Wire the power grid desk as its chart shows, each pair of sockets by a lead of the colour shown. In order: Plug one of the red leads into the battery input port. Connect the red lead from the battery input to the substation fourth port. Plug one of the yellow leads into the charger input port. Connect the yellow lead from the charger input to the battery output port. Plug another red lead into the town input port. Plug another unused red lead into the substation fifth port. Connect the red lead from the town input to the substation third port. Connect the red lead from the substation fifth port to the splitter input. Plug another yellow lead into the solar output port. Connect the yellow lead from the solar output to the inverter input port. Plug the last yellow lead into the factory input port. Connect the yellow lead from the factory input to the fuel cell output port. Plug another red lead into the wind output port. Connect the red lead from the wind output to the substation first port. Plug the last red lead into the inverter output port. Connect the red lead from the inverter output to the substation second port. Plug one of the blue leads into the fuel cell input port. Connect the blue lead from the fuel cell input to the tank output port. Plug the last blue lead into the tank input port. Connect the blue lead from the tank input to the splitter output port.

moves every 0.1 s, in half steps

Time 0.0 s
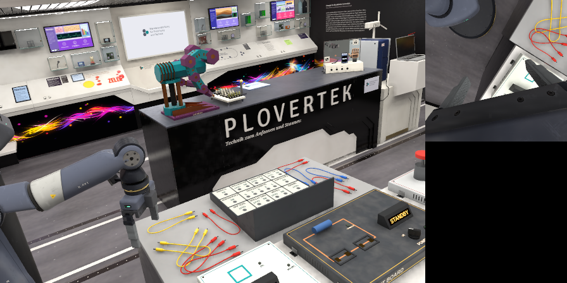C521 R442629436500600500524500597110e365582404

R499500498
R499496498
R499486498e500486500
R499472498e500470500
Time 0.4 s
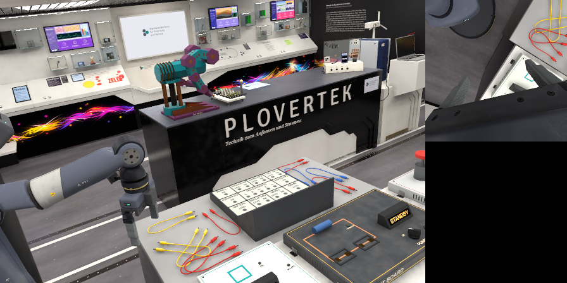C521 R442627436500600500524500597110e365581404

R499460498e500460500
R499450498e500458500
R499444498e500458500
R499452498e500458500
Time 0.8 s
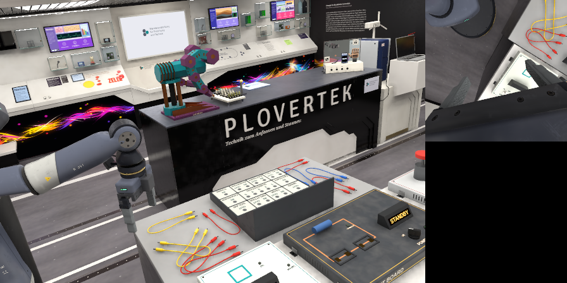C521 R442616436500600500524500597110e365572404

R497460499e500458500
R497460499e500458500
R499460498e500460500
R499460498e500460500
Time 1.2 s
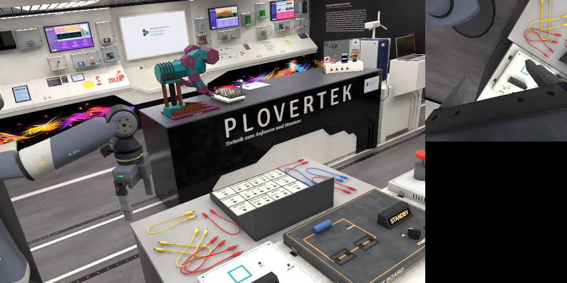C521 R442607436500600500524500597110e365563404

R499460498e500460500
R499458498e500460500
R499460498e500460500
R499460498e500458500
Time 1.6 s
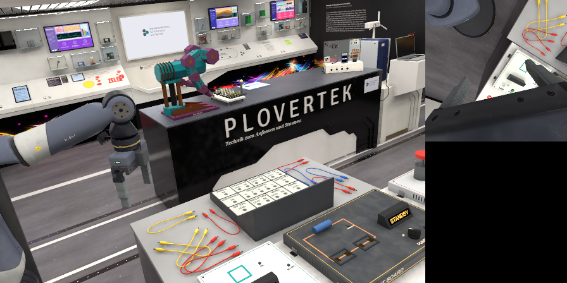C521 R442599436500600500524500597110e365554404

R499462498e500458500
R499470498e497458499
R499484498e497474499
hold
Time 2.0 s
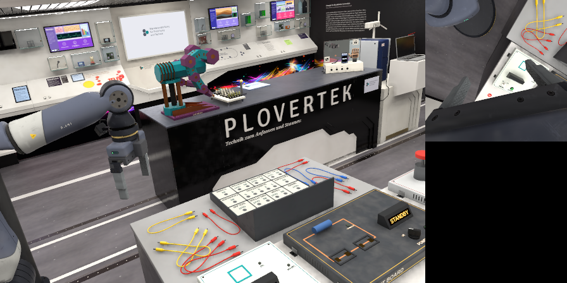C521 R442594436500600500524500597110e365546404

hold
hold
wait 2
B498502499
B495506498
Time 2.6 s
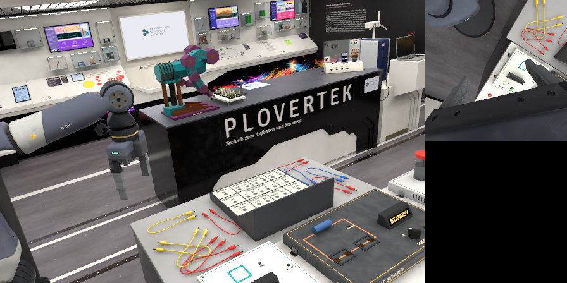C521 R442594436500600500524500597110e365546404

B491511496
B488515494
B484519493
B481524492
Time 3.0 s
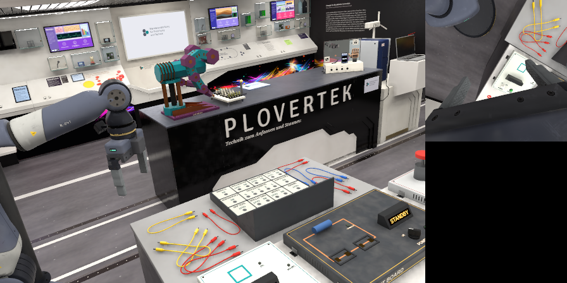C521 R439594441500600500526500597110e361546411

B478528490
B475532488
B472535487
B469538486
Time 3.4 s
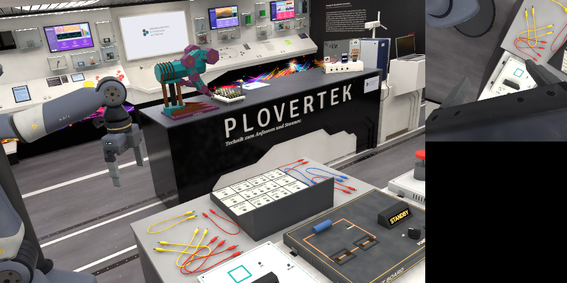C521 R433594455500600500529500596110e354546427

B467541485
B464544483
B462547483
B460550482
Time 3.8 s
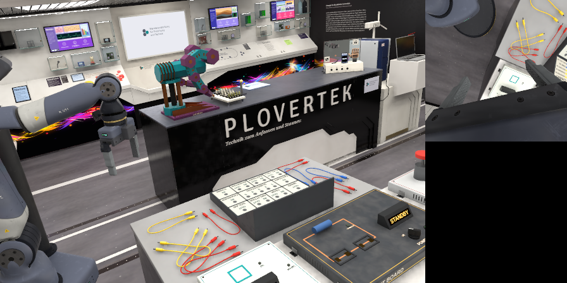C521 R425594473500600500534500594110e345546449

B459552481
B457553480
B457554480
B456556479
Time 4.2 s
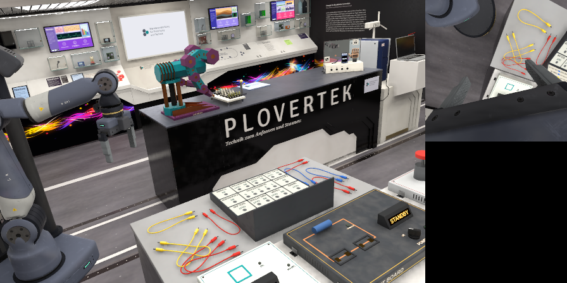C521 R416594495500600500540500592110e335546477

B455556479
B454557479
B455557480
B455558479
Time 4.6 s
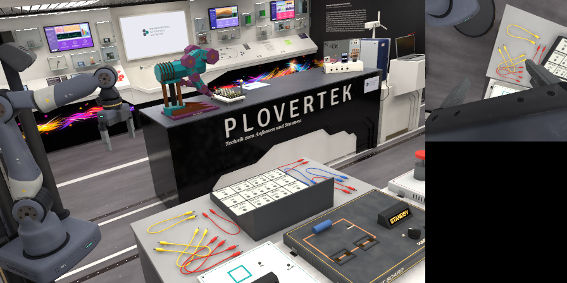C521 R409594520500600500545500589110e327546507

B455556479
B456555479
B457553481
B458553481
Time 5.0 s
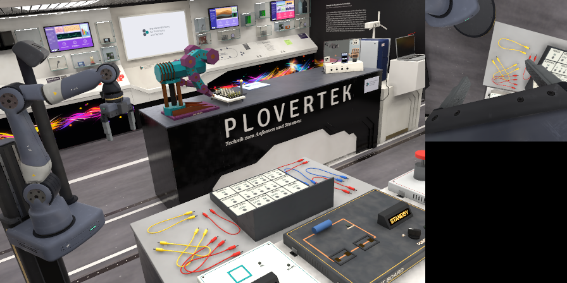C521 R404594545500600500551500586110e321546536

B460550482
B462548482
B464545483
B467542485
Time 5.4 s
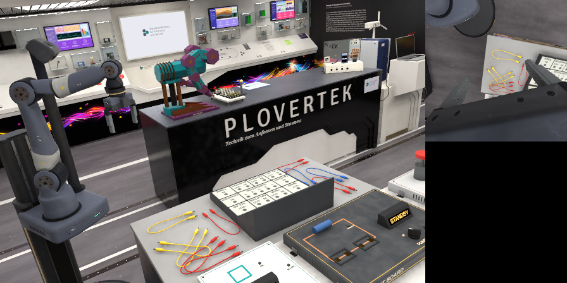C521 R400594567500600500555500583110e317546562

B469539486
B471536487
B474531488
B478527490
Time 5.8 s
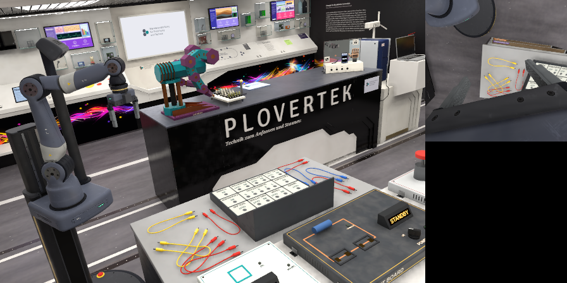C521 R398594583500600499559500581110e315546582

B481524491
B484520493
B487516494
B491511496
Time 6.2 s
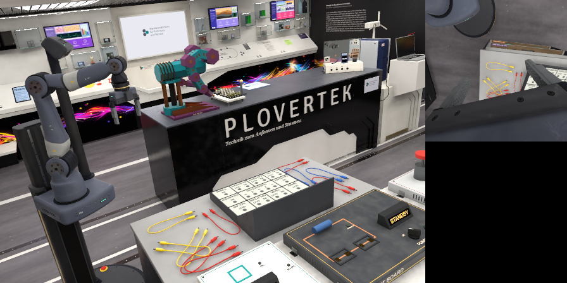C521 R397594592500600500561500580110e314546593

B495506497
B498503499
B500504499
B502509497
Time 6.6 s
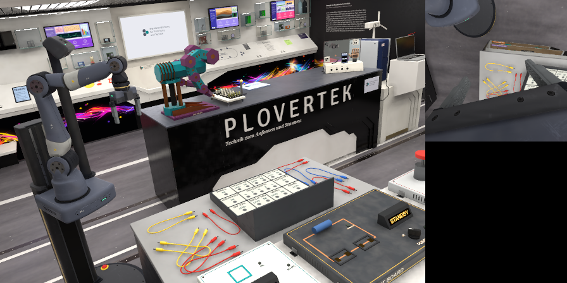C521 R398593594500600500561500579110e314546596

B503517494
B504524492
B505529490
B506535489
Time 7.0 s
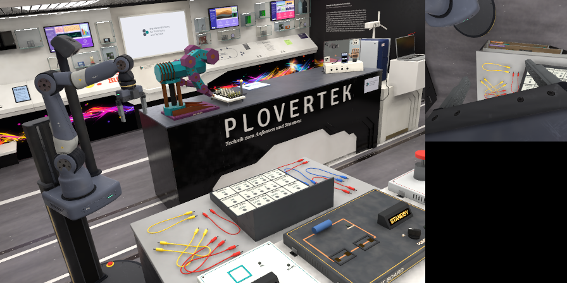C521 R405593598500600500563500578110e321546602

B508541487
B509545485
B510549483
B510554481
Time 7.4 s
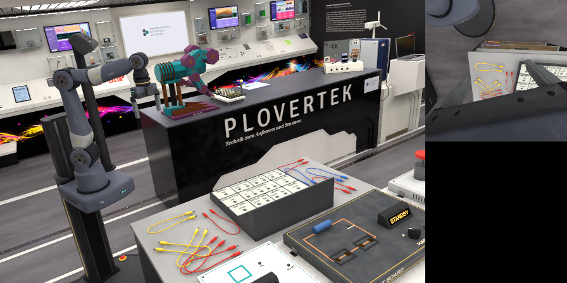C521 R419593606500600500566500575110e336546614

B511559480
B512563479
B512565479
B513567478
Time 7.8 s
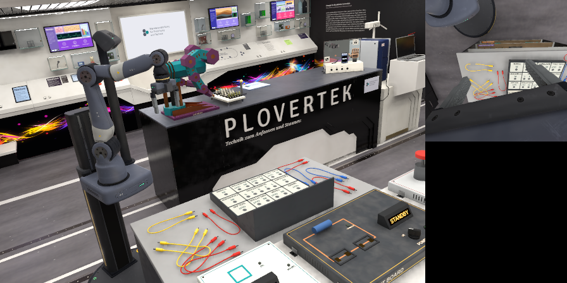C521 R440594617500600500571500571110e358546630

B514569476
B514571476
B513570477
B514571476
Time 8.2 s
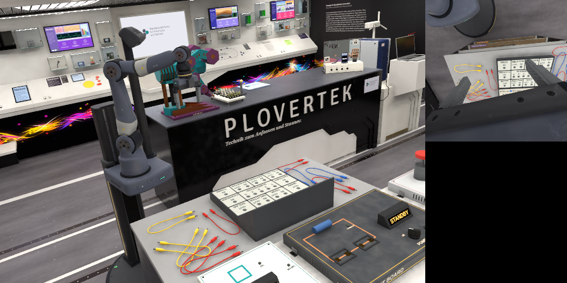C521 R464593627500600500576500565110e383546646

B514570476
B514569477
B513566478
B512565478
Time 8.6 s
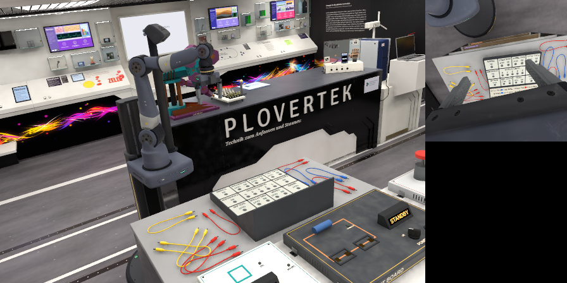C521 R489593635500600500580500560110e410546660

B511561479
B511557481
B511555482
B510550484
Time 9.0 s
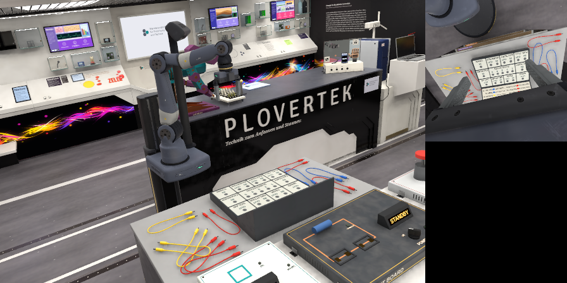C521 R511594641500600500584500555110e433546670

B508545485
B507539487
B506533489
B505527491
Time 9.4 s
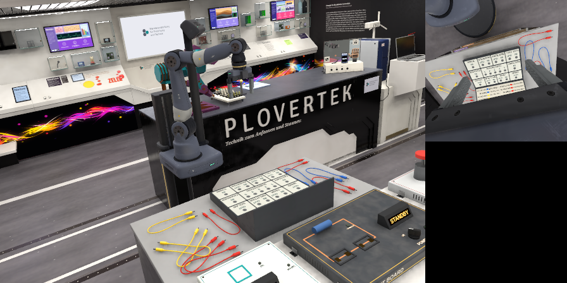C521 R526594644500600500586500551110e449546676

B504521492
B503515495
B501509497
hold
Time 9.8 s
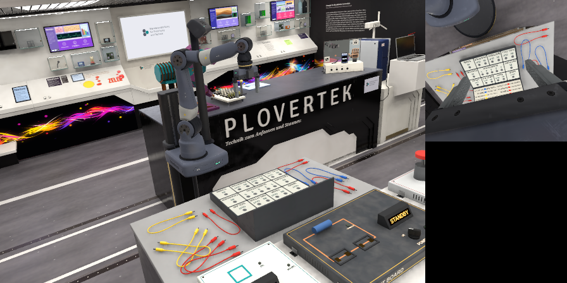C521 R532594645500600500587500550110e455546679

hold
hold
hold
R503510484497498499500
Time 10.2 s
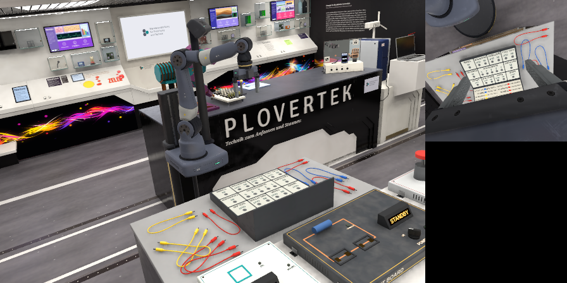C521 R531594645500600500587500550110e455546679

R505526466494496496500
R512546438488494491500
R519562415483490489500
R523572401481488488500
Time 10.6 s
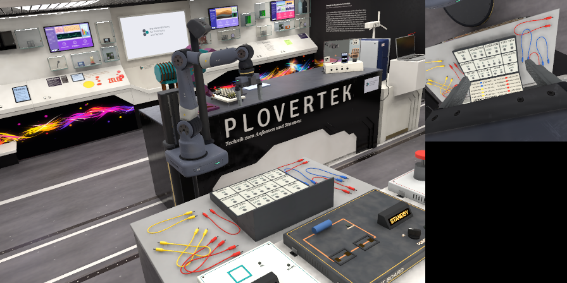C521 R535603633505600492584500554110e458546677

R523578397478488486500
R523576397478490484500
R523578397480488484500
R523576397480488484500
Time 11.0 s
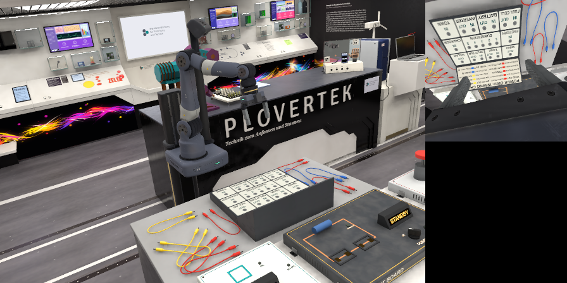C521 R540620610517596478579500561110e464547672

R523572401480490486500
R520566412483490487500
R517554428487492488500
R511536452490494491500
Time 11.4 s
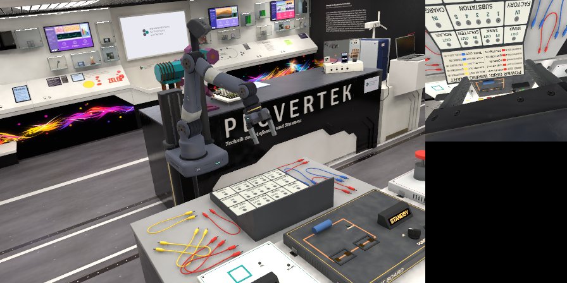C521 R545635591528591469574500567110e471550663

R505520471494496494500
R502508487
R499502496
hold
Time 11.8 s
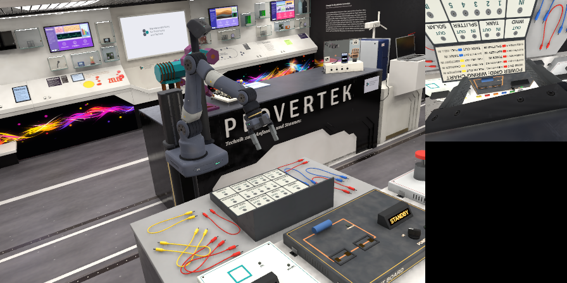C521 R546638587531589467573500568110e473551660

hold
hold
hold
R496498501
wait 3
R483508493501500502460
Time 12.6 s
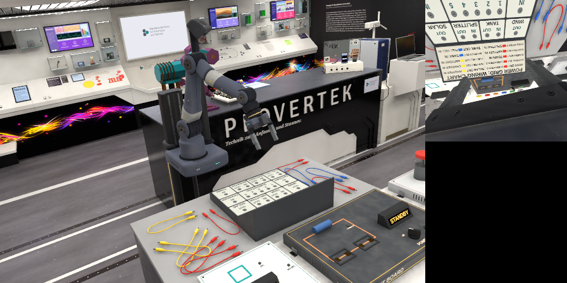C521 R545637587531589467573500568110e473551661

R461518486504500505460
R432532475515502512460
R410544468524504521460
R400548463531506529460
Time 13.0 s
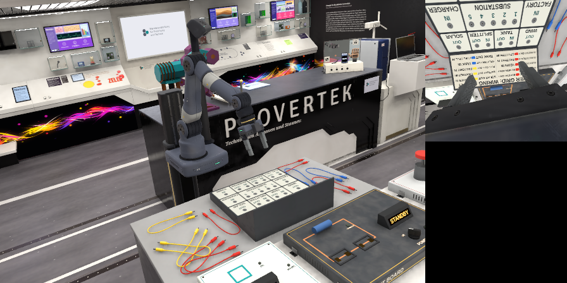C521 R532644582522595476574500567081e472552655

R400550463535506532460
R398550463536504532460
R398550463536504532460
R398550463535506532500
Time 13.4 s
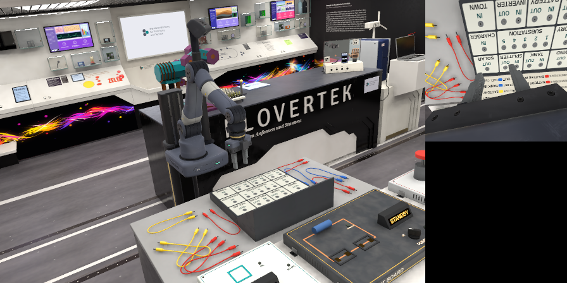C521 R510655574498600503577499564045e475559639

R398550463536506532500
R401548465536504532500
R401550465536504532500
R403554466536506530500
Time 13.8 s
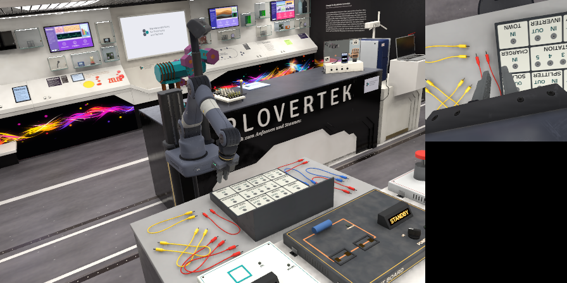C521 R488666566476592531579500561023e476575619

R410558468535506528500
R428570474535504528500
R447582480533504527500
R471586491523502517500
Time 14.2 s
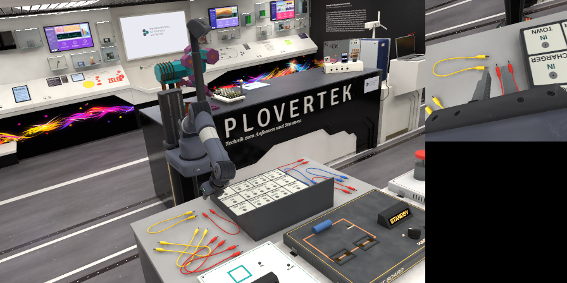C521 R473682560461574555582500558023e476600600

R487580498514500510500
R496558501
R499538503
R499516503
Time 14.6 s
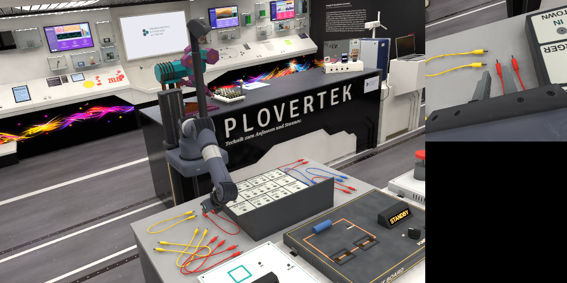C521 R471695560458568560582500558023e477614595

hold
hold
R500498500
hold
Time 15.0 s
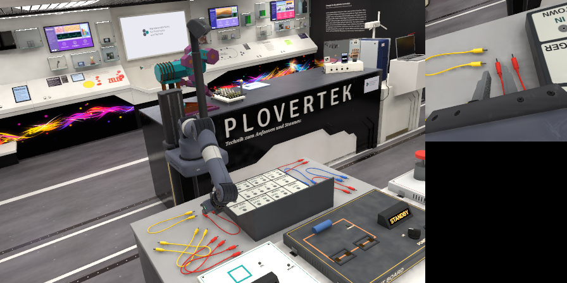C521 R471696559458568560582500558023e477614595

R498500505
R491508518500502500500
R483518529
R482530527
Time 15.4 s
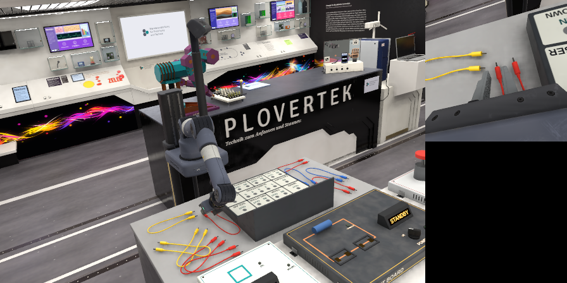C521 R469699564458568560582500557023e476612596

R488536519
R494532513
R498518505
R500506500
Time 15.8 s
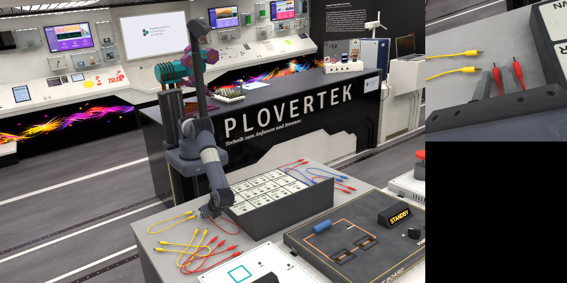C521 R468705565458568560582500557023e476614595

hold
hold
R500500500500500500476
hold
hold
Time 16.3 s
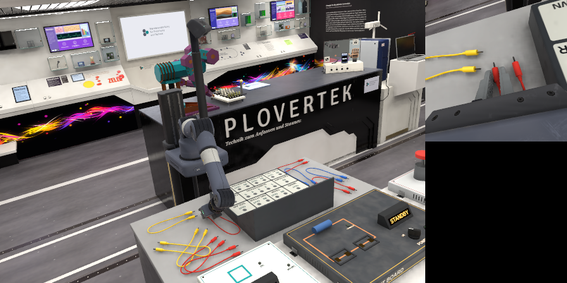C521 R468705565458568560582500557012e476614595

hold
hold
hold
R499482503
R501462504497502499500
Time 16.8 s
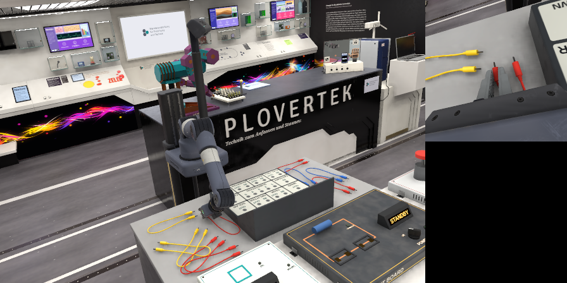C521 R468703565458568560582500557011e476613595

R518440515490508495500
R538432529482516489500
R555446542471526485500
R564470550464532481500
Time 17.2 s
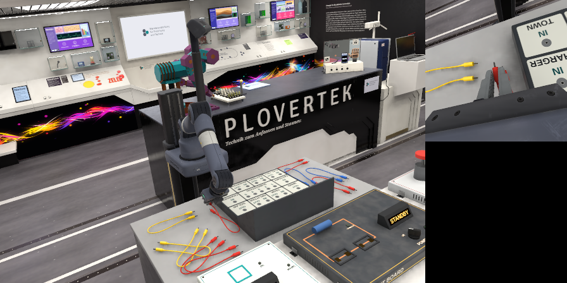C521 R475691571470578554588502547011e475594603

R571482552459534480500
R573486551458536483500
R573486551455536486500
R573488551454536489500
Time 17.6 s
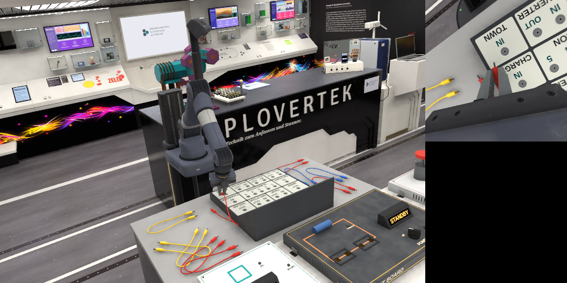C521 R491689582492595531598502522011e476573620

R573486553452536491500
R570488550454534495500
R568488548457534498500
R561490542460532501500
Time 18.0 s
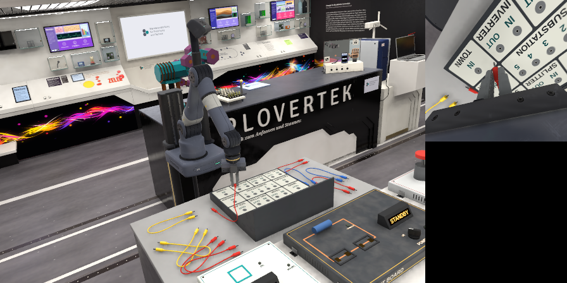C521 R507686593499600497600501495011e480561638

R556490538465528504500
R553490537468526505500
R550490535468526505500
R550490535467526507500
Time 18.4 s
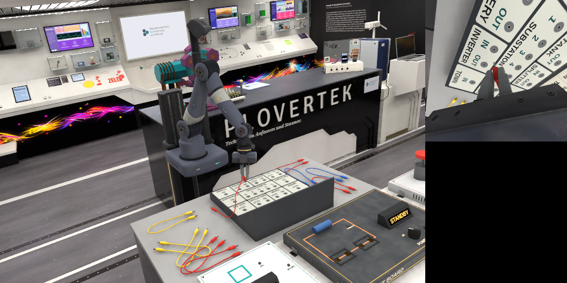C521 R519684601492596472597501475011e488559650

R553490537465530510500
R558490539464532512500
R564490543461532516500
R564494545464532517500
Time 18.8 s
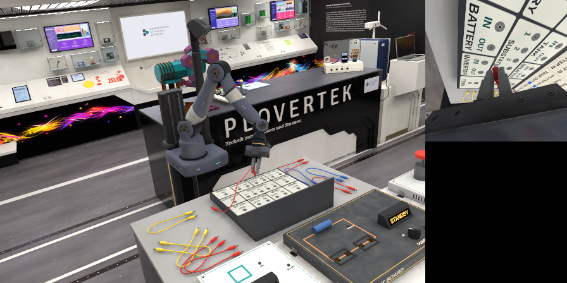C521 R532682610474583451589500454011e503565658

R557508542473526514500
R543524534484516510500
R524530519491508505500
R506526506
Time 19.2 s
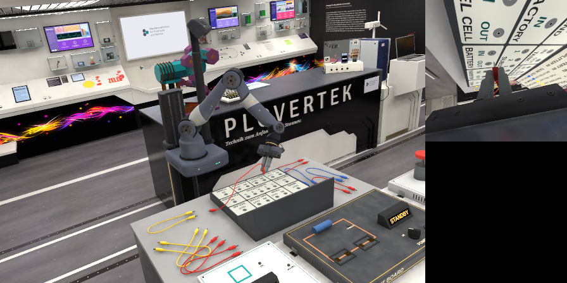C521 R543686617460573444582500442011e517576663

R498514501
R497504499
hold
hold
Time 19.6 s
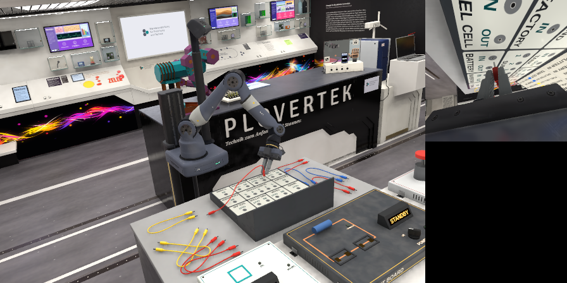C521 R543688617461573444582500442011e518577663

hold
hold
hold
R498504501501500502500
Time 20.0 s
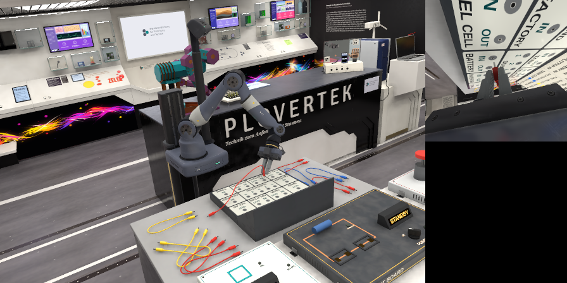C521 R543688617461573444582500442011e518577663

R498512501
R498518501
R498518501
R496510501
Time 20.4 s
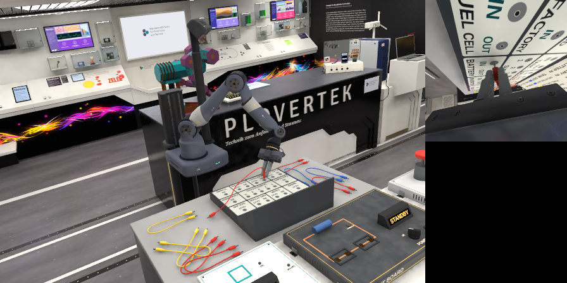C521 R543691617460572444582501442011e520579663

hold
hold
hold
hold
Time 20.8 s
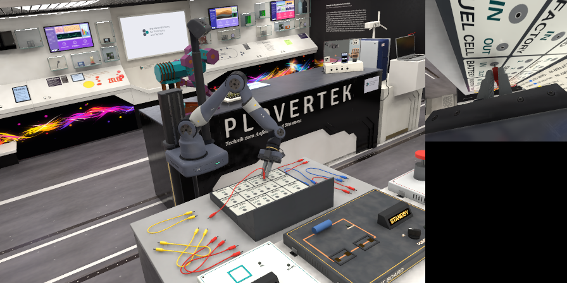C521 R543692617460572444582500442011e521580663

R496510499
R496518499502500499500
R495524498
R494528494
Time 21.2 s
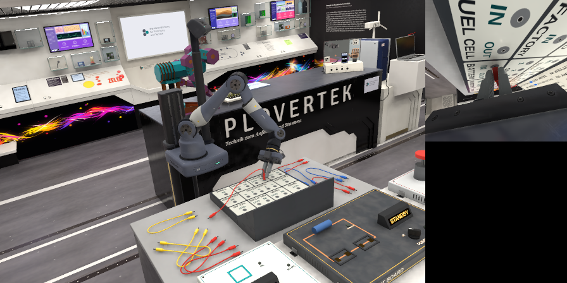C521 R543693617460572443582500442011e522581662

R492524494
R492518496
R496508499
R498498501
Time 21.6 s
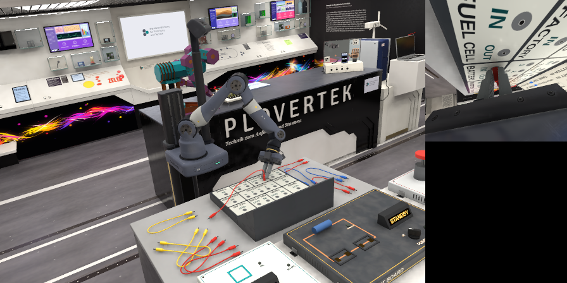C521 R543694617460572443582500442011e522581662

R498496501
hold
hold
R498496501502500499513
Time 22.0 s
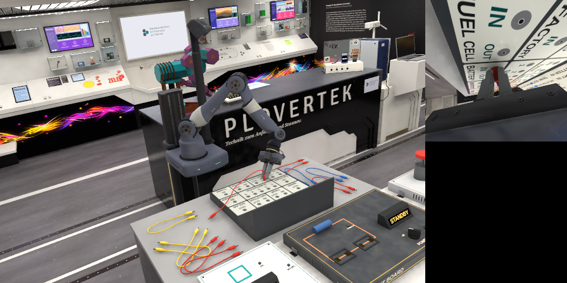C521 R543694617460573444582501442011e522581662

hold
hold
hold
hold
hold
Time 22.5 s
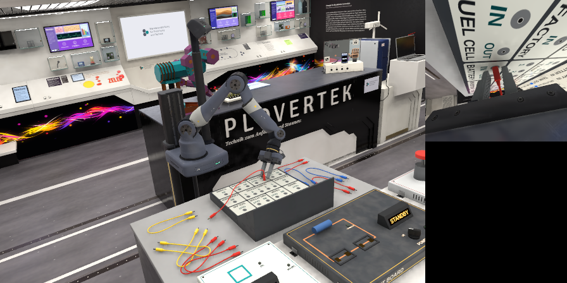C521 R543694617460573445582501442024e521580662

R503482508
R507460514
R508428516
R505406513502498499500
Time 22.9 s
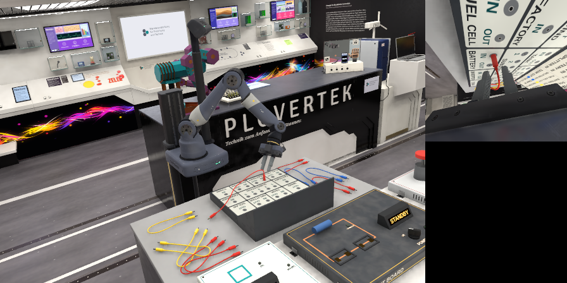C521 R545682619461573445582501443024e517575665

R485416493512486492500
R464444470526472484500
R457472462536464481500
R461494467540460482500
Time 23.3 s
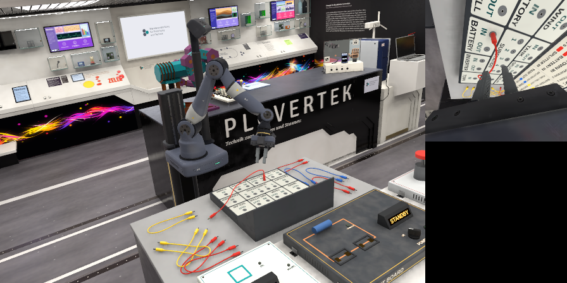C521 R538672614481587455592501462024e498560663

R467502471542460486500
R469504473541460490500
R468506475538462493500
R468508475537462496500
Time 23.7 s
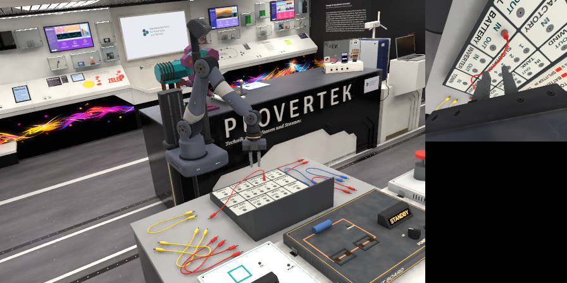C521 R531673608497598481600501490024e486556657

R467508473540458499500
R464510468541454503500
R460510463542448506500
R455512461546442510500
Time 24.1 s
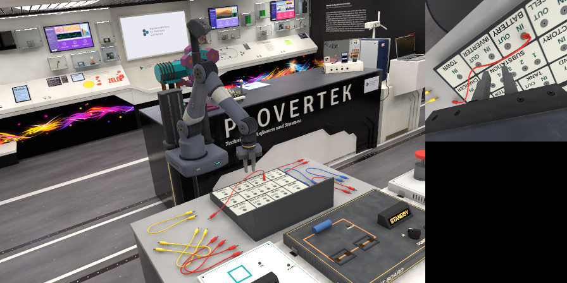C521 R523675601496599512596501527024e485560644

R449514456544438516500
R446516453539434520500
R442516448534428524500
R439516445528424524500
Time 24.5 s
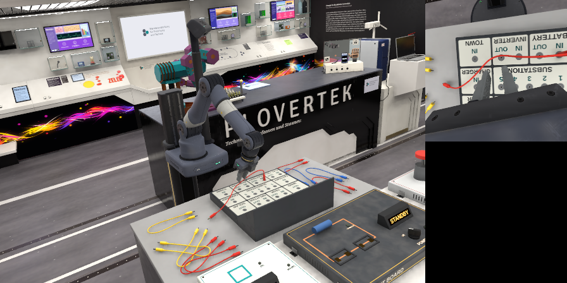C521 R511679590469590531570500571024e490573628

R437518441519422525500
R437520439512420523500
R436520438506416517500
R436520438502416512500
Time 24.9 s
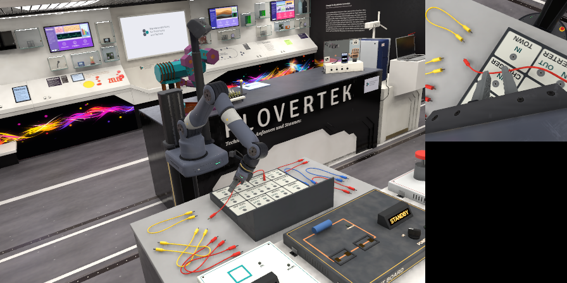C521 R497684576443581511517499598024e495581622

R438520437498418507500
R443524439497422503500
R451534449498438501500
R463544462500456500500
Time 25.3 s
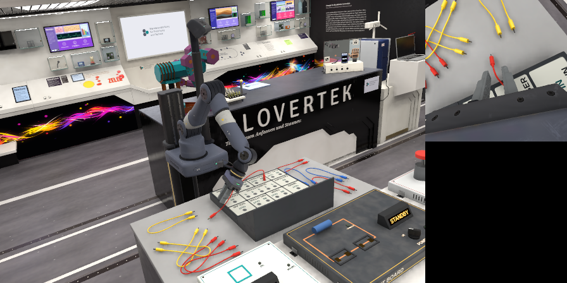C521 R486691564442580481468499595024e491579622

R479542478499478498500
R494528494497494499500
R498514501
hold
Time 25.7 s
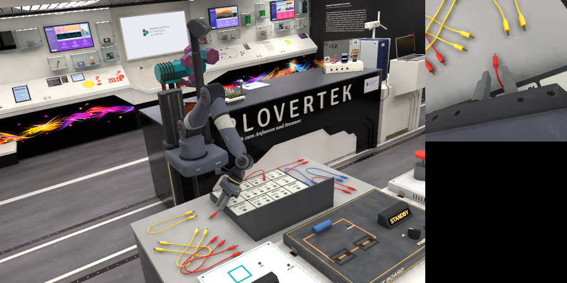C521 R484696562444580478462499593024e491582619

hold
R489502498502502493500
R476508491505506483500
R462514488507510478500
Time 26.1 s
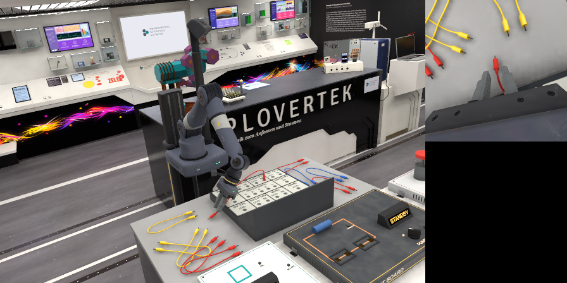C521 R481697561450584481465500594024e488581618

R460522489509512478500
R472526493507508483500
R487526498
R496518501
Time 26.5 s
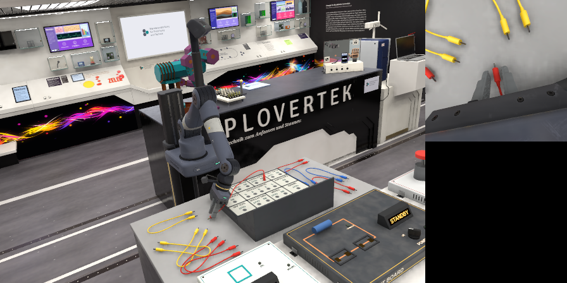C521 R476703559457589487469499595024e482583613

R500510500
R500504500
hold
hold
R499498503499500498476
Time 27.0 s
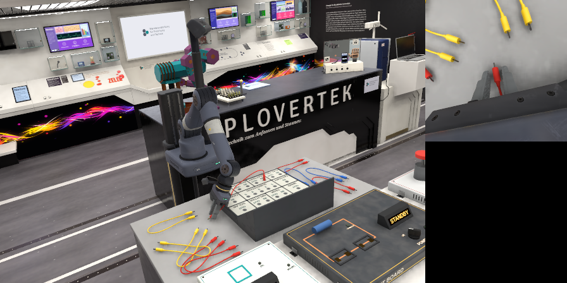C521 R476704559457589487469499595024e482584613

hold
R498498501500500500500
hold
hold
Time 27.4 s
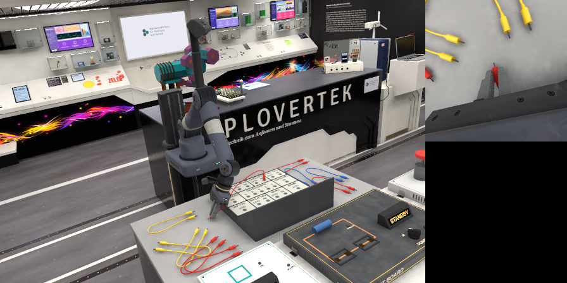C521 R476704559457590487469500595011e482583613

hold
R499484503
R501464504499500498500
R513442508504494488500
R529432517509490478500
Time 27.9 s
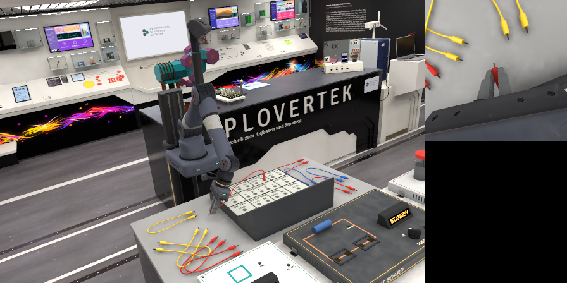C521 R477697560461591487468500595010e480578617

R548444528514484468500
R563466535518480460500
R573478538521478457500
R575482538523478456500
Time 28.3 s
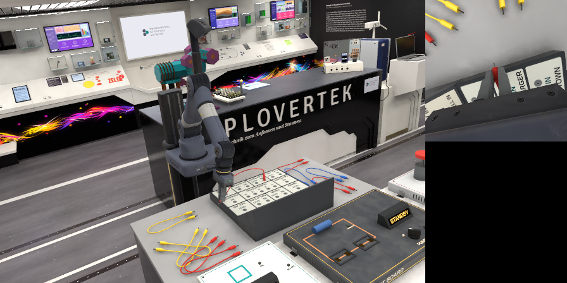C521 R490688567489599495454499589011e476569624

R578484541527478455500
R578484543528478454500
R578484543530478458500
R580484542532476457500
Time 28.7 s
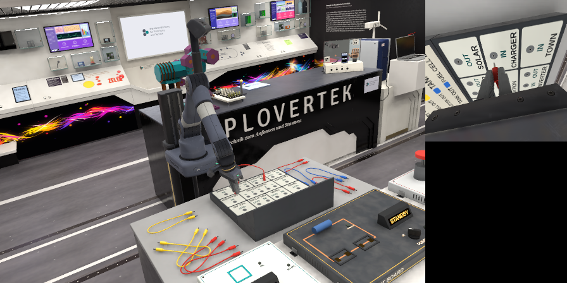C521 R508685576520597516440499580011e475570623

R580484542532476459500
R576490541532478464500
R563508535527484474500
R546524528519490483500
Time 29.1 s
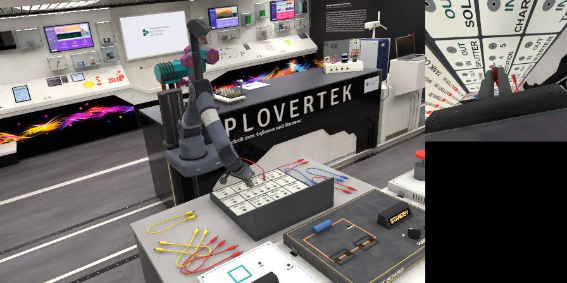C521 R524683584539583541428500569011e479577617

R525528517509494490500
R507524508
R499512503
hold
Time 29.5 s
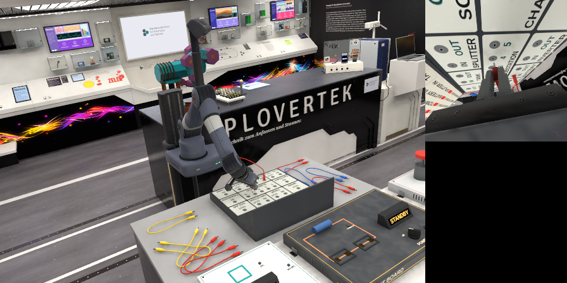C521 R527688586541579545426500567011e481582614

hold
R498500501
hold
hold
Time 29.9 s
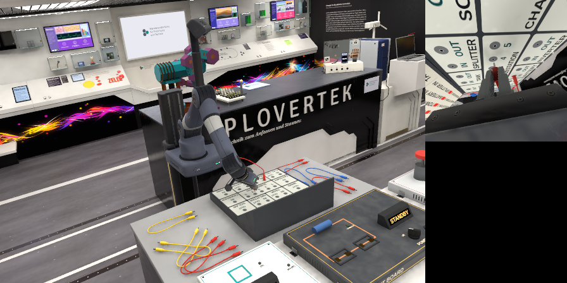C521 R527689586541579545426500567011e481582614

R498502501502500499500
R499508503501500497500
R501514502501500497500
R499518503
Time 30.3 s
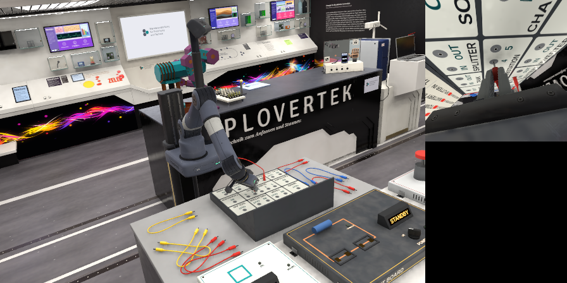C521 R528691586542578546426500567011e481583613

R498514501
hold
hold
R499512503
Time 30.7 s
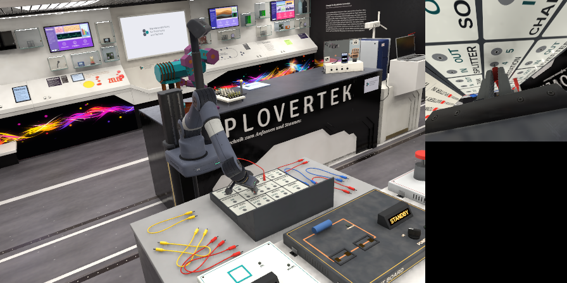C521 R528692586542578546426500567011e481585612

R499520503
R502524506
R503530508
R503528508
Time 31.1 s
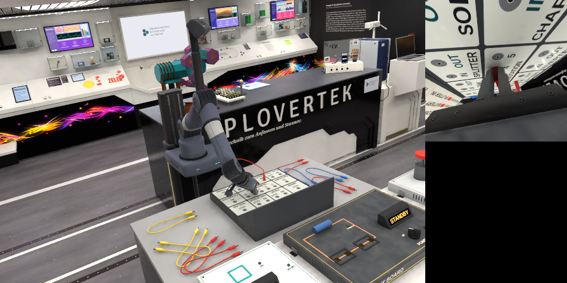C521 R528694586543578546426501567011e482586611

R502520506
R501510504
R498500501
R498498501
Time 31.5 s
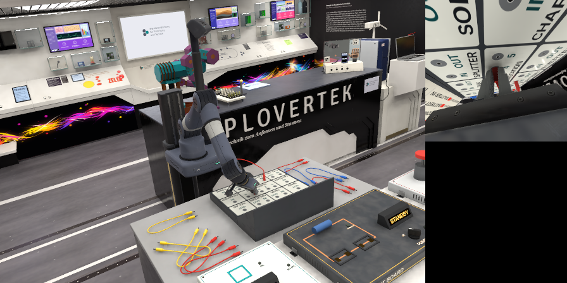C521 R528694586542578546426500567010e482586611

hold
hold
R498496501500500500513
hold
hold
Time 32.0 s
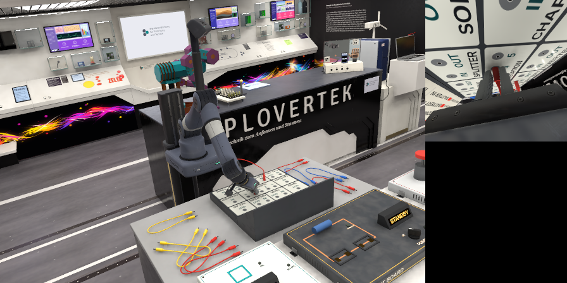C521 R528694586542578546426500567020e482586611

hold
hold
hold
R495484498
R488462491
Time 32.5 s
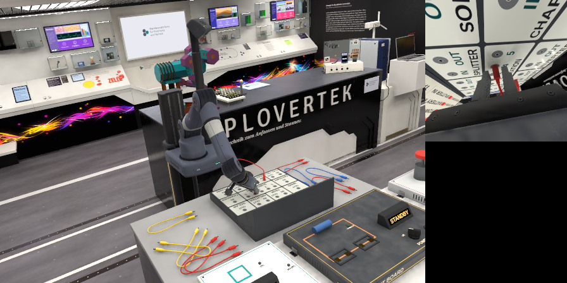C521 R527692585542578546426500567023e482585611

R481428483
R473404482498502501500
R453402480495512504500
R436420480494524508500
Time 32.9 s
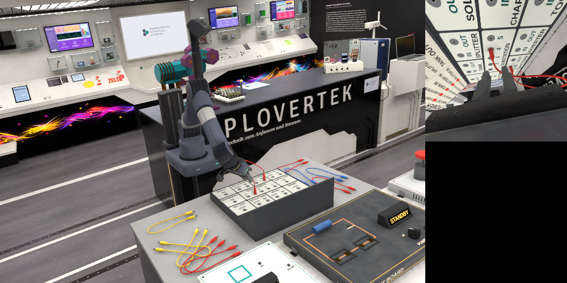C521 R519673581543580541431500572023e475575618

R434458481490544514500
R439492483484562522500
R440506487485572531500
R442510486488574532500
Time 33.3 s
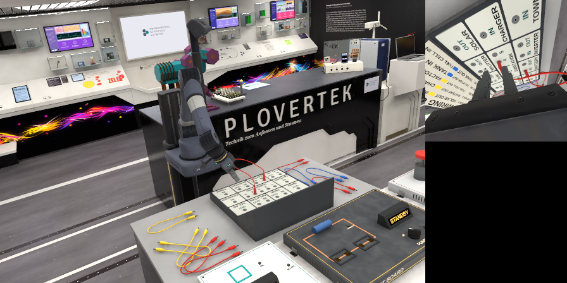C521 R505671577540591513471499596023e466563629

R444512486492574532500
R447514489499570532500
R450514490502568531500
R452512489506568530500
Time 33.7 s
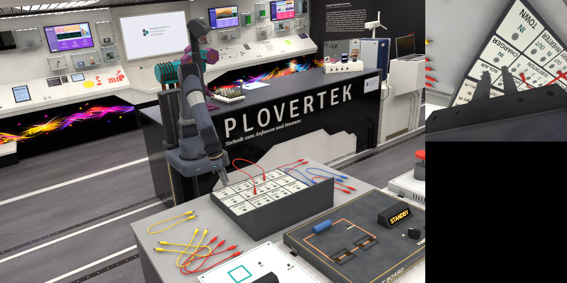C521 R494674575519598496524500597023e466559636

R452512489510570528500
R450514490514572529500
R447514489520574527500
R447514487524578526500
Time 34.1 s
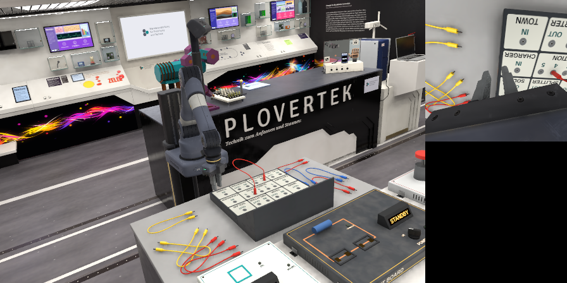C521 R483677572498600504571499570023e467562632

R445514487527580522500
R445514487530580519500
R445514487534582513500
R447516487535582509500
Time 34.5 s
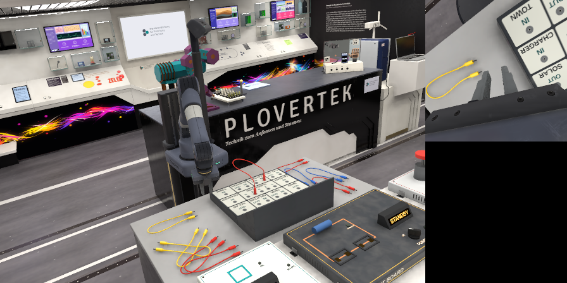C521 R471680569496595531599499515023e464571618

R447516487535582503500
R449514486535578496500
R448514484533576491500
R452514483530574488500
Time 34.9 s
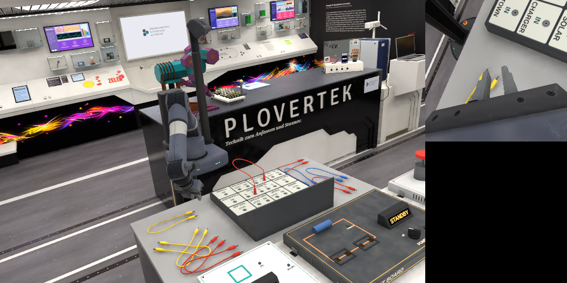C521 R460683565524584549590500457023e452584606

R452514485528574484500
R452514485525572481500
R452516485520568478500
R454520484516564478500
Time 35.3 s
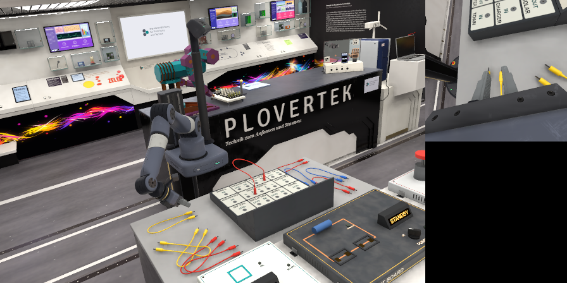C521 R450687561560569540556500417023e434594602

R459530487511550482500
R465540491506536487500
R481538494504518492500
R493528498501506497500
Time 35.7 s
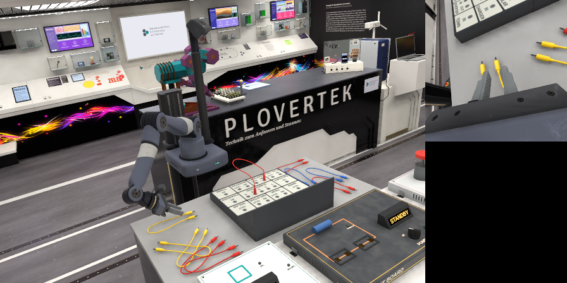C521 R444695559574561528535500406023e423602601

R501516502
hold
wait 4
R503498501
hold
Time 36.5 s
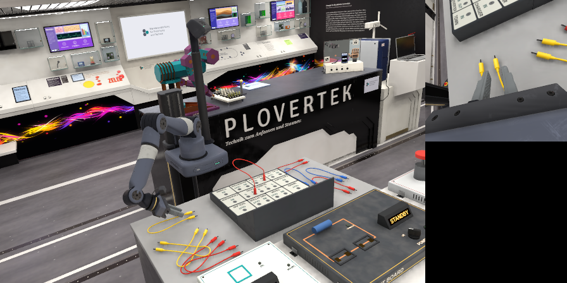C521 R444696559574561528535500406023e423603601

R501498502
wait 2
R515502507
R530508513
R543516519500502500500
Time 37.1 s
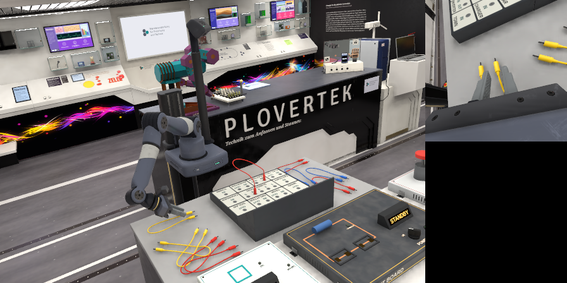C521 R447697560574561528535500406023e425602601

R545524520
R532528514
R515528507
R506520504
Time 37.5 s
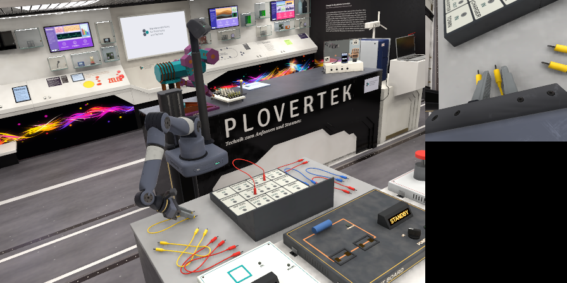C521 R454703563574561527534500406023e428603599

R501512504
R501506502
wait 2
R500500500500500500476
hold
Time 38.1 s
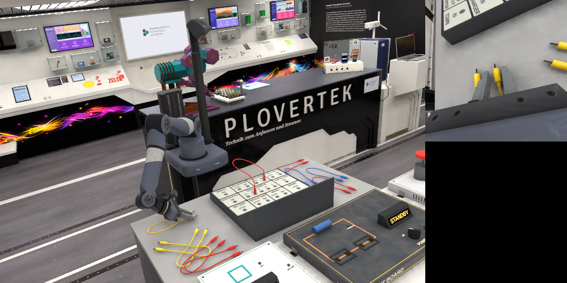C521 R454705563574561527535500406023e428604599

hold
hold
hold
R499500504
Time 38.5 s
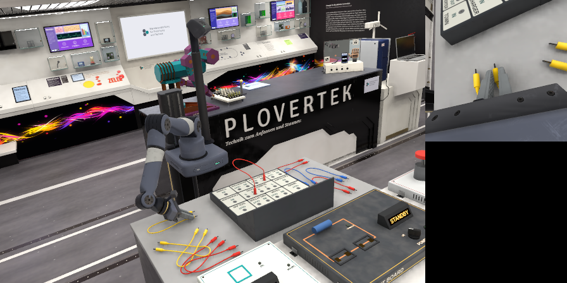C521 R454705563574561527534500406011e428604599

hold
hold
hold
R501484502
R501464504499500503500
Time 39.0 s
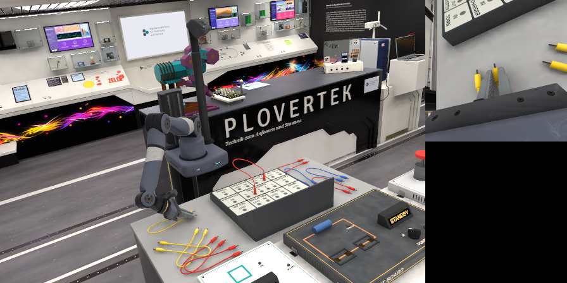C521 R454702563574561527534500406011e428604599

R512442504495504515500
R525434506490506527500
R539444510486508539500
R551462512485510548500
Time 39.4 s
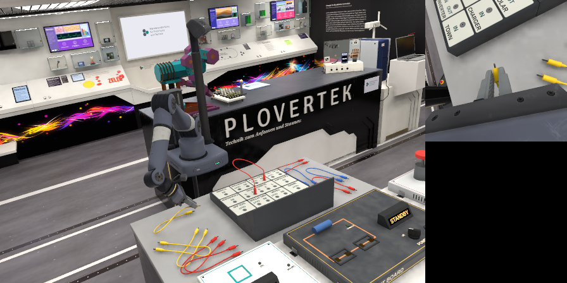C521 R461691565559579518529500404011e436584608

R555472513486512551500
R558478514486512551500
R558480514488510551500
R557480512490510550500
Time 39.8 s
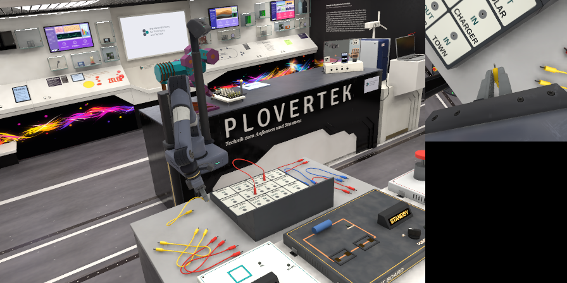C521 R474686567525597506521501402011e454569620

R555482511491512548500
R555482513491512548500
R553480513492512549500
R553480511492512549500
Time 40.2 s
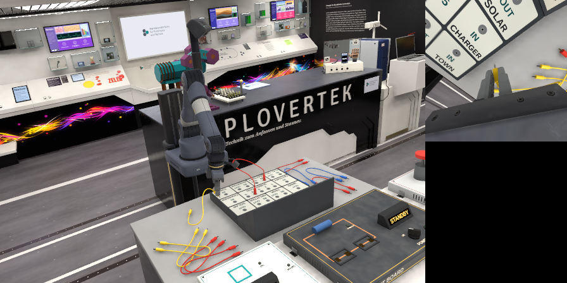C521 R486682570488599499513500401011e470565627

R553482511494512551500
R555482513495512553500
R558486514496512554500
R555496513496512550500
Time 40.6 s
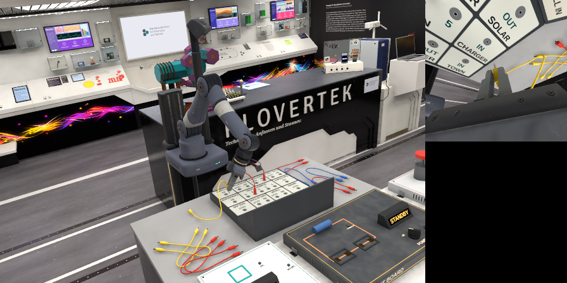C521 R499679572450587498504500400011e488573627

R541524509497508535500
R523548507501504521500
R508546506501502508500
R501532502
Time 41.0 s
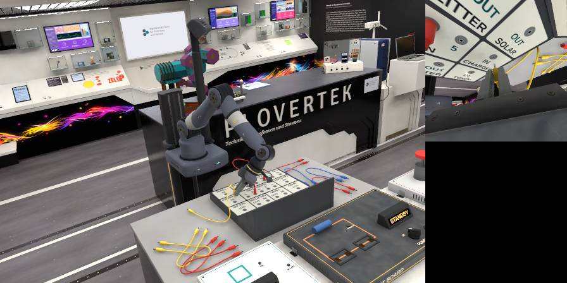C521 R504687573438579500500500400011e500585623

R498514501
hold
hold
hold
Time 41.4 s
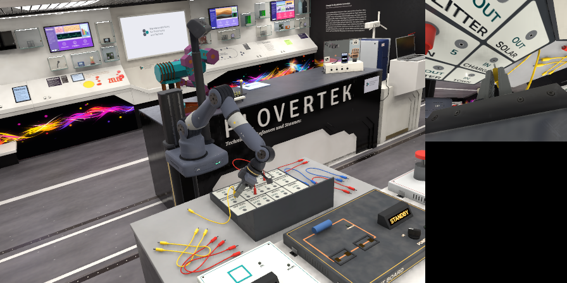C521 R504688573439579500501500400011e500586622

hold
R496498501
hold
R496500501
R496500501
hold
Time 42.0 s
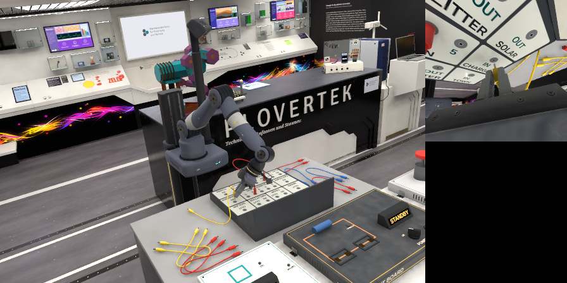C521 R503689573439579500501500400011e500586622

hold
R498504501499500504500
R496510499
R496514501
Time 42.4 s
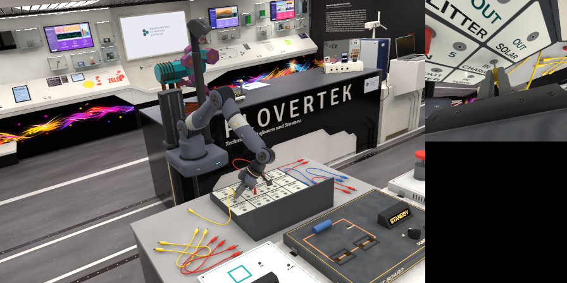C521 R503690573437578500500500400011e501587622

R498516501501500502500
R498512501
hold
R496502501499500498500
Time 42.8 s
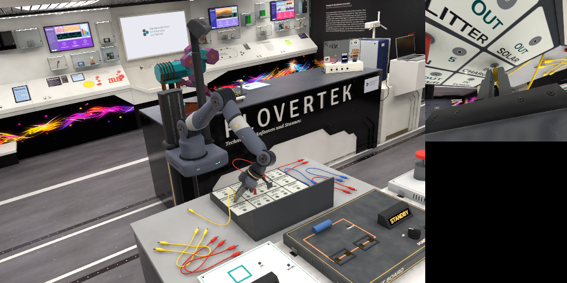C521 R503692573436577500500500400011e502589621

hold
hold
R496510501
R494518502
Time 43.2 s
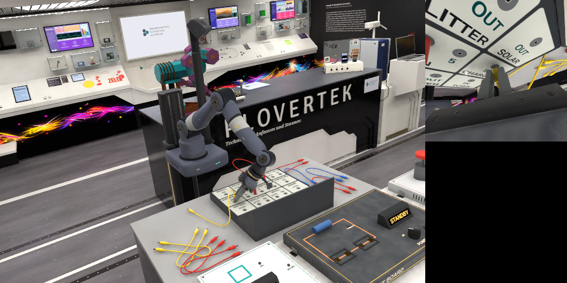C521 R503693573437577500500500400011e502589621

R492522501
R490528501
R490524501
R490518501
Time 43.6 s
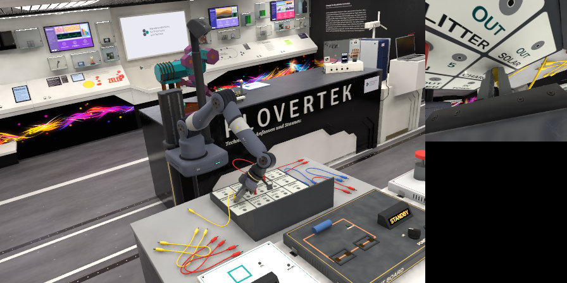C521 R503694573436577500500500400011e503591620

R494508500
R496498501
R498496501
hold
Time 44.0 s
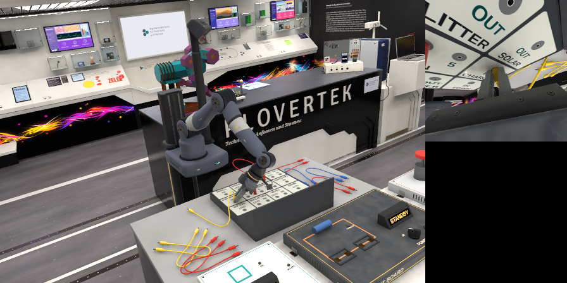C521 R503694573437577500500500400011e502590620

hold
R498496501500500500513
hold
hold
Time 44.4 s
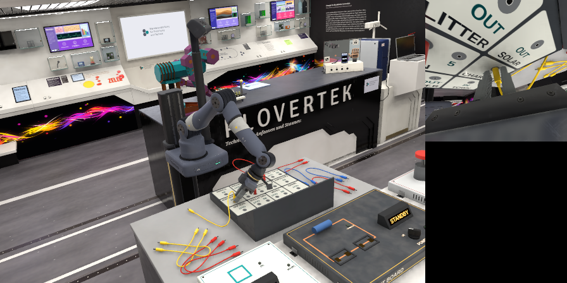C521 R503694573437577500500500400023e502590620

hold
hold
hold
R504482501
R511460500
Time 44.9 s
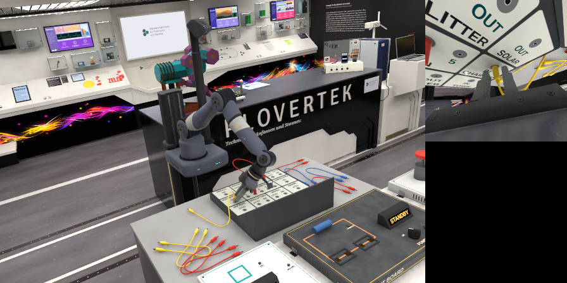C521 R504691573437577500500500400024e502590621

R516426503
R517402500499498498500
R504398499500482487500
R487414498504464475500
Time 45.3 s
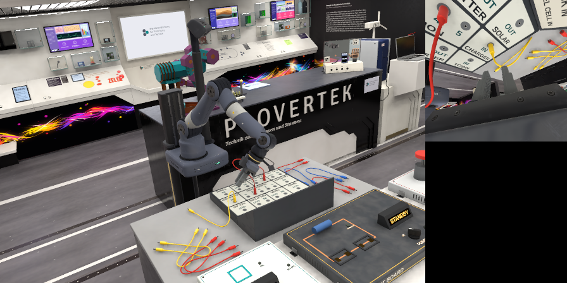C521 R506672573442581494510500401024e498578628

R468440499507452466500
R457468498510444461500
R451490498514442461500
R451504498520444466500
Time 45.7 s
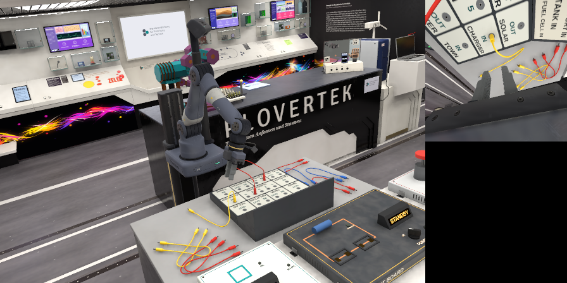C521 R497666572472595485550500413024e480561638

R453512497523444469500
R454516497524446471500
R454516497527448474500
R454516497528448477500
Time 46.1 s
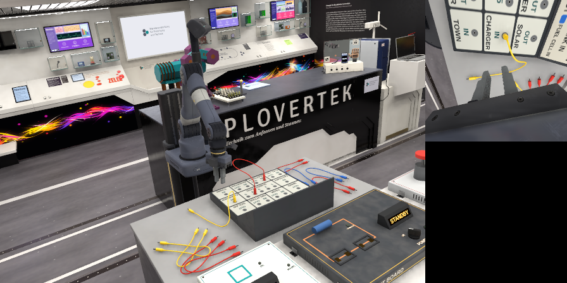C521 R487670572497600498580501440024e469559637

R453518497533444480500
R448518497538440482500
R444520496542436486500
R442522497543434489500
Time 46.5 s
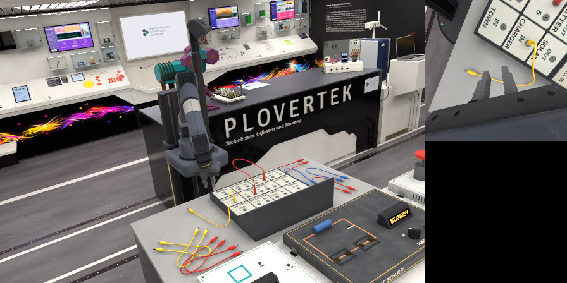C521 R476674571504596528598501482024e463566624

R444522496545434495500
R446522496545436501500
R446524496543438508500
R450528496543438513500
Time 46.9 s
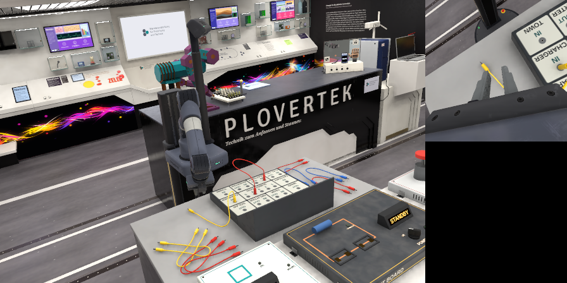C521 R464679569482581556595501530024e464583608

R459534497539440516500
R467542497534444518500
R480552498525456517500
R489558500517470511500
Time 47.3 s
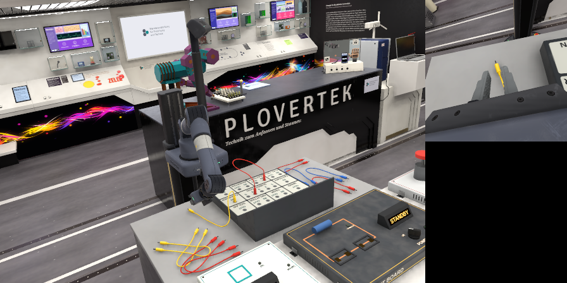C521 R458690568452563561578500562024e471600599

R494548500506486506500
R498532501
R501514502
R499504503
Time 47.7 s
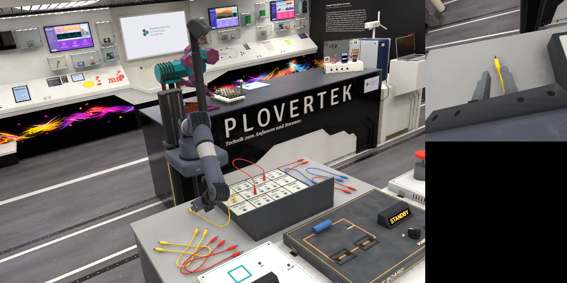C521 R458696568448561560576500565024e473607597

hold
hold
R490502514
R479508526
R470516536
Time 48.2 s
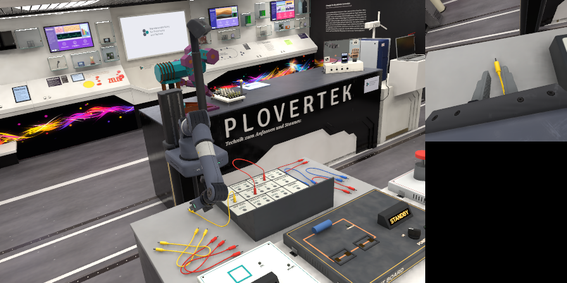C521 R455697571449561560576500565024e472605597

R469524538
R478528529
R488530515
R496522506
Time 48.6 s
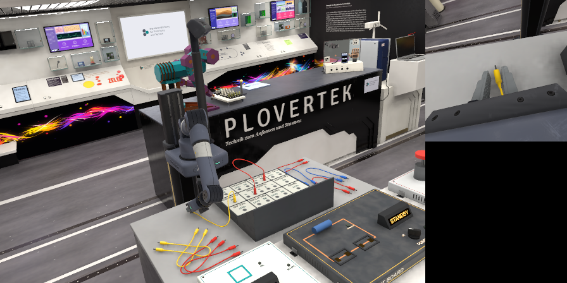C521 R451703577449562560576500565024e470604597

R499512503
R500504500
hold
hold
R498500501500498500476
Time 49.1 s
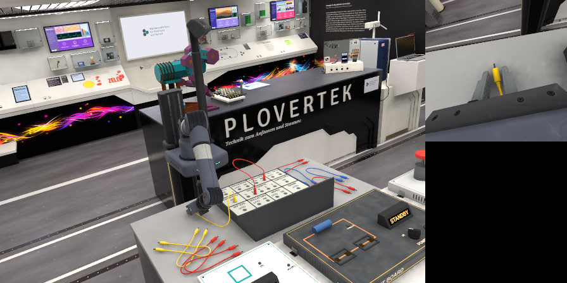C521 R451704577449561560576500565024e470606597

hold
R499500503500500500500
R498500501
hold
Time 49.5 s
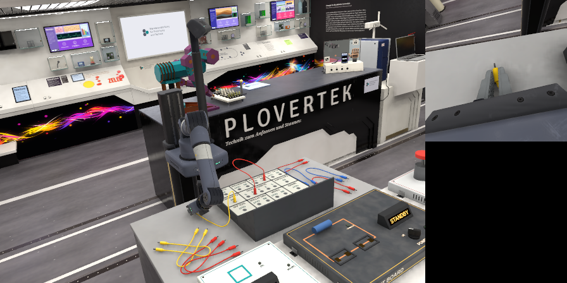C521 R451704577448561560576500565011e471606597

hold
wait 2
R498482501
R499458503
R501424504497502497500
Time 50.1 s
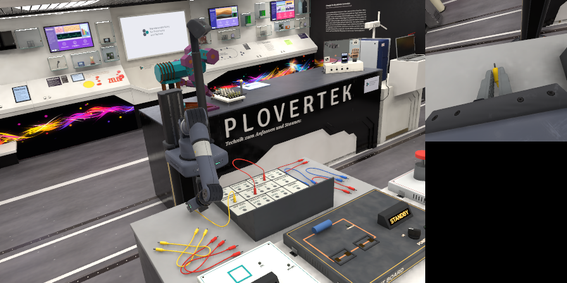C521 R451698577448562560576500565011e470603598

R509400507491506493500
R526400514480512484500
R546416524471518476500
R566438532463520473500
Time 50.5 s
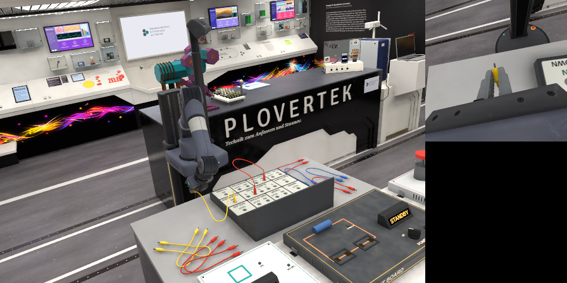C521 R458679580464578551582501557011e468581610

R581456538459522472500
R588470541459522474500
R591474542457522475500
R594476544455522475500
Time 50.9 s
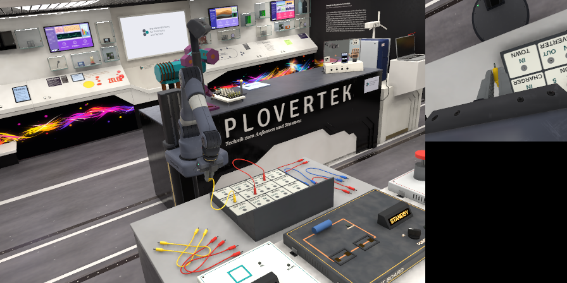C521 R478672589487596526590501543011e467562631

R591476542454522478500
R590478541455522482500
R592478540454522482500
R588478539454520484500
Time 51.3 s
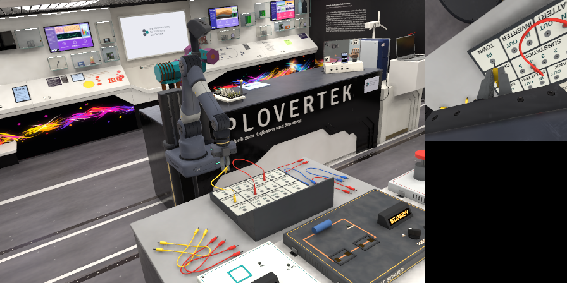C521 R498668598501600492596501527011e467552653

R580478536457520487500
R574482531461518490500
R570484531464516494500
R565486528466516495500
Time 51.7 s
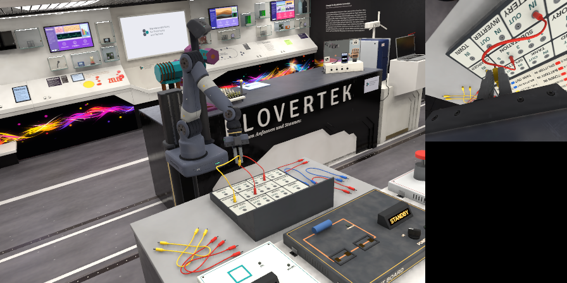C521 R515664605504593463599501514011e468549665

R560490526468516494500
R562500525468514494500
R562514525469514496500
R553550520476512498500
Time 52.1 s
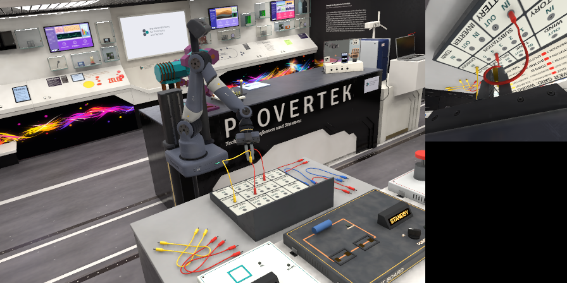C521 R529666611502581442600501504011e478551667

R534586513486506496500
R517598507493502498500
R503584503
R498558501
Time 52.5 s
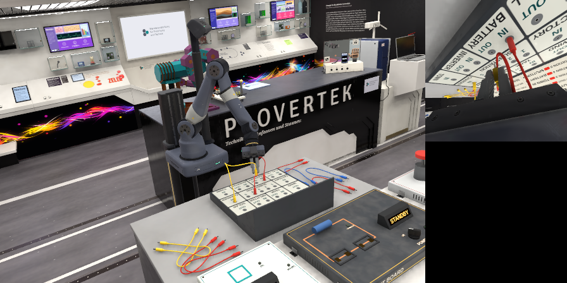C521 R532685612501579438600501502011e499561662

R496534501
R498516501
hold
R497498499
hold
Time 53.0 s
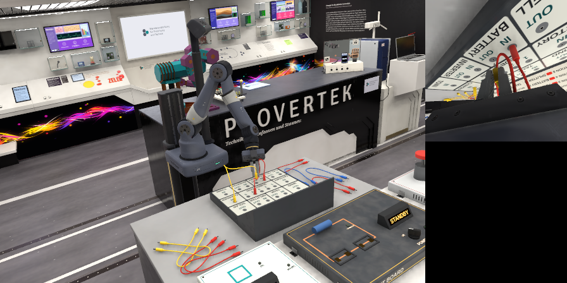C521 R532688612501579438600500502011e503564660

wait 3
R497498499
hold
hold
R491496503
R478492510
R462486518
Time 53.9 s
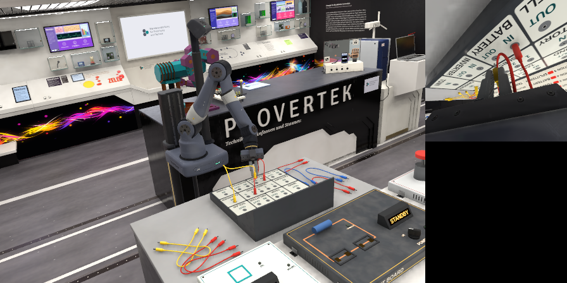C521 R530687613501579438600500502011e501563661

R447480525
R438476530
R437476532
R446480527
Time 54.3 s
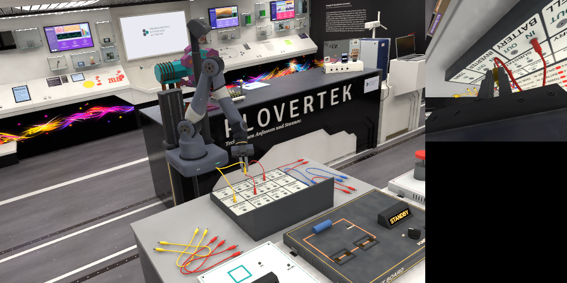C521 R518683619501579438600500502011e492557665

R457484521
R469490515
R482494508
R491498503
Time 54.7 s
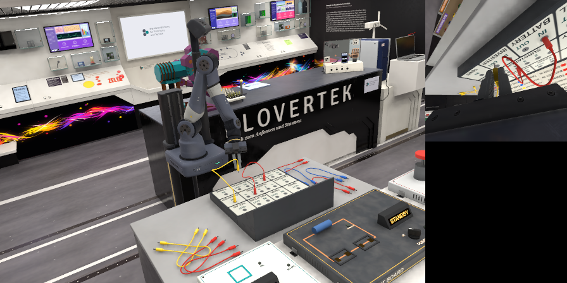C521 R511680623501579438600500502011e487554668

hold
hold
hold
hold
R505490490
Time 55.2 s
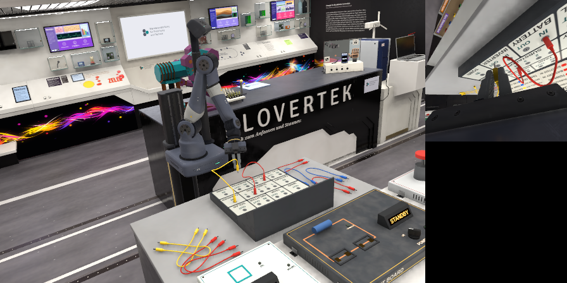C521 R511680623501579438600500502011e487554668

R516484480
R534484465
R554488454
R568504457
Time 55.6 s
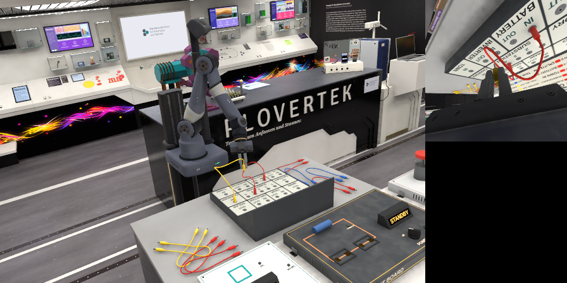C521 R520677615501579438600500502011e487554666

R572522471
R559538486
R537544496499500498500
R517538500
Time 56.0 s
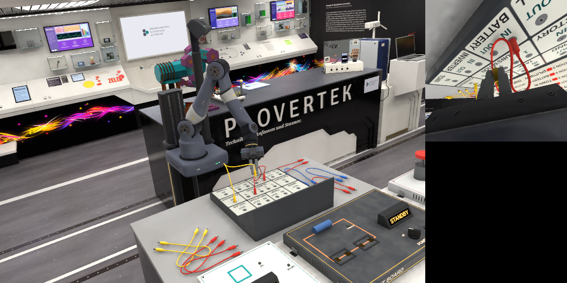C521 R532686612501579438600500502011e500562661

R504524501
R498510501
R498502501
hold
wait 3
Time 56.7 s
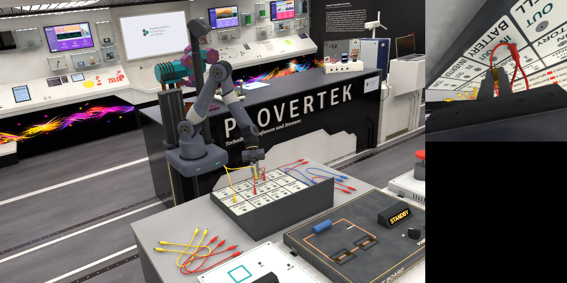C521 R532688612501579438600500502011e503564660

R497506499498500501500
R497512499
R497518499498500501500
R498520501
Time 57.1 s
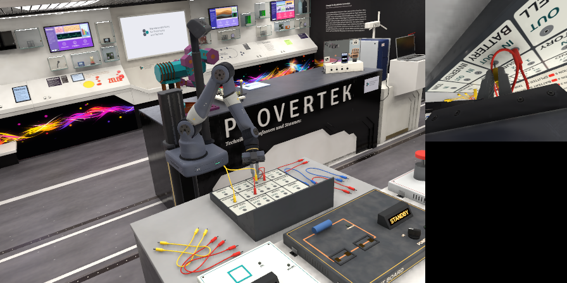C521 R532691612500578437600501502011e505566660

R498512501
hold
hold
hold
R497510499
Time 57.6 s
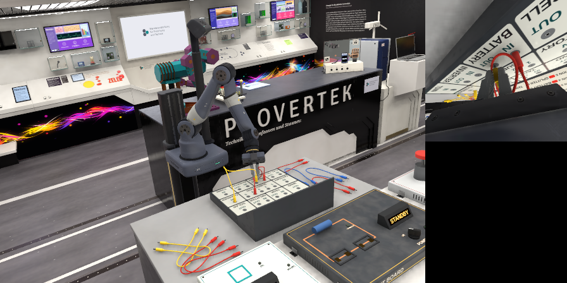C521 R532692612501578437600500502011e507567659

R497518497
R496522495
R497524492
R497522492
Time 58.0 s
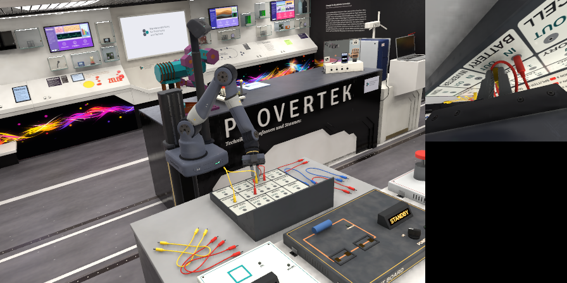C521 R532694612501577436600500502011e509569658

R498520494
R497510497
R498500501
R498498501
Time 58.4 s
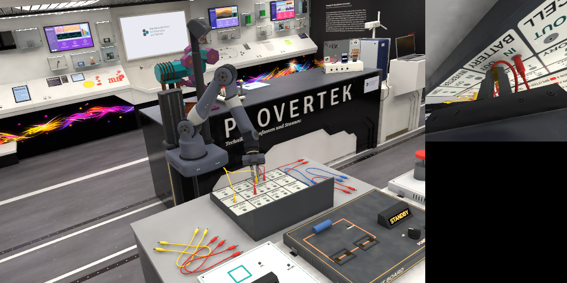C521 R532694612500577437600501502011e508569659

hold
hold
R498498501500500500512
hold
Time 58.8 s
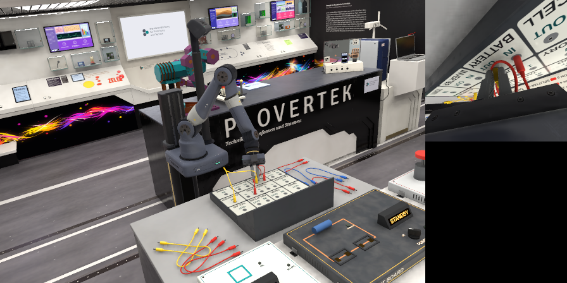C521 R532694612501578437600501502014e508568659

R496498499
hold
hold
hold
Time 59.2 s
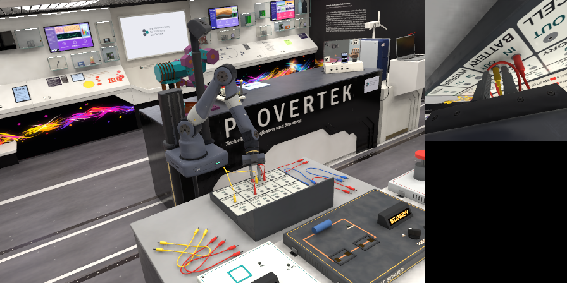C521 R532694612500578437600501502023e508568659

R498484507
R498462513
R497430516
R498404511
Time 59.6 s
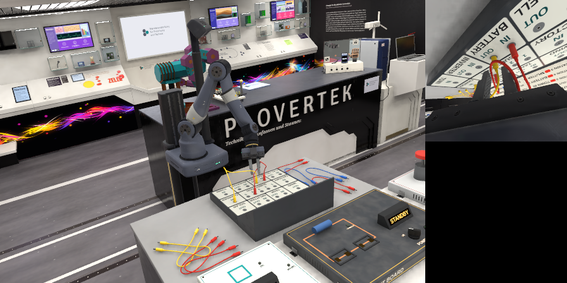C521 R532683614500578437600501502023e501562663

R500396489504504499500
R505404466513510500500
R506428451523518500500
R508454444533524497500
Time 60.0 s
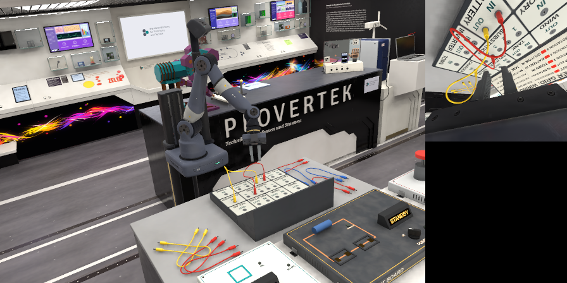C521 R533665607495585448600500491023e485554665

R511472439540530494500
R512478437544532493500
R512482432547534488500
R513486428547536484500
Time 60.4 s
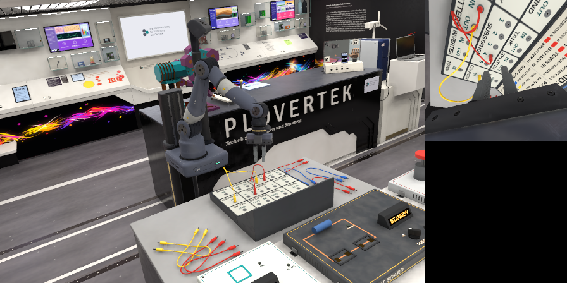C521 R536660592493598481594500467023e486557653

R512488426546538480500
R514490423545538478500
R514490423542538475500
R513490421541538471500
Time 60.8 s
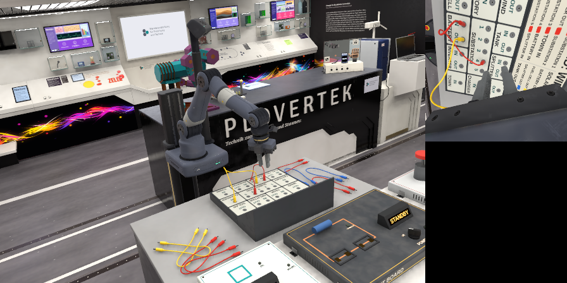C521 R539658575510598514581500441023e488568634

R513490421539538467500
R515490421536538464500
R515490421534538463500
R513490421530536460500
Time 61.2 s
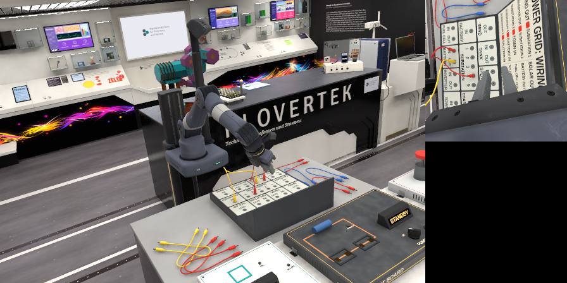C521 R543656557542585533561500421023e485583615

R513492421528538459500
R512492424524536460500
R510492433517526469500
R509494442508516480500
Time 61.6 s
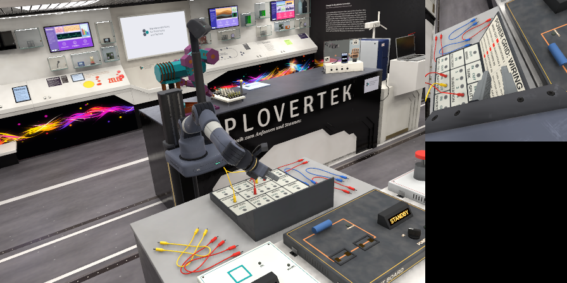C521 R545654541569565532542500409023e479598602

R510496461502510489500
R505498477502506493500
R501496491
R499498498
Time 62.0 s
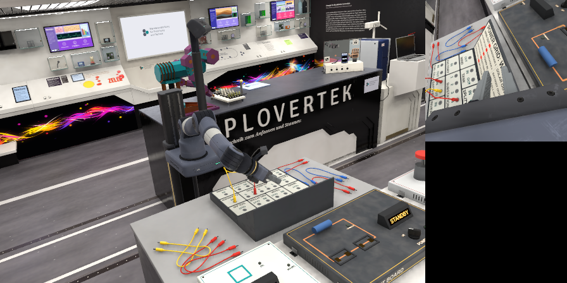C521 R546654536573562530539500408023e479606599

hold
hold
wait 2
R499498504
hold
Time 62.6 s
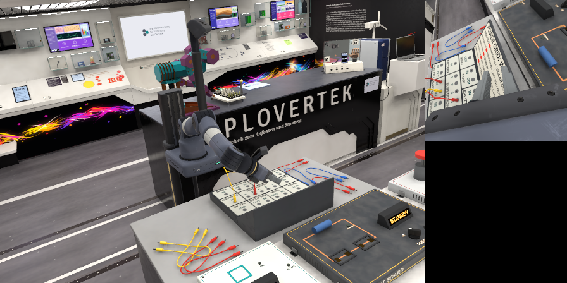C521 R546654537573562530538500408023e479606599

hold
hold
B500497500
B500489500
B500477500
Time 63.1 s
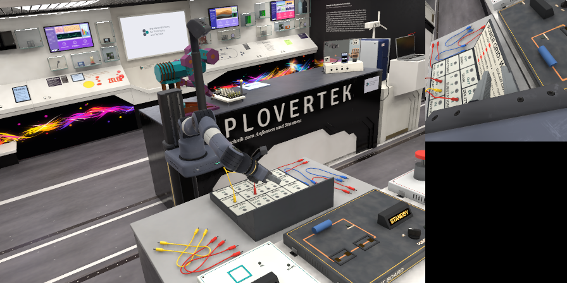C521 R545654536572562530539500408023e477606598

R494498500 B500465500
B500454499
B501447499
B501441499
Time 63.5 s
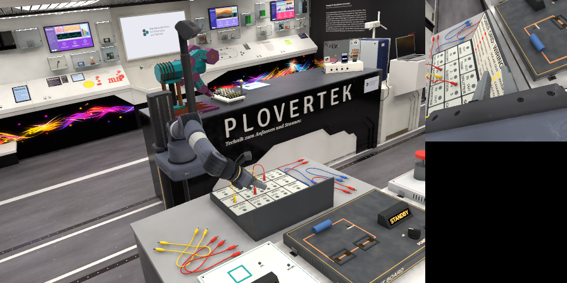C521 R528654526573562530538500408023e461605588

B500438499
B500437499
B500438500
B501442500
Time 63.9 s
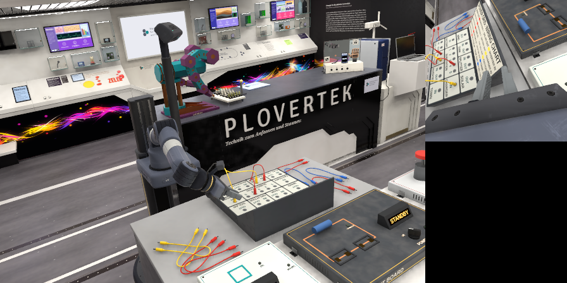C521 R504654512573562530538500408023e437605575

B501448499
B500457499
B500467500
B500478500
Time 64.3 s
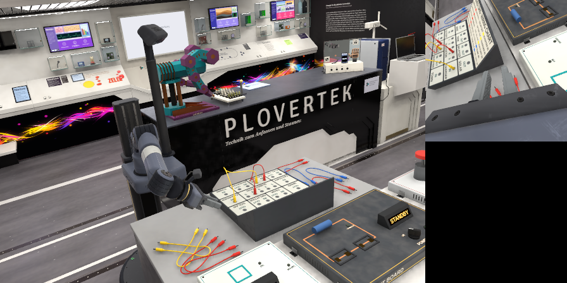C521 R486654502573562530538500408023e419605565

B500490500
hold
hold
hold
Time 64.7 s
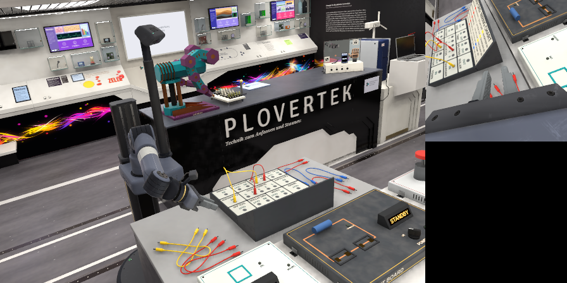C521 R484654501573562530538500408023e417605564

hold
R499516503
R499538503
R501570504
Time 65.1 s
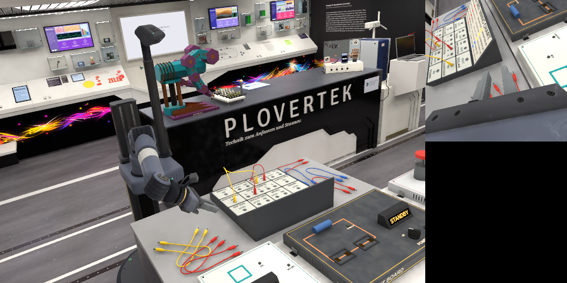C521 R484658501573562530538500408023e417607563

R501598504
R502616506500498500500
R501616504
R501600504
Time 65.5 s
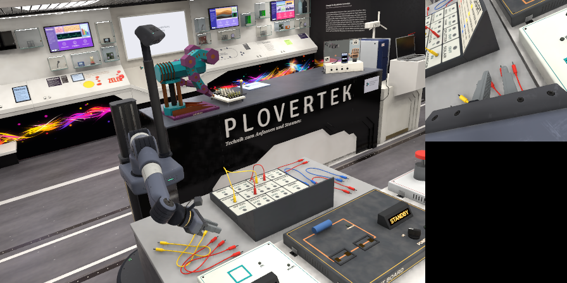C521 R485682502572562531539500408023e419619560

R501580504
R501554504
R499532503
R498512501
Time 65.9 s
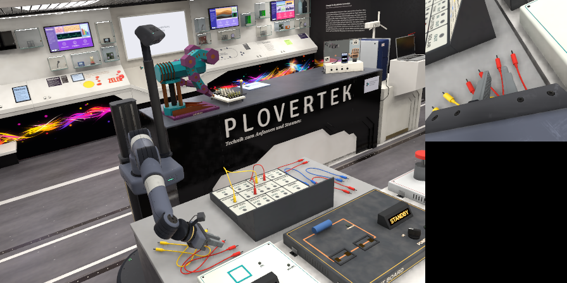C521 R485696502572562531539500408023e420627559

R498502501
hold
hold
R515502507
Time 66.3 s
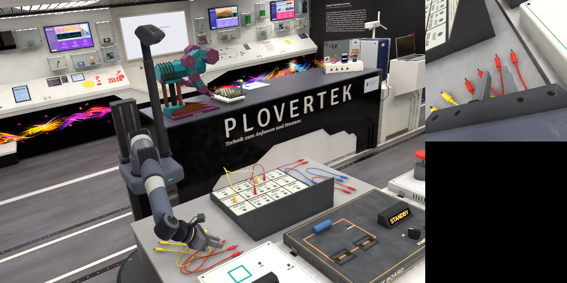C521 R485696502572562531539500408023e420628559

R530506513
R543514519
R545520518499502498500
R535526515
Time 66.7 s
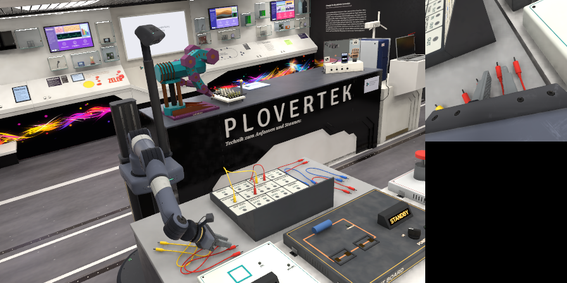C521 R494699505573562530539500408023e424630560

R516528509
R503520503
R501512502
hold
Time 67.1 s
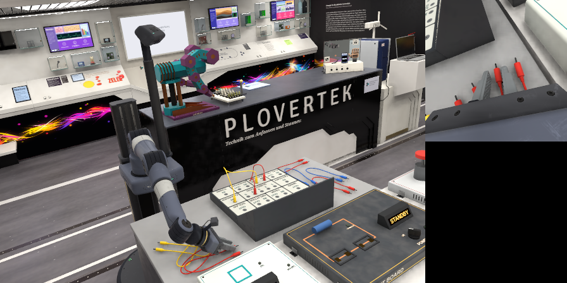C521 R496704506573561530538499408023e425634561

hold
R498498501500500500477
hold
hold
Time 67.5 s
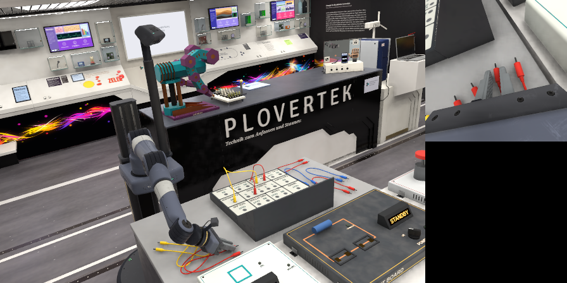C521 R496705506573561530538499408012e426634561

hold
hold
hold
R496482501
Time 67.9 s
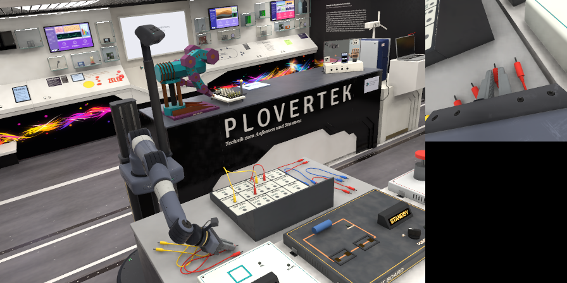C521 R496704506573561530538500408011e426634561

R487460500
R467432497
R445414494498496505500
R428410493493486515500
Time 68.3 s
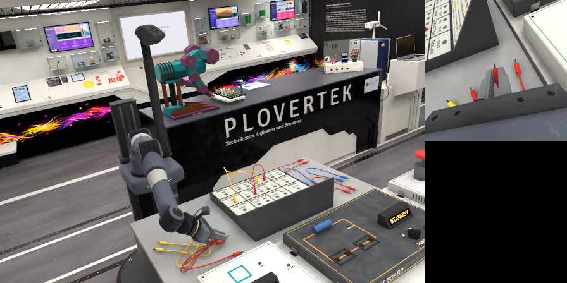C521 R488689505571564530540499408011e422621561

R420418494486476528500
R420426494481468536500
R422430495477466538500
R425426498473464539500
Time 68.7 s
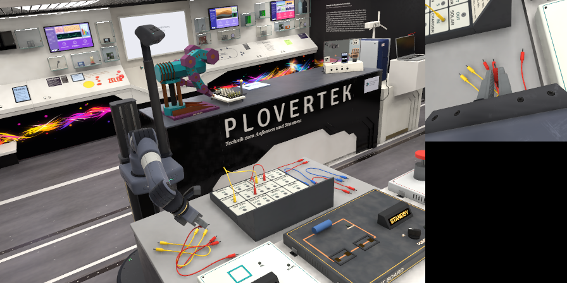C521 R471673504544584532560499420011e419609563

R431420503469462538500
R441412508466462535500
R454408514465464533500
R465402516462462530500
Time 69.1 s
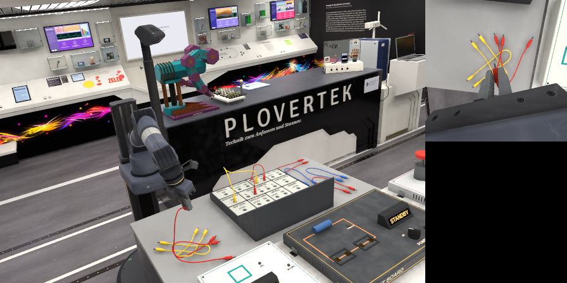C521 R459654506513598517580499440011e420591572

R476400515461462526500
R484402514462464524500
R488408515463468521500
R491428512469476515500
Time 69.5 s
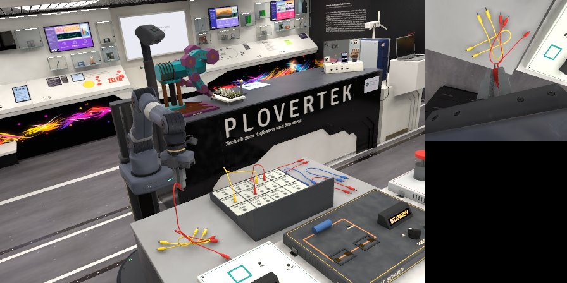C521 R456634509496599490593500463011e420572588

R494446508477482508500
R496458506483484506500
R496462506483486506500
R496462506482488504500
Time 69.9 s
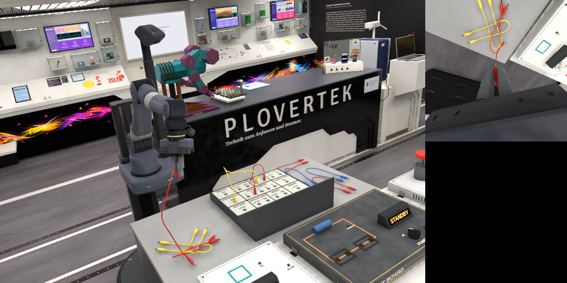C521 R455625510493597475596500474011e418565597

R496464506484488503500
R496462506484488503500
R498456505482486504500
R493432511475480502500
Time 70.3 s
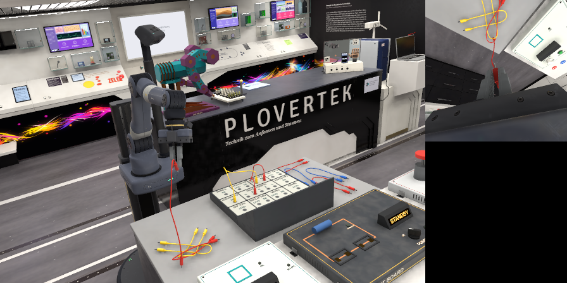C521 R455616511493592462599501484011e416560604

R488410521467476503500
R475406545469476502500
R463416570475480502500
R452436589481486500500
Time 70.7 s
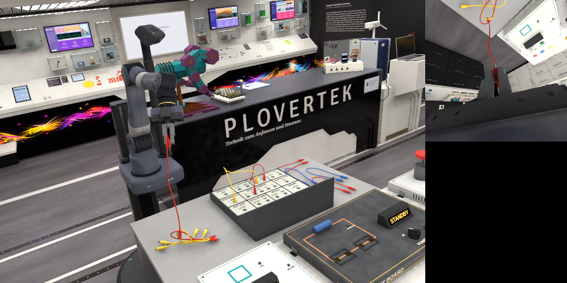C521 R449597522500582442600500501011e405550623

R448454599487490500500
R444472602494494500500
R443482603496496499500
R449490592
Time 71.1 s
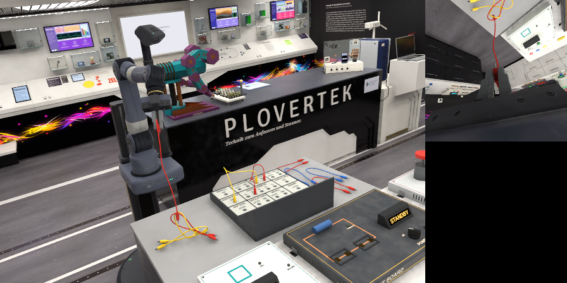C521 R437592544504578437600500506011e389546648

R460496573
R473500550
R485500529
R494500513
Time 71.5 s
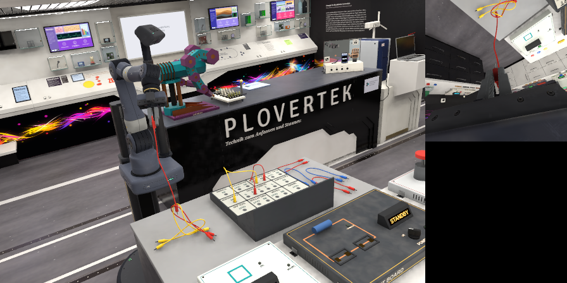C521 R432591554503578438600500505011e381548658

hold
hold
hold
hold
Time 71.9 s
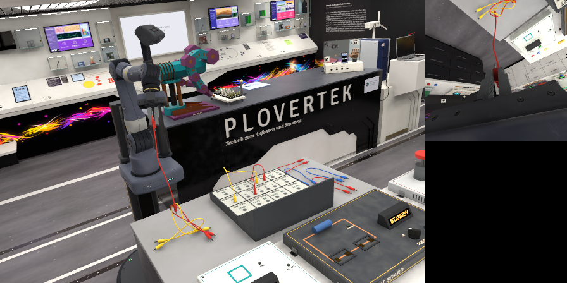C521 R432591554503578438600500505011e381548659

hold
R499500498
hold
hold
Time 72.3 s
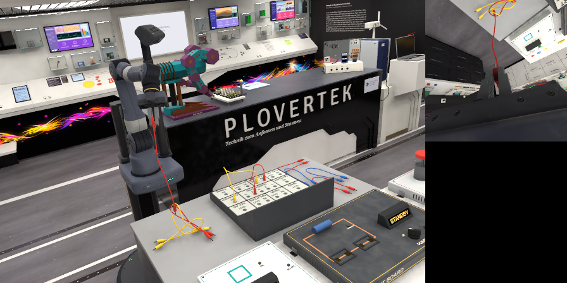C521 R432591554503578438600500505011e381548658

hold
hold
hold
hold
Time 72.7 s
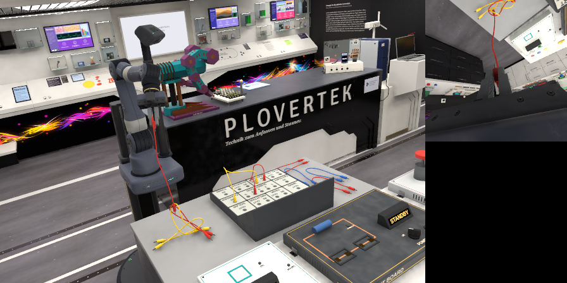C521 R432591554503578438600500505011e381548658

hold
hold
hold
hold
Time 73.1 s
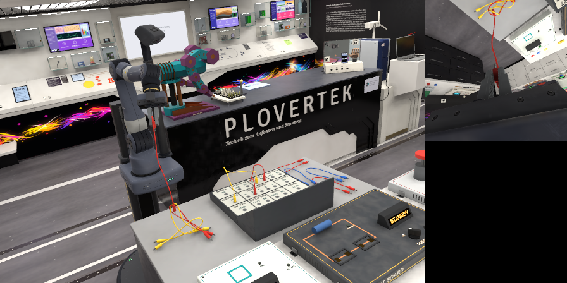C521 R432591554503578438600500505011e381548658

hold
R502500489
R508500474
R516502456
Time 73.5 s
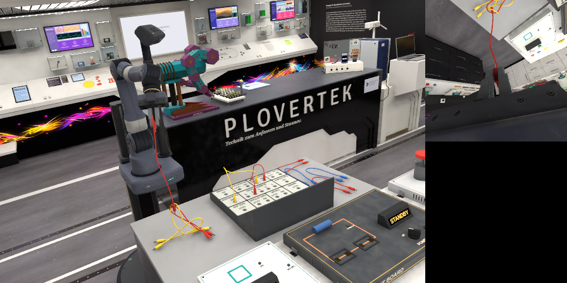C521 R433592551503578438600500505011e383547656

R521504440
R526508428
R529510426
R531514426
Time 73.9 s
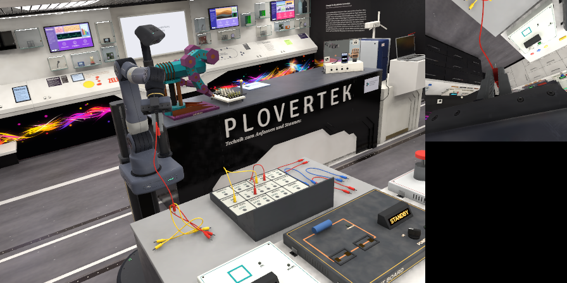C521 R440593535503579438600500505011e392546644

R534516427
R536520428
R538524432
R539530436
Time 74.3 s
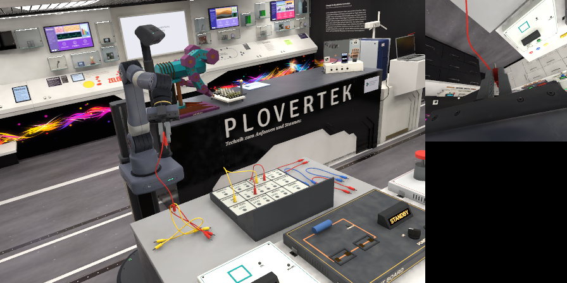C521 R448598519503579438600500505011e401548629

R542534443
R547536452
R553538463
R550532480
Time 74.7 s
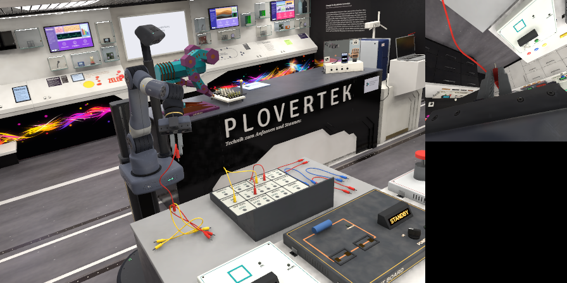C521 R459607509503579438600501505011e410553617

R543524496
R529514505
R515508507
R506502506
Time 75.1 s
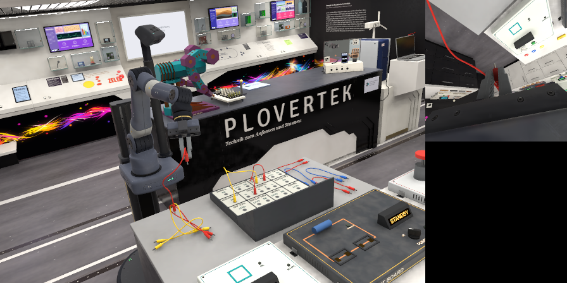C521 R465610510503578438600500505011e414555614

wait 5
R496498501
hold
R496498501
hold
hold
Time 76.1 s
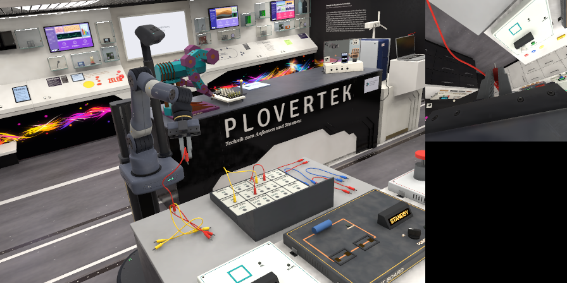C521 R465610510503578438600500505011e414555614

R503502520
R511506543
R519512574498498501500
R529520600500496500500
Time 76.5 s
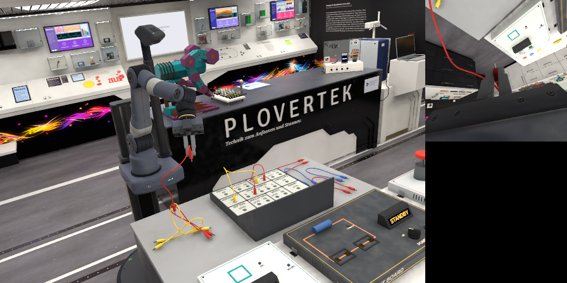C521 R469612522504578437600501506011e413552620

R529526615500492500500
R529534619500486500500
R525544620502482499500
R521550615502480499500
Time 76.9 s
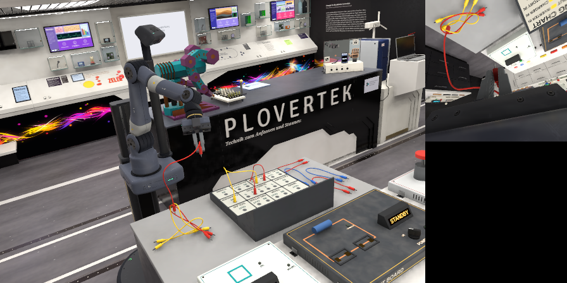C521 R475621548510578438599501517011e407548632

R519560614502480499500
R515568609502480499500
R513578604502480499500
R508588597502480499500
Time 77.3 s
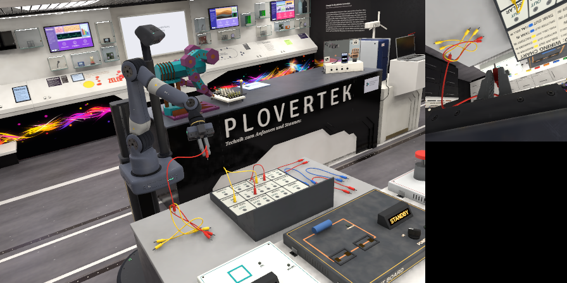C521 R479637571520578440595500532011e403547639

R506598583503478501500
R503606571501480502500
R502610554500484500500
R504608537502486499500
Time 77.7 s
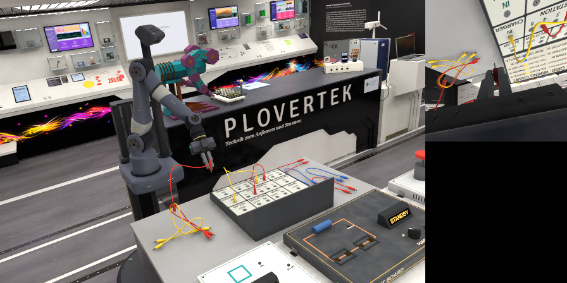C521 R480660586527578444589501545011e412549637

R509606525
R517598517
R528586514
R536572513
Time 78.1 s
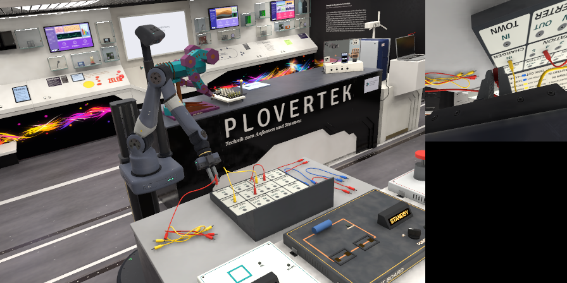C521 R485681590528579445589501547011e432557633

R538552512
R536534511
R526518508
R517510505
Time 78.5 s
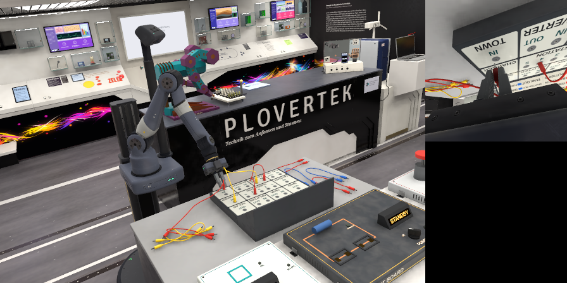C521 R492688592528579445589501546011e444564632

hold
R500500500
R498498501
hold
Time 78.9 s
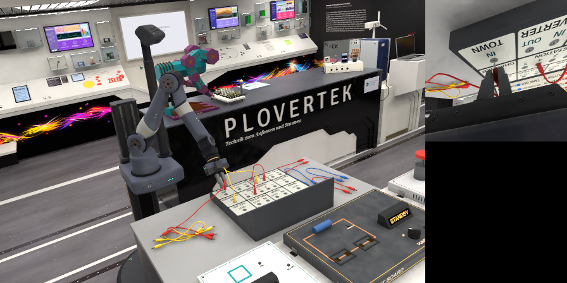C521 R493688592529579445589500546011e445565632

hold
hold
hold
R499504496497500499500
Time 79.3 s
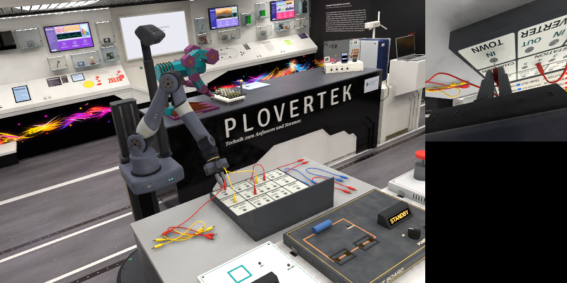C521 R493688592529578445589500546011e445565632

R500512494497498497500
R501518496
R499518496
R497510499
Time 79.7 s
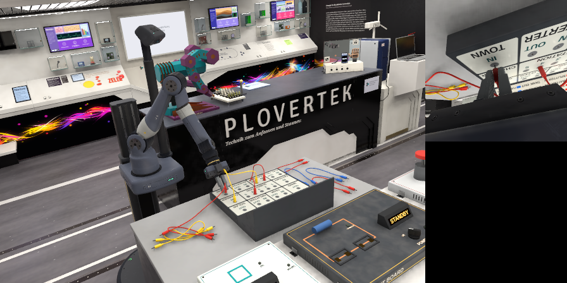C521 R493692591530577444588500547011e448567631

hold
hold
hold
hold
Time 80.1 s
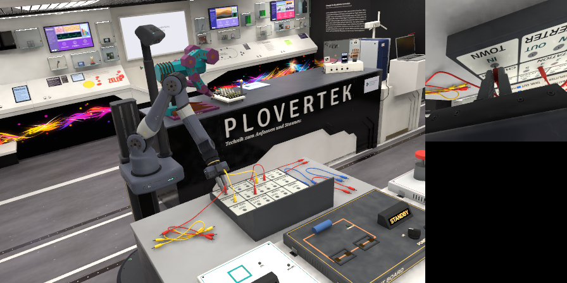C521 R493692591530577444588500547011e448568631

hold
R499510498
R499518498
R501522496
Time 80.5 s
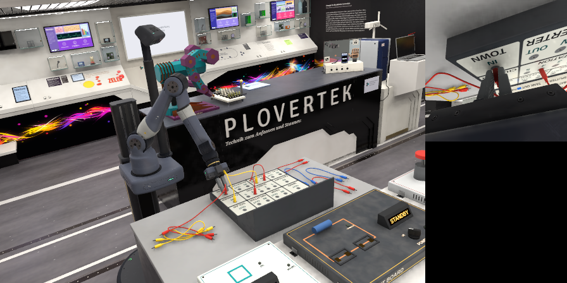C521 R493694591530577444588500547011e450569631

R502526493
R500520494
hold
R499508498
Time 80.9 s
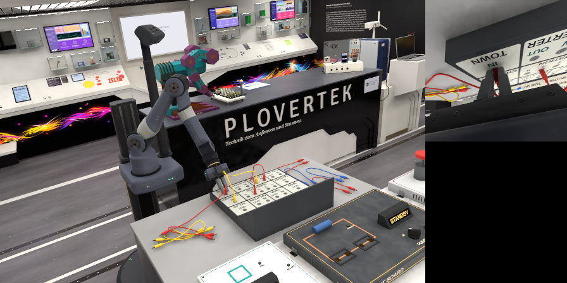C521 R494695591531576443588500547011e451570631

R498498501
R496496501
hold
hold
R498496501500502500513
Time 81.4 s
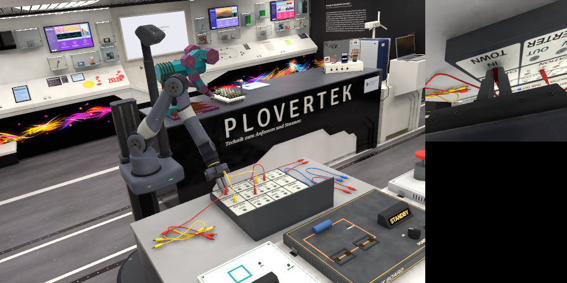C521 R494695591530577444588500547011e450569631

hold
R496496501500500500500
hold
hold
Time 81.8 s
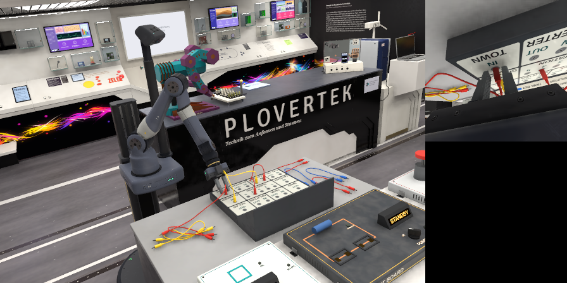C521 R493694591530577444588500547024e450569631

hold
hold
hold
R499500498
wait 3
R496482506
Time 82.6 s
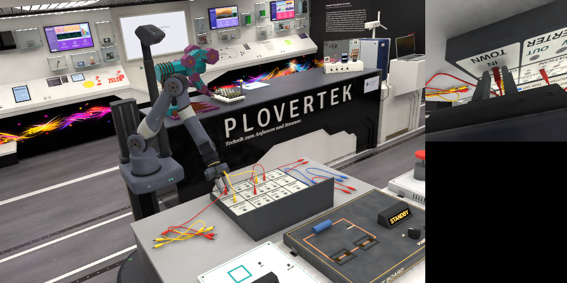C521 R493694591529577444588500547024e450569631

R491460512
R486428515
R484406514500502500500
R485404505503508503500
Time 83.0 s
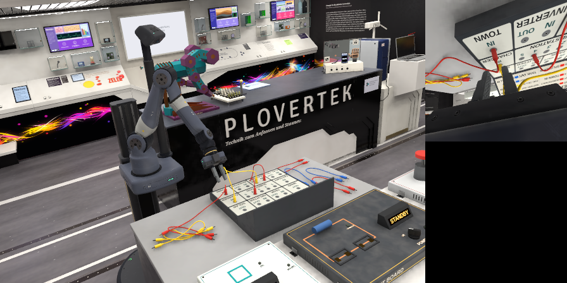C521 R491677594529577444589500546024e437559635

R488416491510518505500
R488438477519532506500
R484460467526544508500
R480480454534554507500
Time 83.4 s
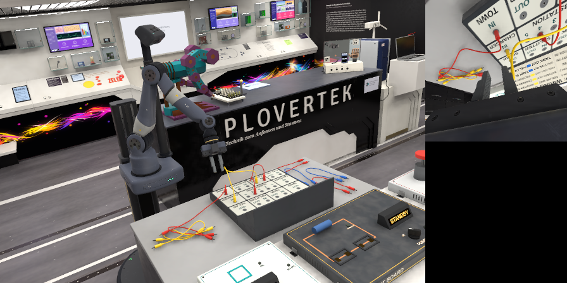C521 R488665588510587452598499520024e426554635

R475498445538562506500
R475510439542568500500
R475520439544572493500
R474524437542574487500
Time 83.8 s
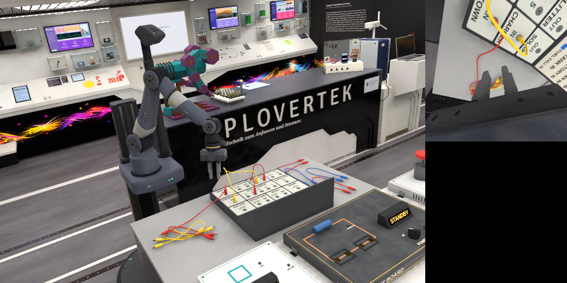C521 R483668575495598482595499468024e430558623

R475524435540574482500
R475522435538572476500
R475522435534572471500
R475522435529572467500
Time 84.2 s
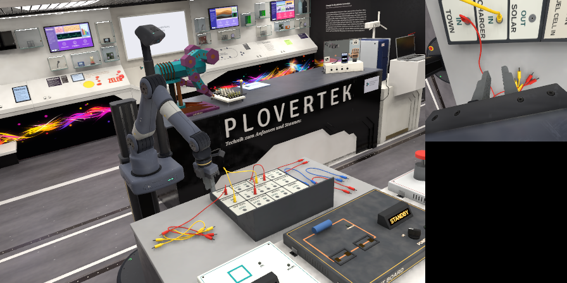C521 R478673560512599509563499422024e428563607

R475522435523572462500
R475522435518572460500
R476520438513568459500
R478520442508564461500
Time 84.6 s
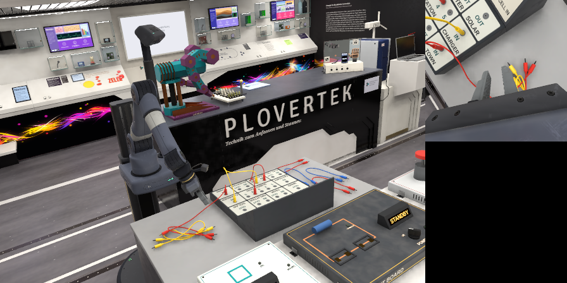C521 R473678546546589506514500401024e419566596

R479518446502560463500
R481518452499554466500
R480518456496548470500
R485516463493542475500
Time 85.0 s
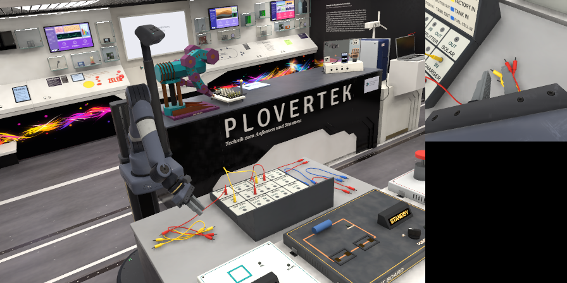C521 R469683535564575483475500403024e414569590

R487516469492538477500
R488520472493536479500
R490526476492532482500
R492534482493526486500
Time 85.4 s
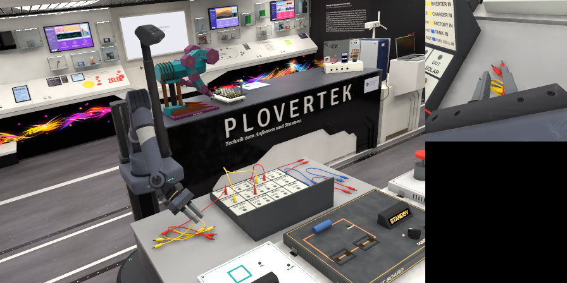C521 R466688530567564463451500413024e415573585

R494540489495518491500
R496536495496510495500
R497528499
R500514500
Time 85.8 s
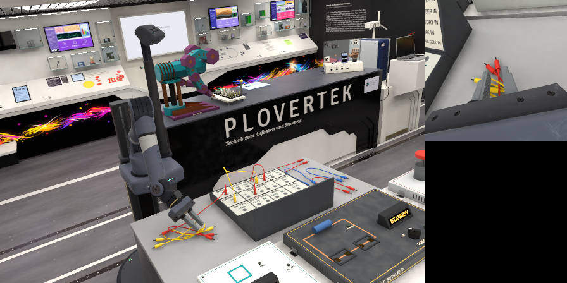C521 R466696529566561457446500416024e417580579

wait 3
R498498501
hold
hold
R499496503
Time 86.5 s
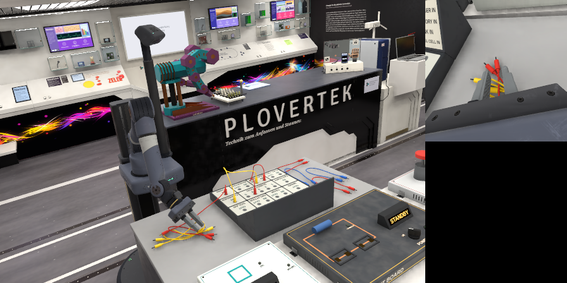C521 R466696529566561457446500416024e418580579

hold
hold
hold
R514502491501502502495
R529506479502502506500
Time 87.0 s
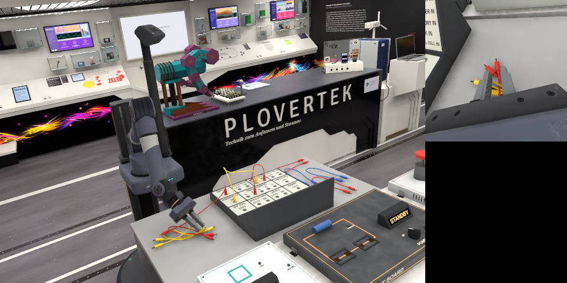C521 R468696527565562457445500416019e418580579

R543510470505502509500
R548514466505504509500
R546522467505504509500
R539526474505502507500
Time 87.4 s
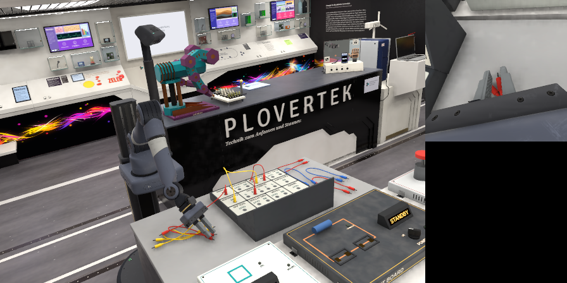C521 R478701520560568458444499417019e425585579

R517526488
R494522502
R481512511
R476504517
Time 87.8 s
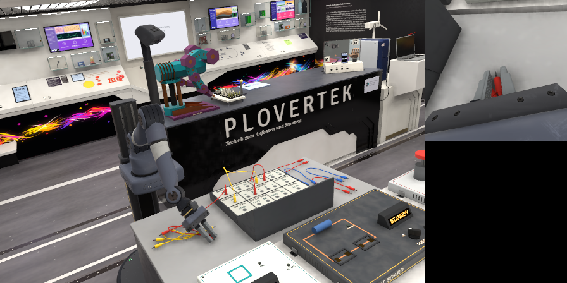C521 R477705520559569459443499418019e427588577

R475498519
R473500520
R478502516
R486500509
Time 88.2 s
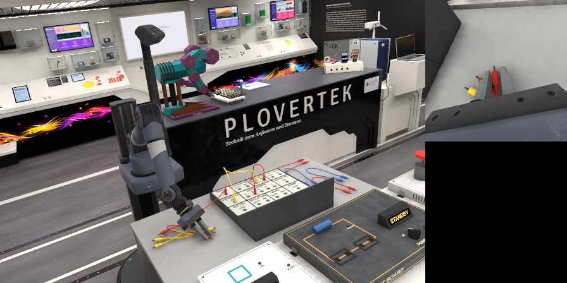C521 R473705524560569459443499418019e425587577

R491500505
hold
hold
hold
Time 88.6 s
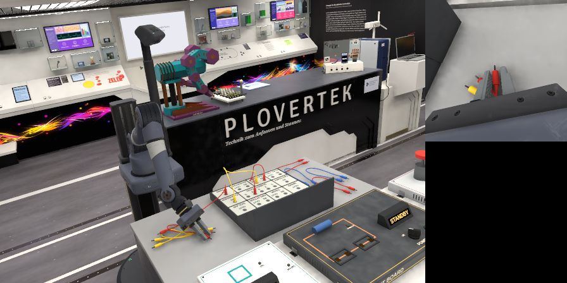C521 R472705524560569459443499418019e424586577

hold
R499498503500506500500
R499498503500514500500
R501500502500514500500
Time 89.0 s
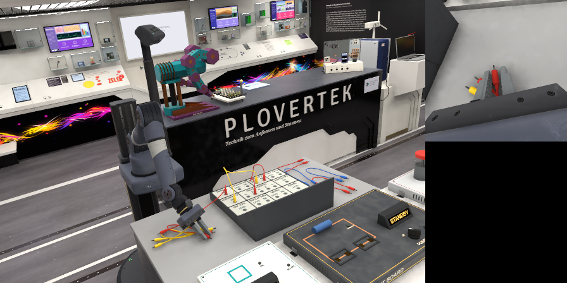C521 R472705524557569455438499421019e425586578

R501500502500510500500
R501500502500506500500
hold
hold
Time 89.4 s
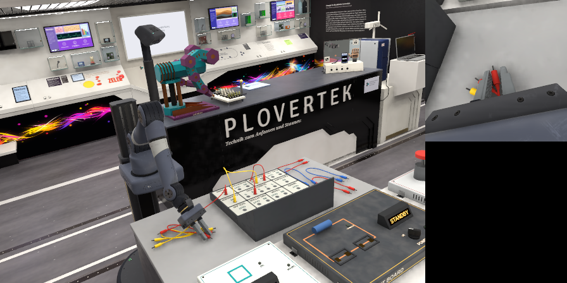C521 R472705524555569453435499424019e427586579

R499500503502500499481
hold
hold
hold
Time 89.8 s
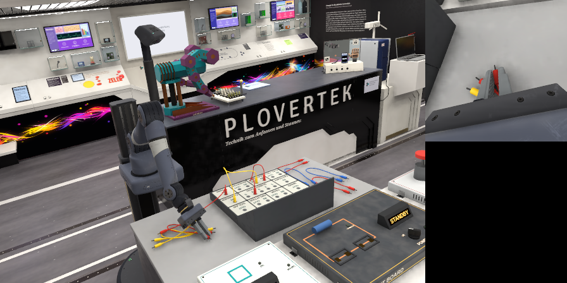C521 R472705524555569453435500424011e427586579

hold
hold
R501482504
R505462509
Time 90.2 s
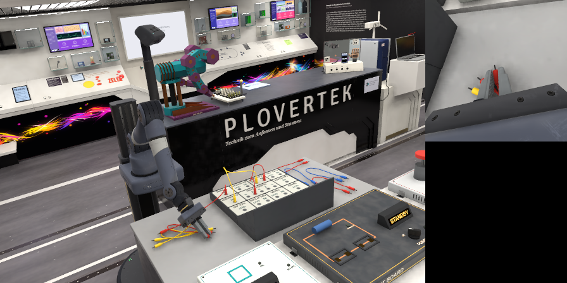C521 R473702525555569453435500424011e426585579

R509432526
R513412542501498502500
R507420544503490503500
R498440537505484507500
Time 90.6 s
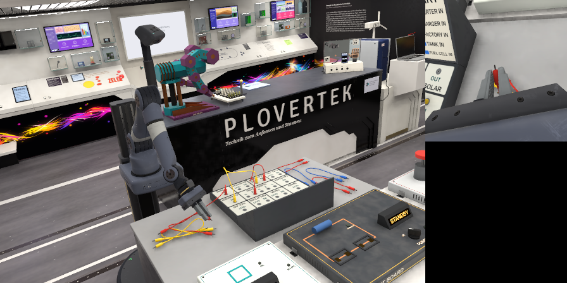C521 R475686533556571457439500421011e423572591

R490462527507482508500
R488472521507482508500
R487476517505480509500
R483478519506478511500
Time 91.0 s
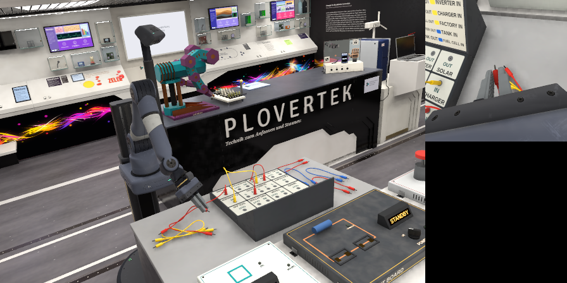C521 R472680537556576468451499413011e418565596

R475476519507472514500
R466472523508466518500
R448466527509458525500
R432462530508452529500
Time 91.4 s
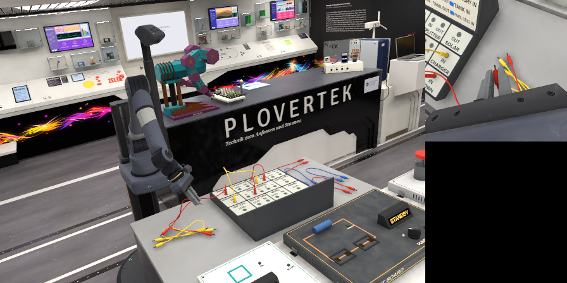C521 R463674542550586488477499403011e412561600

R419458530506446534500
R411450531502440537500
R409442530497438539500
R412436528494436538500
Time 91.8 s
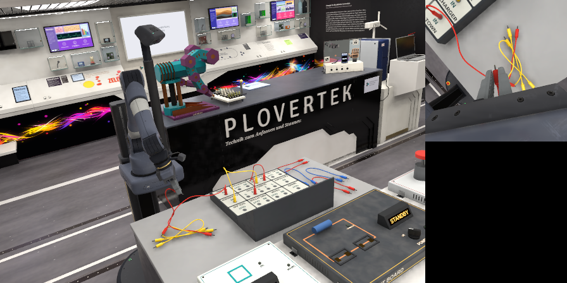C521 R445662549526597504521499402011e406556607

R424426526490432537500
R437418526483430538500
R454410525478430535500
R470410523475432532500
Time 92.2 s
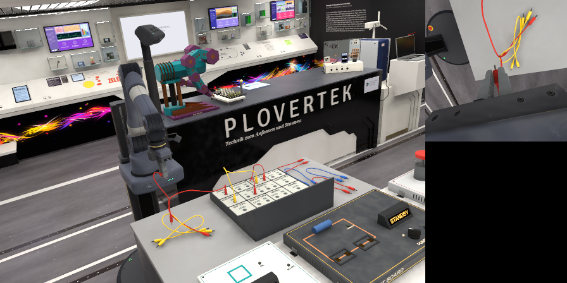C521 R432644554498600497566499425011e402550622

R481416519476438528500
R488430515478450521500
R493446509481462513500
R494458508486470509500
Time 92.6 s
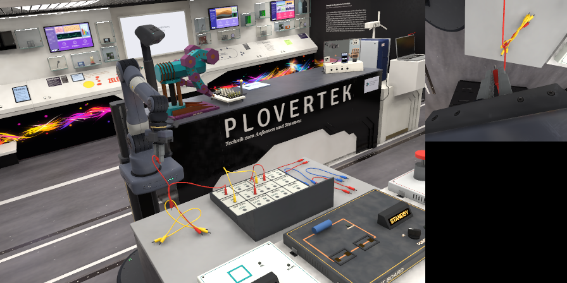C521 R430630557488597478588500453011e396547636

R494464506487474506500
R496464506487476506500
R496464506487476505500
R495464504487476505500
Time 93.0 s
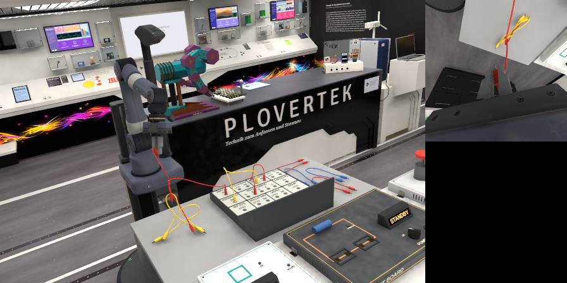C521 R429622558489594467596500470011e391546644

R495458504482472504500
R497446503478464503500
R508422497475456502500
R523402486473452501500
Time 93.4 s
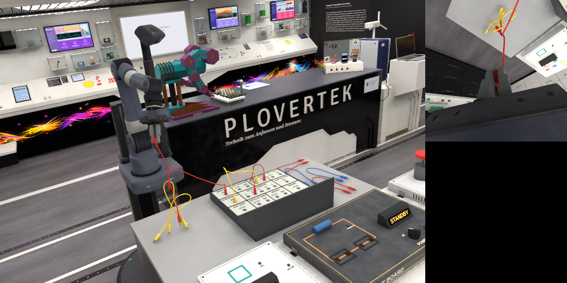C521 R430608558500586449600500500011e384547655

R553408464474460498500
R580430445480470498500
R598452430487478498500
R603466426490486497500
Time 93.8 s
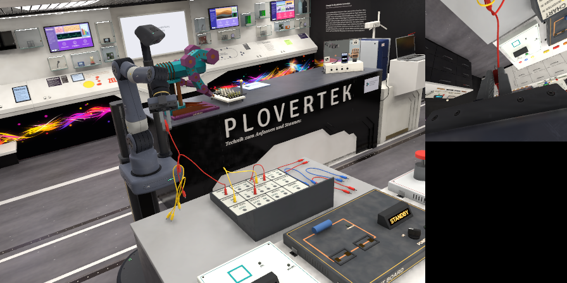C521 R448594545512579440598501521011e388546649

R600480429495490498500
R599488432495494498500
R585494439
R568498451
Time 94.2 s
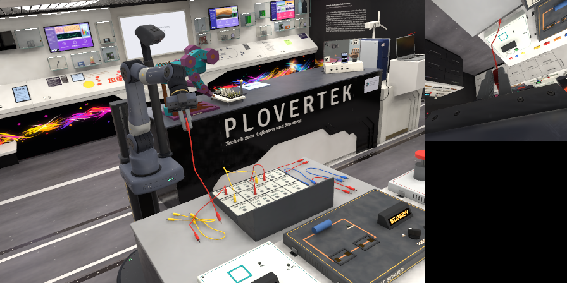C521 R469591531515578439597501524011e403548632

R544498468
R523498481500498500500
R510498492
hold
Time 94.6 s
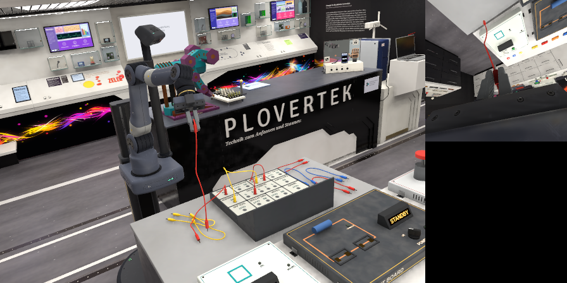C521 R474591527515578439597501525011e409550626

hold
hold
hold
hold
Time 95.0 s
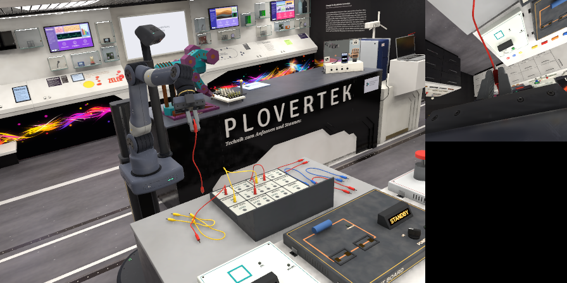C521 R474591527515578439597501525011e409550626

hold
hold
hold
hold
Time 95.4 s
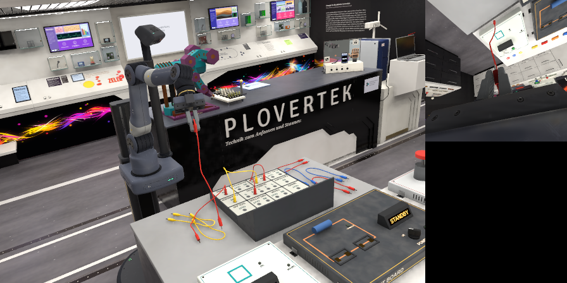C521 R474591527515578439597501525011e409550626

hold
hold
hold
hold
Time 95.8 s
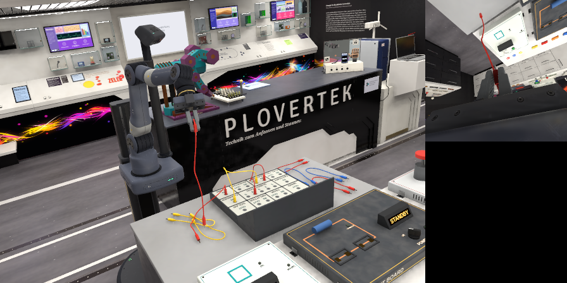C521 R474591527515578439597501525011e409550626

R510504499
R525512498499498498500
R545530497500494500500
R563546497500492500500
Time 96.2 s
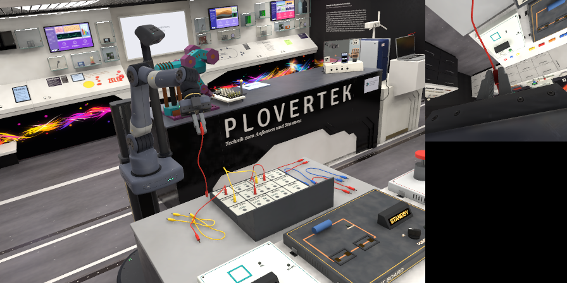C521 R482596526517578439596501528011e412551623

R563564499500492500500
R550576504499490498500
R534586512499492498500
R523590524500496500500
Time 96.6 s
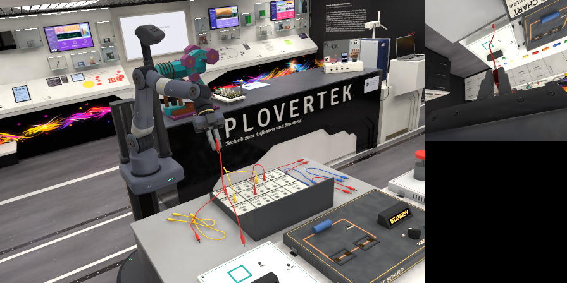C521 R492614528520577440594501533011e419554619

R522590539
R525592553
R530590568
R534588579
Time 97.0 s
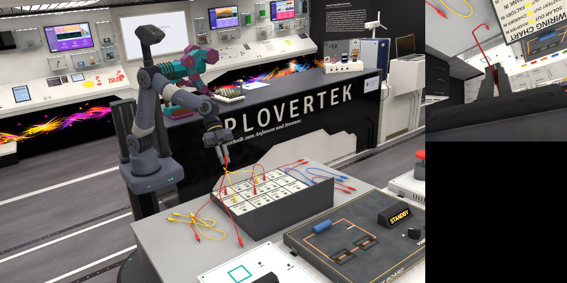C521 R499634540520577440594501533011e423556621

R538582584
R540582585
R541582587
R539582588
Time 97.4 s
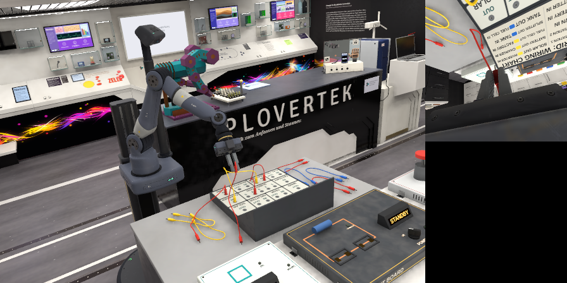C521 R508652559520577440594501533011e432559624

R538584586
R539588582
R535594575
R528596562
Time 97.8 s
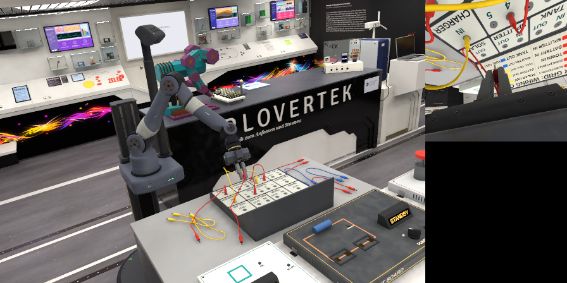C521 R517673576520577440594501533011e446567628

R517590543
R508578523
R503556509
R499532503
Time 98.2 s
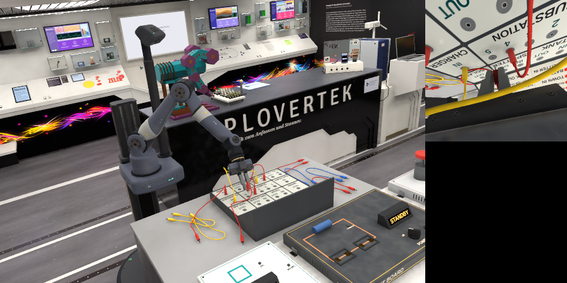C521 R519688581521577440594501533011e456576629

R498514501
R498504501
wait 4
R497498499
hold
R497498499
hold
hold
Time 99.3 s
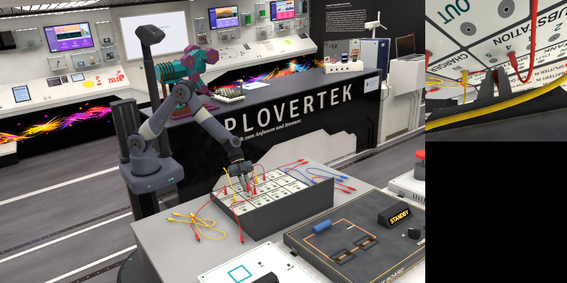C521 R519689581521578440594501533011e458577629

R497504499
R496510499499500498500
R496516499
R498518501
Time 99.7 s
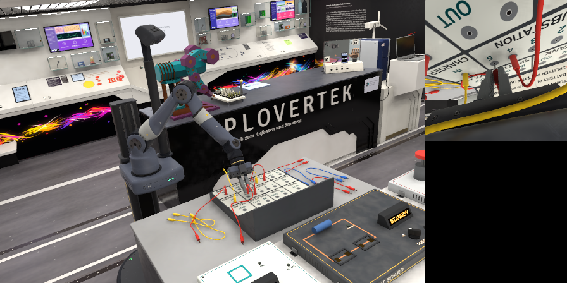C521 R519692581521577440594500533011e459578629

R498512501
hold
hold
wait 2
R497508499
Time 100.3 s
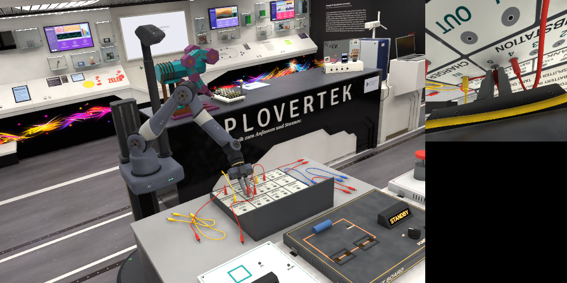C521 R519693581522577440594500533011e459579629

R497516499
hold
R497508499
hold
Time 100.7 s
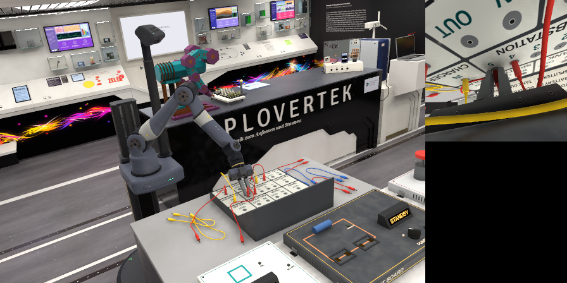C521 R519694581522577440594500533011e460580628

hold
hold
R497508497502498499512
hold
hold
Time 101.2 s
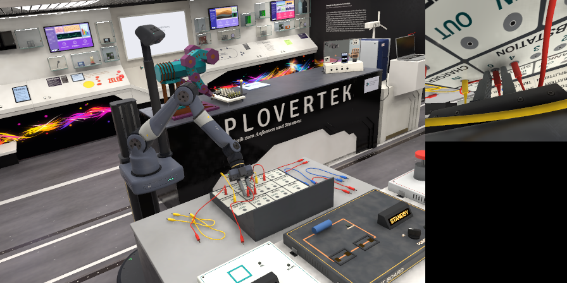C521 R519695581523577440594499534022e460580628

R495502498501502502500
hold
hold
R497484492
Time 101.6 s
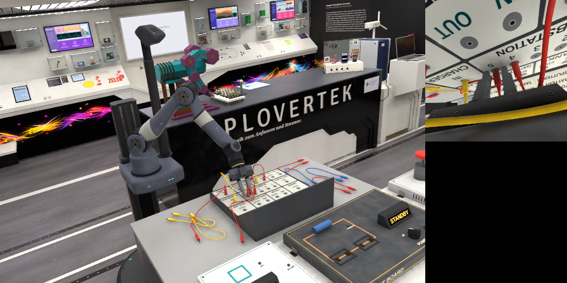C521 R519695581522577440594500534022e460580628

R500466489500500500495
R503460490
R502468493
R501480496
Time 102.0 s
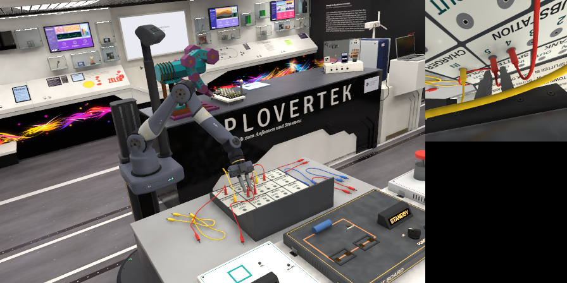C521 R520688579522577440594500534017e457577628

hold
R497498499
R497498499500500500482
hold
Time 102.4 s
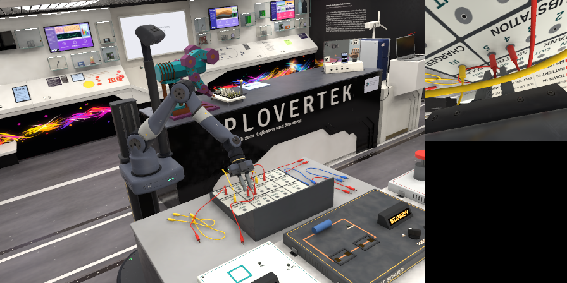C521 R520687578521577440594500534013e457576628

hold
R496500501
hold
hold
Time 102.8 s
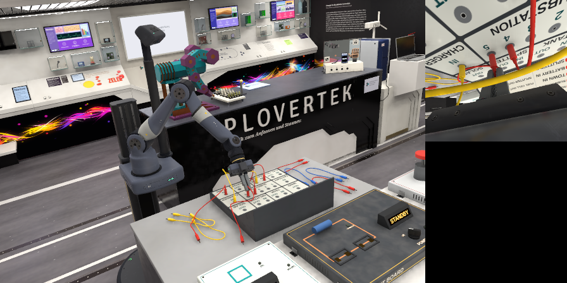C521 R520687578522577440594500534005e456576628

R498512501
R497522499
R497532497
R496534495
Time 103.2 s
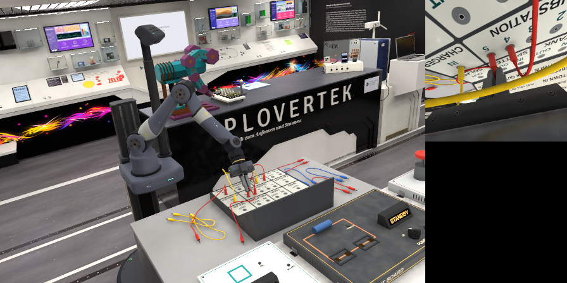C521 R520688578522576439594500534005e458577628

R497534497
R496530499
R495518504
R494508506
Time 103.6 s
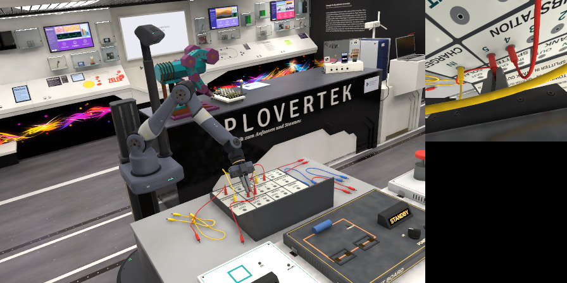C521 R520689577522576439594500534005e458578627

R494504506
hold
hold
hold
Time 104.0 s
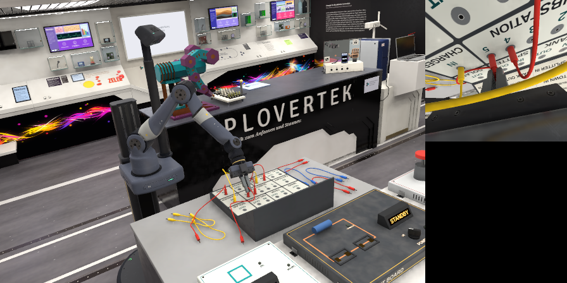C521 R520689577522576439594500534005e458578627

R494504506503500501519
hold
hold
hold
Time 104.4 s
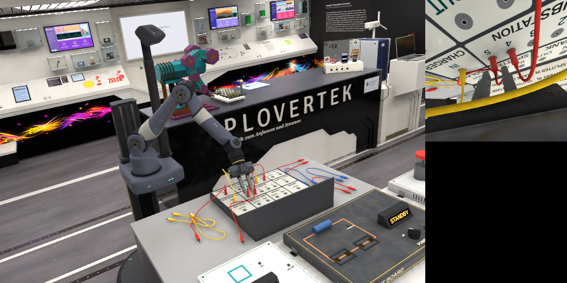C521 R520690578521577440594500534024e458578628

hold
hold
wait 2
R496482506
R491460512
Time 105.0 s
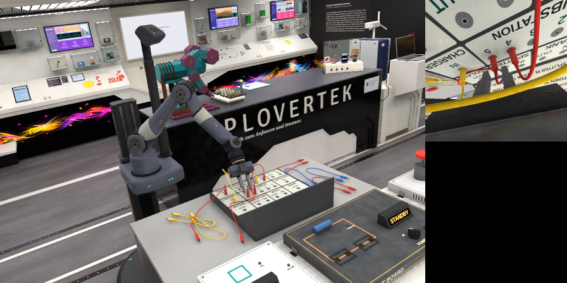C521 R520688579521577440594500534024e457577628

R482426515
R472402510502504499500
R454404489511520502500
R438424467521540505500
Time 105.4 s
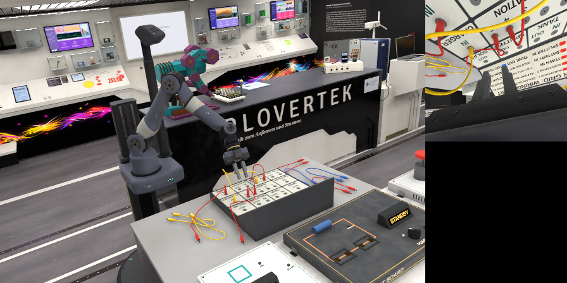C521 R514670580517579441596499528024e445565631

R431450454532556506500
R432470452537566502500
R432480450539570497500
R427484449540572493500
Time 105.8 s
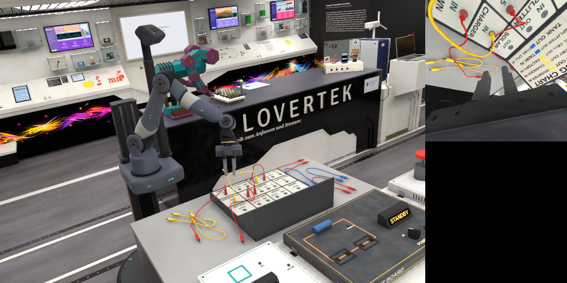C521 R499662569493592462598499480024e438563623

R427488449538572487500
R429490448536574481500
R427490447532574476500
R427490447529572473500
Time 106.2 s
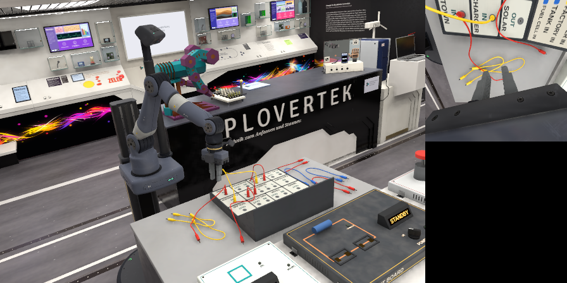C521 R483660558495600494572499431024e430562611

R428490447525572468500
R428492445520572466500
R426492445515572463500
R428492445508570461500
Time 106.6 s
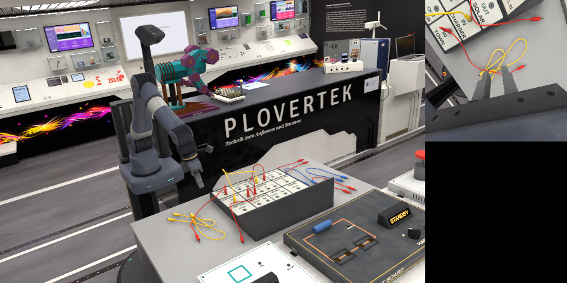C521 R468658546522597506525500403024e416559605

R426492445503572459500
R426492445499572460500
R428492447493568462500
R432494450488566466500
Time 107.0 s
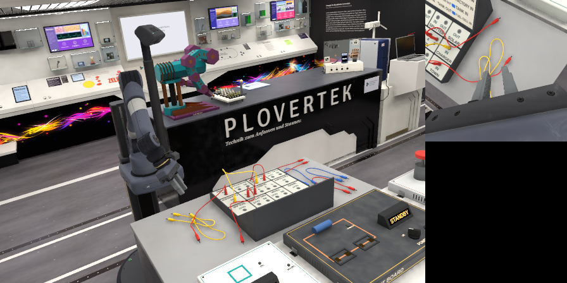C521 R452656534549586486472500404024e403555607

R435494453485562469500
R442492456483556474500
R446494460482550479500
R447496463483544481500
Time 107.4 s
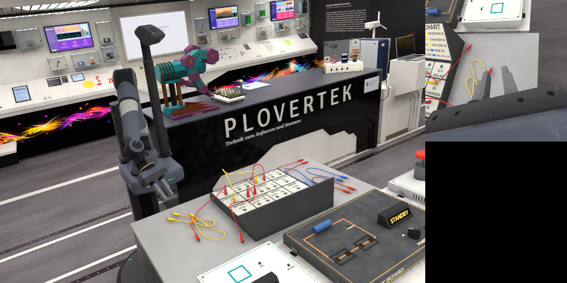C521 R438655524552572453433499425024e398553610

R444496460487536486500
R441496459488528491500
R453496468492520494500
R472496480494512496500
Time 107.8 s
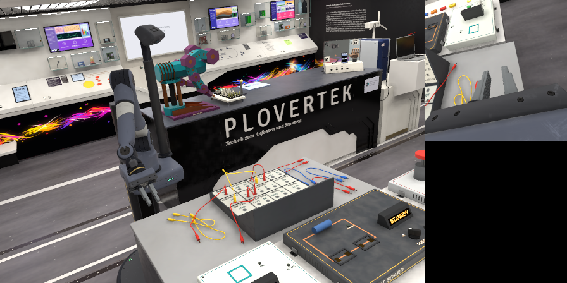C521 R427655516545563437419500442024e395554608

R488496489
hold
hold
hold
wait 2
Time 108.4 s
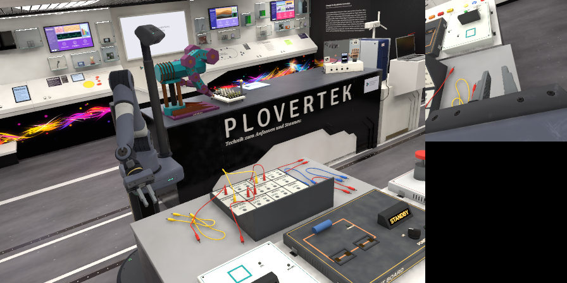C521 R425654515544562435417499444024e395554607

R501500504
hold
hold
hold
B500504500
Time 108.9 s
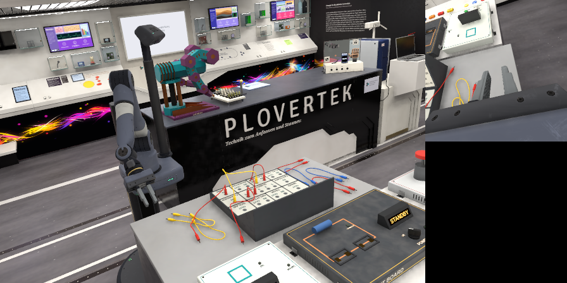C521 R426655515544562435417499444024e395554607

B500516501
B500531501
B500544501
B499552501
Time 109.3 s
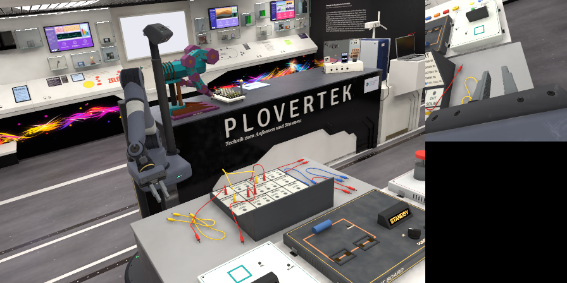C521 R439655522544562435418500443024e406554613

B499553502
B500548502
B500537501
B500522501
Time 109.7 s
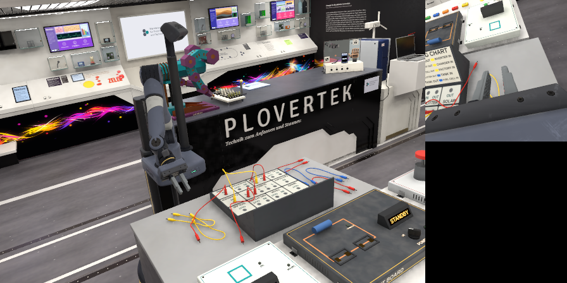C521 R457655533544562435418499443024e424554624

hold
hold
R497500499
hold
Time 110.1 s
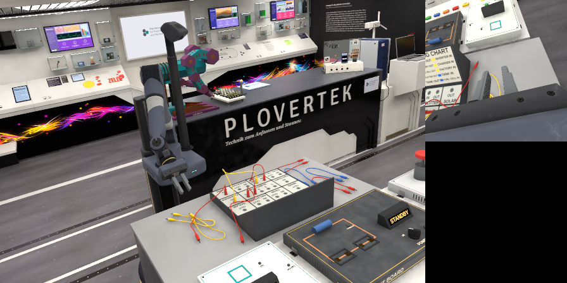C521 R457655532545562435418500443024e425554625

hold
hold
hold
R498514501
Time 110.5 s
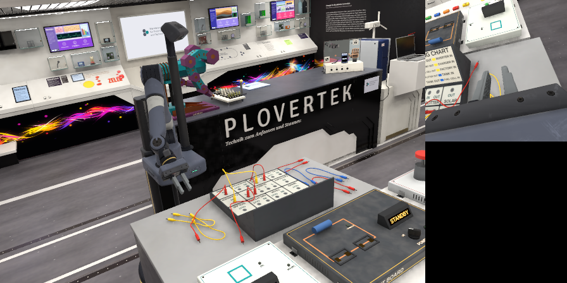C521 R457655532545562435418499443024e425554625

R498534501
R498566501
R498592501
R496612501
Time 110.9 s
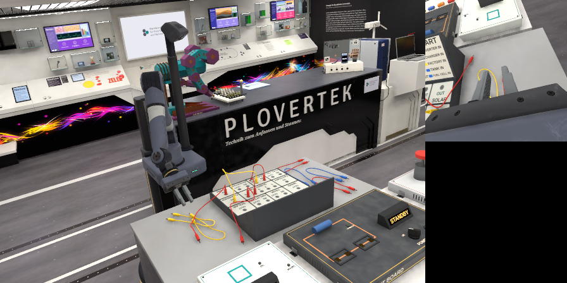C521 R457671532545562435418500443024e426560614

R496618501
R496606501
R496590501
R498560501
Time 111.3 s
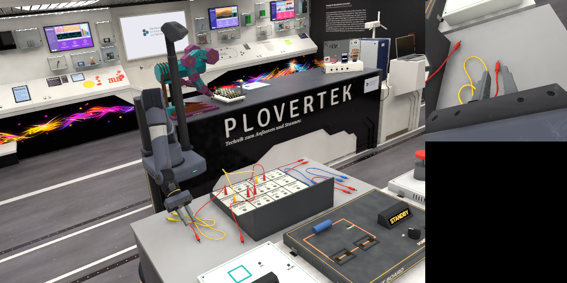C521 R456694532545562435418500443024e428575596

R498534501
R499514503
R499504503
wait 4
R498498501
hold
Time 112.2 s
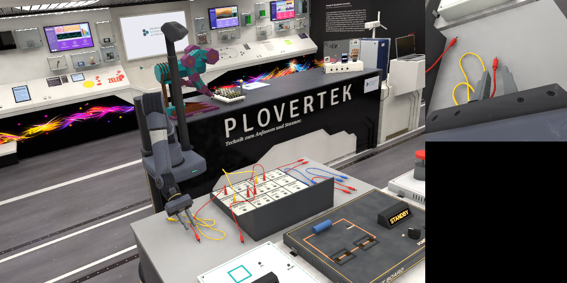C521 R456697532545562435418500443024e428579592

hold
hold
R504502494510506505500
R509504488519510512500
R514504487525512517500
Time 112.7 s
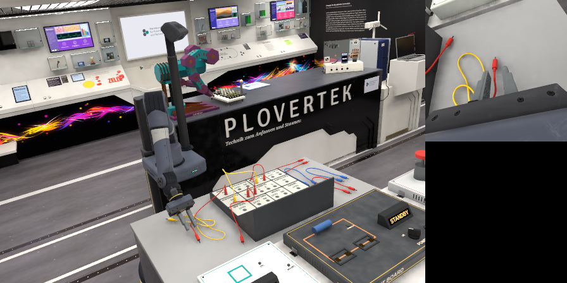C521 R457697531540568438416500446024e431578594

R514506487527514516500
R511506488524510513500
R503502490516508509500
R502500493511508507500
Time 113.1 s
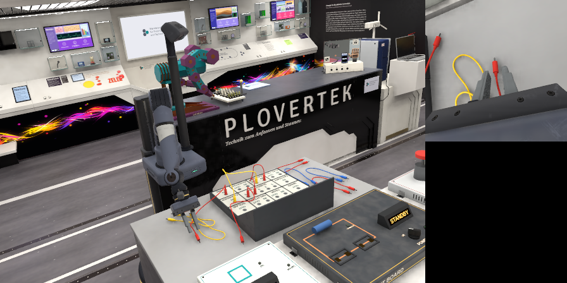C521 R459698528528581448412500453024e435576596

R502500495508506504500
R503502497508504504500
R501502497508502504500
R503502497508502504500
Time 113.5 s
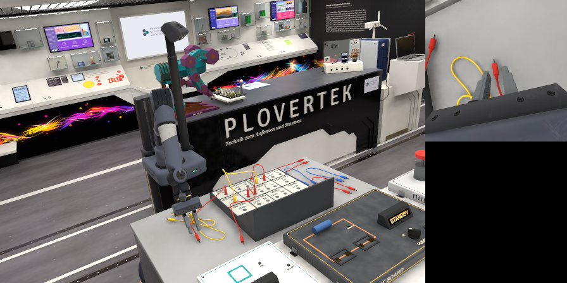C521 R460699526523585452410500455024e437577596

R503502497508504504500
R507504495510506503500
R504508494512506504500
R502518493513506506500
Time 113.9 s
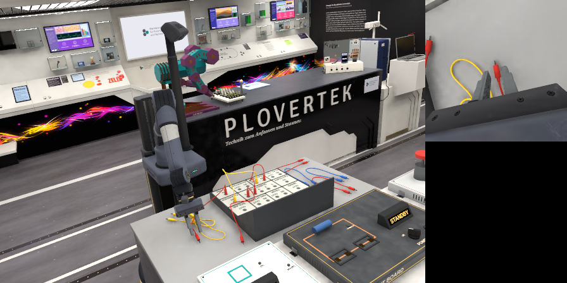C521 R461700525519589458409500459024e439578595

R502524493511506507500
R501522497508504504500
R500514500
hold
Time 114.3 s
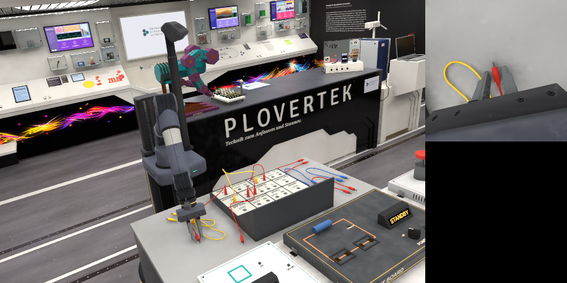C521 R462705524515591463408500461024e441582592

hold
hold
R499498503500500500476
hold
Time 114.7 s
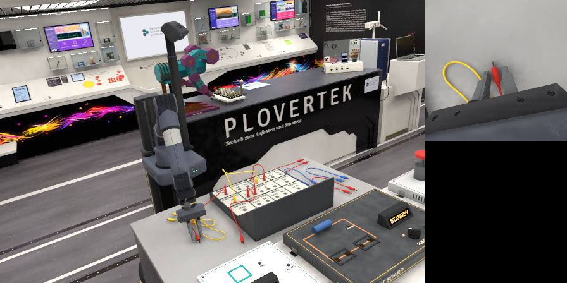C521 R462705524515591463408500461020e441582592

hold
hold
hold
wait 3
R498480501
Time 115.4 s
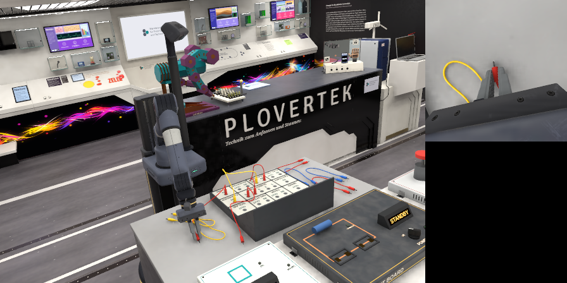C521 R462705524515591463408500461011e441582592

R500456500
R501424502503494501500
R502400506510486505500
R505394509518474509500
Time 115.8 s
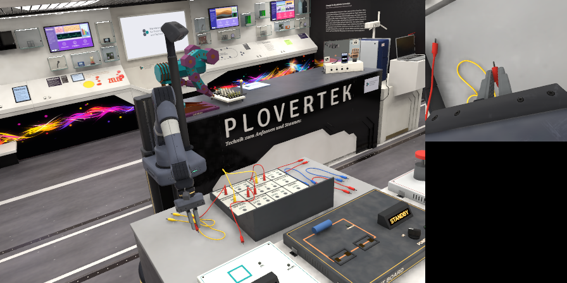C521 R462690524516593466410500457011e438574599

R513398514524464513500
R531408527526456519500
R546418541527452522500
R565442558526450527500
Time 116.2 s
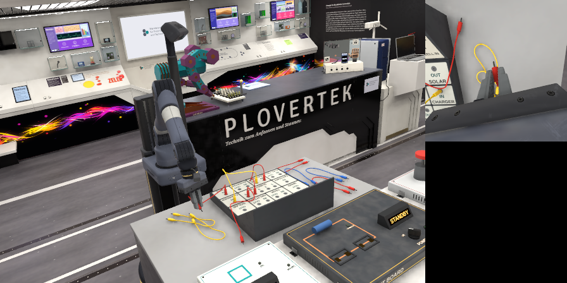C521 R468670530510599488428499431011e440568606

R578466572524450528500
R586480578521448531500
R585486579518448532500
R585490579516450533500
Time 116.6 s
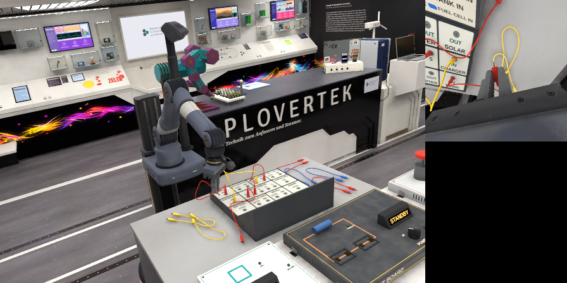C521 R486664546488599504460499408011e454571609

R582490577512452534500
R579490576508452535500
R579488576504450537500
R579488574502452535500
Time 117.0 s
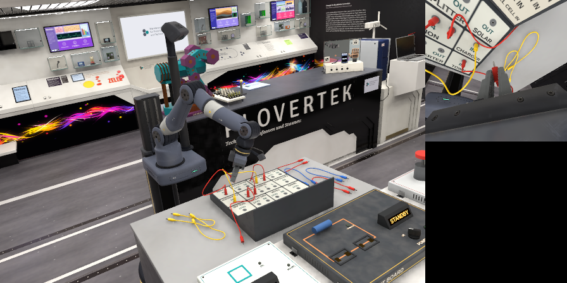C521 R505662562460592501497499400011e471577616

R579490574497452535500
R576490573495452534500
R576492571492454532500
R575504569489456529500
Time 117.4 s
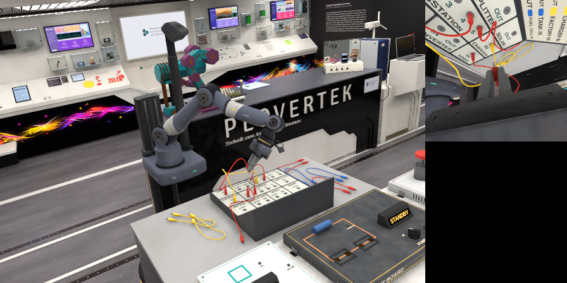C521 R523660578441578479533500406011e488585628

R572524566488460525500
R553562549489470518500
R529596528495484510500
R510602511499494503500
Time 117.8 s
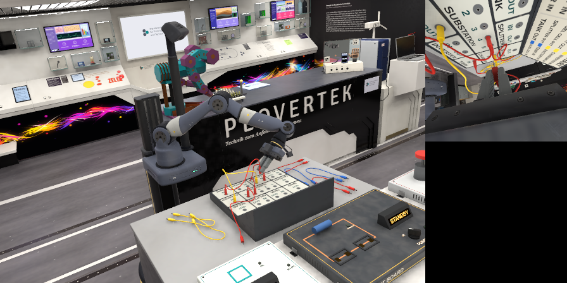C521 R535672589437567460553500415011e500598637

R501592504
R499564503
R498538501
R498514501
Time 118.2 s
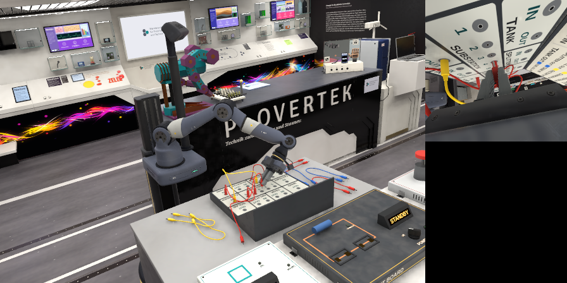C521 R536688589437567460554500416011e503607636

hold
hold
hold
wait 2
R496498499
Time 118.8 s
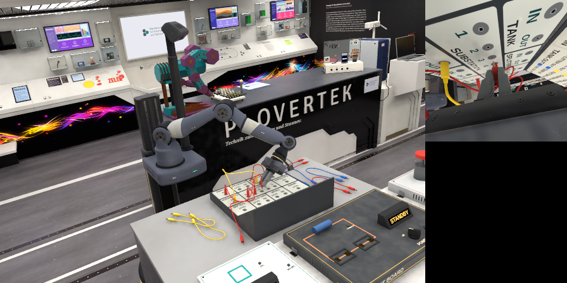C521 R536688589437567460554500416011e503607636

hold
hold
hold
R496504501
R496510501499500503500
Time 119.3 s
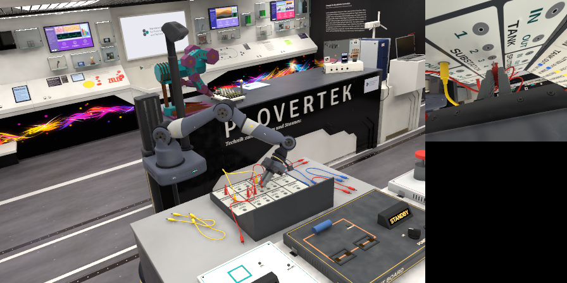C521 R535689589437567460554500416011e503607636

R496516501
R496518501
R496512501
hold
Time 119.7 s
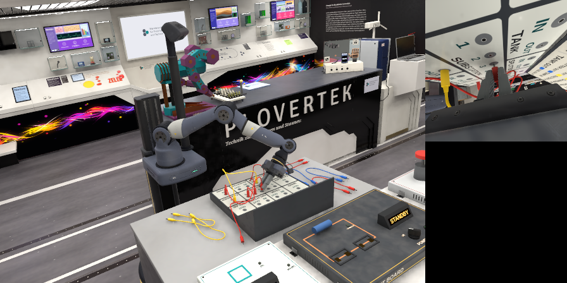C521 R535692589437566459554500416011e504610636

hold
hold
hold
R496508499
R496516499
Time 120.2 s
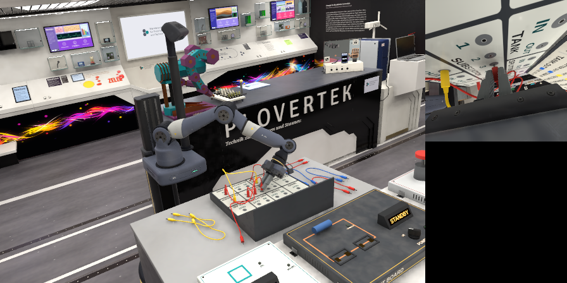C521 R535692589437566459554500416011e504610636

R493522498
R490524497
R490520497
R490518497
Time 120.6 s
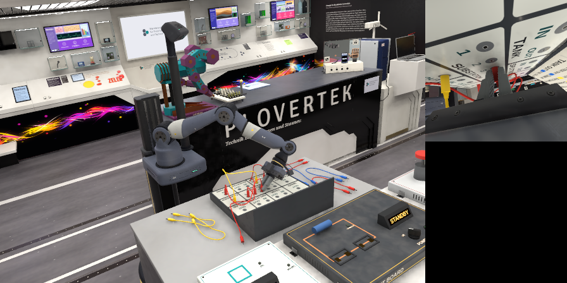C521 R535694589437566459554500416011e505612636

R493508498
R496498501
R496496501
hold
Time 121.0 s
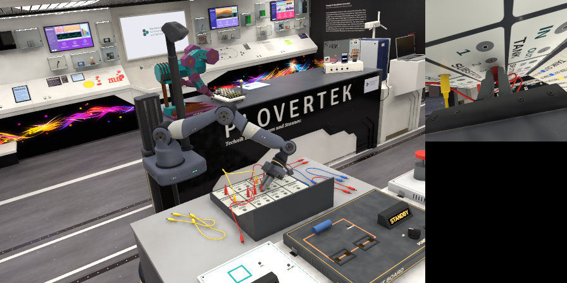C521 R535694589437566460554500416011e504611636

hold
R496496501500500500513
hold
hold
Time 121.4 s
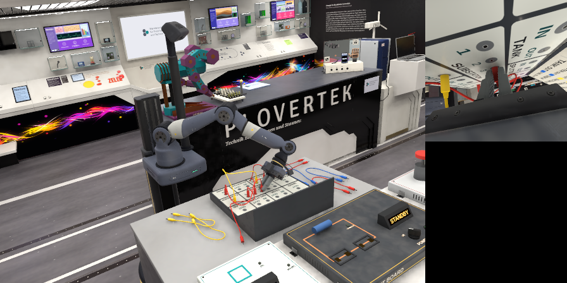C521 R535694589437566460554500416011e504611636

hold
hold
hold
hold
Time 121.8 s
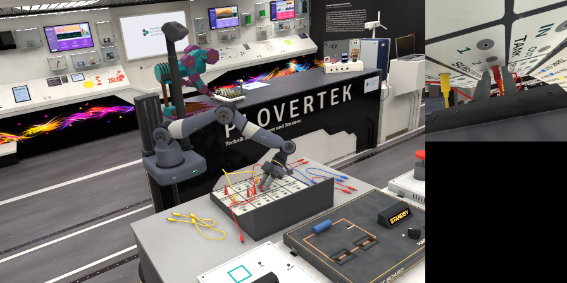C521 R535694589437566460554500416024e504610636

hold
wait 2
R506482504
R513460508
R519424512
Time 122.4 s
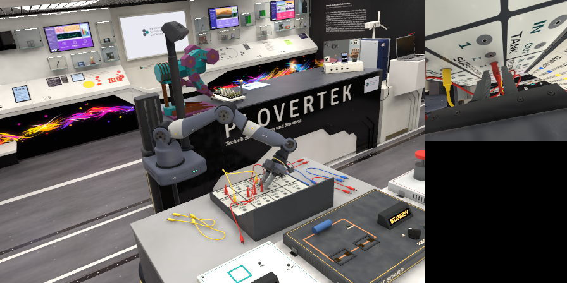C521 R537690590437566460554500416024e504610637

R517394511501500497500
R506386498505506490500
R492396482512510479500
R480428467520516466500
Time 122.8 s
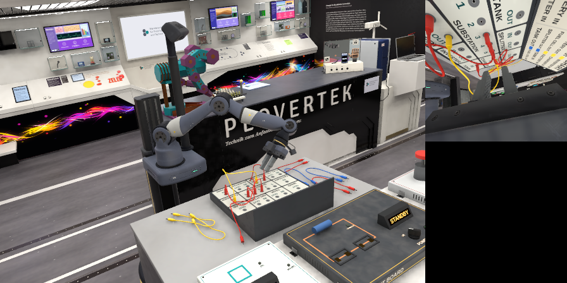C521 R539667589441573465551499414024e498596637

R473462459525522455500
R472488455525524449500
R472500455521524446500
R472508455520526447500
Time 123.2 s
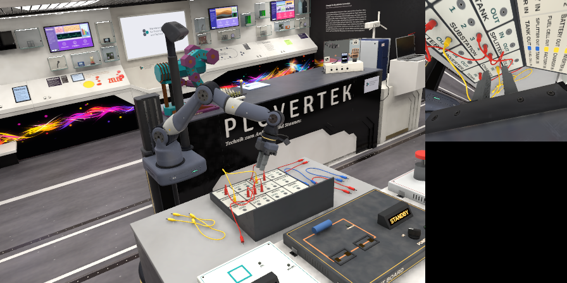C521 R533663580469594487535499406024e483580628

R471512453517526445500
R470516451514526444500
R468516450511528445500
R466516446508528444500
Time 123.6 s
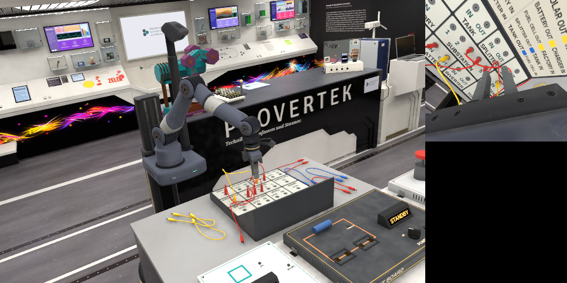C521 R527667569508600501515500401024e467571620

R466518444504530444500
R464518440501532447500
R462520439498532452500
R461520435495534455500
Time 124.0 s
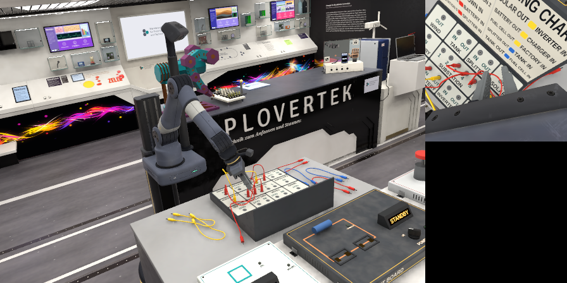C521 R519671556546589496491500400024e455568614

R461522435493536460500
R461522435493534467500
R458524434492536471500
R457526430490538476500
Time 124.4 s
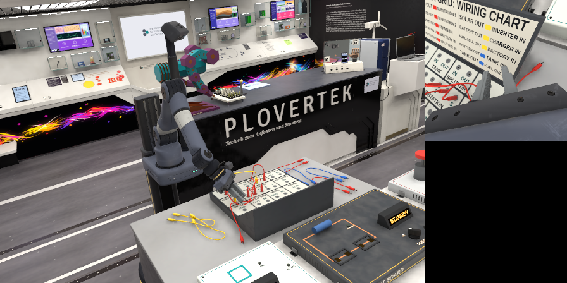C521 R511677542564573476465500406024e449571606

R455530431490540482500
R457532432491538486500
R459538438492536488500
R470550455495528493500
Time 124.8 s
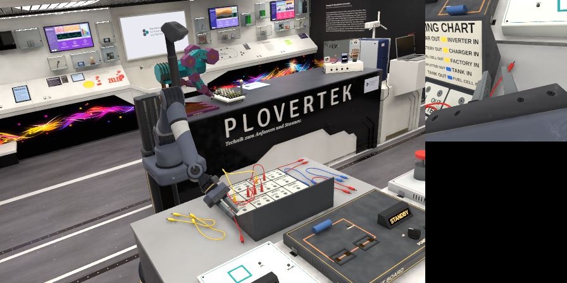C521 R501685527561563453439499420024e448578598

R483556474497518497500
R494546489
R499530496
R498514501
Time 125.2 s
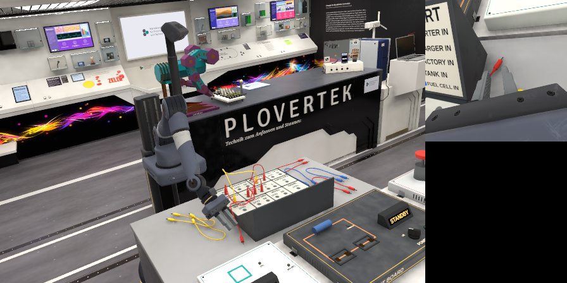C521 R499695523558562447433499425024e450586593

hold
hold
hold
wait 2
R501498502
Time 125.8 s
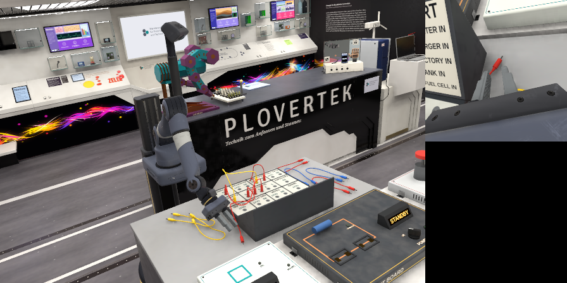C521 R499696523558562447433499425024e450586592

hold
R501498502
hold
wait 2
R509502490503502501513
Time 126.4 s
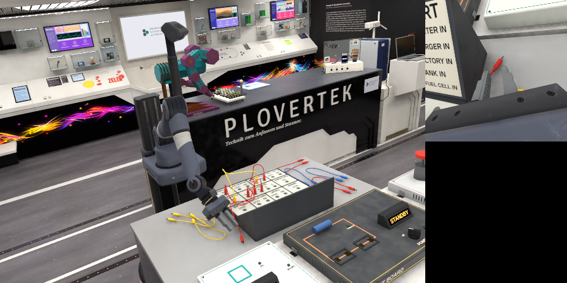C521 R499696523558562447433499425024e450586593

R522508478506504504500
R532516470507504508500
R535522467508504510500
R526526476506502506500
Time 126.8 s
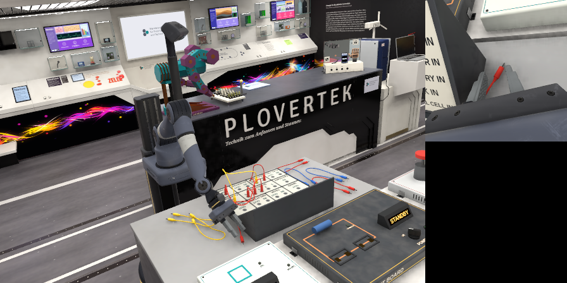C521 R506699517553568449431500427037e455591591

R512528487503502503500
R503522497
R500514500
hold
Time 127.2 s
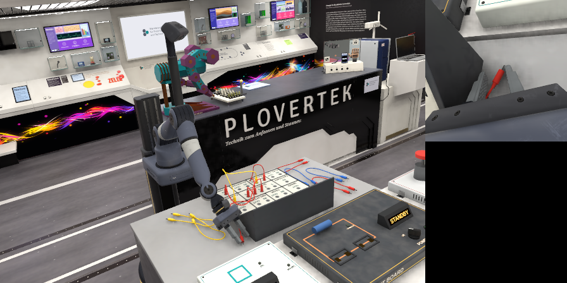C521 R508705515552569450431500428037e456596589

hold
hold
R500500500500500500463
hold
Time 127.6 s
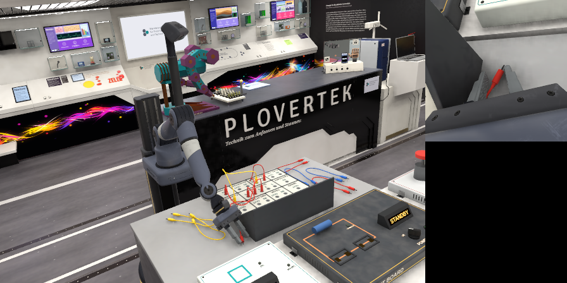C521 R507705515552569450431499428030e457596589

hold
hold
R499500504
hold
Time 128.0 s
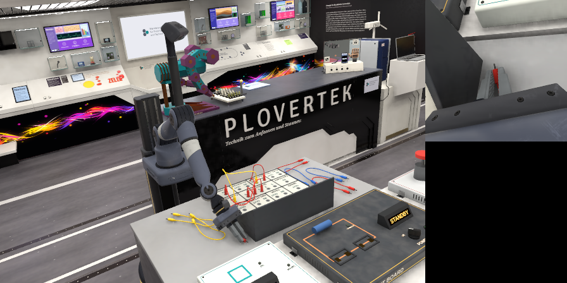C521 R508705515552569450431499428011e457596589

hold
hold
R498484501
R498464501
R499436503500498500500
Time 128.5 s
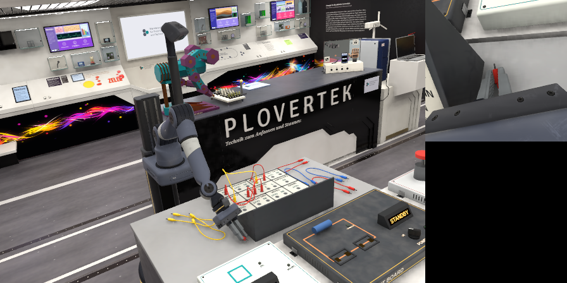C521 R508701515552569450431500428010e456593590

R499414503500492500500
R501406504501484502500
R502408506503474503500
R505400509504464505500
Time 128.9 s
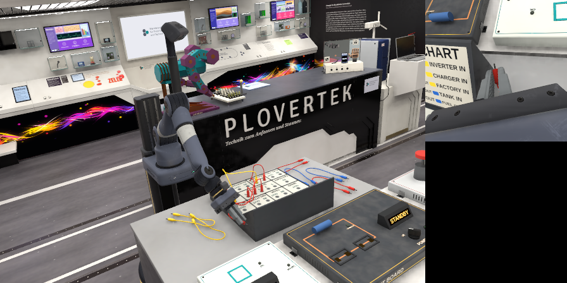C521 R508682515557570457440499420010e451582596

R505396515505458509500
R510396524507456514500
R516400535508456518500
R530422555509456526500
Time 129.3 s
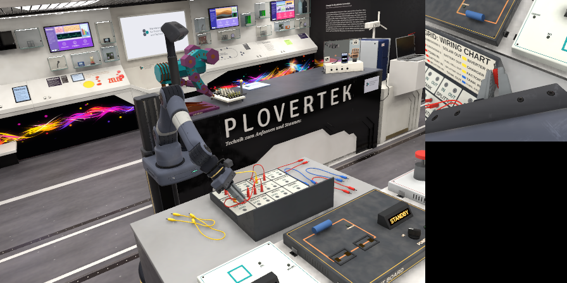C521 R511660520560578479468499405010e447575601

R543444574507456533500
R550472584505458539500
R549490585502460544500
R547500581500462549500
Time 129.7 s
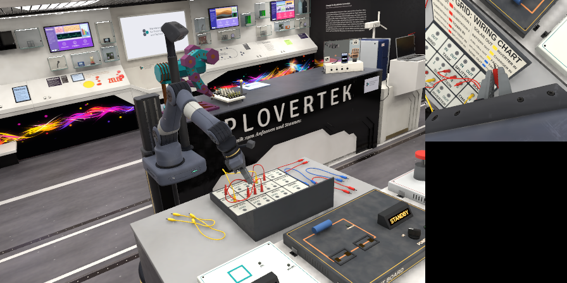C521 R521652537538593499500499400010e457574607

R544502578496466550500
R540502573492468551500
R537502570491468552500
R535506564486470551500
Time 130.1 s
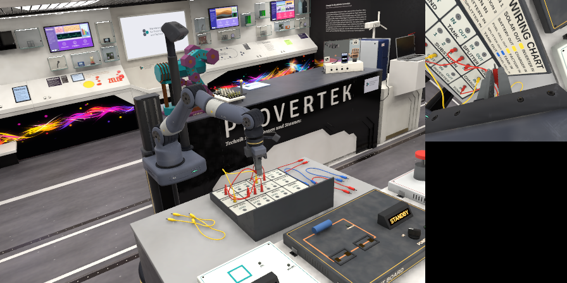C521 R531653553499600499526499403010e472581612

R531510559484472550500
R530518555480474552500
R525530548477474550500
R517546536476474546500
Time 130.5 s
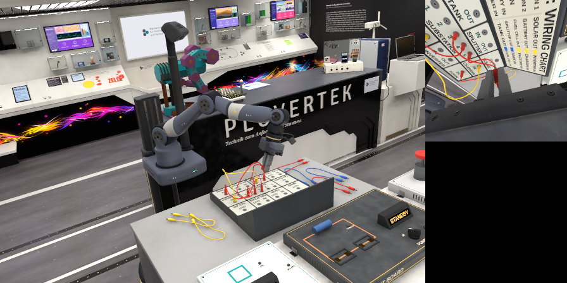C521 R538657565463591481545500411010e489593621

R509560525475476545500
R503580514476480536500
R501596508481484526500
R499596504490492514500
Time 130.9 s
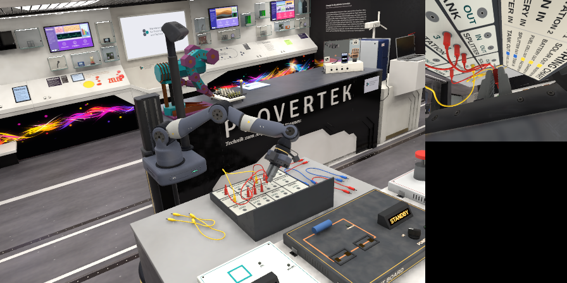C521 R540675568445573460558500419010e499607627

R499582503
R498556501
R496532501
R498514501
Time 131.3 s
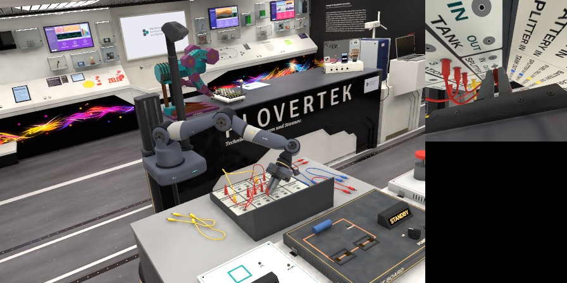C521 R540688569443571459559500419010e502615626

hold
hold
hold
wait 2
R496496499
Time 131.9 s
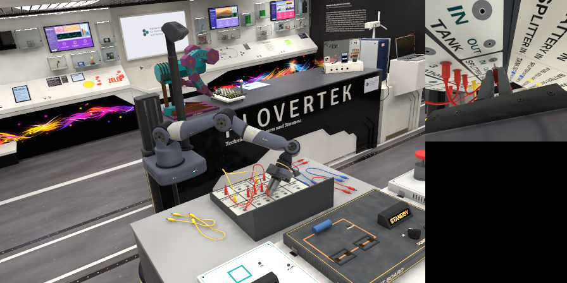C521 R540689569444572459559500419010e502616626

hold
hold
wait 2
R496504501
R494512502
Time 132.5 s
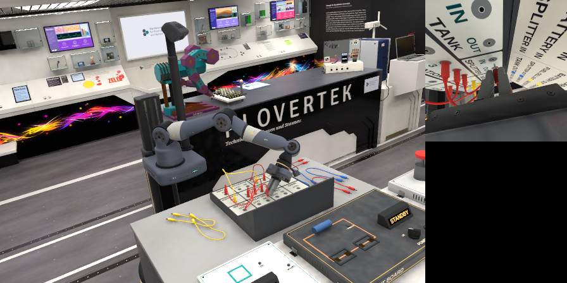C521 R540689568444572459559500419010e502616626

R496518501
R498518501
R498510501
hold
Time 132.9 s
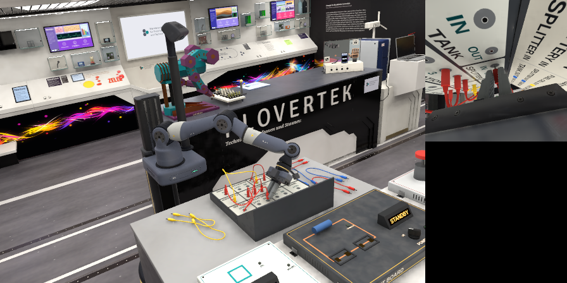C521 R540692569443571459559500419010e502618626

R496502501
R496502501500500500500
R496502501
R496510501
R496518499
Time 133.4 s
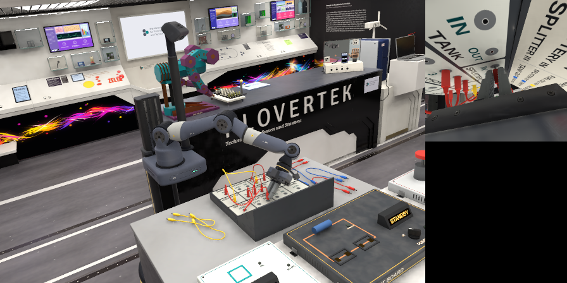C521 R540693569443571458559500419010e503618626

R493522498
R490526497
R490524497
R490520497
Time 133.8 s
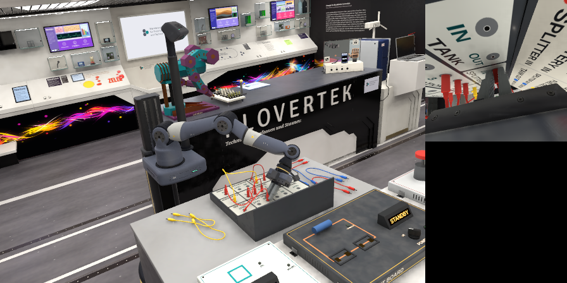C521 R540695569443571458559499419010e503620626

R494510500
R496500501
R496498501
hold
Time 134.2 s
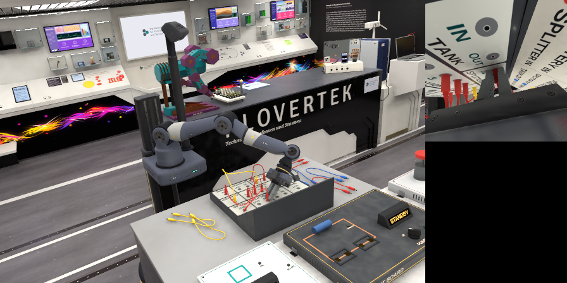C521 R540695569443571459559500419010e503619626

hold
R496498501500500500513
hold
hold
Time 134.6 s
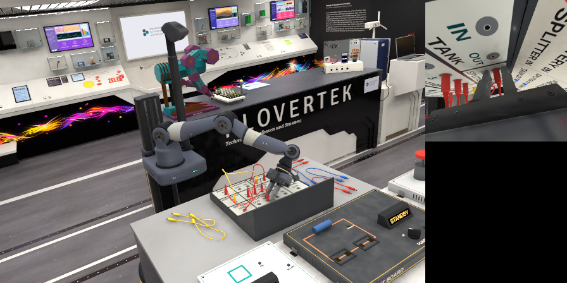C521 R540695569443571459559500419023e503619626

hold
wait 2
R504480505
R510458509
R515424514
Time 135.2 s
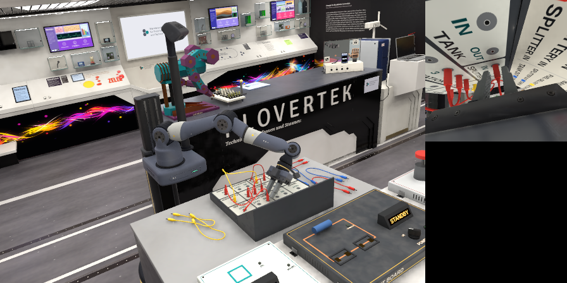C521 R541690570443571459559500419023e503617627

R512396515
R493386511503494497500
R473392503506488492500
R454424495511480488500
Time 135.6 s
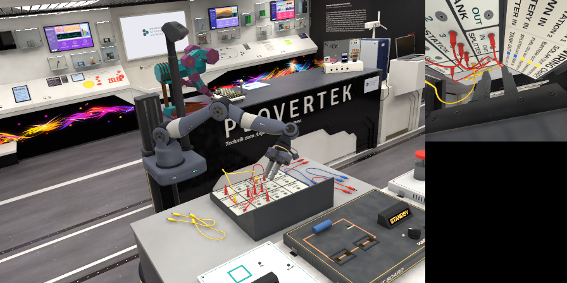C521 R540668572448574458563500422023e497599630

R440456493516472484500
R430478493521466480500
R423492493525462481500
R414500492529456481500
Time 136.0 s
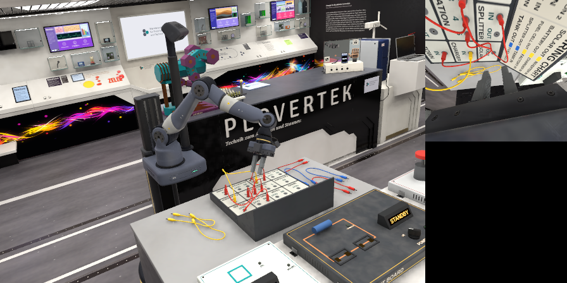C521 R526662570469586459580500440023e478574631

R410504491531452481500
R408506492534452482500
R412506490536454488500
R412506490537454491500
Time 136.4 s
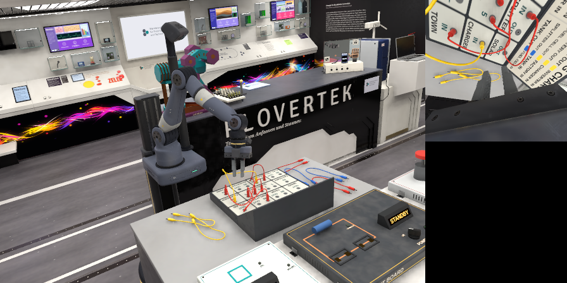C521 R507663568493597475596500472023e458561630

R412506490538452493500
R409506489537450498500
R405506489539448501500
R402506487542448506500
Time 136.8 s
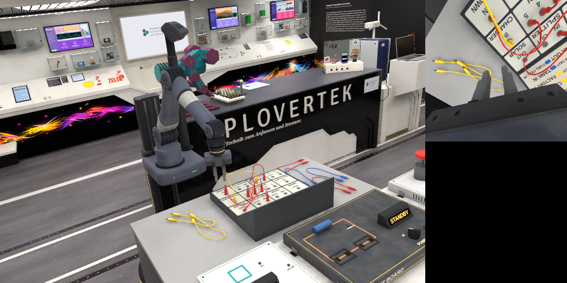C521 R487665566500600503600500509023e448560622

R397506485544446510500
R395508486541444515500
R392508487541442520500
R393510484538442525500
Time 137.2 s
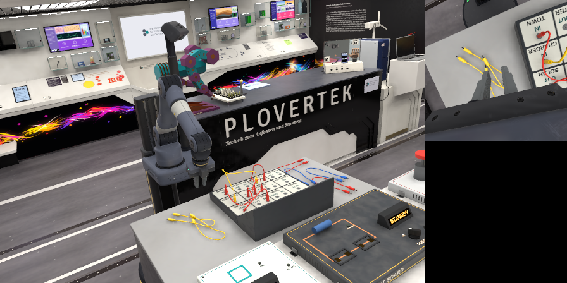C521 R465666563483593532587500549023e446567609

R395514484535442528500
R404526485532444531500
R414542485527444535500
R439566489523446536500
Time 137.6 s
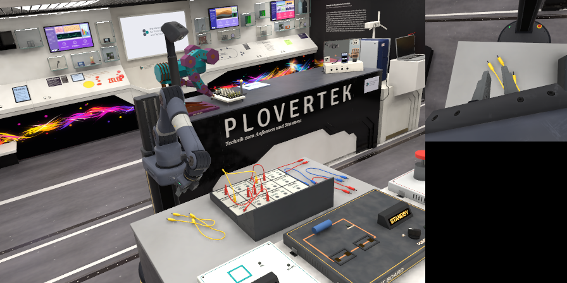C521 R443672559448576539560500580023e448577599

R466584493518454532500
R485590495510466524500
R495582498505482513500
R498560501499492504500
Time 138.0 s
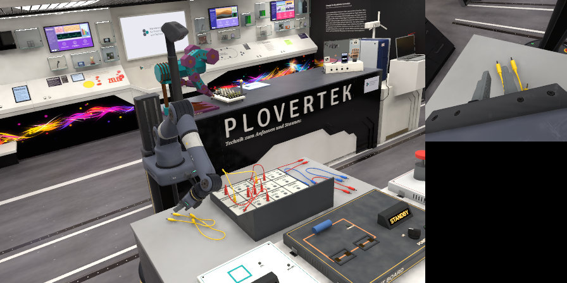C521 R439691558428562531538499592023e457593591

R499536503
R501516502
hold
hold
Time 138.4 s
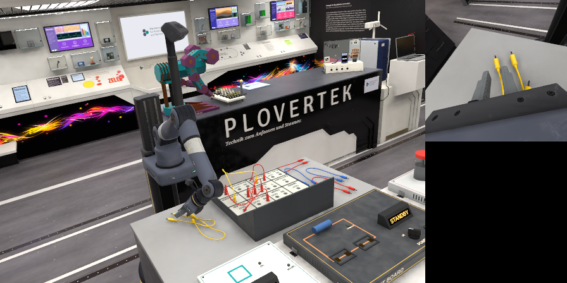C521 R439696558427562529537500593023e458596590

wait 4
R499500503
hold
hold
hold
R486502507
R469508513
R455516518501500502500
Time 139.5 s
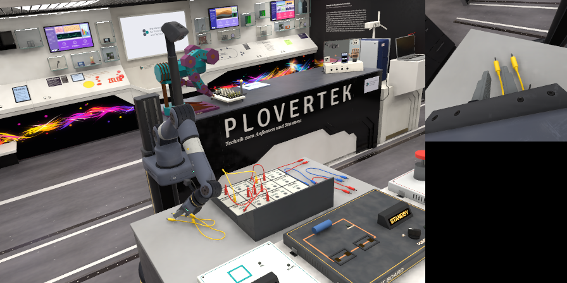C521 R436697559427562529537500593023e457595590

R454524520
R467528516
R484528508
R494522502
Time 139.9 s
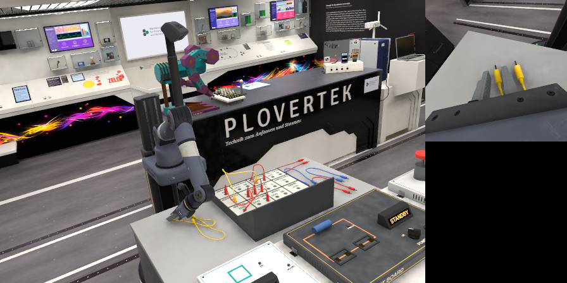C521 R429703562426561530537500593023e454597588

R498512501
hold
hold
R499500503499500498476
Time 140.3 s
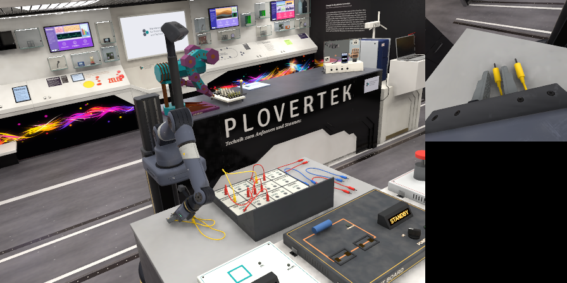C521 R429704562426561529537500593023e455598587

hold
hold
hold
hold
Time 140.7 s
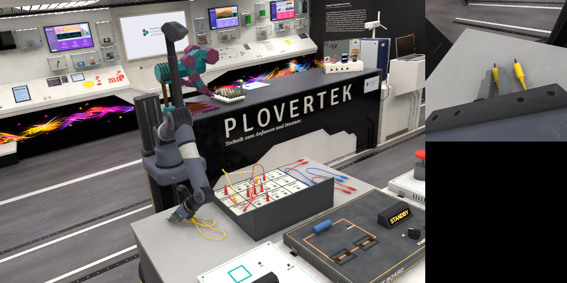C521 R429705562427561530537500593011e454598587

hold
R502484499
R507462495
R528434488
R550416478499504496500
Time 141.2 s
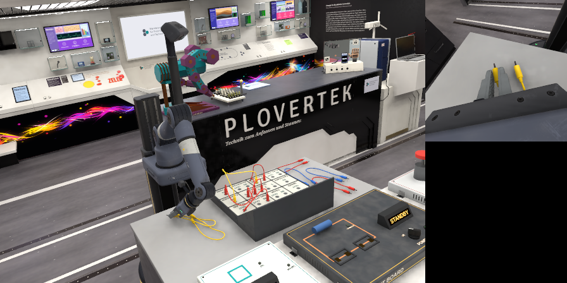C521 R432697561427562529537500593010e455593590

R565416473494520487500
R567426473488536477500
R569432474481544469500
R566438477477548466500
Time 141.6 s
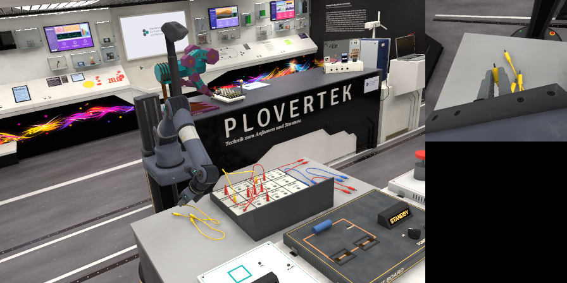C521 R447680554446575537557501582011e452585594

R567436479472552467500
R566432481469554471500
R559426488465554474500
R555416494462556475500
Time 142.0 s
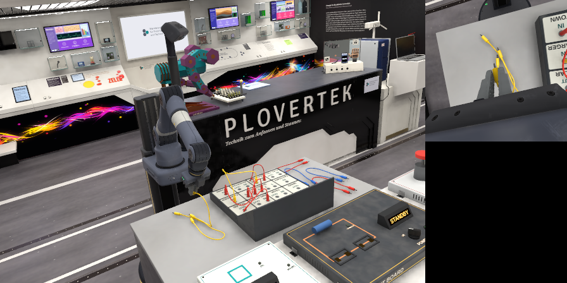C521 R461665550479592532585501553011e446574602

R546412499459554480500
R539406501457554485500
R529404505456554490500
R522404507457552492500
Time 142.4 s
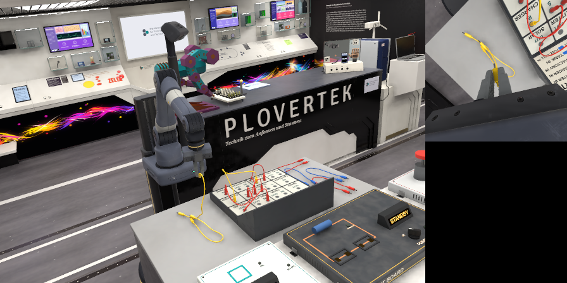C521 R470645550498600504599501513011e440558620

R515420507465544495500
R510434505471536502500
R508450504478528503500
R505460502482522502500
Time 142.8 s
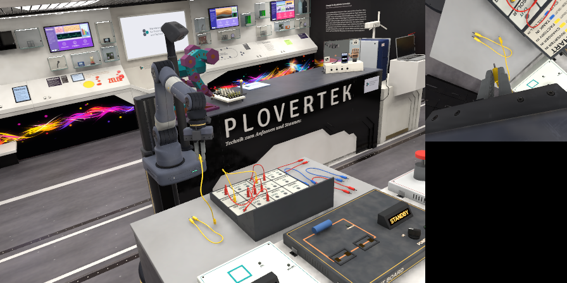C521 R473630551497598482599500485011e437552634

R503464501484520503500
R503464503484520503500
R503466503485518505500
R503462503485518505500
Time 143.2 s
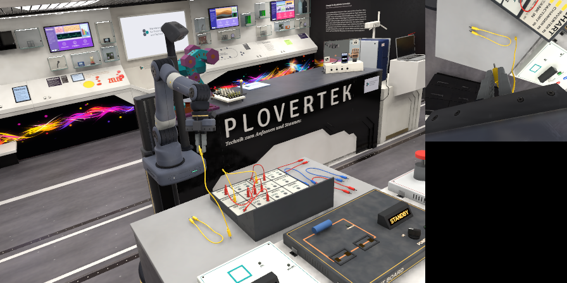C521 R474622552491595471595500470011e436550639

R503452501481526507500
R502438499476532510500
R497416486474536516500
R490402465474536516500
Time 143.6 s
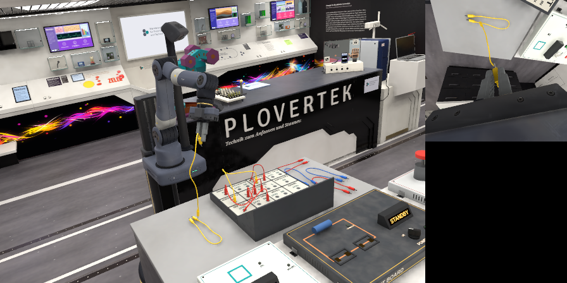C521 R475609551475588459586501449011e438550641

R475412435477532514500
R462434409483524512500
R455458395491516510500
R452474392494508506500
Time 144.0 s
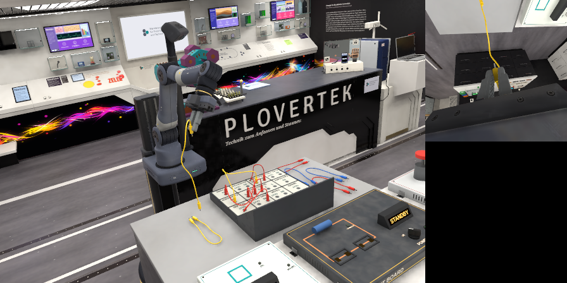C521 R468593533460580455575500433011e445556628

R456488405497504503500
R465494425
R475498447498500501500
R483500470
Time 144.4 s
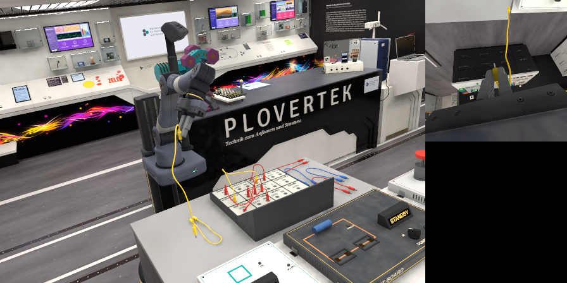C521 R461591516457579455573500432011e447564615

R492498488
hold
hold
hold
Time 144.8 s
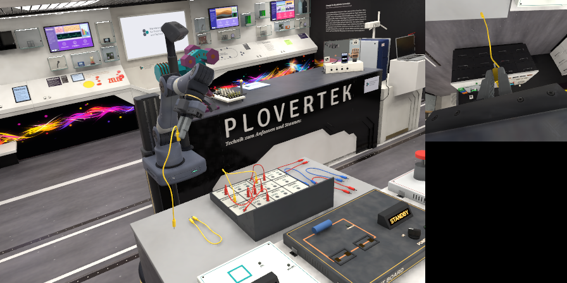C521 R460591514457578455573500432010e447565614

hold
hold
hold
hold
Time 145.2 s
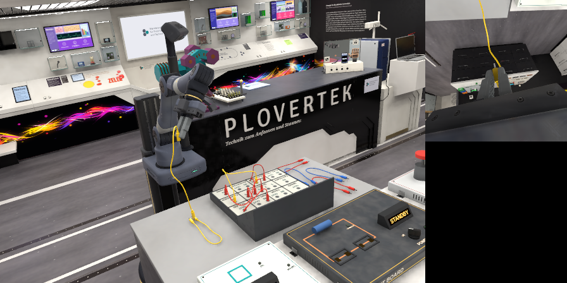C521 R460591514457578455573500432010e447565614

hold
R499512496
R502530493500498500500
R507556489500496500500
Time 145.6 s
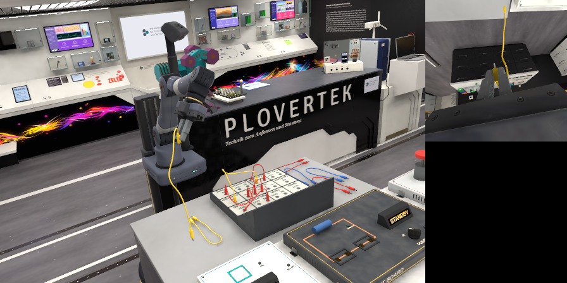C521 R460595513458578454574500432010e447565613

R509578490500496500500
R511592496500496500500
R513594508499494498500
R522594520
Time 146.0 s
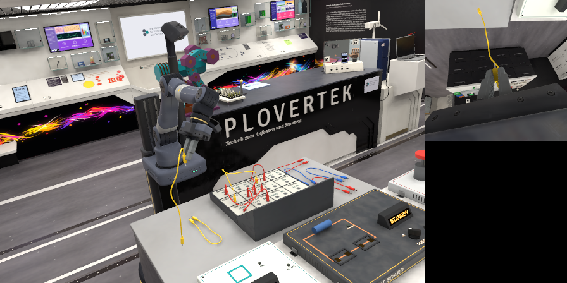C521 R463614512459578453576500435010e448565614

R532590531
R547588545
R561586553
R574584559
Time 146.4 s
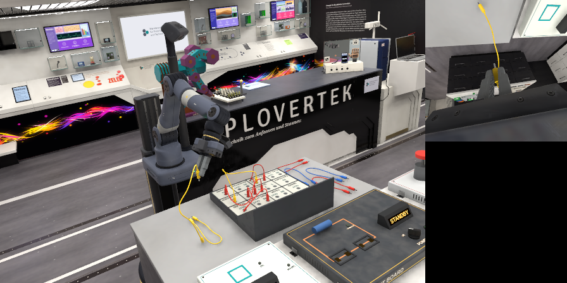C521 R474634521460578452576500435010e453565616

R579582563
R582578565
R582578565
R581578567
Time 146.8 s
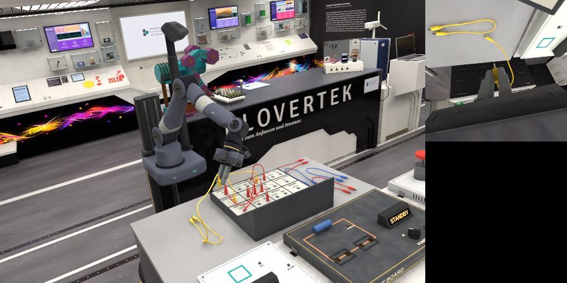C521 R492652534460578452576500435010e464570618

R577580569
R574584567
R569588563
R554596551
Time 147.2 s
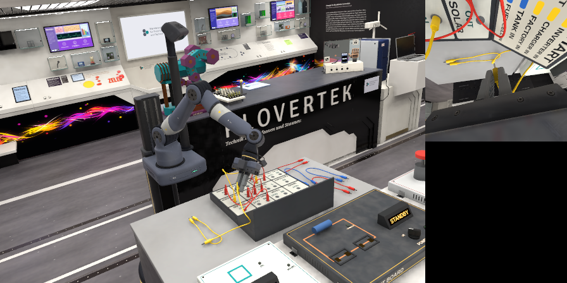C521 R509671548460578452576500435010e477579620

R538600537
R520580521
R506552511
R487522506
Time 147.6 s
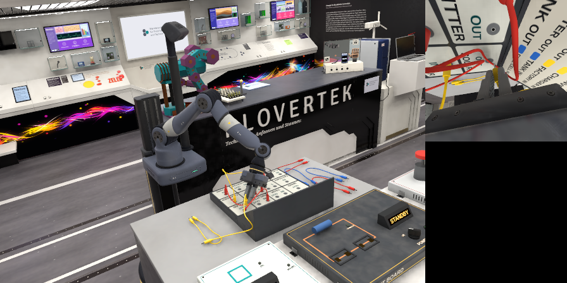C521 R515689554460578453576500435010e485589619

R474506511500500500500
R466496512
R464496512
R465498514
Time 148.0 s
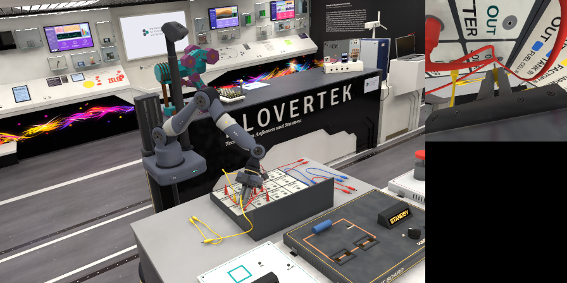C521 R509690556460578452576500435010e483586620

R469498513
R477498508
hold
R508498497
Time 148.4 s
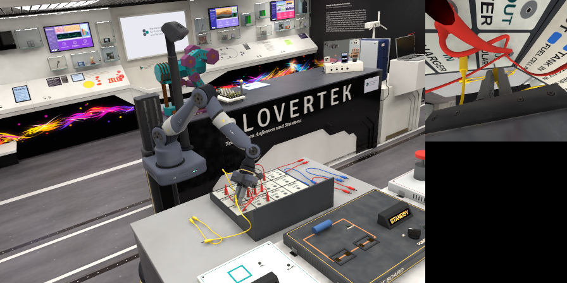C521 R505690558460578453576500435011e481583620

R521498493
R528500488
R530498488
R522498490
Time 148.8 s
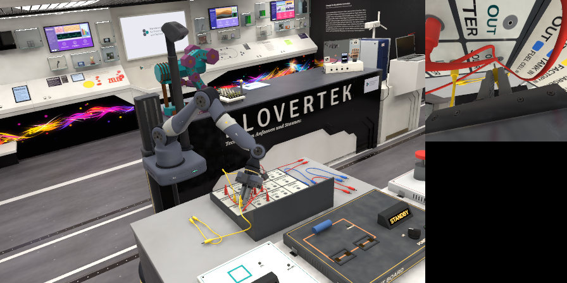C521 R511690556460578453576500435011e484587619

R513498494
hold
hold
hold
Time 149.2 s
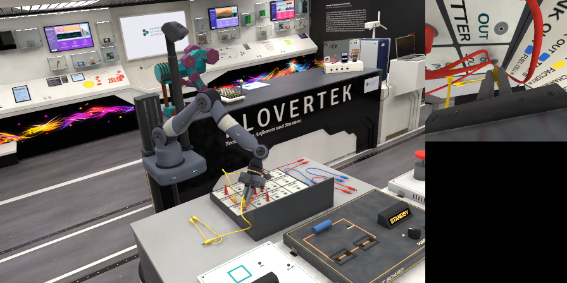C521 R513690555460578453576500435011e485588619

hold
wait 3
R499500498
R499502498
R491502503
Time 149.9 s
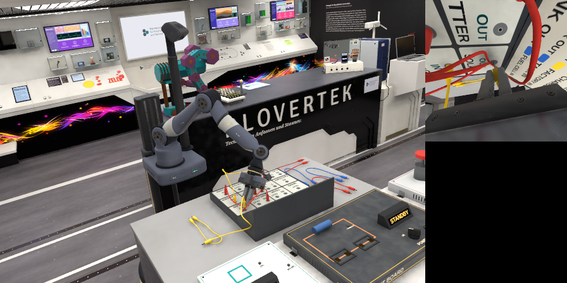C521 R513690554460578453576500435010e485589619

R475500509
R460498514
R451498517
R448496520
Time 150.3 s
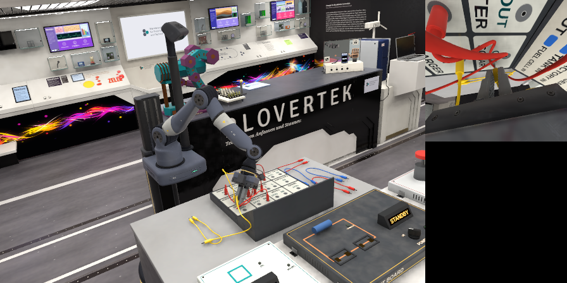C521 R504690558460578452576500435010e482584620

R452496519
R466498512
hold
R511500496
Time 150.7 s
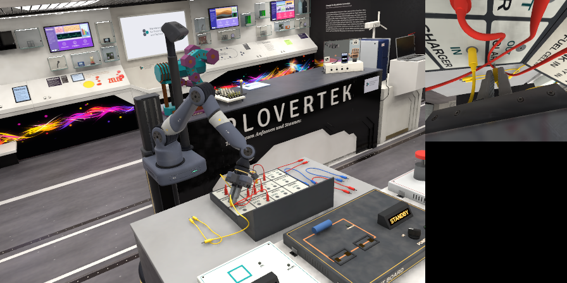C521 R499690559460578453576500435010e479580621

R536498488
R547498484
R548496481
R539496484
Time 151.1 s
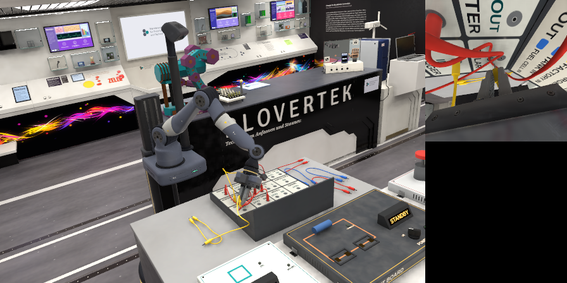C521 R510690556459578453576500435010e483586619

R528494490
R513494495
hold
hold
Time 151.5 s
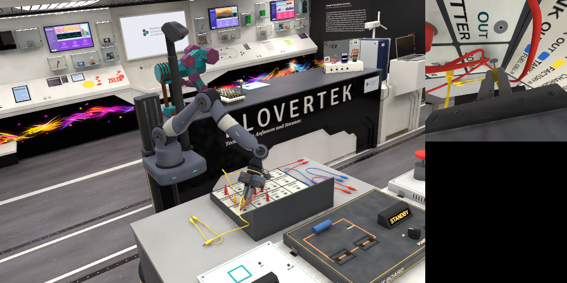C521 R513689555460578453576500435010e484588619

hold
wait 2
R498500501
R500504500
R499512503
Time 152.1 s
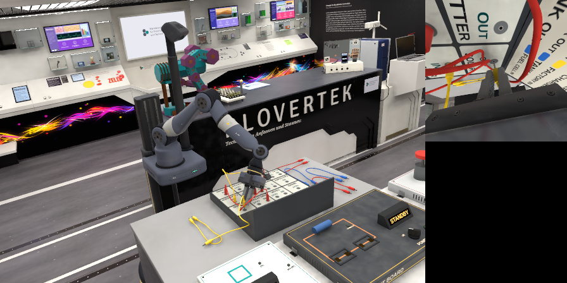C521 R513690554460578453576500435010e485588619

R499516503
R498510501
hold
hold
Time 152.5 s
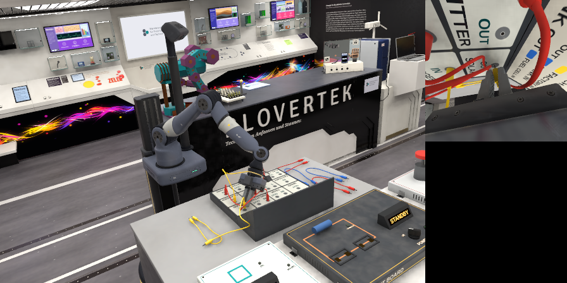C521 R513692555459578452576500435011e486590619

R496510499
R496520499
R495526498
R492528496
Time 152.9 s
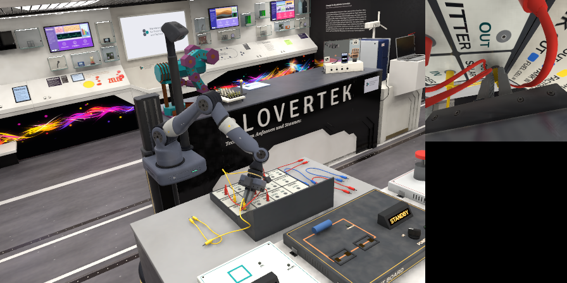C521 R513694555459578452576500435011e486591618

R492526494
R494520496
R495510498
R498498501
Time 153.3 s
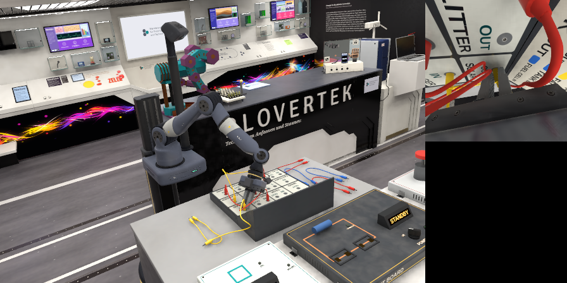C521 R513694555459578452576500435011e486591618

R498496501
hold
hold
R498496501499500498513
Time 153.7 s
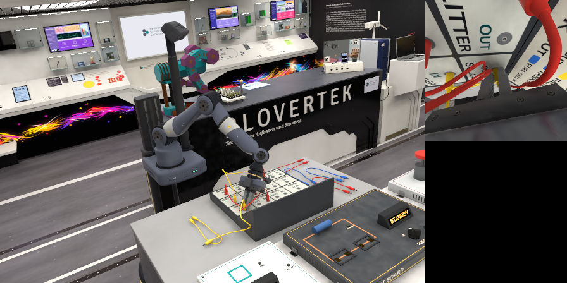C521 R513694555459578453576500435011e486591618

hold
hold
hold
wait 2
R502482506
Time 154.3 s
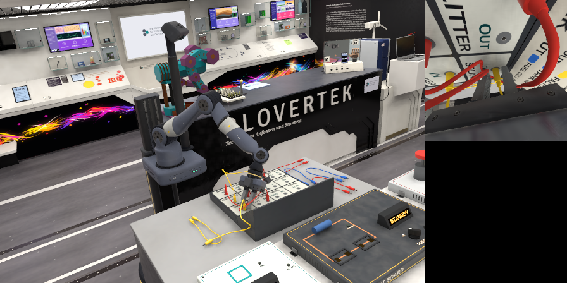C521 R513694555460578452576500435024e486591618

R506458511
R508424516
R506400513502498499500
R489404493509484495500
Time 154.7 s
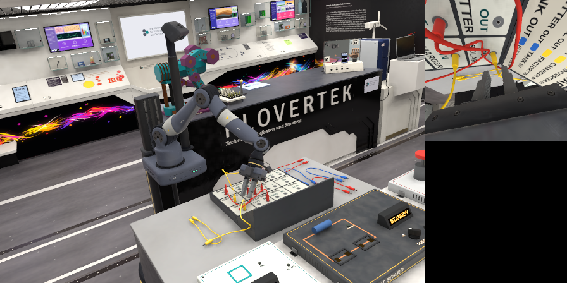C521 R515679557461579453577500436024e482582623

R469428471516470490500
R460464465523454488500
R464494470527444486500
R470506474530442488500
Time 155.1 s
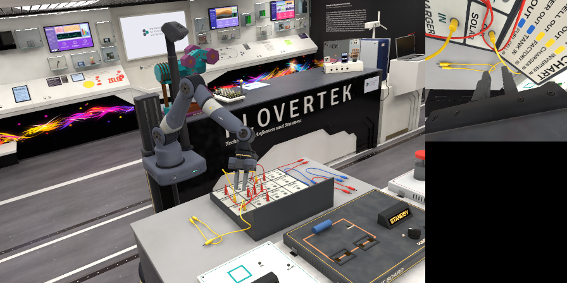C521 R508670551483589457593501464024e467570622

R471510476531442491500
R473512478530442496500
R473512478532444500500
R471512476533440503500
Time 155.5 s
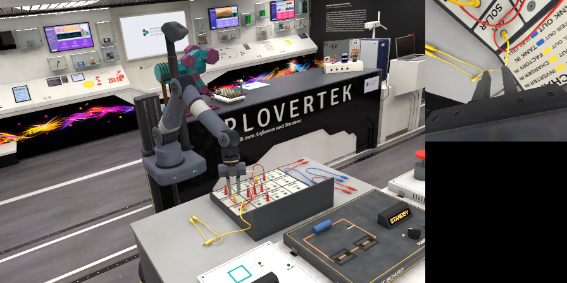C521 R502673546501597476600501506024e459569615

R468514475534436507500
R467516471536432513500
R464516470536428517500
R463516466534424524500
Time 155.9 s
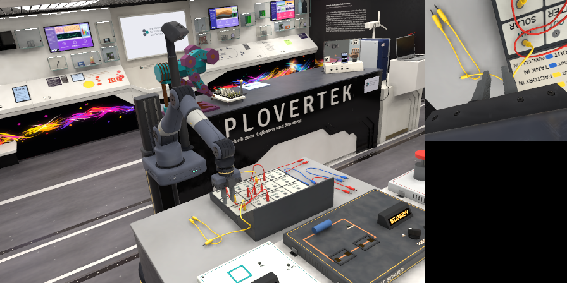C521 R495676539497600503584501554024e458580602

R463516466531424529500
R464518468526426533500
R463516466521426535500
R465516466516426539500
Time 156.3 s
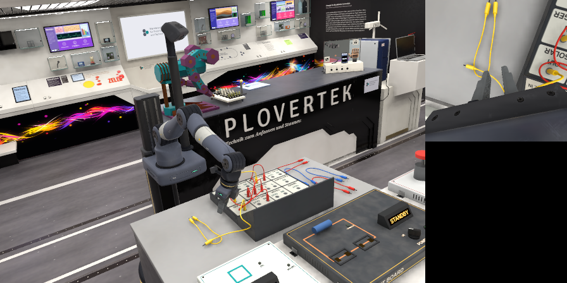C521 R487680531467593514541500591024e465599592

R467516465512426540500
R467516467506428540500
R470516468499430539500
R472520469492432537500
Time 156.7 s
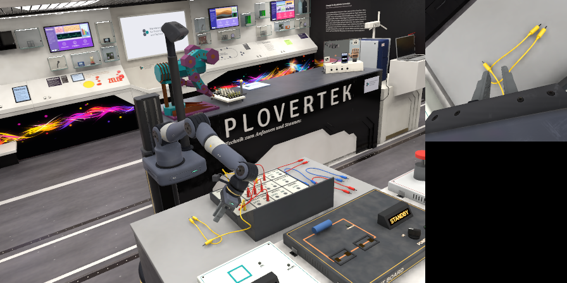C521 R480684524438578493488499599024e472608592

R477522472488436534500
R485532480490446527500
R489542487492460520500
R494538494493480509500
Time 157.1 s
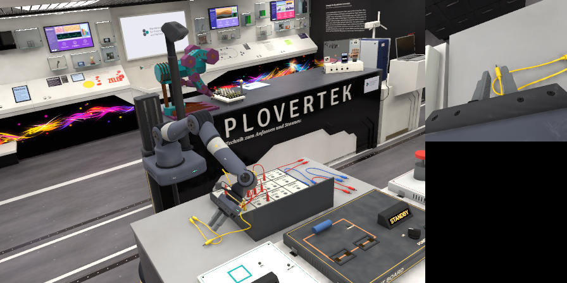C521 R477692519432563462451499587024e475606596

R497530499496494501500
R498516501
hold
R498498501500500500500
hold
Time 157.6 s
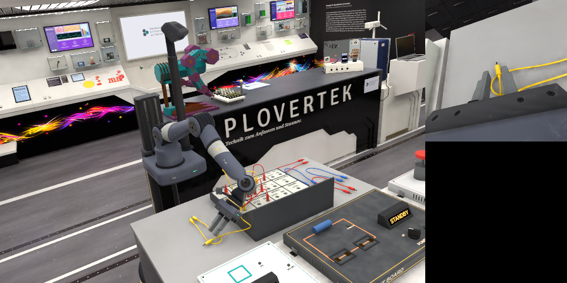C521 R477696518432561459448500586024e476608595

R496500501501500497500
R485506495507500489500
R472514486511502482500
R472526486511502482500
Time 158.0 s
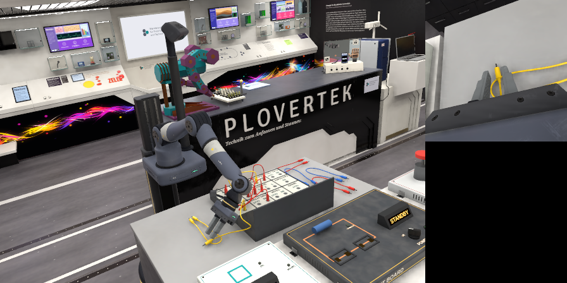C521 R473698516438569463449500586024e472606593

R480534490509500484500
R488528496
R496516499
R499506503
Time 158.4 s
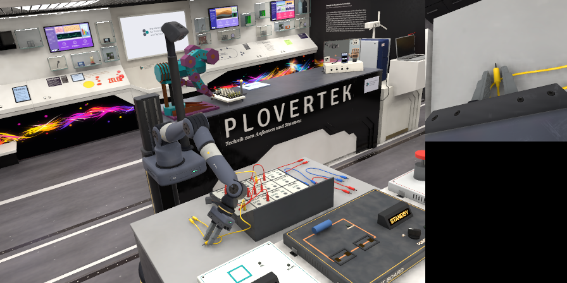C521 R471704516442574466449500586024e470608591

hold
hold
R498498501500500500476
hold
hold
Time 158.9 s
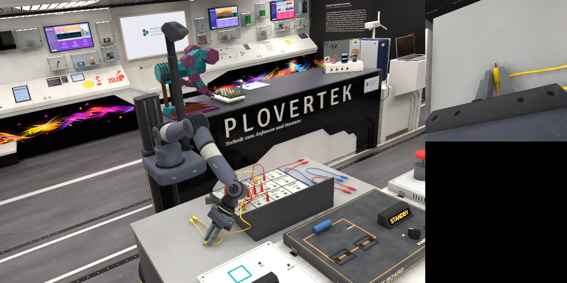C521 R471704516442573465449500586012e470608591

hold
hold
hold
R500480500
R501456502499502498500
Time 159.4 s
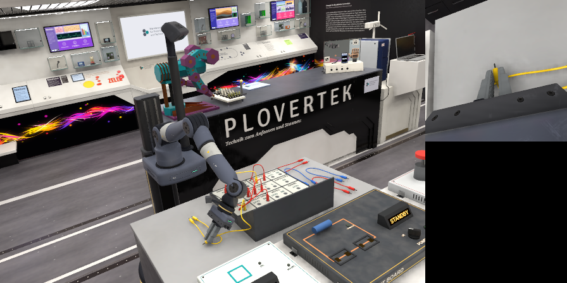C521 R472701515442574465449500586011e470607591

R499422504502508495500
R498396507507516489500
R502386512510530480500
R508392523513540470500
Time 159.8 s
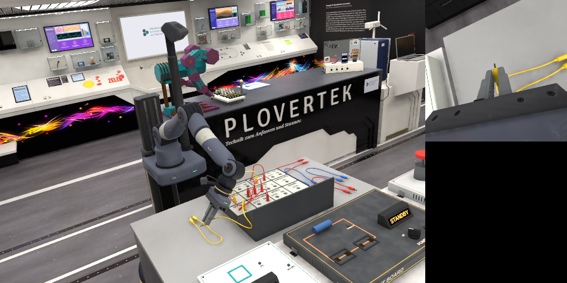C521 R472679518446582479464500593011e465595594

R521406548512548462500
R531424572509552459500
R544450590506552458500
R550472601503550459500
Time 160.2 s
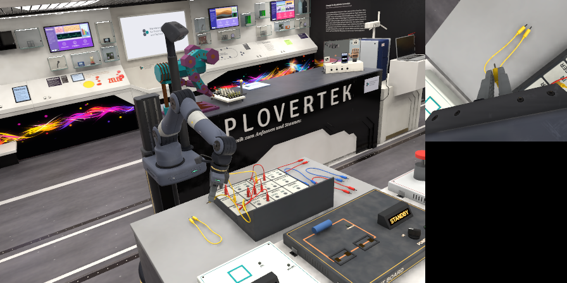C521 R480665534470596499501501600011e458581601

R554486606498550458500
R554490606494550460500
R552490607491550461500
R547490604489548462500
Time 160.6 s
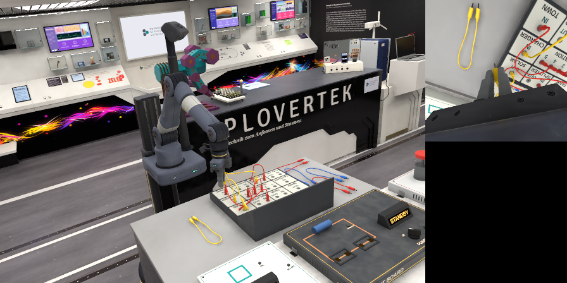C521 R492663556500600499537501593011e452565616

R541492604485548463500
R535492606482546466500
R530490604479544471500
R529490600478542474500
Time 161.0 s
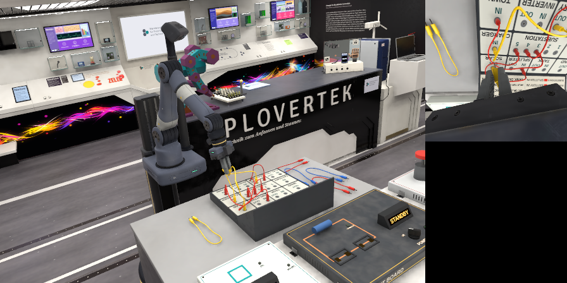C521 R500661579520596480567501574011e445553636

R527492584479536478500
R529494570483532481500
R529494558484528484500
R526496550485526488500
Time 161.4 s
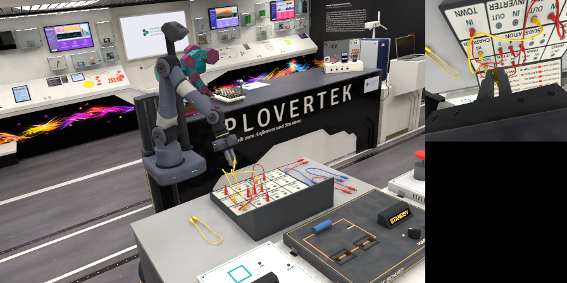C521 R507660594526589462582501557011e441549649

R525498546486524490500
R525502546483524489500
R525514548484524491500
R528532550484524491500
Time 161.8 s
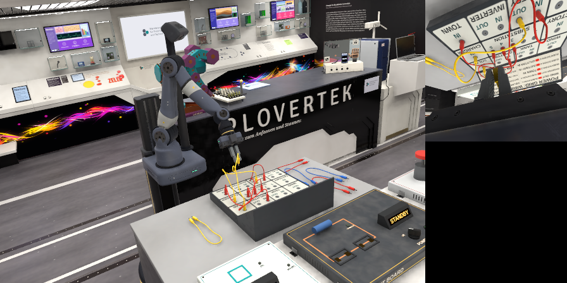C521 R513662604523582447591501541011e446550653

R522566539489516493500
R513596525492510496500
R507602508497504497500
R506594500
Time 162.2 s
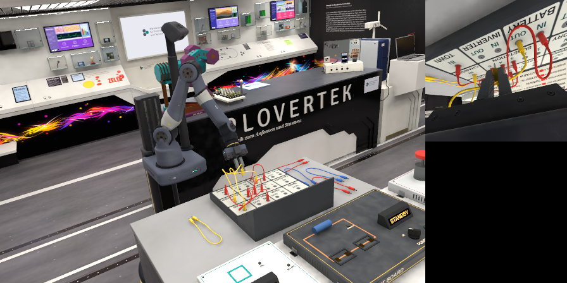C521 R516682609522578441593501536011e466559652

R511560490
R519526481
R517508481
R511500488
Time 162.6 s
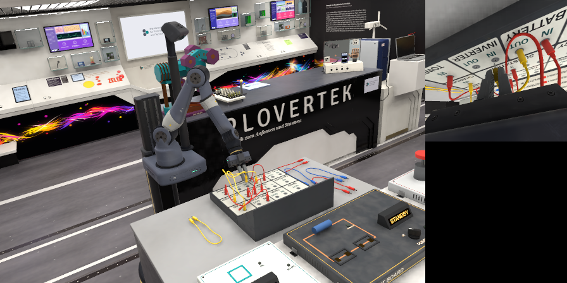C521 R520689606522578442593500536011e475565649

R505498496
hold
hold
R497498499
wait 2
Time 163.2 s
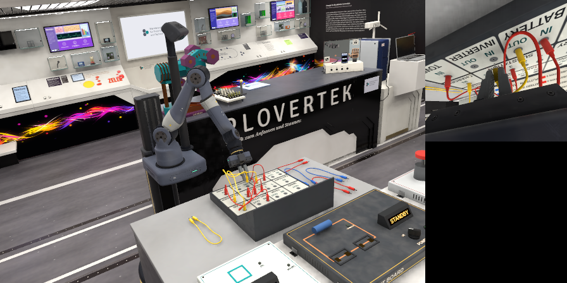C521 R520688605522578442593500536011e475565649

R497504499497502499500
R497512499
R500518500497500499500
R498518501
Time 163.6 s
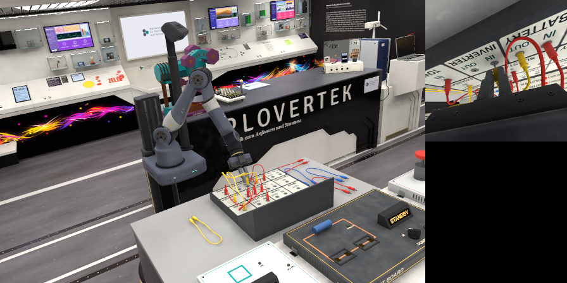C521 R521691605522577440594500535011e478567648

R498510501
R497504499
hold
hold
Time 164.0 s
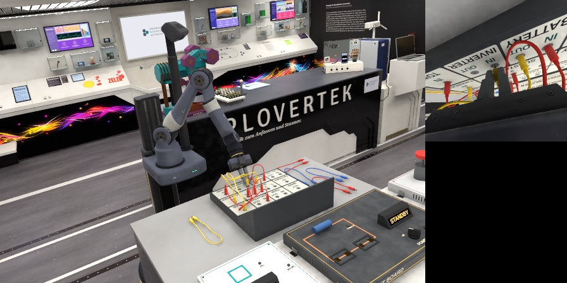C521 R521692605523577440594500535011e479568648

R497508499
R497518497
R498524494503500501500
R500526494503500501500
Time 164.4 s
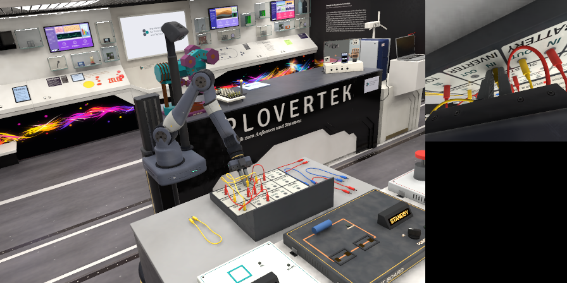C521 R521695605523577440594500535011e481570648

R500520494
hold
R497506497
R496496501
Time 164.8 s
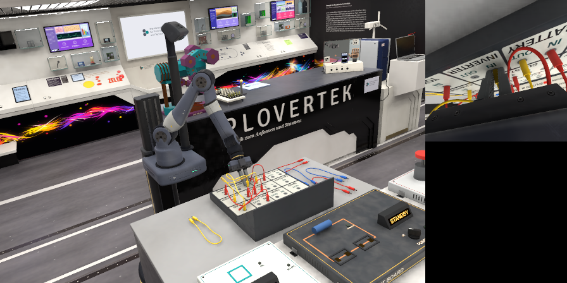C521 R521695605523577440594500535011e481570648

R496492501
hold
hold
R496492501498500501513
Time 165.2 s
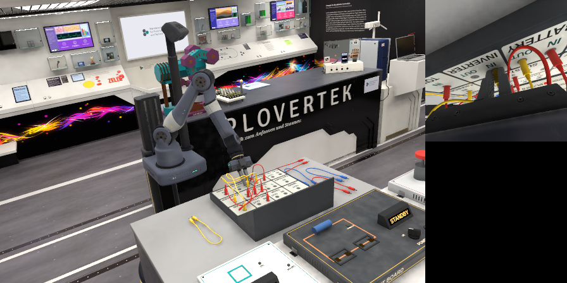C521 R521695605522578441594500535011e480570647

hold
hold
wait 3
R497500499
R498498501
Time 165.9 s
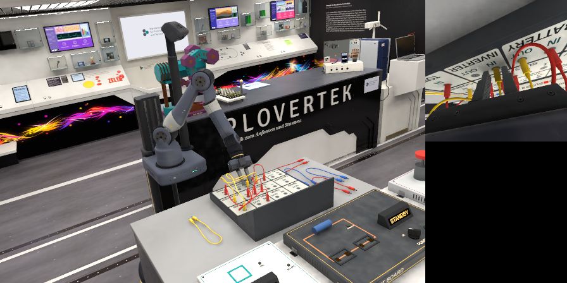C521 R520694605522577441594501535024e480569648

R496484506
R493462511
R489430517
R487402517
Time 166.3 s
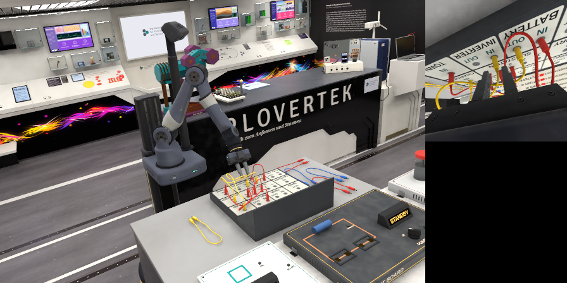C521 R519683608522577440593501536024e473563651

R480392505504500501500
R475400488510498503500
R466426469515496507500
R460454459523494511500
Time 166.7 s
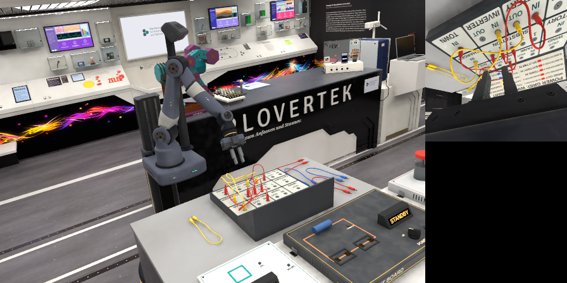C521 R513664604520583448593501537024e451552653

R456480454527494512500
R454494453530492513500
R450502448531492515500
R445506445533490516500
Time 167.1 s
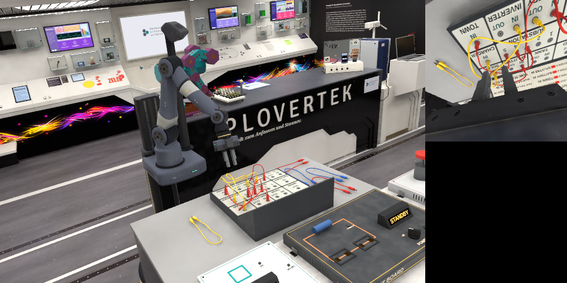C521 R503663593514594469591501542024e444550648

R439508441538490518500
R435510434541488520500
R434510432540488522500
R433510430540488524500
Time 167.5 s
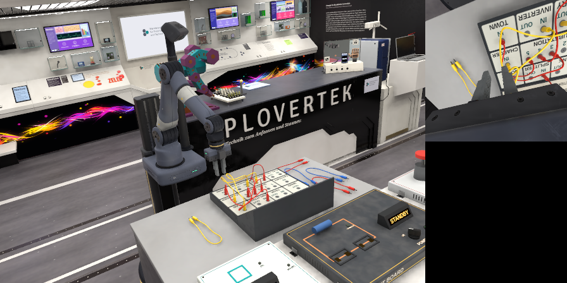C521 R488665579500600500587500550024e446554634

R433510428541488526500
R431510429539488527500
R429512429539488527500
R432518433539490527500
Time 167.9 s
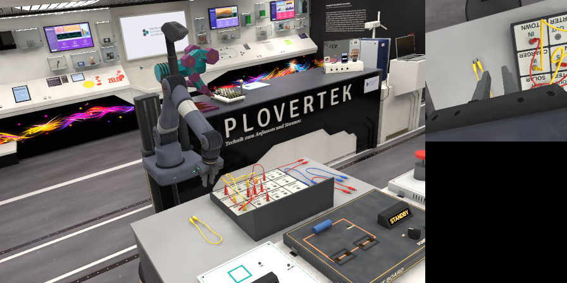C521 R474667563480593530582500557024e451567612

R438532437537490527500
R447546446535488528500
R464568464535488528500
R478584480531490527500
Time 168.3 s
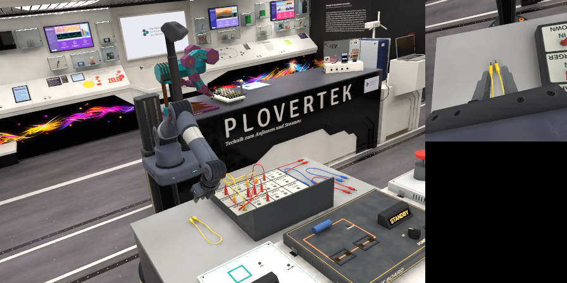C521 R464680553459576551577499563024e456591592

R491586493520492521500
R496578499510496511500
R499554503504498505500
R499536503
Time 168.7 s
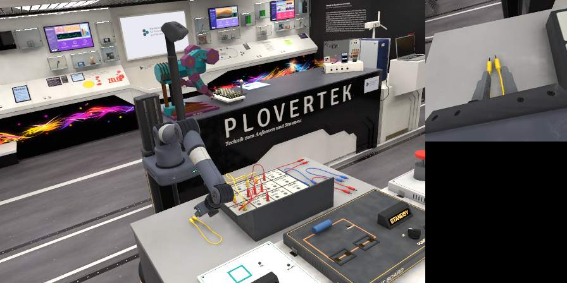C521 R463695552452568555575500566024e460610585

R500516500
R498502501
hold
hold
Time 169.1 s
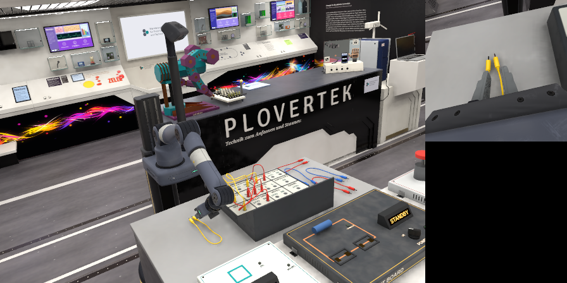C521 R463696552452568555575500566024e461612584

R489504512499502498494
R479510526
R473516537
R471522540
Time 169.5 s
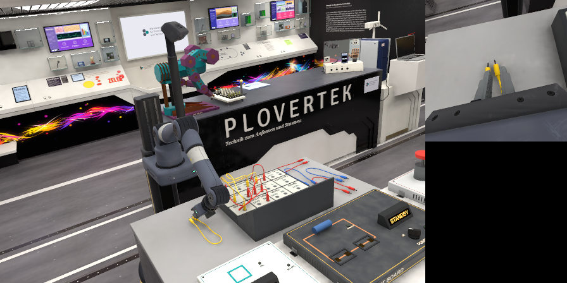C521 R459699558453568555576500565018e459607585

R480528528
R490530514
R496522506
R497510503
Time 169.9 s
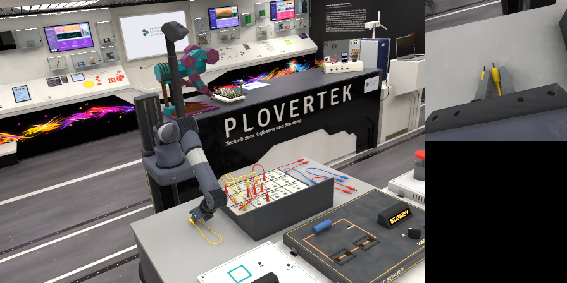C521 R457704561453568556576500565018e459607585

R499504503
hold
hold
R500500500500500500482
hold
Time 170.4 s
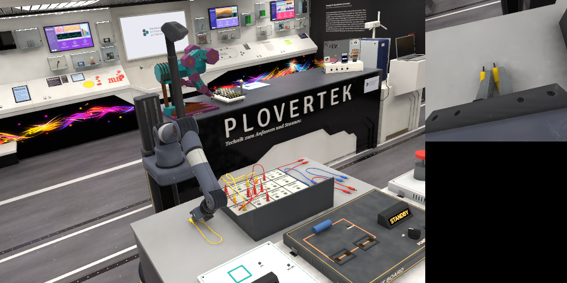C521 R457705561452568556576500565012e459608585

hold
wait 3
R499484498
R503462490
R515436471499500498500
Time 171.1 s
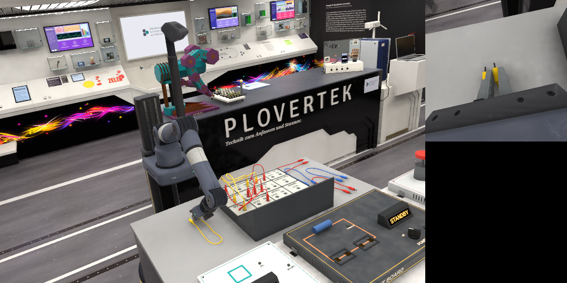C521 R458701560452568556576500565011e459606585

R529418450497500497500
R539414436490496491500
R543416428481490483500
R540416427474486475500
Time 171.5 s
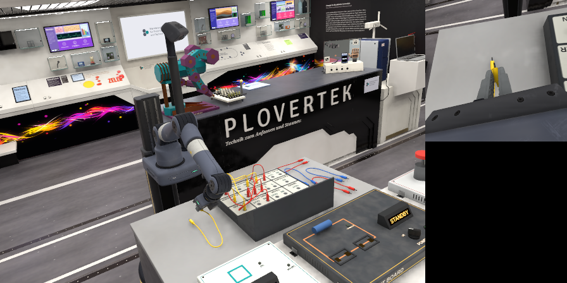C521 R466683546456576548574500568011e459603587

R535416435471486470500
R524406454470486468500
R512400475471486470500
R497398499472486469500
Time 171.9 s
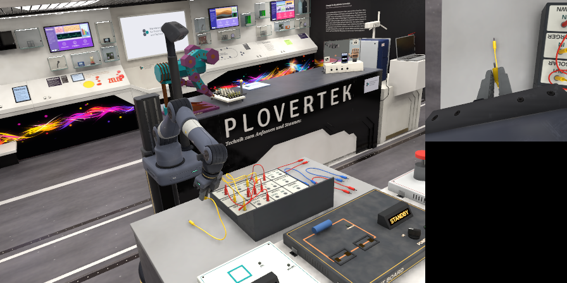C521 R471663535471592525566500575011e454586594

R485402518474486469500
R474404530476486468500
R473408537478486467500
R475414538479488469500
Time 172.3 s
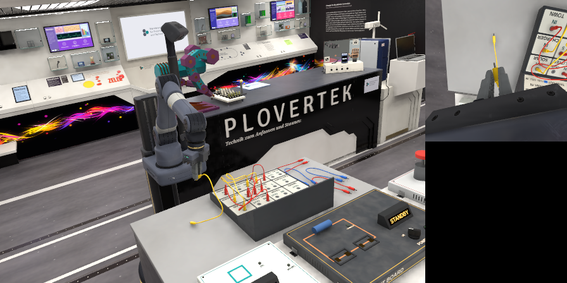C521 R467642541493600505557500582011e441563614

R476424534482488472500
R480442528486490479500
R486456520490494484500
R489464517494496487500
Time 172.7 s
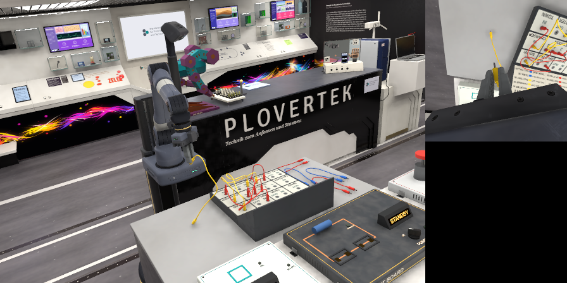C521 R463629547510599494551500586011e432553629

R490466514494496487500
R490468514494494487500
R490470514494494489500
R490470514494496489500
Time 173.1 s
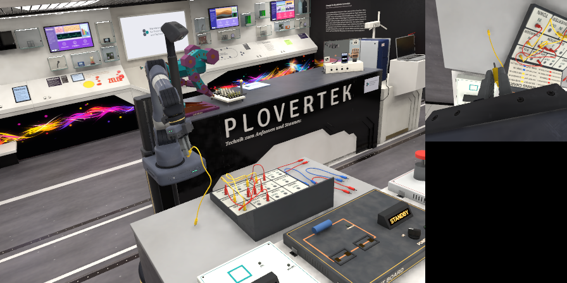C521 R461622550519598490547500588011e428550636

R490466514494496487500
R488456519492494484500
R483442525490492478500
R480422533487488469500
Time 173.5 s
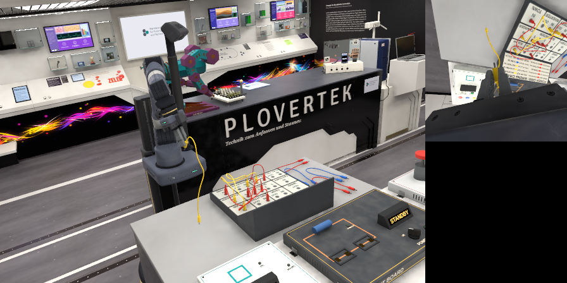C521 R459613554532594485543500590011e424548645

R475404538485486463500
R475396538484486461500
R478394535485486463500
R482404527490488472500
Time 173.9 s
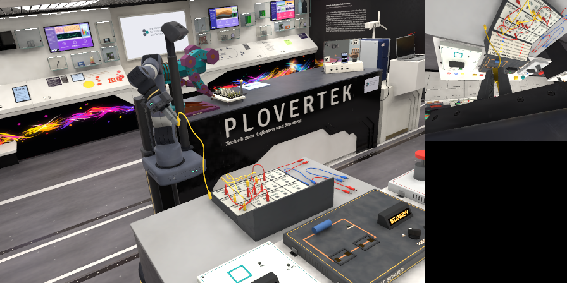C521 R454590562559578479534500594011e421546659

R487420517494492483500
R493442509
R498466505501500497500
R501484502
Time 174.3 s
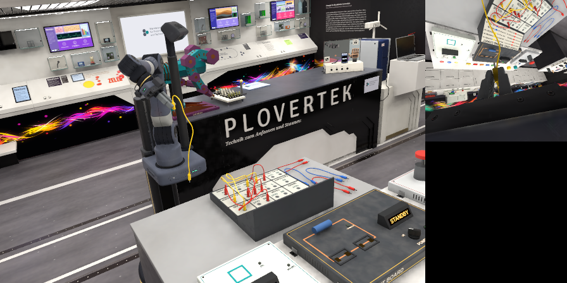C521 R452577565565573479530500595011e421546660

hold
hold
hold
hold
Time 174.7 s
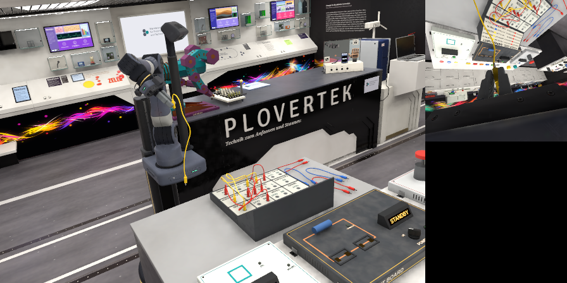C521 R452577565565573479531500595011e421546660

hold
R499502498
hold
R500502500
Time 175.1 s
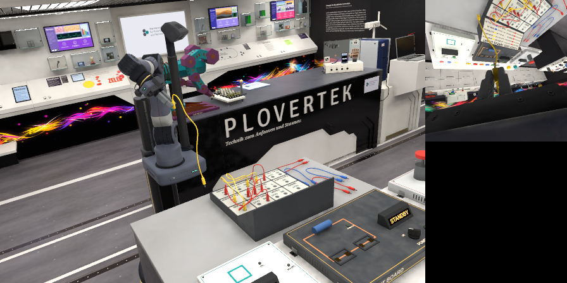C521 R452577565565573479531500595011e421546660

hold
hold
R500498500
hold
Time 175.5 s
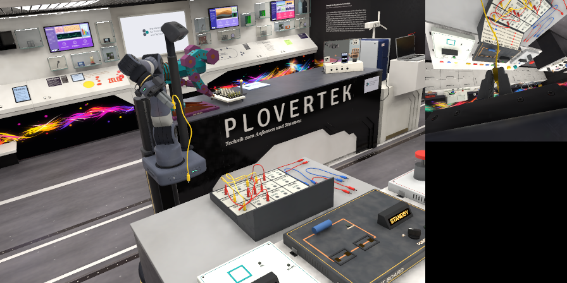C521 R453577565565573479531500595011e421546660

hold
hold
hold
B500505500
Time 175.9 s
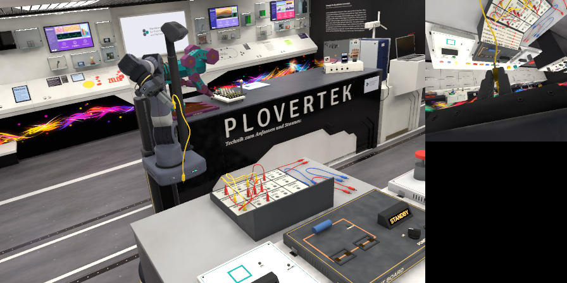C521 R453577565565573479531500595011e421546660

B500513500
B500523500
B500531500
B501539500
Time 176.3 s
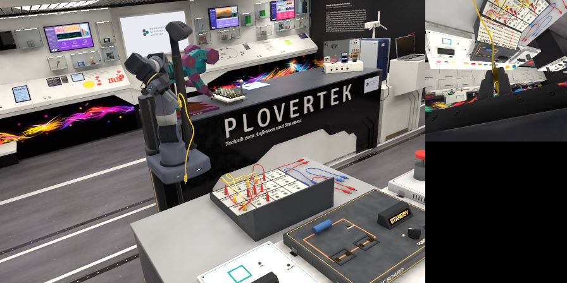C521 R460577569565573479531500595011e429546664

B501546500
B500552500
B500559500
B500562500
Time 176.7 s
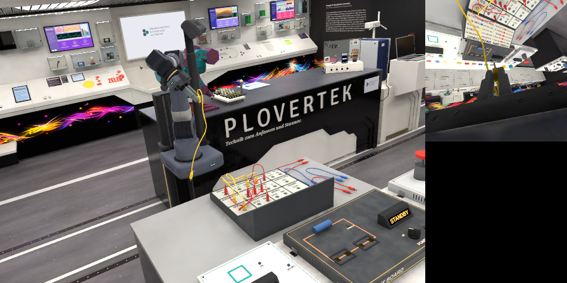C521 R480577581565573479531500595011e448546676

B501565500
B501568500
B501569500
B500570500
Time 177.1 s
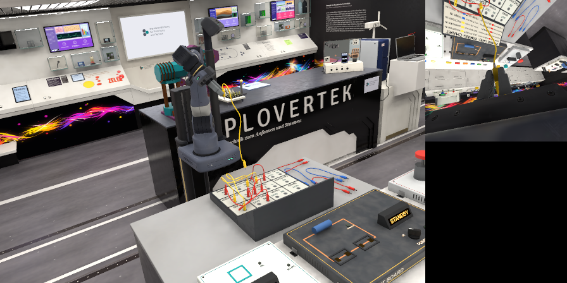C521 R506577595565573479531500595011e474546690

B500568500
B500566500
B501563500
B501557500
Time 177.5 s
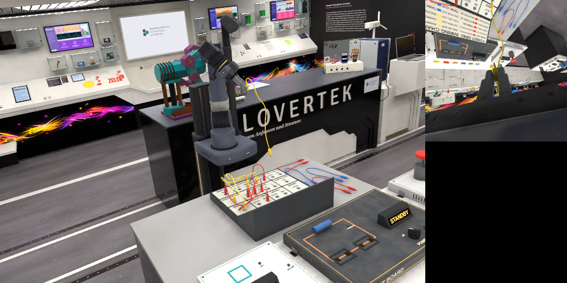C521 R531577610565573479531500595011e499546704

R495500498499500498500 B501552500
R497500499 B500546500
B500538500
B500530500
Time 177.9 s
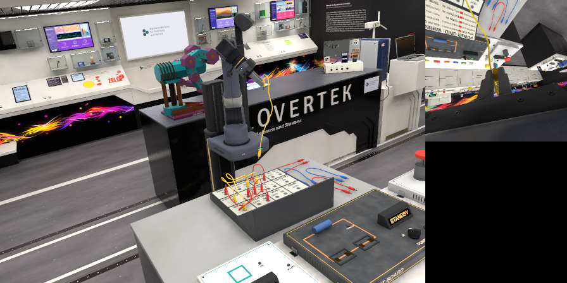C521 R550577620566573479531500595011e517546715

B500522500
B500514500
hold
hold
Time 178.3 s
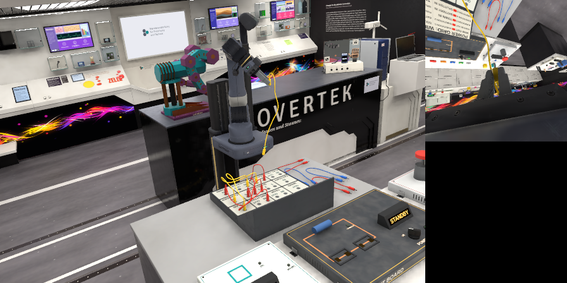C521 R555577623566573479531500595011e523546718

B500500500
hold
R503504503
R506516504
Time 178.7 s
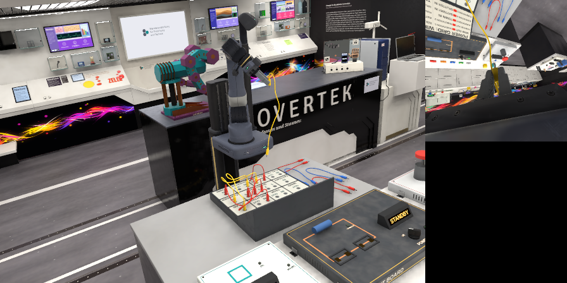C521 R555577623566572479531500595011e523546718

R512534509500502500500
R523556517500504500500
R539562527500506500500
R555554536500506500500
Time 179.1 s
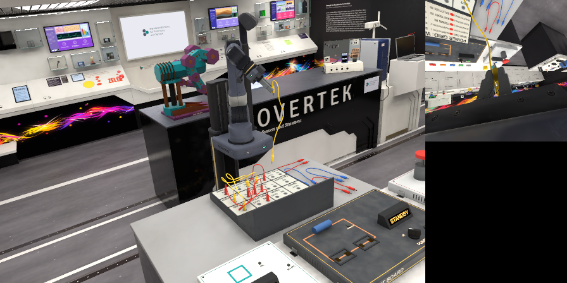C521 R560588626565572477533500594011e523546723

R566538545500506500500
R573520551500508500500
R575510550500508500500
R577508551500508500500
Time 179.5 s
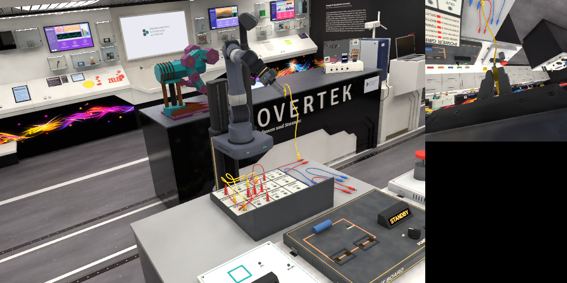C521 R576594637563573473539500592011e520547734

R577510550500506500500
R577514550499506498500
R573520546499506498500
R571526545502506499500
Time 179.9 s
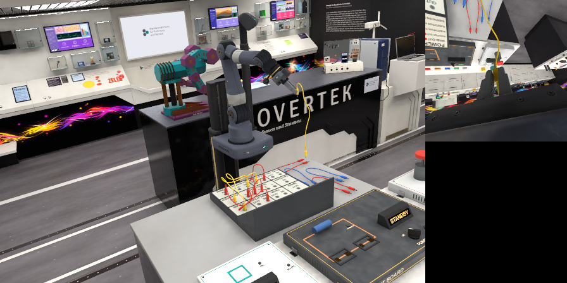C521 R593598647562572470543501590011e513548736

R563530542502506499500
R549536532500506500500
R533534520500504500500
R517526511
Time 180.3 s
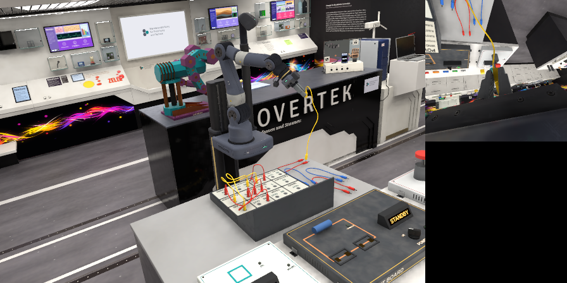C521 R605605654561572467547500588011e511548732

R506518506500502500500
hold
hold
hold
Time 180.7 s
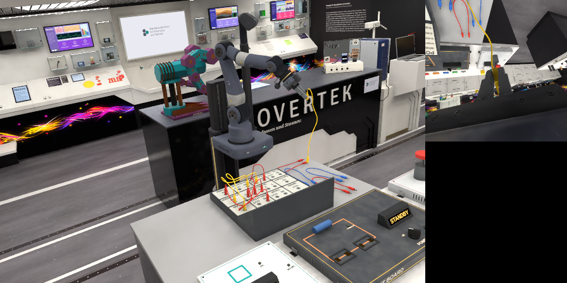C521 R606607655560572467548500588011e511548732

hold
R499500498
R499498498
hold
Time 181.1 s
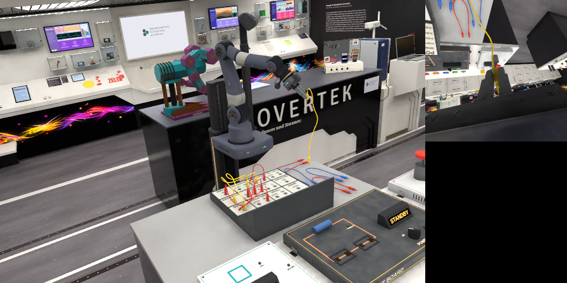C521 R606607655560573467548500588011e511548732

hold
hold
hold
R499514498
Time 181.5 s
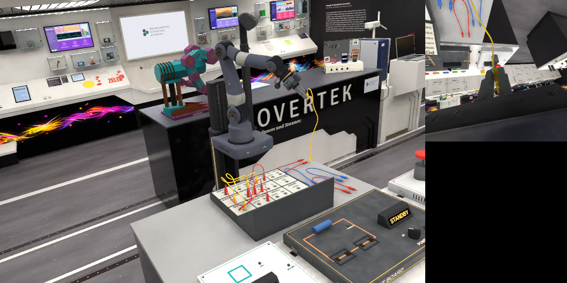C521 R606607655560573467548500588011e511548732

R501530497
R494556489
R484576478
R470584464
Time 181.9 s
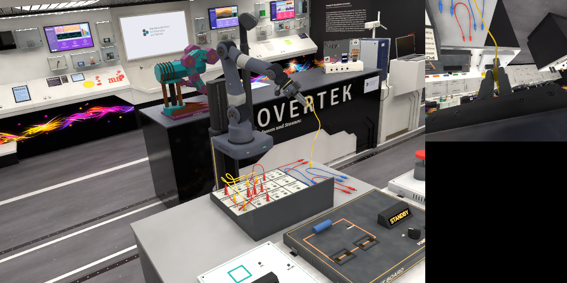C521 R605619653560573467548500588011e515547729

R459584451500502500500
R451582439
R445578434500500500500
R442578431
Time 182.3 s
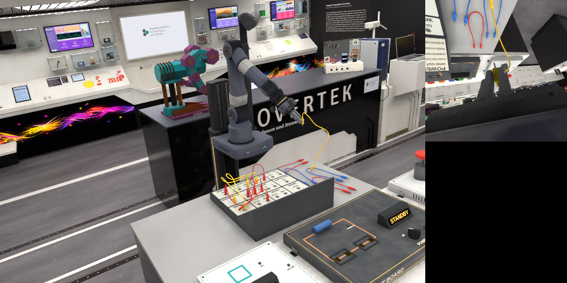C521 R595637641561572467548500588011e524546719

R441578429
R441580427
R440582426
R438584426
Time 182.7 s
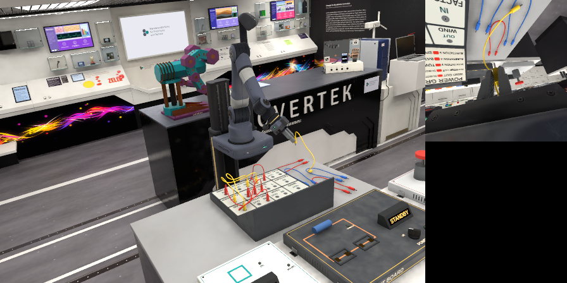C521 R582655625561572467548499588011e530549697

R442586431
R449590437
R456594446
R469590464
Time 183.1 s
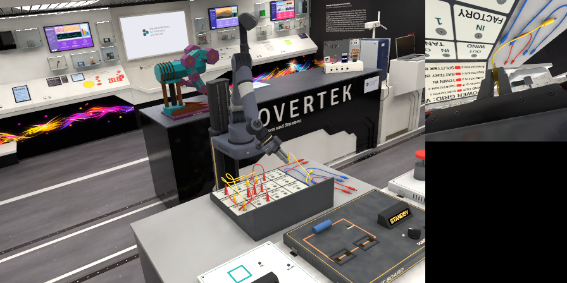C521 R571675611561572467548499588011e530560672

R481580481
R491556493
R497534499
R498516501
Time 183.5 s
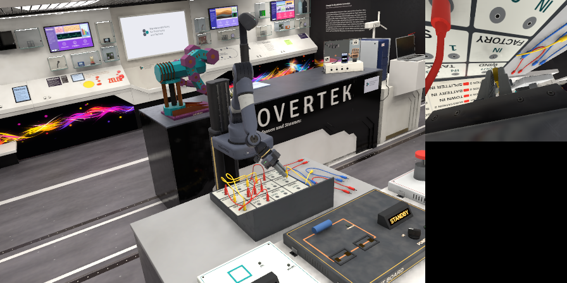C521 R568688608561572467548500588011e530569660

hold
R501498502
hold
hold
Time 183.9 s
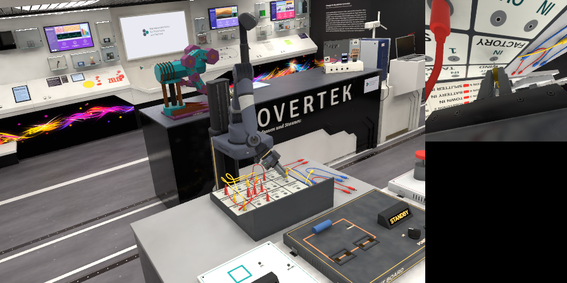C521 R568689608560573467548500588011e530569660

hold
hold
R501498502
hold
R499498503
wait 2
R501504502
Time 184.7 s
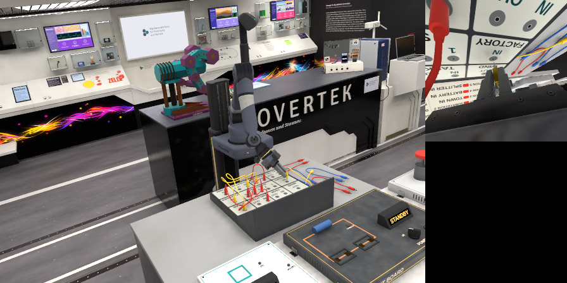C521 R568689608560572467548500588011e530569660

R501510502
R501516502498500501500
R498516501
R498512501
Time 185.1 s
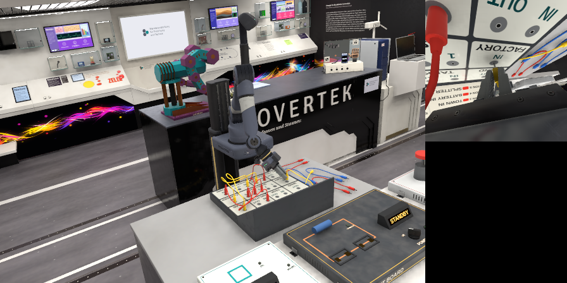C521 R568692608560572466548501588011e530571658

hold
hold
hold
hold
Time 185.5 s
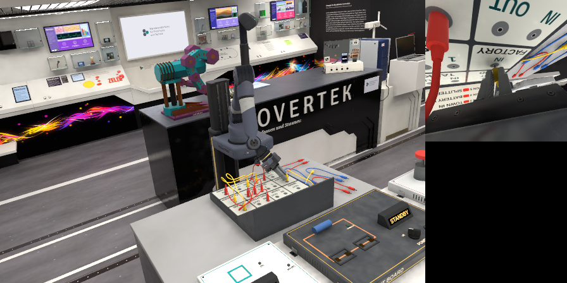C521 R568692608560572466548501588011e530571657

hold
R501508502
R503516501
R504522499
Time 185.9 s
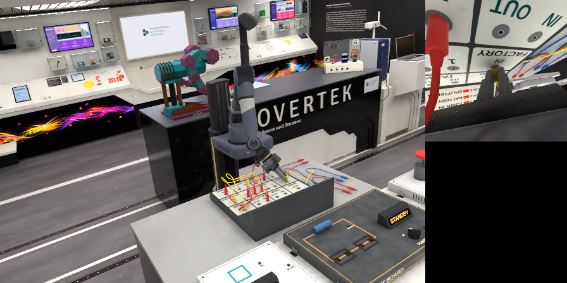C521 R568694608560572466548501588011e531572656

R506524498503500501500
R506520498
hold
R502510499
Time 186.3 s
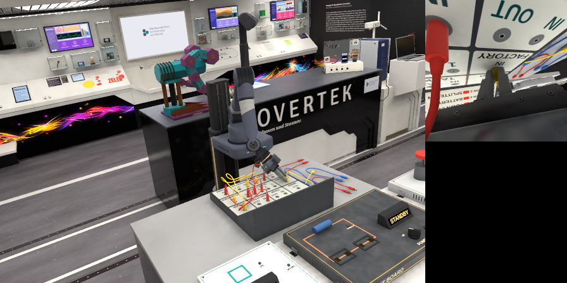C521 R568694608561572466548500588011e530573655

R501500502
R499498503
hold
hold
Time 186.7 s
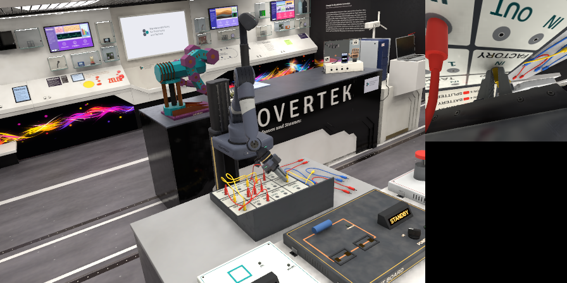C521 R568694608560573467548500588011e531573656

R499496503500500500513
hold
hold
R500500500
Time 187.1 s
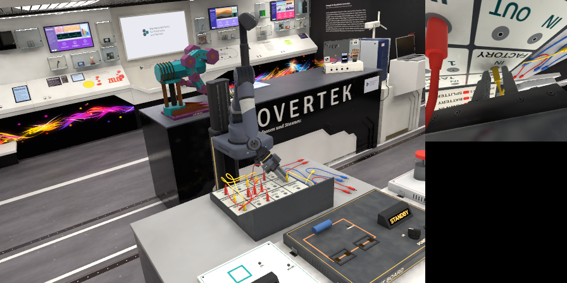C521 R568694608560573467548500588024e531572656

hold
hold
hold
R493484505
R486464509
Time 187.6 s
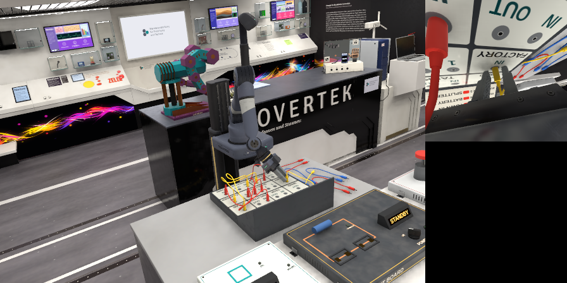C521 R568693608560573467548500588024e530571657

R481434513
R480412515
R486408513505508507500
R498420511509516514500
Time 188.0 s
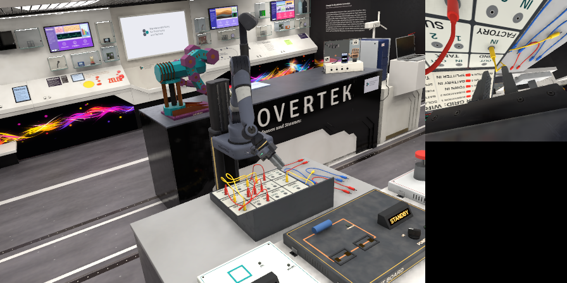C521 R564676611557575466551500586024e528559673

R508442510512520517500
R512462509512524517500
R514478510512524517500
R517486511514522516500
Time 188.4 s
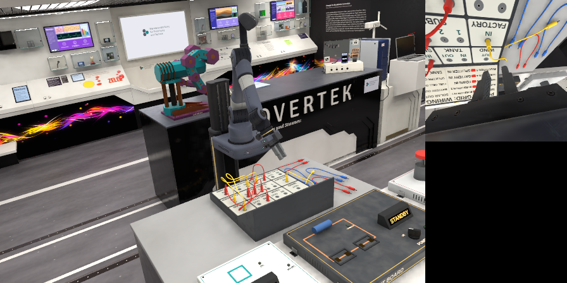C521 R567667613541584465564501577024e531553686

R519492512516524516500
R522498514516524516500
R524504515518526515500
R527508518523532517500
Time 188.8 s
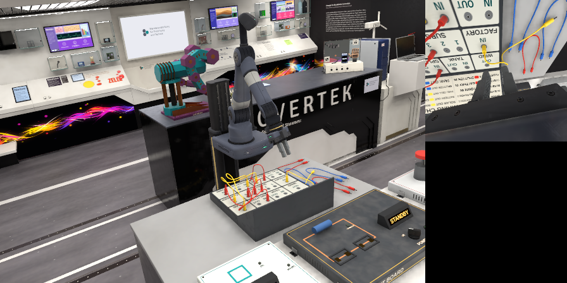C521 R572666616525592470577500564024e536552689

R533514520530538519500
R538518523534544520500
R541522526541550520500
R546524528546552516500
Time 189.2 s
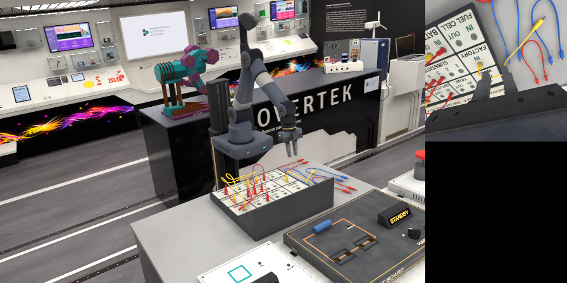C521 R580670621504599490593500536024e546557682

R548524530548552511500
R550524529551554508500
R550524529551554501500
R548524528550554497500
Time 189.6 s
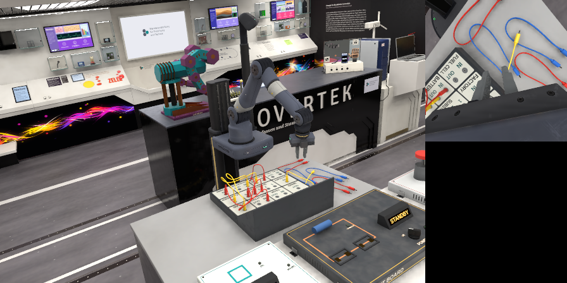C521 R591675627501596527600500496024e555569669

R545526527550554491500
R542532523548550485500
R534538518545550482500
R525544512538546481500
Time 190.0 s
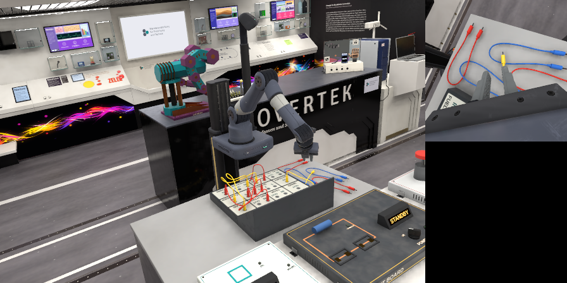C521 R601683632526580555591500458024e557581657

R513552508528534484500
R506558504517522488500
R503548501506510494500
R499530503
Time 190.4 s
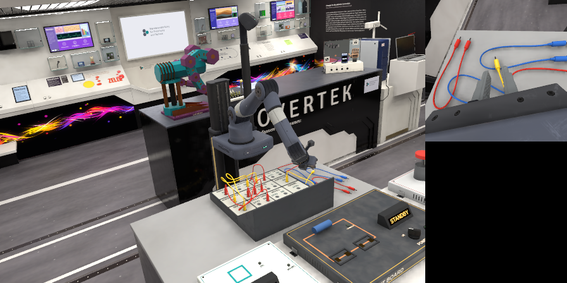C521 R604694632543568560581500442024e556591649

R499514503
hold
hold
hold
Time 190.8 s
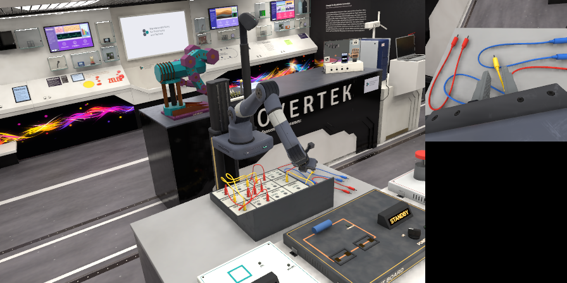C521 R604696632543568559581500442024e556592648

R504502511495498504500
R514506523488498508500
R523514534482496510500
R526522539481494513500
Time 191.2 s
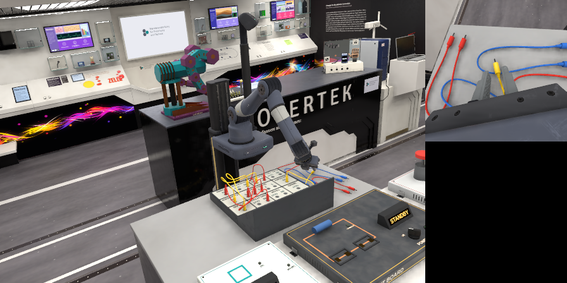C521 R607699638537576554583499444024e560589652

R518526528488496508500
R506526513495500504500
R499520504498500501500
R499512503
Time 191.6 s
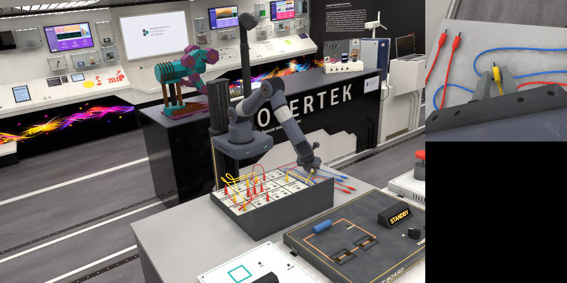C521 R609704641534579551584500445024e564589654

hold
hold
R500498500500500500476
hold
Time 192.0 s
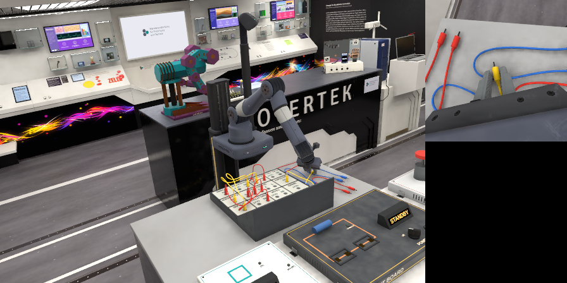C521 R610704640534579551584500445014e564590654

hold
hold
hold
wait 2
R496482501
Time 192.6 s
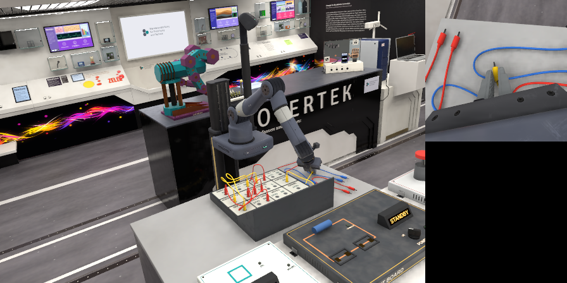C521 R610704640534579551584500445011e564590654

R496462501498500501500
R489432500493500505500
R480414496486498509500
R463420490472496516500
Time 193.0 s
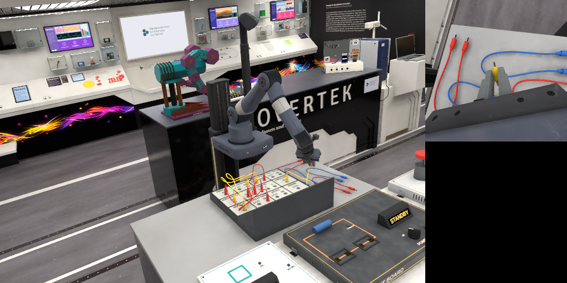C521 R607691640531583546584499445011e561579661

R445442487460494525500
R435456483455494528500
R430464480455492528500
R428468481455492528500
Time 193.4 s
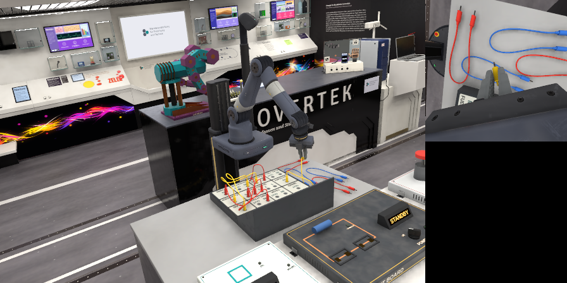C521 R594680636511598518586499450011e554564675

R428470481452494527500
R430470480454494527500
R429470478454494525500
R431472479455494524500
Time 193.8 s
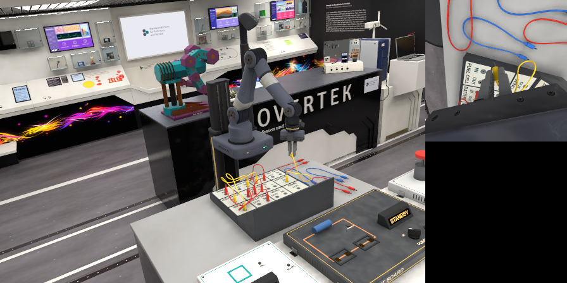C521 R579674632492598484589500454011e548556688

R434472481457494523500
R438474479459494521500
R438476479458496519500
R438484481462496518500
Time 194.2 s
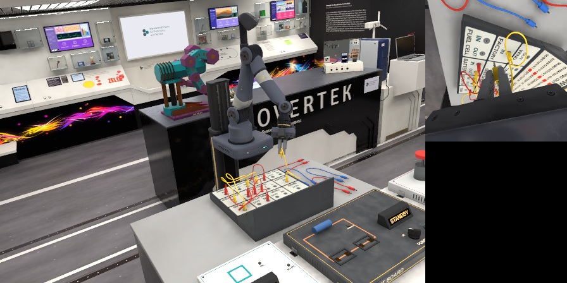C521 R565668627479586453591500458011e544552695

R441498482465496516500
R454534484476496510500
R466568488486498507500
R481580494
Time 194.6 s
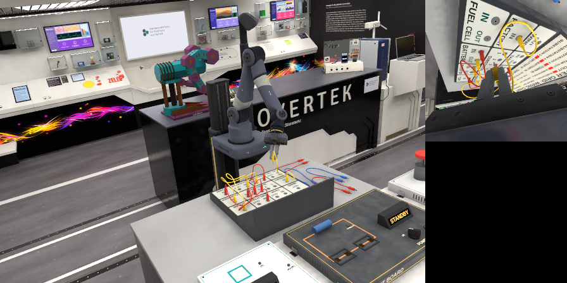C521 R555675624473574438592500460011e549556688

R493572498
R498554501
R500532500
R500514500
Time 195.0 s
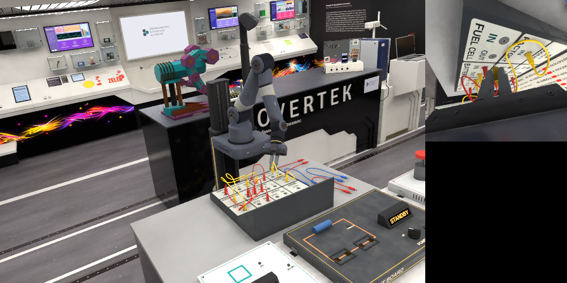C521 R554688624473573437592500460011e557563678

hold
R498498501
hold
hold
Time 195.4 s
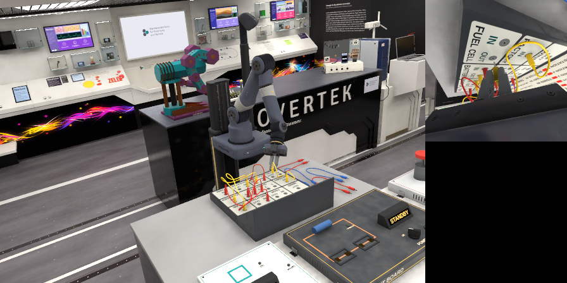C521 R554688624473573437592500460011e557564678

hold
hold
R497500499
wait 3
R499504503498500501500
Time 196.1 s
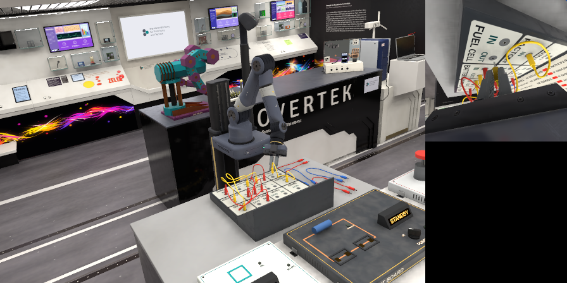C521 R554688624473573437592500460011e557564678

R499510503
R498516501498500501500
R497518499
R498512501
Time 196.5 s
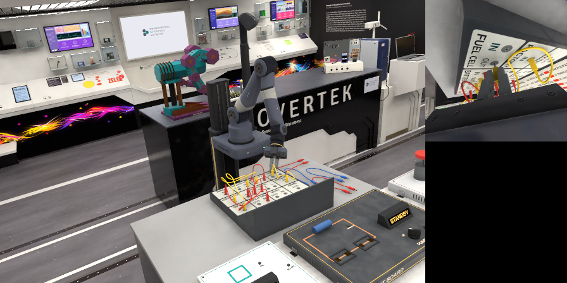C521 R554691624472572436592500460010e560567675

hold
hold
hold
R498510501
R497518499
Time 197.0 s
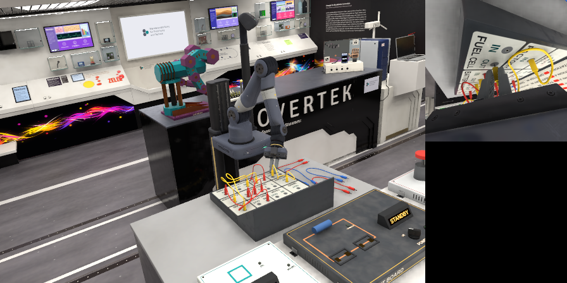C521 R554692624472572436592500460011e561568674

R497522497502500499500
R496524495
R496520495
R496516495
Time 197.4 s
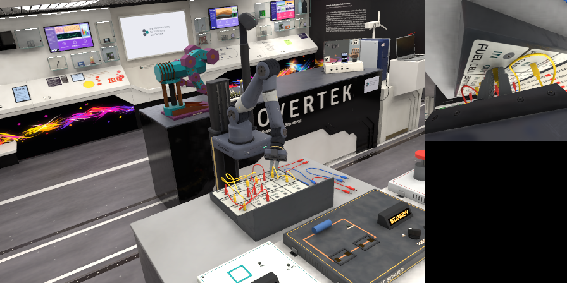C521 R554695624472571435592500460011e562570672

R497504499
R499492503
R499490503
hold
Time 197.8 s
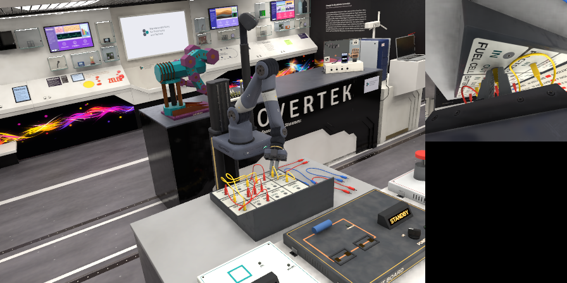C521 R554694624473573437592500460011e561569673

hold
hold
R499494503498500501513
hold
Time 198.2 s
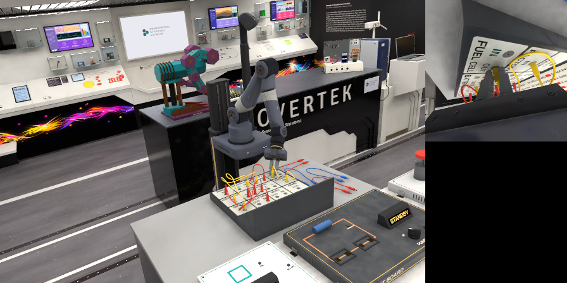C521 R554694624472572437592500460017e561569673

hold
hold
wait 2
R496486495
R495472491500500500494
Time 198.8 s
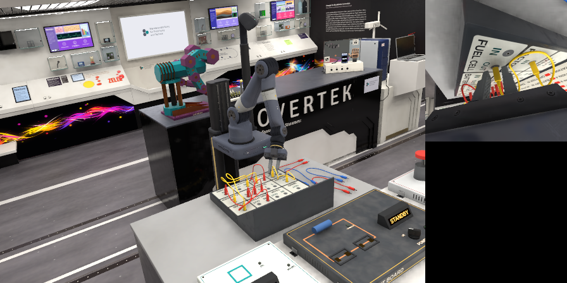C521 R554692623472572437592500460024e560568674

R494468489
R495476491
R496486495
hold
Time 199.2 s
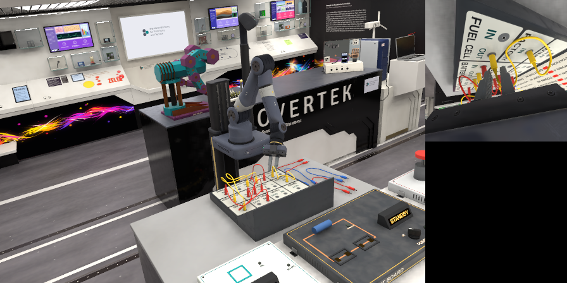C521 R553687622472572437592500460018e556564677

hold
R498500501499500498482
hold
hold
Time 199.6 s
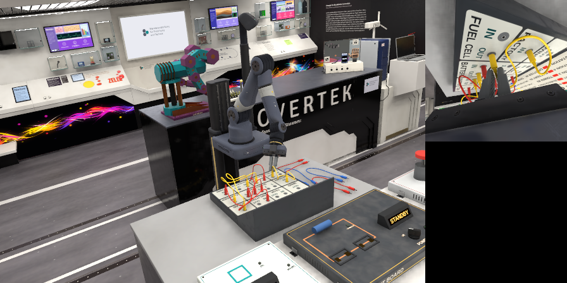C521 R553687622473572436592499460007e556564677

hold
hold
hold
R497508499
R497518497
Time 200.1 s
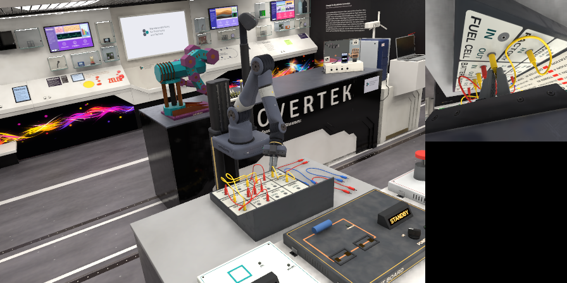C521 R553688621473572436592499460006e556564677

R496526495
R496530495
R496532495
R496530495
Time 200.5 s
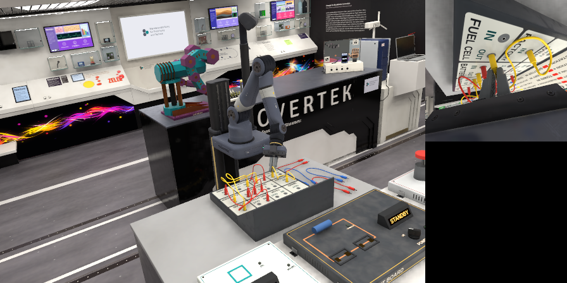C521 R553688621472570434592499460006e558565675

R497518497
R498508501
R498506501
hold
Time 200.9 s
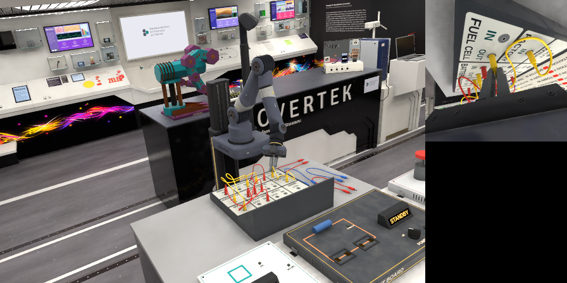C521 R553688621473572436592499460006e557565676

hold
R497506499502500499517
hold
hold
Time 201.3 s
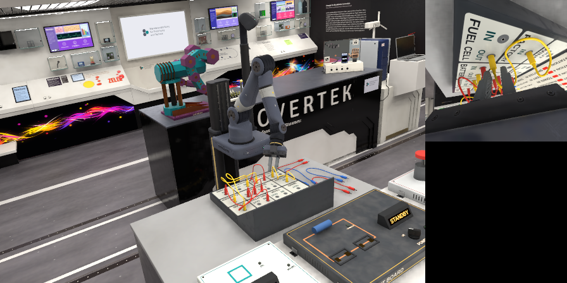C521 R553689621473572436592499460023e557565676

hold
hold
hold
R503484508
R507464514
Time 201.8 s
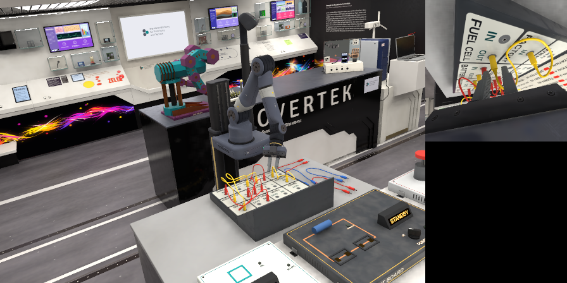C521 R553688622473572437592499460023e556564677

R514432523
R521412522503498501500
R537410515508484497500
R552428503513468495500
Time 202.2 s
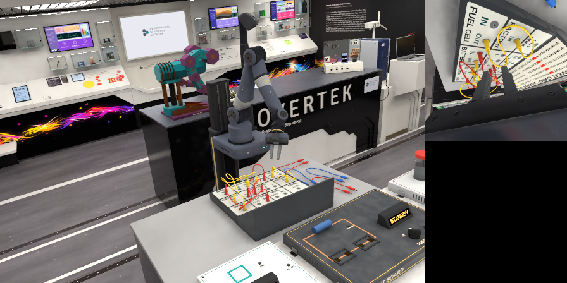C521 R559671626477574437594500465023e547553693

R550452497518456496500
R541472496520450497500
R530486496518454498500
R528490496516458499500
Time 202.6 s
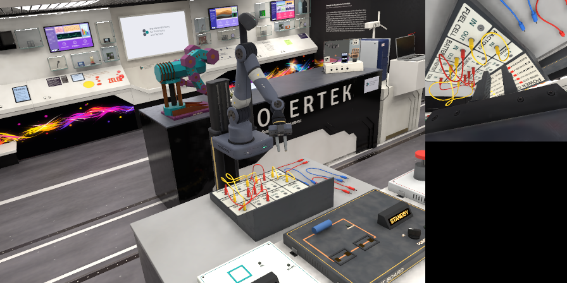C521 R568664625499583444600500498023e538549701

R527492497515460501500
R525492498514462504500
R525492498514462504500
R527494497517460505500
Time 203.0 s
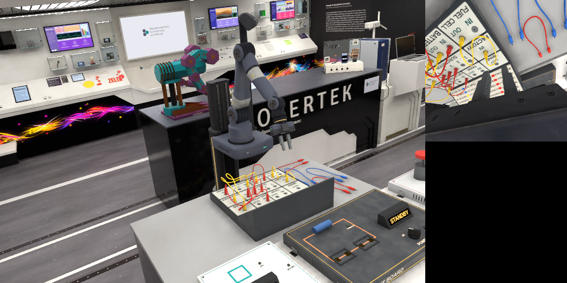C521 R574662625512588455596500526023e536549700

R533494497520450508500
R541494496521440512500
R549494494522432516500
R552492492524426519500
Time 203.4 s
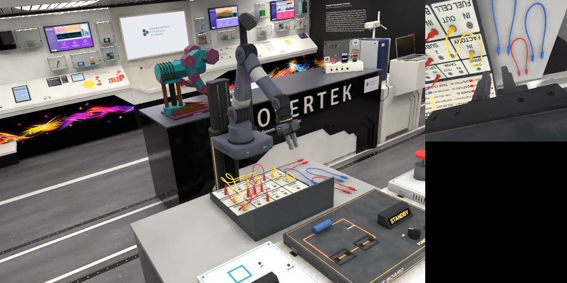C521 R583660623519595476577501564023e539551694

R554492492522420526500
R556492491519416529500
R558494490513416531500
R560494490507416533500
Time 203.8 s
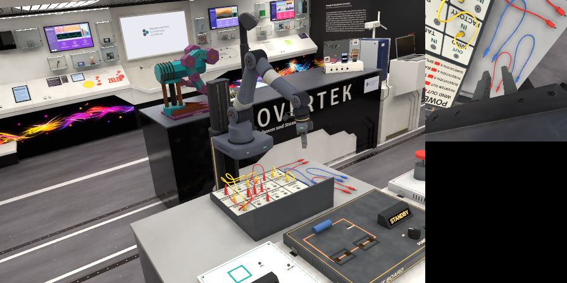C521 R596659621504600499525500597023e551559682

R560494490501418534500
R562492489497416535500
R560492490490418533500
R562492489485416531500
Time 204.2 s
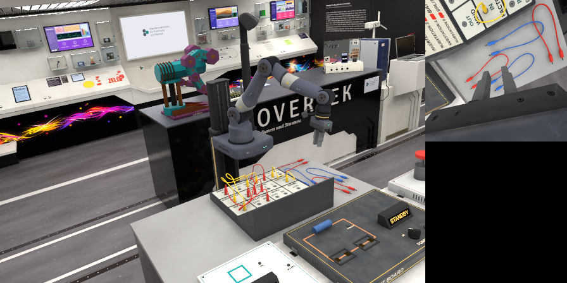C521 R609657618480598492463500593023e566568678

R564492488480416528500
R564494488475416526500
R564494488471416521500
R562492491469420515500
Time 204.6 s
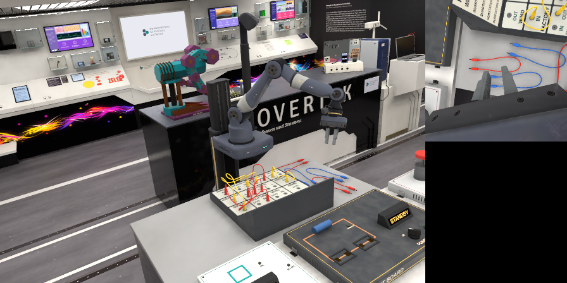C521 R624656615476589460415500552023e575571684

R562490491468422511500
R557492493468426507500
R555494494470428500500
R553492494471432497500
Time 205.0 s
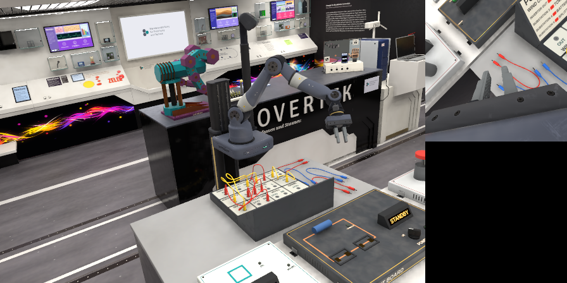C521 R638655613502575434400500497023e574568690

R552494492472434493500
R553494494473436490500
R556494495480448490500
R560496496487462492500
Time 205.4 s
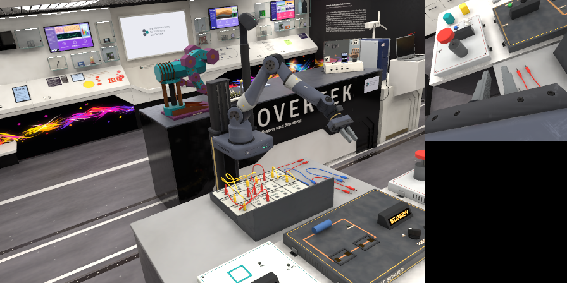C521 R651654612538560430412499452023e572567690

R549496496492474494500
R528496496496484495500
R509496497
hold
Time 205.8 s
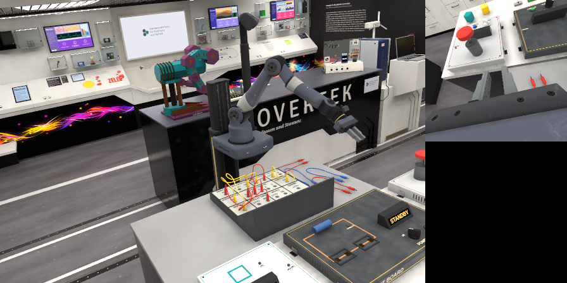C521 R659654612549556433419500441023e574569688

R497496499499500498500
hold
hold
R496498501
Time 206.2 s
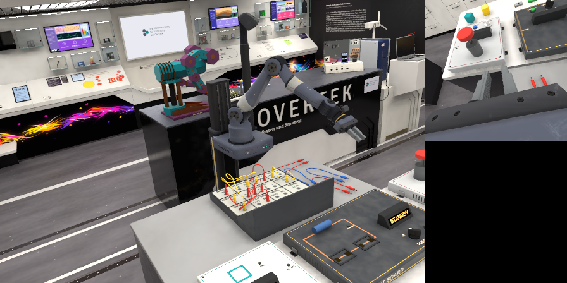C521 R659653611549556433419500441023e574569687

hold
B500496500
B500485500
B500469500
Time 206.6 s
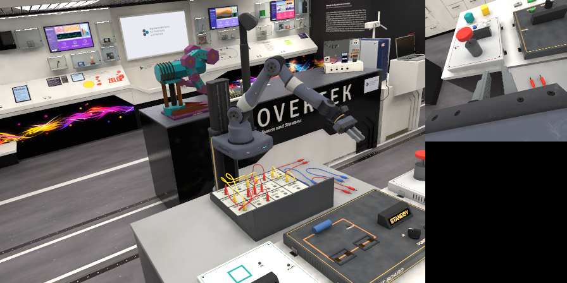C521 R657654611549556433419500441023e572569686

B500455500
B500448500
B500446500
B500452500
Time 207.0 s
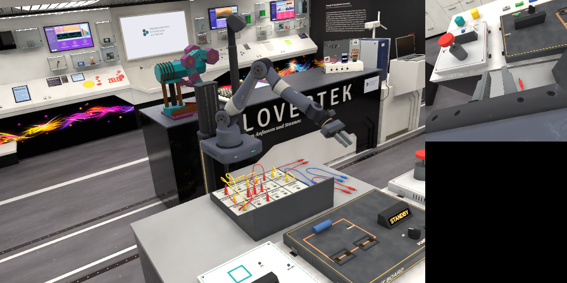C521 R637653599549556433419500441023e553569675

B500462501
B500477501
hold
hold
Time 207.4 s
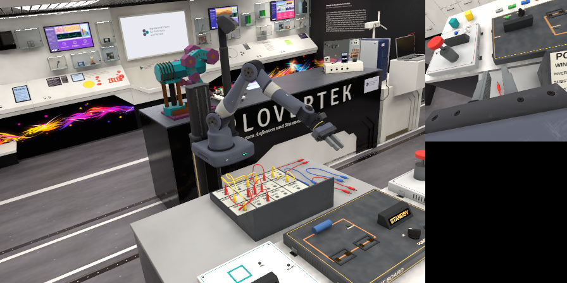C521 R627653594550556433420500441023e543569670

hold
hold
hold
hold
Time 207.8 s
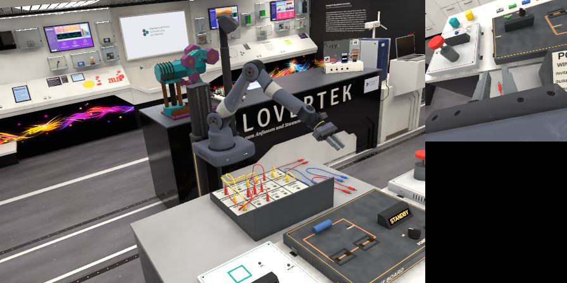C521 R628653594549556433419500441023e544569670

hold
R496514501
R496534499
R496562499
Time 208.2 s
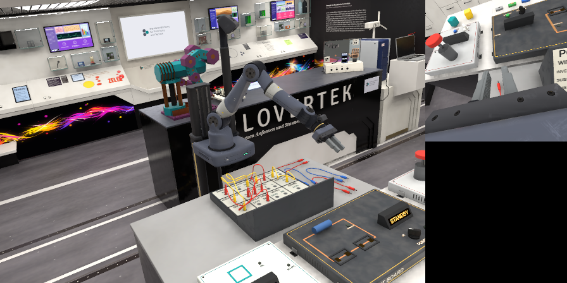C521 R628657594549556433419500441023e545570669

R496588499
R493610498
R493614498
R494606500
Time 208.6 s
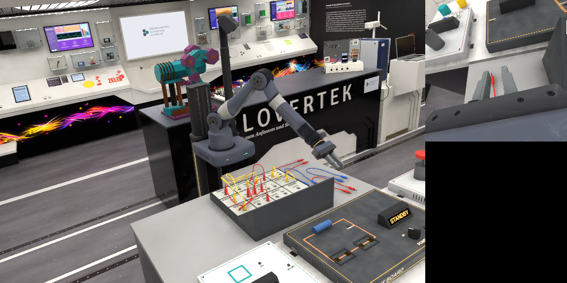C521 R627680594549556433419500441023e554582663

R496590499
R496562499
R496536501
R496514501
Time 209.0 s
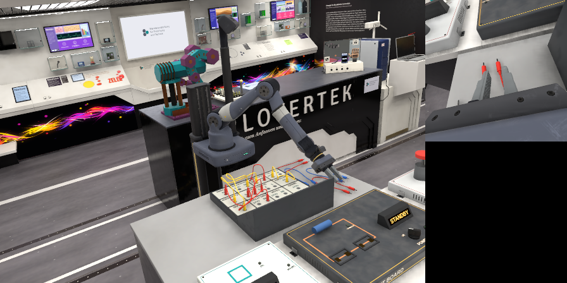C521 R627695593549556433419500441023e559592659

hold
R496498501
hold
R499498498
R506502487500502500500
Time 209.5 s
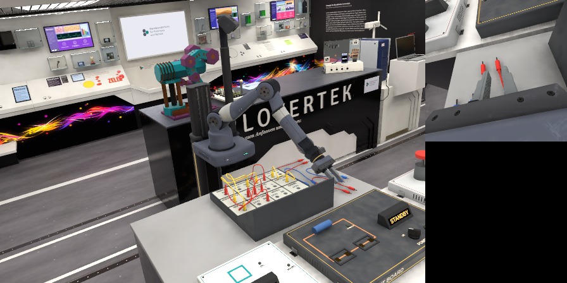C521 R627695593549556433420500441023e559593659

R515508476
R522516465500502500500
R524522460
R515528471
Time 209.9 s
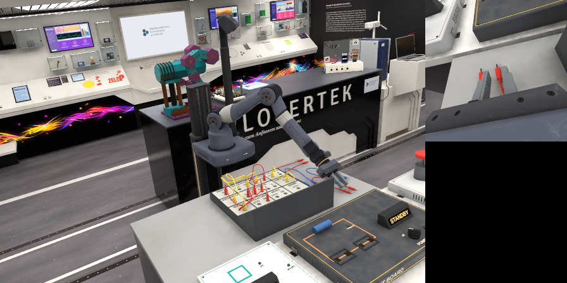C521 R632699586548556433419500442023e562600656

R505528485
R501520496
R500510500
R498502501
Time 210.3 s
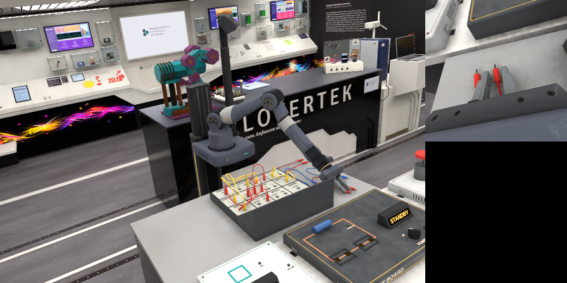C521 R633704584548556433419500442023e563605654

hold
hold
R498498501500500500477
hold
hold
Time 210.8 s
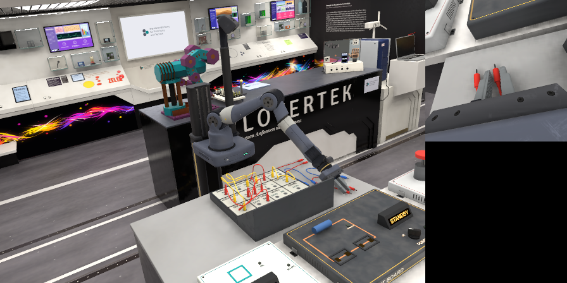C521 R633704584548556432419500442013e563605654

hold
hold
hold
R496480501
R494458500500502500500
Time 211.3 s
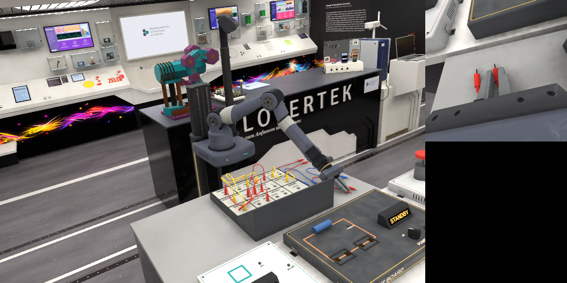C521 R633703584548556432419500442011e563604654

R483438500500512500500
R470428500503522501500
R452434502508530504500
R434448504513538506500
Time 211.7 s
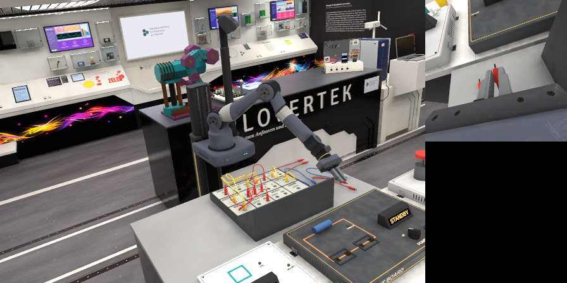C521 R627689584537558428411500454011e559592659

R429460503520540508500
R431468503524538509500
R436472503530534508500
R437476503534532507500
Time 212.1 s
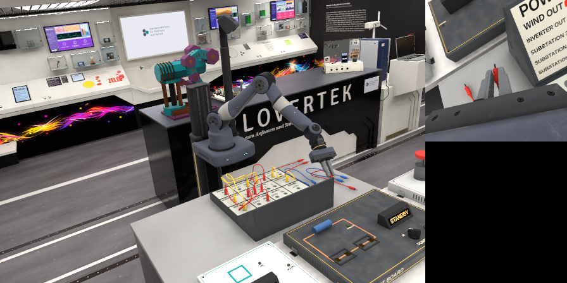C521 R613682585514572432402500481011e554583661

R442478503540530505500
R444478505547530503500
R446478504553528501500
R449478505554526498500
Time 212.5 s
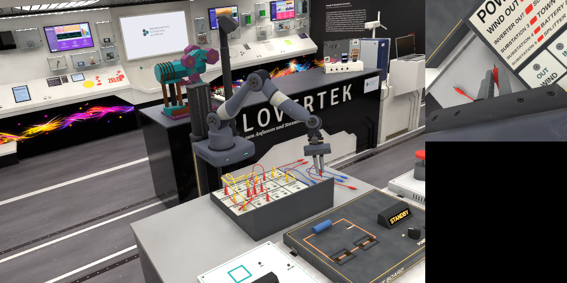C521 R601677586499591459400500503011e547580657

R451482506557526495500
R453482506559524492500
R455484505560522490500
R456486507557522488500
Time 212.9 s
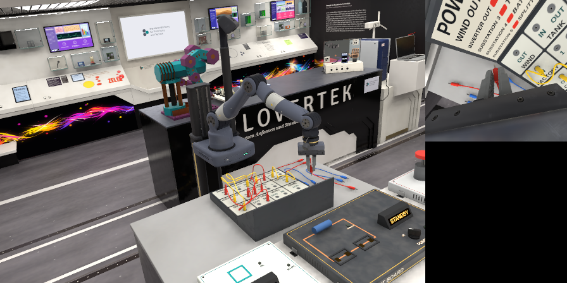C521 R591674587501600501402501521011e541583647

R456488507556522485500
R456492507557522482500
R455508505555520481500
R455530505550518480500
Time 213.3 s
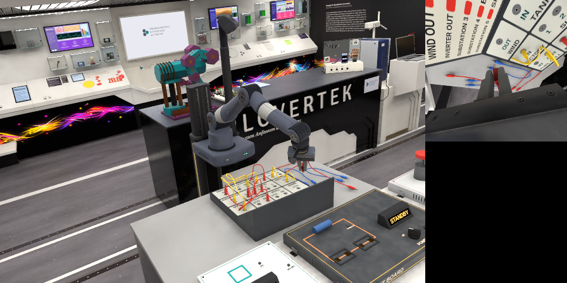C521 R582673588516590540407501537011e533593634

R468556505531512487500
R484574503
R497562503
R499538503
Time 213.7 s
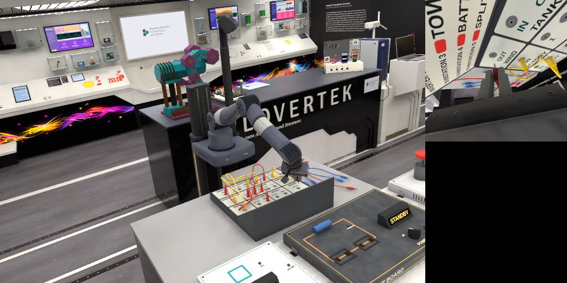C521 R578686589524582552409500542011e531602627

R498514501
R498504501
hold
hold
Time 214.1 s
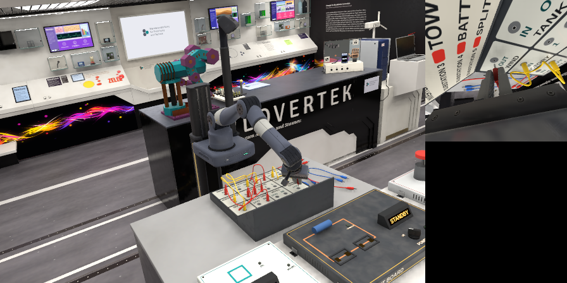C521 R578688588524582551409500542011e531603627

hold
hold
hold
R497504503502500499500
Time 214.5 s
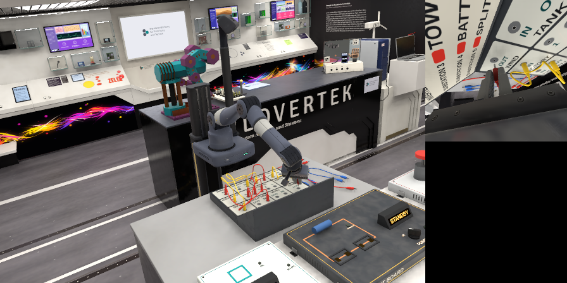C521 R578689589524582551409500542011e531603627

R497510503504500499500
R498516501
R498516501
R499510503
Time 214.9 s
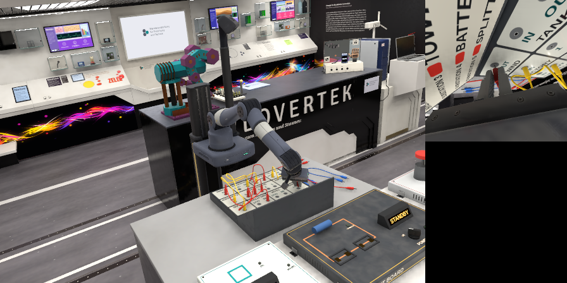C521 R578692589524581553409500542011e531606626

hold
hold
R499510503
R499520504
R500526506
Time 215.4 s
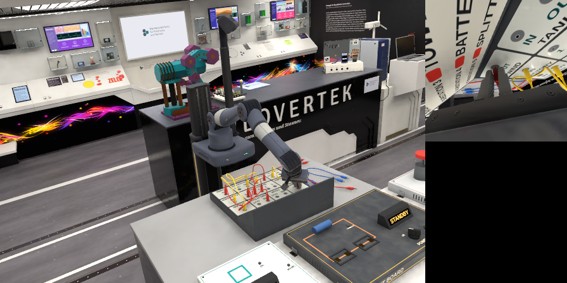C521 R578693589525581553409500542011e531607625

R501528508
R501522510
R501520508
R499510504
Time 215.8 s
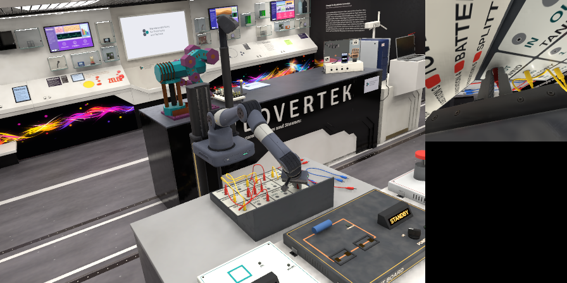C521 R578694589525581553409501542011e531608625

R497498503
R497496503
hold
hold
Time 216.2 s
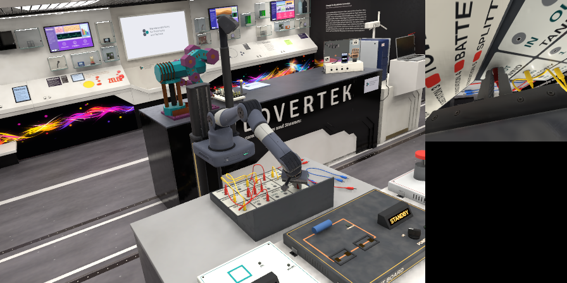C521 R578694589524582552409500542011e531607626

R499496503500500500513
hold
hold
hold
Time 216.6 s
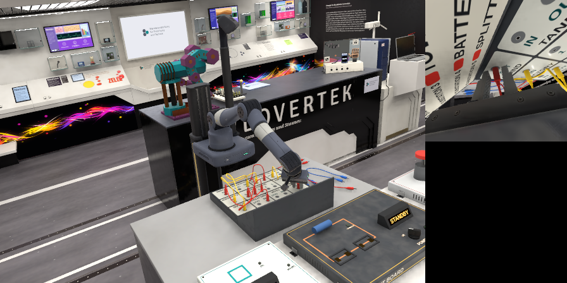C521 R578694589524582552409500542024e531607626

hold
hold
R494482496
R492458488
R494424483
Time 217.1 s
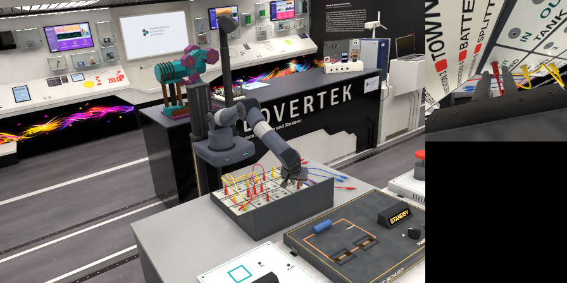C521 R577688587524582552409500542024e530605626

R499402484498500501500
R517408494486494507500
R535432505470486512500
R544466510457480515500
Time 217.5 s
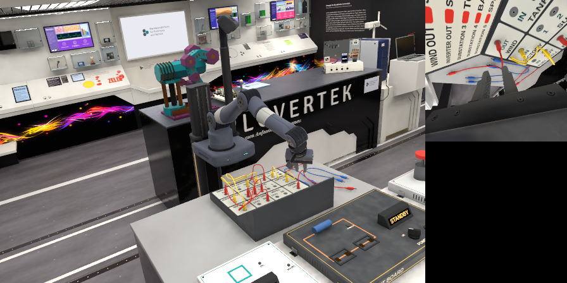C521 R582671586516590540407501536024e532596631

R539490510449478518500
R537502510445476517500
R537506508443476513500
R537508508444476509500
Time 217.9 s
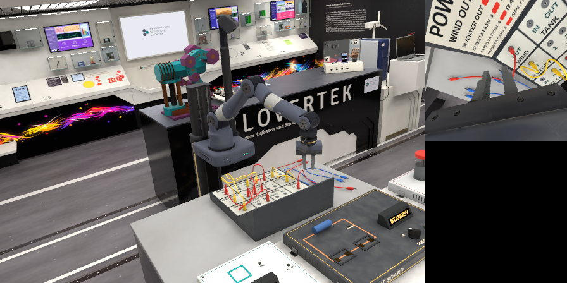C521 R591672587501600502402500518024e540584645

R537510508443474507500
R537512510443472505500
R542512511444472503500
R542512511449472499500
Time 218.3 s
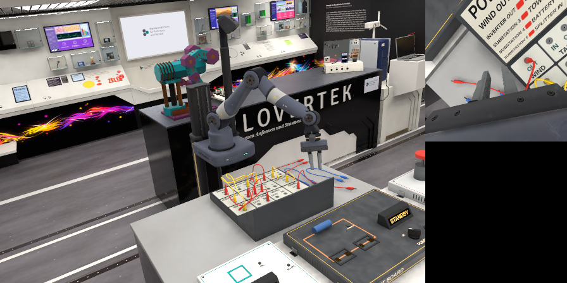C521 R600675590501592460400500497024e544576658

R542512511450470496500
R544512512456470494500
R544512512461470492500
R543514513467470490500
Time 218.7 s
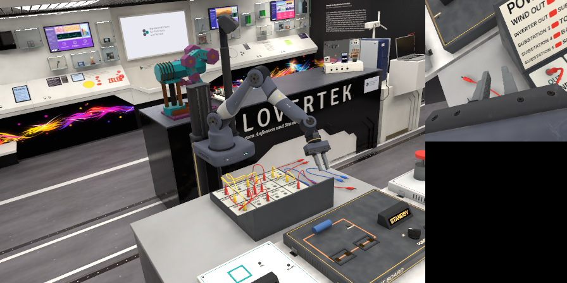C521 R610678592517575436403500474024e549576665

R543514513473470490500
R543514513478470491500
R543514513480470492500
R544516512485468493500
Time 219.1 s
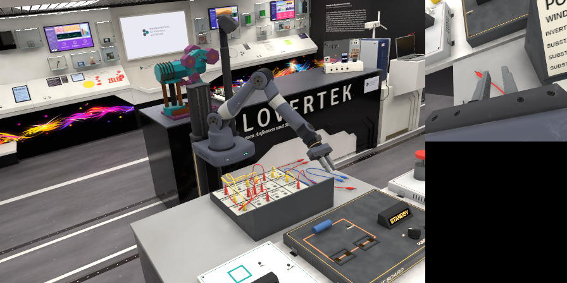C521 R620682595537562431412500453024e553580665

R547518513488466491500
R544520512491468493500
R541526513494468494500
R531532510497476497500
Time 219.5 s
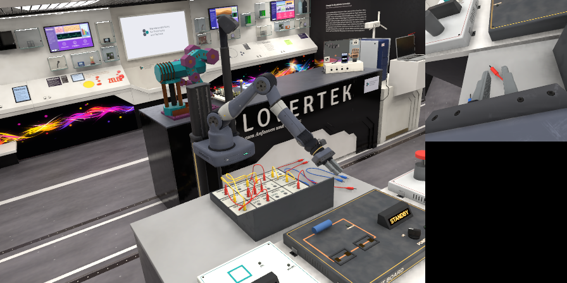C521 R630688598555557439425500433024e556585662

R522540507497482499500
R512536504
R503528503499496498500
R499512503
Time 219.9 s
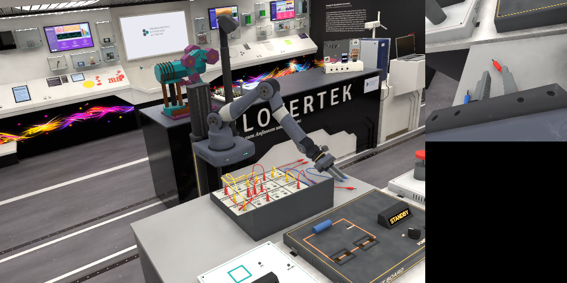C521 R632696599559556442430500429024e559592659

hold
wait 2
R498498501
R499498498
R509502488
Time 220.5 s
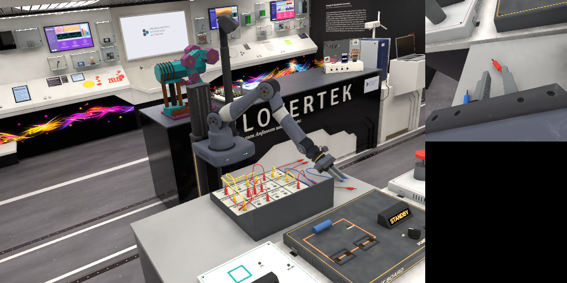C521 R633695598559556442430500429024e559592659

R519508476500502500500
R529516467
R534520463
R522528473
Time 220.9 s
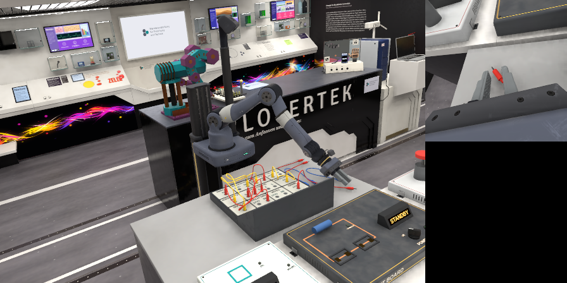C521 R639699592558556441429500429024e562600656

R511528488
R503520497
R500510500
R498504501
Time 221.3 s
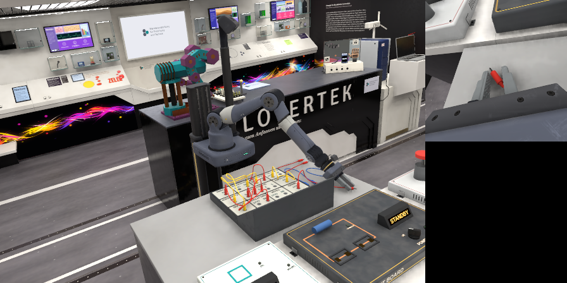C521 R641704590558556441429500429024e564605655

hold
hold
R496498501500500500476
hold
hold
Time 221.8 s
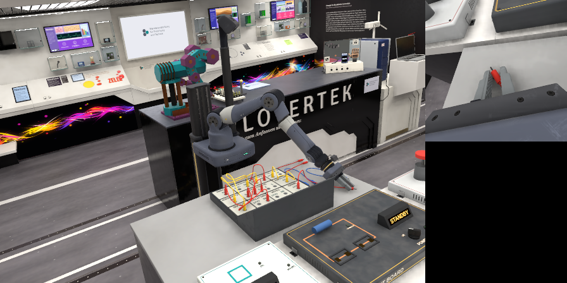C521 R641704590558556441429500429014e564605655

hold
hold
hold
R497480499
R497458499
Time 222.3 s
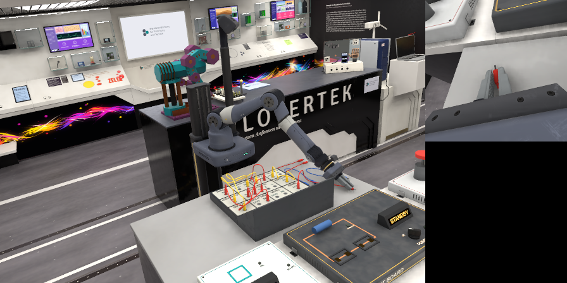C521 R641703590558556441429500429011e563604655

R494428500500502500500
R486410503500506500500
R467408503503510501500
R444420505503516503500
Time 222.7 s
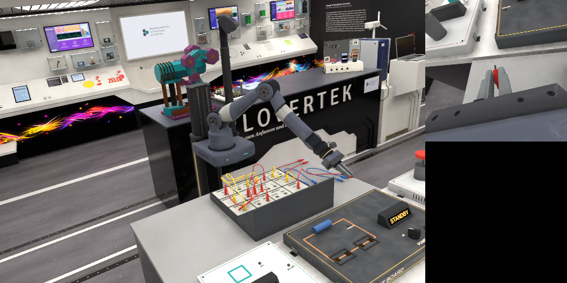C521 R637686590556557439426500433011e558590659

R419440505506522506500
R401456507512524509500
R401468507514522510500
R413476507517520511500
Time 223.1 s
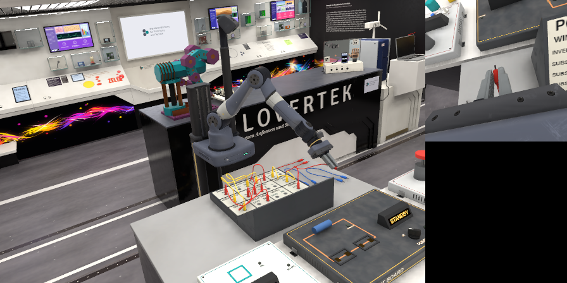C521 R619675592542564436416500445011e548576663

R425484505517516513500
R434486504519514512500
R438486505521514512500
R436486505525514512500
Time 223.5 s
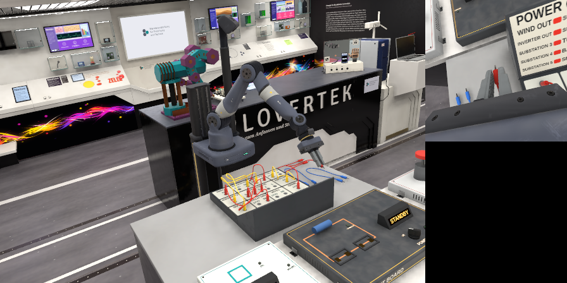C521 R604672593529576441411500455011e540569665

R432486507531516515500
R429484508537516515500
R427484509542516517500
R426484507548516517500
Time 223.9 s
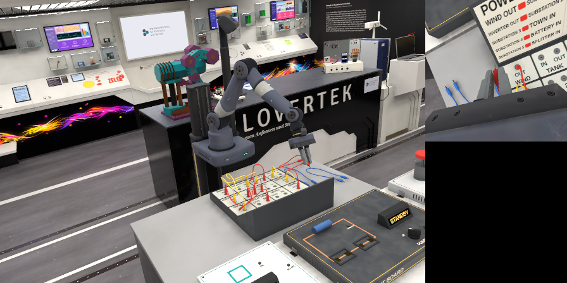C521 R589668594513591461406500466011e533565664

R429486508550516516500
R431486507550514515500
R433486508551514514500
R437486507553514511500
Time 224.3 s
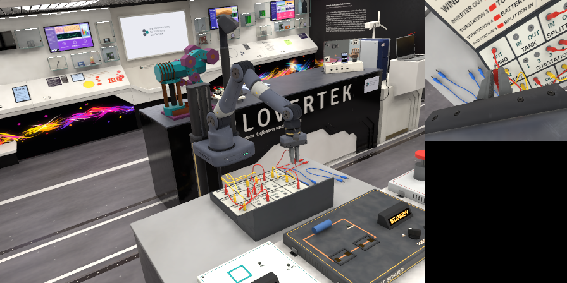C521 R574665596501600497403500477011e529567657

R437490507553514511500
R438494509553512511500
R436502510554512509500
R436516510551512508500
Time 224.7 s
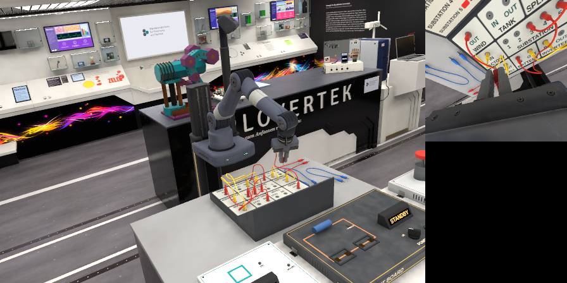C521 R561664597496593537401501487011e526576643

R448554508540510505500
R462588507527506503500
R480596505
R492582503
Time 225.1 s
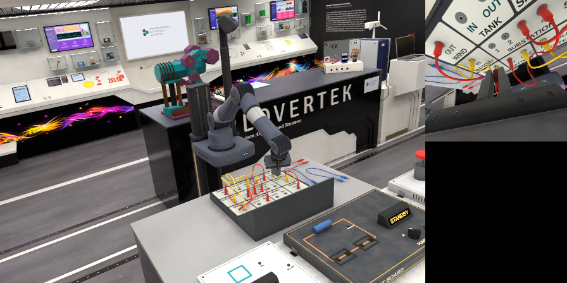C521 R553680598496582557400500492011e526590632

R496556501
R498534501500500500500
R499516503
hold
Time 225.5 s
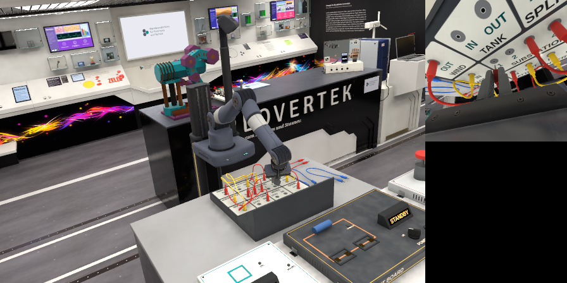C521 R553689599496582557400500492011e527594629

hold
hold
hold
hold
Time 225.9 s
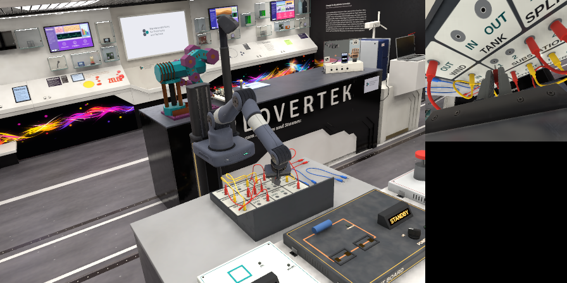C521 R553689599496582557400500492011e527594630

R498498501
R498500501
R498506501502500499500
R498512501
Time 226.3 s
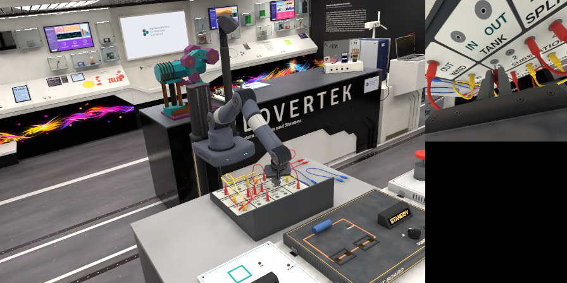C521 R553690599496582557400500492011e527595629

R498518501
R498516501
hold
R498502501500500500500
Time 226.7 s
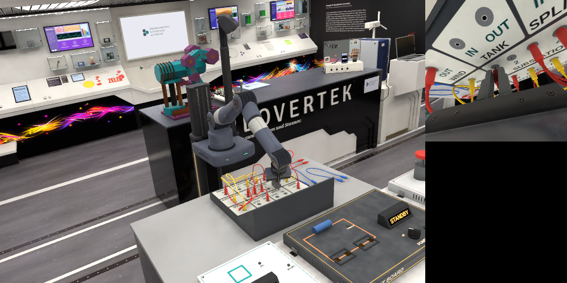C521 R552693598496582558400501492011e527597628

hold
R498500501
hold
R499504503498500501500
R499514503
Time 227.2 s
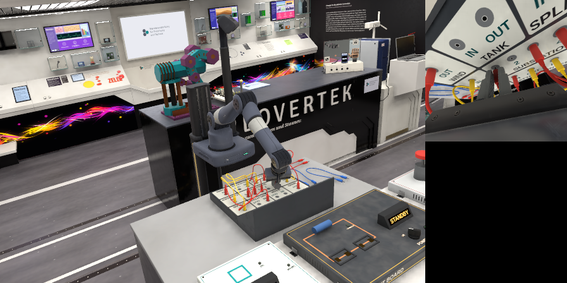C521 R553693598496582558400500492011e527597628

R499522504498500501500
R498526507
R498526507497500499500
hold
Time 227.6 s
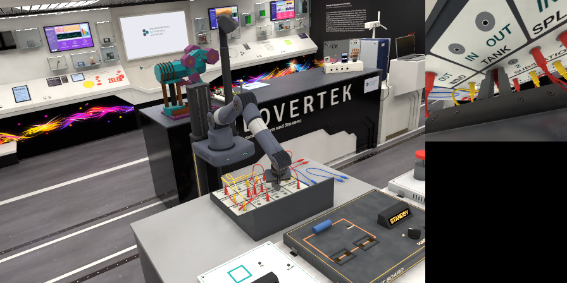C521 R552695599496582557400501492011e528598628

R498514505
R498502501
R498496501
hold
hold
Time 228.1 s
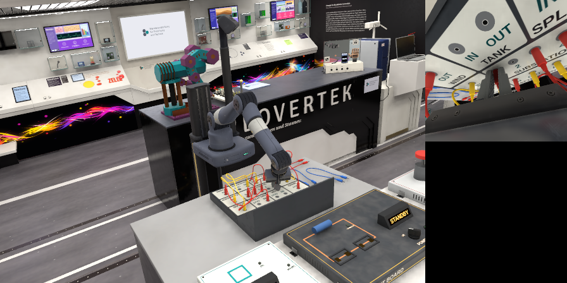C521 R552695599496582557400500492011e527598628

R500496500500500500513
hold
hold
hold
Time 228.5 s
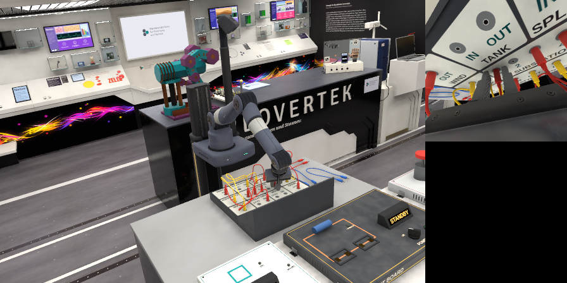C521 R553695598496582557400500492024e527598628

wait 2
R499482496
R499460490
R499426485
R501400485
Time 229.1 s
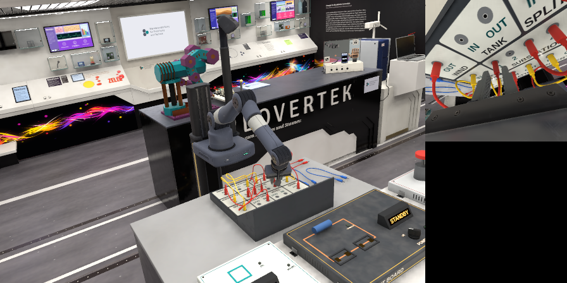C521 R553686596496582557400500492024e526594629

R504382492496508499500
R506384504492522501500
R510398518486544503500
R514418529480562503500
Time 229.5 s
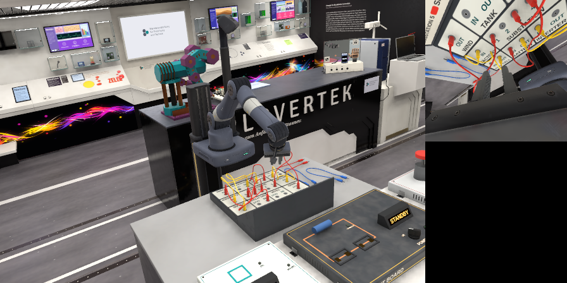C521 R555662597505586551401499510024e521579638

R518440538477572506500
R523458547476576510500
R529474551477574512500
R530484557480574515500
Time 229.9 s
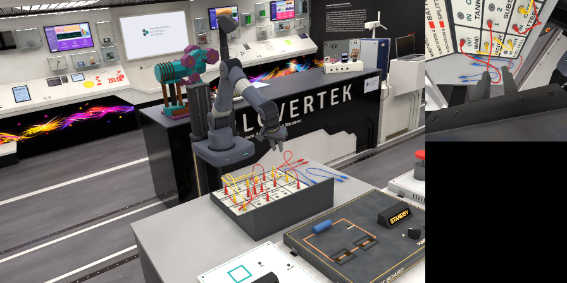C521 R560652606521594526421500562024e515560659

R528492556485572518500
R527496554488570519500
R527496552490566520500
R527496552492564520500
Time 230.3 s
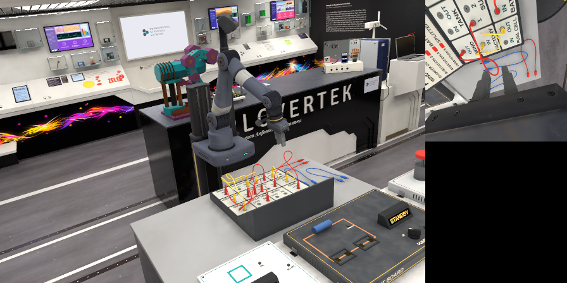C521 R566651618515599506463500593024e514553674

R527498552495564521500
R527498552497564522500
R527498554502568523500
R528498556504570524500
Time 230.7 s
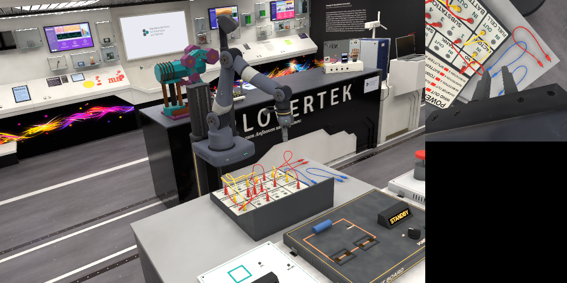C521 R573651630500600500511500599024e518553680

R530498557509572525500
R534498560510574524500
R534498562514576521500
R534498562517578519500
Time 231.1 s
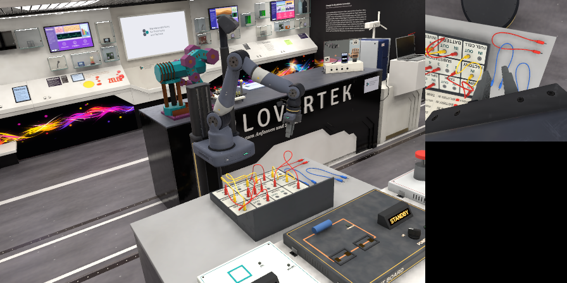C521 R580650643485598512562500578024e527556679

R537500563523580517500
R539502565526582514500
R539506563527580510500
R537514559527582505500
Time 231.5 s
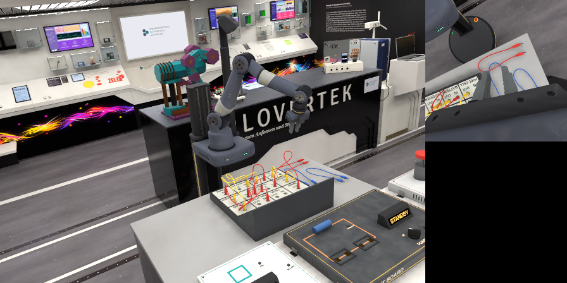C521 R589651657489592538596500528024e533560676

R532530550528582501500
R527544541529580498500
R520554527528578495500
R512560517526578489500
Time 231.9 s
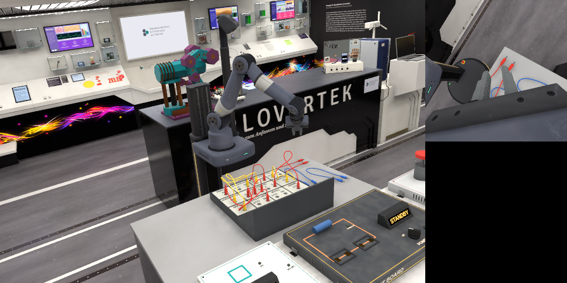C521 R596660666518582555595500469024e533561674

R507560508523574486500
R504556501518568485500
R502554499514560487500
R499554498512556485500
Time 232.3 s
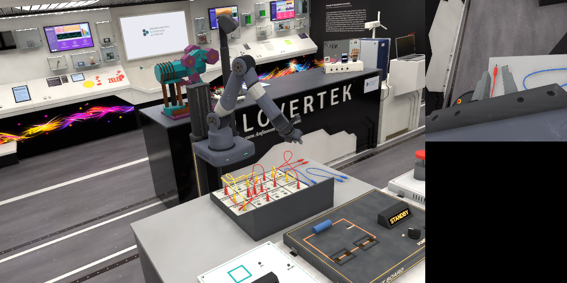C521 R598673667553570548567500426024e532562669

R499556498510548486500
R499562498507540489500
R499570498504526492500
R499570498501514496500
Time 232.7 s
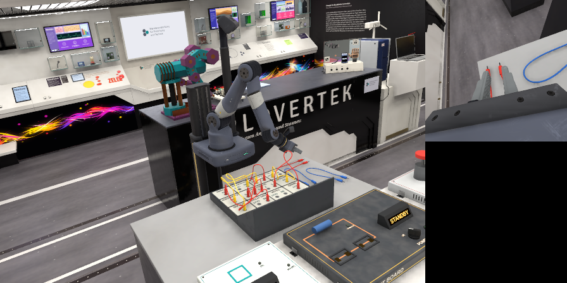C521 R598687667571562533543500410024e540570663

R499552498
R498532501
R498514501
hold
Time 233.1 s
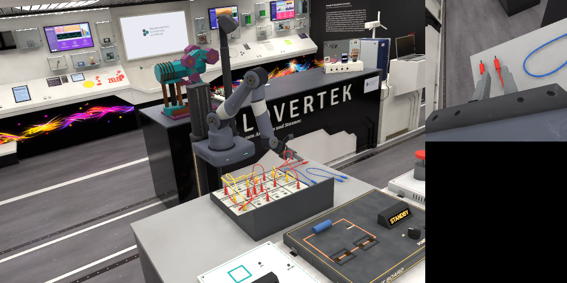C521 R598696667572562532541499409024e545577658

R498498501
hold
R501498502
R511502507
R525508512
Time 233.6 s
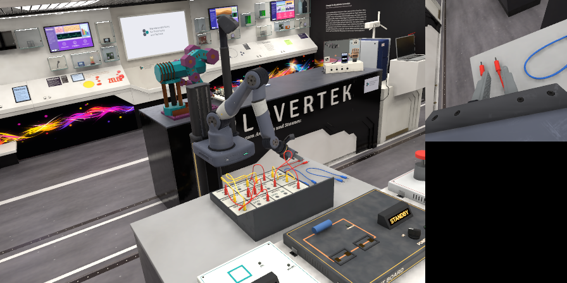C521 R600696668572562532541499409024e546577659

R538518517
R543524519502498499500
R530528513
R512528504
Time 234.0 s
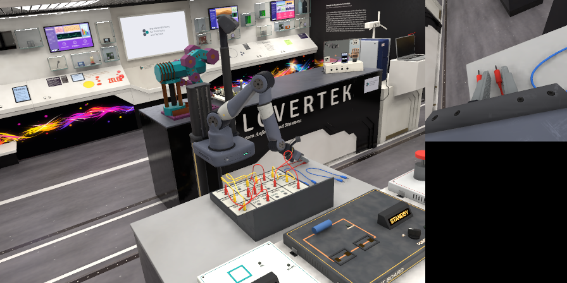C521 R608702671572561533542500409024e553583661

R503520501
R500510500
R498504501
hold
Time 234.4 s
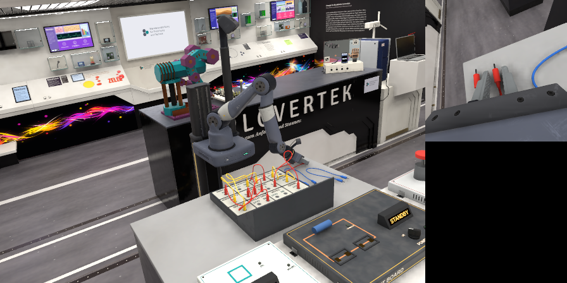C521 R608705671572561533542500409024e555586660

hold
R496498501500500500476
hold
hold
hold
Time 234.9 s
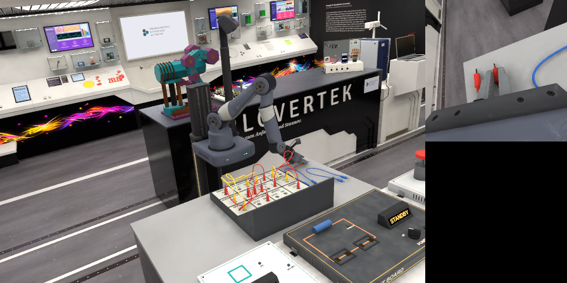C521 R608705671572561533542500409011e555586660

hold
hold
R497482497
R492462494
R480432486
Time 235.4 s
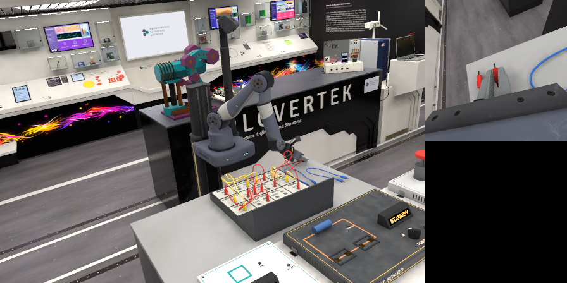C521 R607699670572561533542500409011e553582661

R468412475499498503500
R460412470494490508500
R458424470492482513500
R461436473489476518500
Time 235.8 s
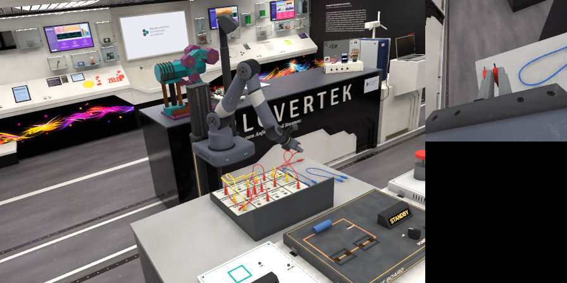C521 R599681664564568536550499413011e537567665

R462440475485470524500
R463440479481468526500
R463434479478466527500
R462424483476462528500
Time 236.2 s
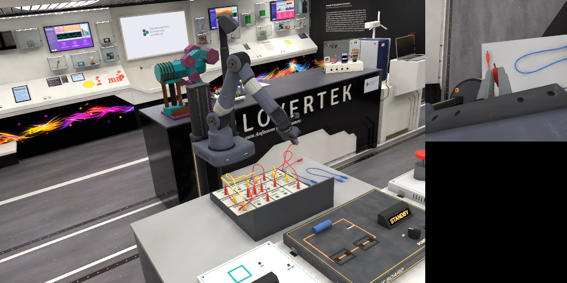C521 R591668659540584537569499428011e526557674

R464416489471460527500
R468408494467456526500
R473402501464454525500
R477400506461456522500
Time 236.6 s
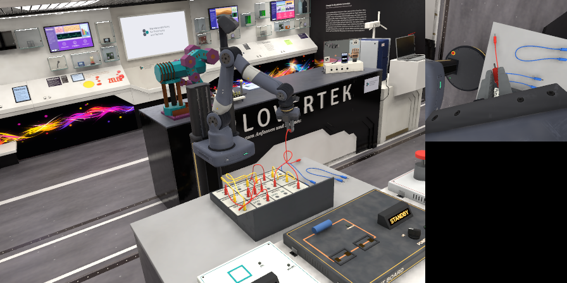C521 R585647658513597522589499454011e517551685

R479398507460456520500
R486414507467460514500
R489430506472468510500
R491448503479476505500
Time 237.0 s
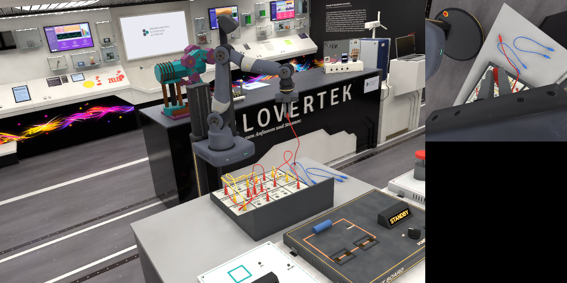C521 R582629659500600499598499480011e509548694

R494460502484482503500
R494466502486484503500
R495464504485486501500
R495464504485486501500
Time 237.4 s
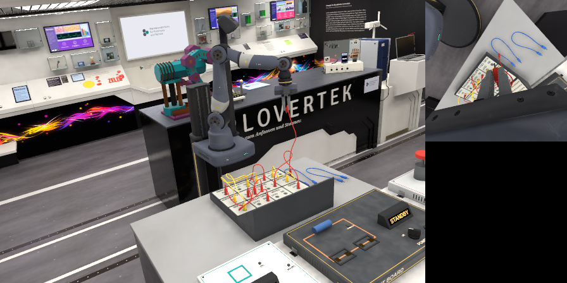C521 R581621660500599488600499491011e505547698

R494464502485484501500
R494454502481480500500
R492442503475476500500
R491420505465466497500
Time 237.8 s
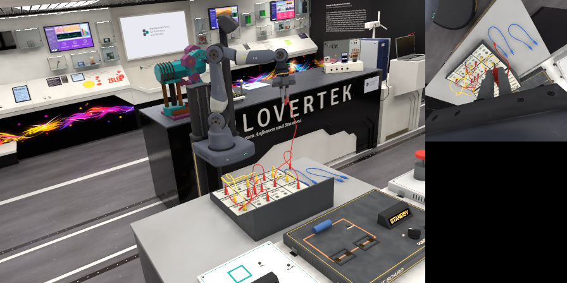C521 R580610660503596471600500509010e499546701

R489402506459458493500
R489394506458456489500
R493394505460458489500
R494406502471468489500
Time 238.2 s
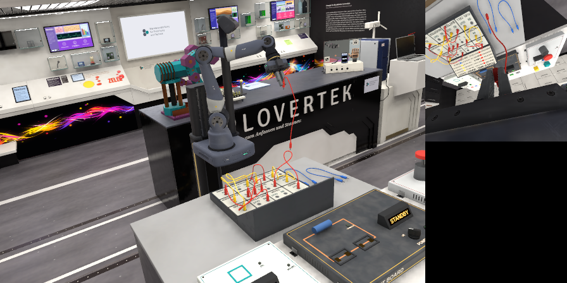C521 R578587662523582448592500540010e484547704

R496418501482480491500
R497442499490490497500
R499466498497496499500
R499486498
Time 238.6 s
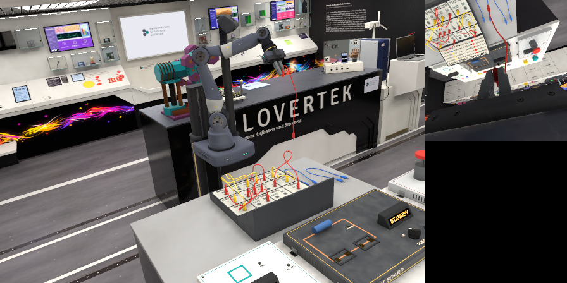C521 R578576662529578445589500546010e479547704

hold
hold
hold
hold
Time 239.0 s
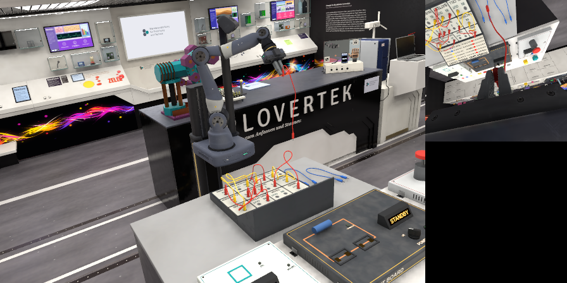C521 R578576662529578445589500546010e479547704

R499500498
hold
hold
hold
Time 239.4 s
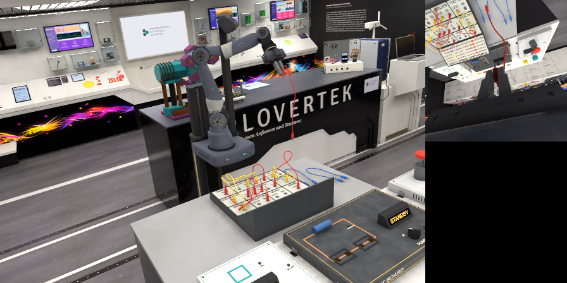C521 R578577662529578445589500546010e480547704

hold
hold
hold
hold
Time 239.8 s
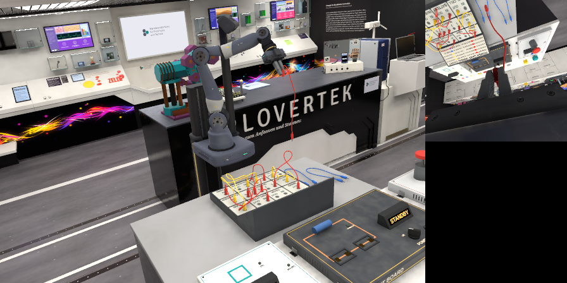C521 R578577662529578445589500546010e480547704

hold
hold
hold
hold
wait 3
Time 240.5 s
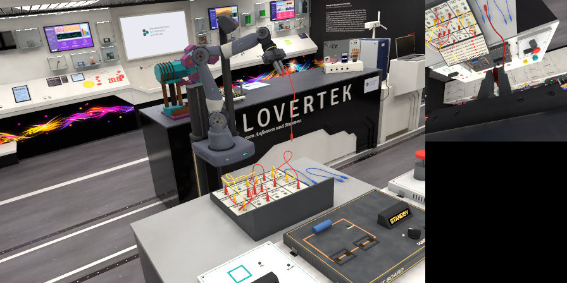C521 R578577662529578445589500546010e480547704

B500498500
B500491500
B500479500
B500466499
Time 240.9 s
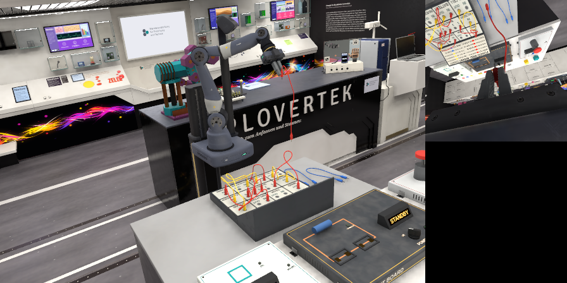C521 R575577660528578445589500546010e476547702

B500455499
B500448499
B500441500
R500500500 B500438500
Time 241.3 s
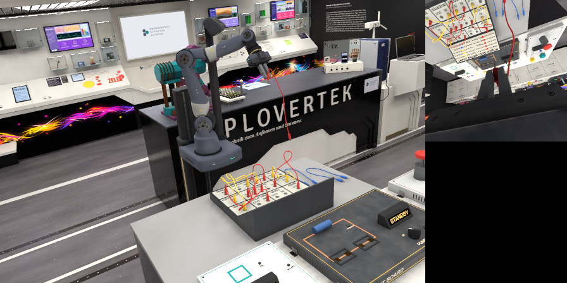C521 R555576648529578445589500546010e456547691

B500437499
B499440499
B499443499
B500451499
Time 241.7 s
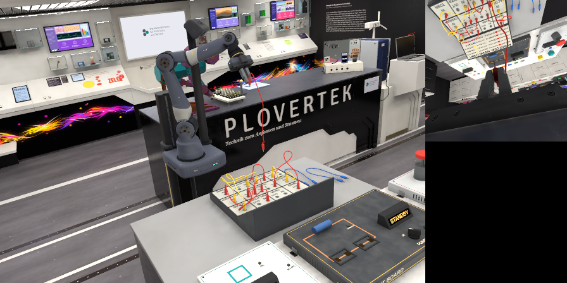C521 R531577635528578445589500546010e433547678

B500461499
B500472500
B500483500
hold
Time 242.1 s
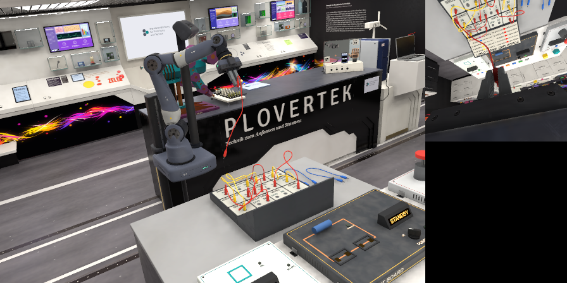C521 R519576628529578445589500546010e422547671

hold
hold
hold
hold
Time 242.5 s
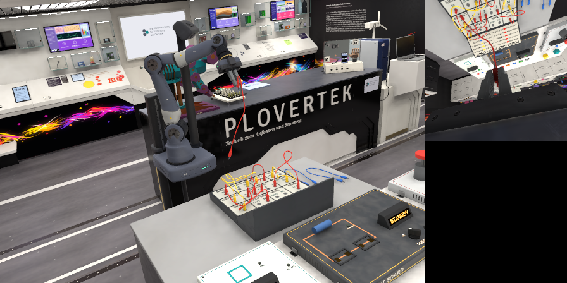C521 R520577628528578445589500546010e422547671

hold
R487500492
R470500481
R446500468500502500500
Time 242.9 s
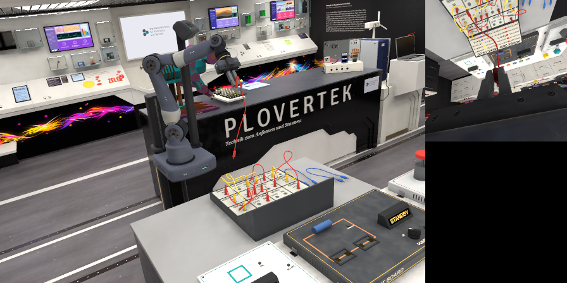C521 R517577626528578445589500546010e419547672

R427500455500504500500
R417502451500504500500
R412504448500506500500
R415506449
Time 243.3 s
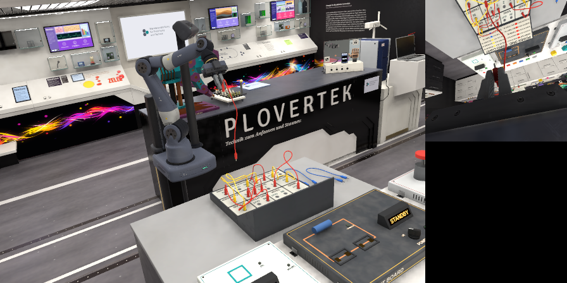C521 R500577616527578444590499543010e409551680

R417508451499506503500
R419510450499506503500
R419512450500506500500
R420516452500506500500
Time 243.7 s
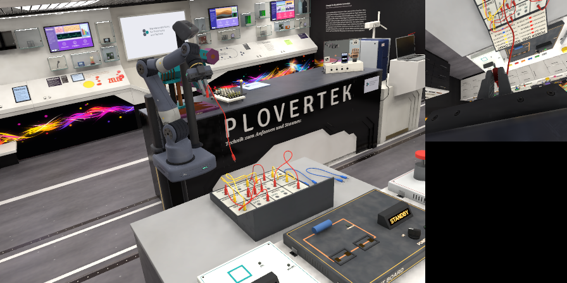C521 R482580606525579443592500540010e408554694

R422518453500506500500
R426522452
R424528452498506501500
R425534454499506503500
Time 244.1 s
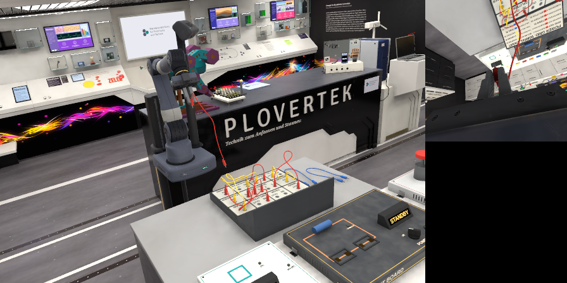C521 R466585596523578442593500537010e419555705

R427540455501506502500
R429546455500506500500
R427552455500506500500
R446544468
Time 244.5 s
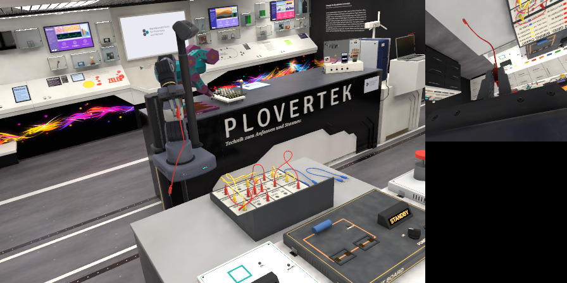C521 R450595586521579442594500533010e432553704

R476522485
hold
R498498501
hold
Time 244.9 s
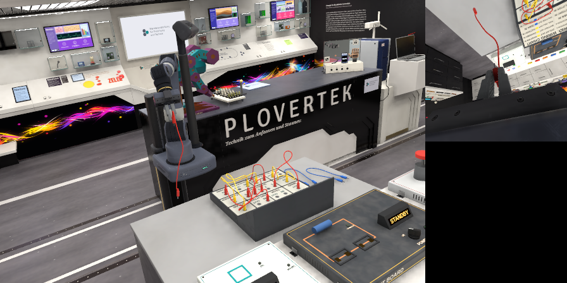C521 R447598585520579442595500532010e434552703

hold
hold
R499502498
R501514497500502500500
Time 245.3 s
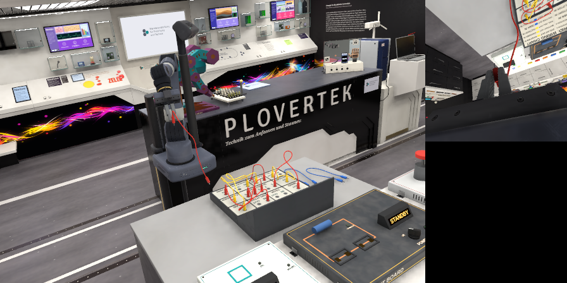C521 R447598585520579442595500532010e434552703

R504530499
R518554504
R536570511
R560570519
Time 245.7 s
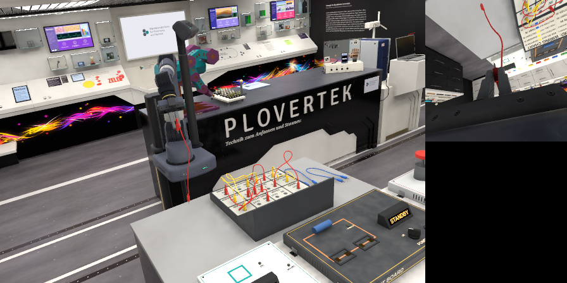C521 R451609586519579441595500531010e431552703

R577562526
R585554530
R588548533
R585542536
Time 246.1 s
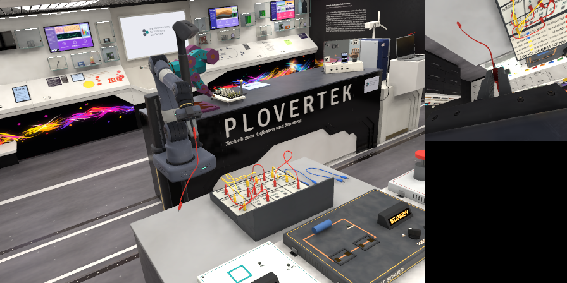C521 R469621592519579441595501531010e420552697

R580540542
R573540546
R570540550
R574544548
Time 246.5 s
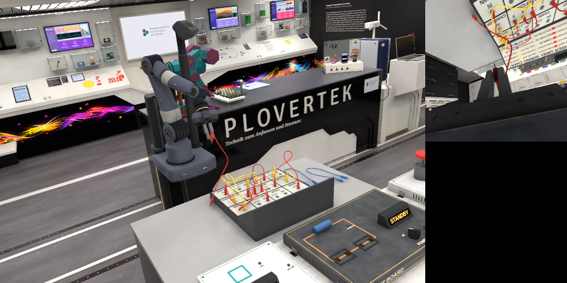C521 R486630602519578441595501532010e415550685

R579548544
R586556540
R588562533
R584574528
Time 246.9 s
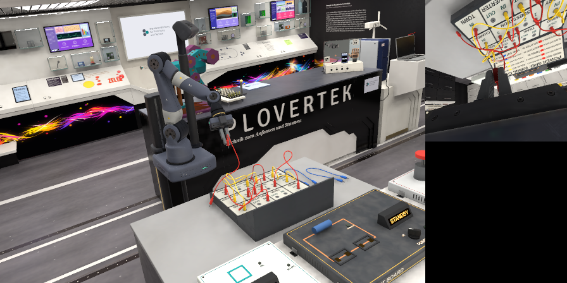C521 R504642611519578441595501532010e430546671

R572586526
R548598517
R526602508
R509594497
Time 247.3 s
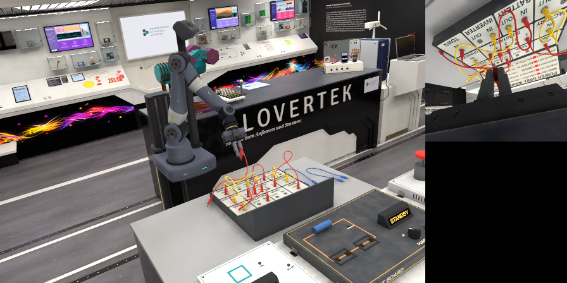C521 R516663615519579441595500532010e456549663

R502576489
R502548476
R505518466
R505504473
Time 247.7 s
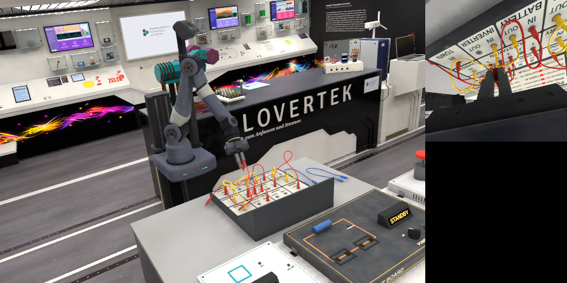C521 R518674610520579442595500532010e469553658

R500500483
R499498492
hold
hold
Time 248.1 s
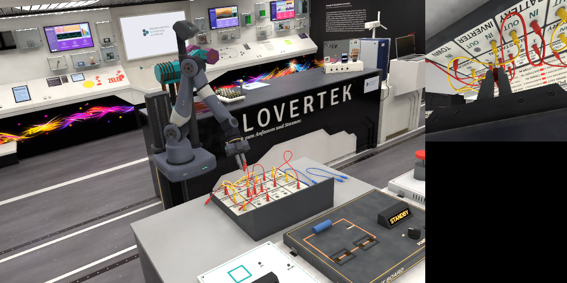C521 R518674608520579442595500532010e469554657

R498498501
hold
R495504498
R491512493
R485524486
R478534480498500501500
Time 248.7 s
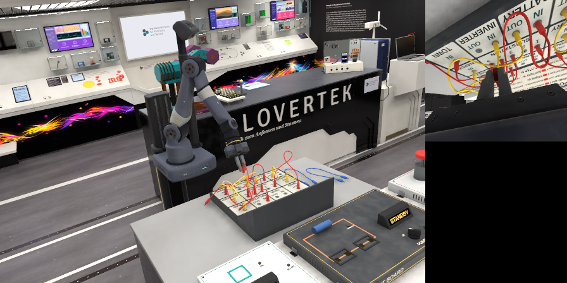C521 R517677606520579442595500532010e471555655

R476540479
R478538480
R479534482
R482528485
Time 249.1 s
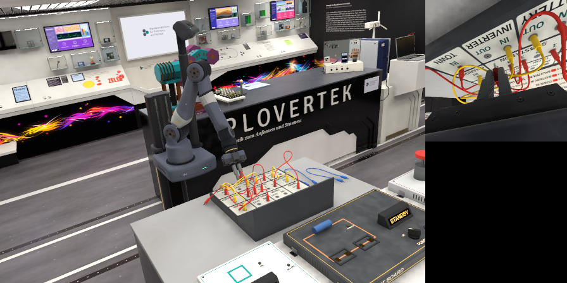C521 R512685602519578441595501532010e477559649

R486518490
R491512493
R494504496
hold
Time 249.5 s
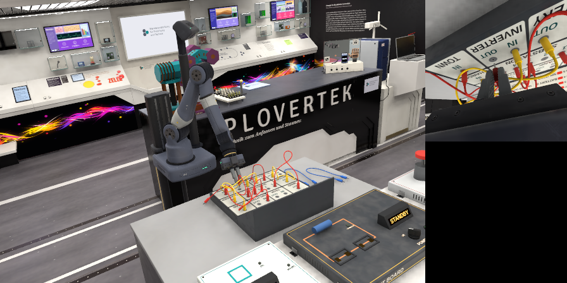C521 R510689600519578441595501532010e479561646

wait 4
R498498501
hold
hold
R498506501497500499500
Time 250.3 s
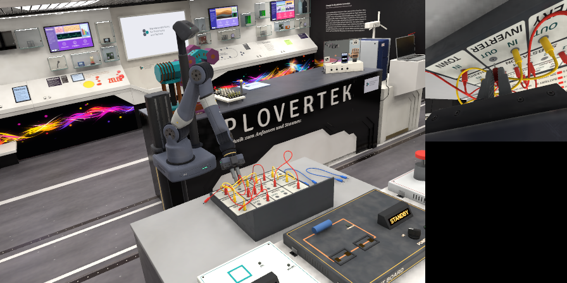C521 R510688600519578441595501532010e479561646

R497512499497500497500
R497518499
R497518499
R498512501
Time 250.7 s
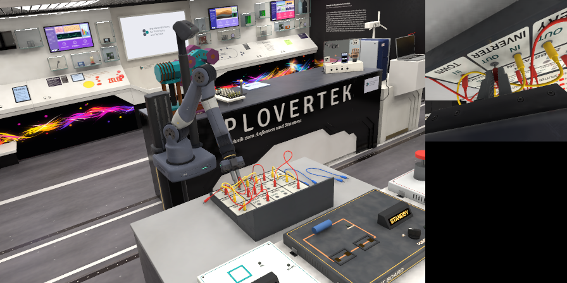C521 R510692600520577440595500532010e483564644

hold
hold
R498510501
R499520498
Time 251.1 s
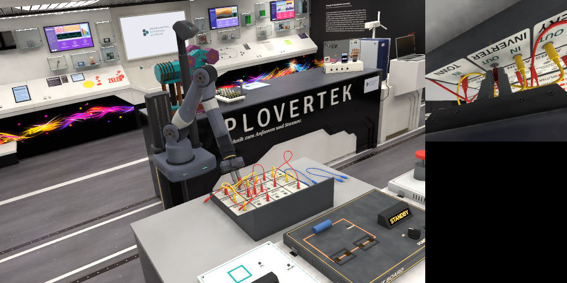C521 R510693600521577439595500532010e484565644

R501524496
R500528494
R500522494
R501518496
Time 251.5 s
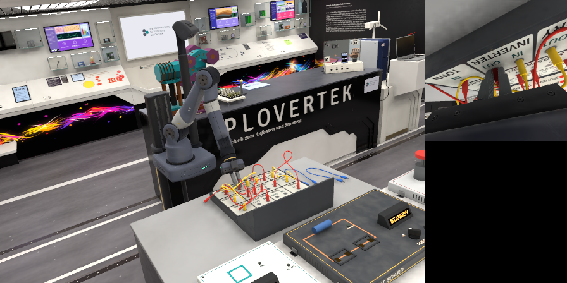C521 R510695600521576438595500532011e487567643

R499508498
R498498501
R497494503
hold
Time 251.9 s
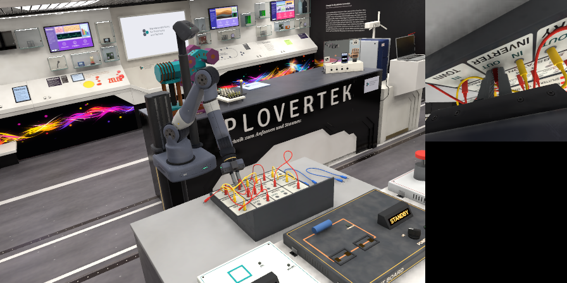C521 R510695600520577440595500532011e485566643

hold
R499494503500500500513
hold
hold
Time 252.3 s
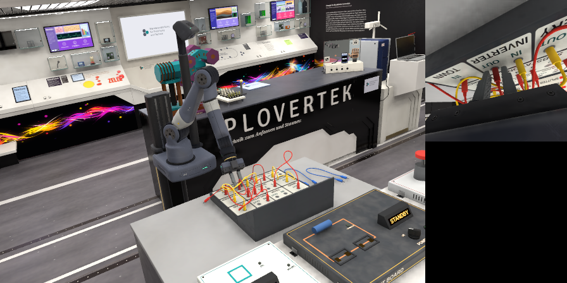C521 R510694600520577440595500532024e485566643

hold
R497500499
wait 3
R496484506
R492464513
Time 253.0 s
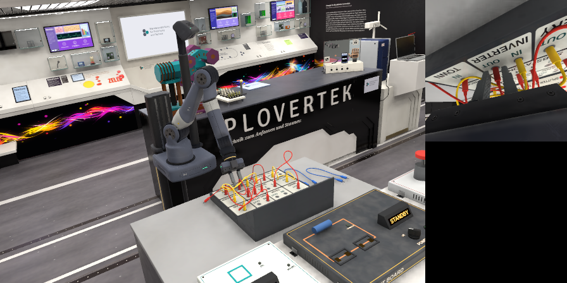C521 R510693601520577440595500532024e484565644

R490434520
R486414522
R481408513503496501500
R478418503507490502500
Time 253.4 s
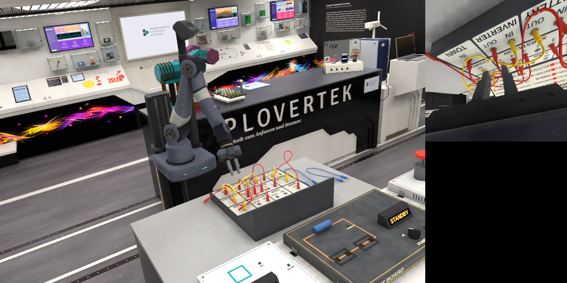C521 R507676605521578441594500533024e466553654

R475446496512484504500
R477472493513478508500
R480486492513476508500
R483492493513478506500
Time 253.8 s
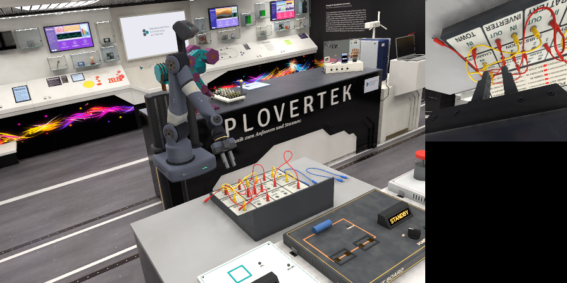C521 R503668604525584452589500546024e450548659

R483496495511482507500
R482498496509482507500
R479500495509480507500
R478502493512480509500
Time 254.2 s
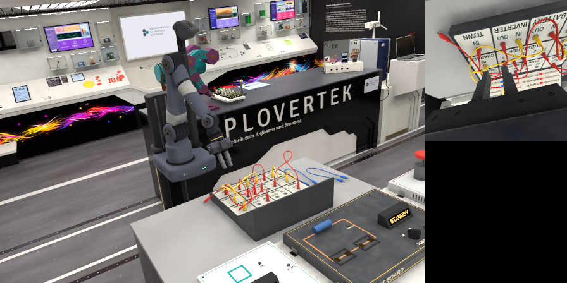C521 R499667602527588462581500558024e447547659

R476504491515476512500
R470506492516468516500
R460508489521456522500
R448512484523444530500
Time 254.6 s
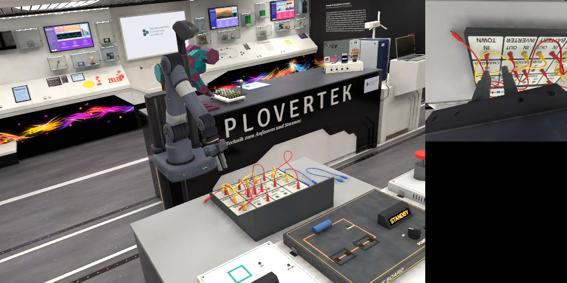C521 R492669600523595480565501576024e446548655

R440512479521436537500
R432514475520430544500
R432518475515428548500
R435526476509430550500
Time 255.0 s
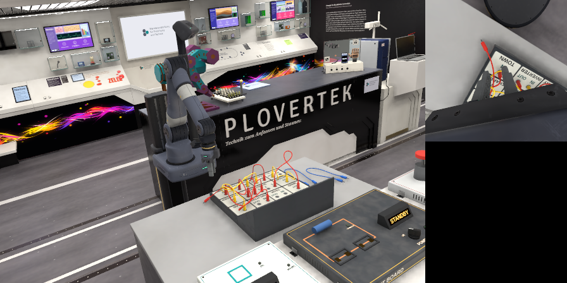C521 R478672595497600500520500598024e451551644

R446546479501436546500
R460568482496448537500
R478580491497468522500
R492580496
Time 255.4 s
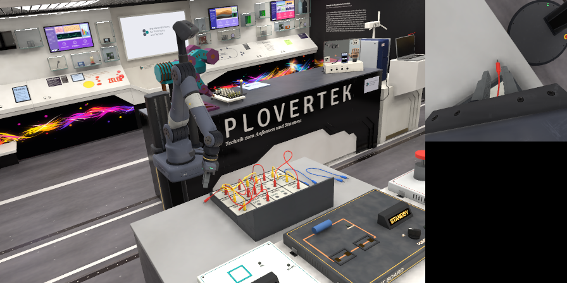C521 R470685592471596495482500598024e461558632

R497560499498498501500
R498536501
R499516503
hold
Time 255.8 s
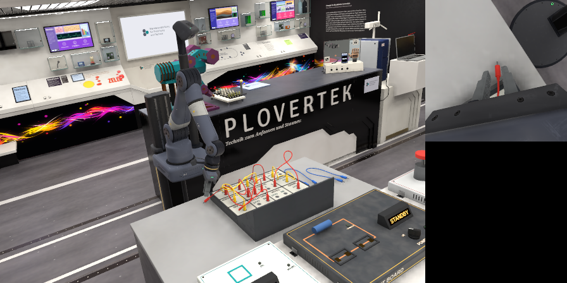C521 R469695592471595494481500598024e466563626

hold
hold
R498512501500516494497
R498526501502528487500
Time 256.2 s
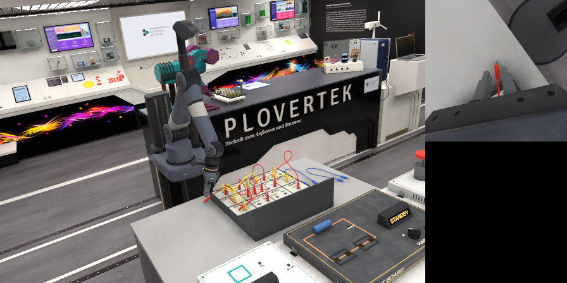C521 R469697592473596497489500599021e465564625

R498532501502522489500
R498532501501510496500
R498524501499504498500
R498514501
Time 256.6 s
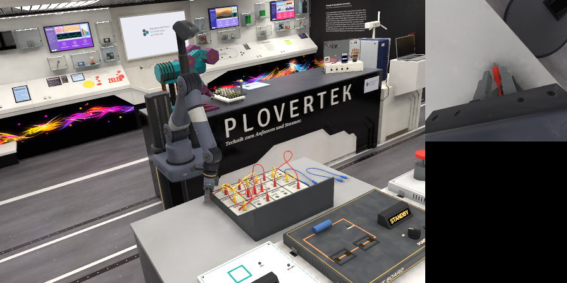C521 R469703592477597499497500600021e466568620

hold
hold
R500498500500500500479
hold
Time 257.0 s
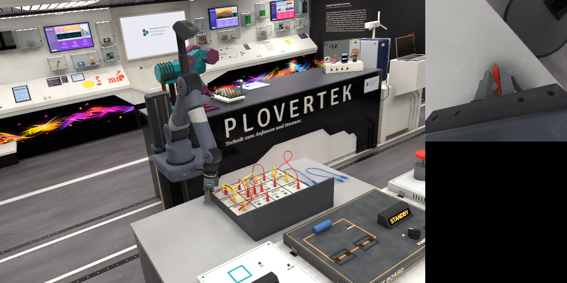C521 R469703592477597499497500600013e467568619

hold
hold
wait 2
R498482501
R498458501
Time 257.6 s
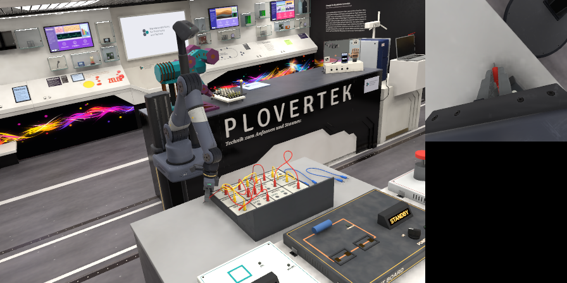C521 R469702592477597499497500600011e466567620

R499426503
R501398504500498500500
R504382505500488494500
R508376504502476489500
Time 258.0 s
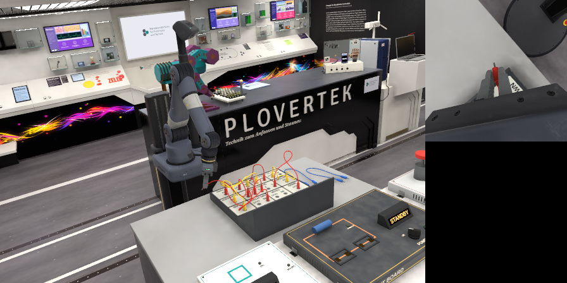C521 R470681592479598498493501600011e456555635

R510382503504462482500
R516388503507452477500
R523388505510448473500
R534392507512448475500
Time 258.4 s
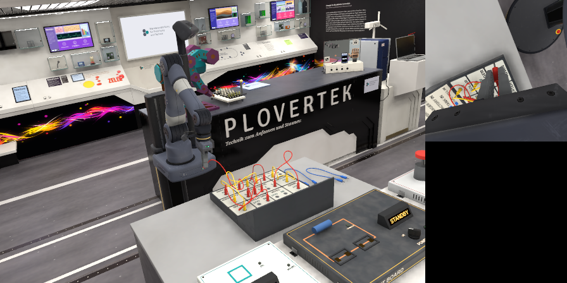C521 R474656593496600498461500592011e444548654

R556400510514444474500
R579416513517442475500
R599454512520444478500
R615490509522444479500
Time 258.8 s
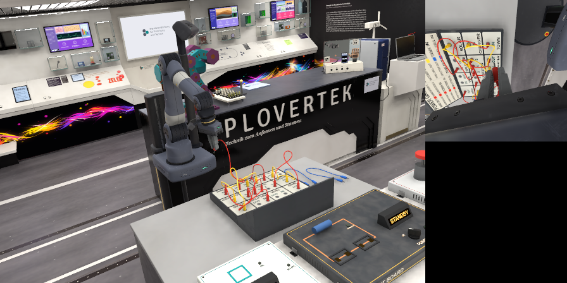C521 R490638596512599512427500568011e444548655

R616522504526446483500
R611542502524448485500
R606554499525448487500
R599558497526450491500
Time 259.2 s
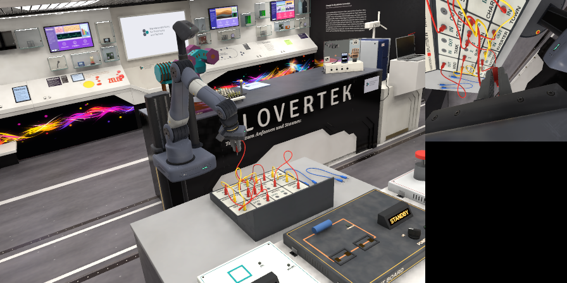C521 R515645596513592536406500533011e461556636

R592560498525452493500
R589560499524454496500
R582562499525456498500
R573568498523458498500
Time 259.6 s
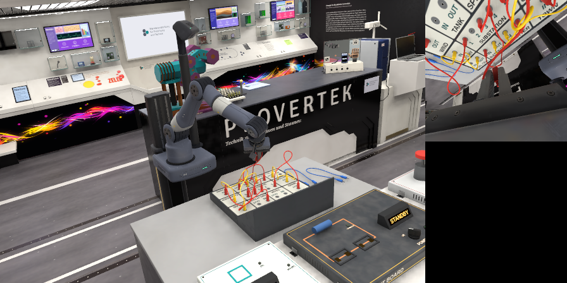C521 R535658595498583555400500497011e483578620

R554586498517468500500
R538602499511480500500
R522600501504490501500
R506584500
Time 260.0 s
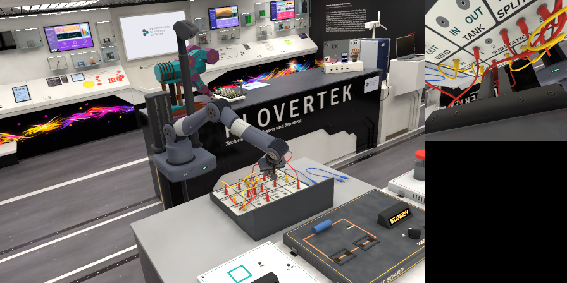C521 R544679595487577562402500479011e496601612

R500558500
R497536499
R497514499
R496504501
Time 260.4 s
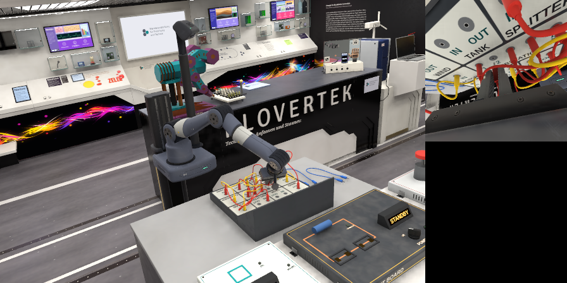C521 R544688594487578562402500480011e497606611

hold
hold
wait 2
R497502499
R497508499
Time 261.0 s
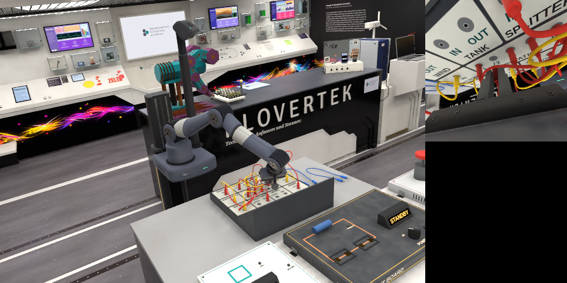C521 R544689594487578562402500480011e497606611

R498516501
R498518501
R498510501
hold
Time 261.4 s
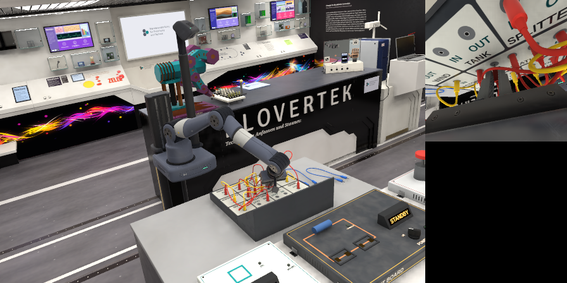C521 R544692594487578562402500480011e498608610

hold
R496510501
R497518503
R498524505
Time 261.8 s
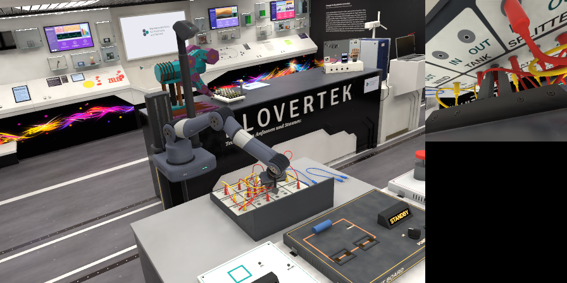C521 R544693594487578562402500480011e498609610

R496528508
R496524508497500499500
hold
R497506503
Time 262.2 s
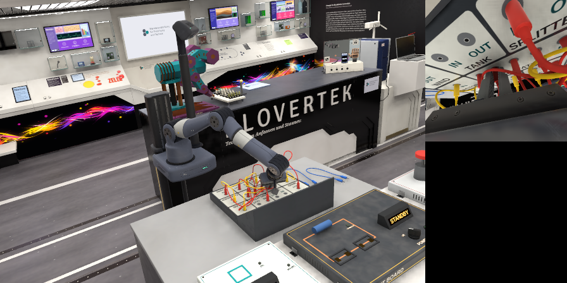C521 R544694594488578561402501480011e498609610

R498496501
R498494501
R498494501500500500500
hold
hold
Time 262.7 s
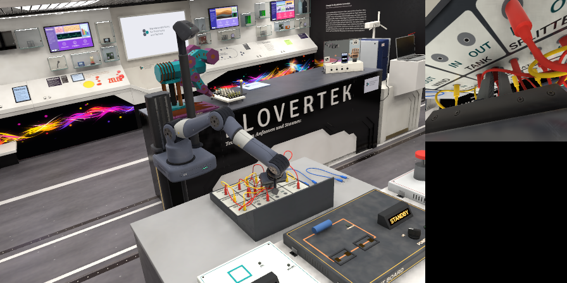C521 R544694594488578561402500480011e498609610

R498494501500500500513
hold
hold
hold
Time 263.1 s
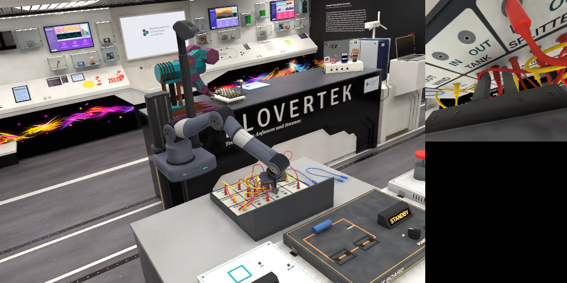C521 R544694594487578561402500480024e498608611

hold
hold
R500484489
R502466476
R505438465495500498500
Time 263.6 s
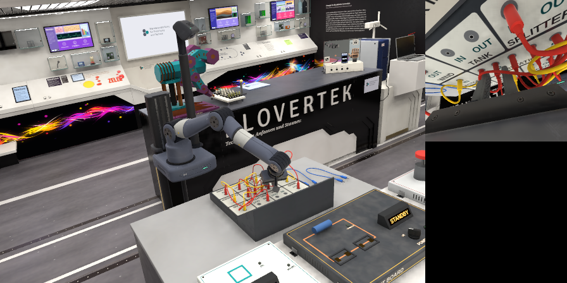C521 R545689591488578561402500480024e498609610

R505420460486500496500
R505422466468500494500
R504440482454500490500
R503446490447498487500
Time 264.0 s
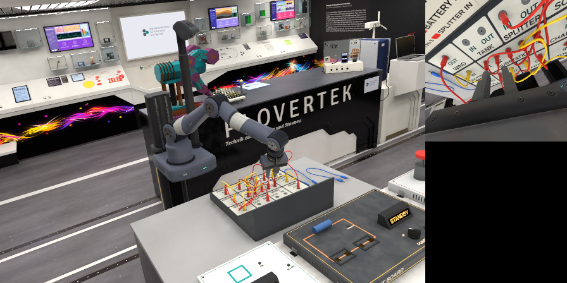C521 R547674584493592538402500480024e494594615

R504448492445494487500
R511448494442486486500
R516450499444482486500
R522452501445480483500
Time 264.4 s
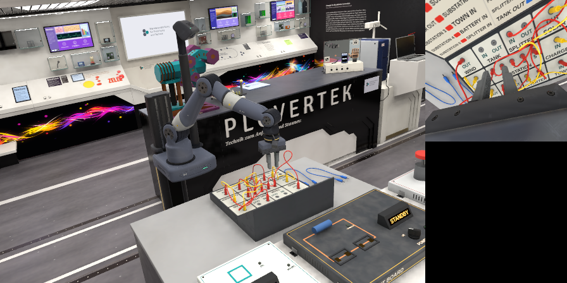C521 R550663584502600496405500469024e487573631

R529458503447480480500
R535466505446480479500
R541472507447480476500
R542478506449480475500
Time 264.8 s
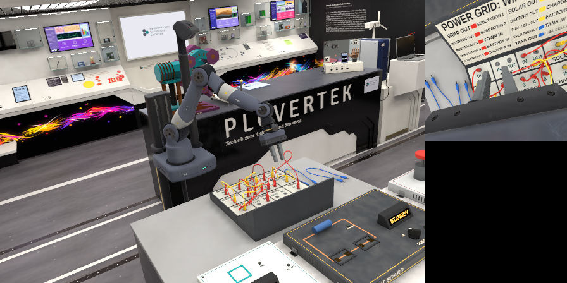C521 R558656584521589459411500455024e482564643

R541484507454482476500
R537488508460484476500
R532490508467484478500
R525492506475488483500
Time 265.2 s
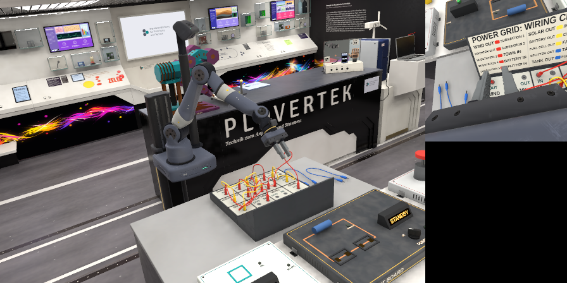C521 R566654586540569440417500444024e482562649

R523494505481490488500
R523494505488492489500
R521496505494496494500
R511496502497498497500
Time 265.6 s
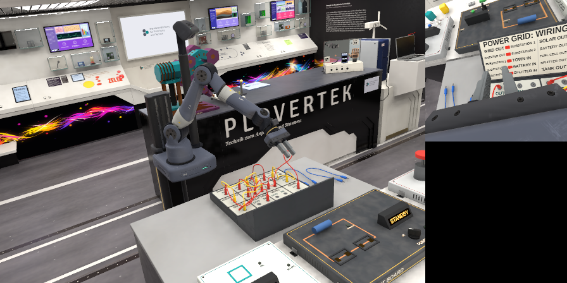C521 R572653588547562437420500440024e484563650

hold
hold
hold
hold
B500503500
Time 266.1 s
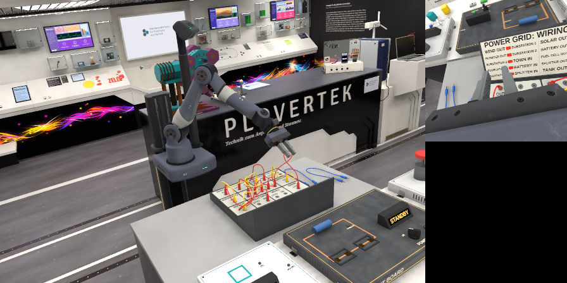C521 R572653587547561437420500440024e484563650

B500512500
B500524500
B500536500
B499547500
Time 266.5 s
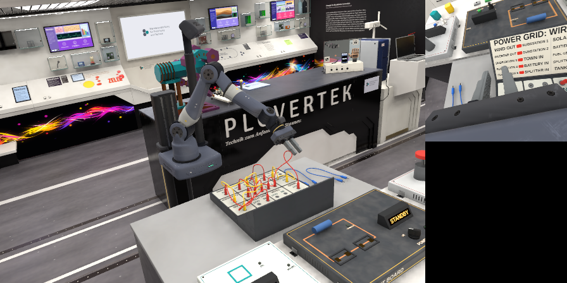C521 R582653593547561437420500440024e493563654

B499555500
B499560500
B500563500
B500562500
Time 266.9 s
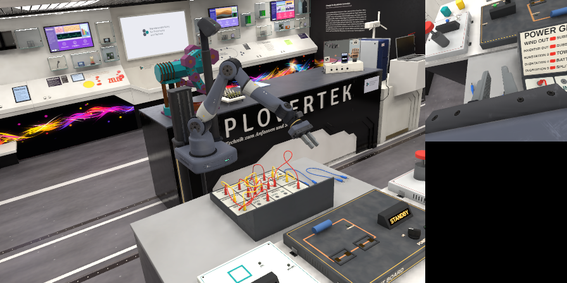C521 R606653607547561437420500440024e515563668

B499559500
B499554500
B499548501
B500538501
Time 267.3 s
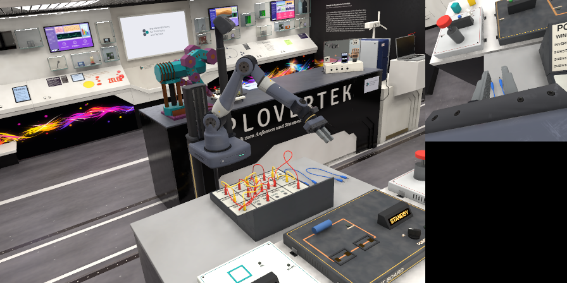C521 R626653619547561437420500440024e536563680

B500527500
R495498498 B500514499
hold
hold
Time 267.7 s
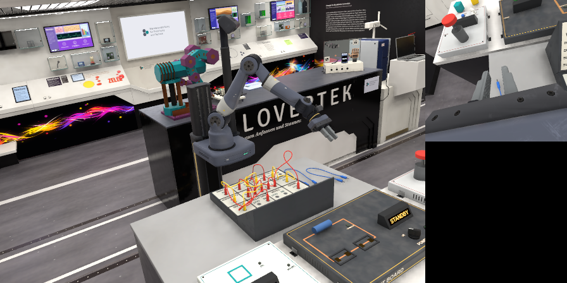C521 R629653621547561437420500440024e542563683

hold
hold
hold
hold
hold
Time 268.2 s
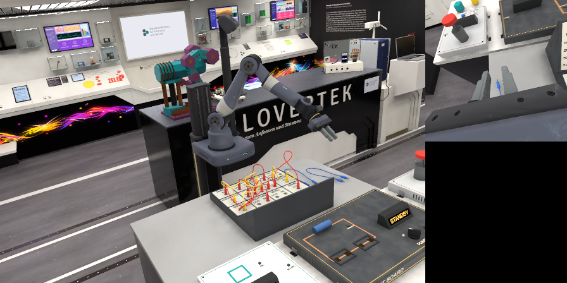C521 R630653621547561437420500440024e542563683

R498516501
R496536501
R496568499
R496594499
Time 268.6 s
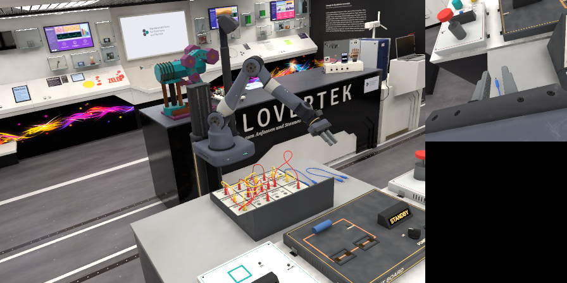C521 R629662621547561437420500440024e546567682

R496610499
R494614500
R494604500
R496584499
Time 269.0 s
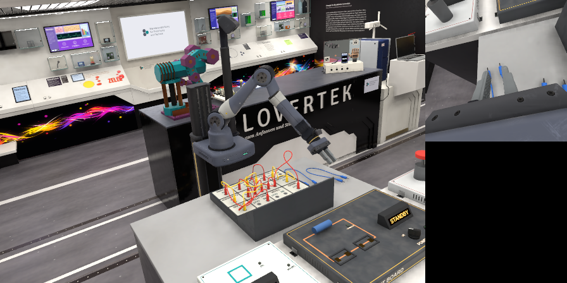C521 R629686621547561437420500440024e558580677

R496558499
R496534501
R496514501
hold
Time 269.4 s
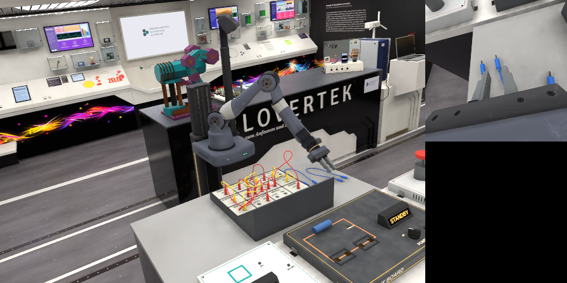C521 R629695621547561437420500440024e563586675

hold
hold
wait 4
R506502487
R515508471
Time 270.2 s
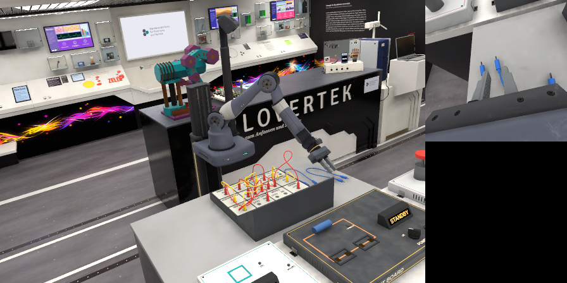C521 R630696619547561437420500440024e563587674

R524516460
R526524459
R517528471
R508528487
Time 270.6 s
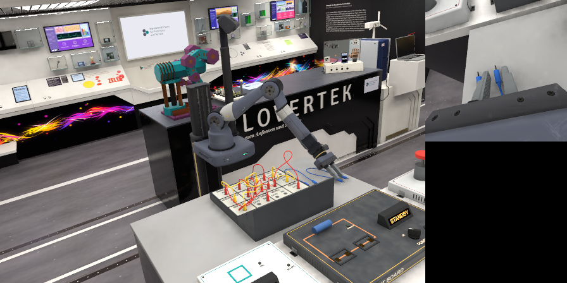C521 R635702612547562437420500440024e566594669

R501520496
R499512498
R498504501
hold
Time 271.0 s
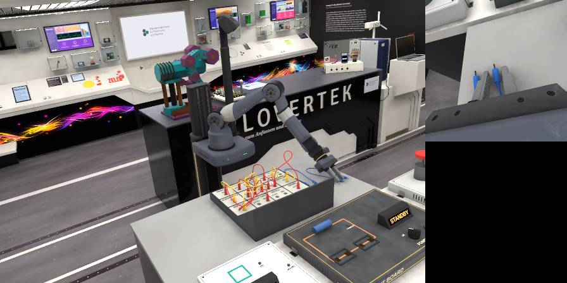C521 R635704611547561437420500440024e567597668

hold
R498498501500500500476
hold
hold
hold
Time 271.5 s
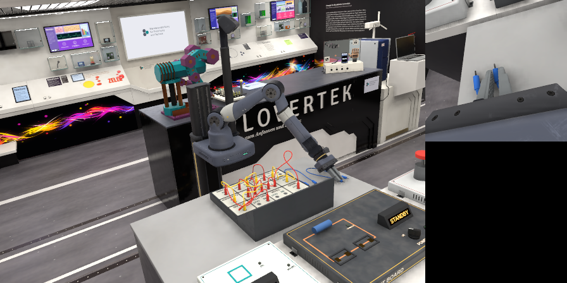C521 R635704611547561437420500440011e567597668

hold
hold
R496480501
R495458504
R488432508501504502500
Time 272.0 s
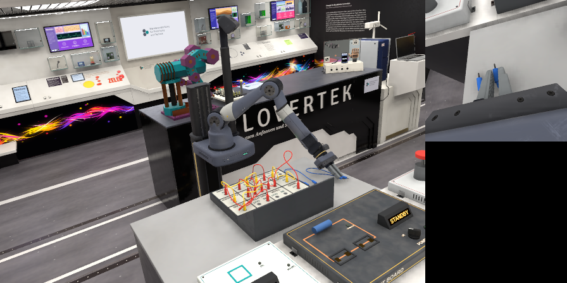C521 R635699612547562437420500440011e565594669

R481420511503510503500
R481430511506520504500
R482452510508528506500
R480466509513536506500
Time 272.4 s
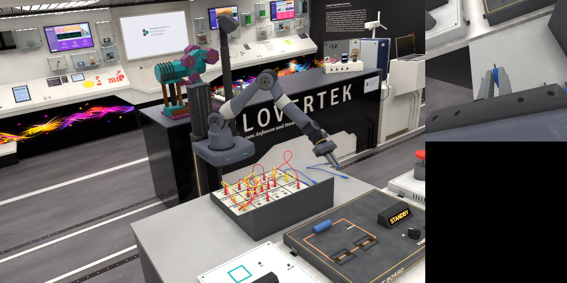C521 R631685614534566433411500454011e561583675

R478466510517544507500
R475466513523552507500
R470466517527560505500
R463466521530566502500
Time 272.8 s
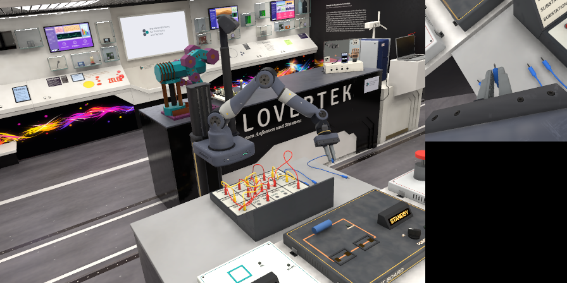C521 R625678617504579438400501494011e560581678

R460466525532570500500
R452468527532576495500
R448472527533578491500
R444476528533580484500
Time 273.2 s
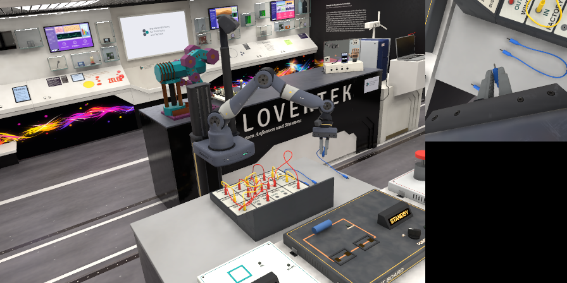C521 R616672623481592465413500549011e559581675

R438480530531584479500
R437484531525584474500
R438488528522584471500
R437490526517582469500
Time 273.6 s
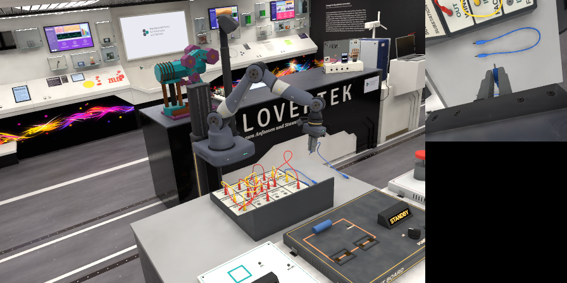C521 R603669630488599494459501591011e548572672

R437494526512582466500
R440494523507578466500
R439494519501578466500
R439496515495578468500
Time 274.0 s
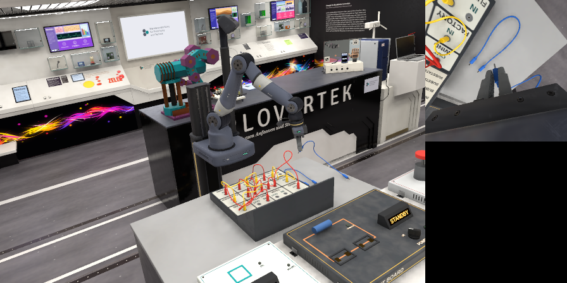C521 R590668634512599497518501598011e531559675

R440498510491578467500
R442498503488574470500
R447496499485568476500
R456498496485558480500
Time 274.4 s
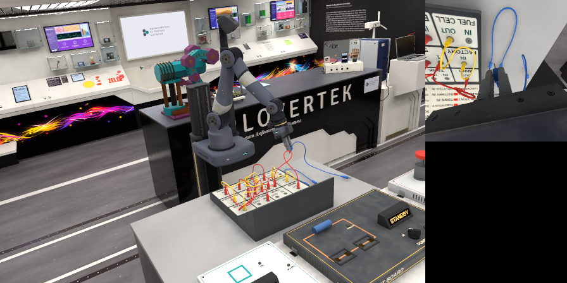C521 R578668635526593476567501575011e518552684

R464500494484550484500
R471500491485542488500
R475500490488538489500
R473502490488536491500
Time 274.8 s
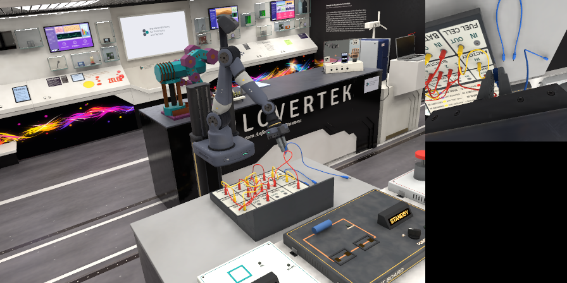C521 R572668633524588459586500551011e515550687

R473504488487536492500
R474508486485538495500
R473516484483540495500
R474536481483538495500
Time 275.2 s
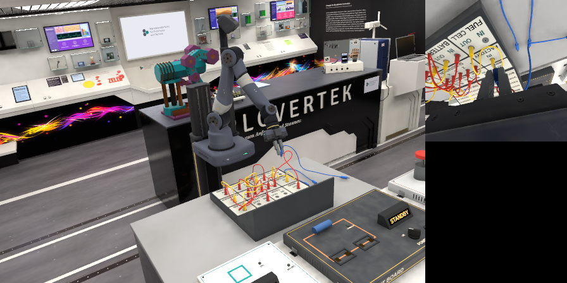C521 R566671630514581443597501525011e519551687

R480556484486530496500
R486568490492518496500
R495566498
R496552499
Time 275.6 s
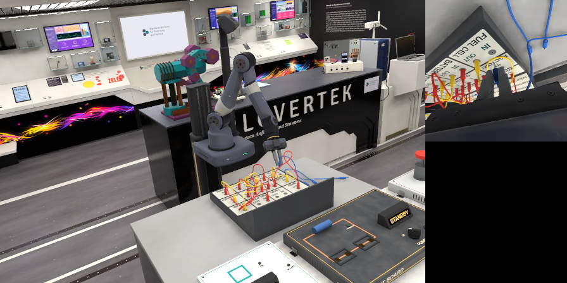C521 R564686629508578438599500514011e534559680

R498532501
R498514501
hold
hold
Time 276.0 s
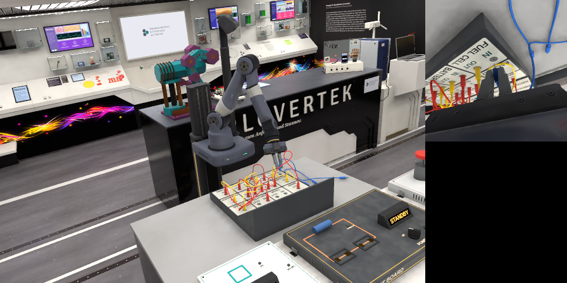C521 R564689629509578439599500514011e538562678

hold
R498504501496500499500
R498512501494500500500
R498518501
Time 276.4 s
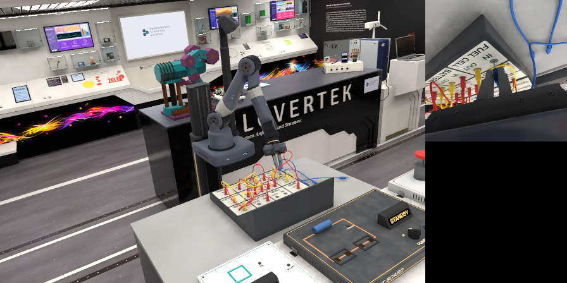C521 R564690629509577436599500514011e540564677

R498518501
R500512500
R497506499
hold
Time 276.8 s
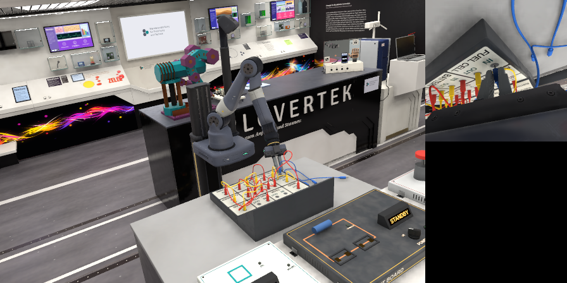C521 R564692629509576436599500514011e542566676

hold
R497510499
R499518496
R498524494
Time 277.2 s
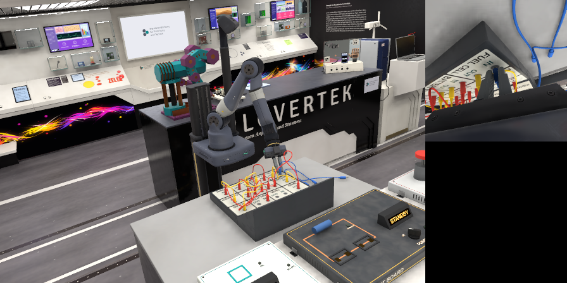C521 R564694629509576436599500514011e543567676

R499528492
R499526492
hold
R499508496
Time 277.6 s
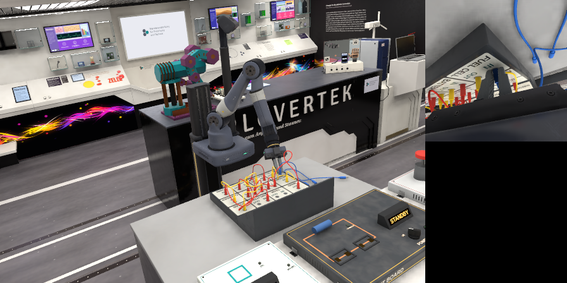C521 R564695629509575435599500514011e545568675

R498498501
R498494501
hold
hold
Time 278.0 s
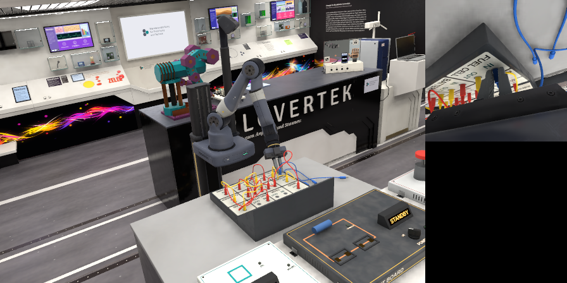C521 R564695629508577437599500514011e544567675

R498494501500500500513
hold
hold
hold
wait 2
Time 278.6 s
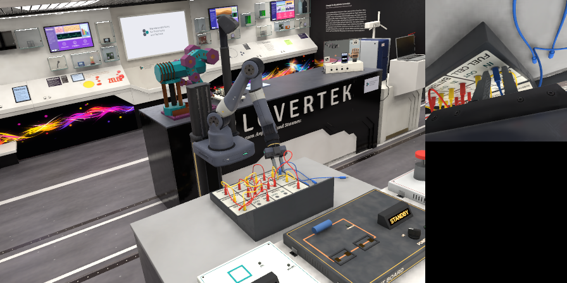C521 R564694629508577437599501514024e544567675

hold
hold
R497502499
hold
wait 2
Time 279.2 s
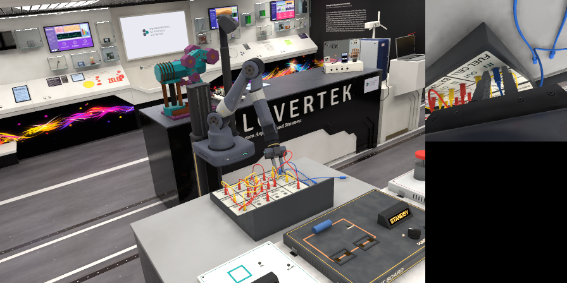C521 R564694629508577437599501514024e544567675

R498482507
R496462514
R497434522
R502412523
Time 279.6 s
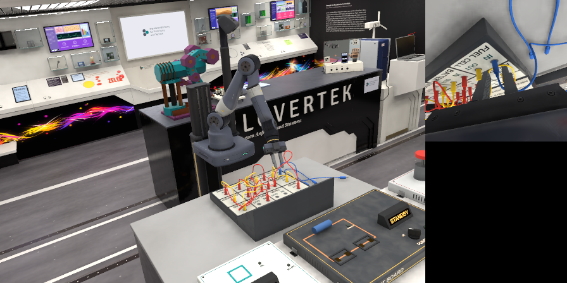C521 R564687631508577437599501514024e537561680

R517408513502504499500
R534424501506508500500
R546452492515518501500
R550484491526530502500
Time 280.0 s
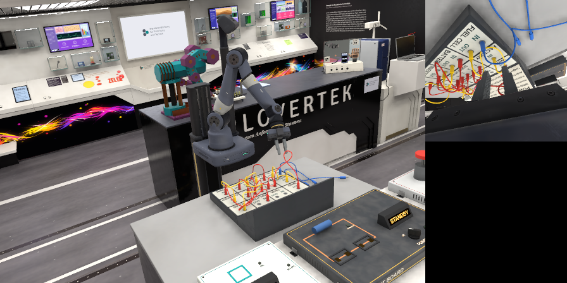C521 R571670632504580440600500507024e526554688

R550506491534538501500
R552514490539544497500
R554518492544550491500
R559520492545552484500
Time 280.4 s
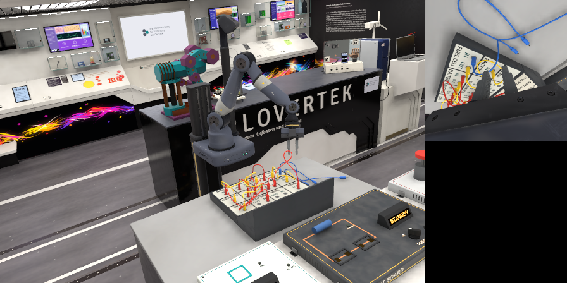C521 R583673630490594467596500473024e535560680

R562520491544554480500
R564520488545556476500
R564522488542558468500
R566522488538560463500
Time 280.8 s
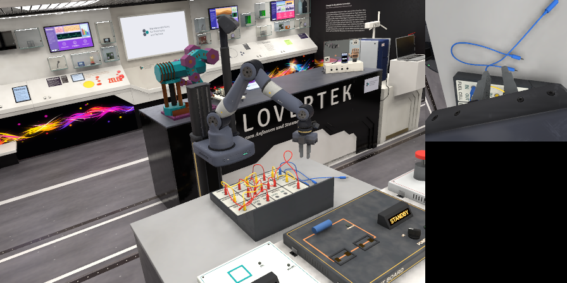C521 R598677628502600502577500436024e542569667

R565520486533558461500
R565518486530558458500
R561518487525556455500
R557518487520554455500
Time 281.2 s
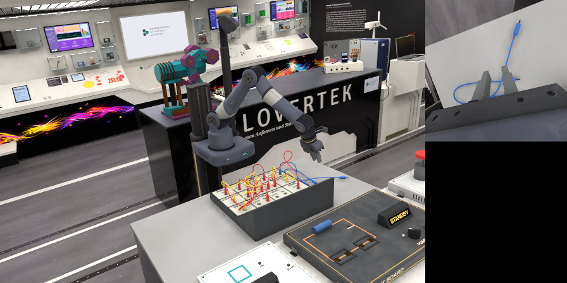C521 R612682624536592516543499410024e543575659

R551518489515550457500
R545516489508546461500
R539516491505540466500
R532516493502534470500
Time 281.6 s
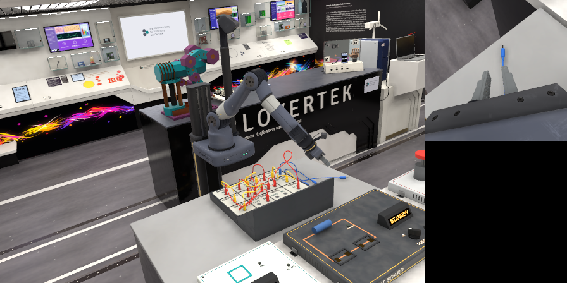C521 R623686622565576506509500400024e544578656

R526514495500528475500
R523516494499526479500
R521524495499520484500
R516532497498514488500
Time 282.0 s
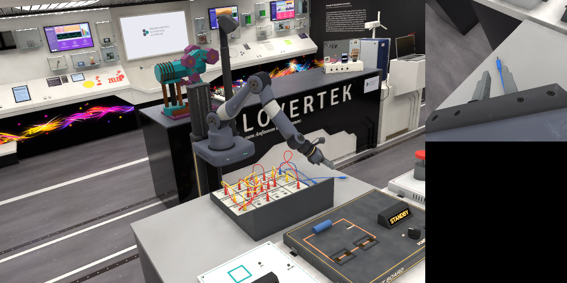C521 R629690620576564492491499400024e549583656

R508530497499508492500
R501524497
R498512501
R498502501
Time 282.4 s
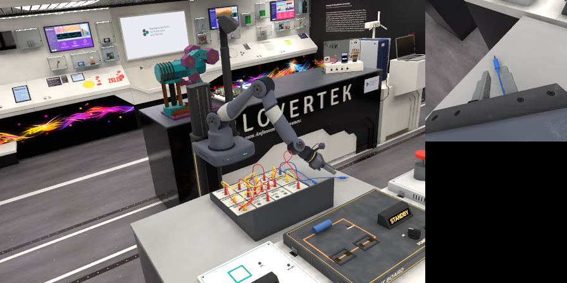C521 R631696620578561490487499401024e552588654

hold
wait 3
R498496501
hold
hold
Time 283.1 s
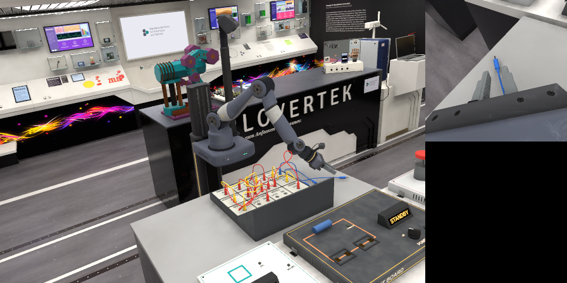C521 R631696620578561490487499401024e552588654

hold
R513502500
R528508496
R541516496
R547522494
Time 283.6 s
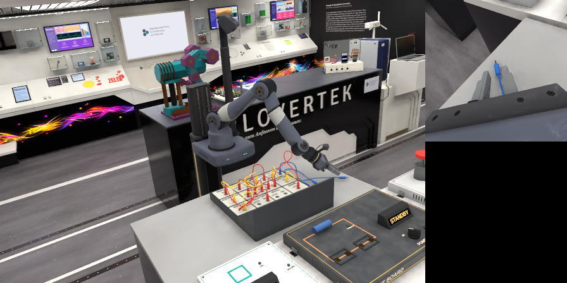C521 R637698619578561490487499401024e555592654

R532528495
R512526498
R502518499500498500500
R498510501
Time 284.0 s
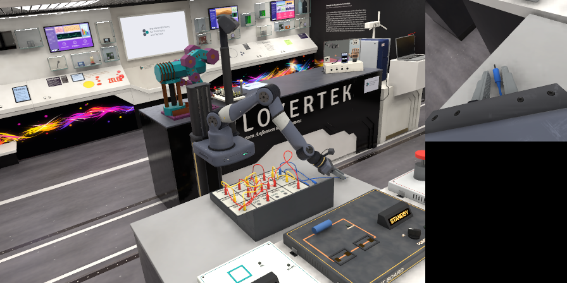C521 R642704618578562490488499401024e558598654

hold
hold
R498498501500500500476
hold
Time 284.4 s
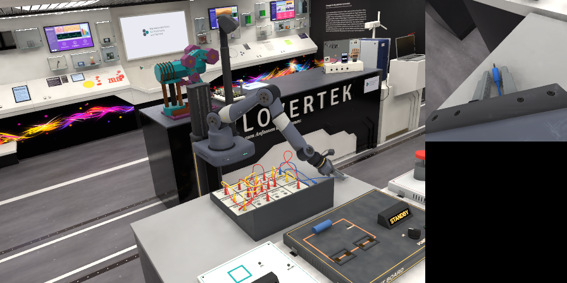C521 R641705618578562490488499401018e559599653

hold
hold
hold
hold
R494480502
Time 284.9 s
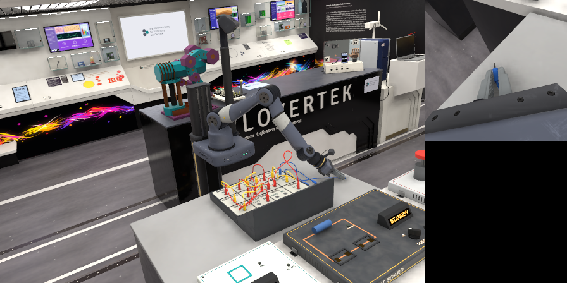C521 R642705618578562490488499401011e559599653

R491458503
R479426505
R467406507501500504500
R460402507501498510500
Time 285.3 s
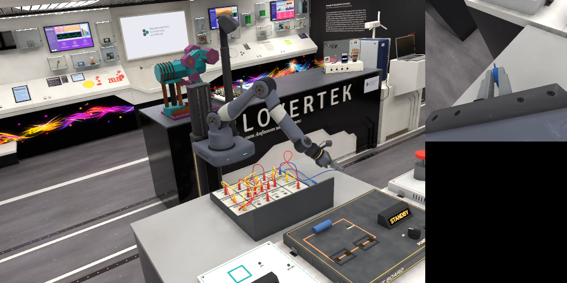C521 R638690619577563490488500401011e553586657

R460416507501494515500
R460428507501494516500
R460432507503494520500
R456434509502492525500
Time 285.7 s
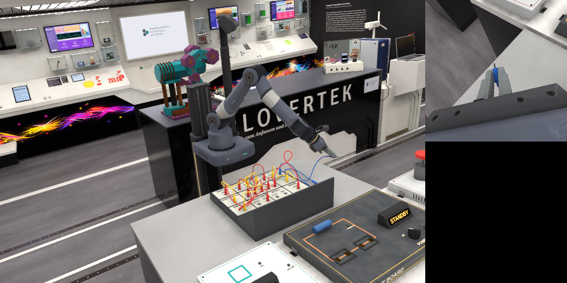C521 R629674621569572494492500400011e542572663

R450432509501490527500
R440424510502490529500
R430418512501490534500
R419416511501488538500
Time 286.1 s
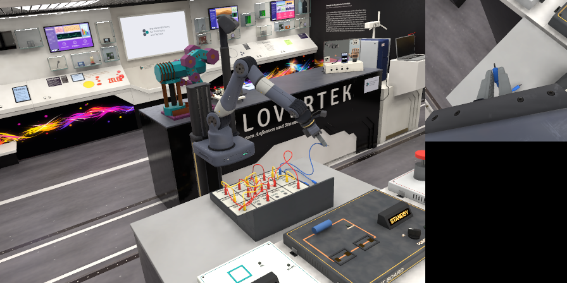C521 R617657623552585499500499400011e532562670

R411418512499488539500
R404424510499488539500
R397428508497486539500
R390438500497486541500
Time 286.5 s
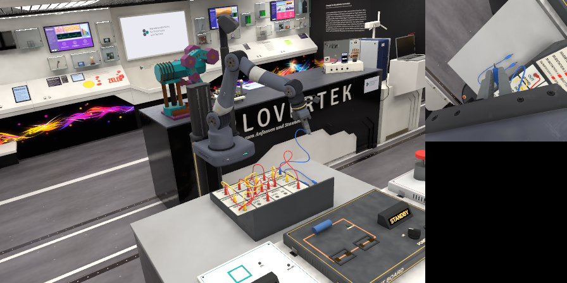C521 R596641625526597501509499400011e522555677

R382448490495486542500
R379468470495486542500
R384488452495486540500
R398512427493486541500
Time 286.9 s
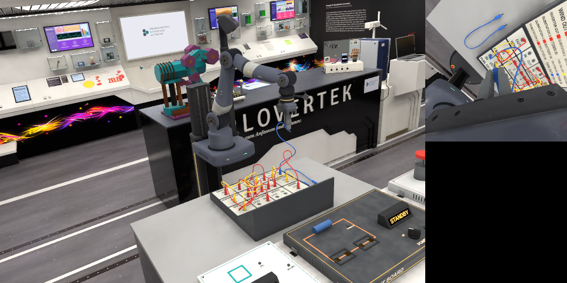C521 R571633619496600498519499402011e517553679

R417534413493486541500
R437552403490486539500
R450560399490486539500
R463568401490486537500
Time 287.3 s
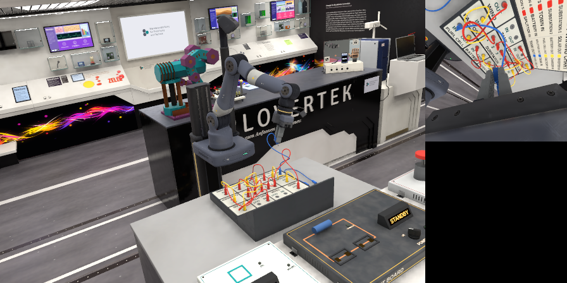C521 R556642599467594490528500404011e524560666

R473576404487486536500
R481586415488486532500
R485598427489488529500
R490612448492490520500
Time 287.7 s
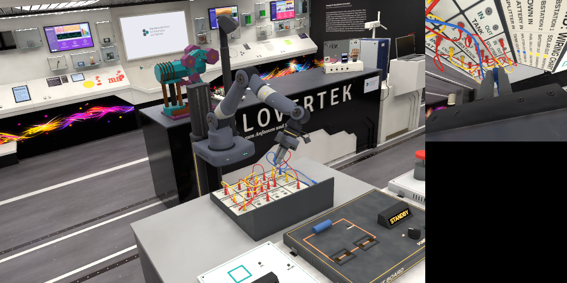C521 R551660580446582479536500407011e535576651

R496620470495494510500
R498610488499496504500
R499594496
R500562500
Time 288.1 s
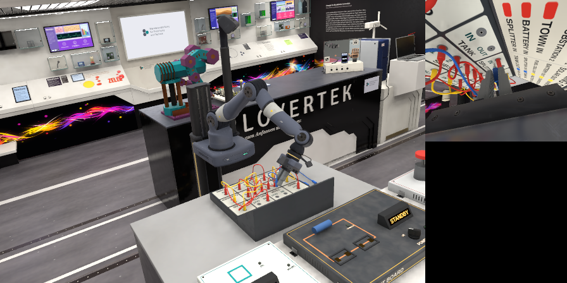C521 R551683575443578476539500408011e542589644

R499536503
R499516503
hold
hold
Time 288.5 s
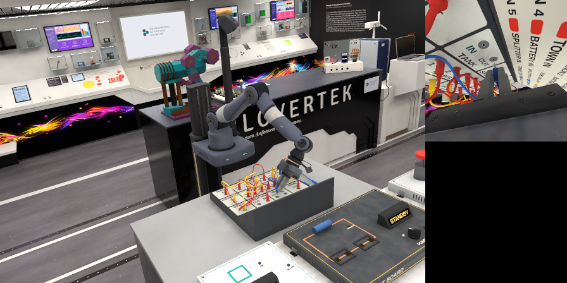C521 R551688575443579476539500408011e543591642

hold
R498504501
R498510501499500498500
R498516501
R496518501
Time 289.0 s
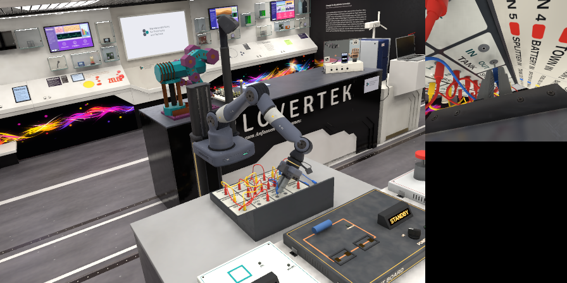C521 R551690575444579476539500408011e543592642

R496512501
hold
hold
R498510501
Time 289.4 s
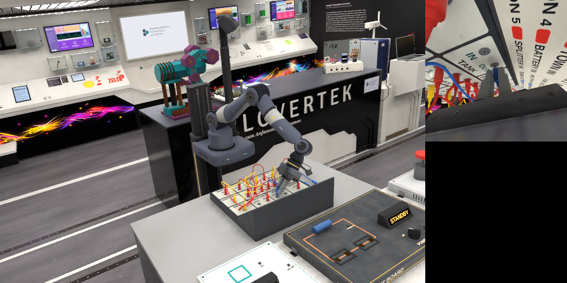C521 R551692575443579476539500408011e543593641

R496518499
R493524498
R491528499
R490524497
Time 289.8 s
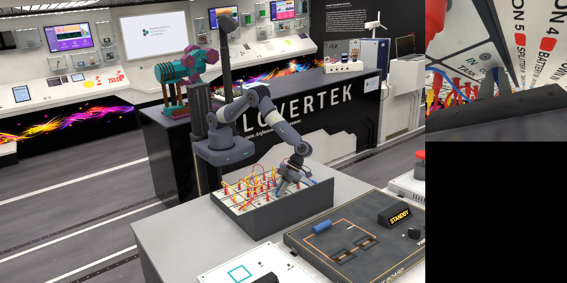C521 R551694575443578475539499408011e544595641

R493518498
R496508499
R498498501
R498496501
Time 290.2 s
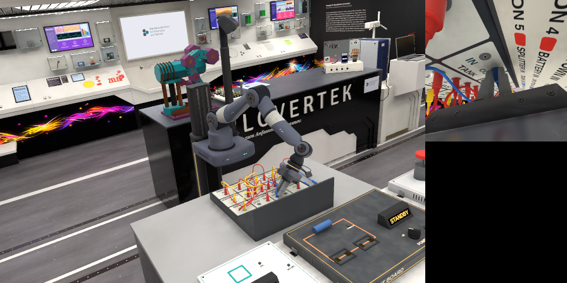C521 R551694575443579476539500408011e544595641

hold
R498494501
hold
R498494501500500500513
hold
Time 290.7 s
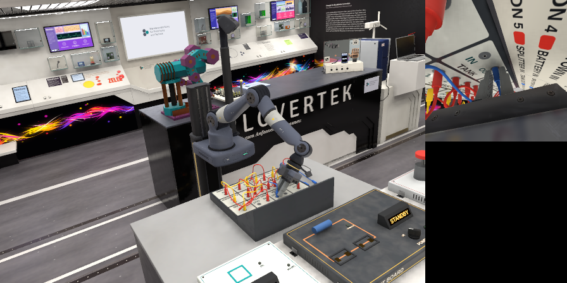C521 R551694575444579476539500408020e544594641

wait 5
R499500503
hold
R498500501
R498500501
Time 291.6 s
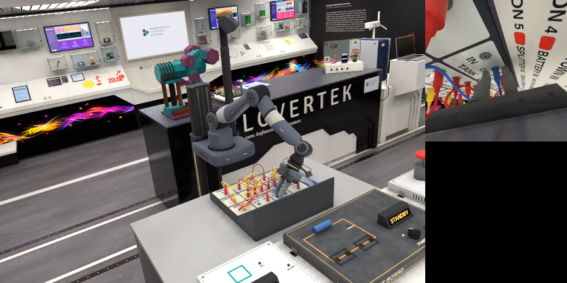C521 R551694575443579476539500408024e544594641

hold
hold
R503482503
R511460507
R518426511
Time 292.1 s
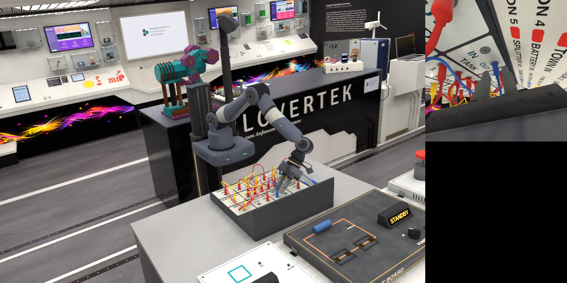C521 R553688576443579476539500408024e544592642

R524400515500498500500
R526394521502484495500
R524402526505466490500
R523430530511444483500
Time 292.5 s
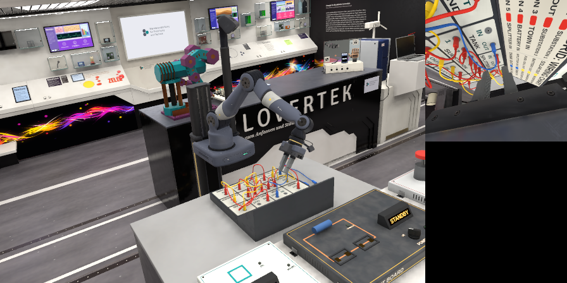C521 R559667581453583468555500417024e539578652

R524458532517430481500
R524474534521424482500
R524484534522424484500
R524490534523426488500
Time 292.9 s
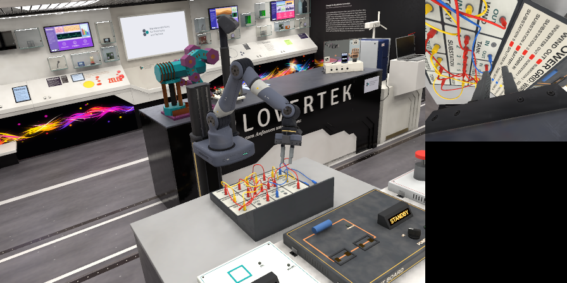C521 R565662588485592464592500460024e529564663

R524494534525426491500
R524496532526428495500
R524496532525428500500
R524498532527426503500
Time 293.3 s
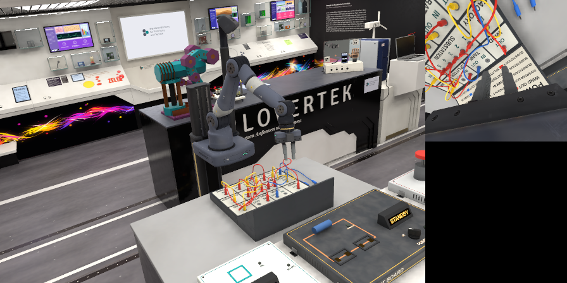C521 R571661595502598480599501514024e524561665

R524498534528424507500
R524498534525422510500
R527498535524418515500
R527498535524416519500
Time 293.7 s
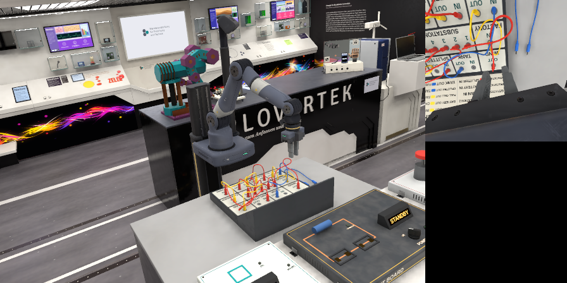C521 R577661602498600500573501568024e528564661

R527498535521416522500
R529498534515414524500
R529498534512414528500
R529498534507414532500
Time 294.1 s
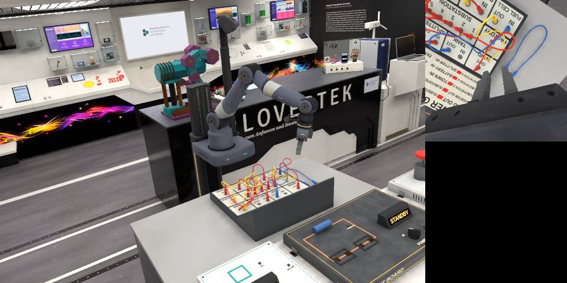C521 R583661610476597503517501599024e539571660

R531498534502414531500
R533500533498414530500
R532502531491416529500
R529508530486416526500
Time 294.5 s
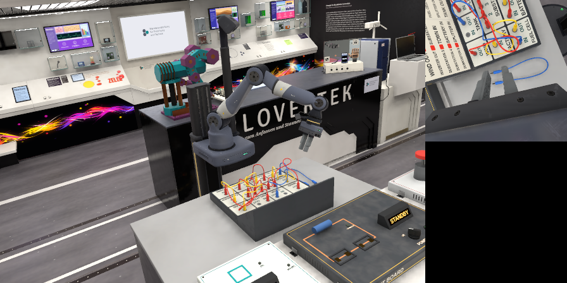C521 R591661616460589478454501589024e549574668

R529514528483416525500
R526522525482420521500
R522528520478422516500
R515532514477426512500
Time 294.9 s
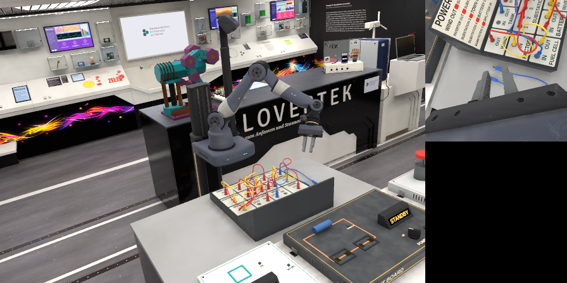C521 R597667621471577443411500546024e552572679

R512534511477430508500
R508534506477432506500
R506534504478436503500
R505532502480442498500
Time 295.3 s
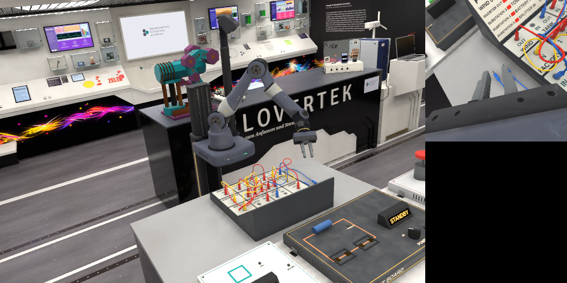C521 R599675623502565424400499497024e551569684

R503532503482450498500
R503540501484456497500
R503552501488464496500
R501562502493478498500
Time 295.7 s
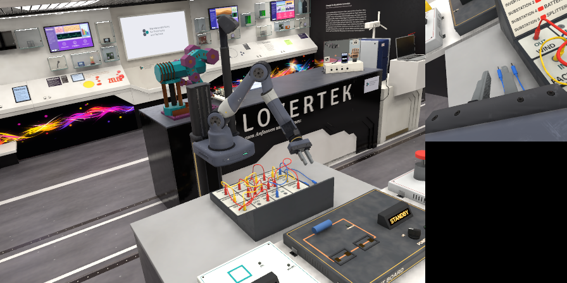C521 R600685623526557422405500468024e554573682

R501568502497488499500
R500552500
R497532499
R497514499
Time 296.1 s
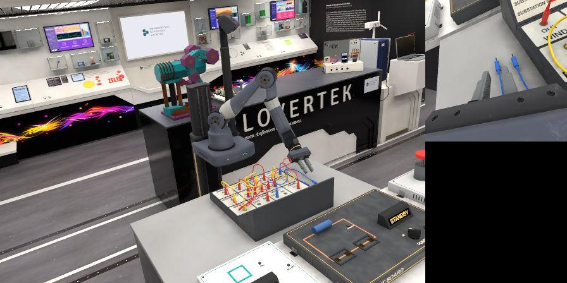C521 R600696623529556422406500465024e561582678

hold
R498498501
hold
R499498498
R504502486
R509508471498502501500
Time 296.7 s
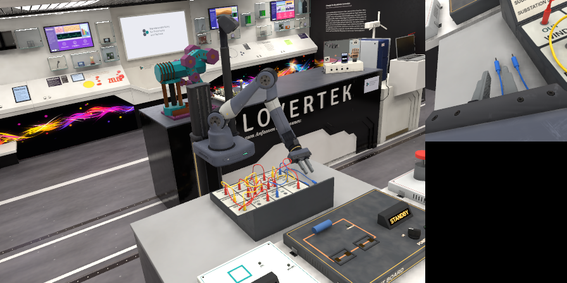C521 R601696622529556422406500465024e561583677

R513516457
R514524455
R509528465
R503528484499502498500
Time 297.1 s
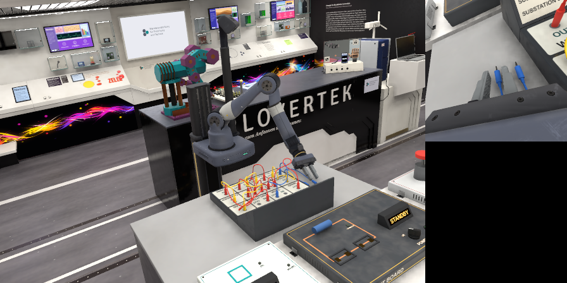C521 R604701613528556422406499466024e563589671

R501520496
R500510500
R498504501
R496500501
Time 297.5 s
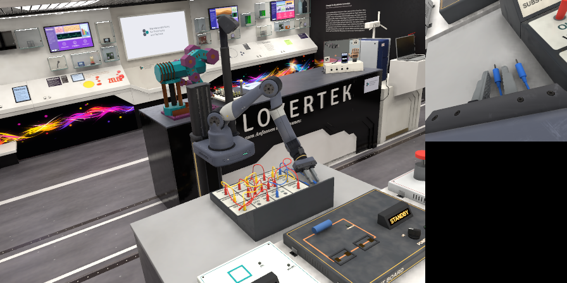C521 R604704613528555421406500467024e565592671

hold
R498498501500500500476
hold
hold
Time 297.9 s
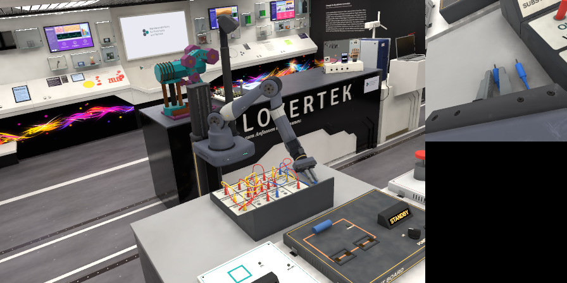C521 R604704613528555421406499467012e565592671

hold
hold
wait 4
R498480501
R499458504
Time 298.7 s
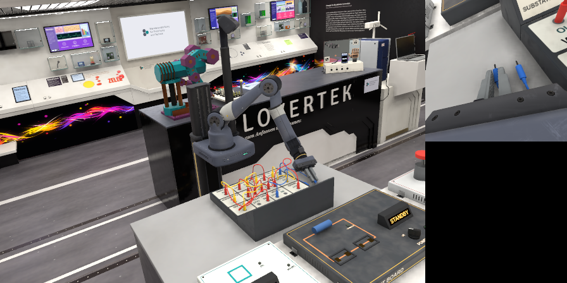C521 R604701613528555421406500467011e564591671

R503428514503502501500
R507410519504508501500
R507418519509518501500
R503442516514530504500
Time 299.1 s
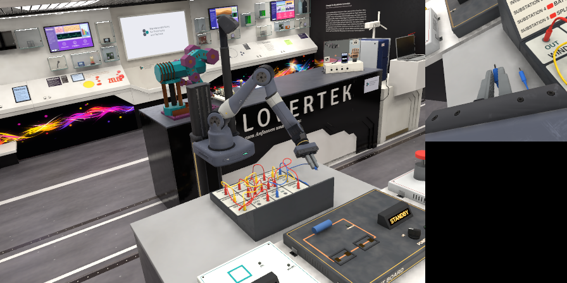C521 R606685617520559422403500476011e557578678

R503456514518538504500
R501464516522544503500
R501462516525550500500
R500460519528556496500
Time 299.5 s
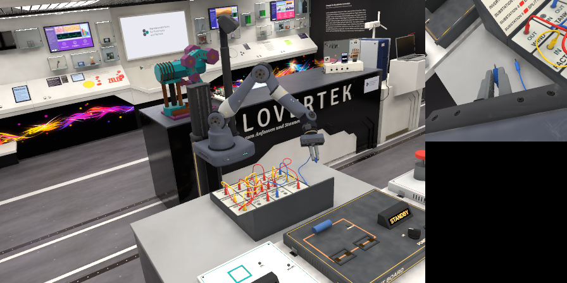C521 R607676620493572431401501511011e555575681

R500454523532564493500
R498452526533568491500
R497448529533572484500
R495444527531576479500
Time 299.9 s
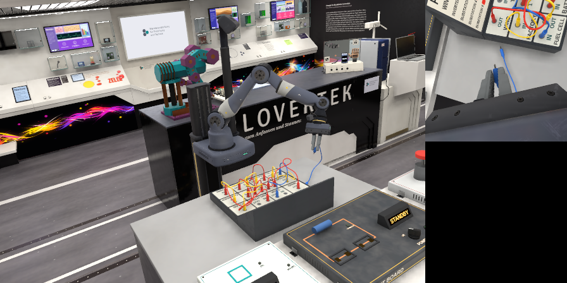C521 R607665626472588460419501559011e555575679

R492440526529578473500
R491438524527580469500
R491436522522580465500
R493434522515582463500
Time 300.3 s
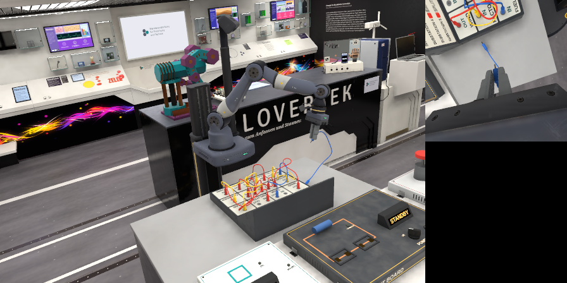C521 R606652631482598492468501595011e548571675

R495434521510582461500
R496434518505580458500
R495434517496578459500
R495438515492574465500
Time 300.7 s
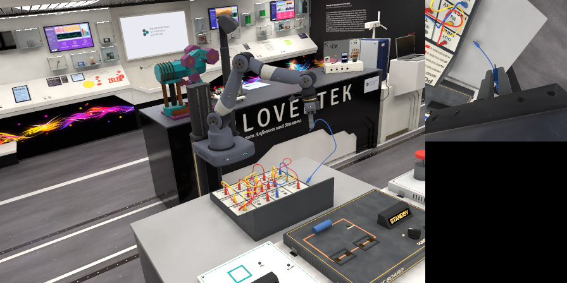C521 R606638635510599496528501596011e533559679

R498446511489564470500
R499456509490552476500
R498462507489546481500
R498464505488544483500
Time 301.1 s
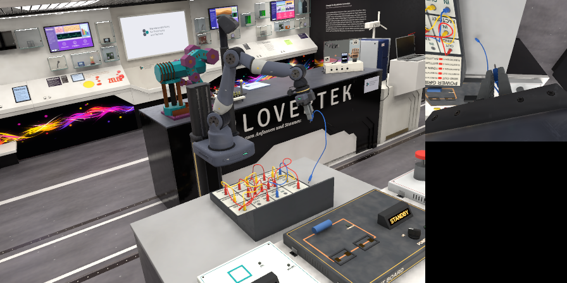C521 R606628637523595481564501577011e522552687

R498464505486542484500
R498462505484542484500
R499460504480546486500
R503456501479548488500
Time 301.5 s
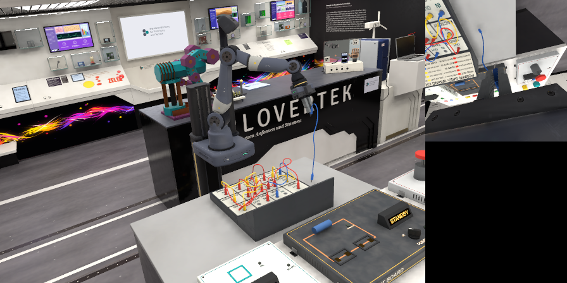C521 R606620638523589460586501552011e517550693

R517446488482544489500
R538438470484538491500
R563454449490524495500
R579476434495510498500
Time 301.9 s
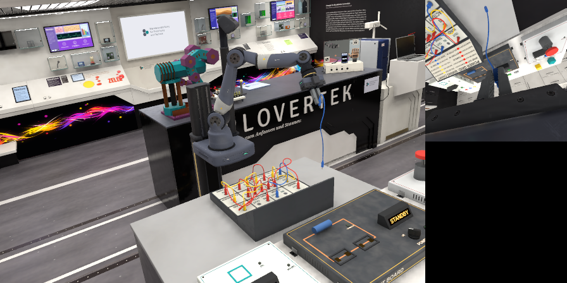C521 R617609630516583447595500530011e526553691

R575492436
R561496449497500499500
R541496467
R522498479
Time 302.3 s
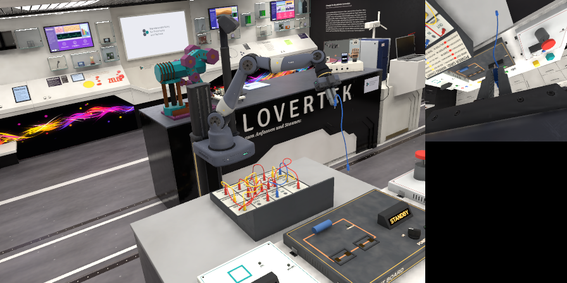C521 R629609620516583446595501530011e541562684

R507498491
R499498498500500500500
hold
hold
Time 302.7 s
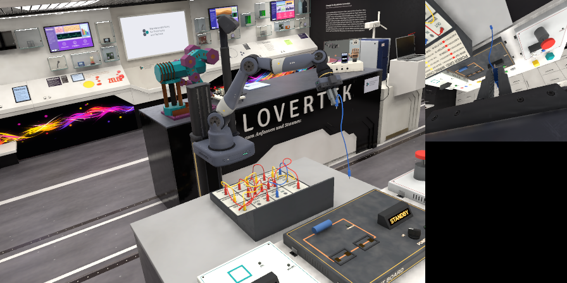C521 R630609619516583446595501530011e543564683

hold
hold
hold
hold
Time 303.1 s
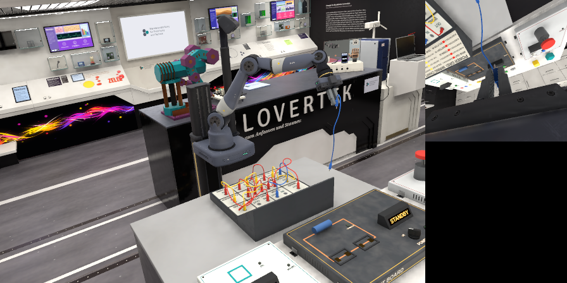C521 R630609619516583446595501530011e543564683

hold
hold
hold
hold
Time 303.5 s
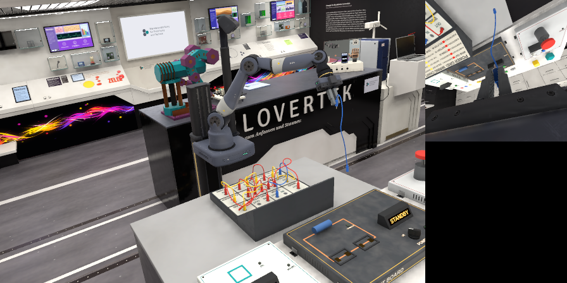C521 R630609619516583446595501530011e543564683

hold
hold
hold
hold
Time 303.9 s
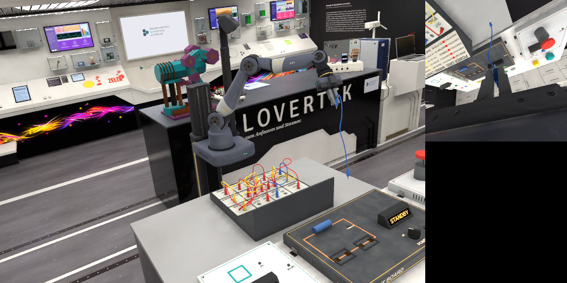C521 R630609619516583446595501530011e543564683

hold
hold
hold
hold
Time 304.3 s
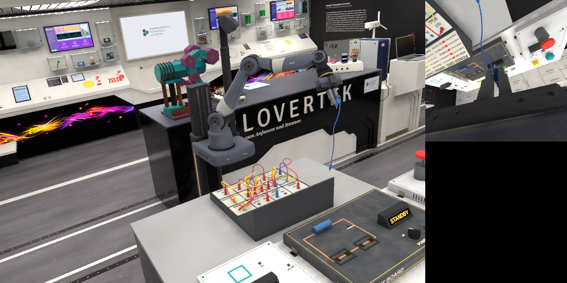C521 R630609619516583446595501530011e543564683

hold
hold
hold
hold
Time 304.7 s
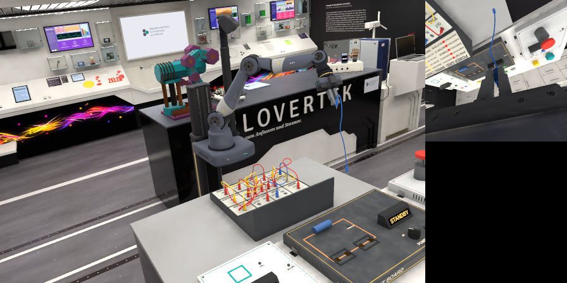C521 R630609619516583446595501530011e543564683

hold
hold
hold
hold
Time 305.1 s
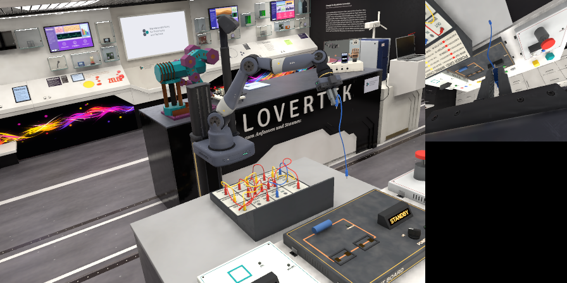C521 R630609619516583446595501530011e543564683

hold
hold
hold
hold
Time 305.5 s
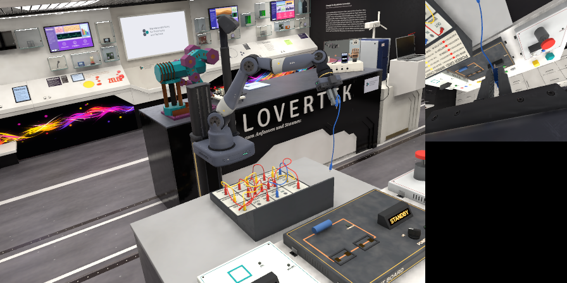C521 R630609619516583446595501530011e543564683

hold
hold
hold
hold
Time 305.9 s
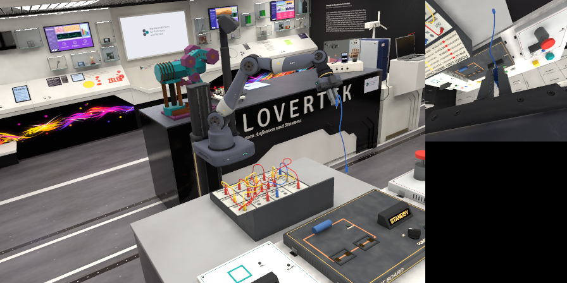C521 R630609619516583446595501530011e543564683

hold
hold
hold
hold
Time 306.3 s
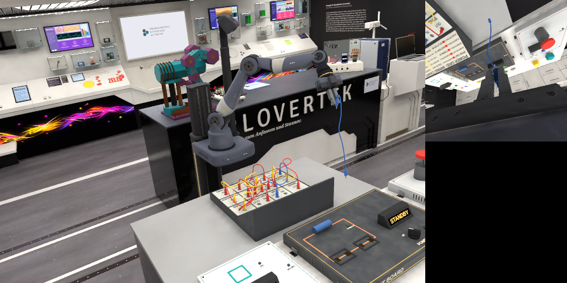C521 R630609619516583446595501530011e543564683

hold
hold
hold
hold
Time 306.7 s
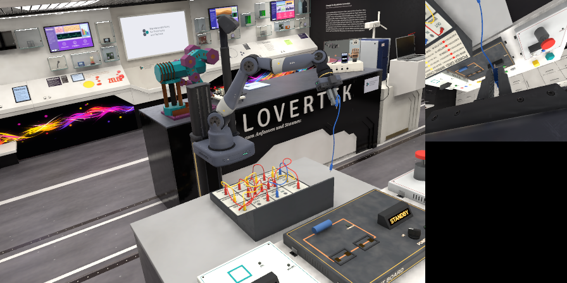C521 R630609619516583446595501530011e543564683

hold
hold
hold
hold
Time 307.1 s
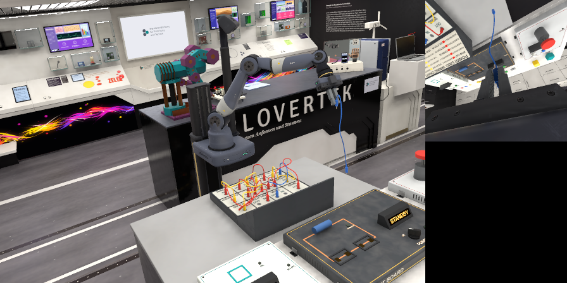C521 R630609619516583446595501530011e543564683

hold
hold
hold
hold
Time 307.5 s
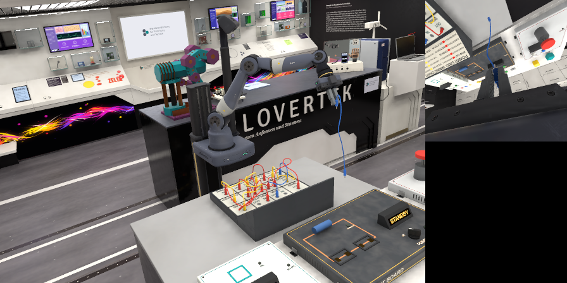C521 R630609619516583446595501530011e543564683

hold
hold
hold
hold
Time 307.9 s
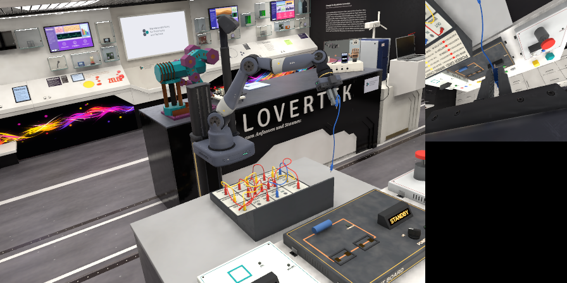C521 R630609619516583446595501530011e543564683

hold
hold
hold
hold
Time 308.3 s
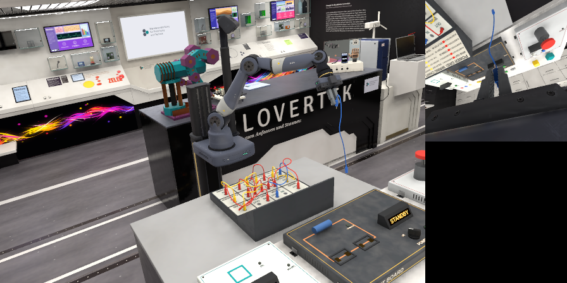C521 R630609619516583446595501530011e543564683

R496512499500502500500
R493528498500506500500
R483554493500518500500
R468572488499532498500
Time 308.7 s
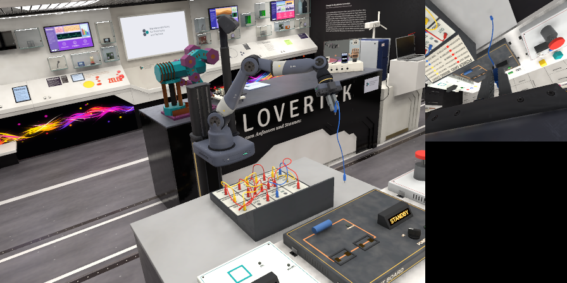C521 R628618618511583445598501520011e543564683

R447576476499546498500
R429570467500558500500
R418562459500564500500
R411556452500568500500
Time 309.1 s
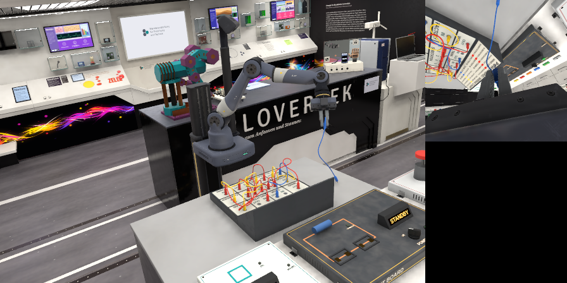C521 R612633610487583445597500476011e546567679

R405552446500568500500
R404552444500568500500
R404552442500568500500
R403554441500566500500
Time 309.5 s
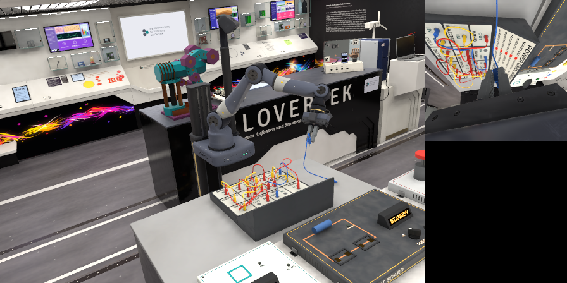C521 R592645597461583459572500431011e547573669

R405556440500564500500
R407556441500558500500
R409564445500548500500
R409574451500536500500
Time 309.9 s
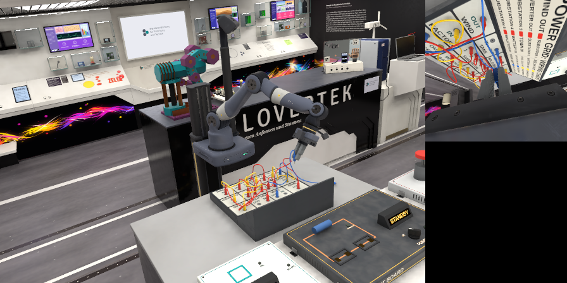C521 R572659585448583479538500408011e546581655

R424590465500518500500
R447602480
R470602492
R489588498
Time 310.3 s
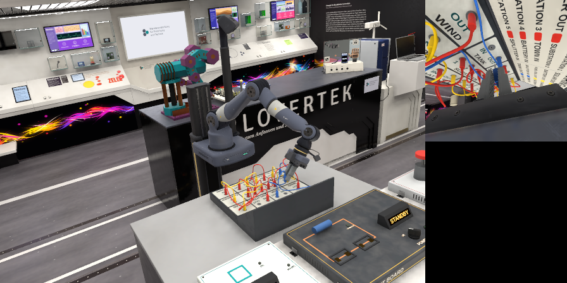C521 R562681581447583481534500406011e545588647

R498560501499500498500
R500534500
R498514501
R498504501
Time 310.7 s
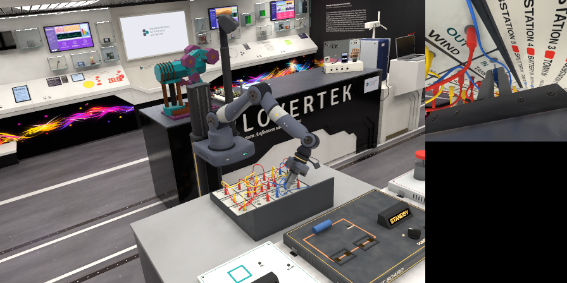C521 R562688581448583481534500406011e546593644

hold
hold
R492506507
R488514508
R498510501
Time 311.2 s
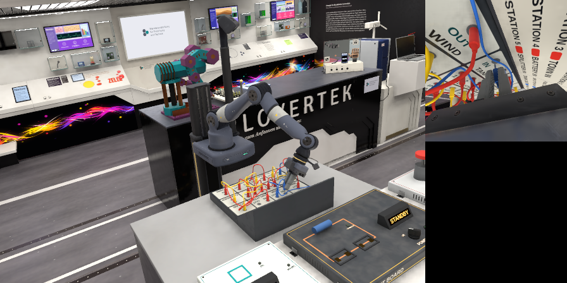C521 R561690582448583481534500406011e546593644

R514502491
R519500489
R517498488
R519502487
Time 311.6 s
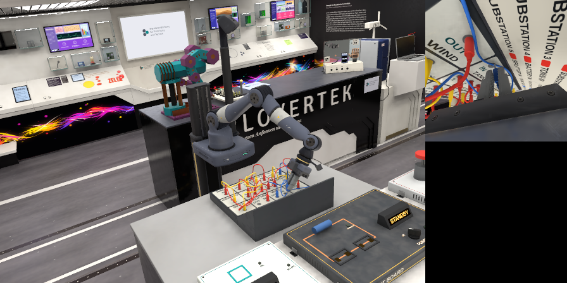C521 R564690579447583481534500406011e548596643

R515500488
R510498492
hold
R491498505
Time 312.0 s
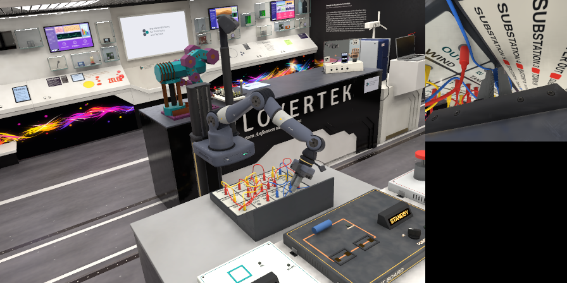C521 R567691577448583481534500406011e549599642

R482496510
R479496514
R479496514
R481494513
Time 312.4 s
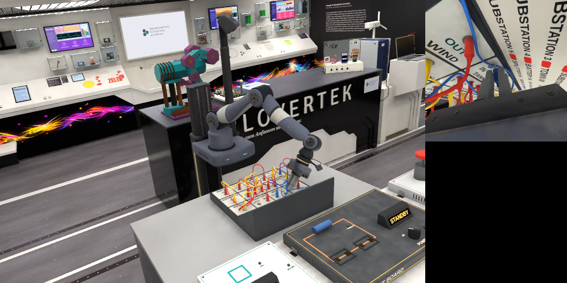C521 R563690580448583481534500406011e547595644

R486494509
hold
R496498501
hold
hold
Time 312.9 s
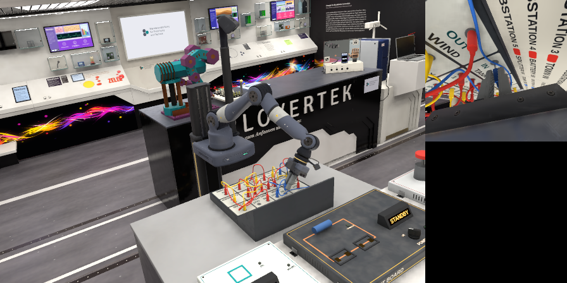C521 R562690581448583481534500406011e547593644

R498494501498490501500
R498488501498478501500
R497480503500460500500
R496478501501442502500
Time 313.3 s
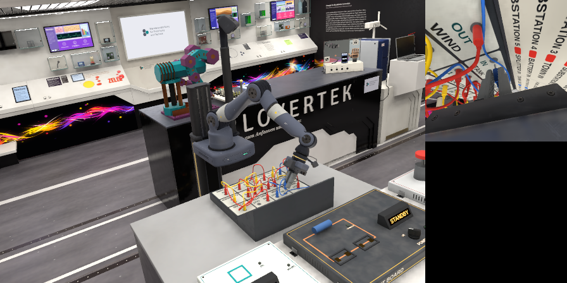C521 R562688581451583472549500413011e545588647

R496484501499432503500
R497496503498432501500
R499506503498440501500
R498510501500454500500
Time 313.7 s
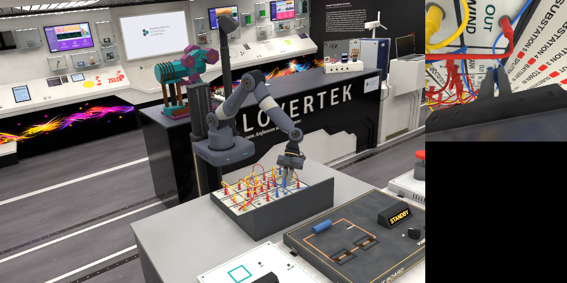C521 R561687581469582451585500447011e540578653

R496508501500470500500
R496504501500480500500
hold
R498500501
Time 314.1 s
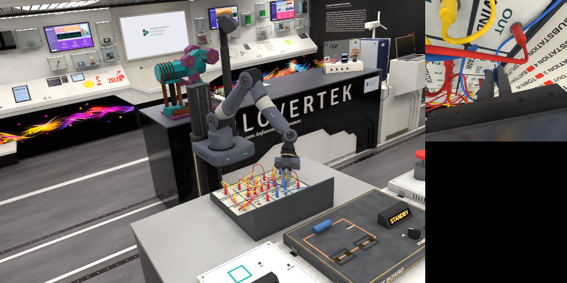C521 R561688581478582447593501462011e538576653

hold
hold
R500504513
R502508525
R509508531
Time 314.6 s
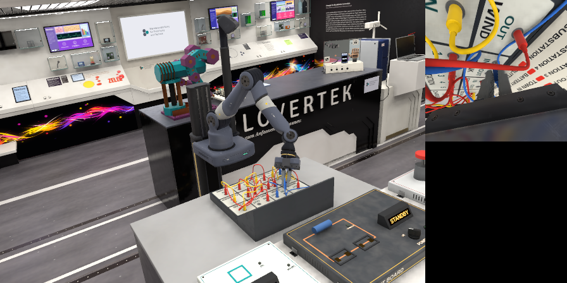C521 R562689584478582447592500462011e539576654

R514508529
R514504516
R511500500
R512500487
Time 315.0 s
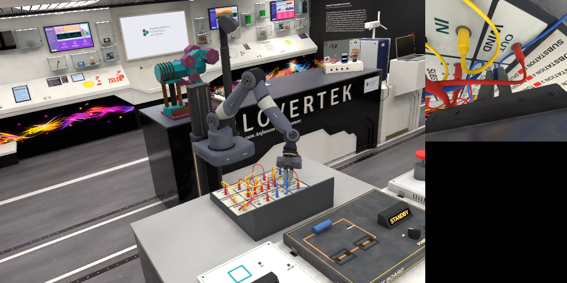C521 R565691587477582447592500462011e542577656

R513500476
R514498472
R514498472
R509500478
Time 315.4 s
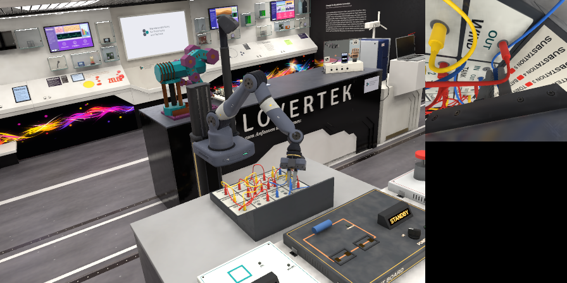C521 R568691581477582447592501462011e543580653

R503500484
R497498492
R489498500
R477496508
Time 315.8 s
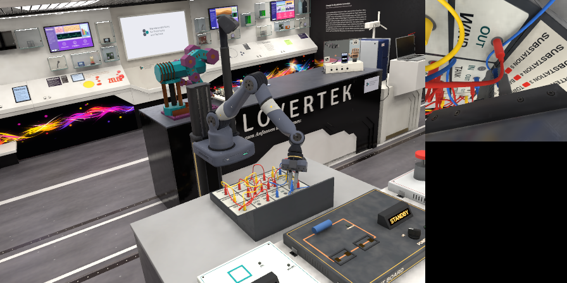C521 R568691579477582447592501462011e543581652

R469496513
R467492509
R470490504
R480494503
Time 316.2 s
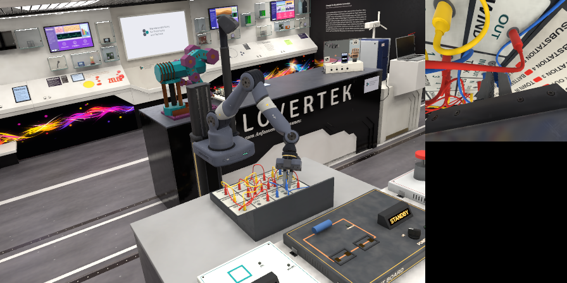C521 R562690581478582447592500462011e539577653

hold
hold
hold
hold
R500500500
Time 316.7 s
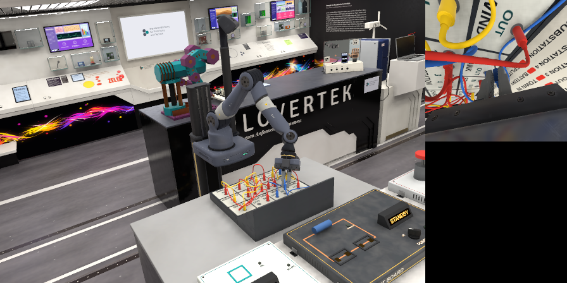C521 R561689581478582447592500462011e539577653

R500504500
R498512501
R498516501
R498512501
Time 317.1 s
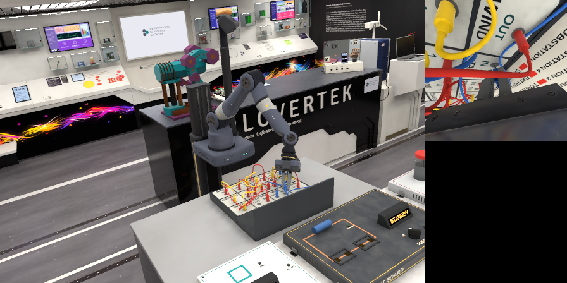C521 R561692581477582447592501462011e540578652

hold
hold
hold
R497512499
R497520497
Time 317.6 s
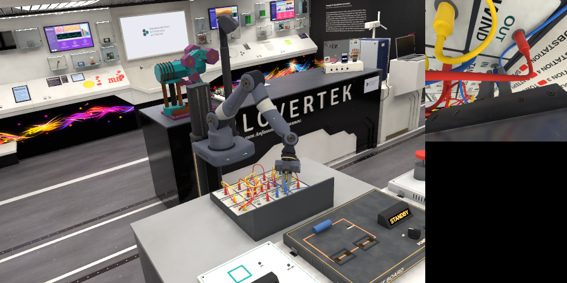C521 R561693581477581447592501462011e540579652

R496526495
R495530493
R495528493
R496520495
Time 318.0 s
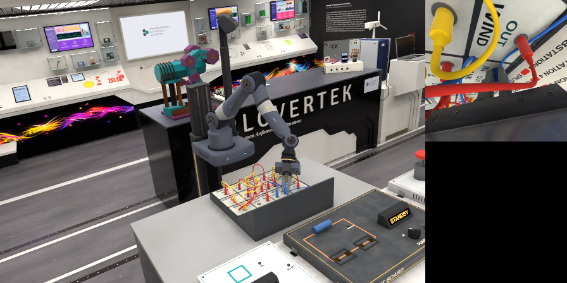C521 R561695581477581446592500462011e541580651

R497510497
R498500501
R498496501
hold
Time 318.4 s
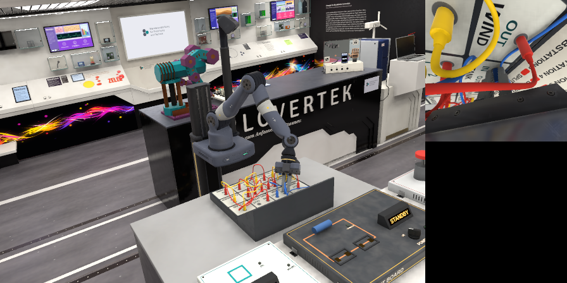C521 R561695581478582447592501462011e541580651

hold
R498496501499500498513
hold
hold
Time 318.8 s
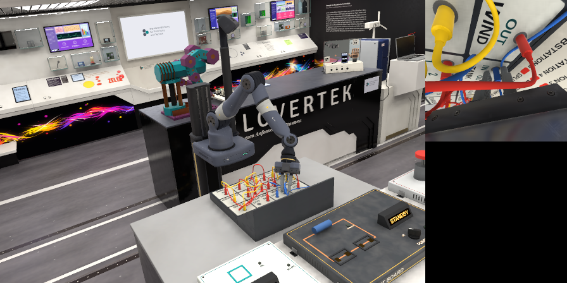C521 R561694581478582447592500462024e540579651

hold
hold
hold
R500482506
R503458514
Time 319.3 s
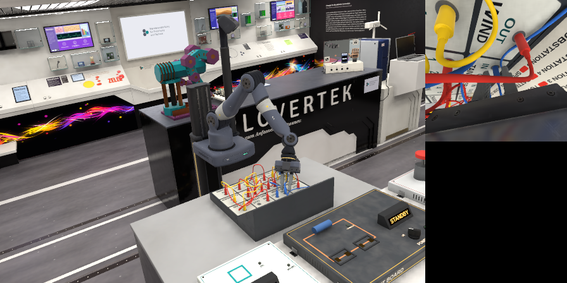C521 R562692582478582447592500462024e540579652

R507422519
R509394520
R513388519509508497500
R522396516518518492500
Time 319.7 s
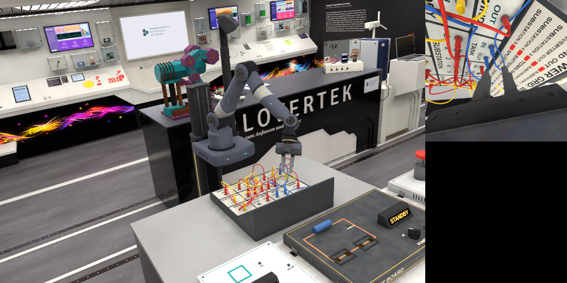C521 R565670586478584451591500458024e534568661

R535426515530530483500
R550458521540538475500
R561488523545542470500
R565510524543544466500
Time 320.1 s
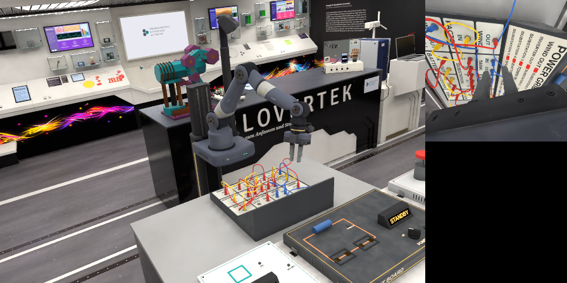C521 R577662590486598484575499434024e534569659

R567522523539546461500
R568524525537548455500
R565524524534548452500
R565524522529546450500
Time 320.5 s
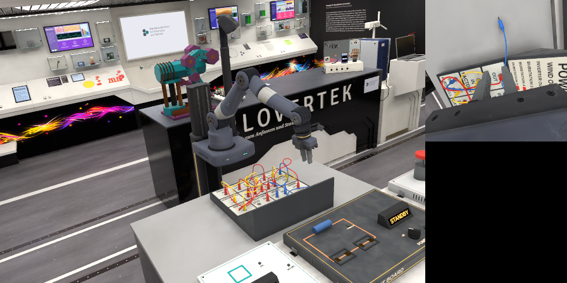C521 R592667595519598510547500412024e534575651

R564526520522546448500
R560528521518546449500
R548534517515542450500
R536542513510540454500
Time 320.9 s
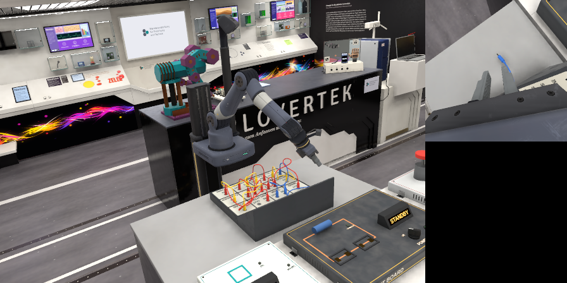C521 R605674599557582509517499401024e533575649

R522552507505536460500
R512564504501528468500
R503578501500516483500
R500580500500506494500
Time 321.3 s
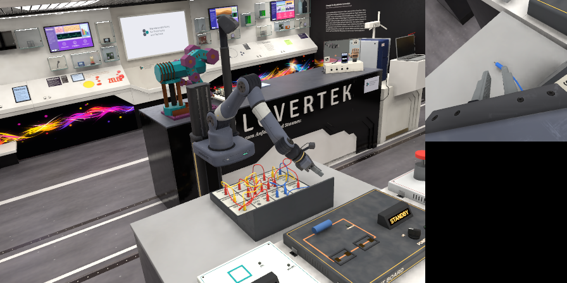C521 R608689600572570500501499400024e535581645

R498562501
R496538501
R496516501
hold
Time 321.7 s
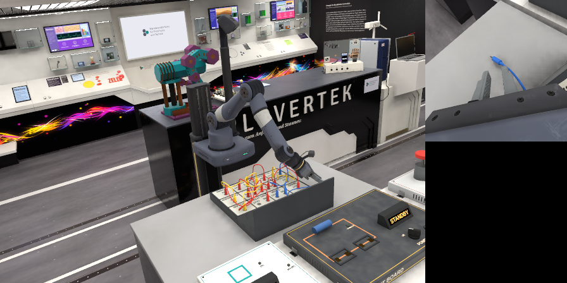C521 R608696600572569500500499400024e537587641

hold
hold
R513502500499492504500
R529506498501482508500
R545512497500474513500
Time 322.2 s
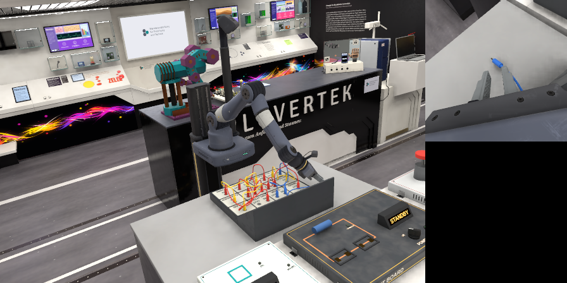C521 R611697600570571504507499400024e539590641

R550518497499470515500
R536526500498476511500
R521530499498486505500
R508522499
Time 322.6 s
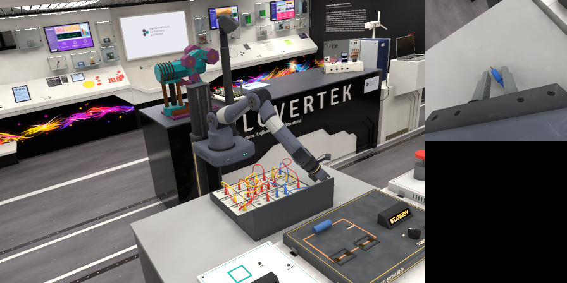C521 R620703599562577515524500403024e545600639

R500514500
hold
R498500501
hold
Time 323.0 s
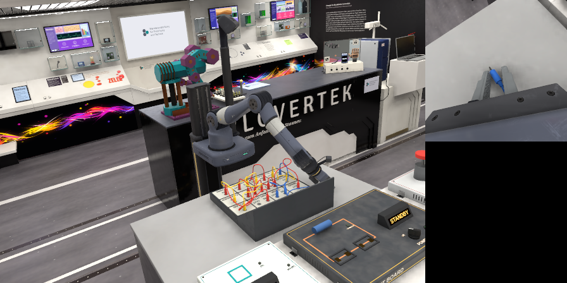C521 R620705599562577515524499403024e546602638

R498498501500500500476
hold
hold
hold
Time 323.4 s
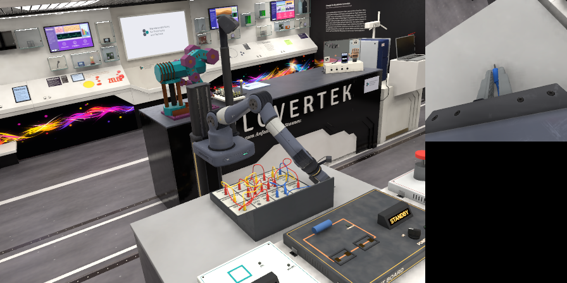C521 R620705599562577515524500403011e546602638

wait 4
R496480501
R496458501
R491426503499498503500
R485402505499492503500
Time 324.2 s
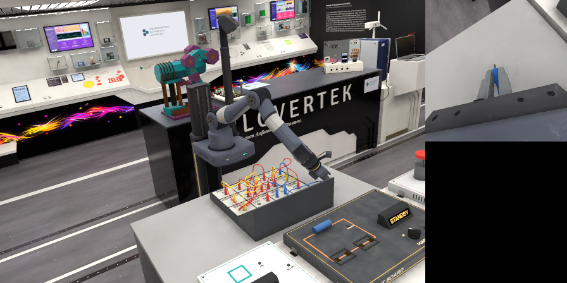C521 R619696599561578515525499403011e544595640

R481392507498474507500
R475402507495456515500
R470412504491440518500
R466422506488432519500
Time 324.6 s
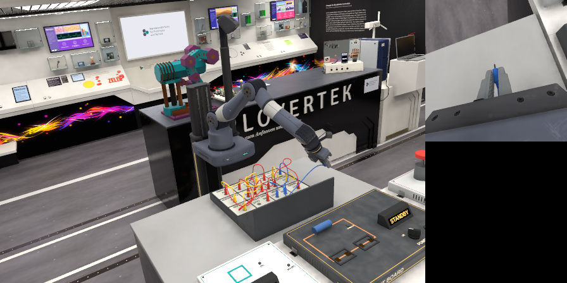C521 R614675600548583528552499415011e541588643

R461426503484426520500
R455426503481422519500
R447432499479422514500
R439436496476420510500
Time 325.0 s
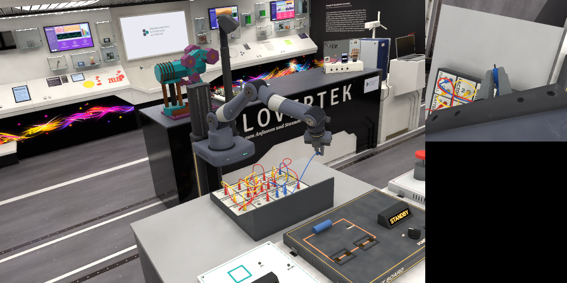C521 R605659600518592534590499456011e542588645

R432442492475420509500
R428448489474422505500
R423456485475422500500
R421464481473424497500
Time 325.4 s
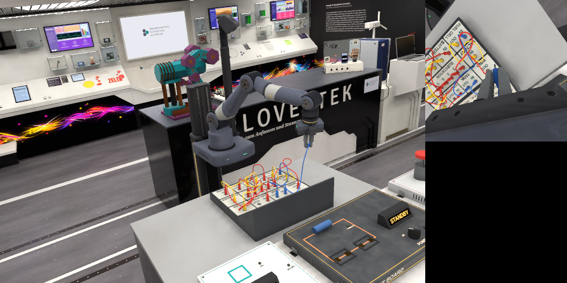C521 R590648598498598519599499514011e538578651

R420472477475426494500
R422478476478426491500
R422484472481428488500
R424490471482430485500
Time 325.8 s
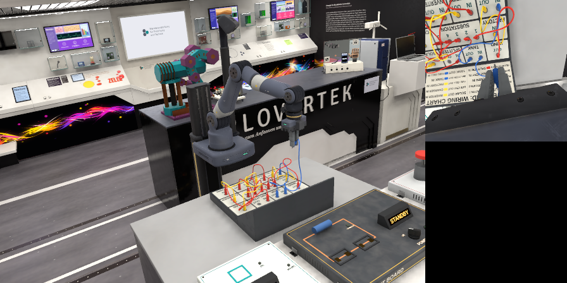C521 R573643592500600501576500565011e525565659

R426496471485432482500
R426500471487432481500
R429504472489436481500
R431508473491438480500
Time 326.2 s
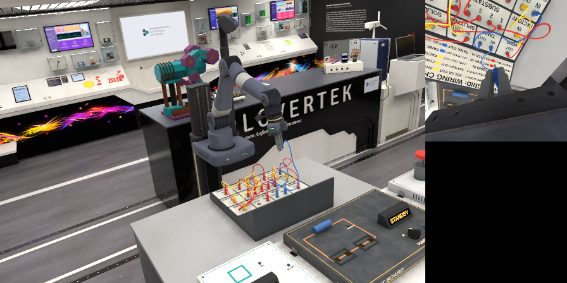C521 R557644586515599494535500594011e513559661

R434512470495438480500
R436516469497436480500
R438520467501434478500
R439526466503432478500
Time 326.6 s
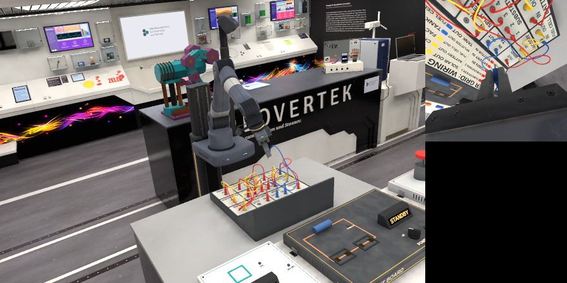C521 R543647579532595504488500599011e506562653

R443534463505430479500
R446542462509430478500
R454554465512432479500
R457568468511438483500
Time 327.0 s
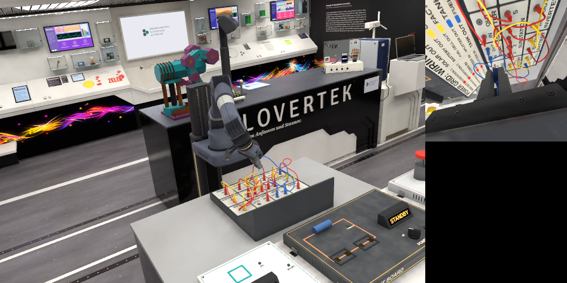C521 R531657570538588530439500579011e501580633

R469588477509456488500
R478608484506474494500
R489606493501490497500
R497594497
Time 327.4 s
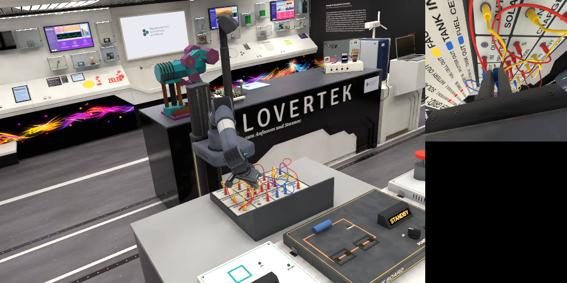C521 R526679566535583543423500564011e500600620

R505566496498500501500
R512542492
R512518492
R510504492
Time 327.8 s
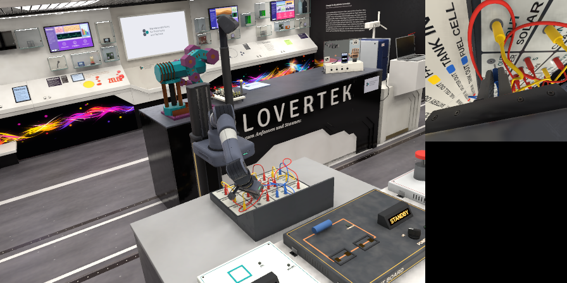C521 R528689564535584542423500564011e501608617

hold
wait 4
R501498502
hold
hold
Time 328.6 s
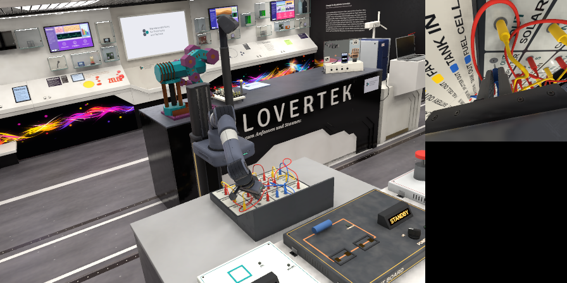C521 R529689564535584542423500564011e502608617

hold
R501504504
R501510504
R501516502
R499518503
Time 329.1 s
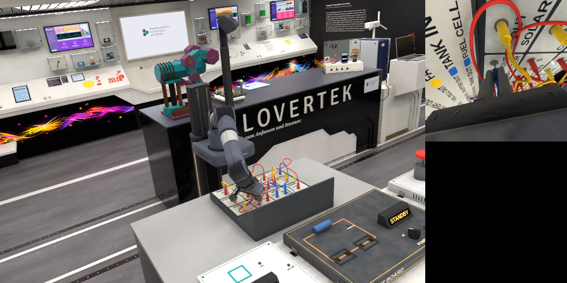C521 R529691564535584542423500564011e502609617

R499510503
R499504503
hold
hold
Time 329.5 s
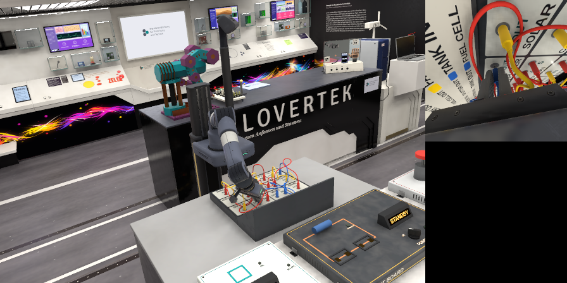C521 R529693564535584542423500564011e502610617

R501510504
R501520504502500499500
R502524506
R503530508
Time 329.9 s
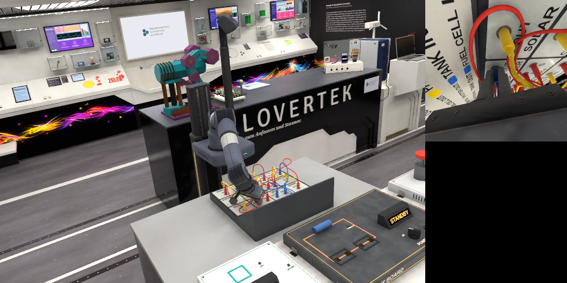C521 R529695564535583543423500564011e502612616

R505526509
R503520508
R502510506
R499498503
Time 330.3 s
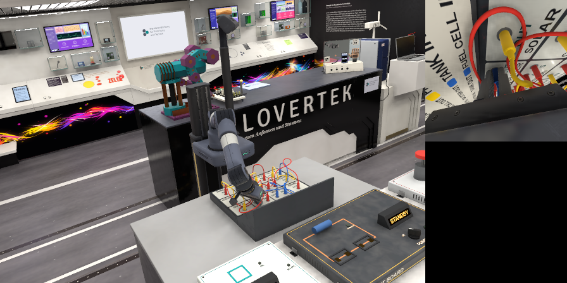C521 R529695564536583542423501564011e502612616

R499496503
hold
hold
R501496502500500500513
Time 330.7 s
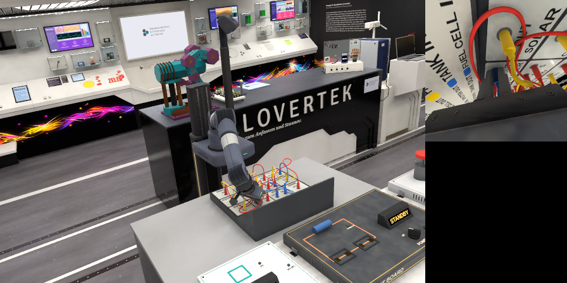C521 R529695564535583542423500564012e502612616

hold
hold
hold
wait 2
R495484498
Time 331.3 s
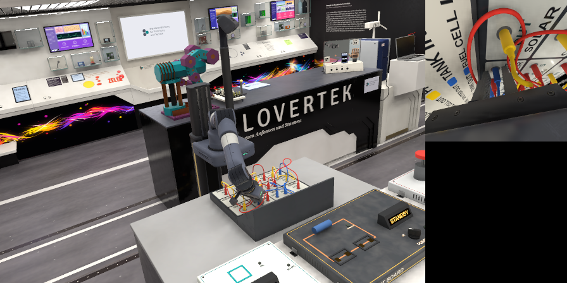C521 R529695564535583543423500564024e502612616

R492464494
R488432491
R487404492
R484388501498500501500
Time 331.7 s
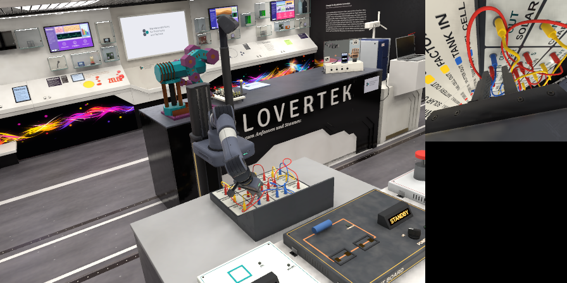C521 R527681562535583542423500564024e501607618

R483384517497500503500
R480400539494498506500
R474418558490498508500
R466444573488500508500
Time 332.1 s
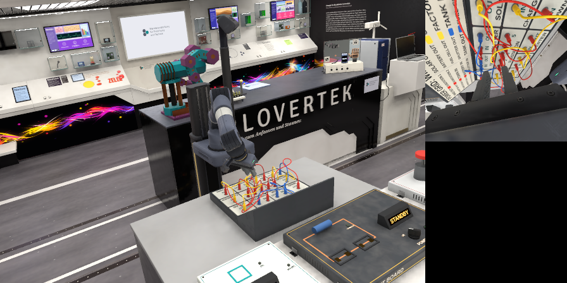C521 R522659570532587538423500563024e499585628

R463464583489500510500
R461474590489500510500
R459480595489500510500
R456484598489500510500
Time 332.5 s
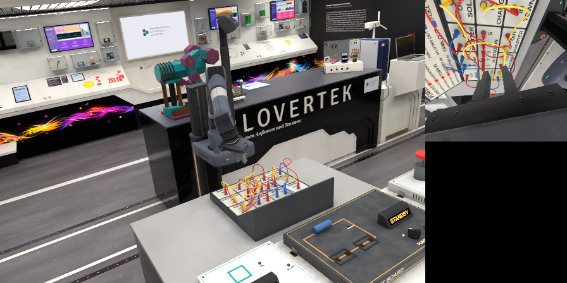C521 R514653589525592530423500564024e496565648

R458488597489500510500
R463490583493498509500
R469492570496498506500
R478494548497500503500
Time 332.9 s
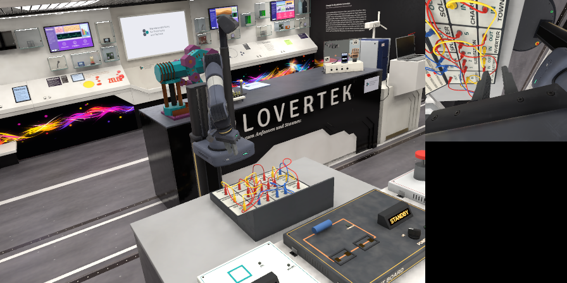C521 R506651607519595523423500563024e494554666

R486496528
R494498513
R498500505
hold
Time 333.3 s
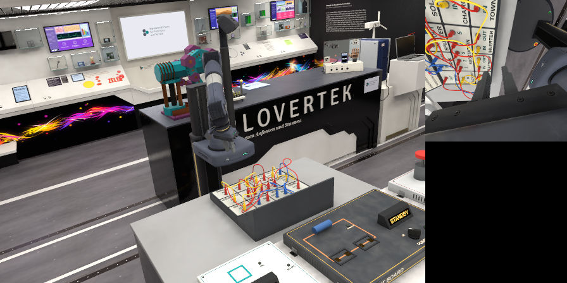C521 R504651611519596523423500564024e493552670

R500500500
hold
hold
R500500500
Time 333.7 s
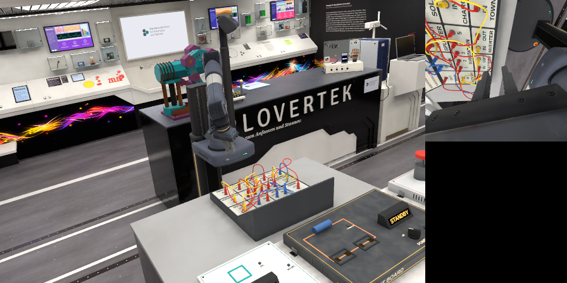C521 R504651611519596523423500563024e493552670

hold
hold
hold
hold
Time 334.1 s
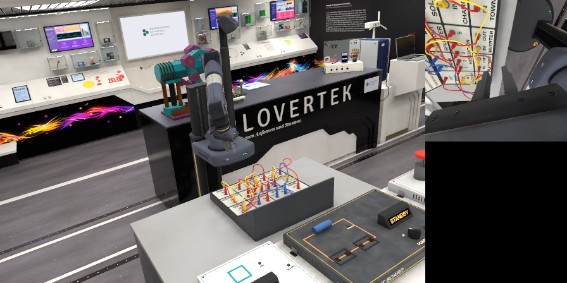C521 R505651611519596523423500563024e493552670

done
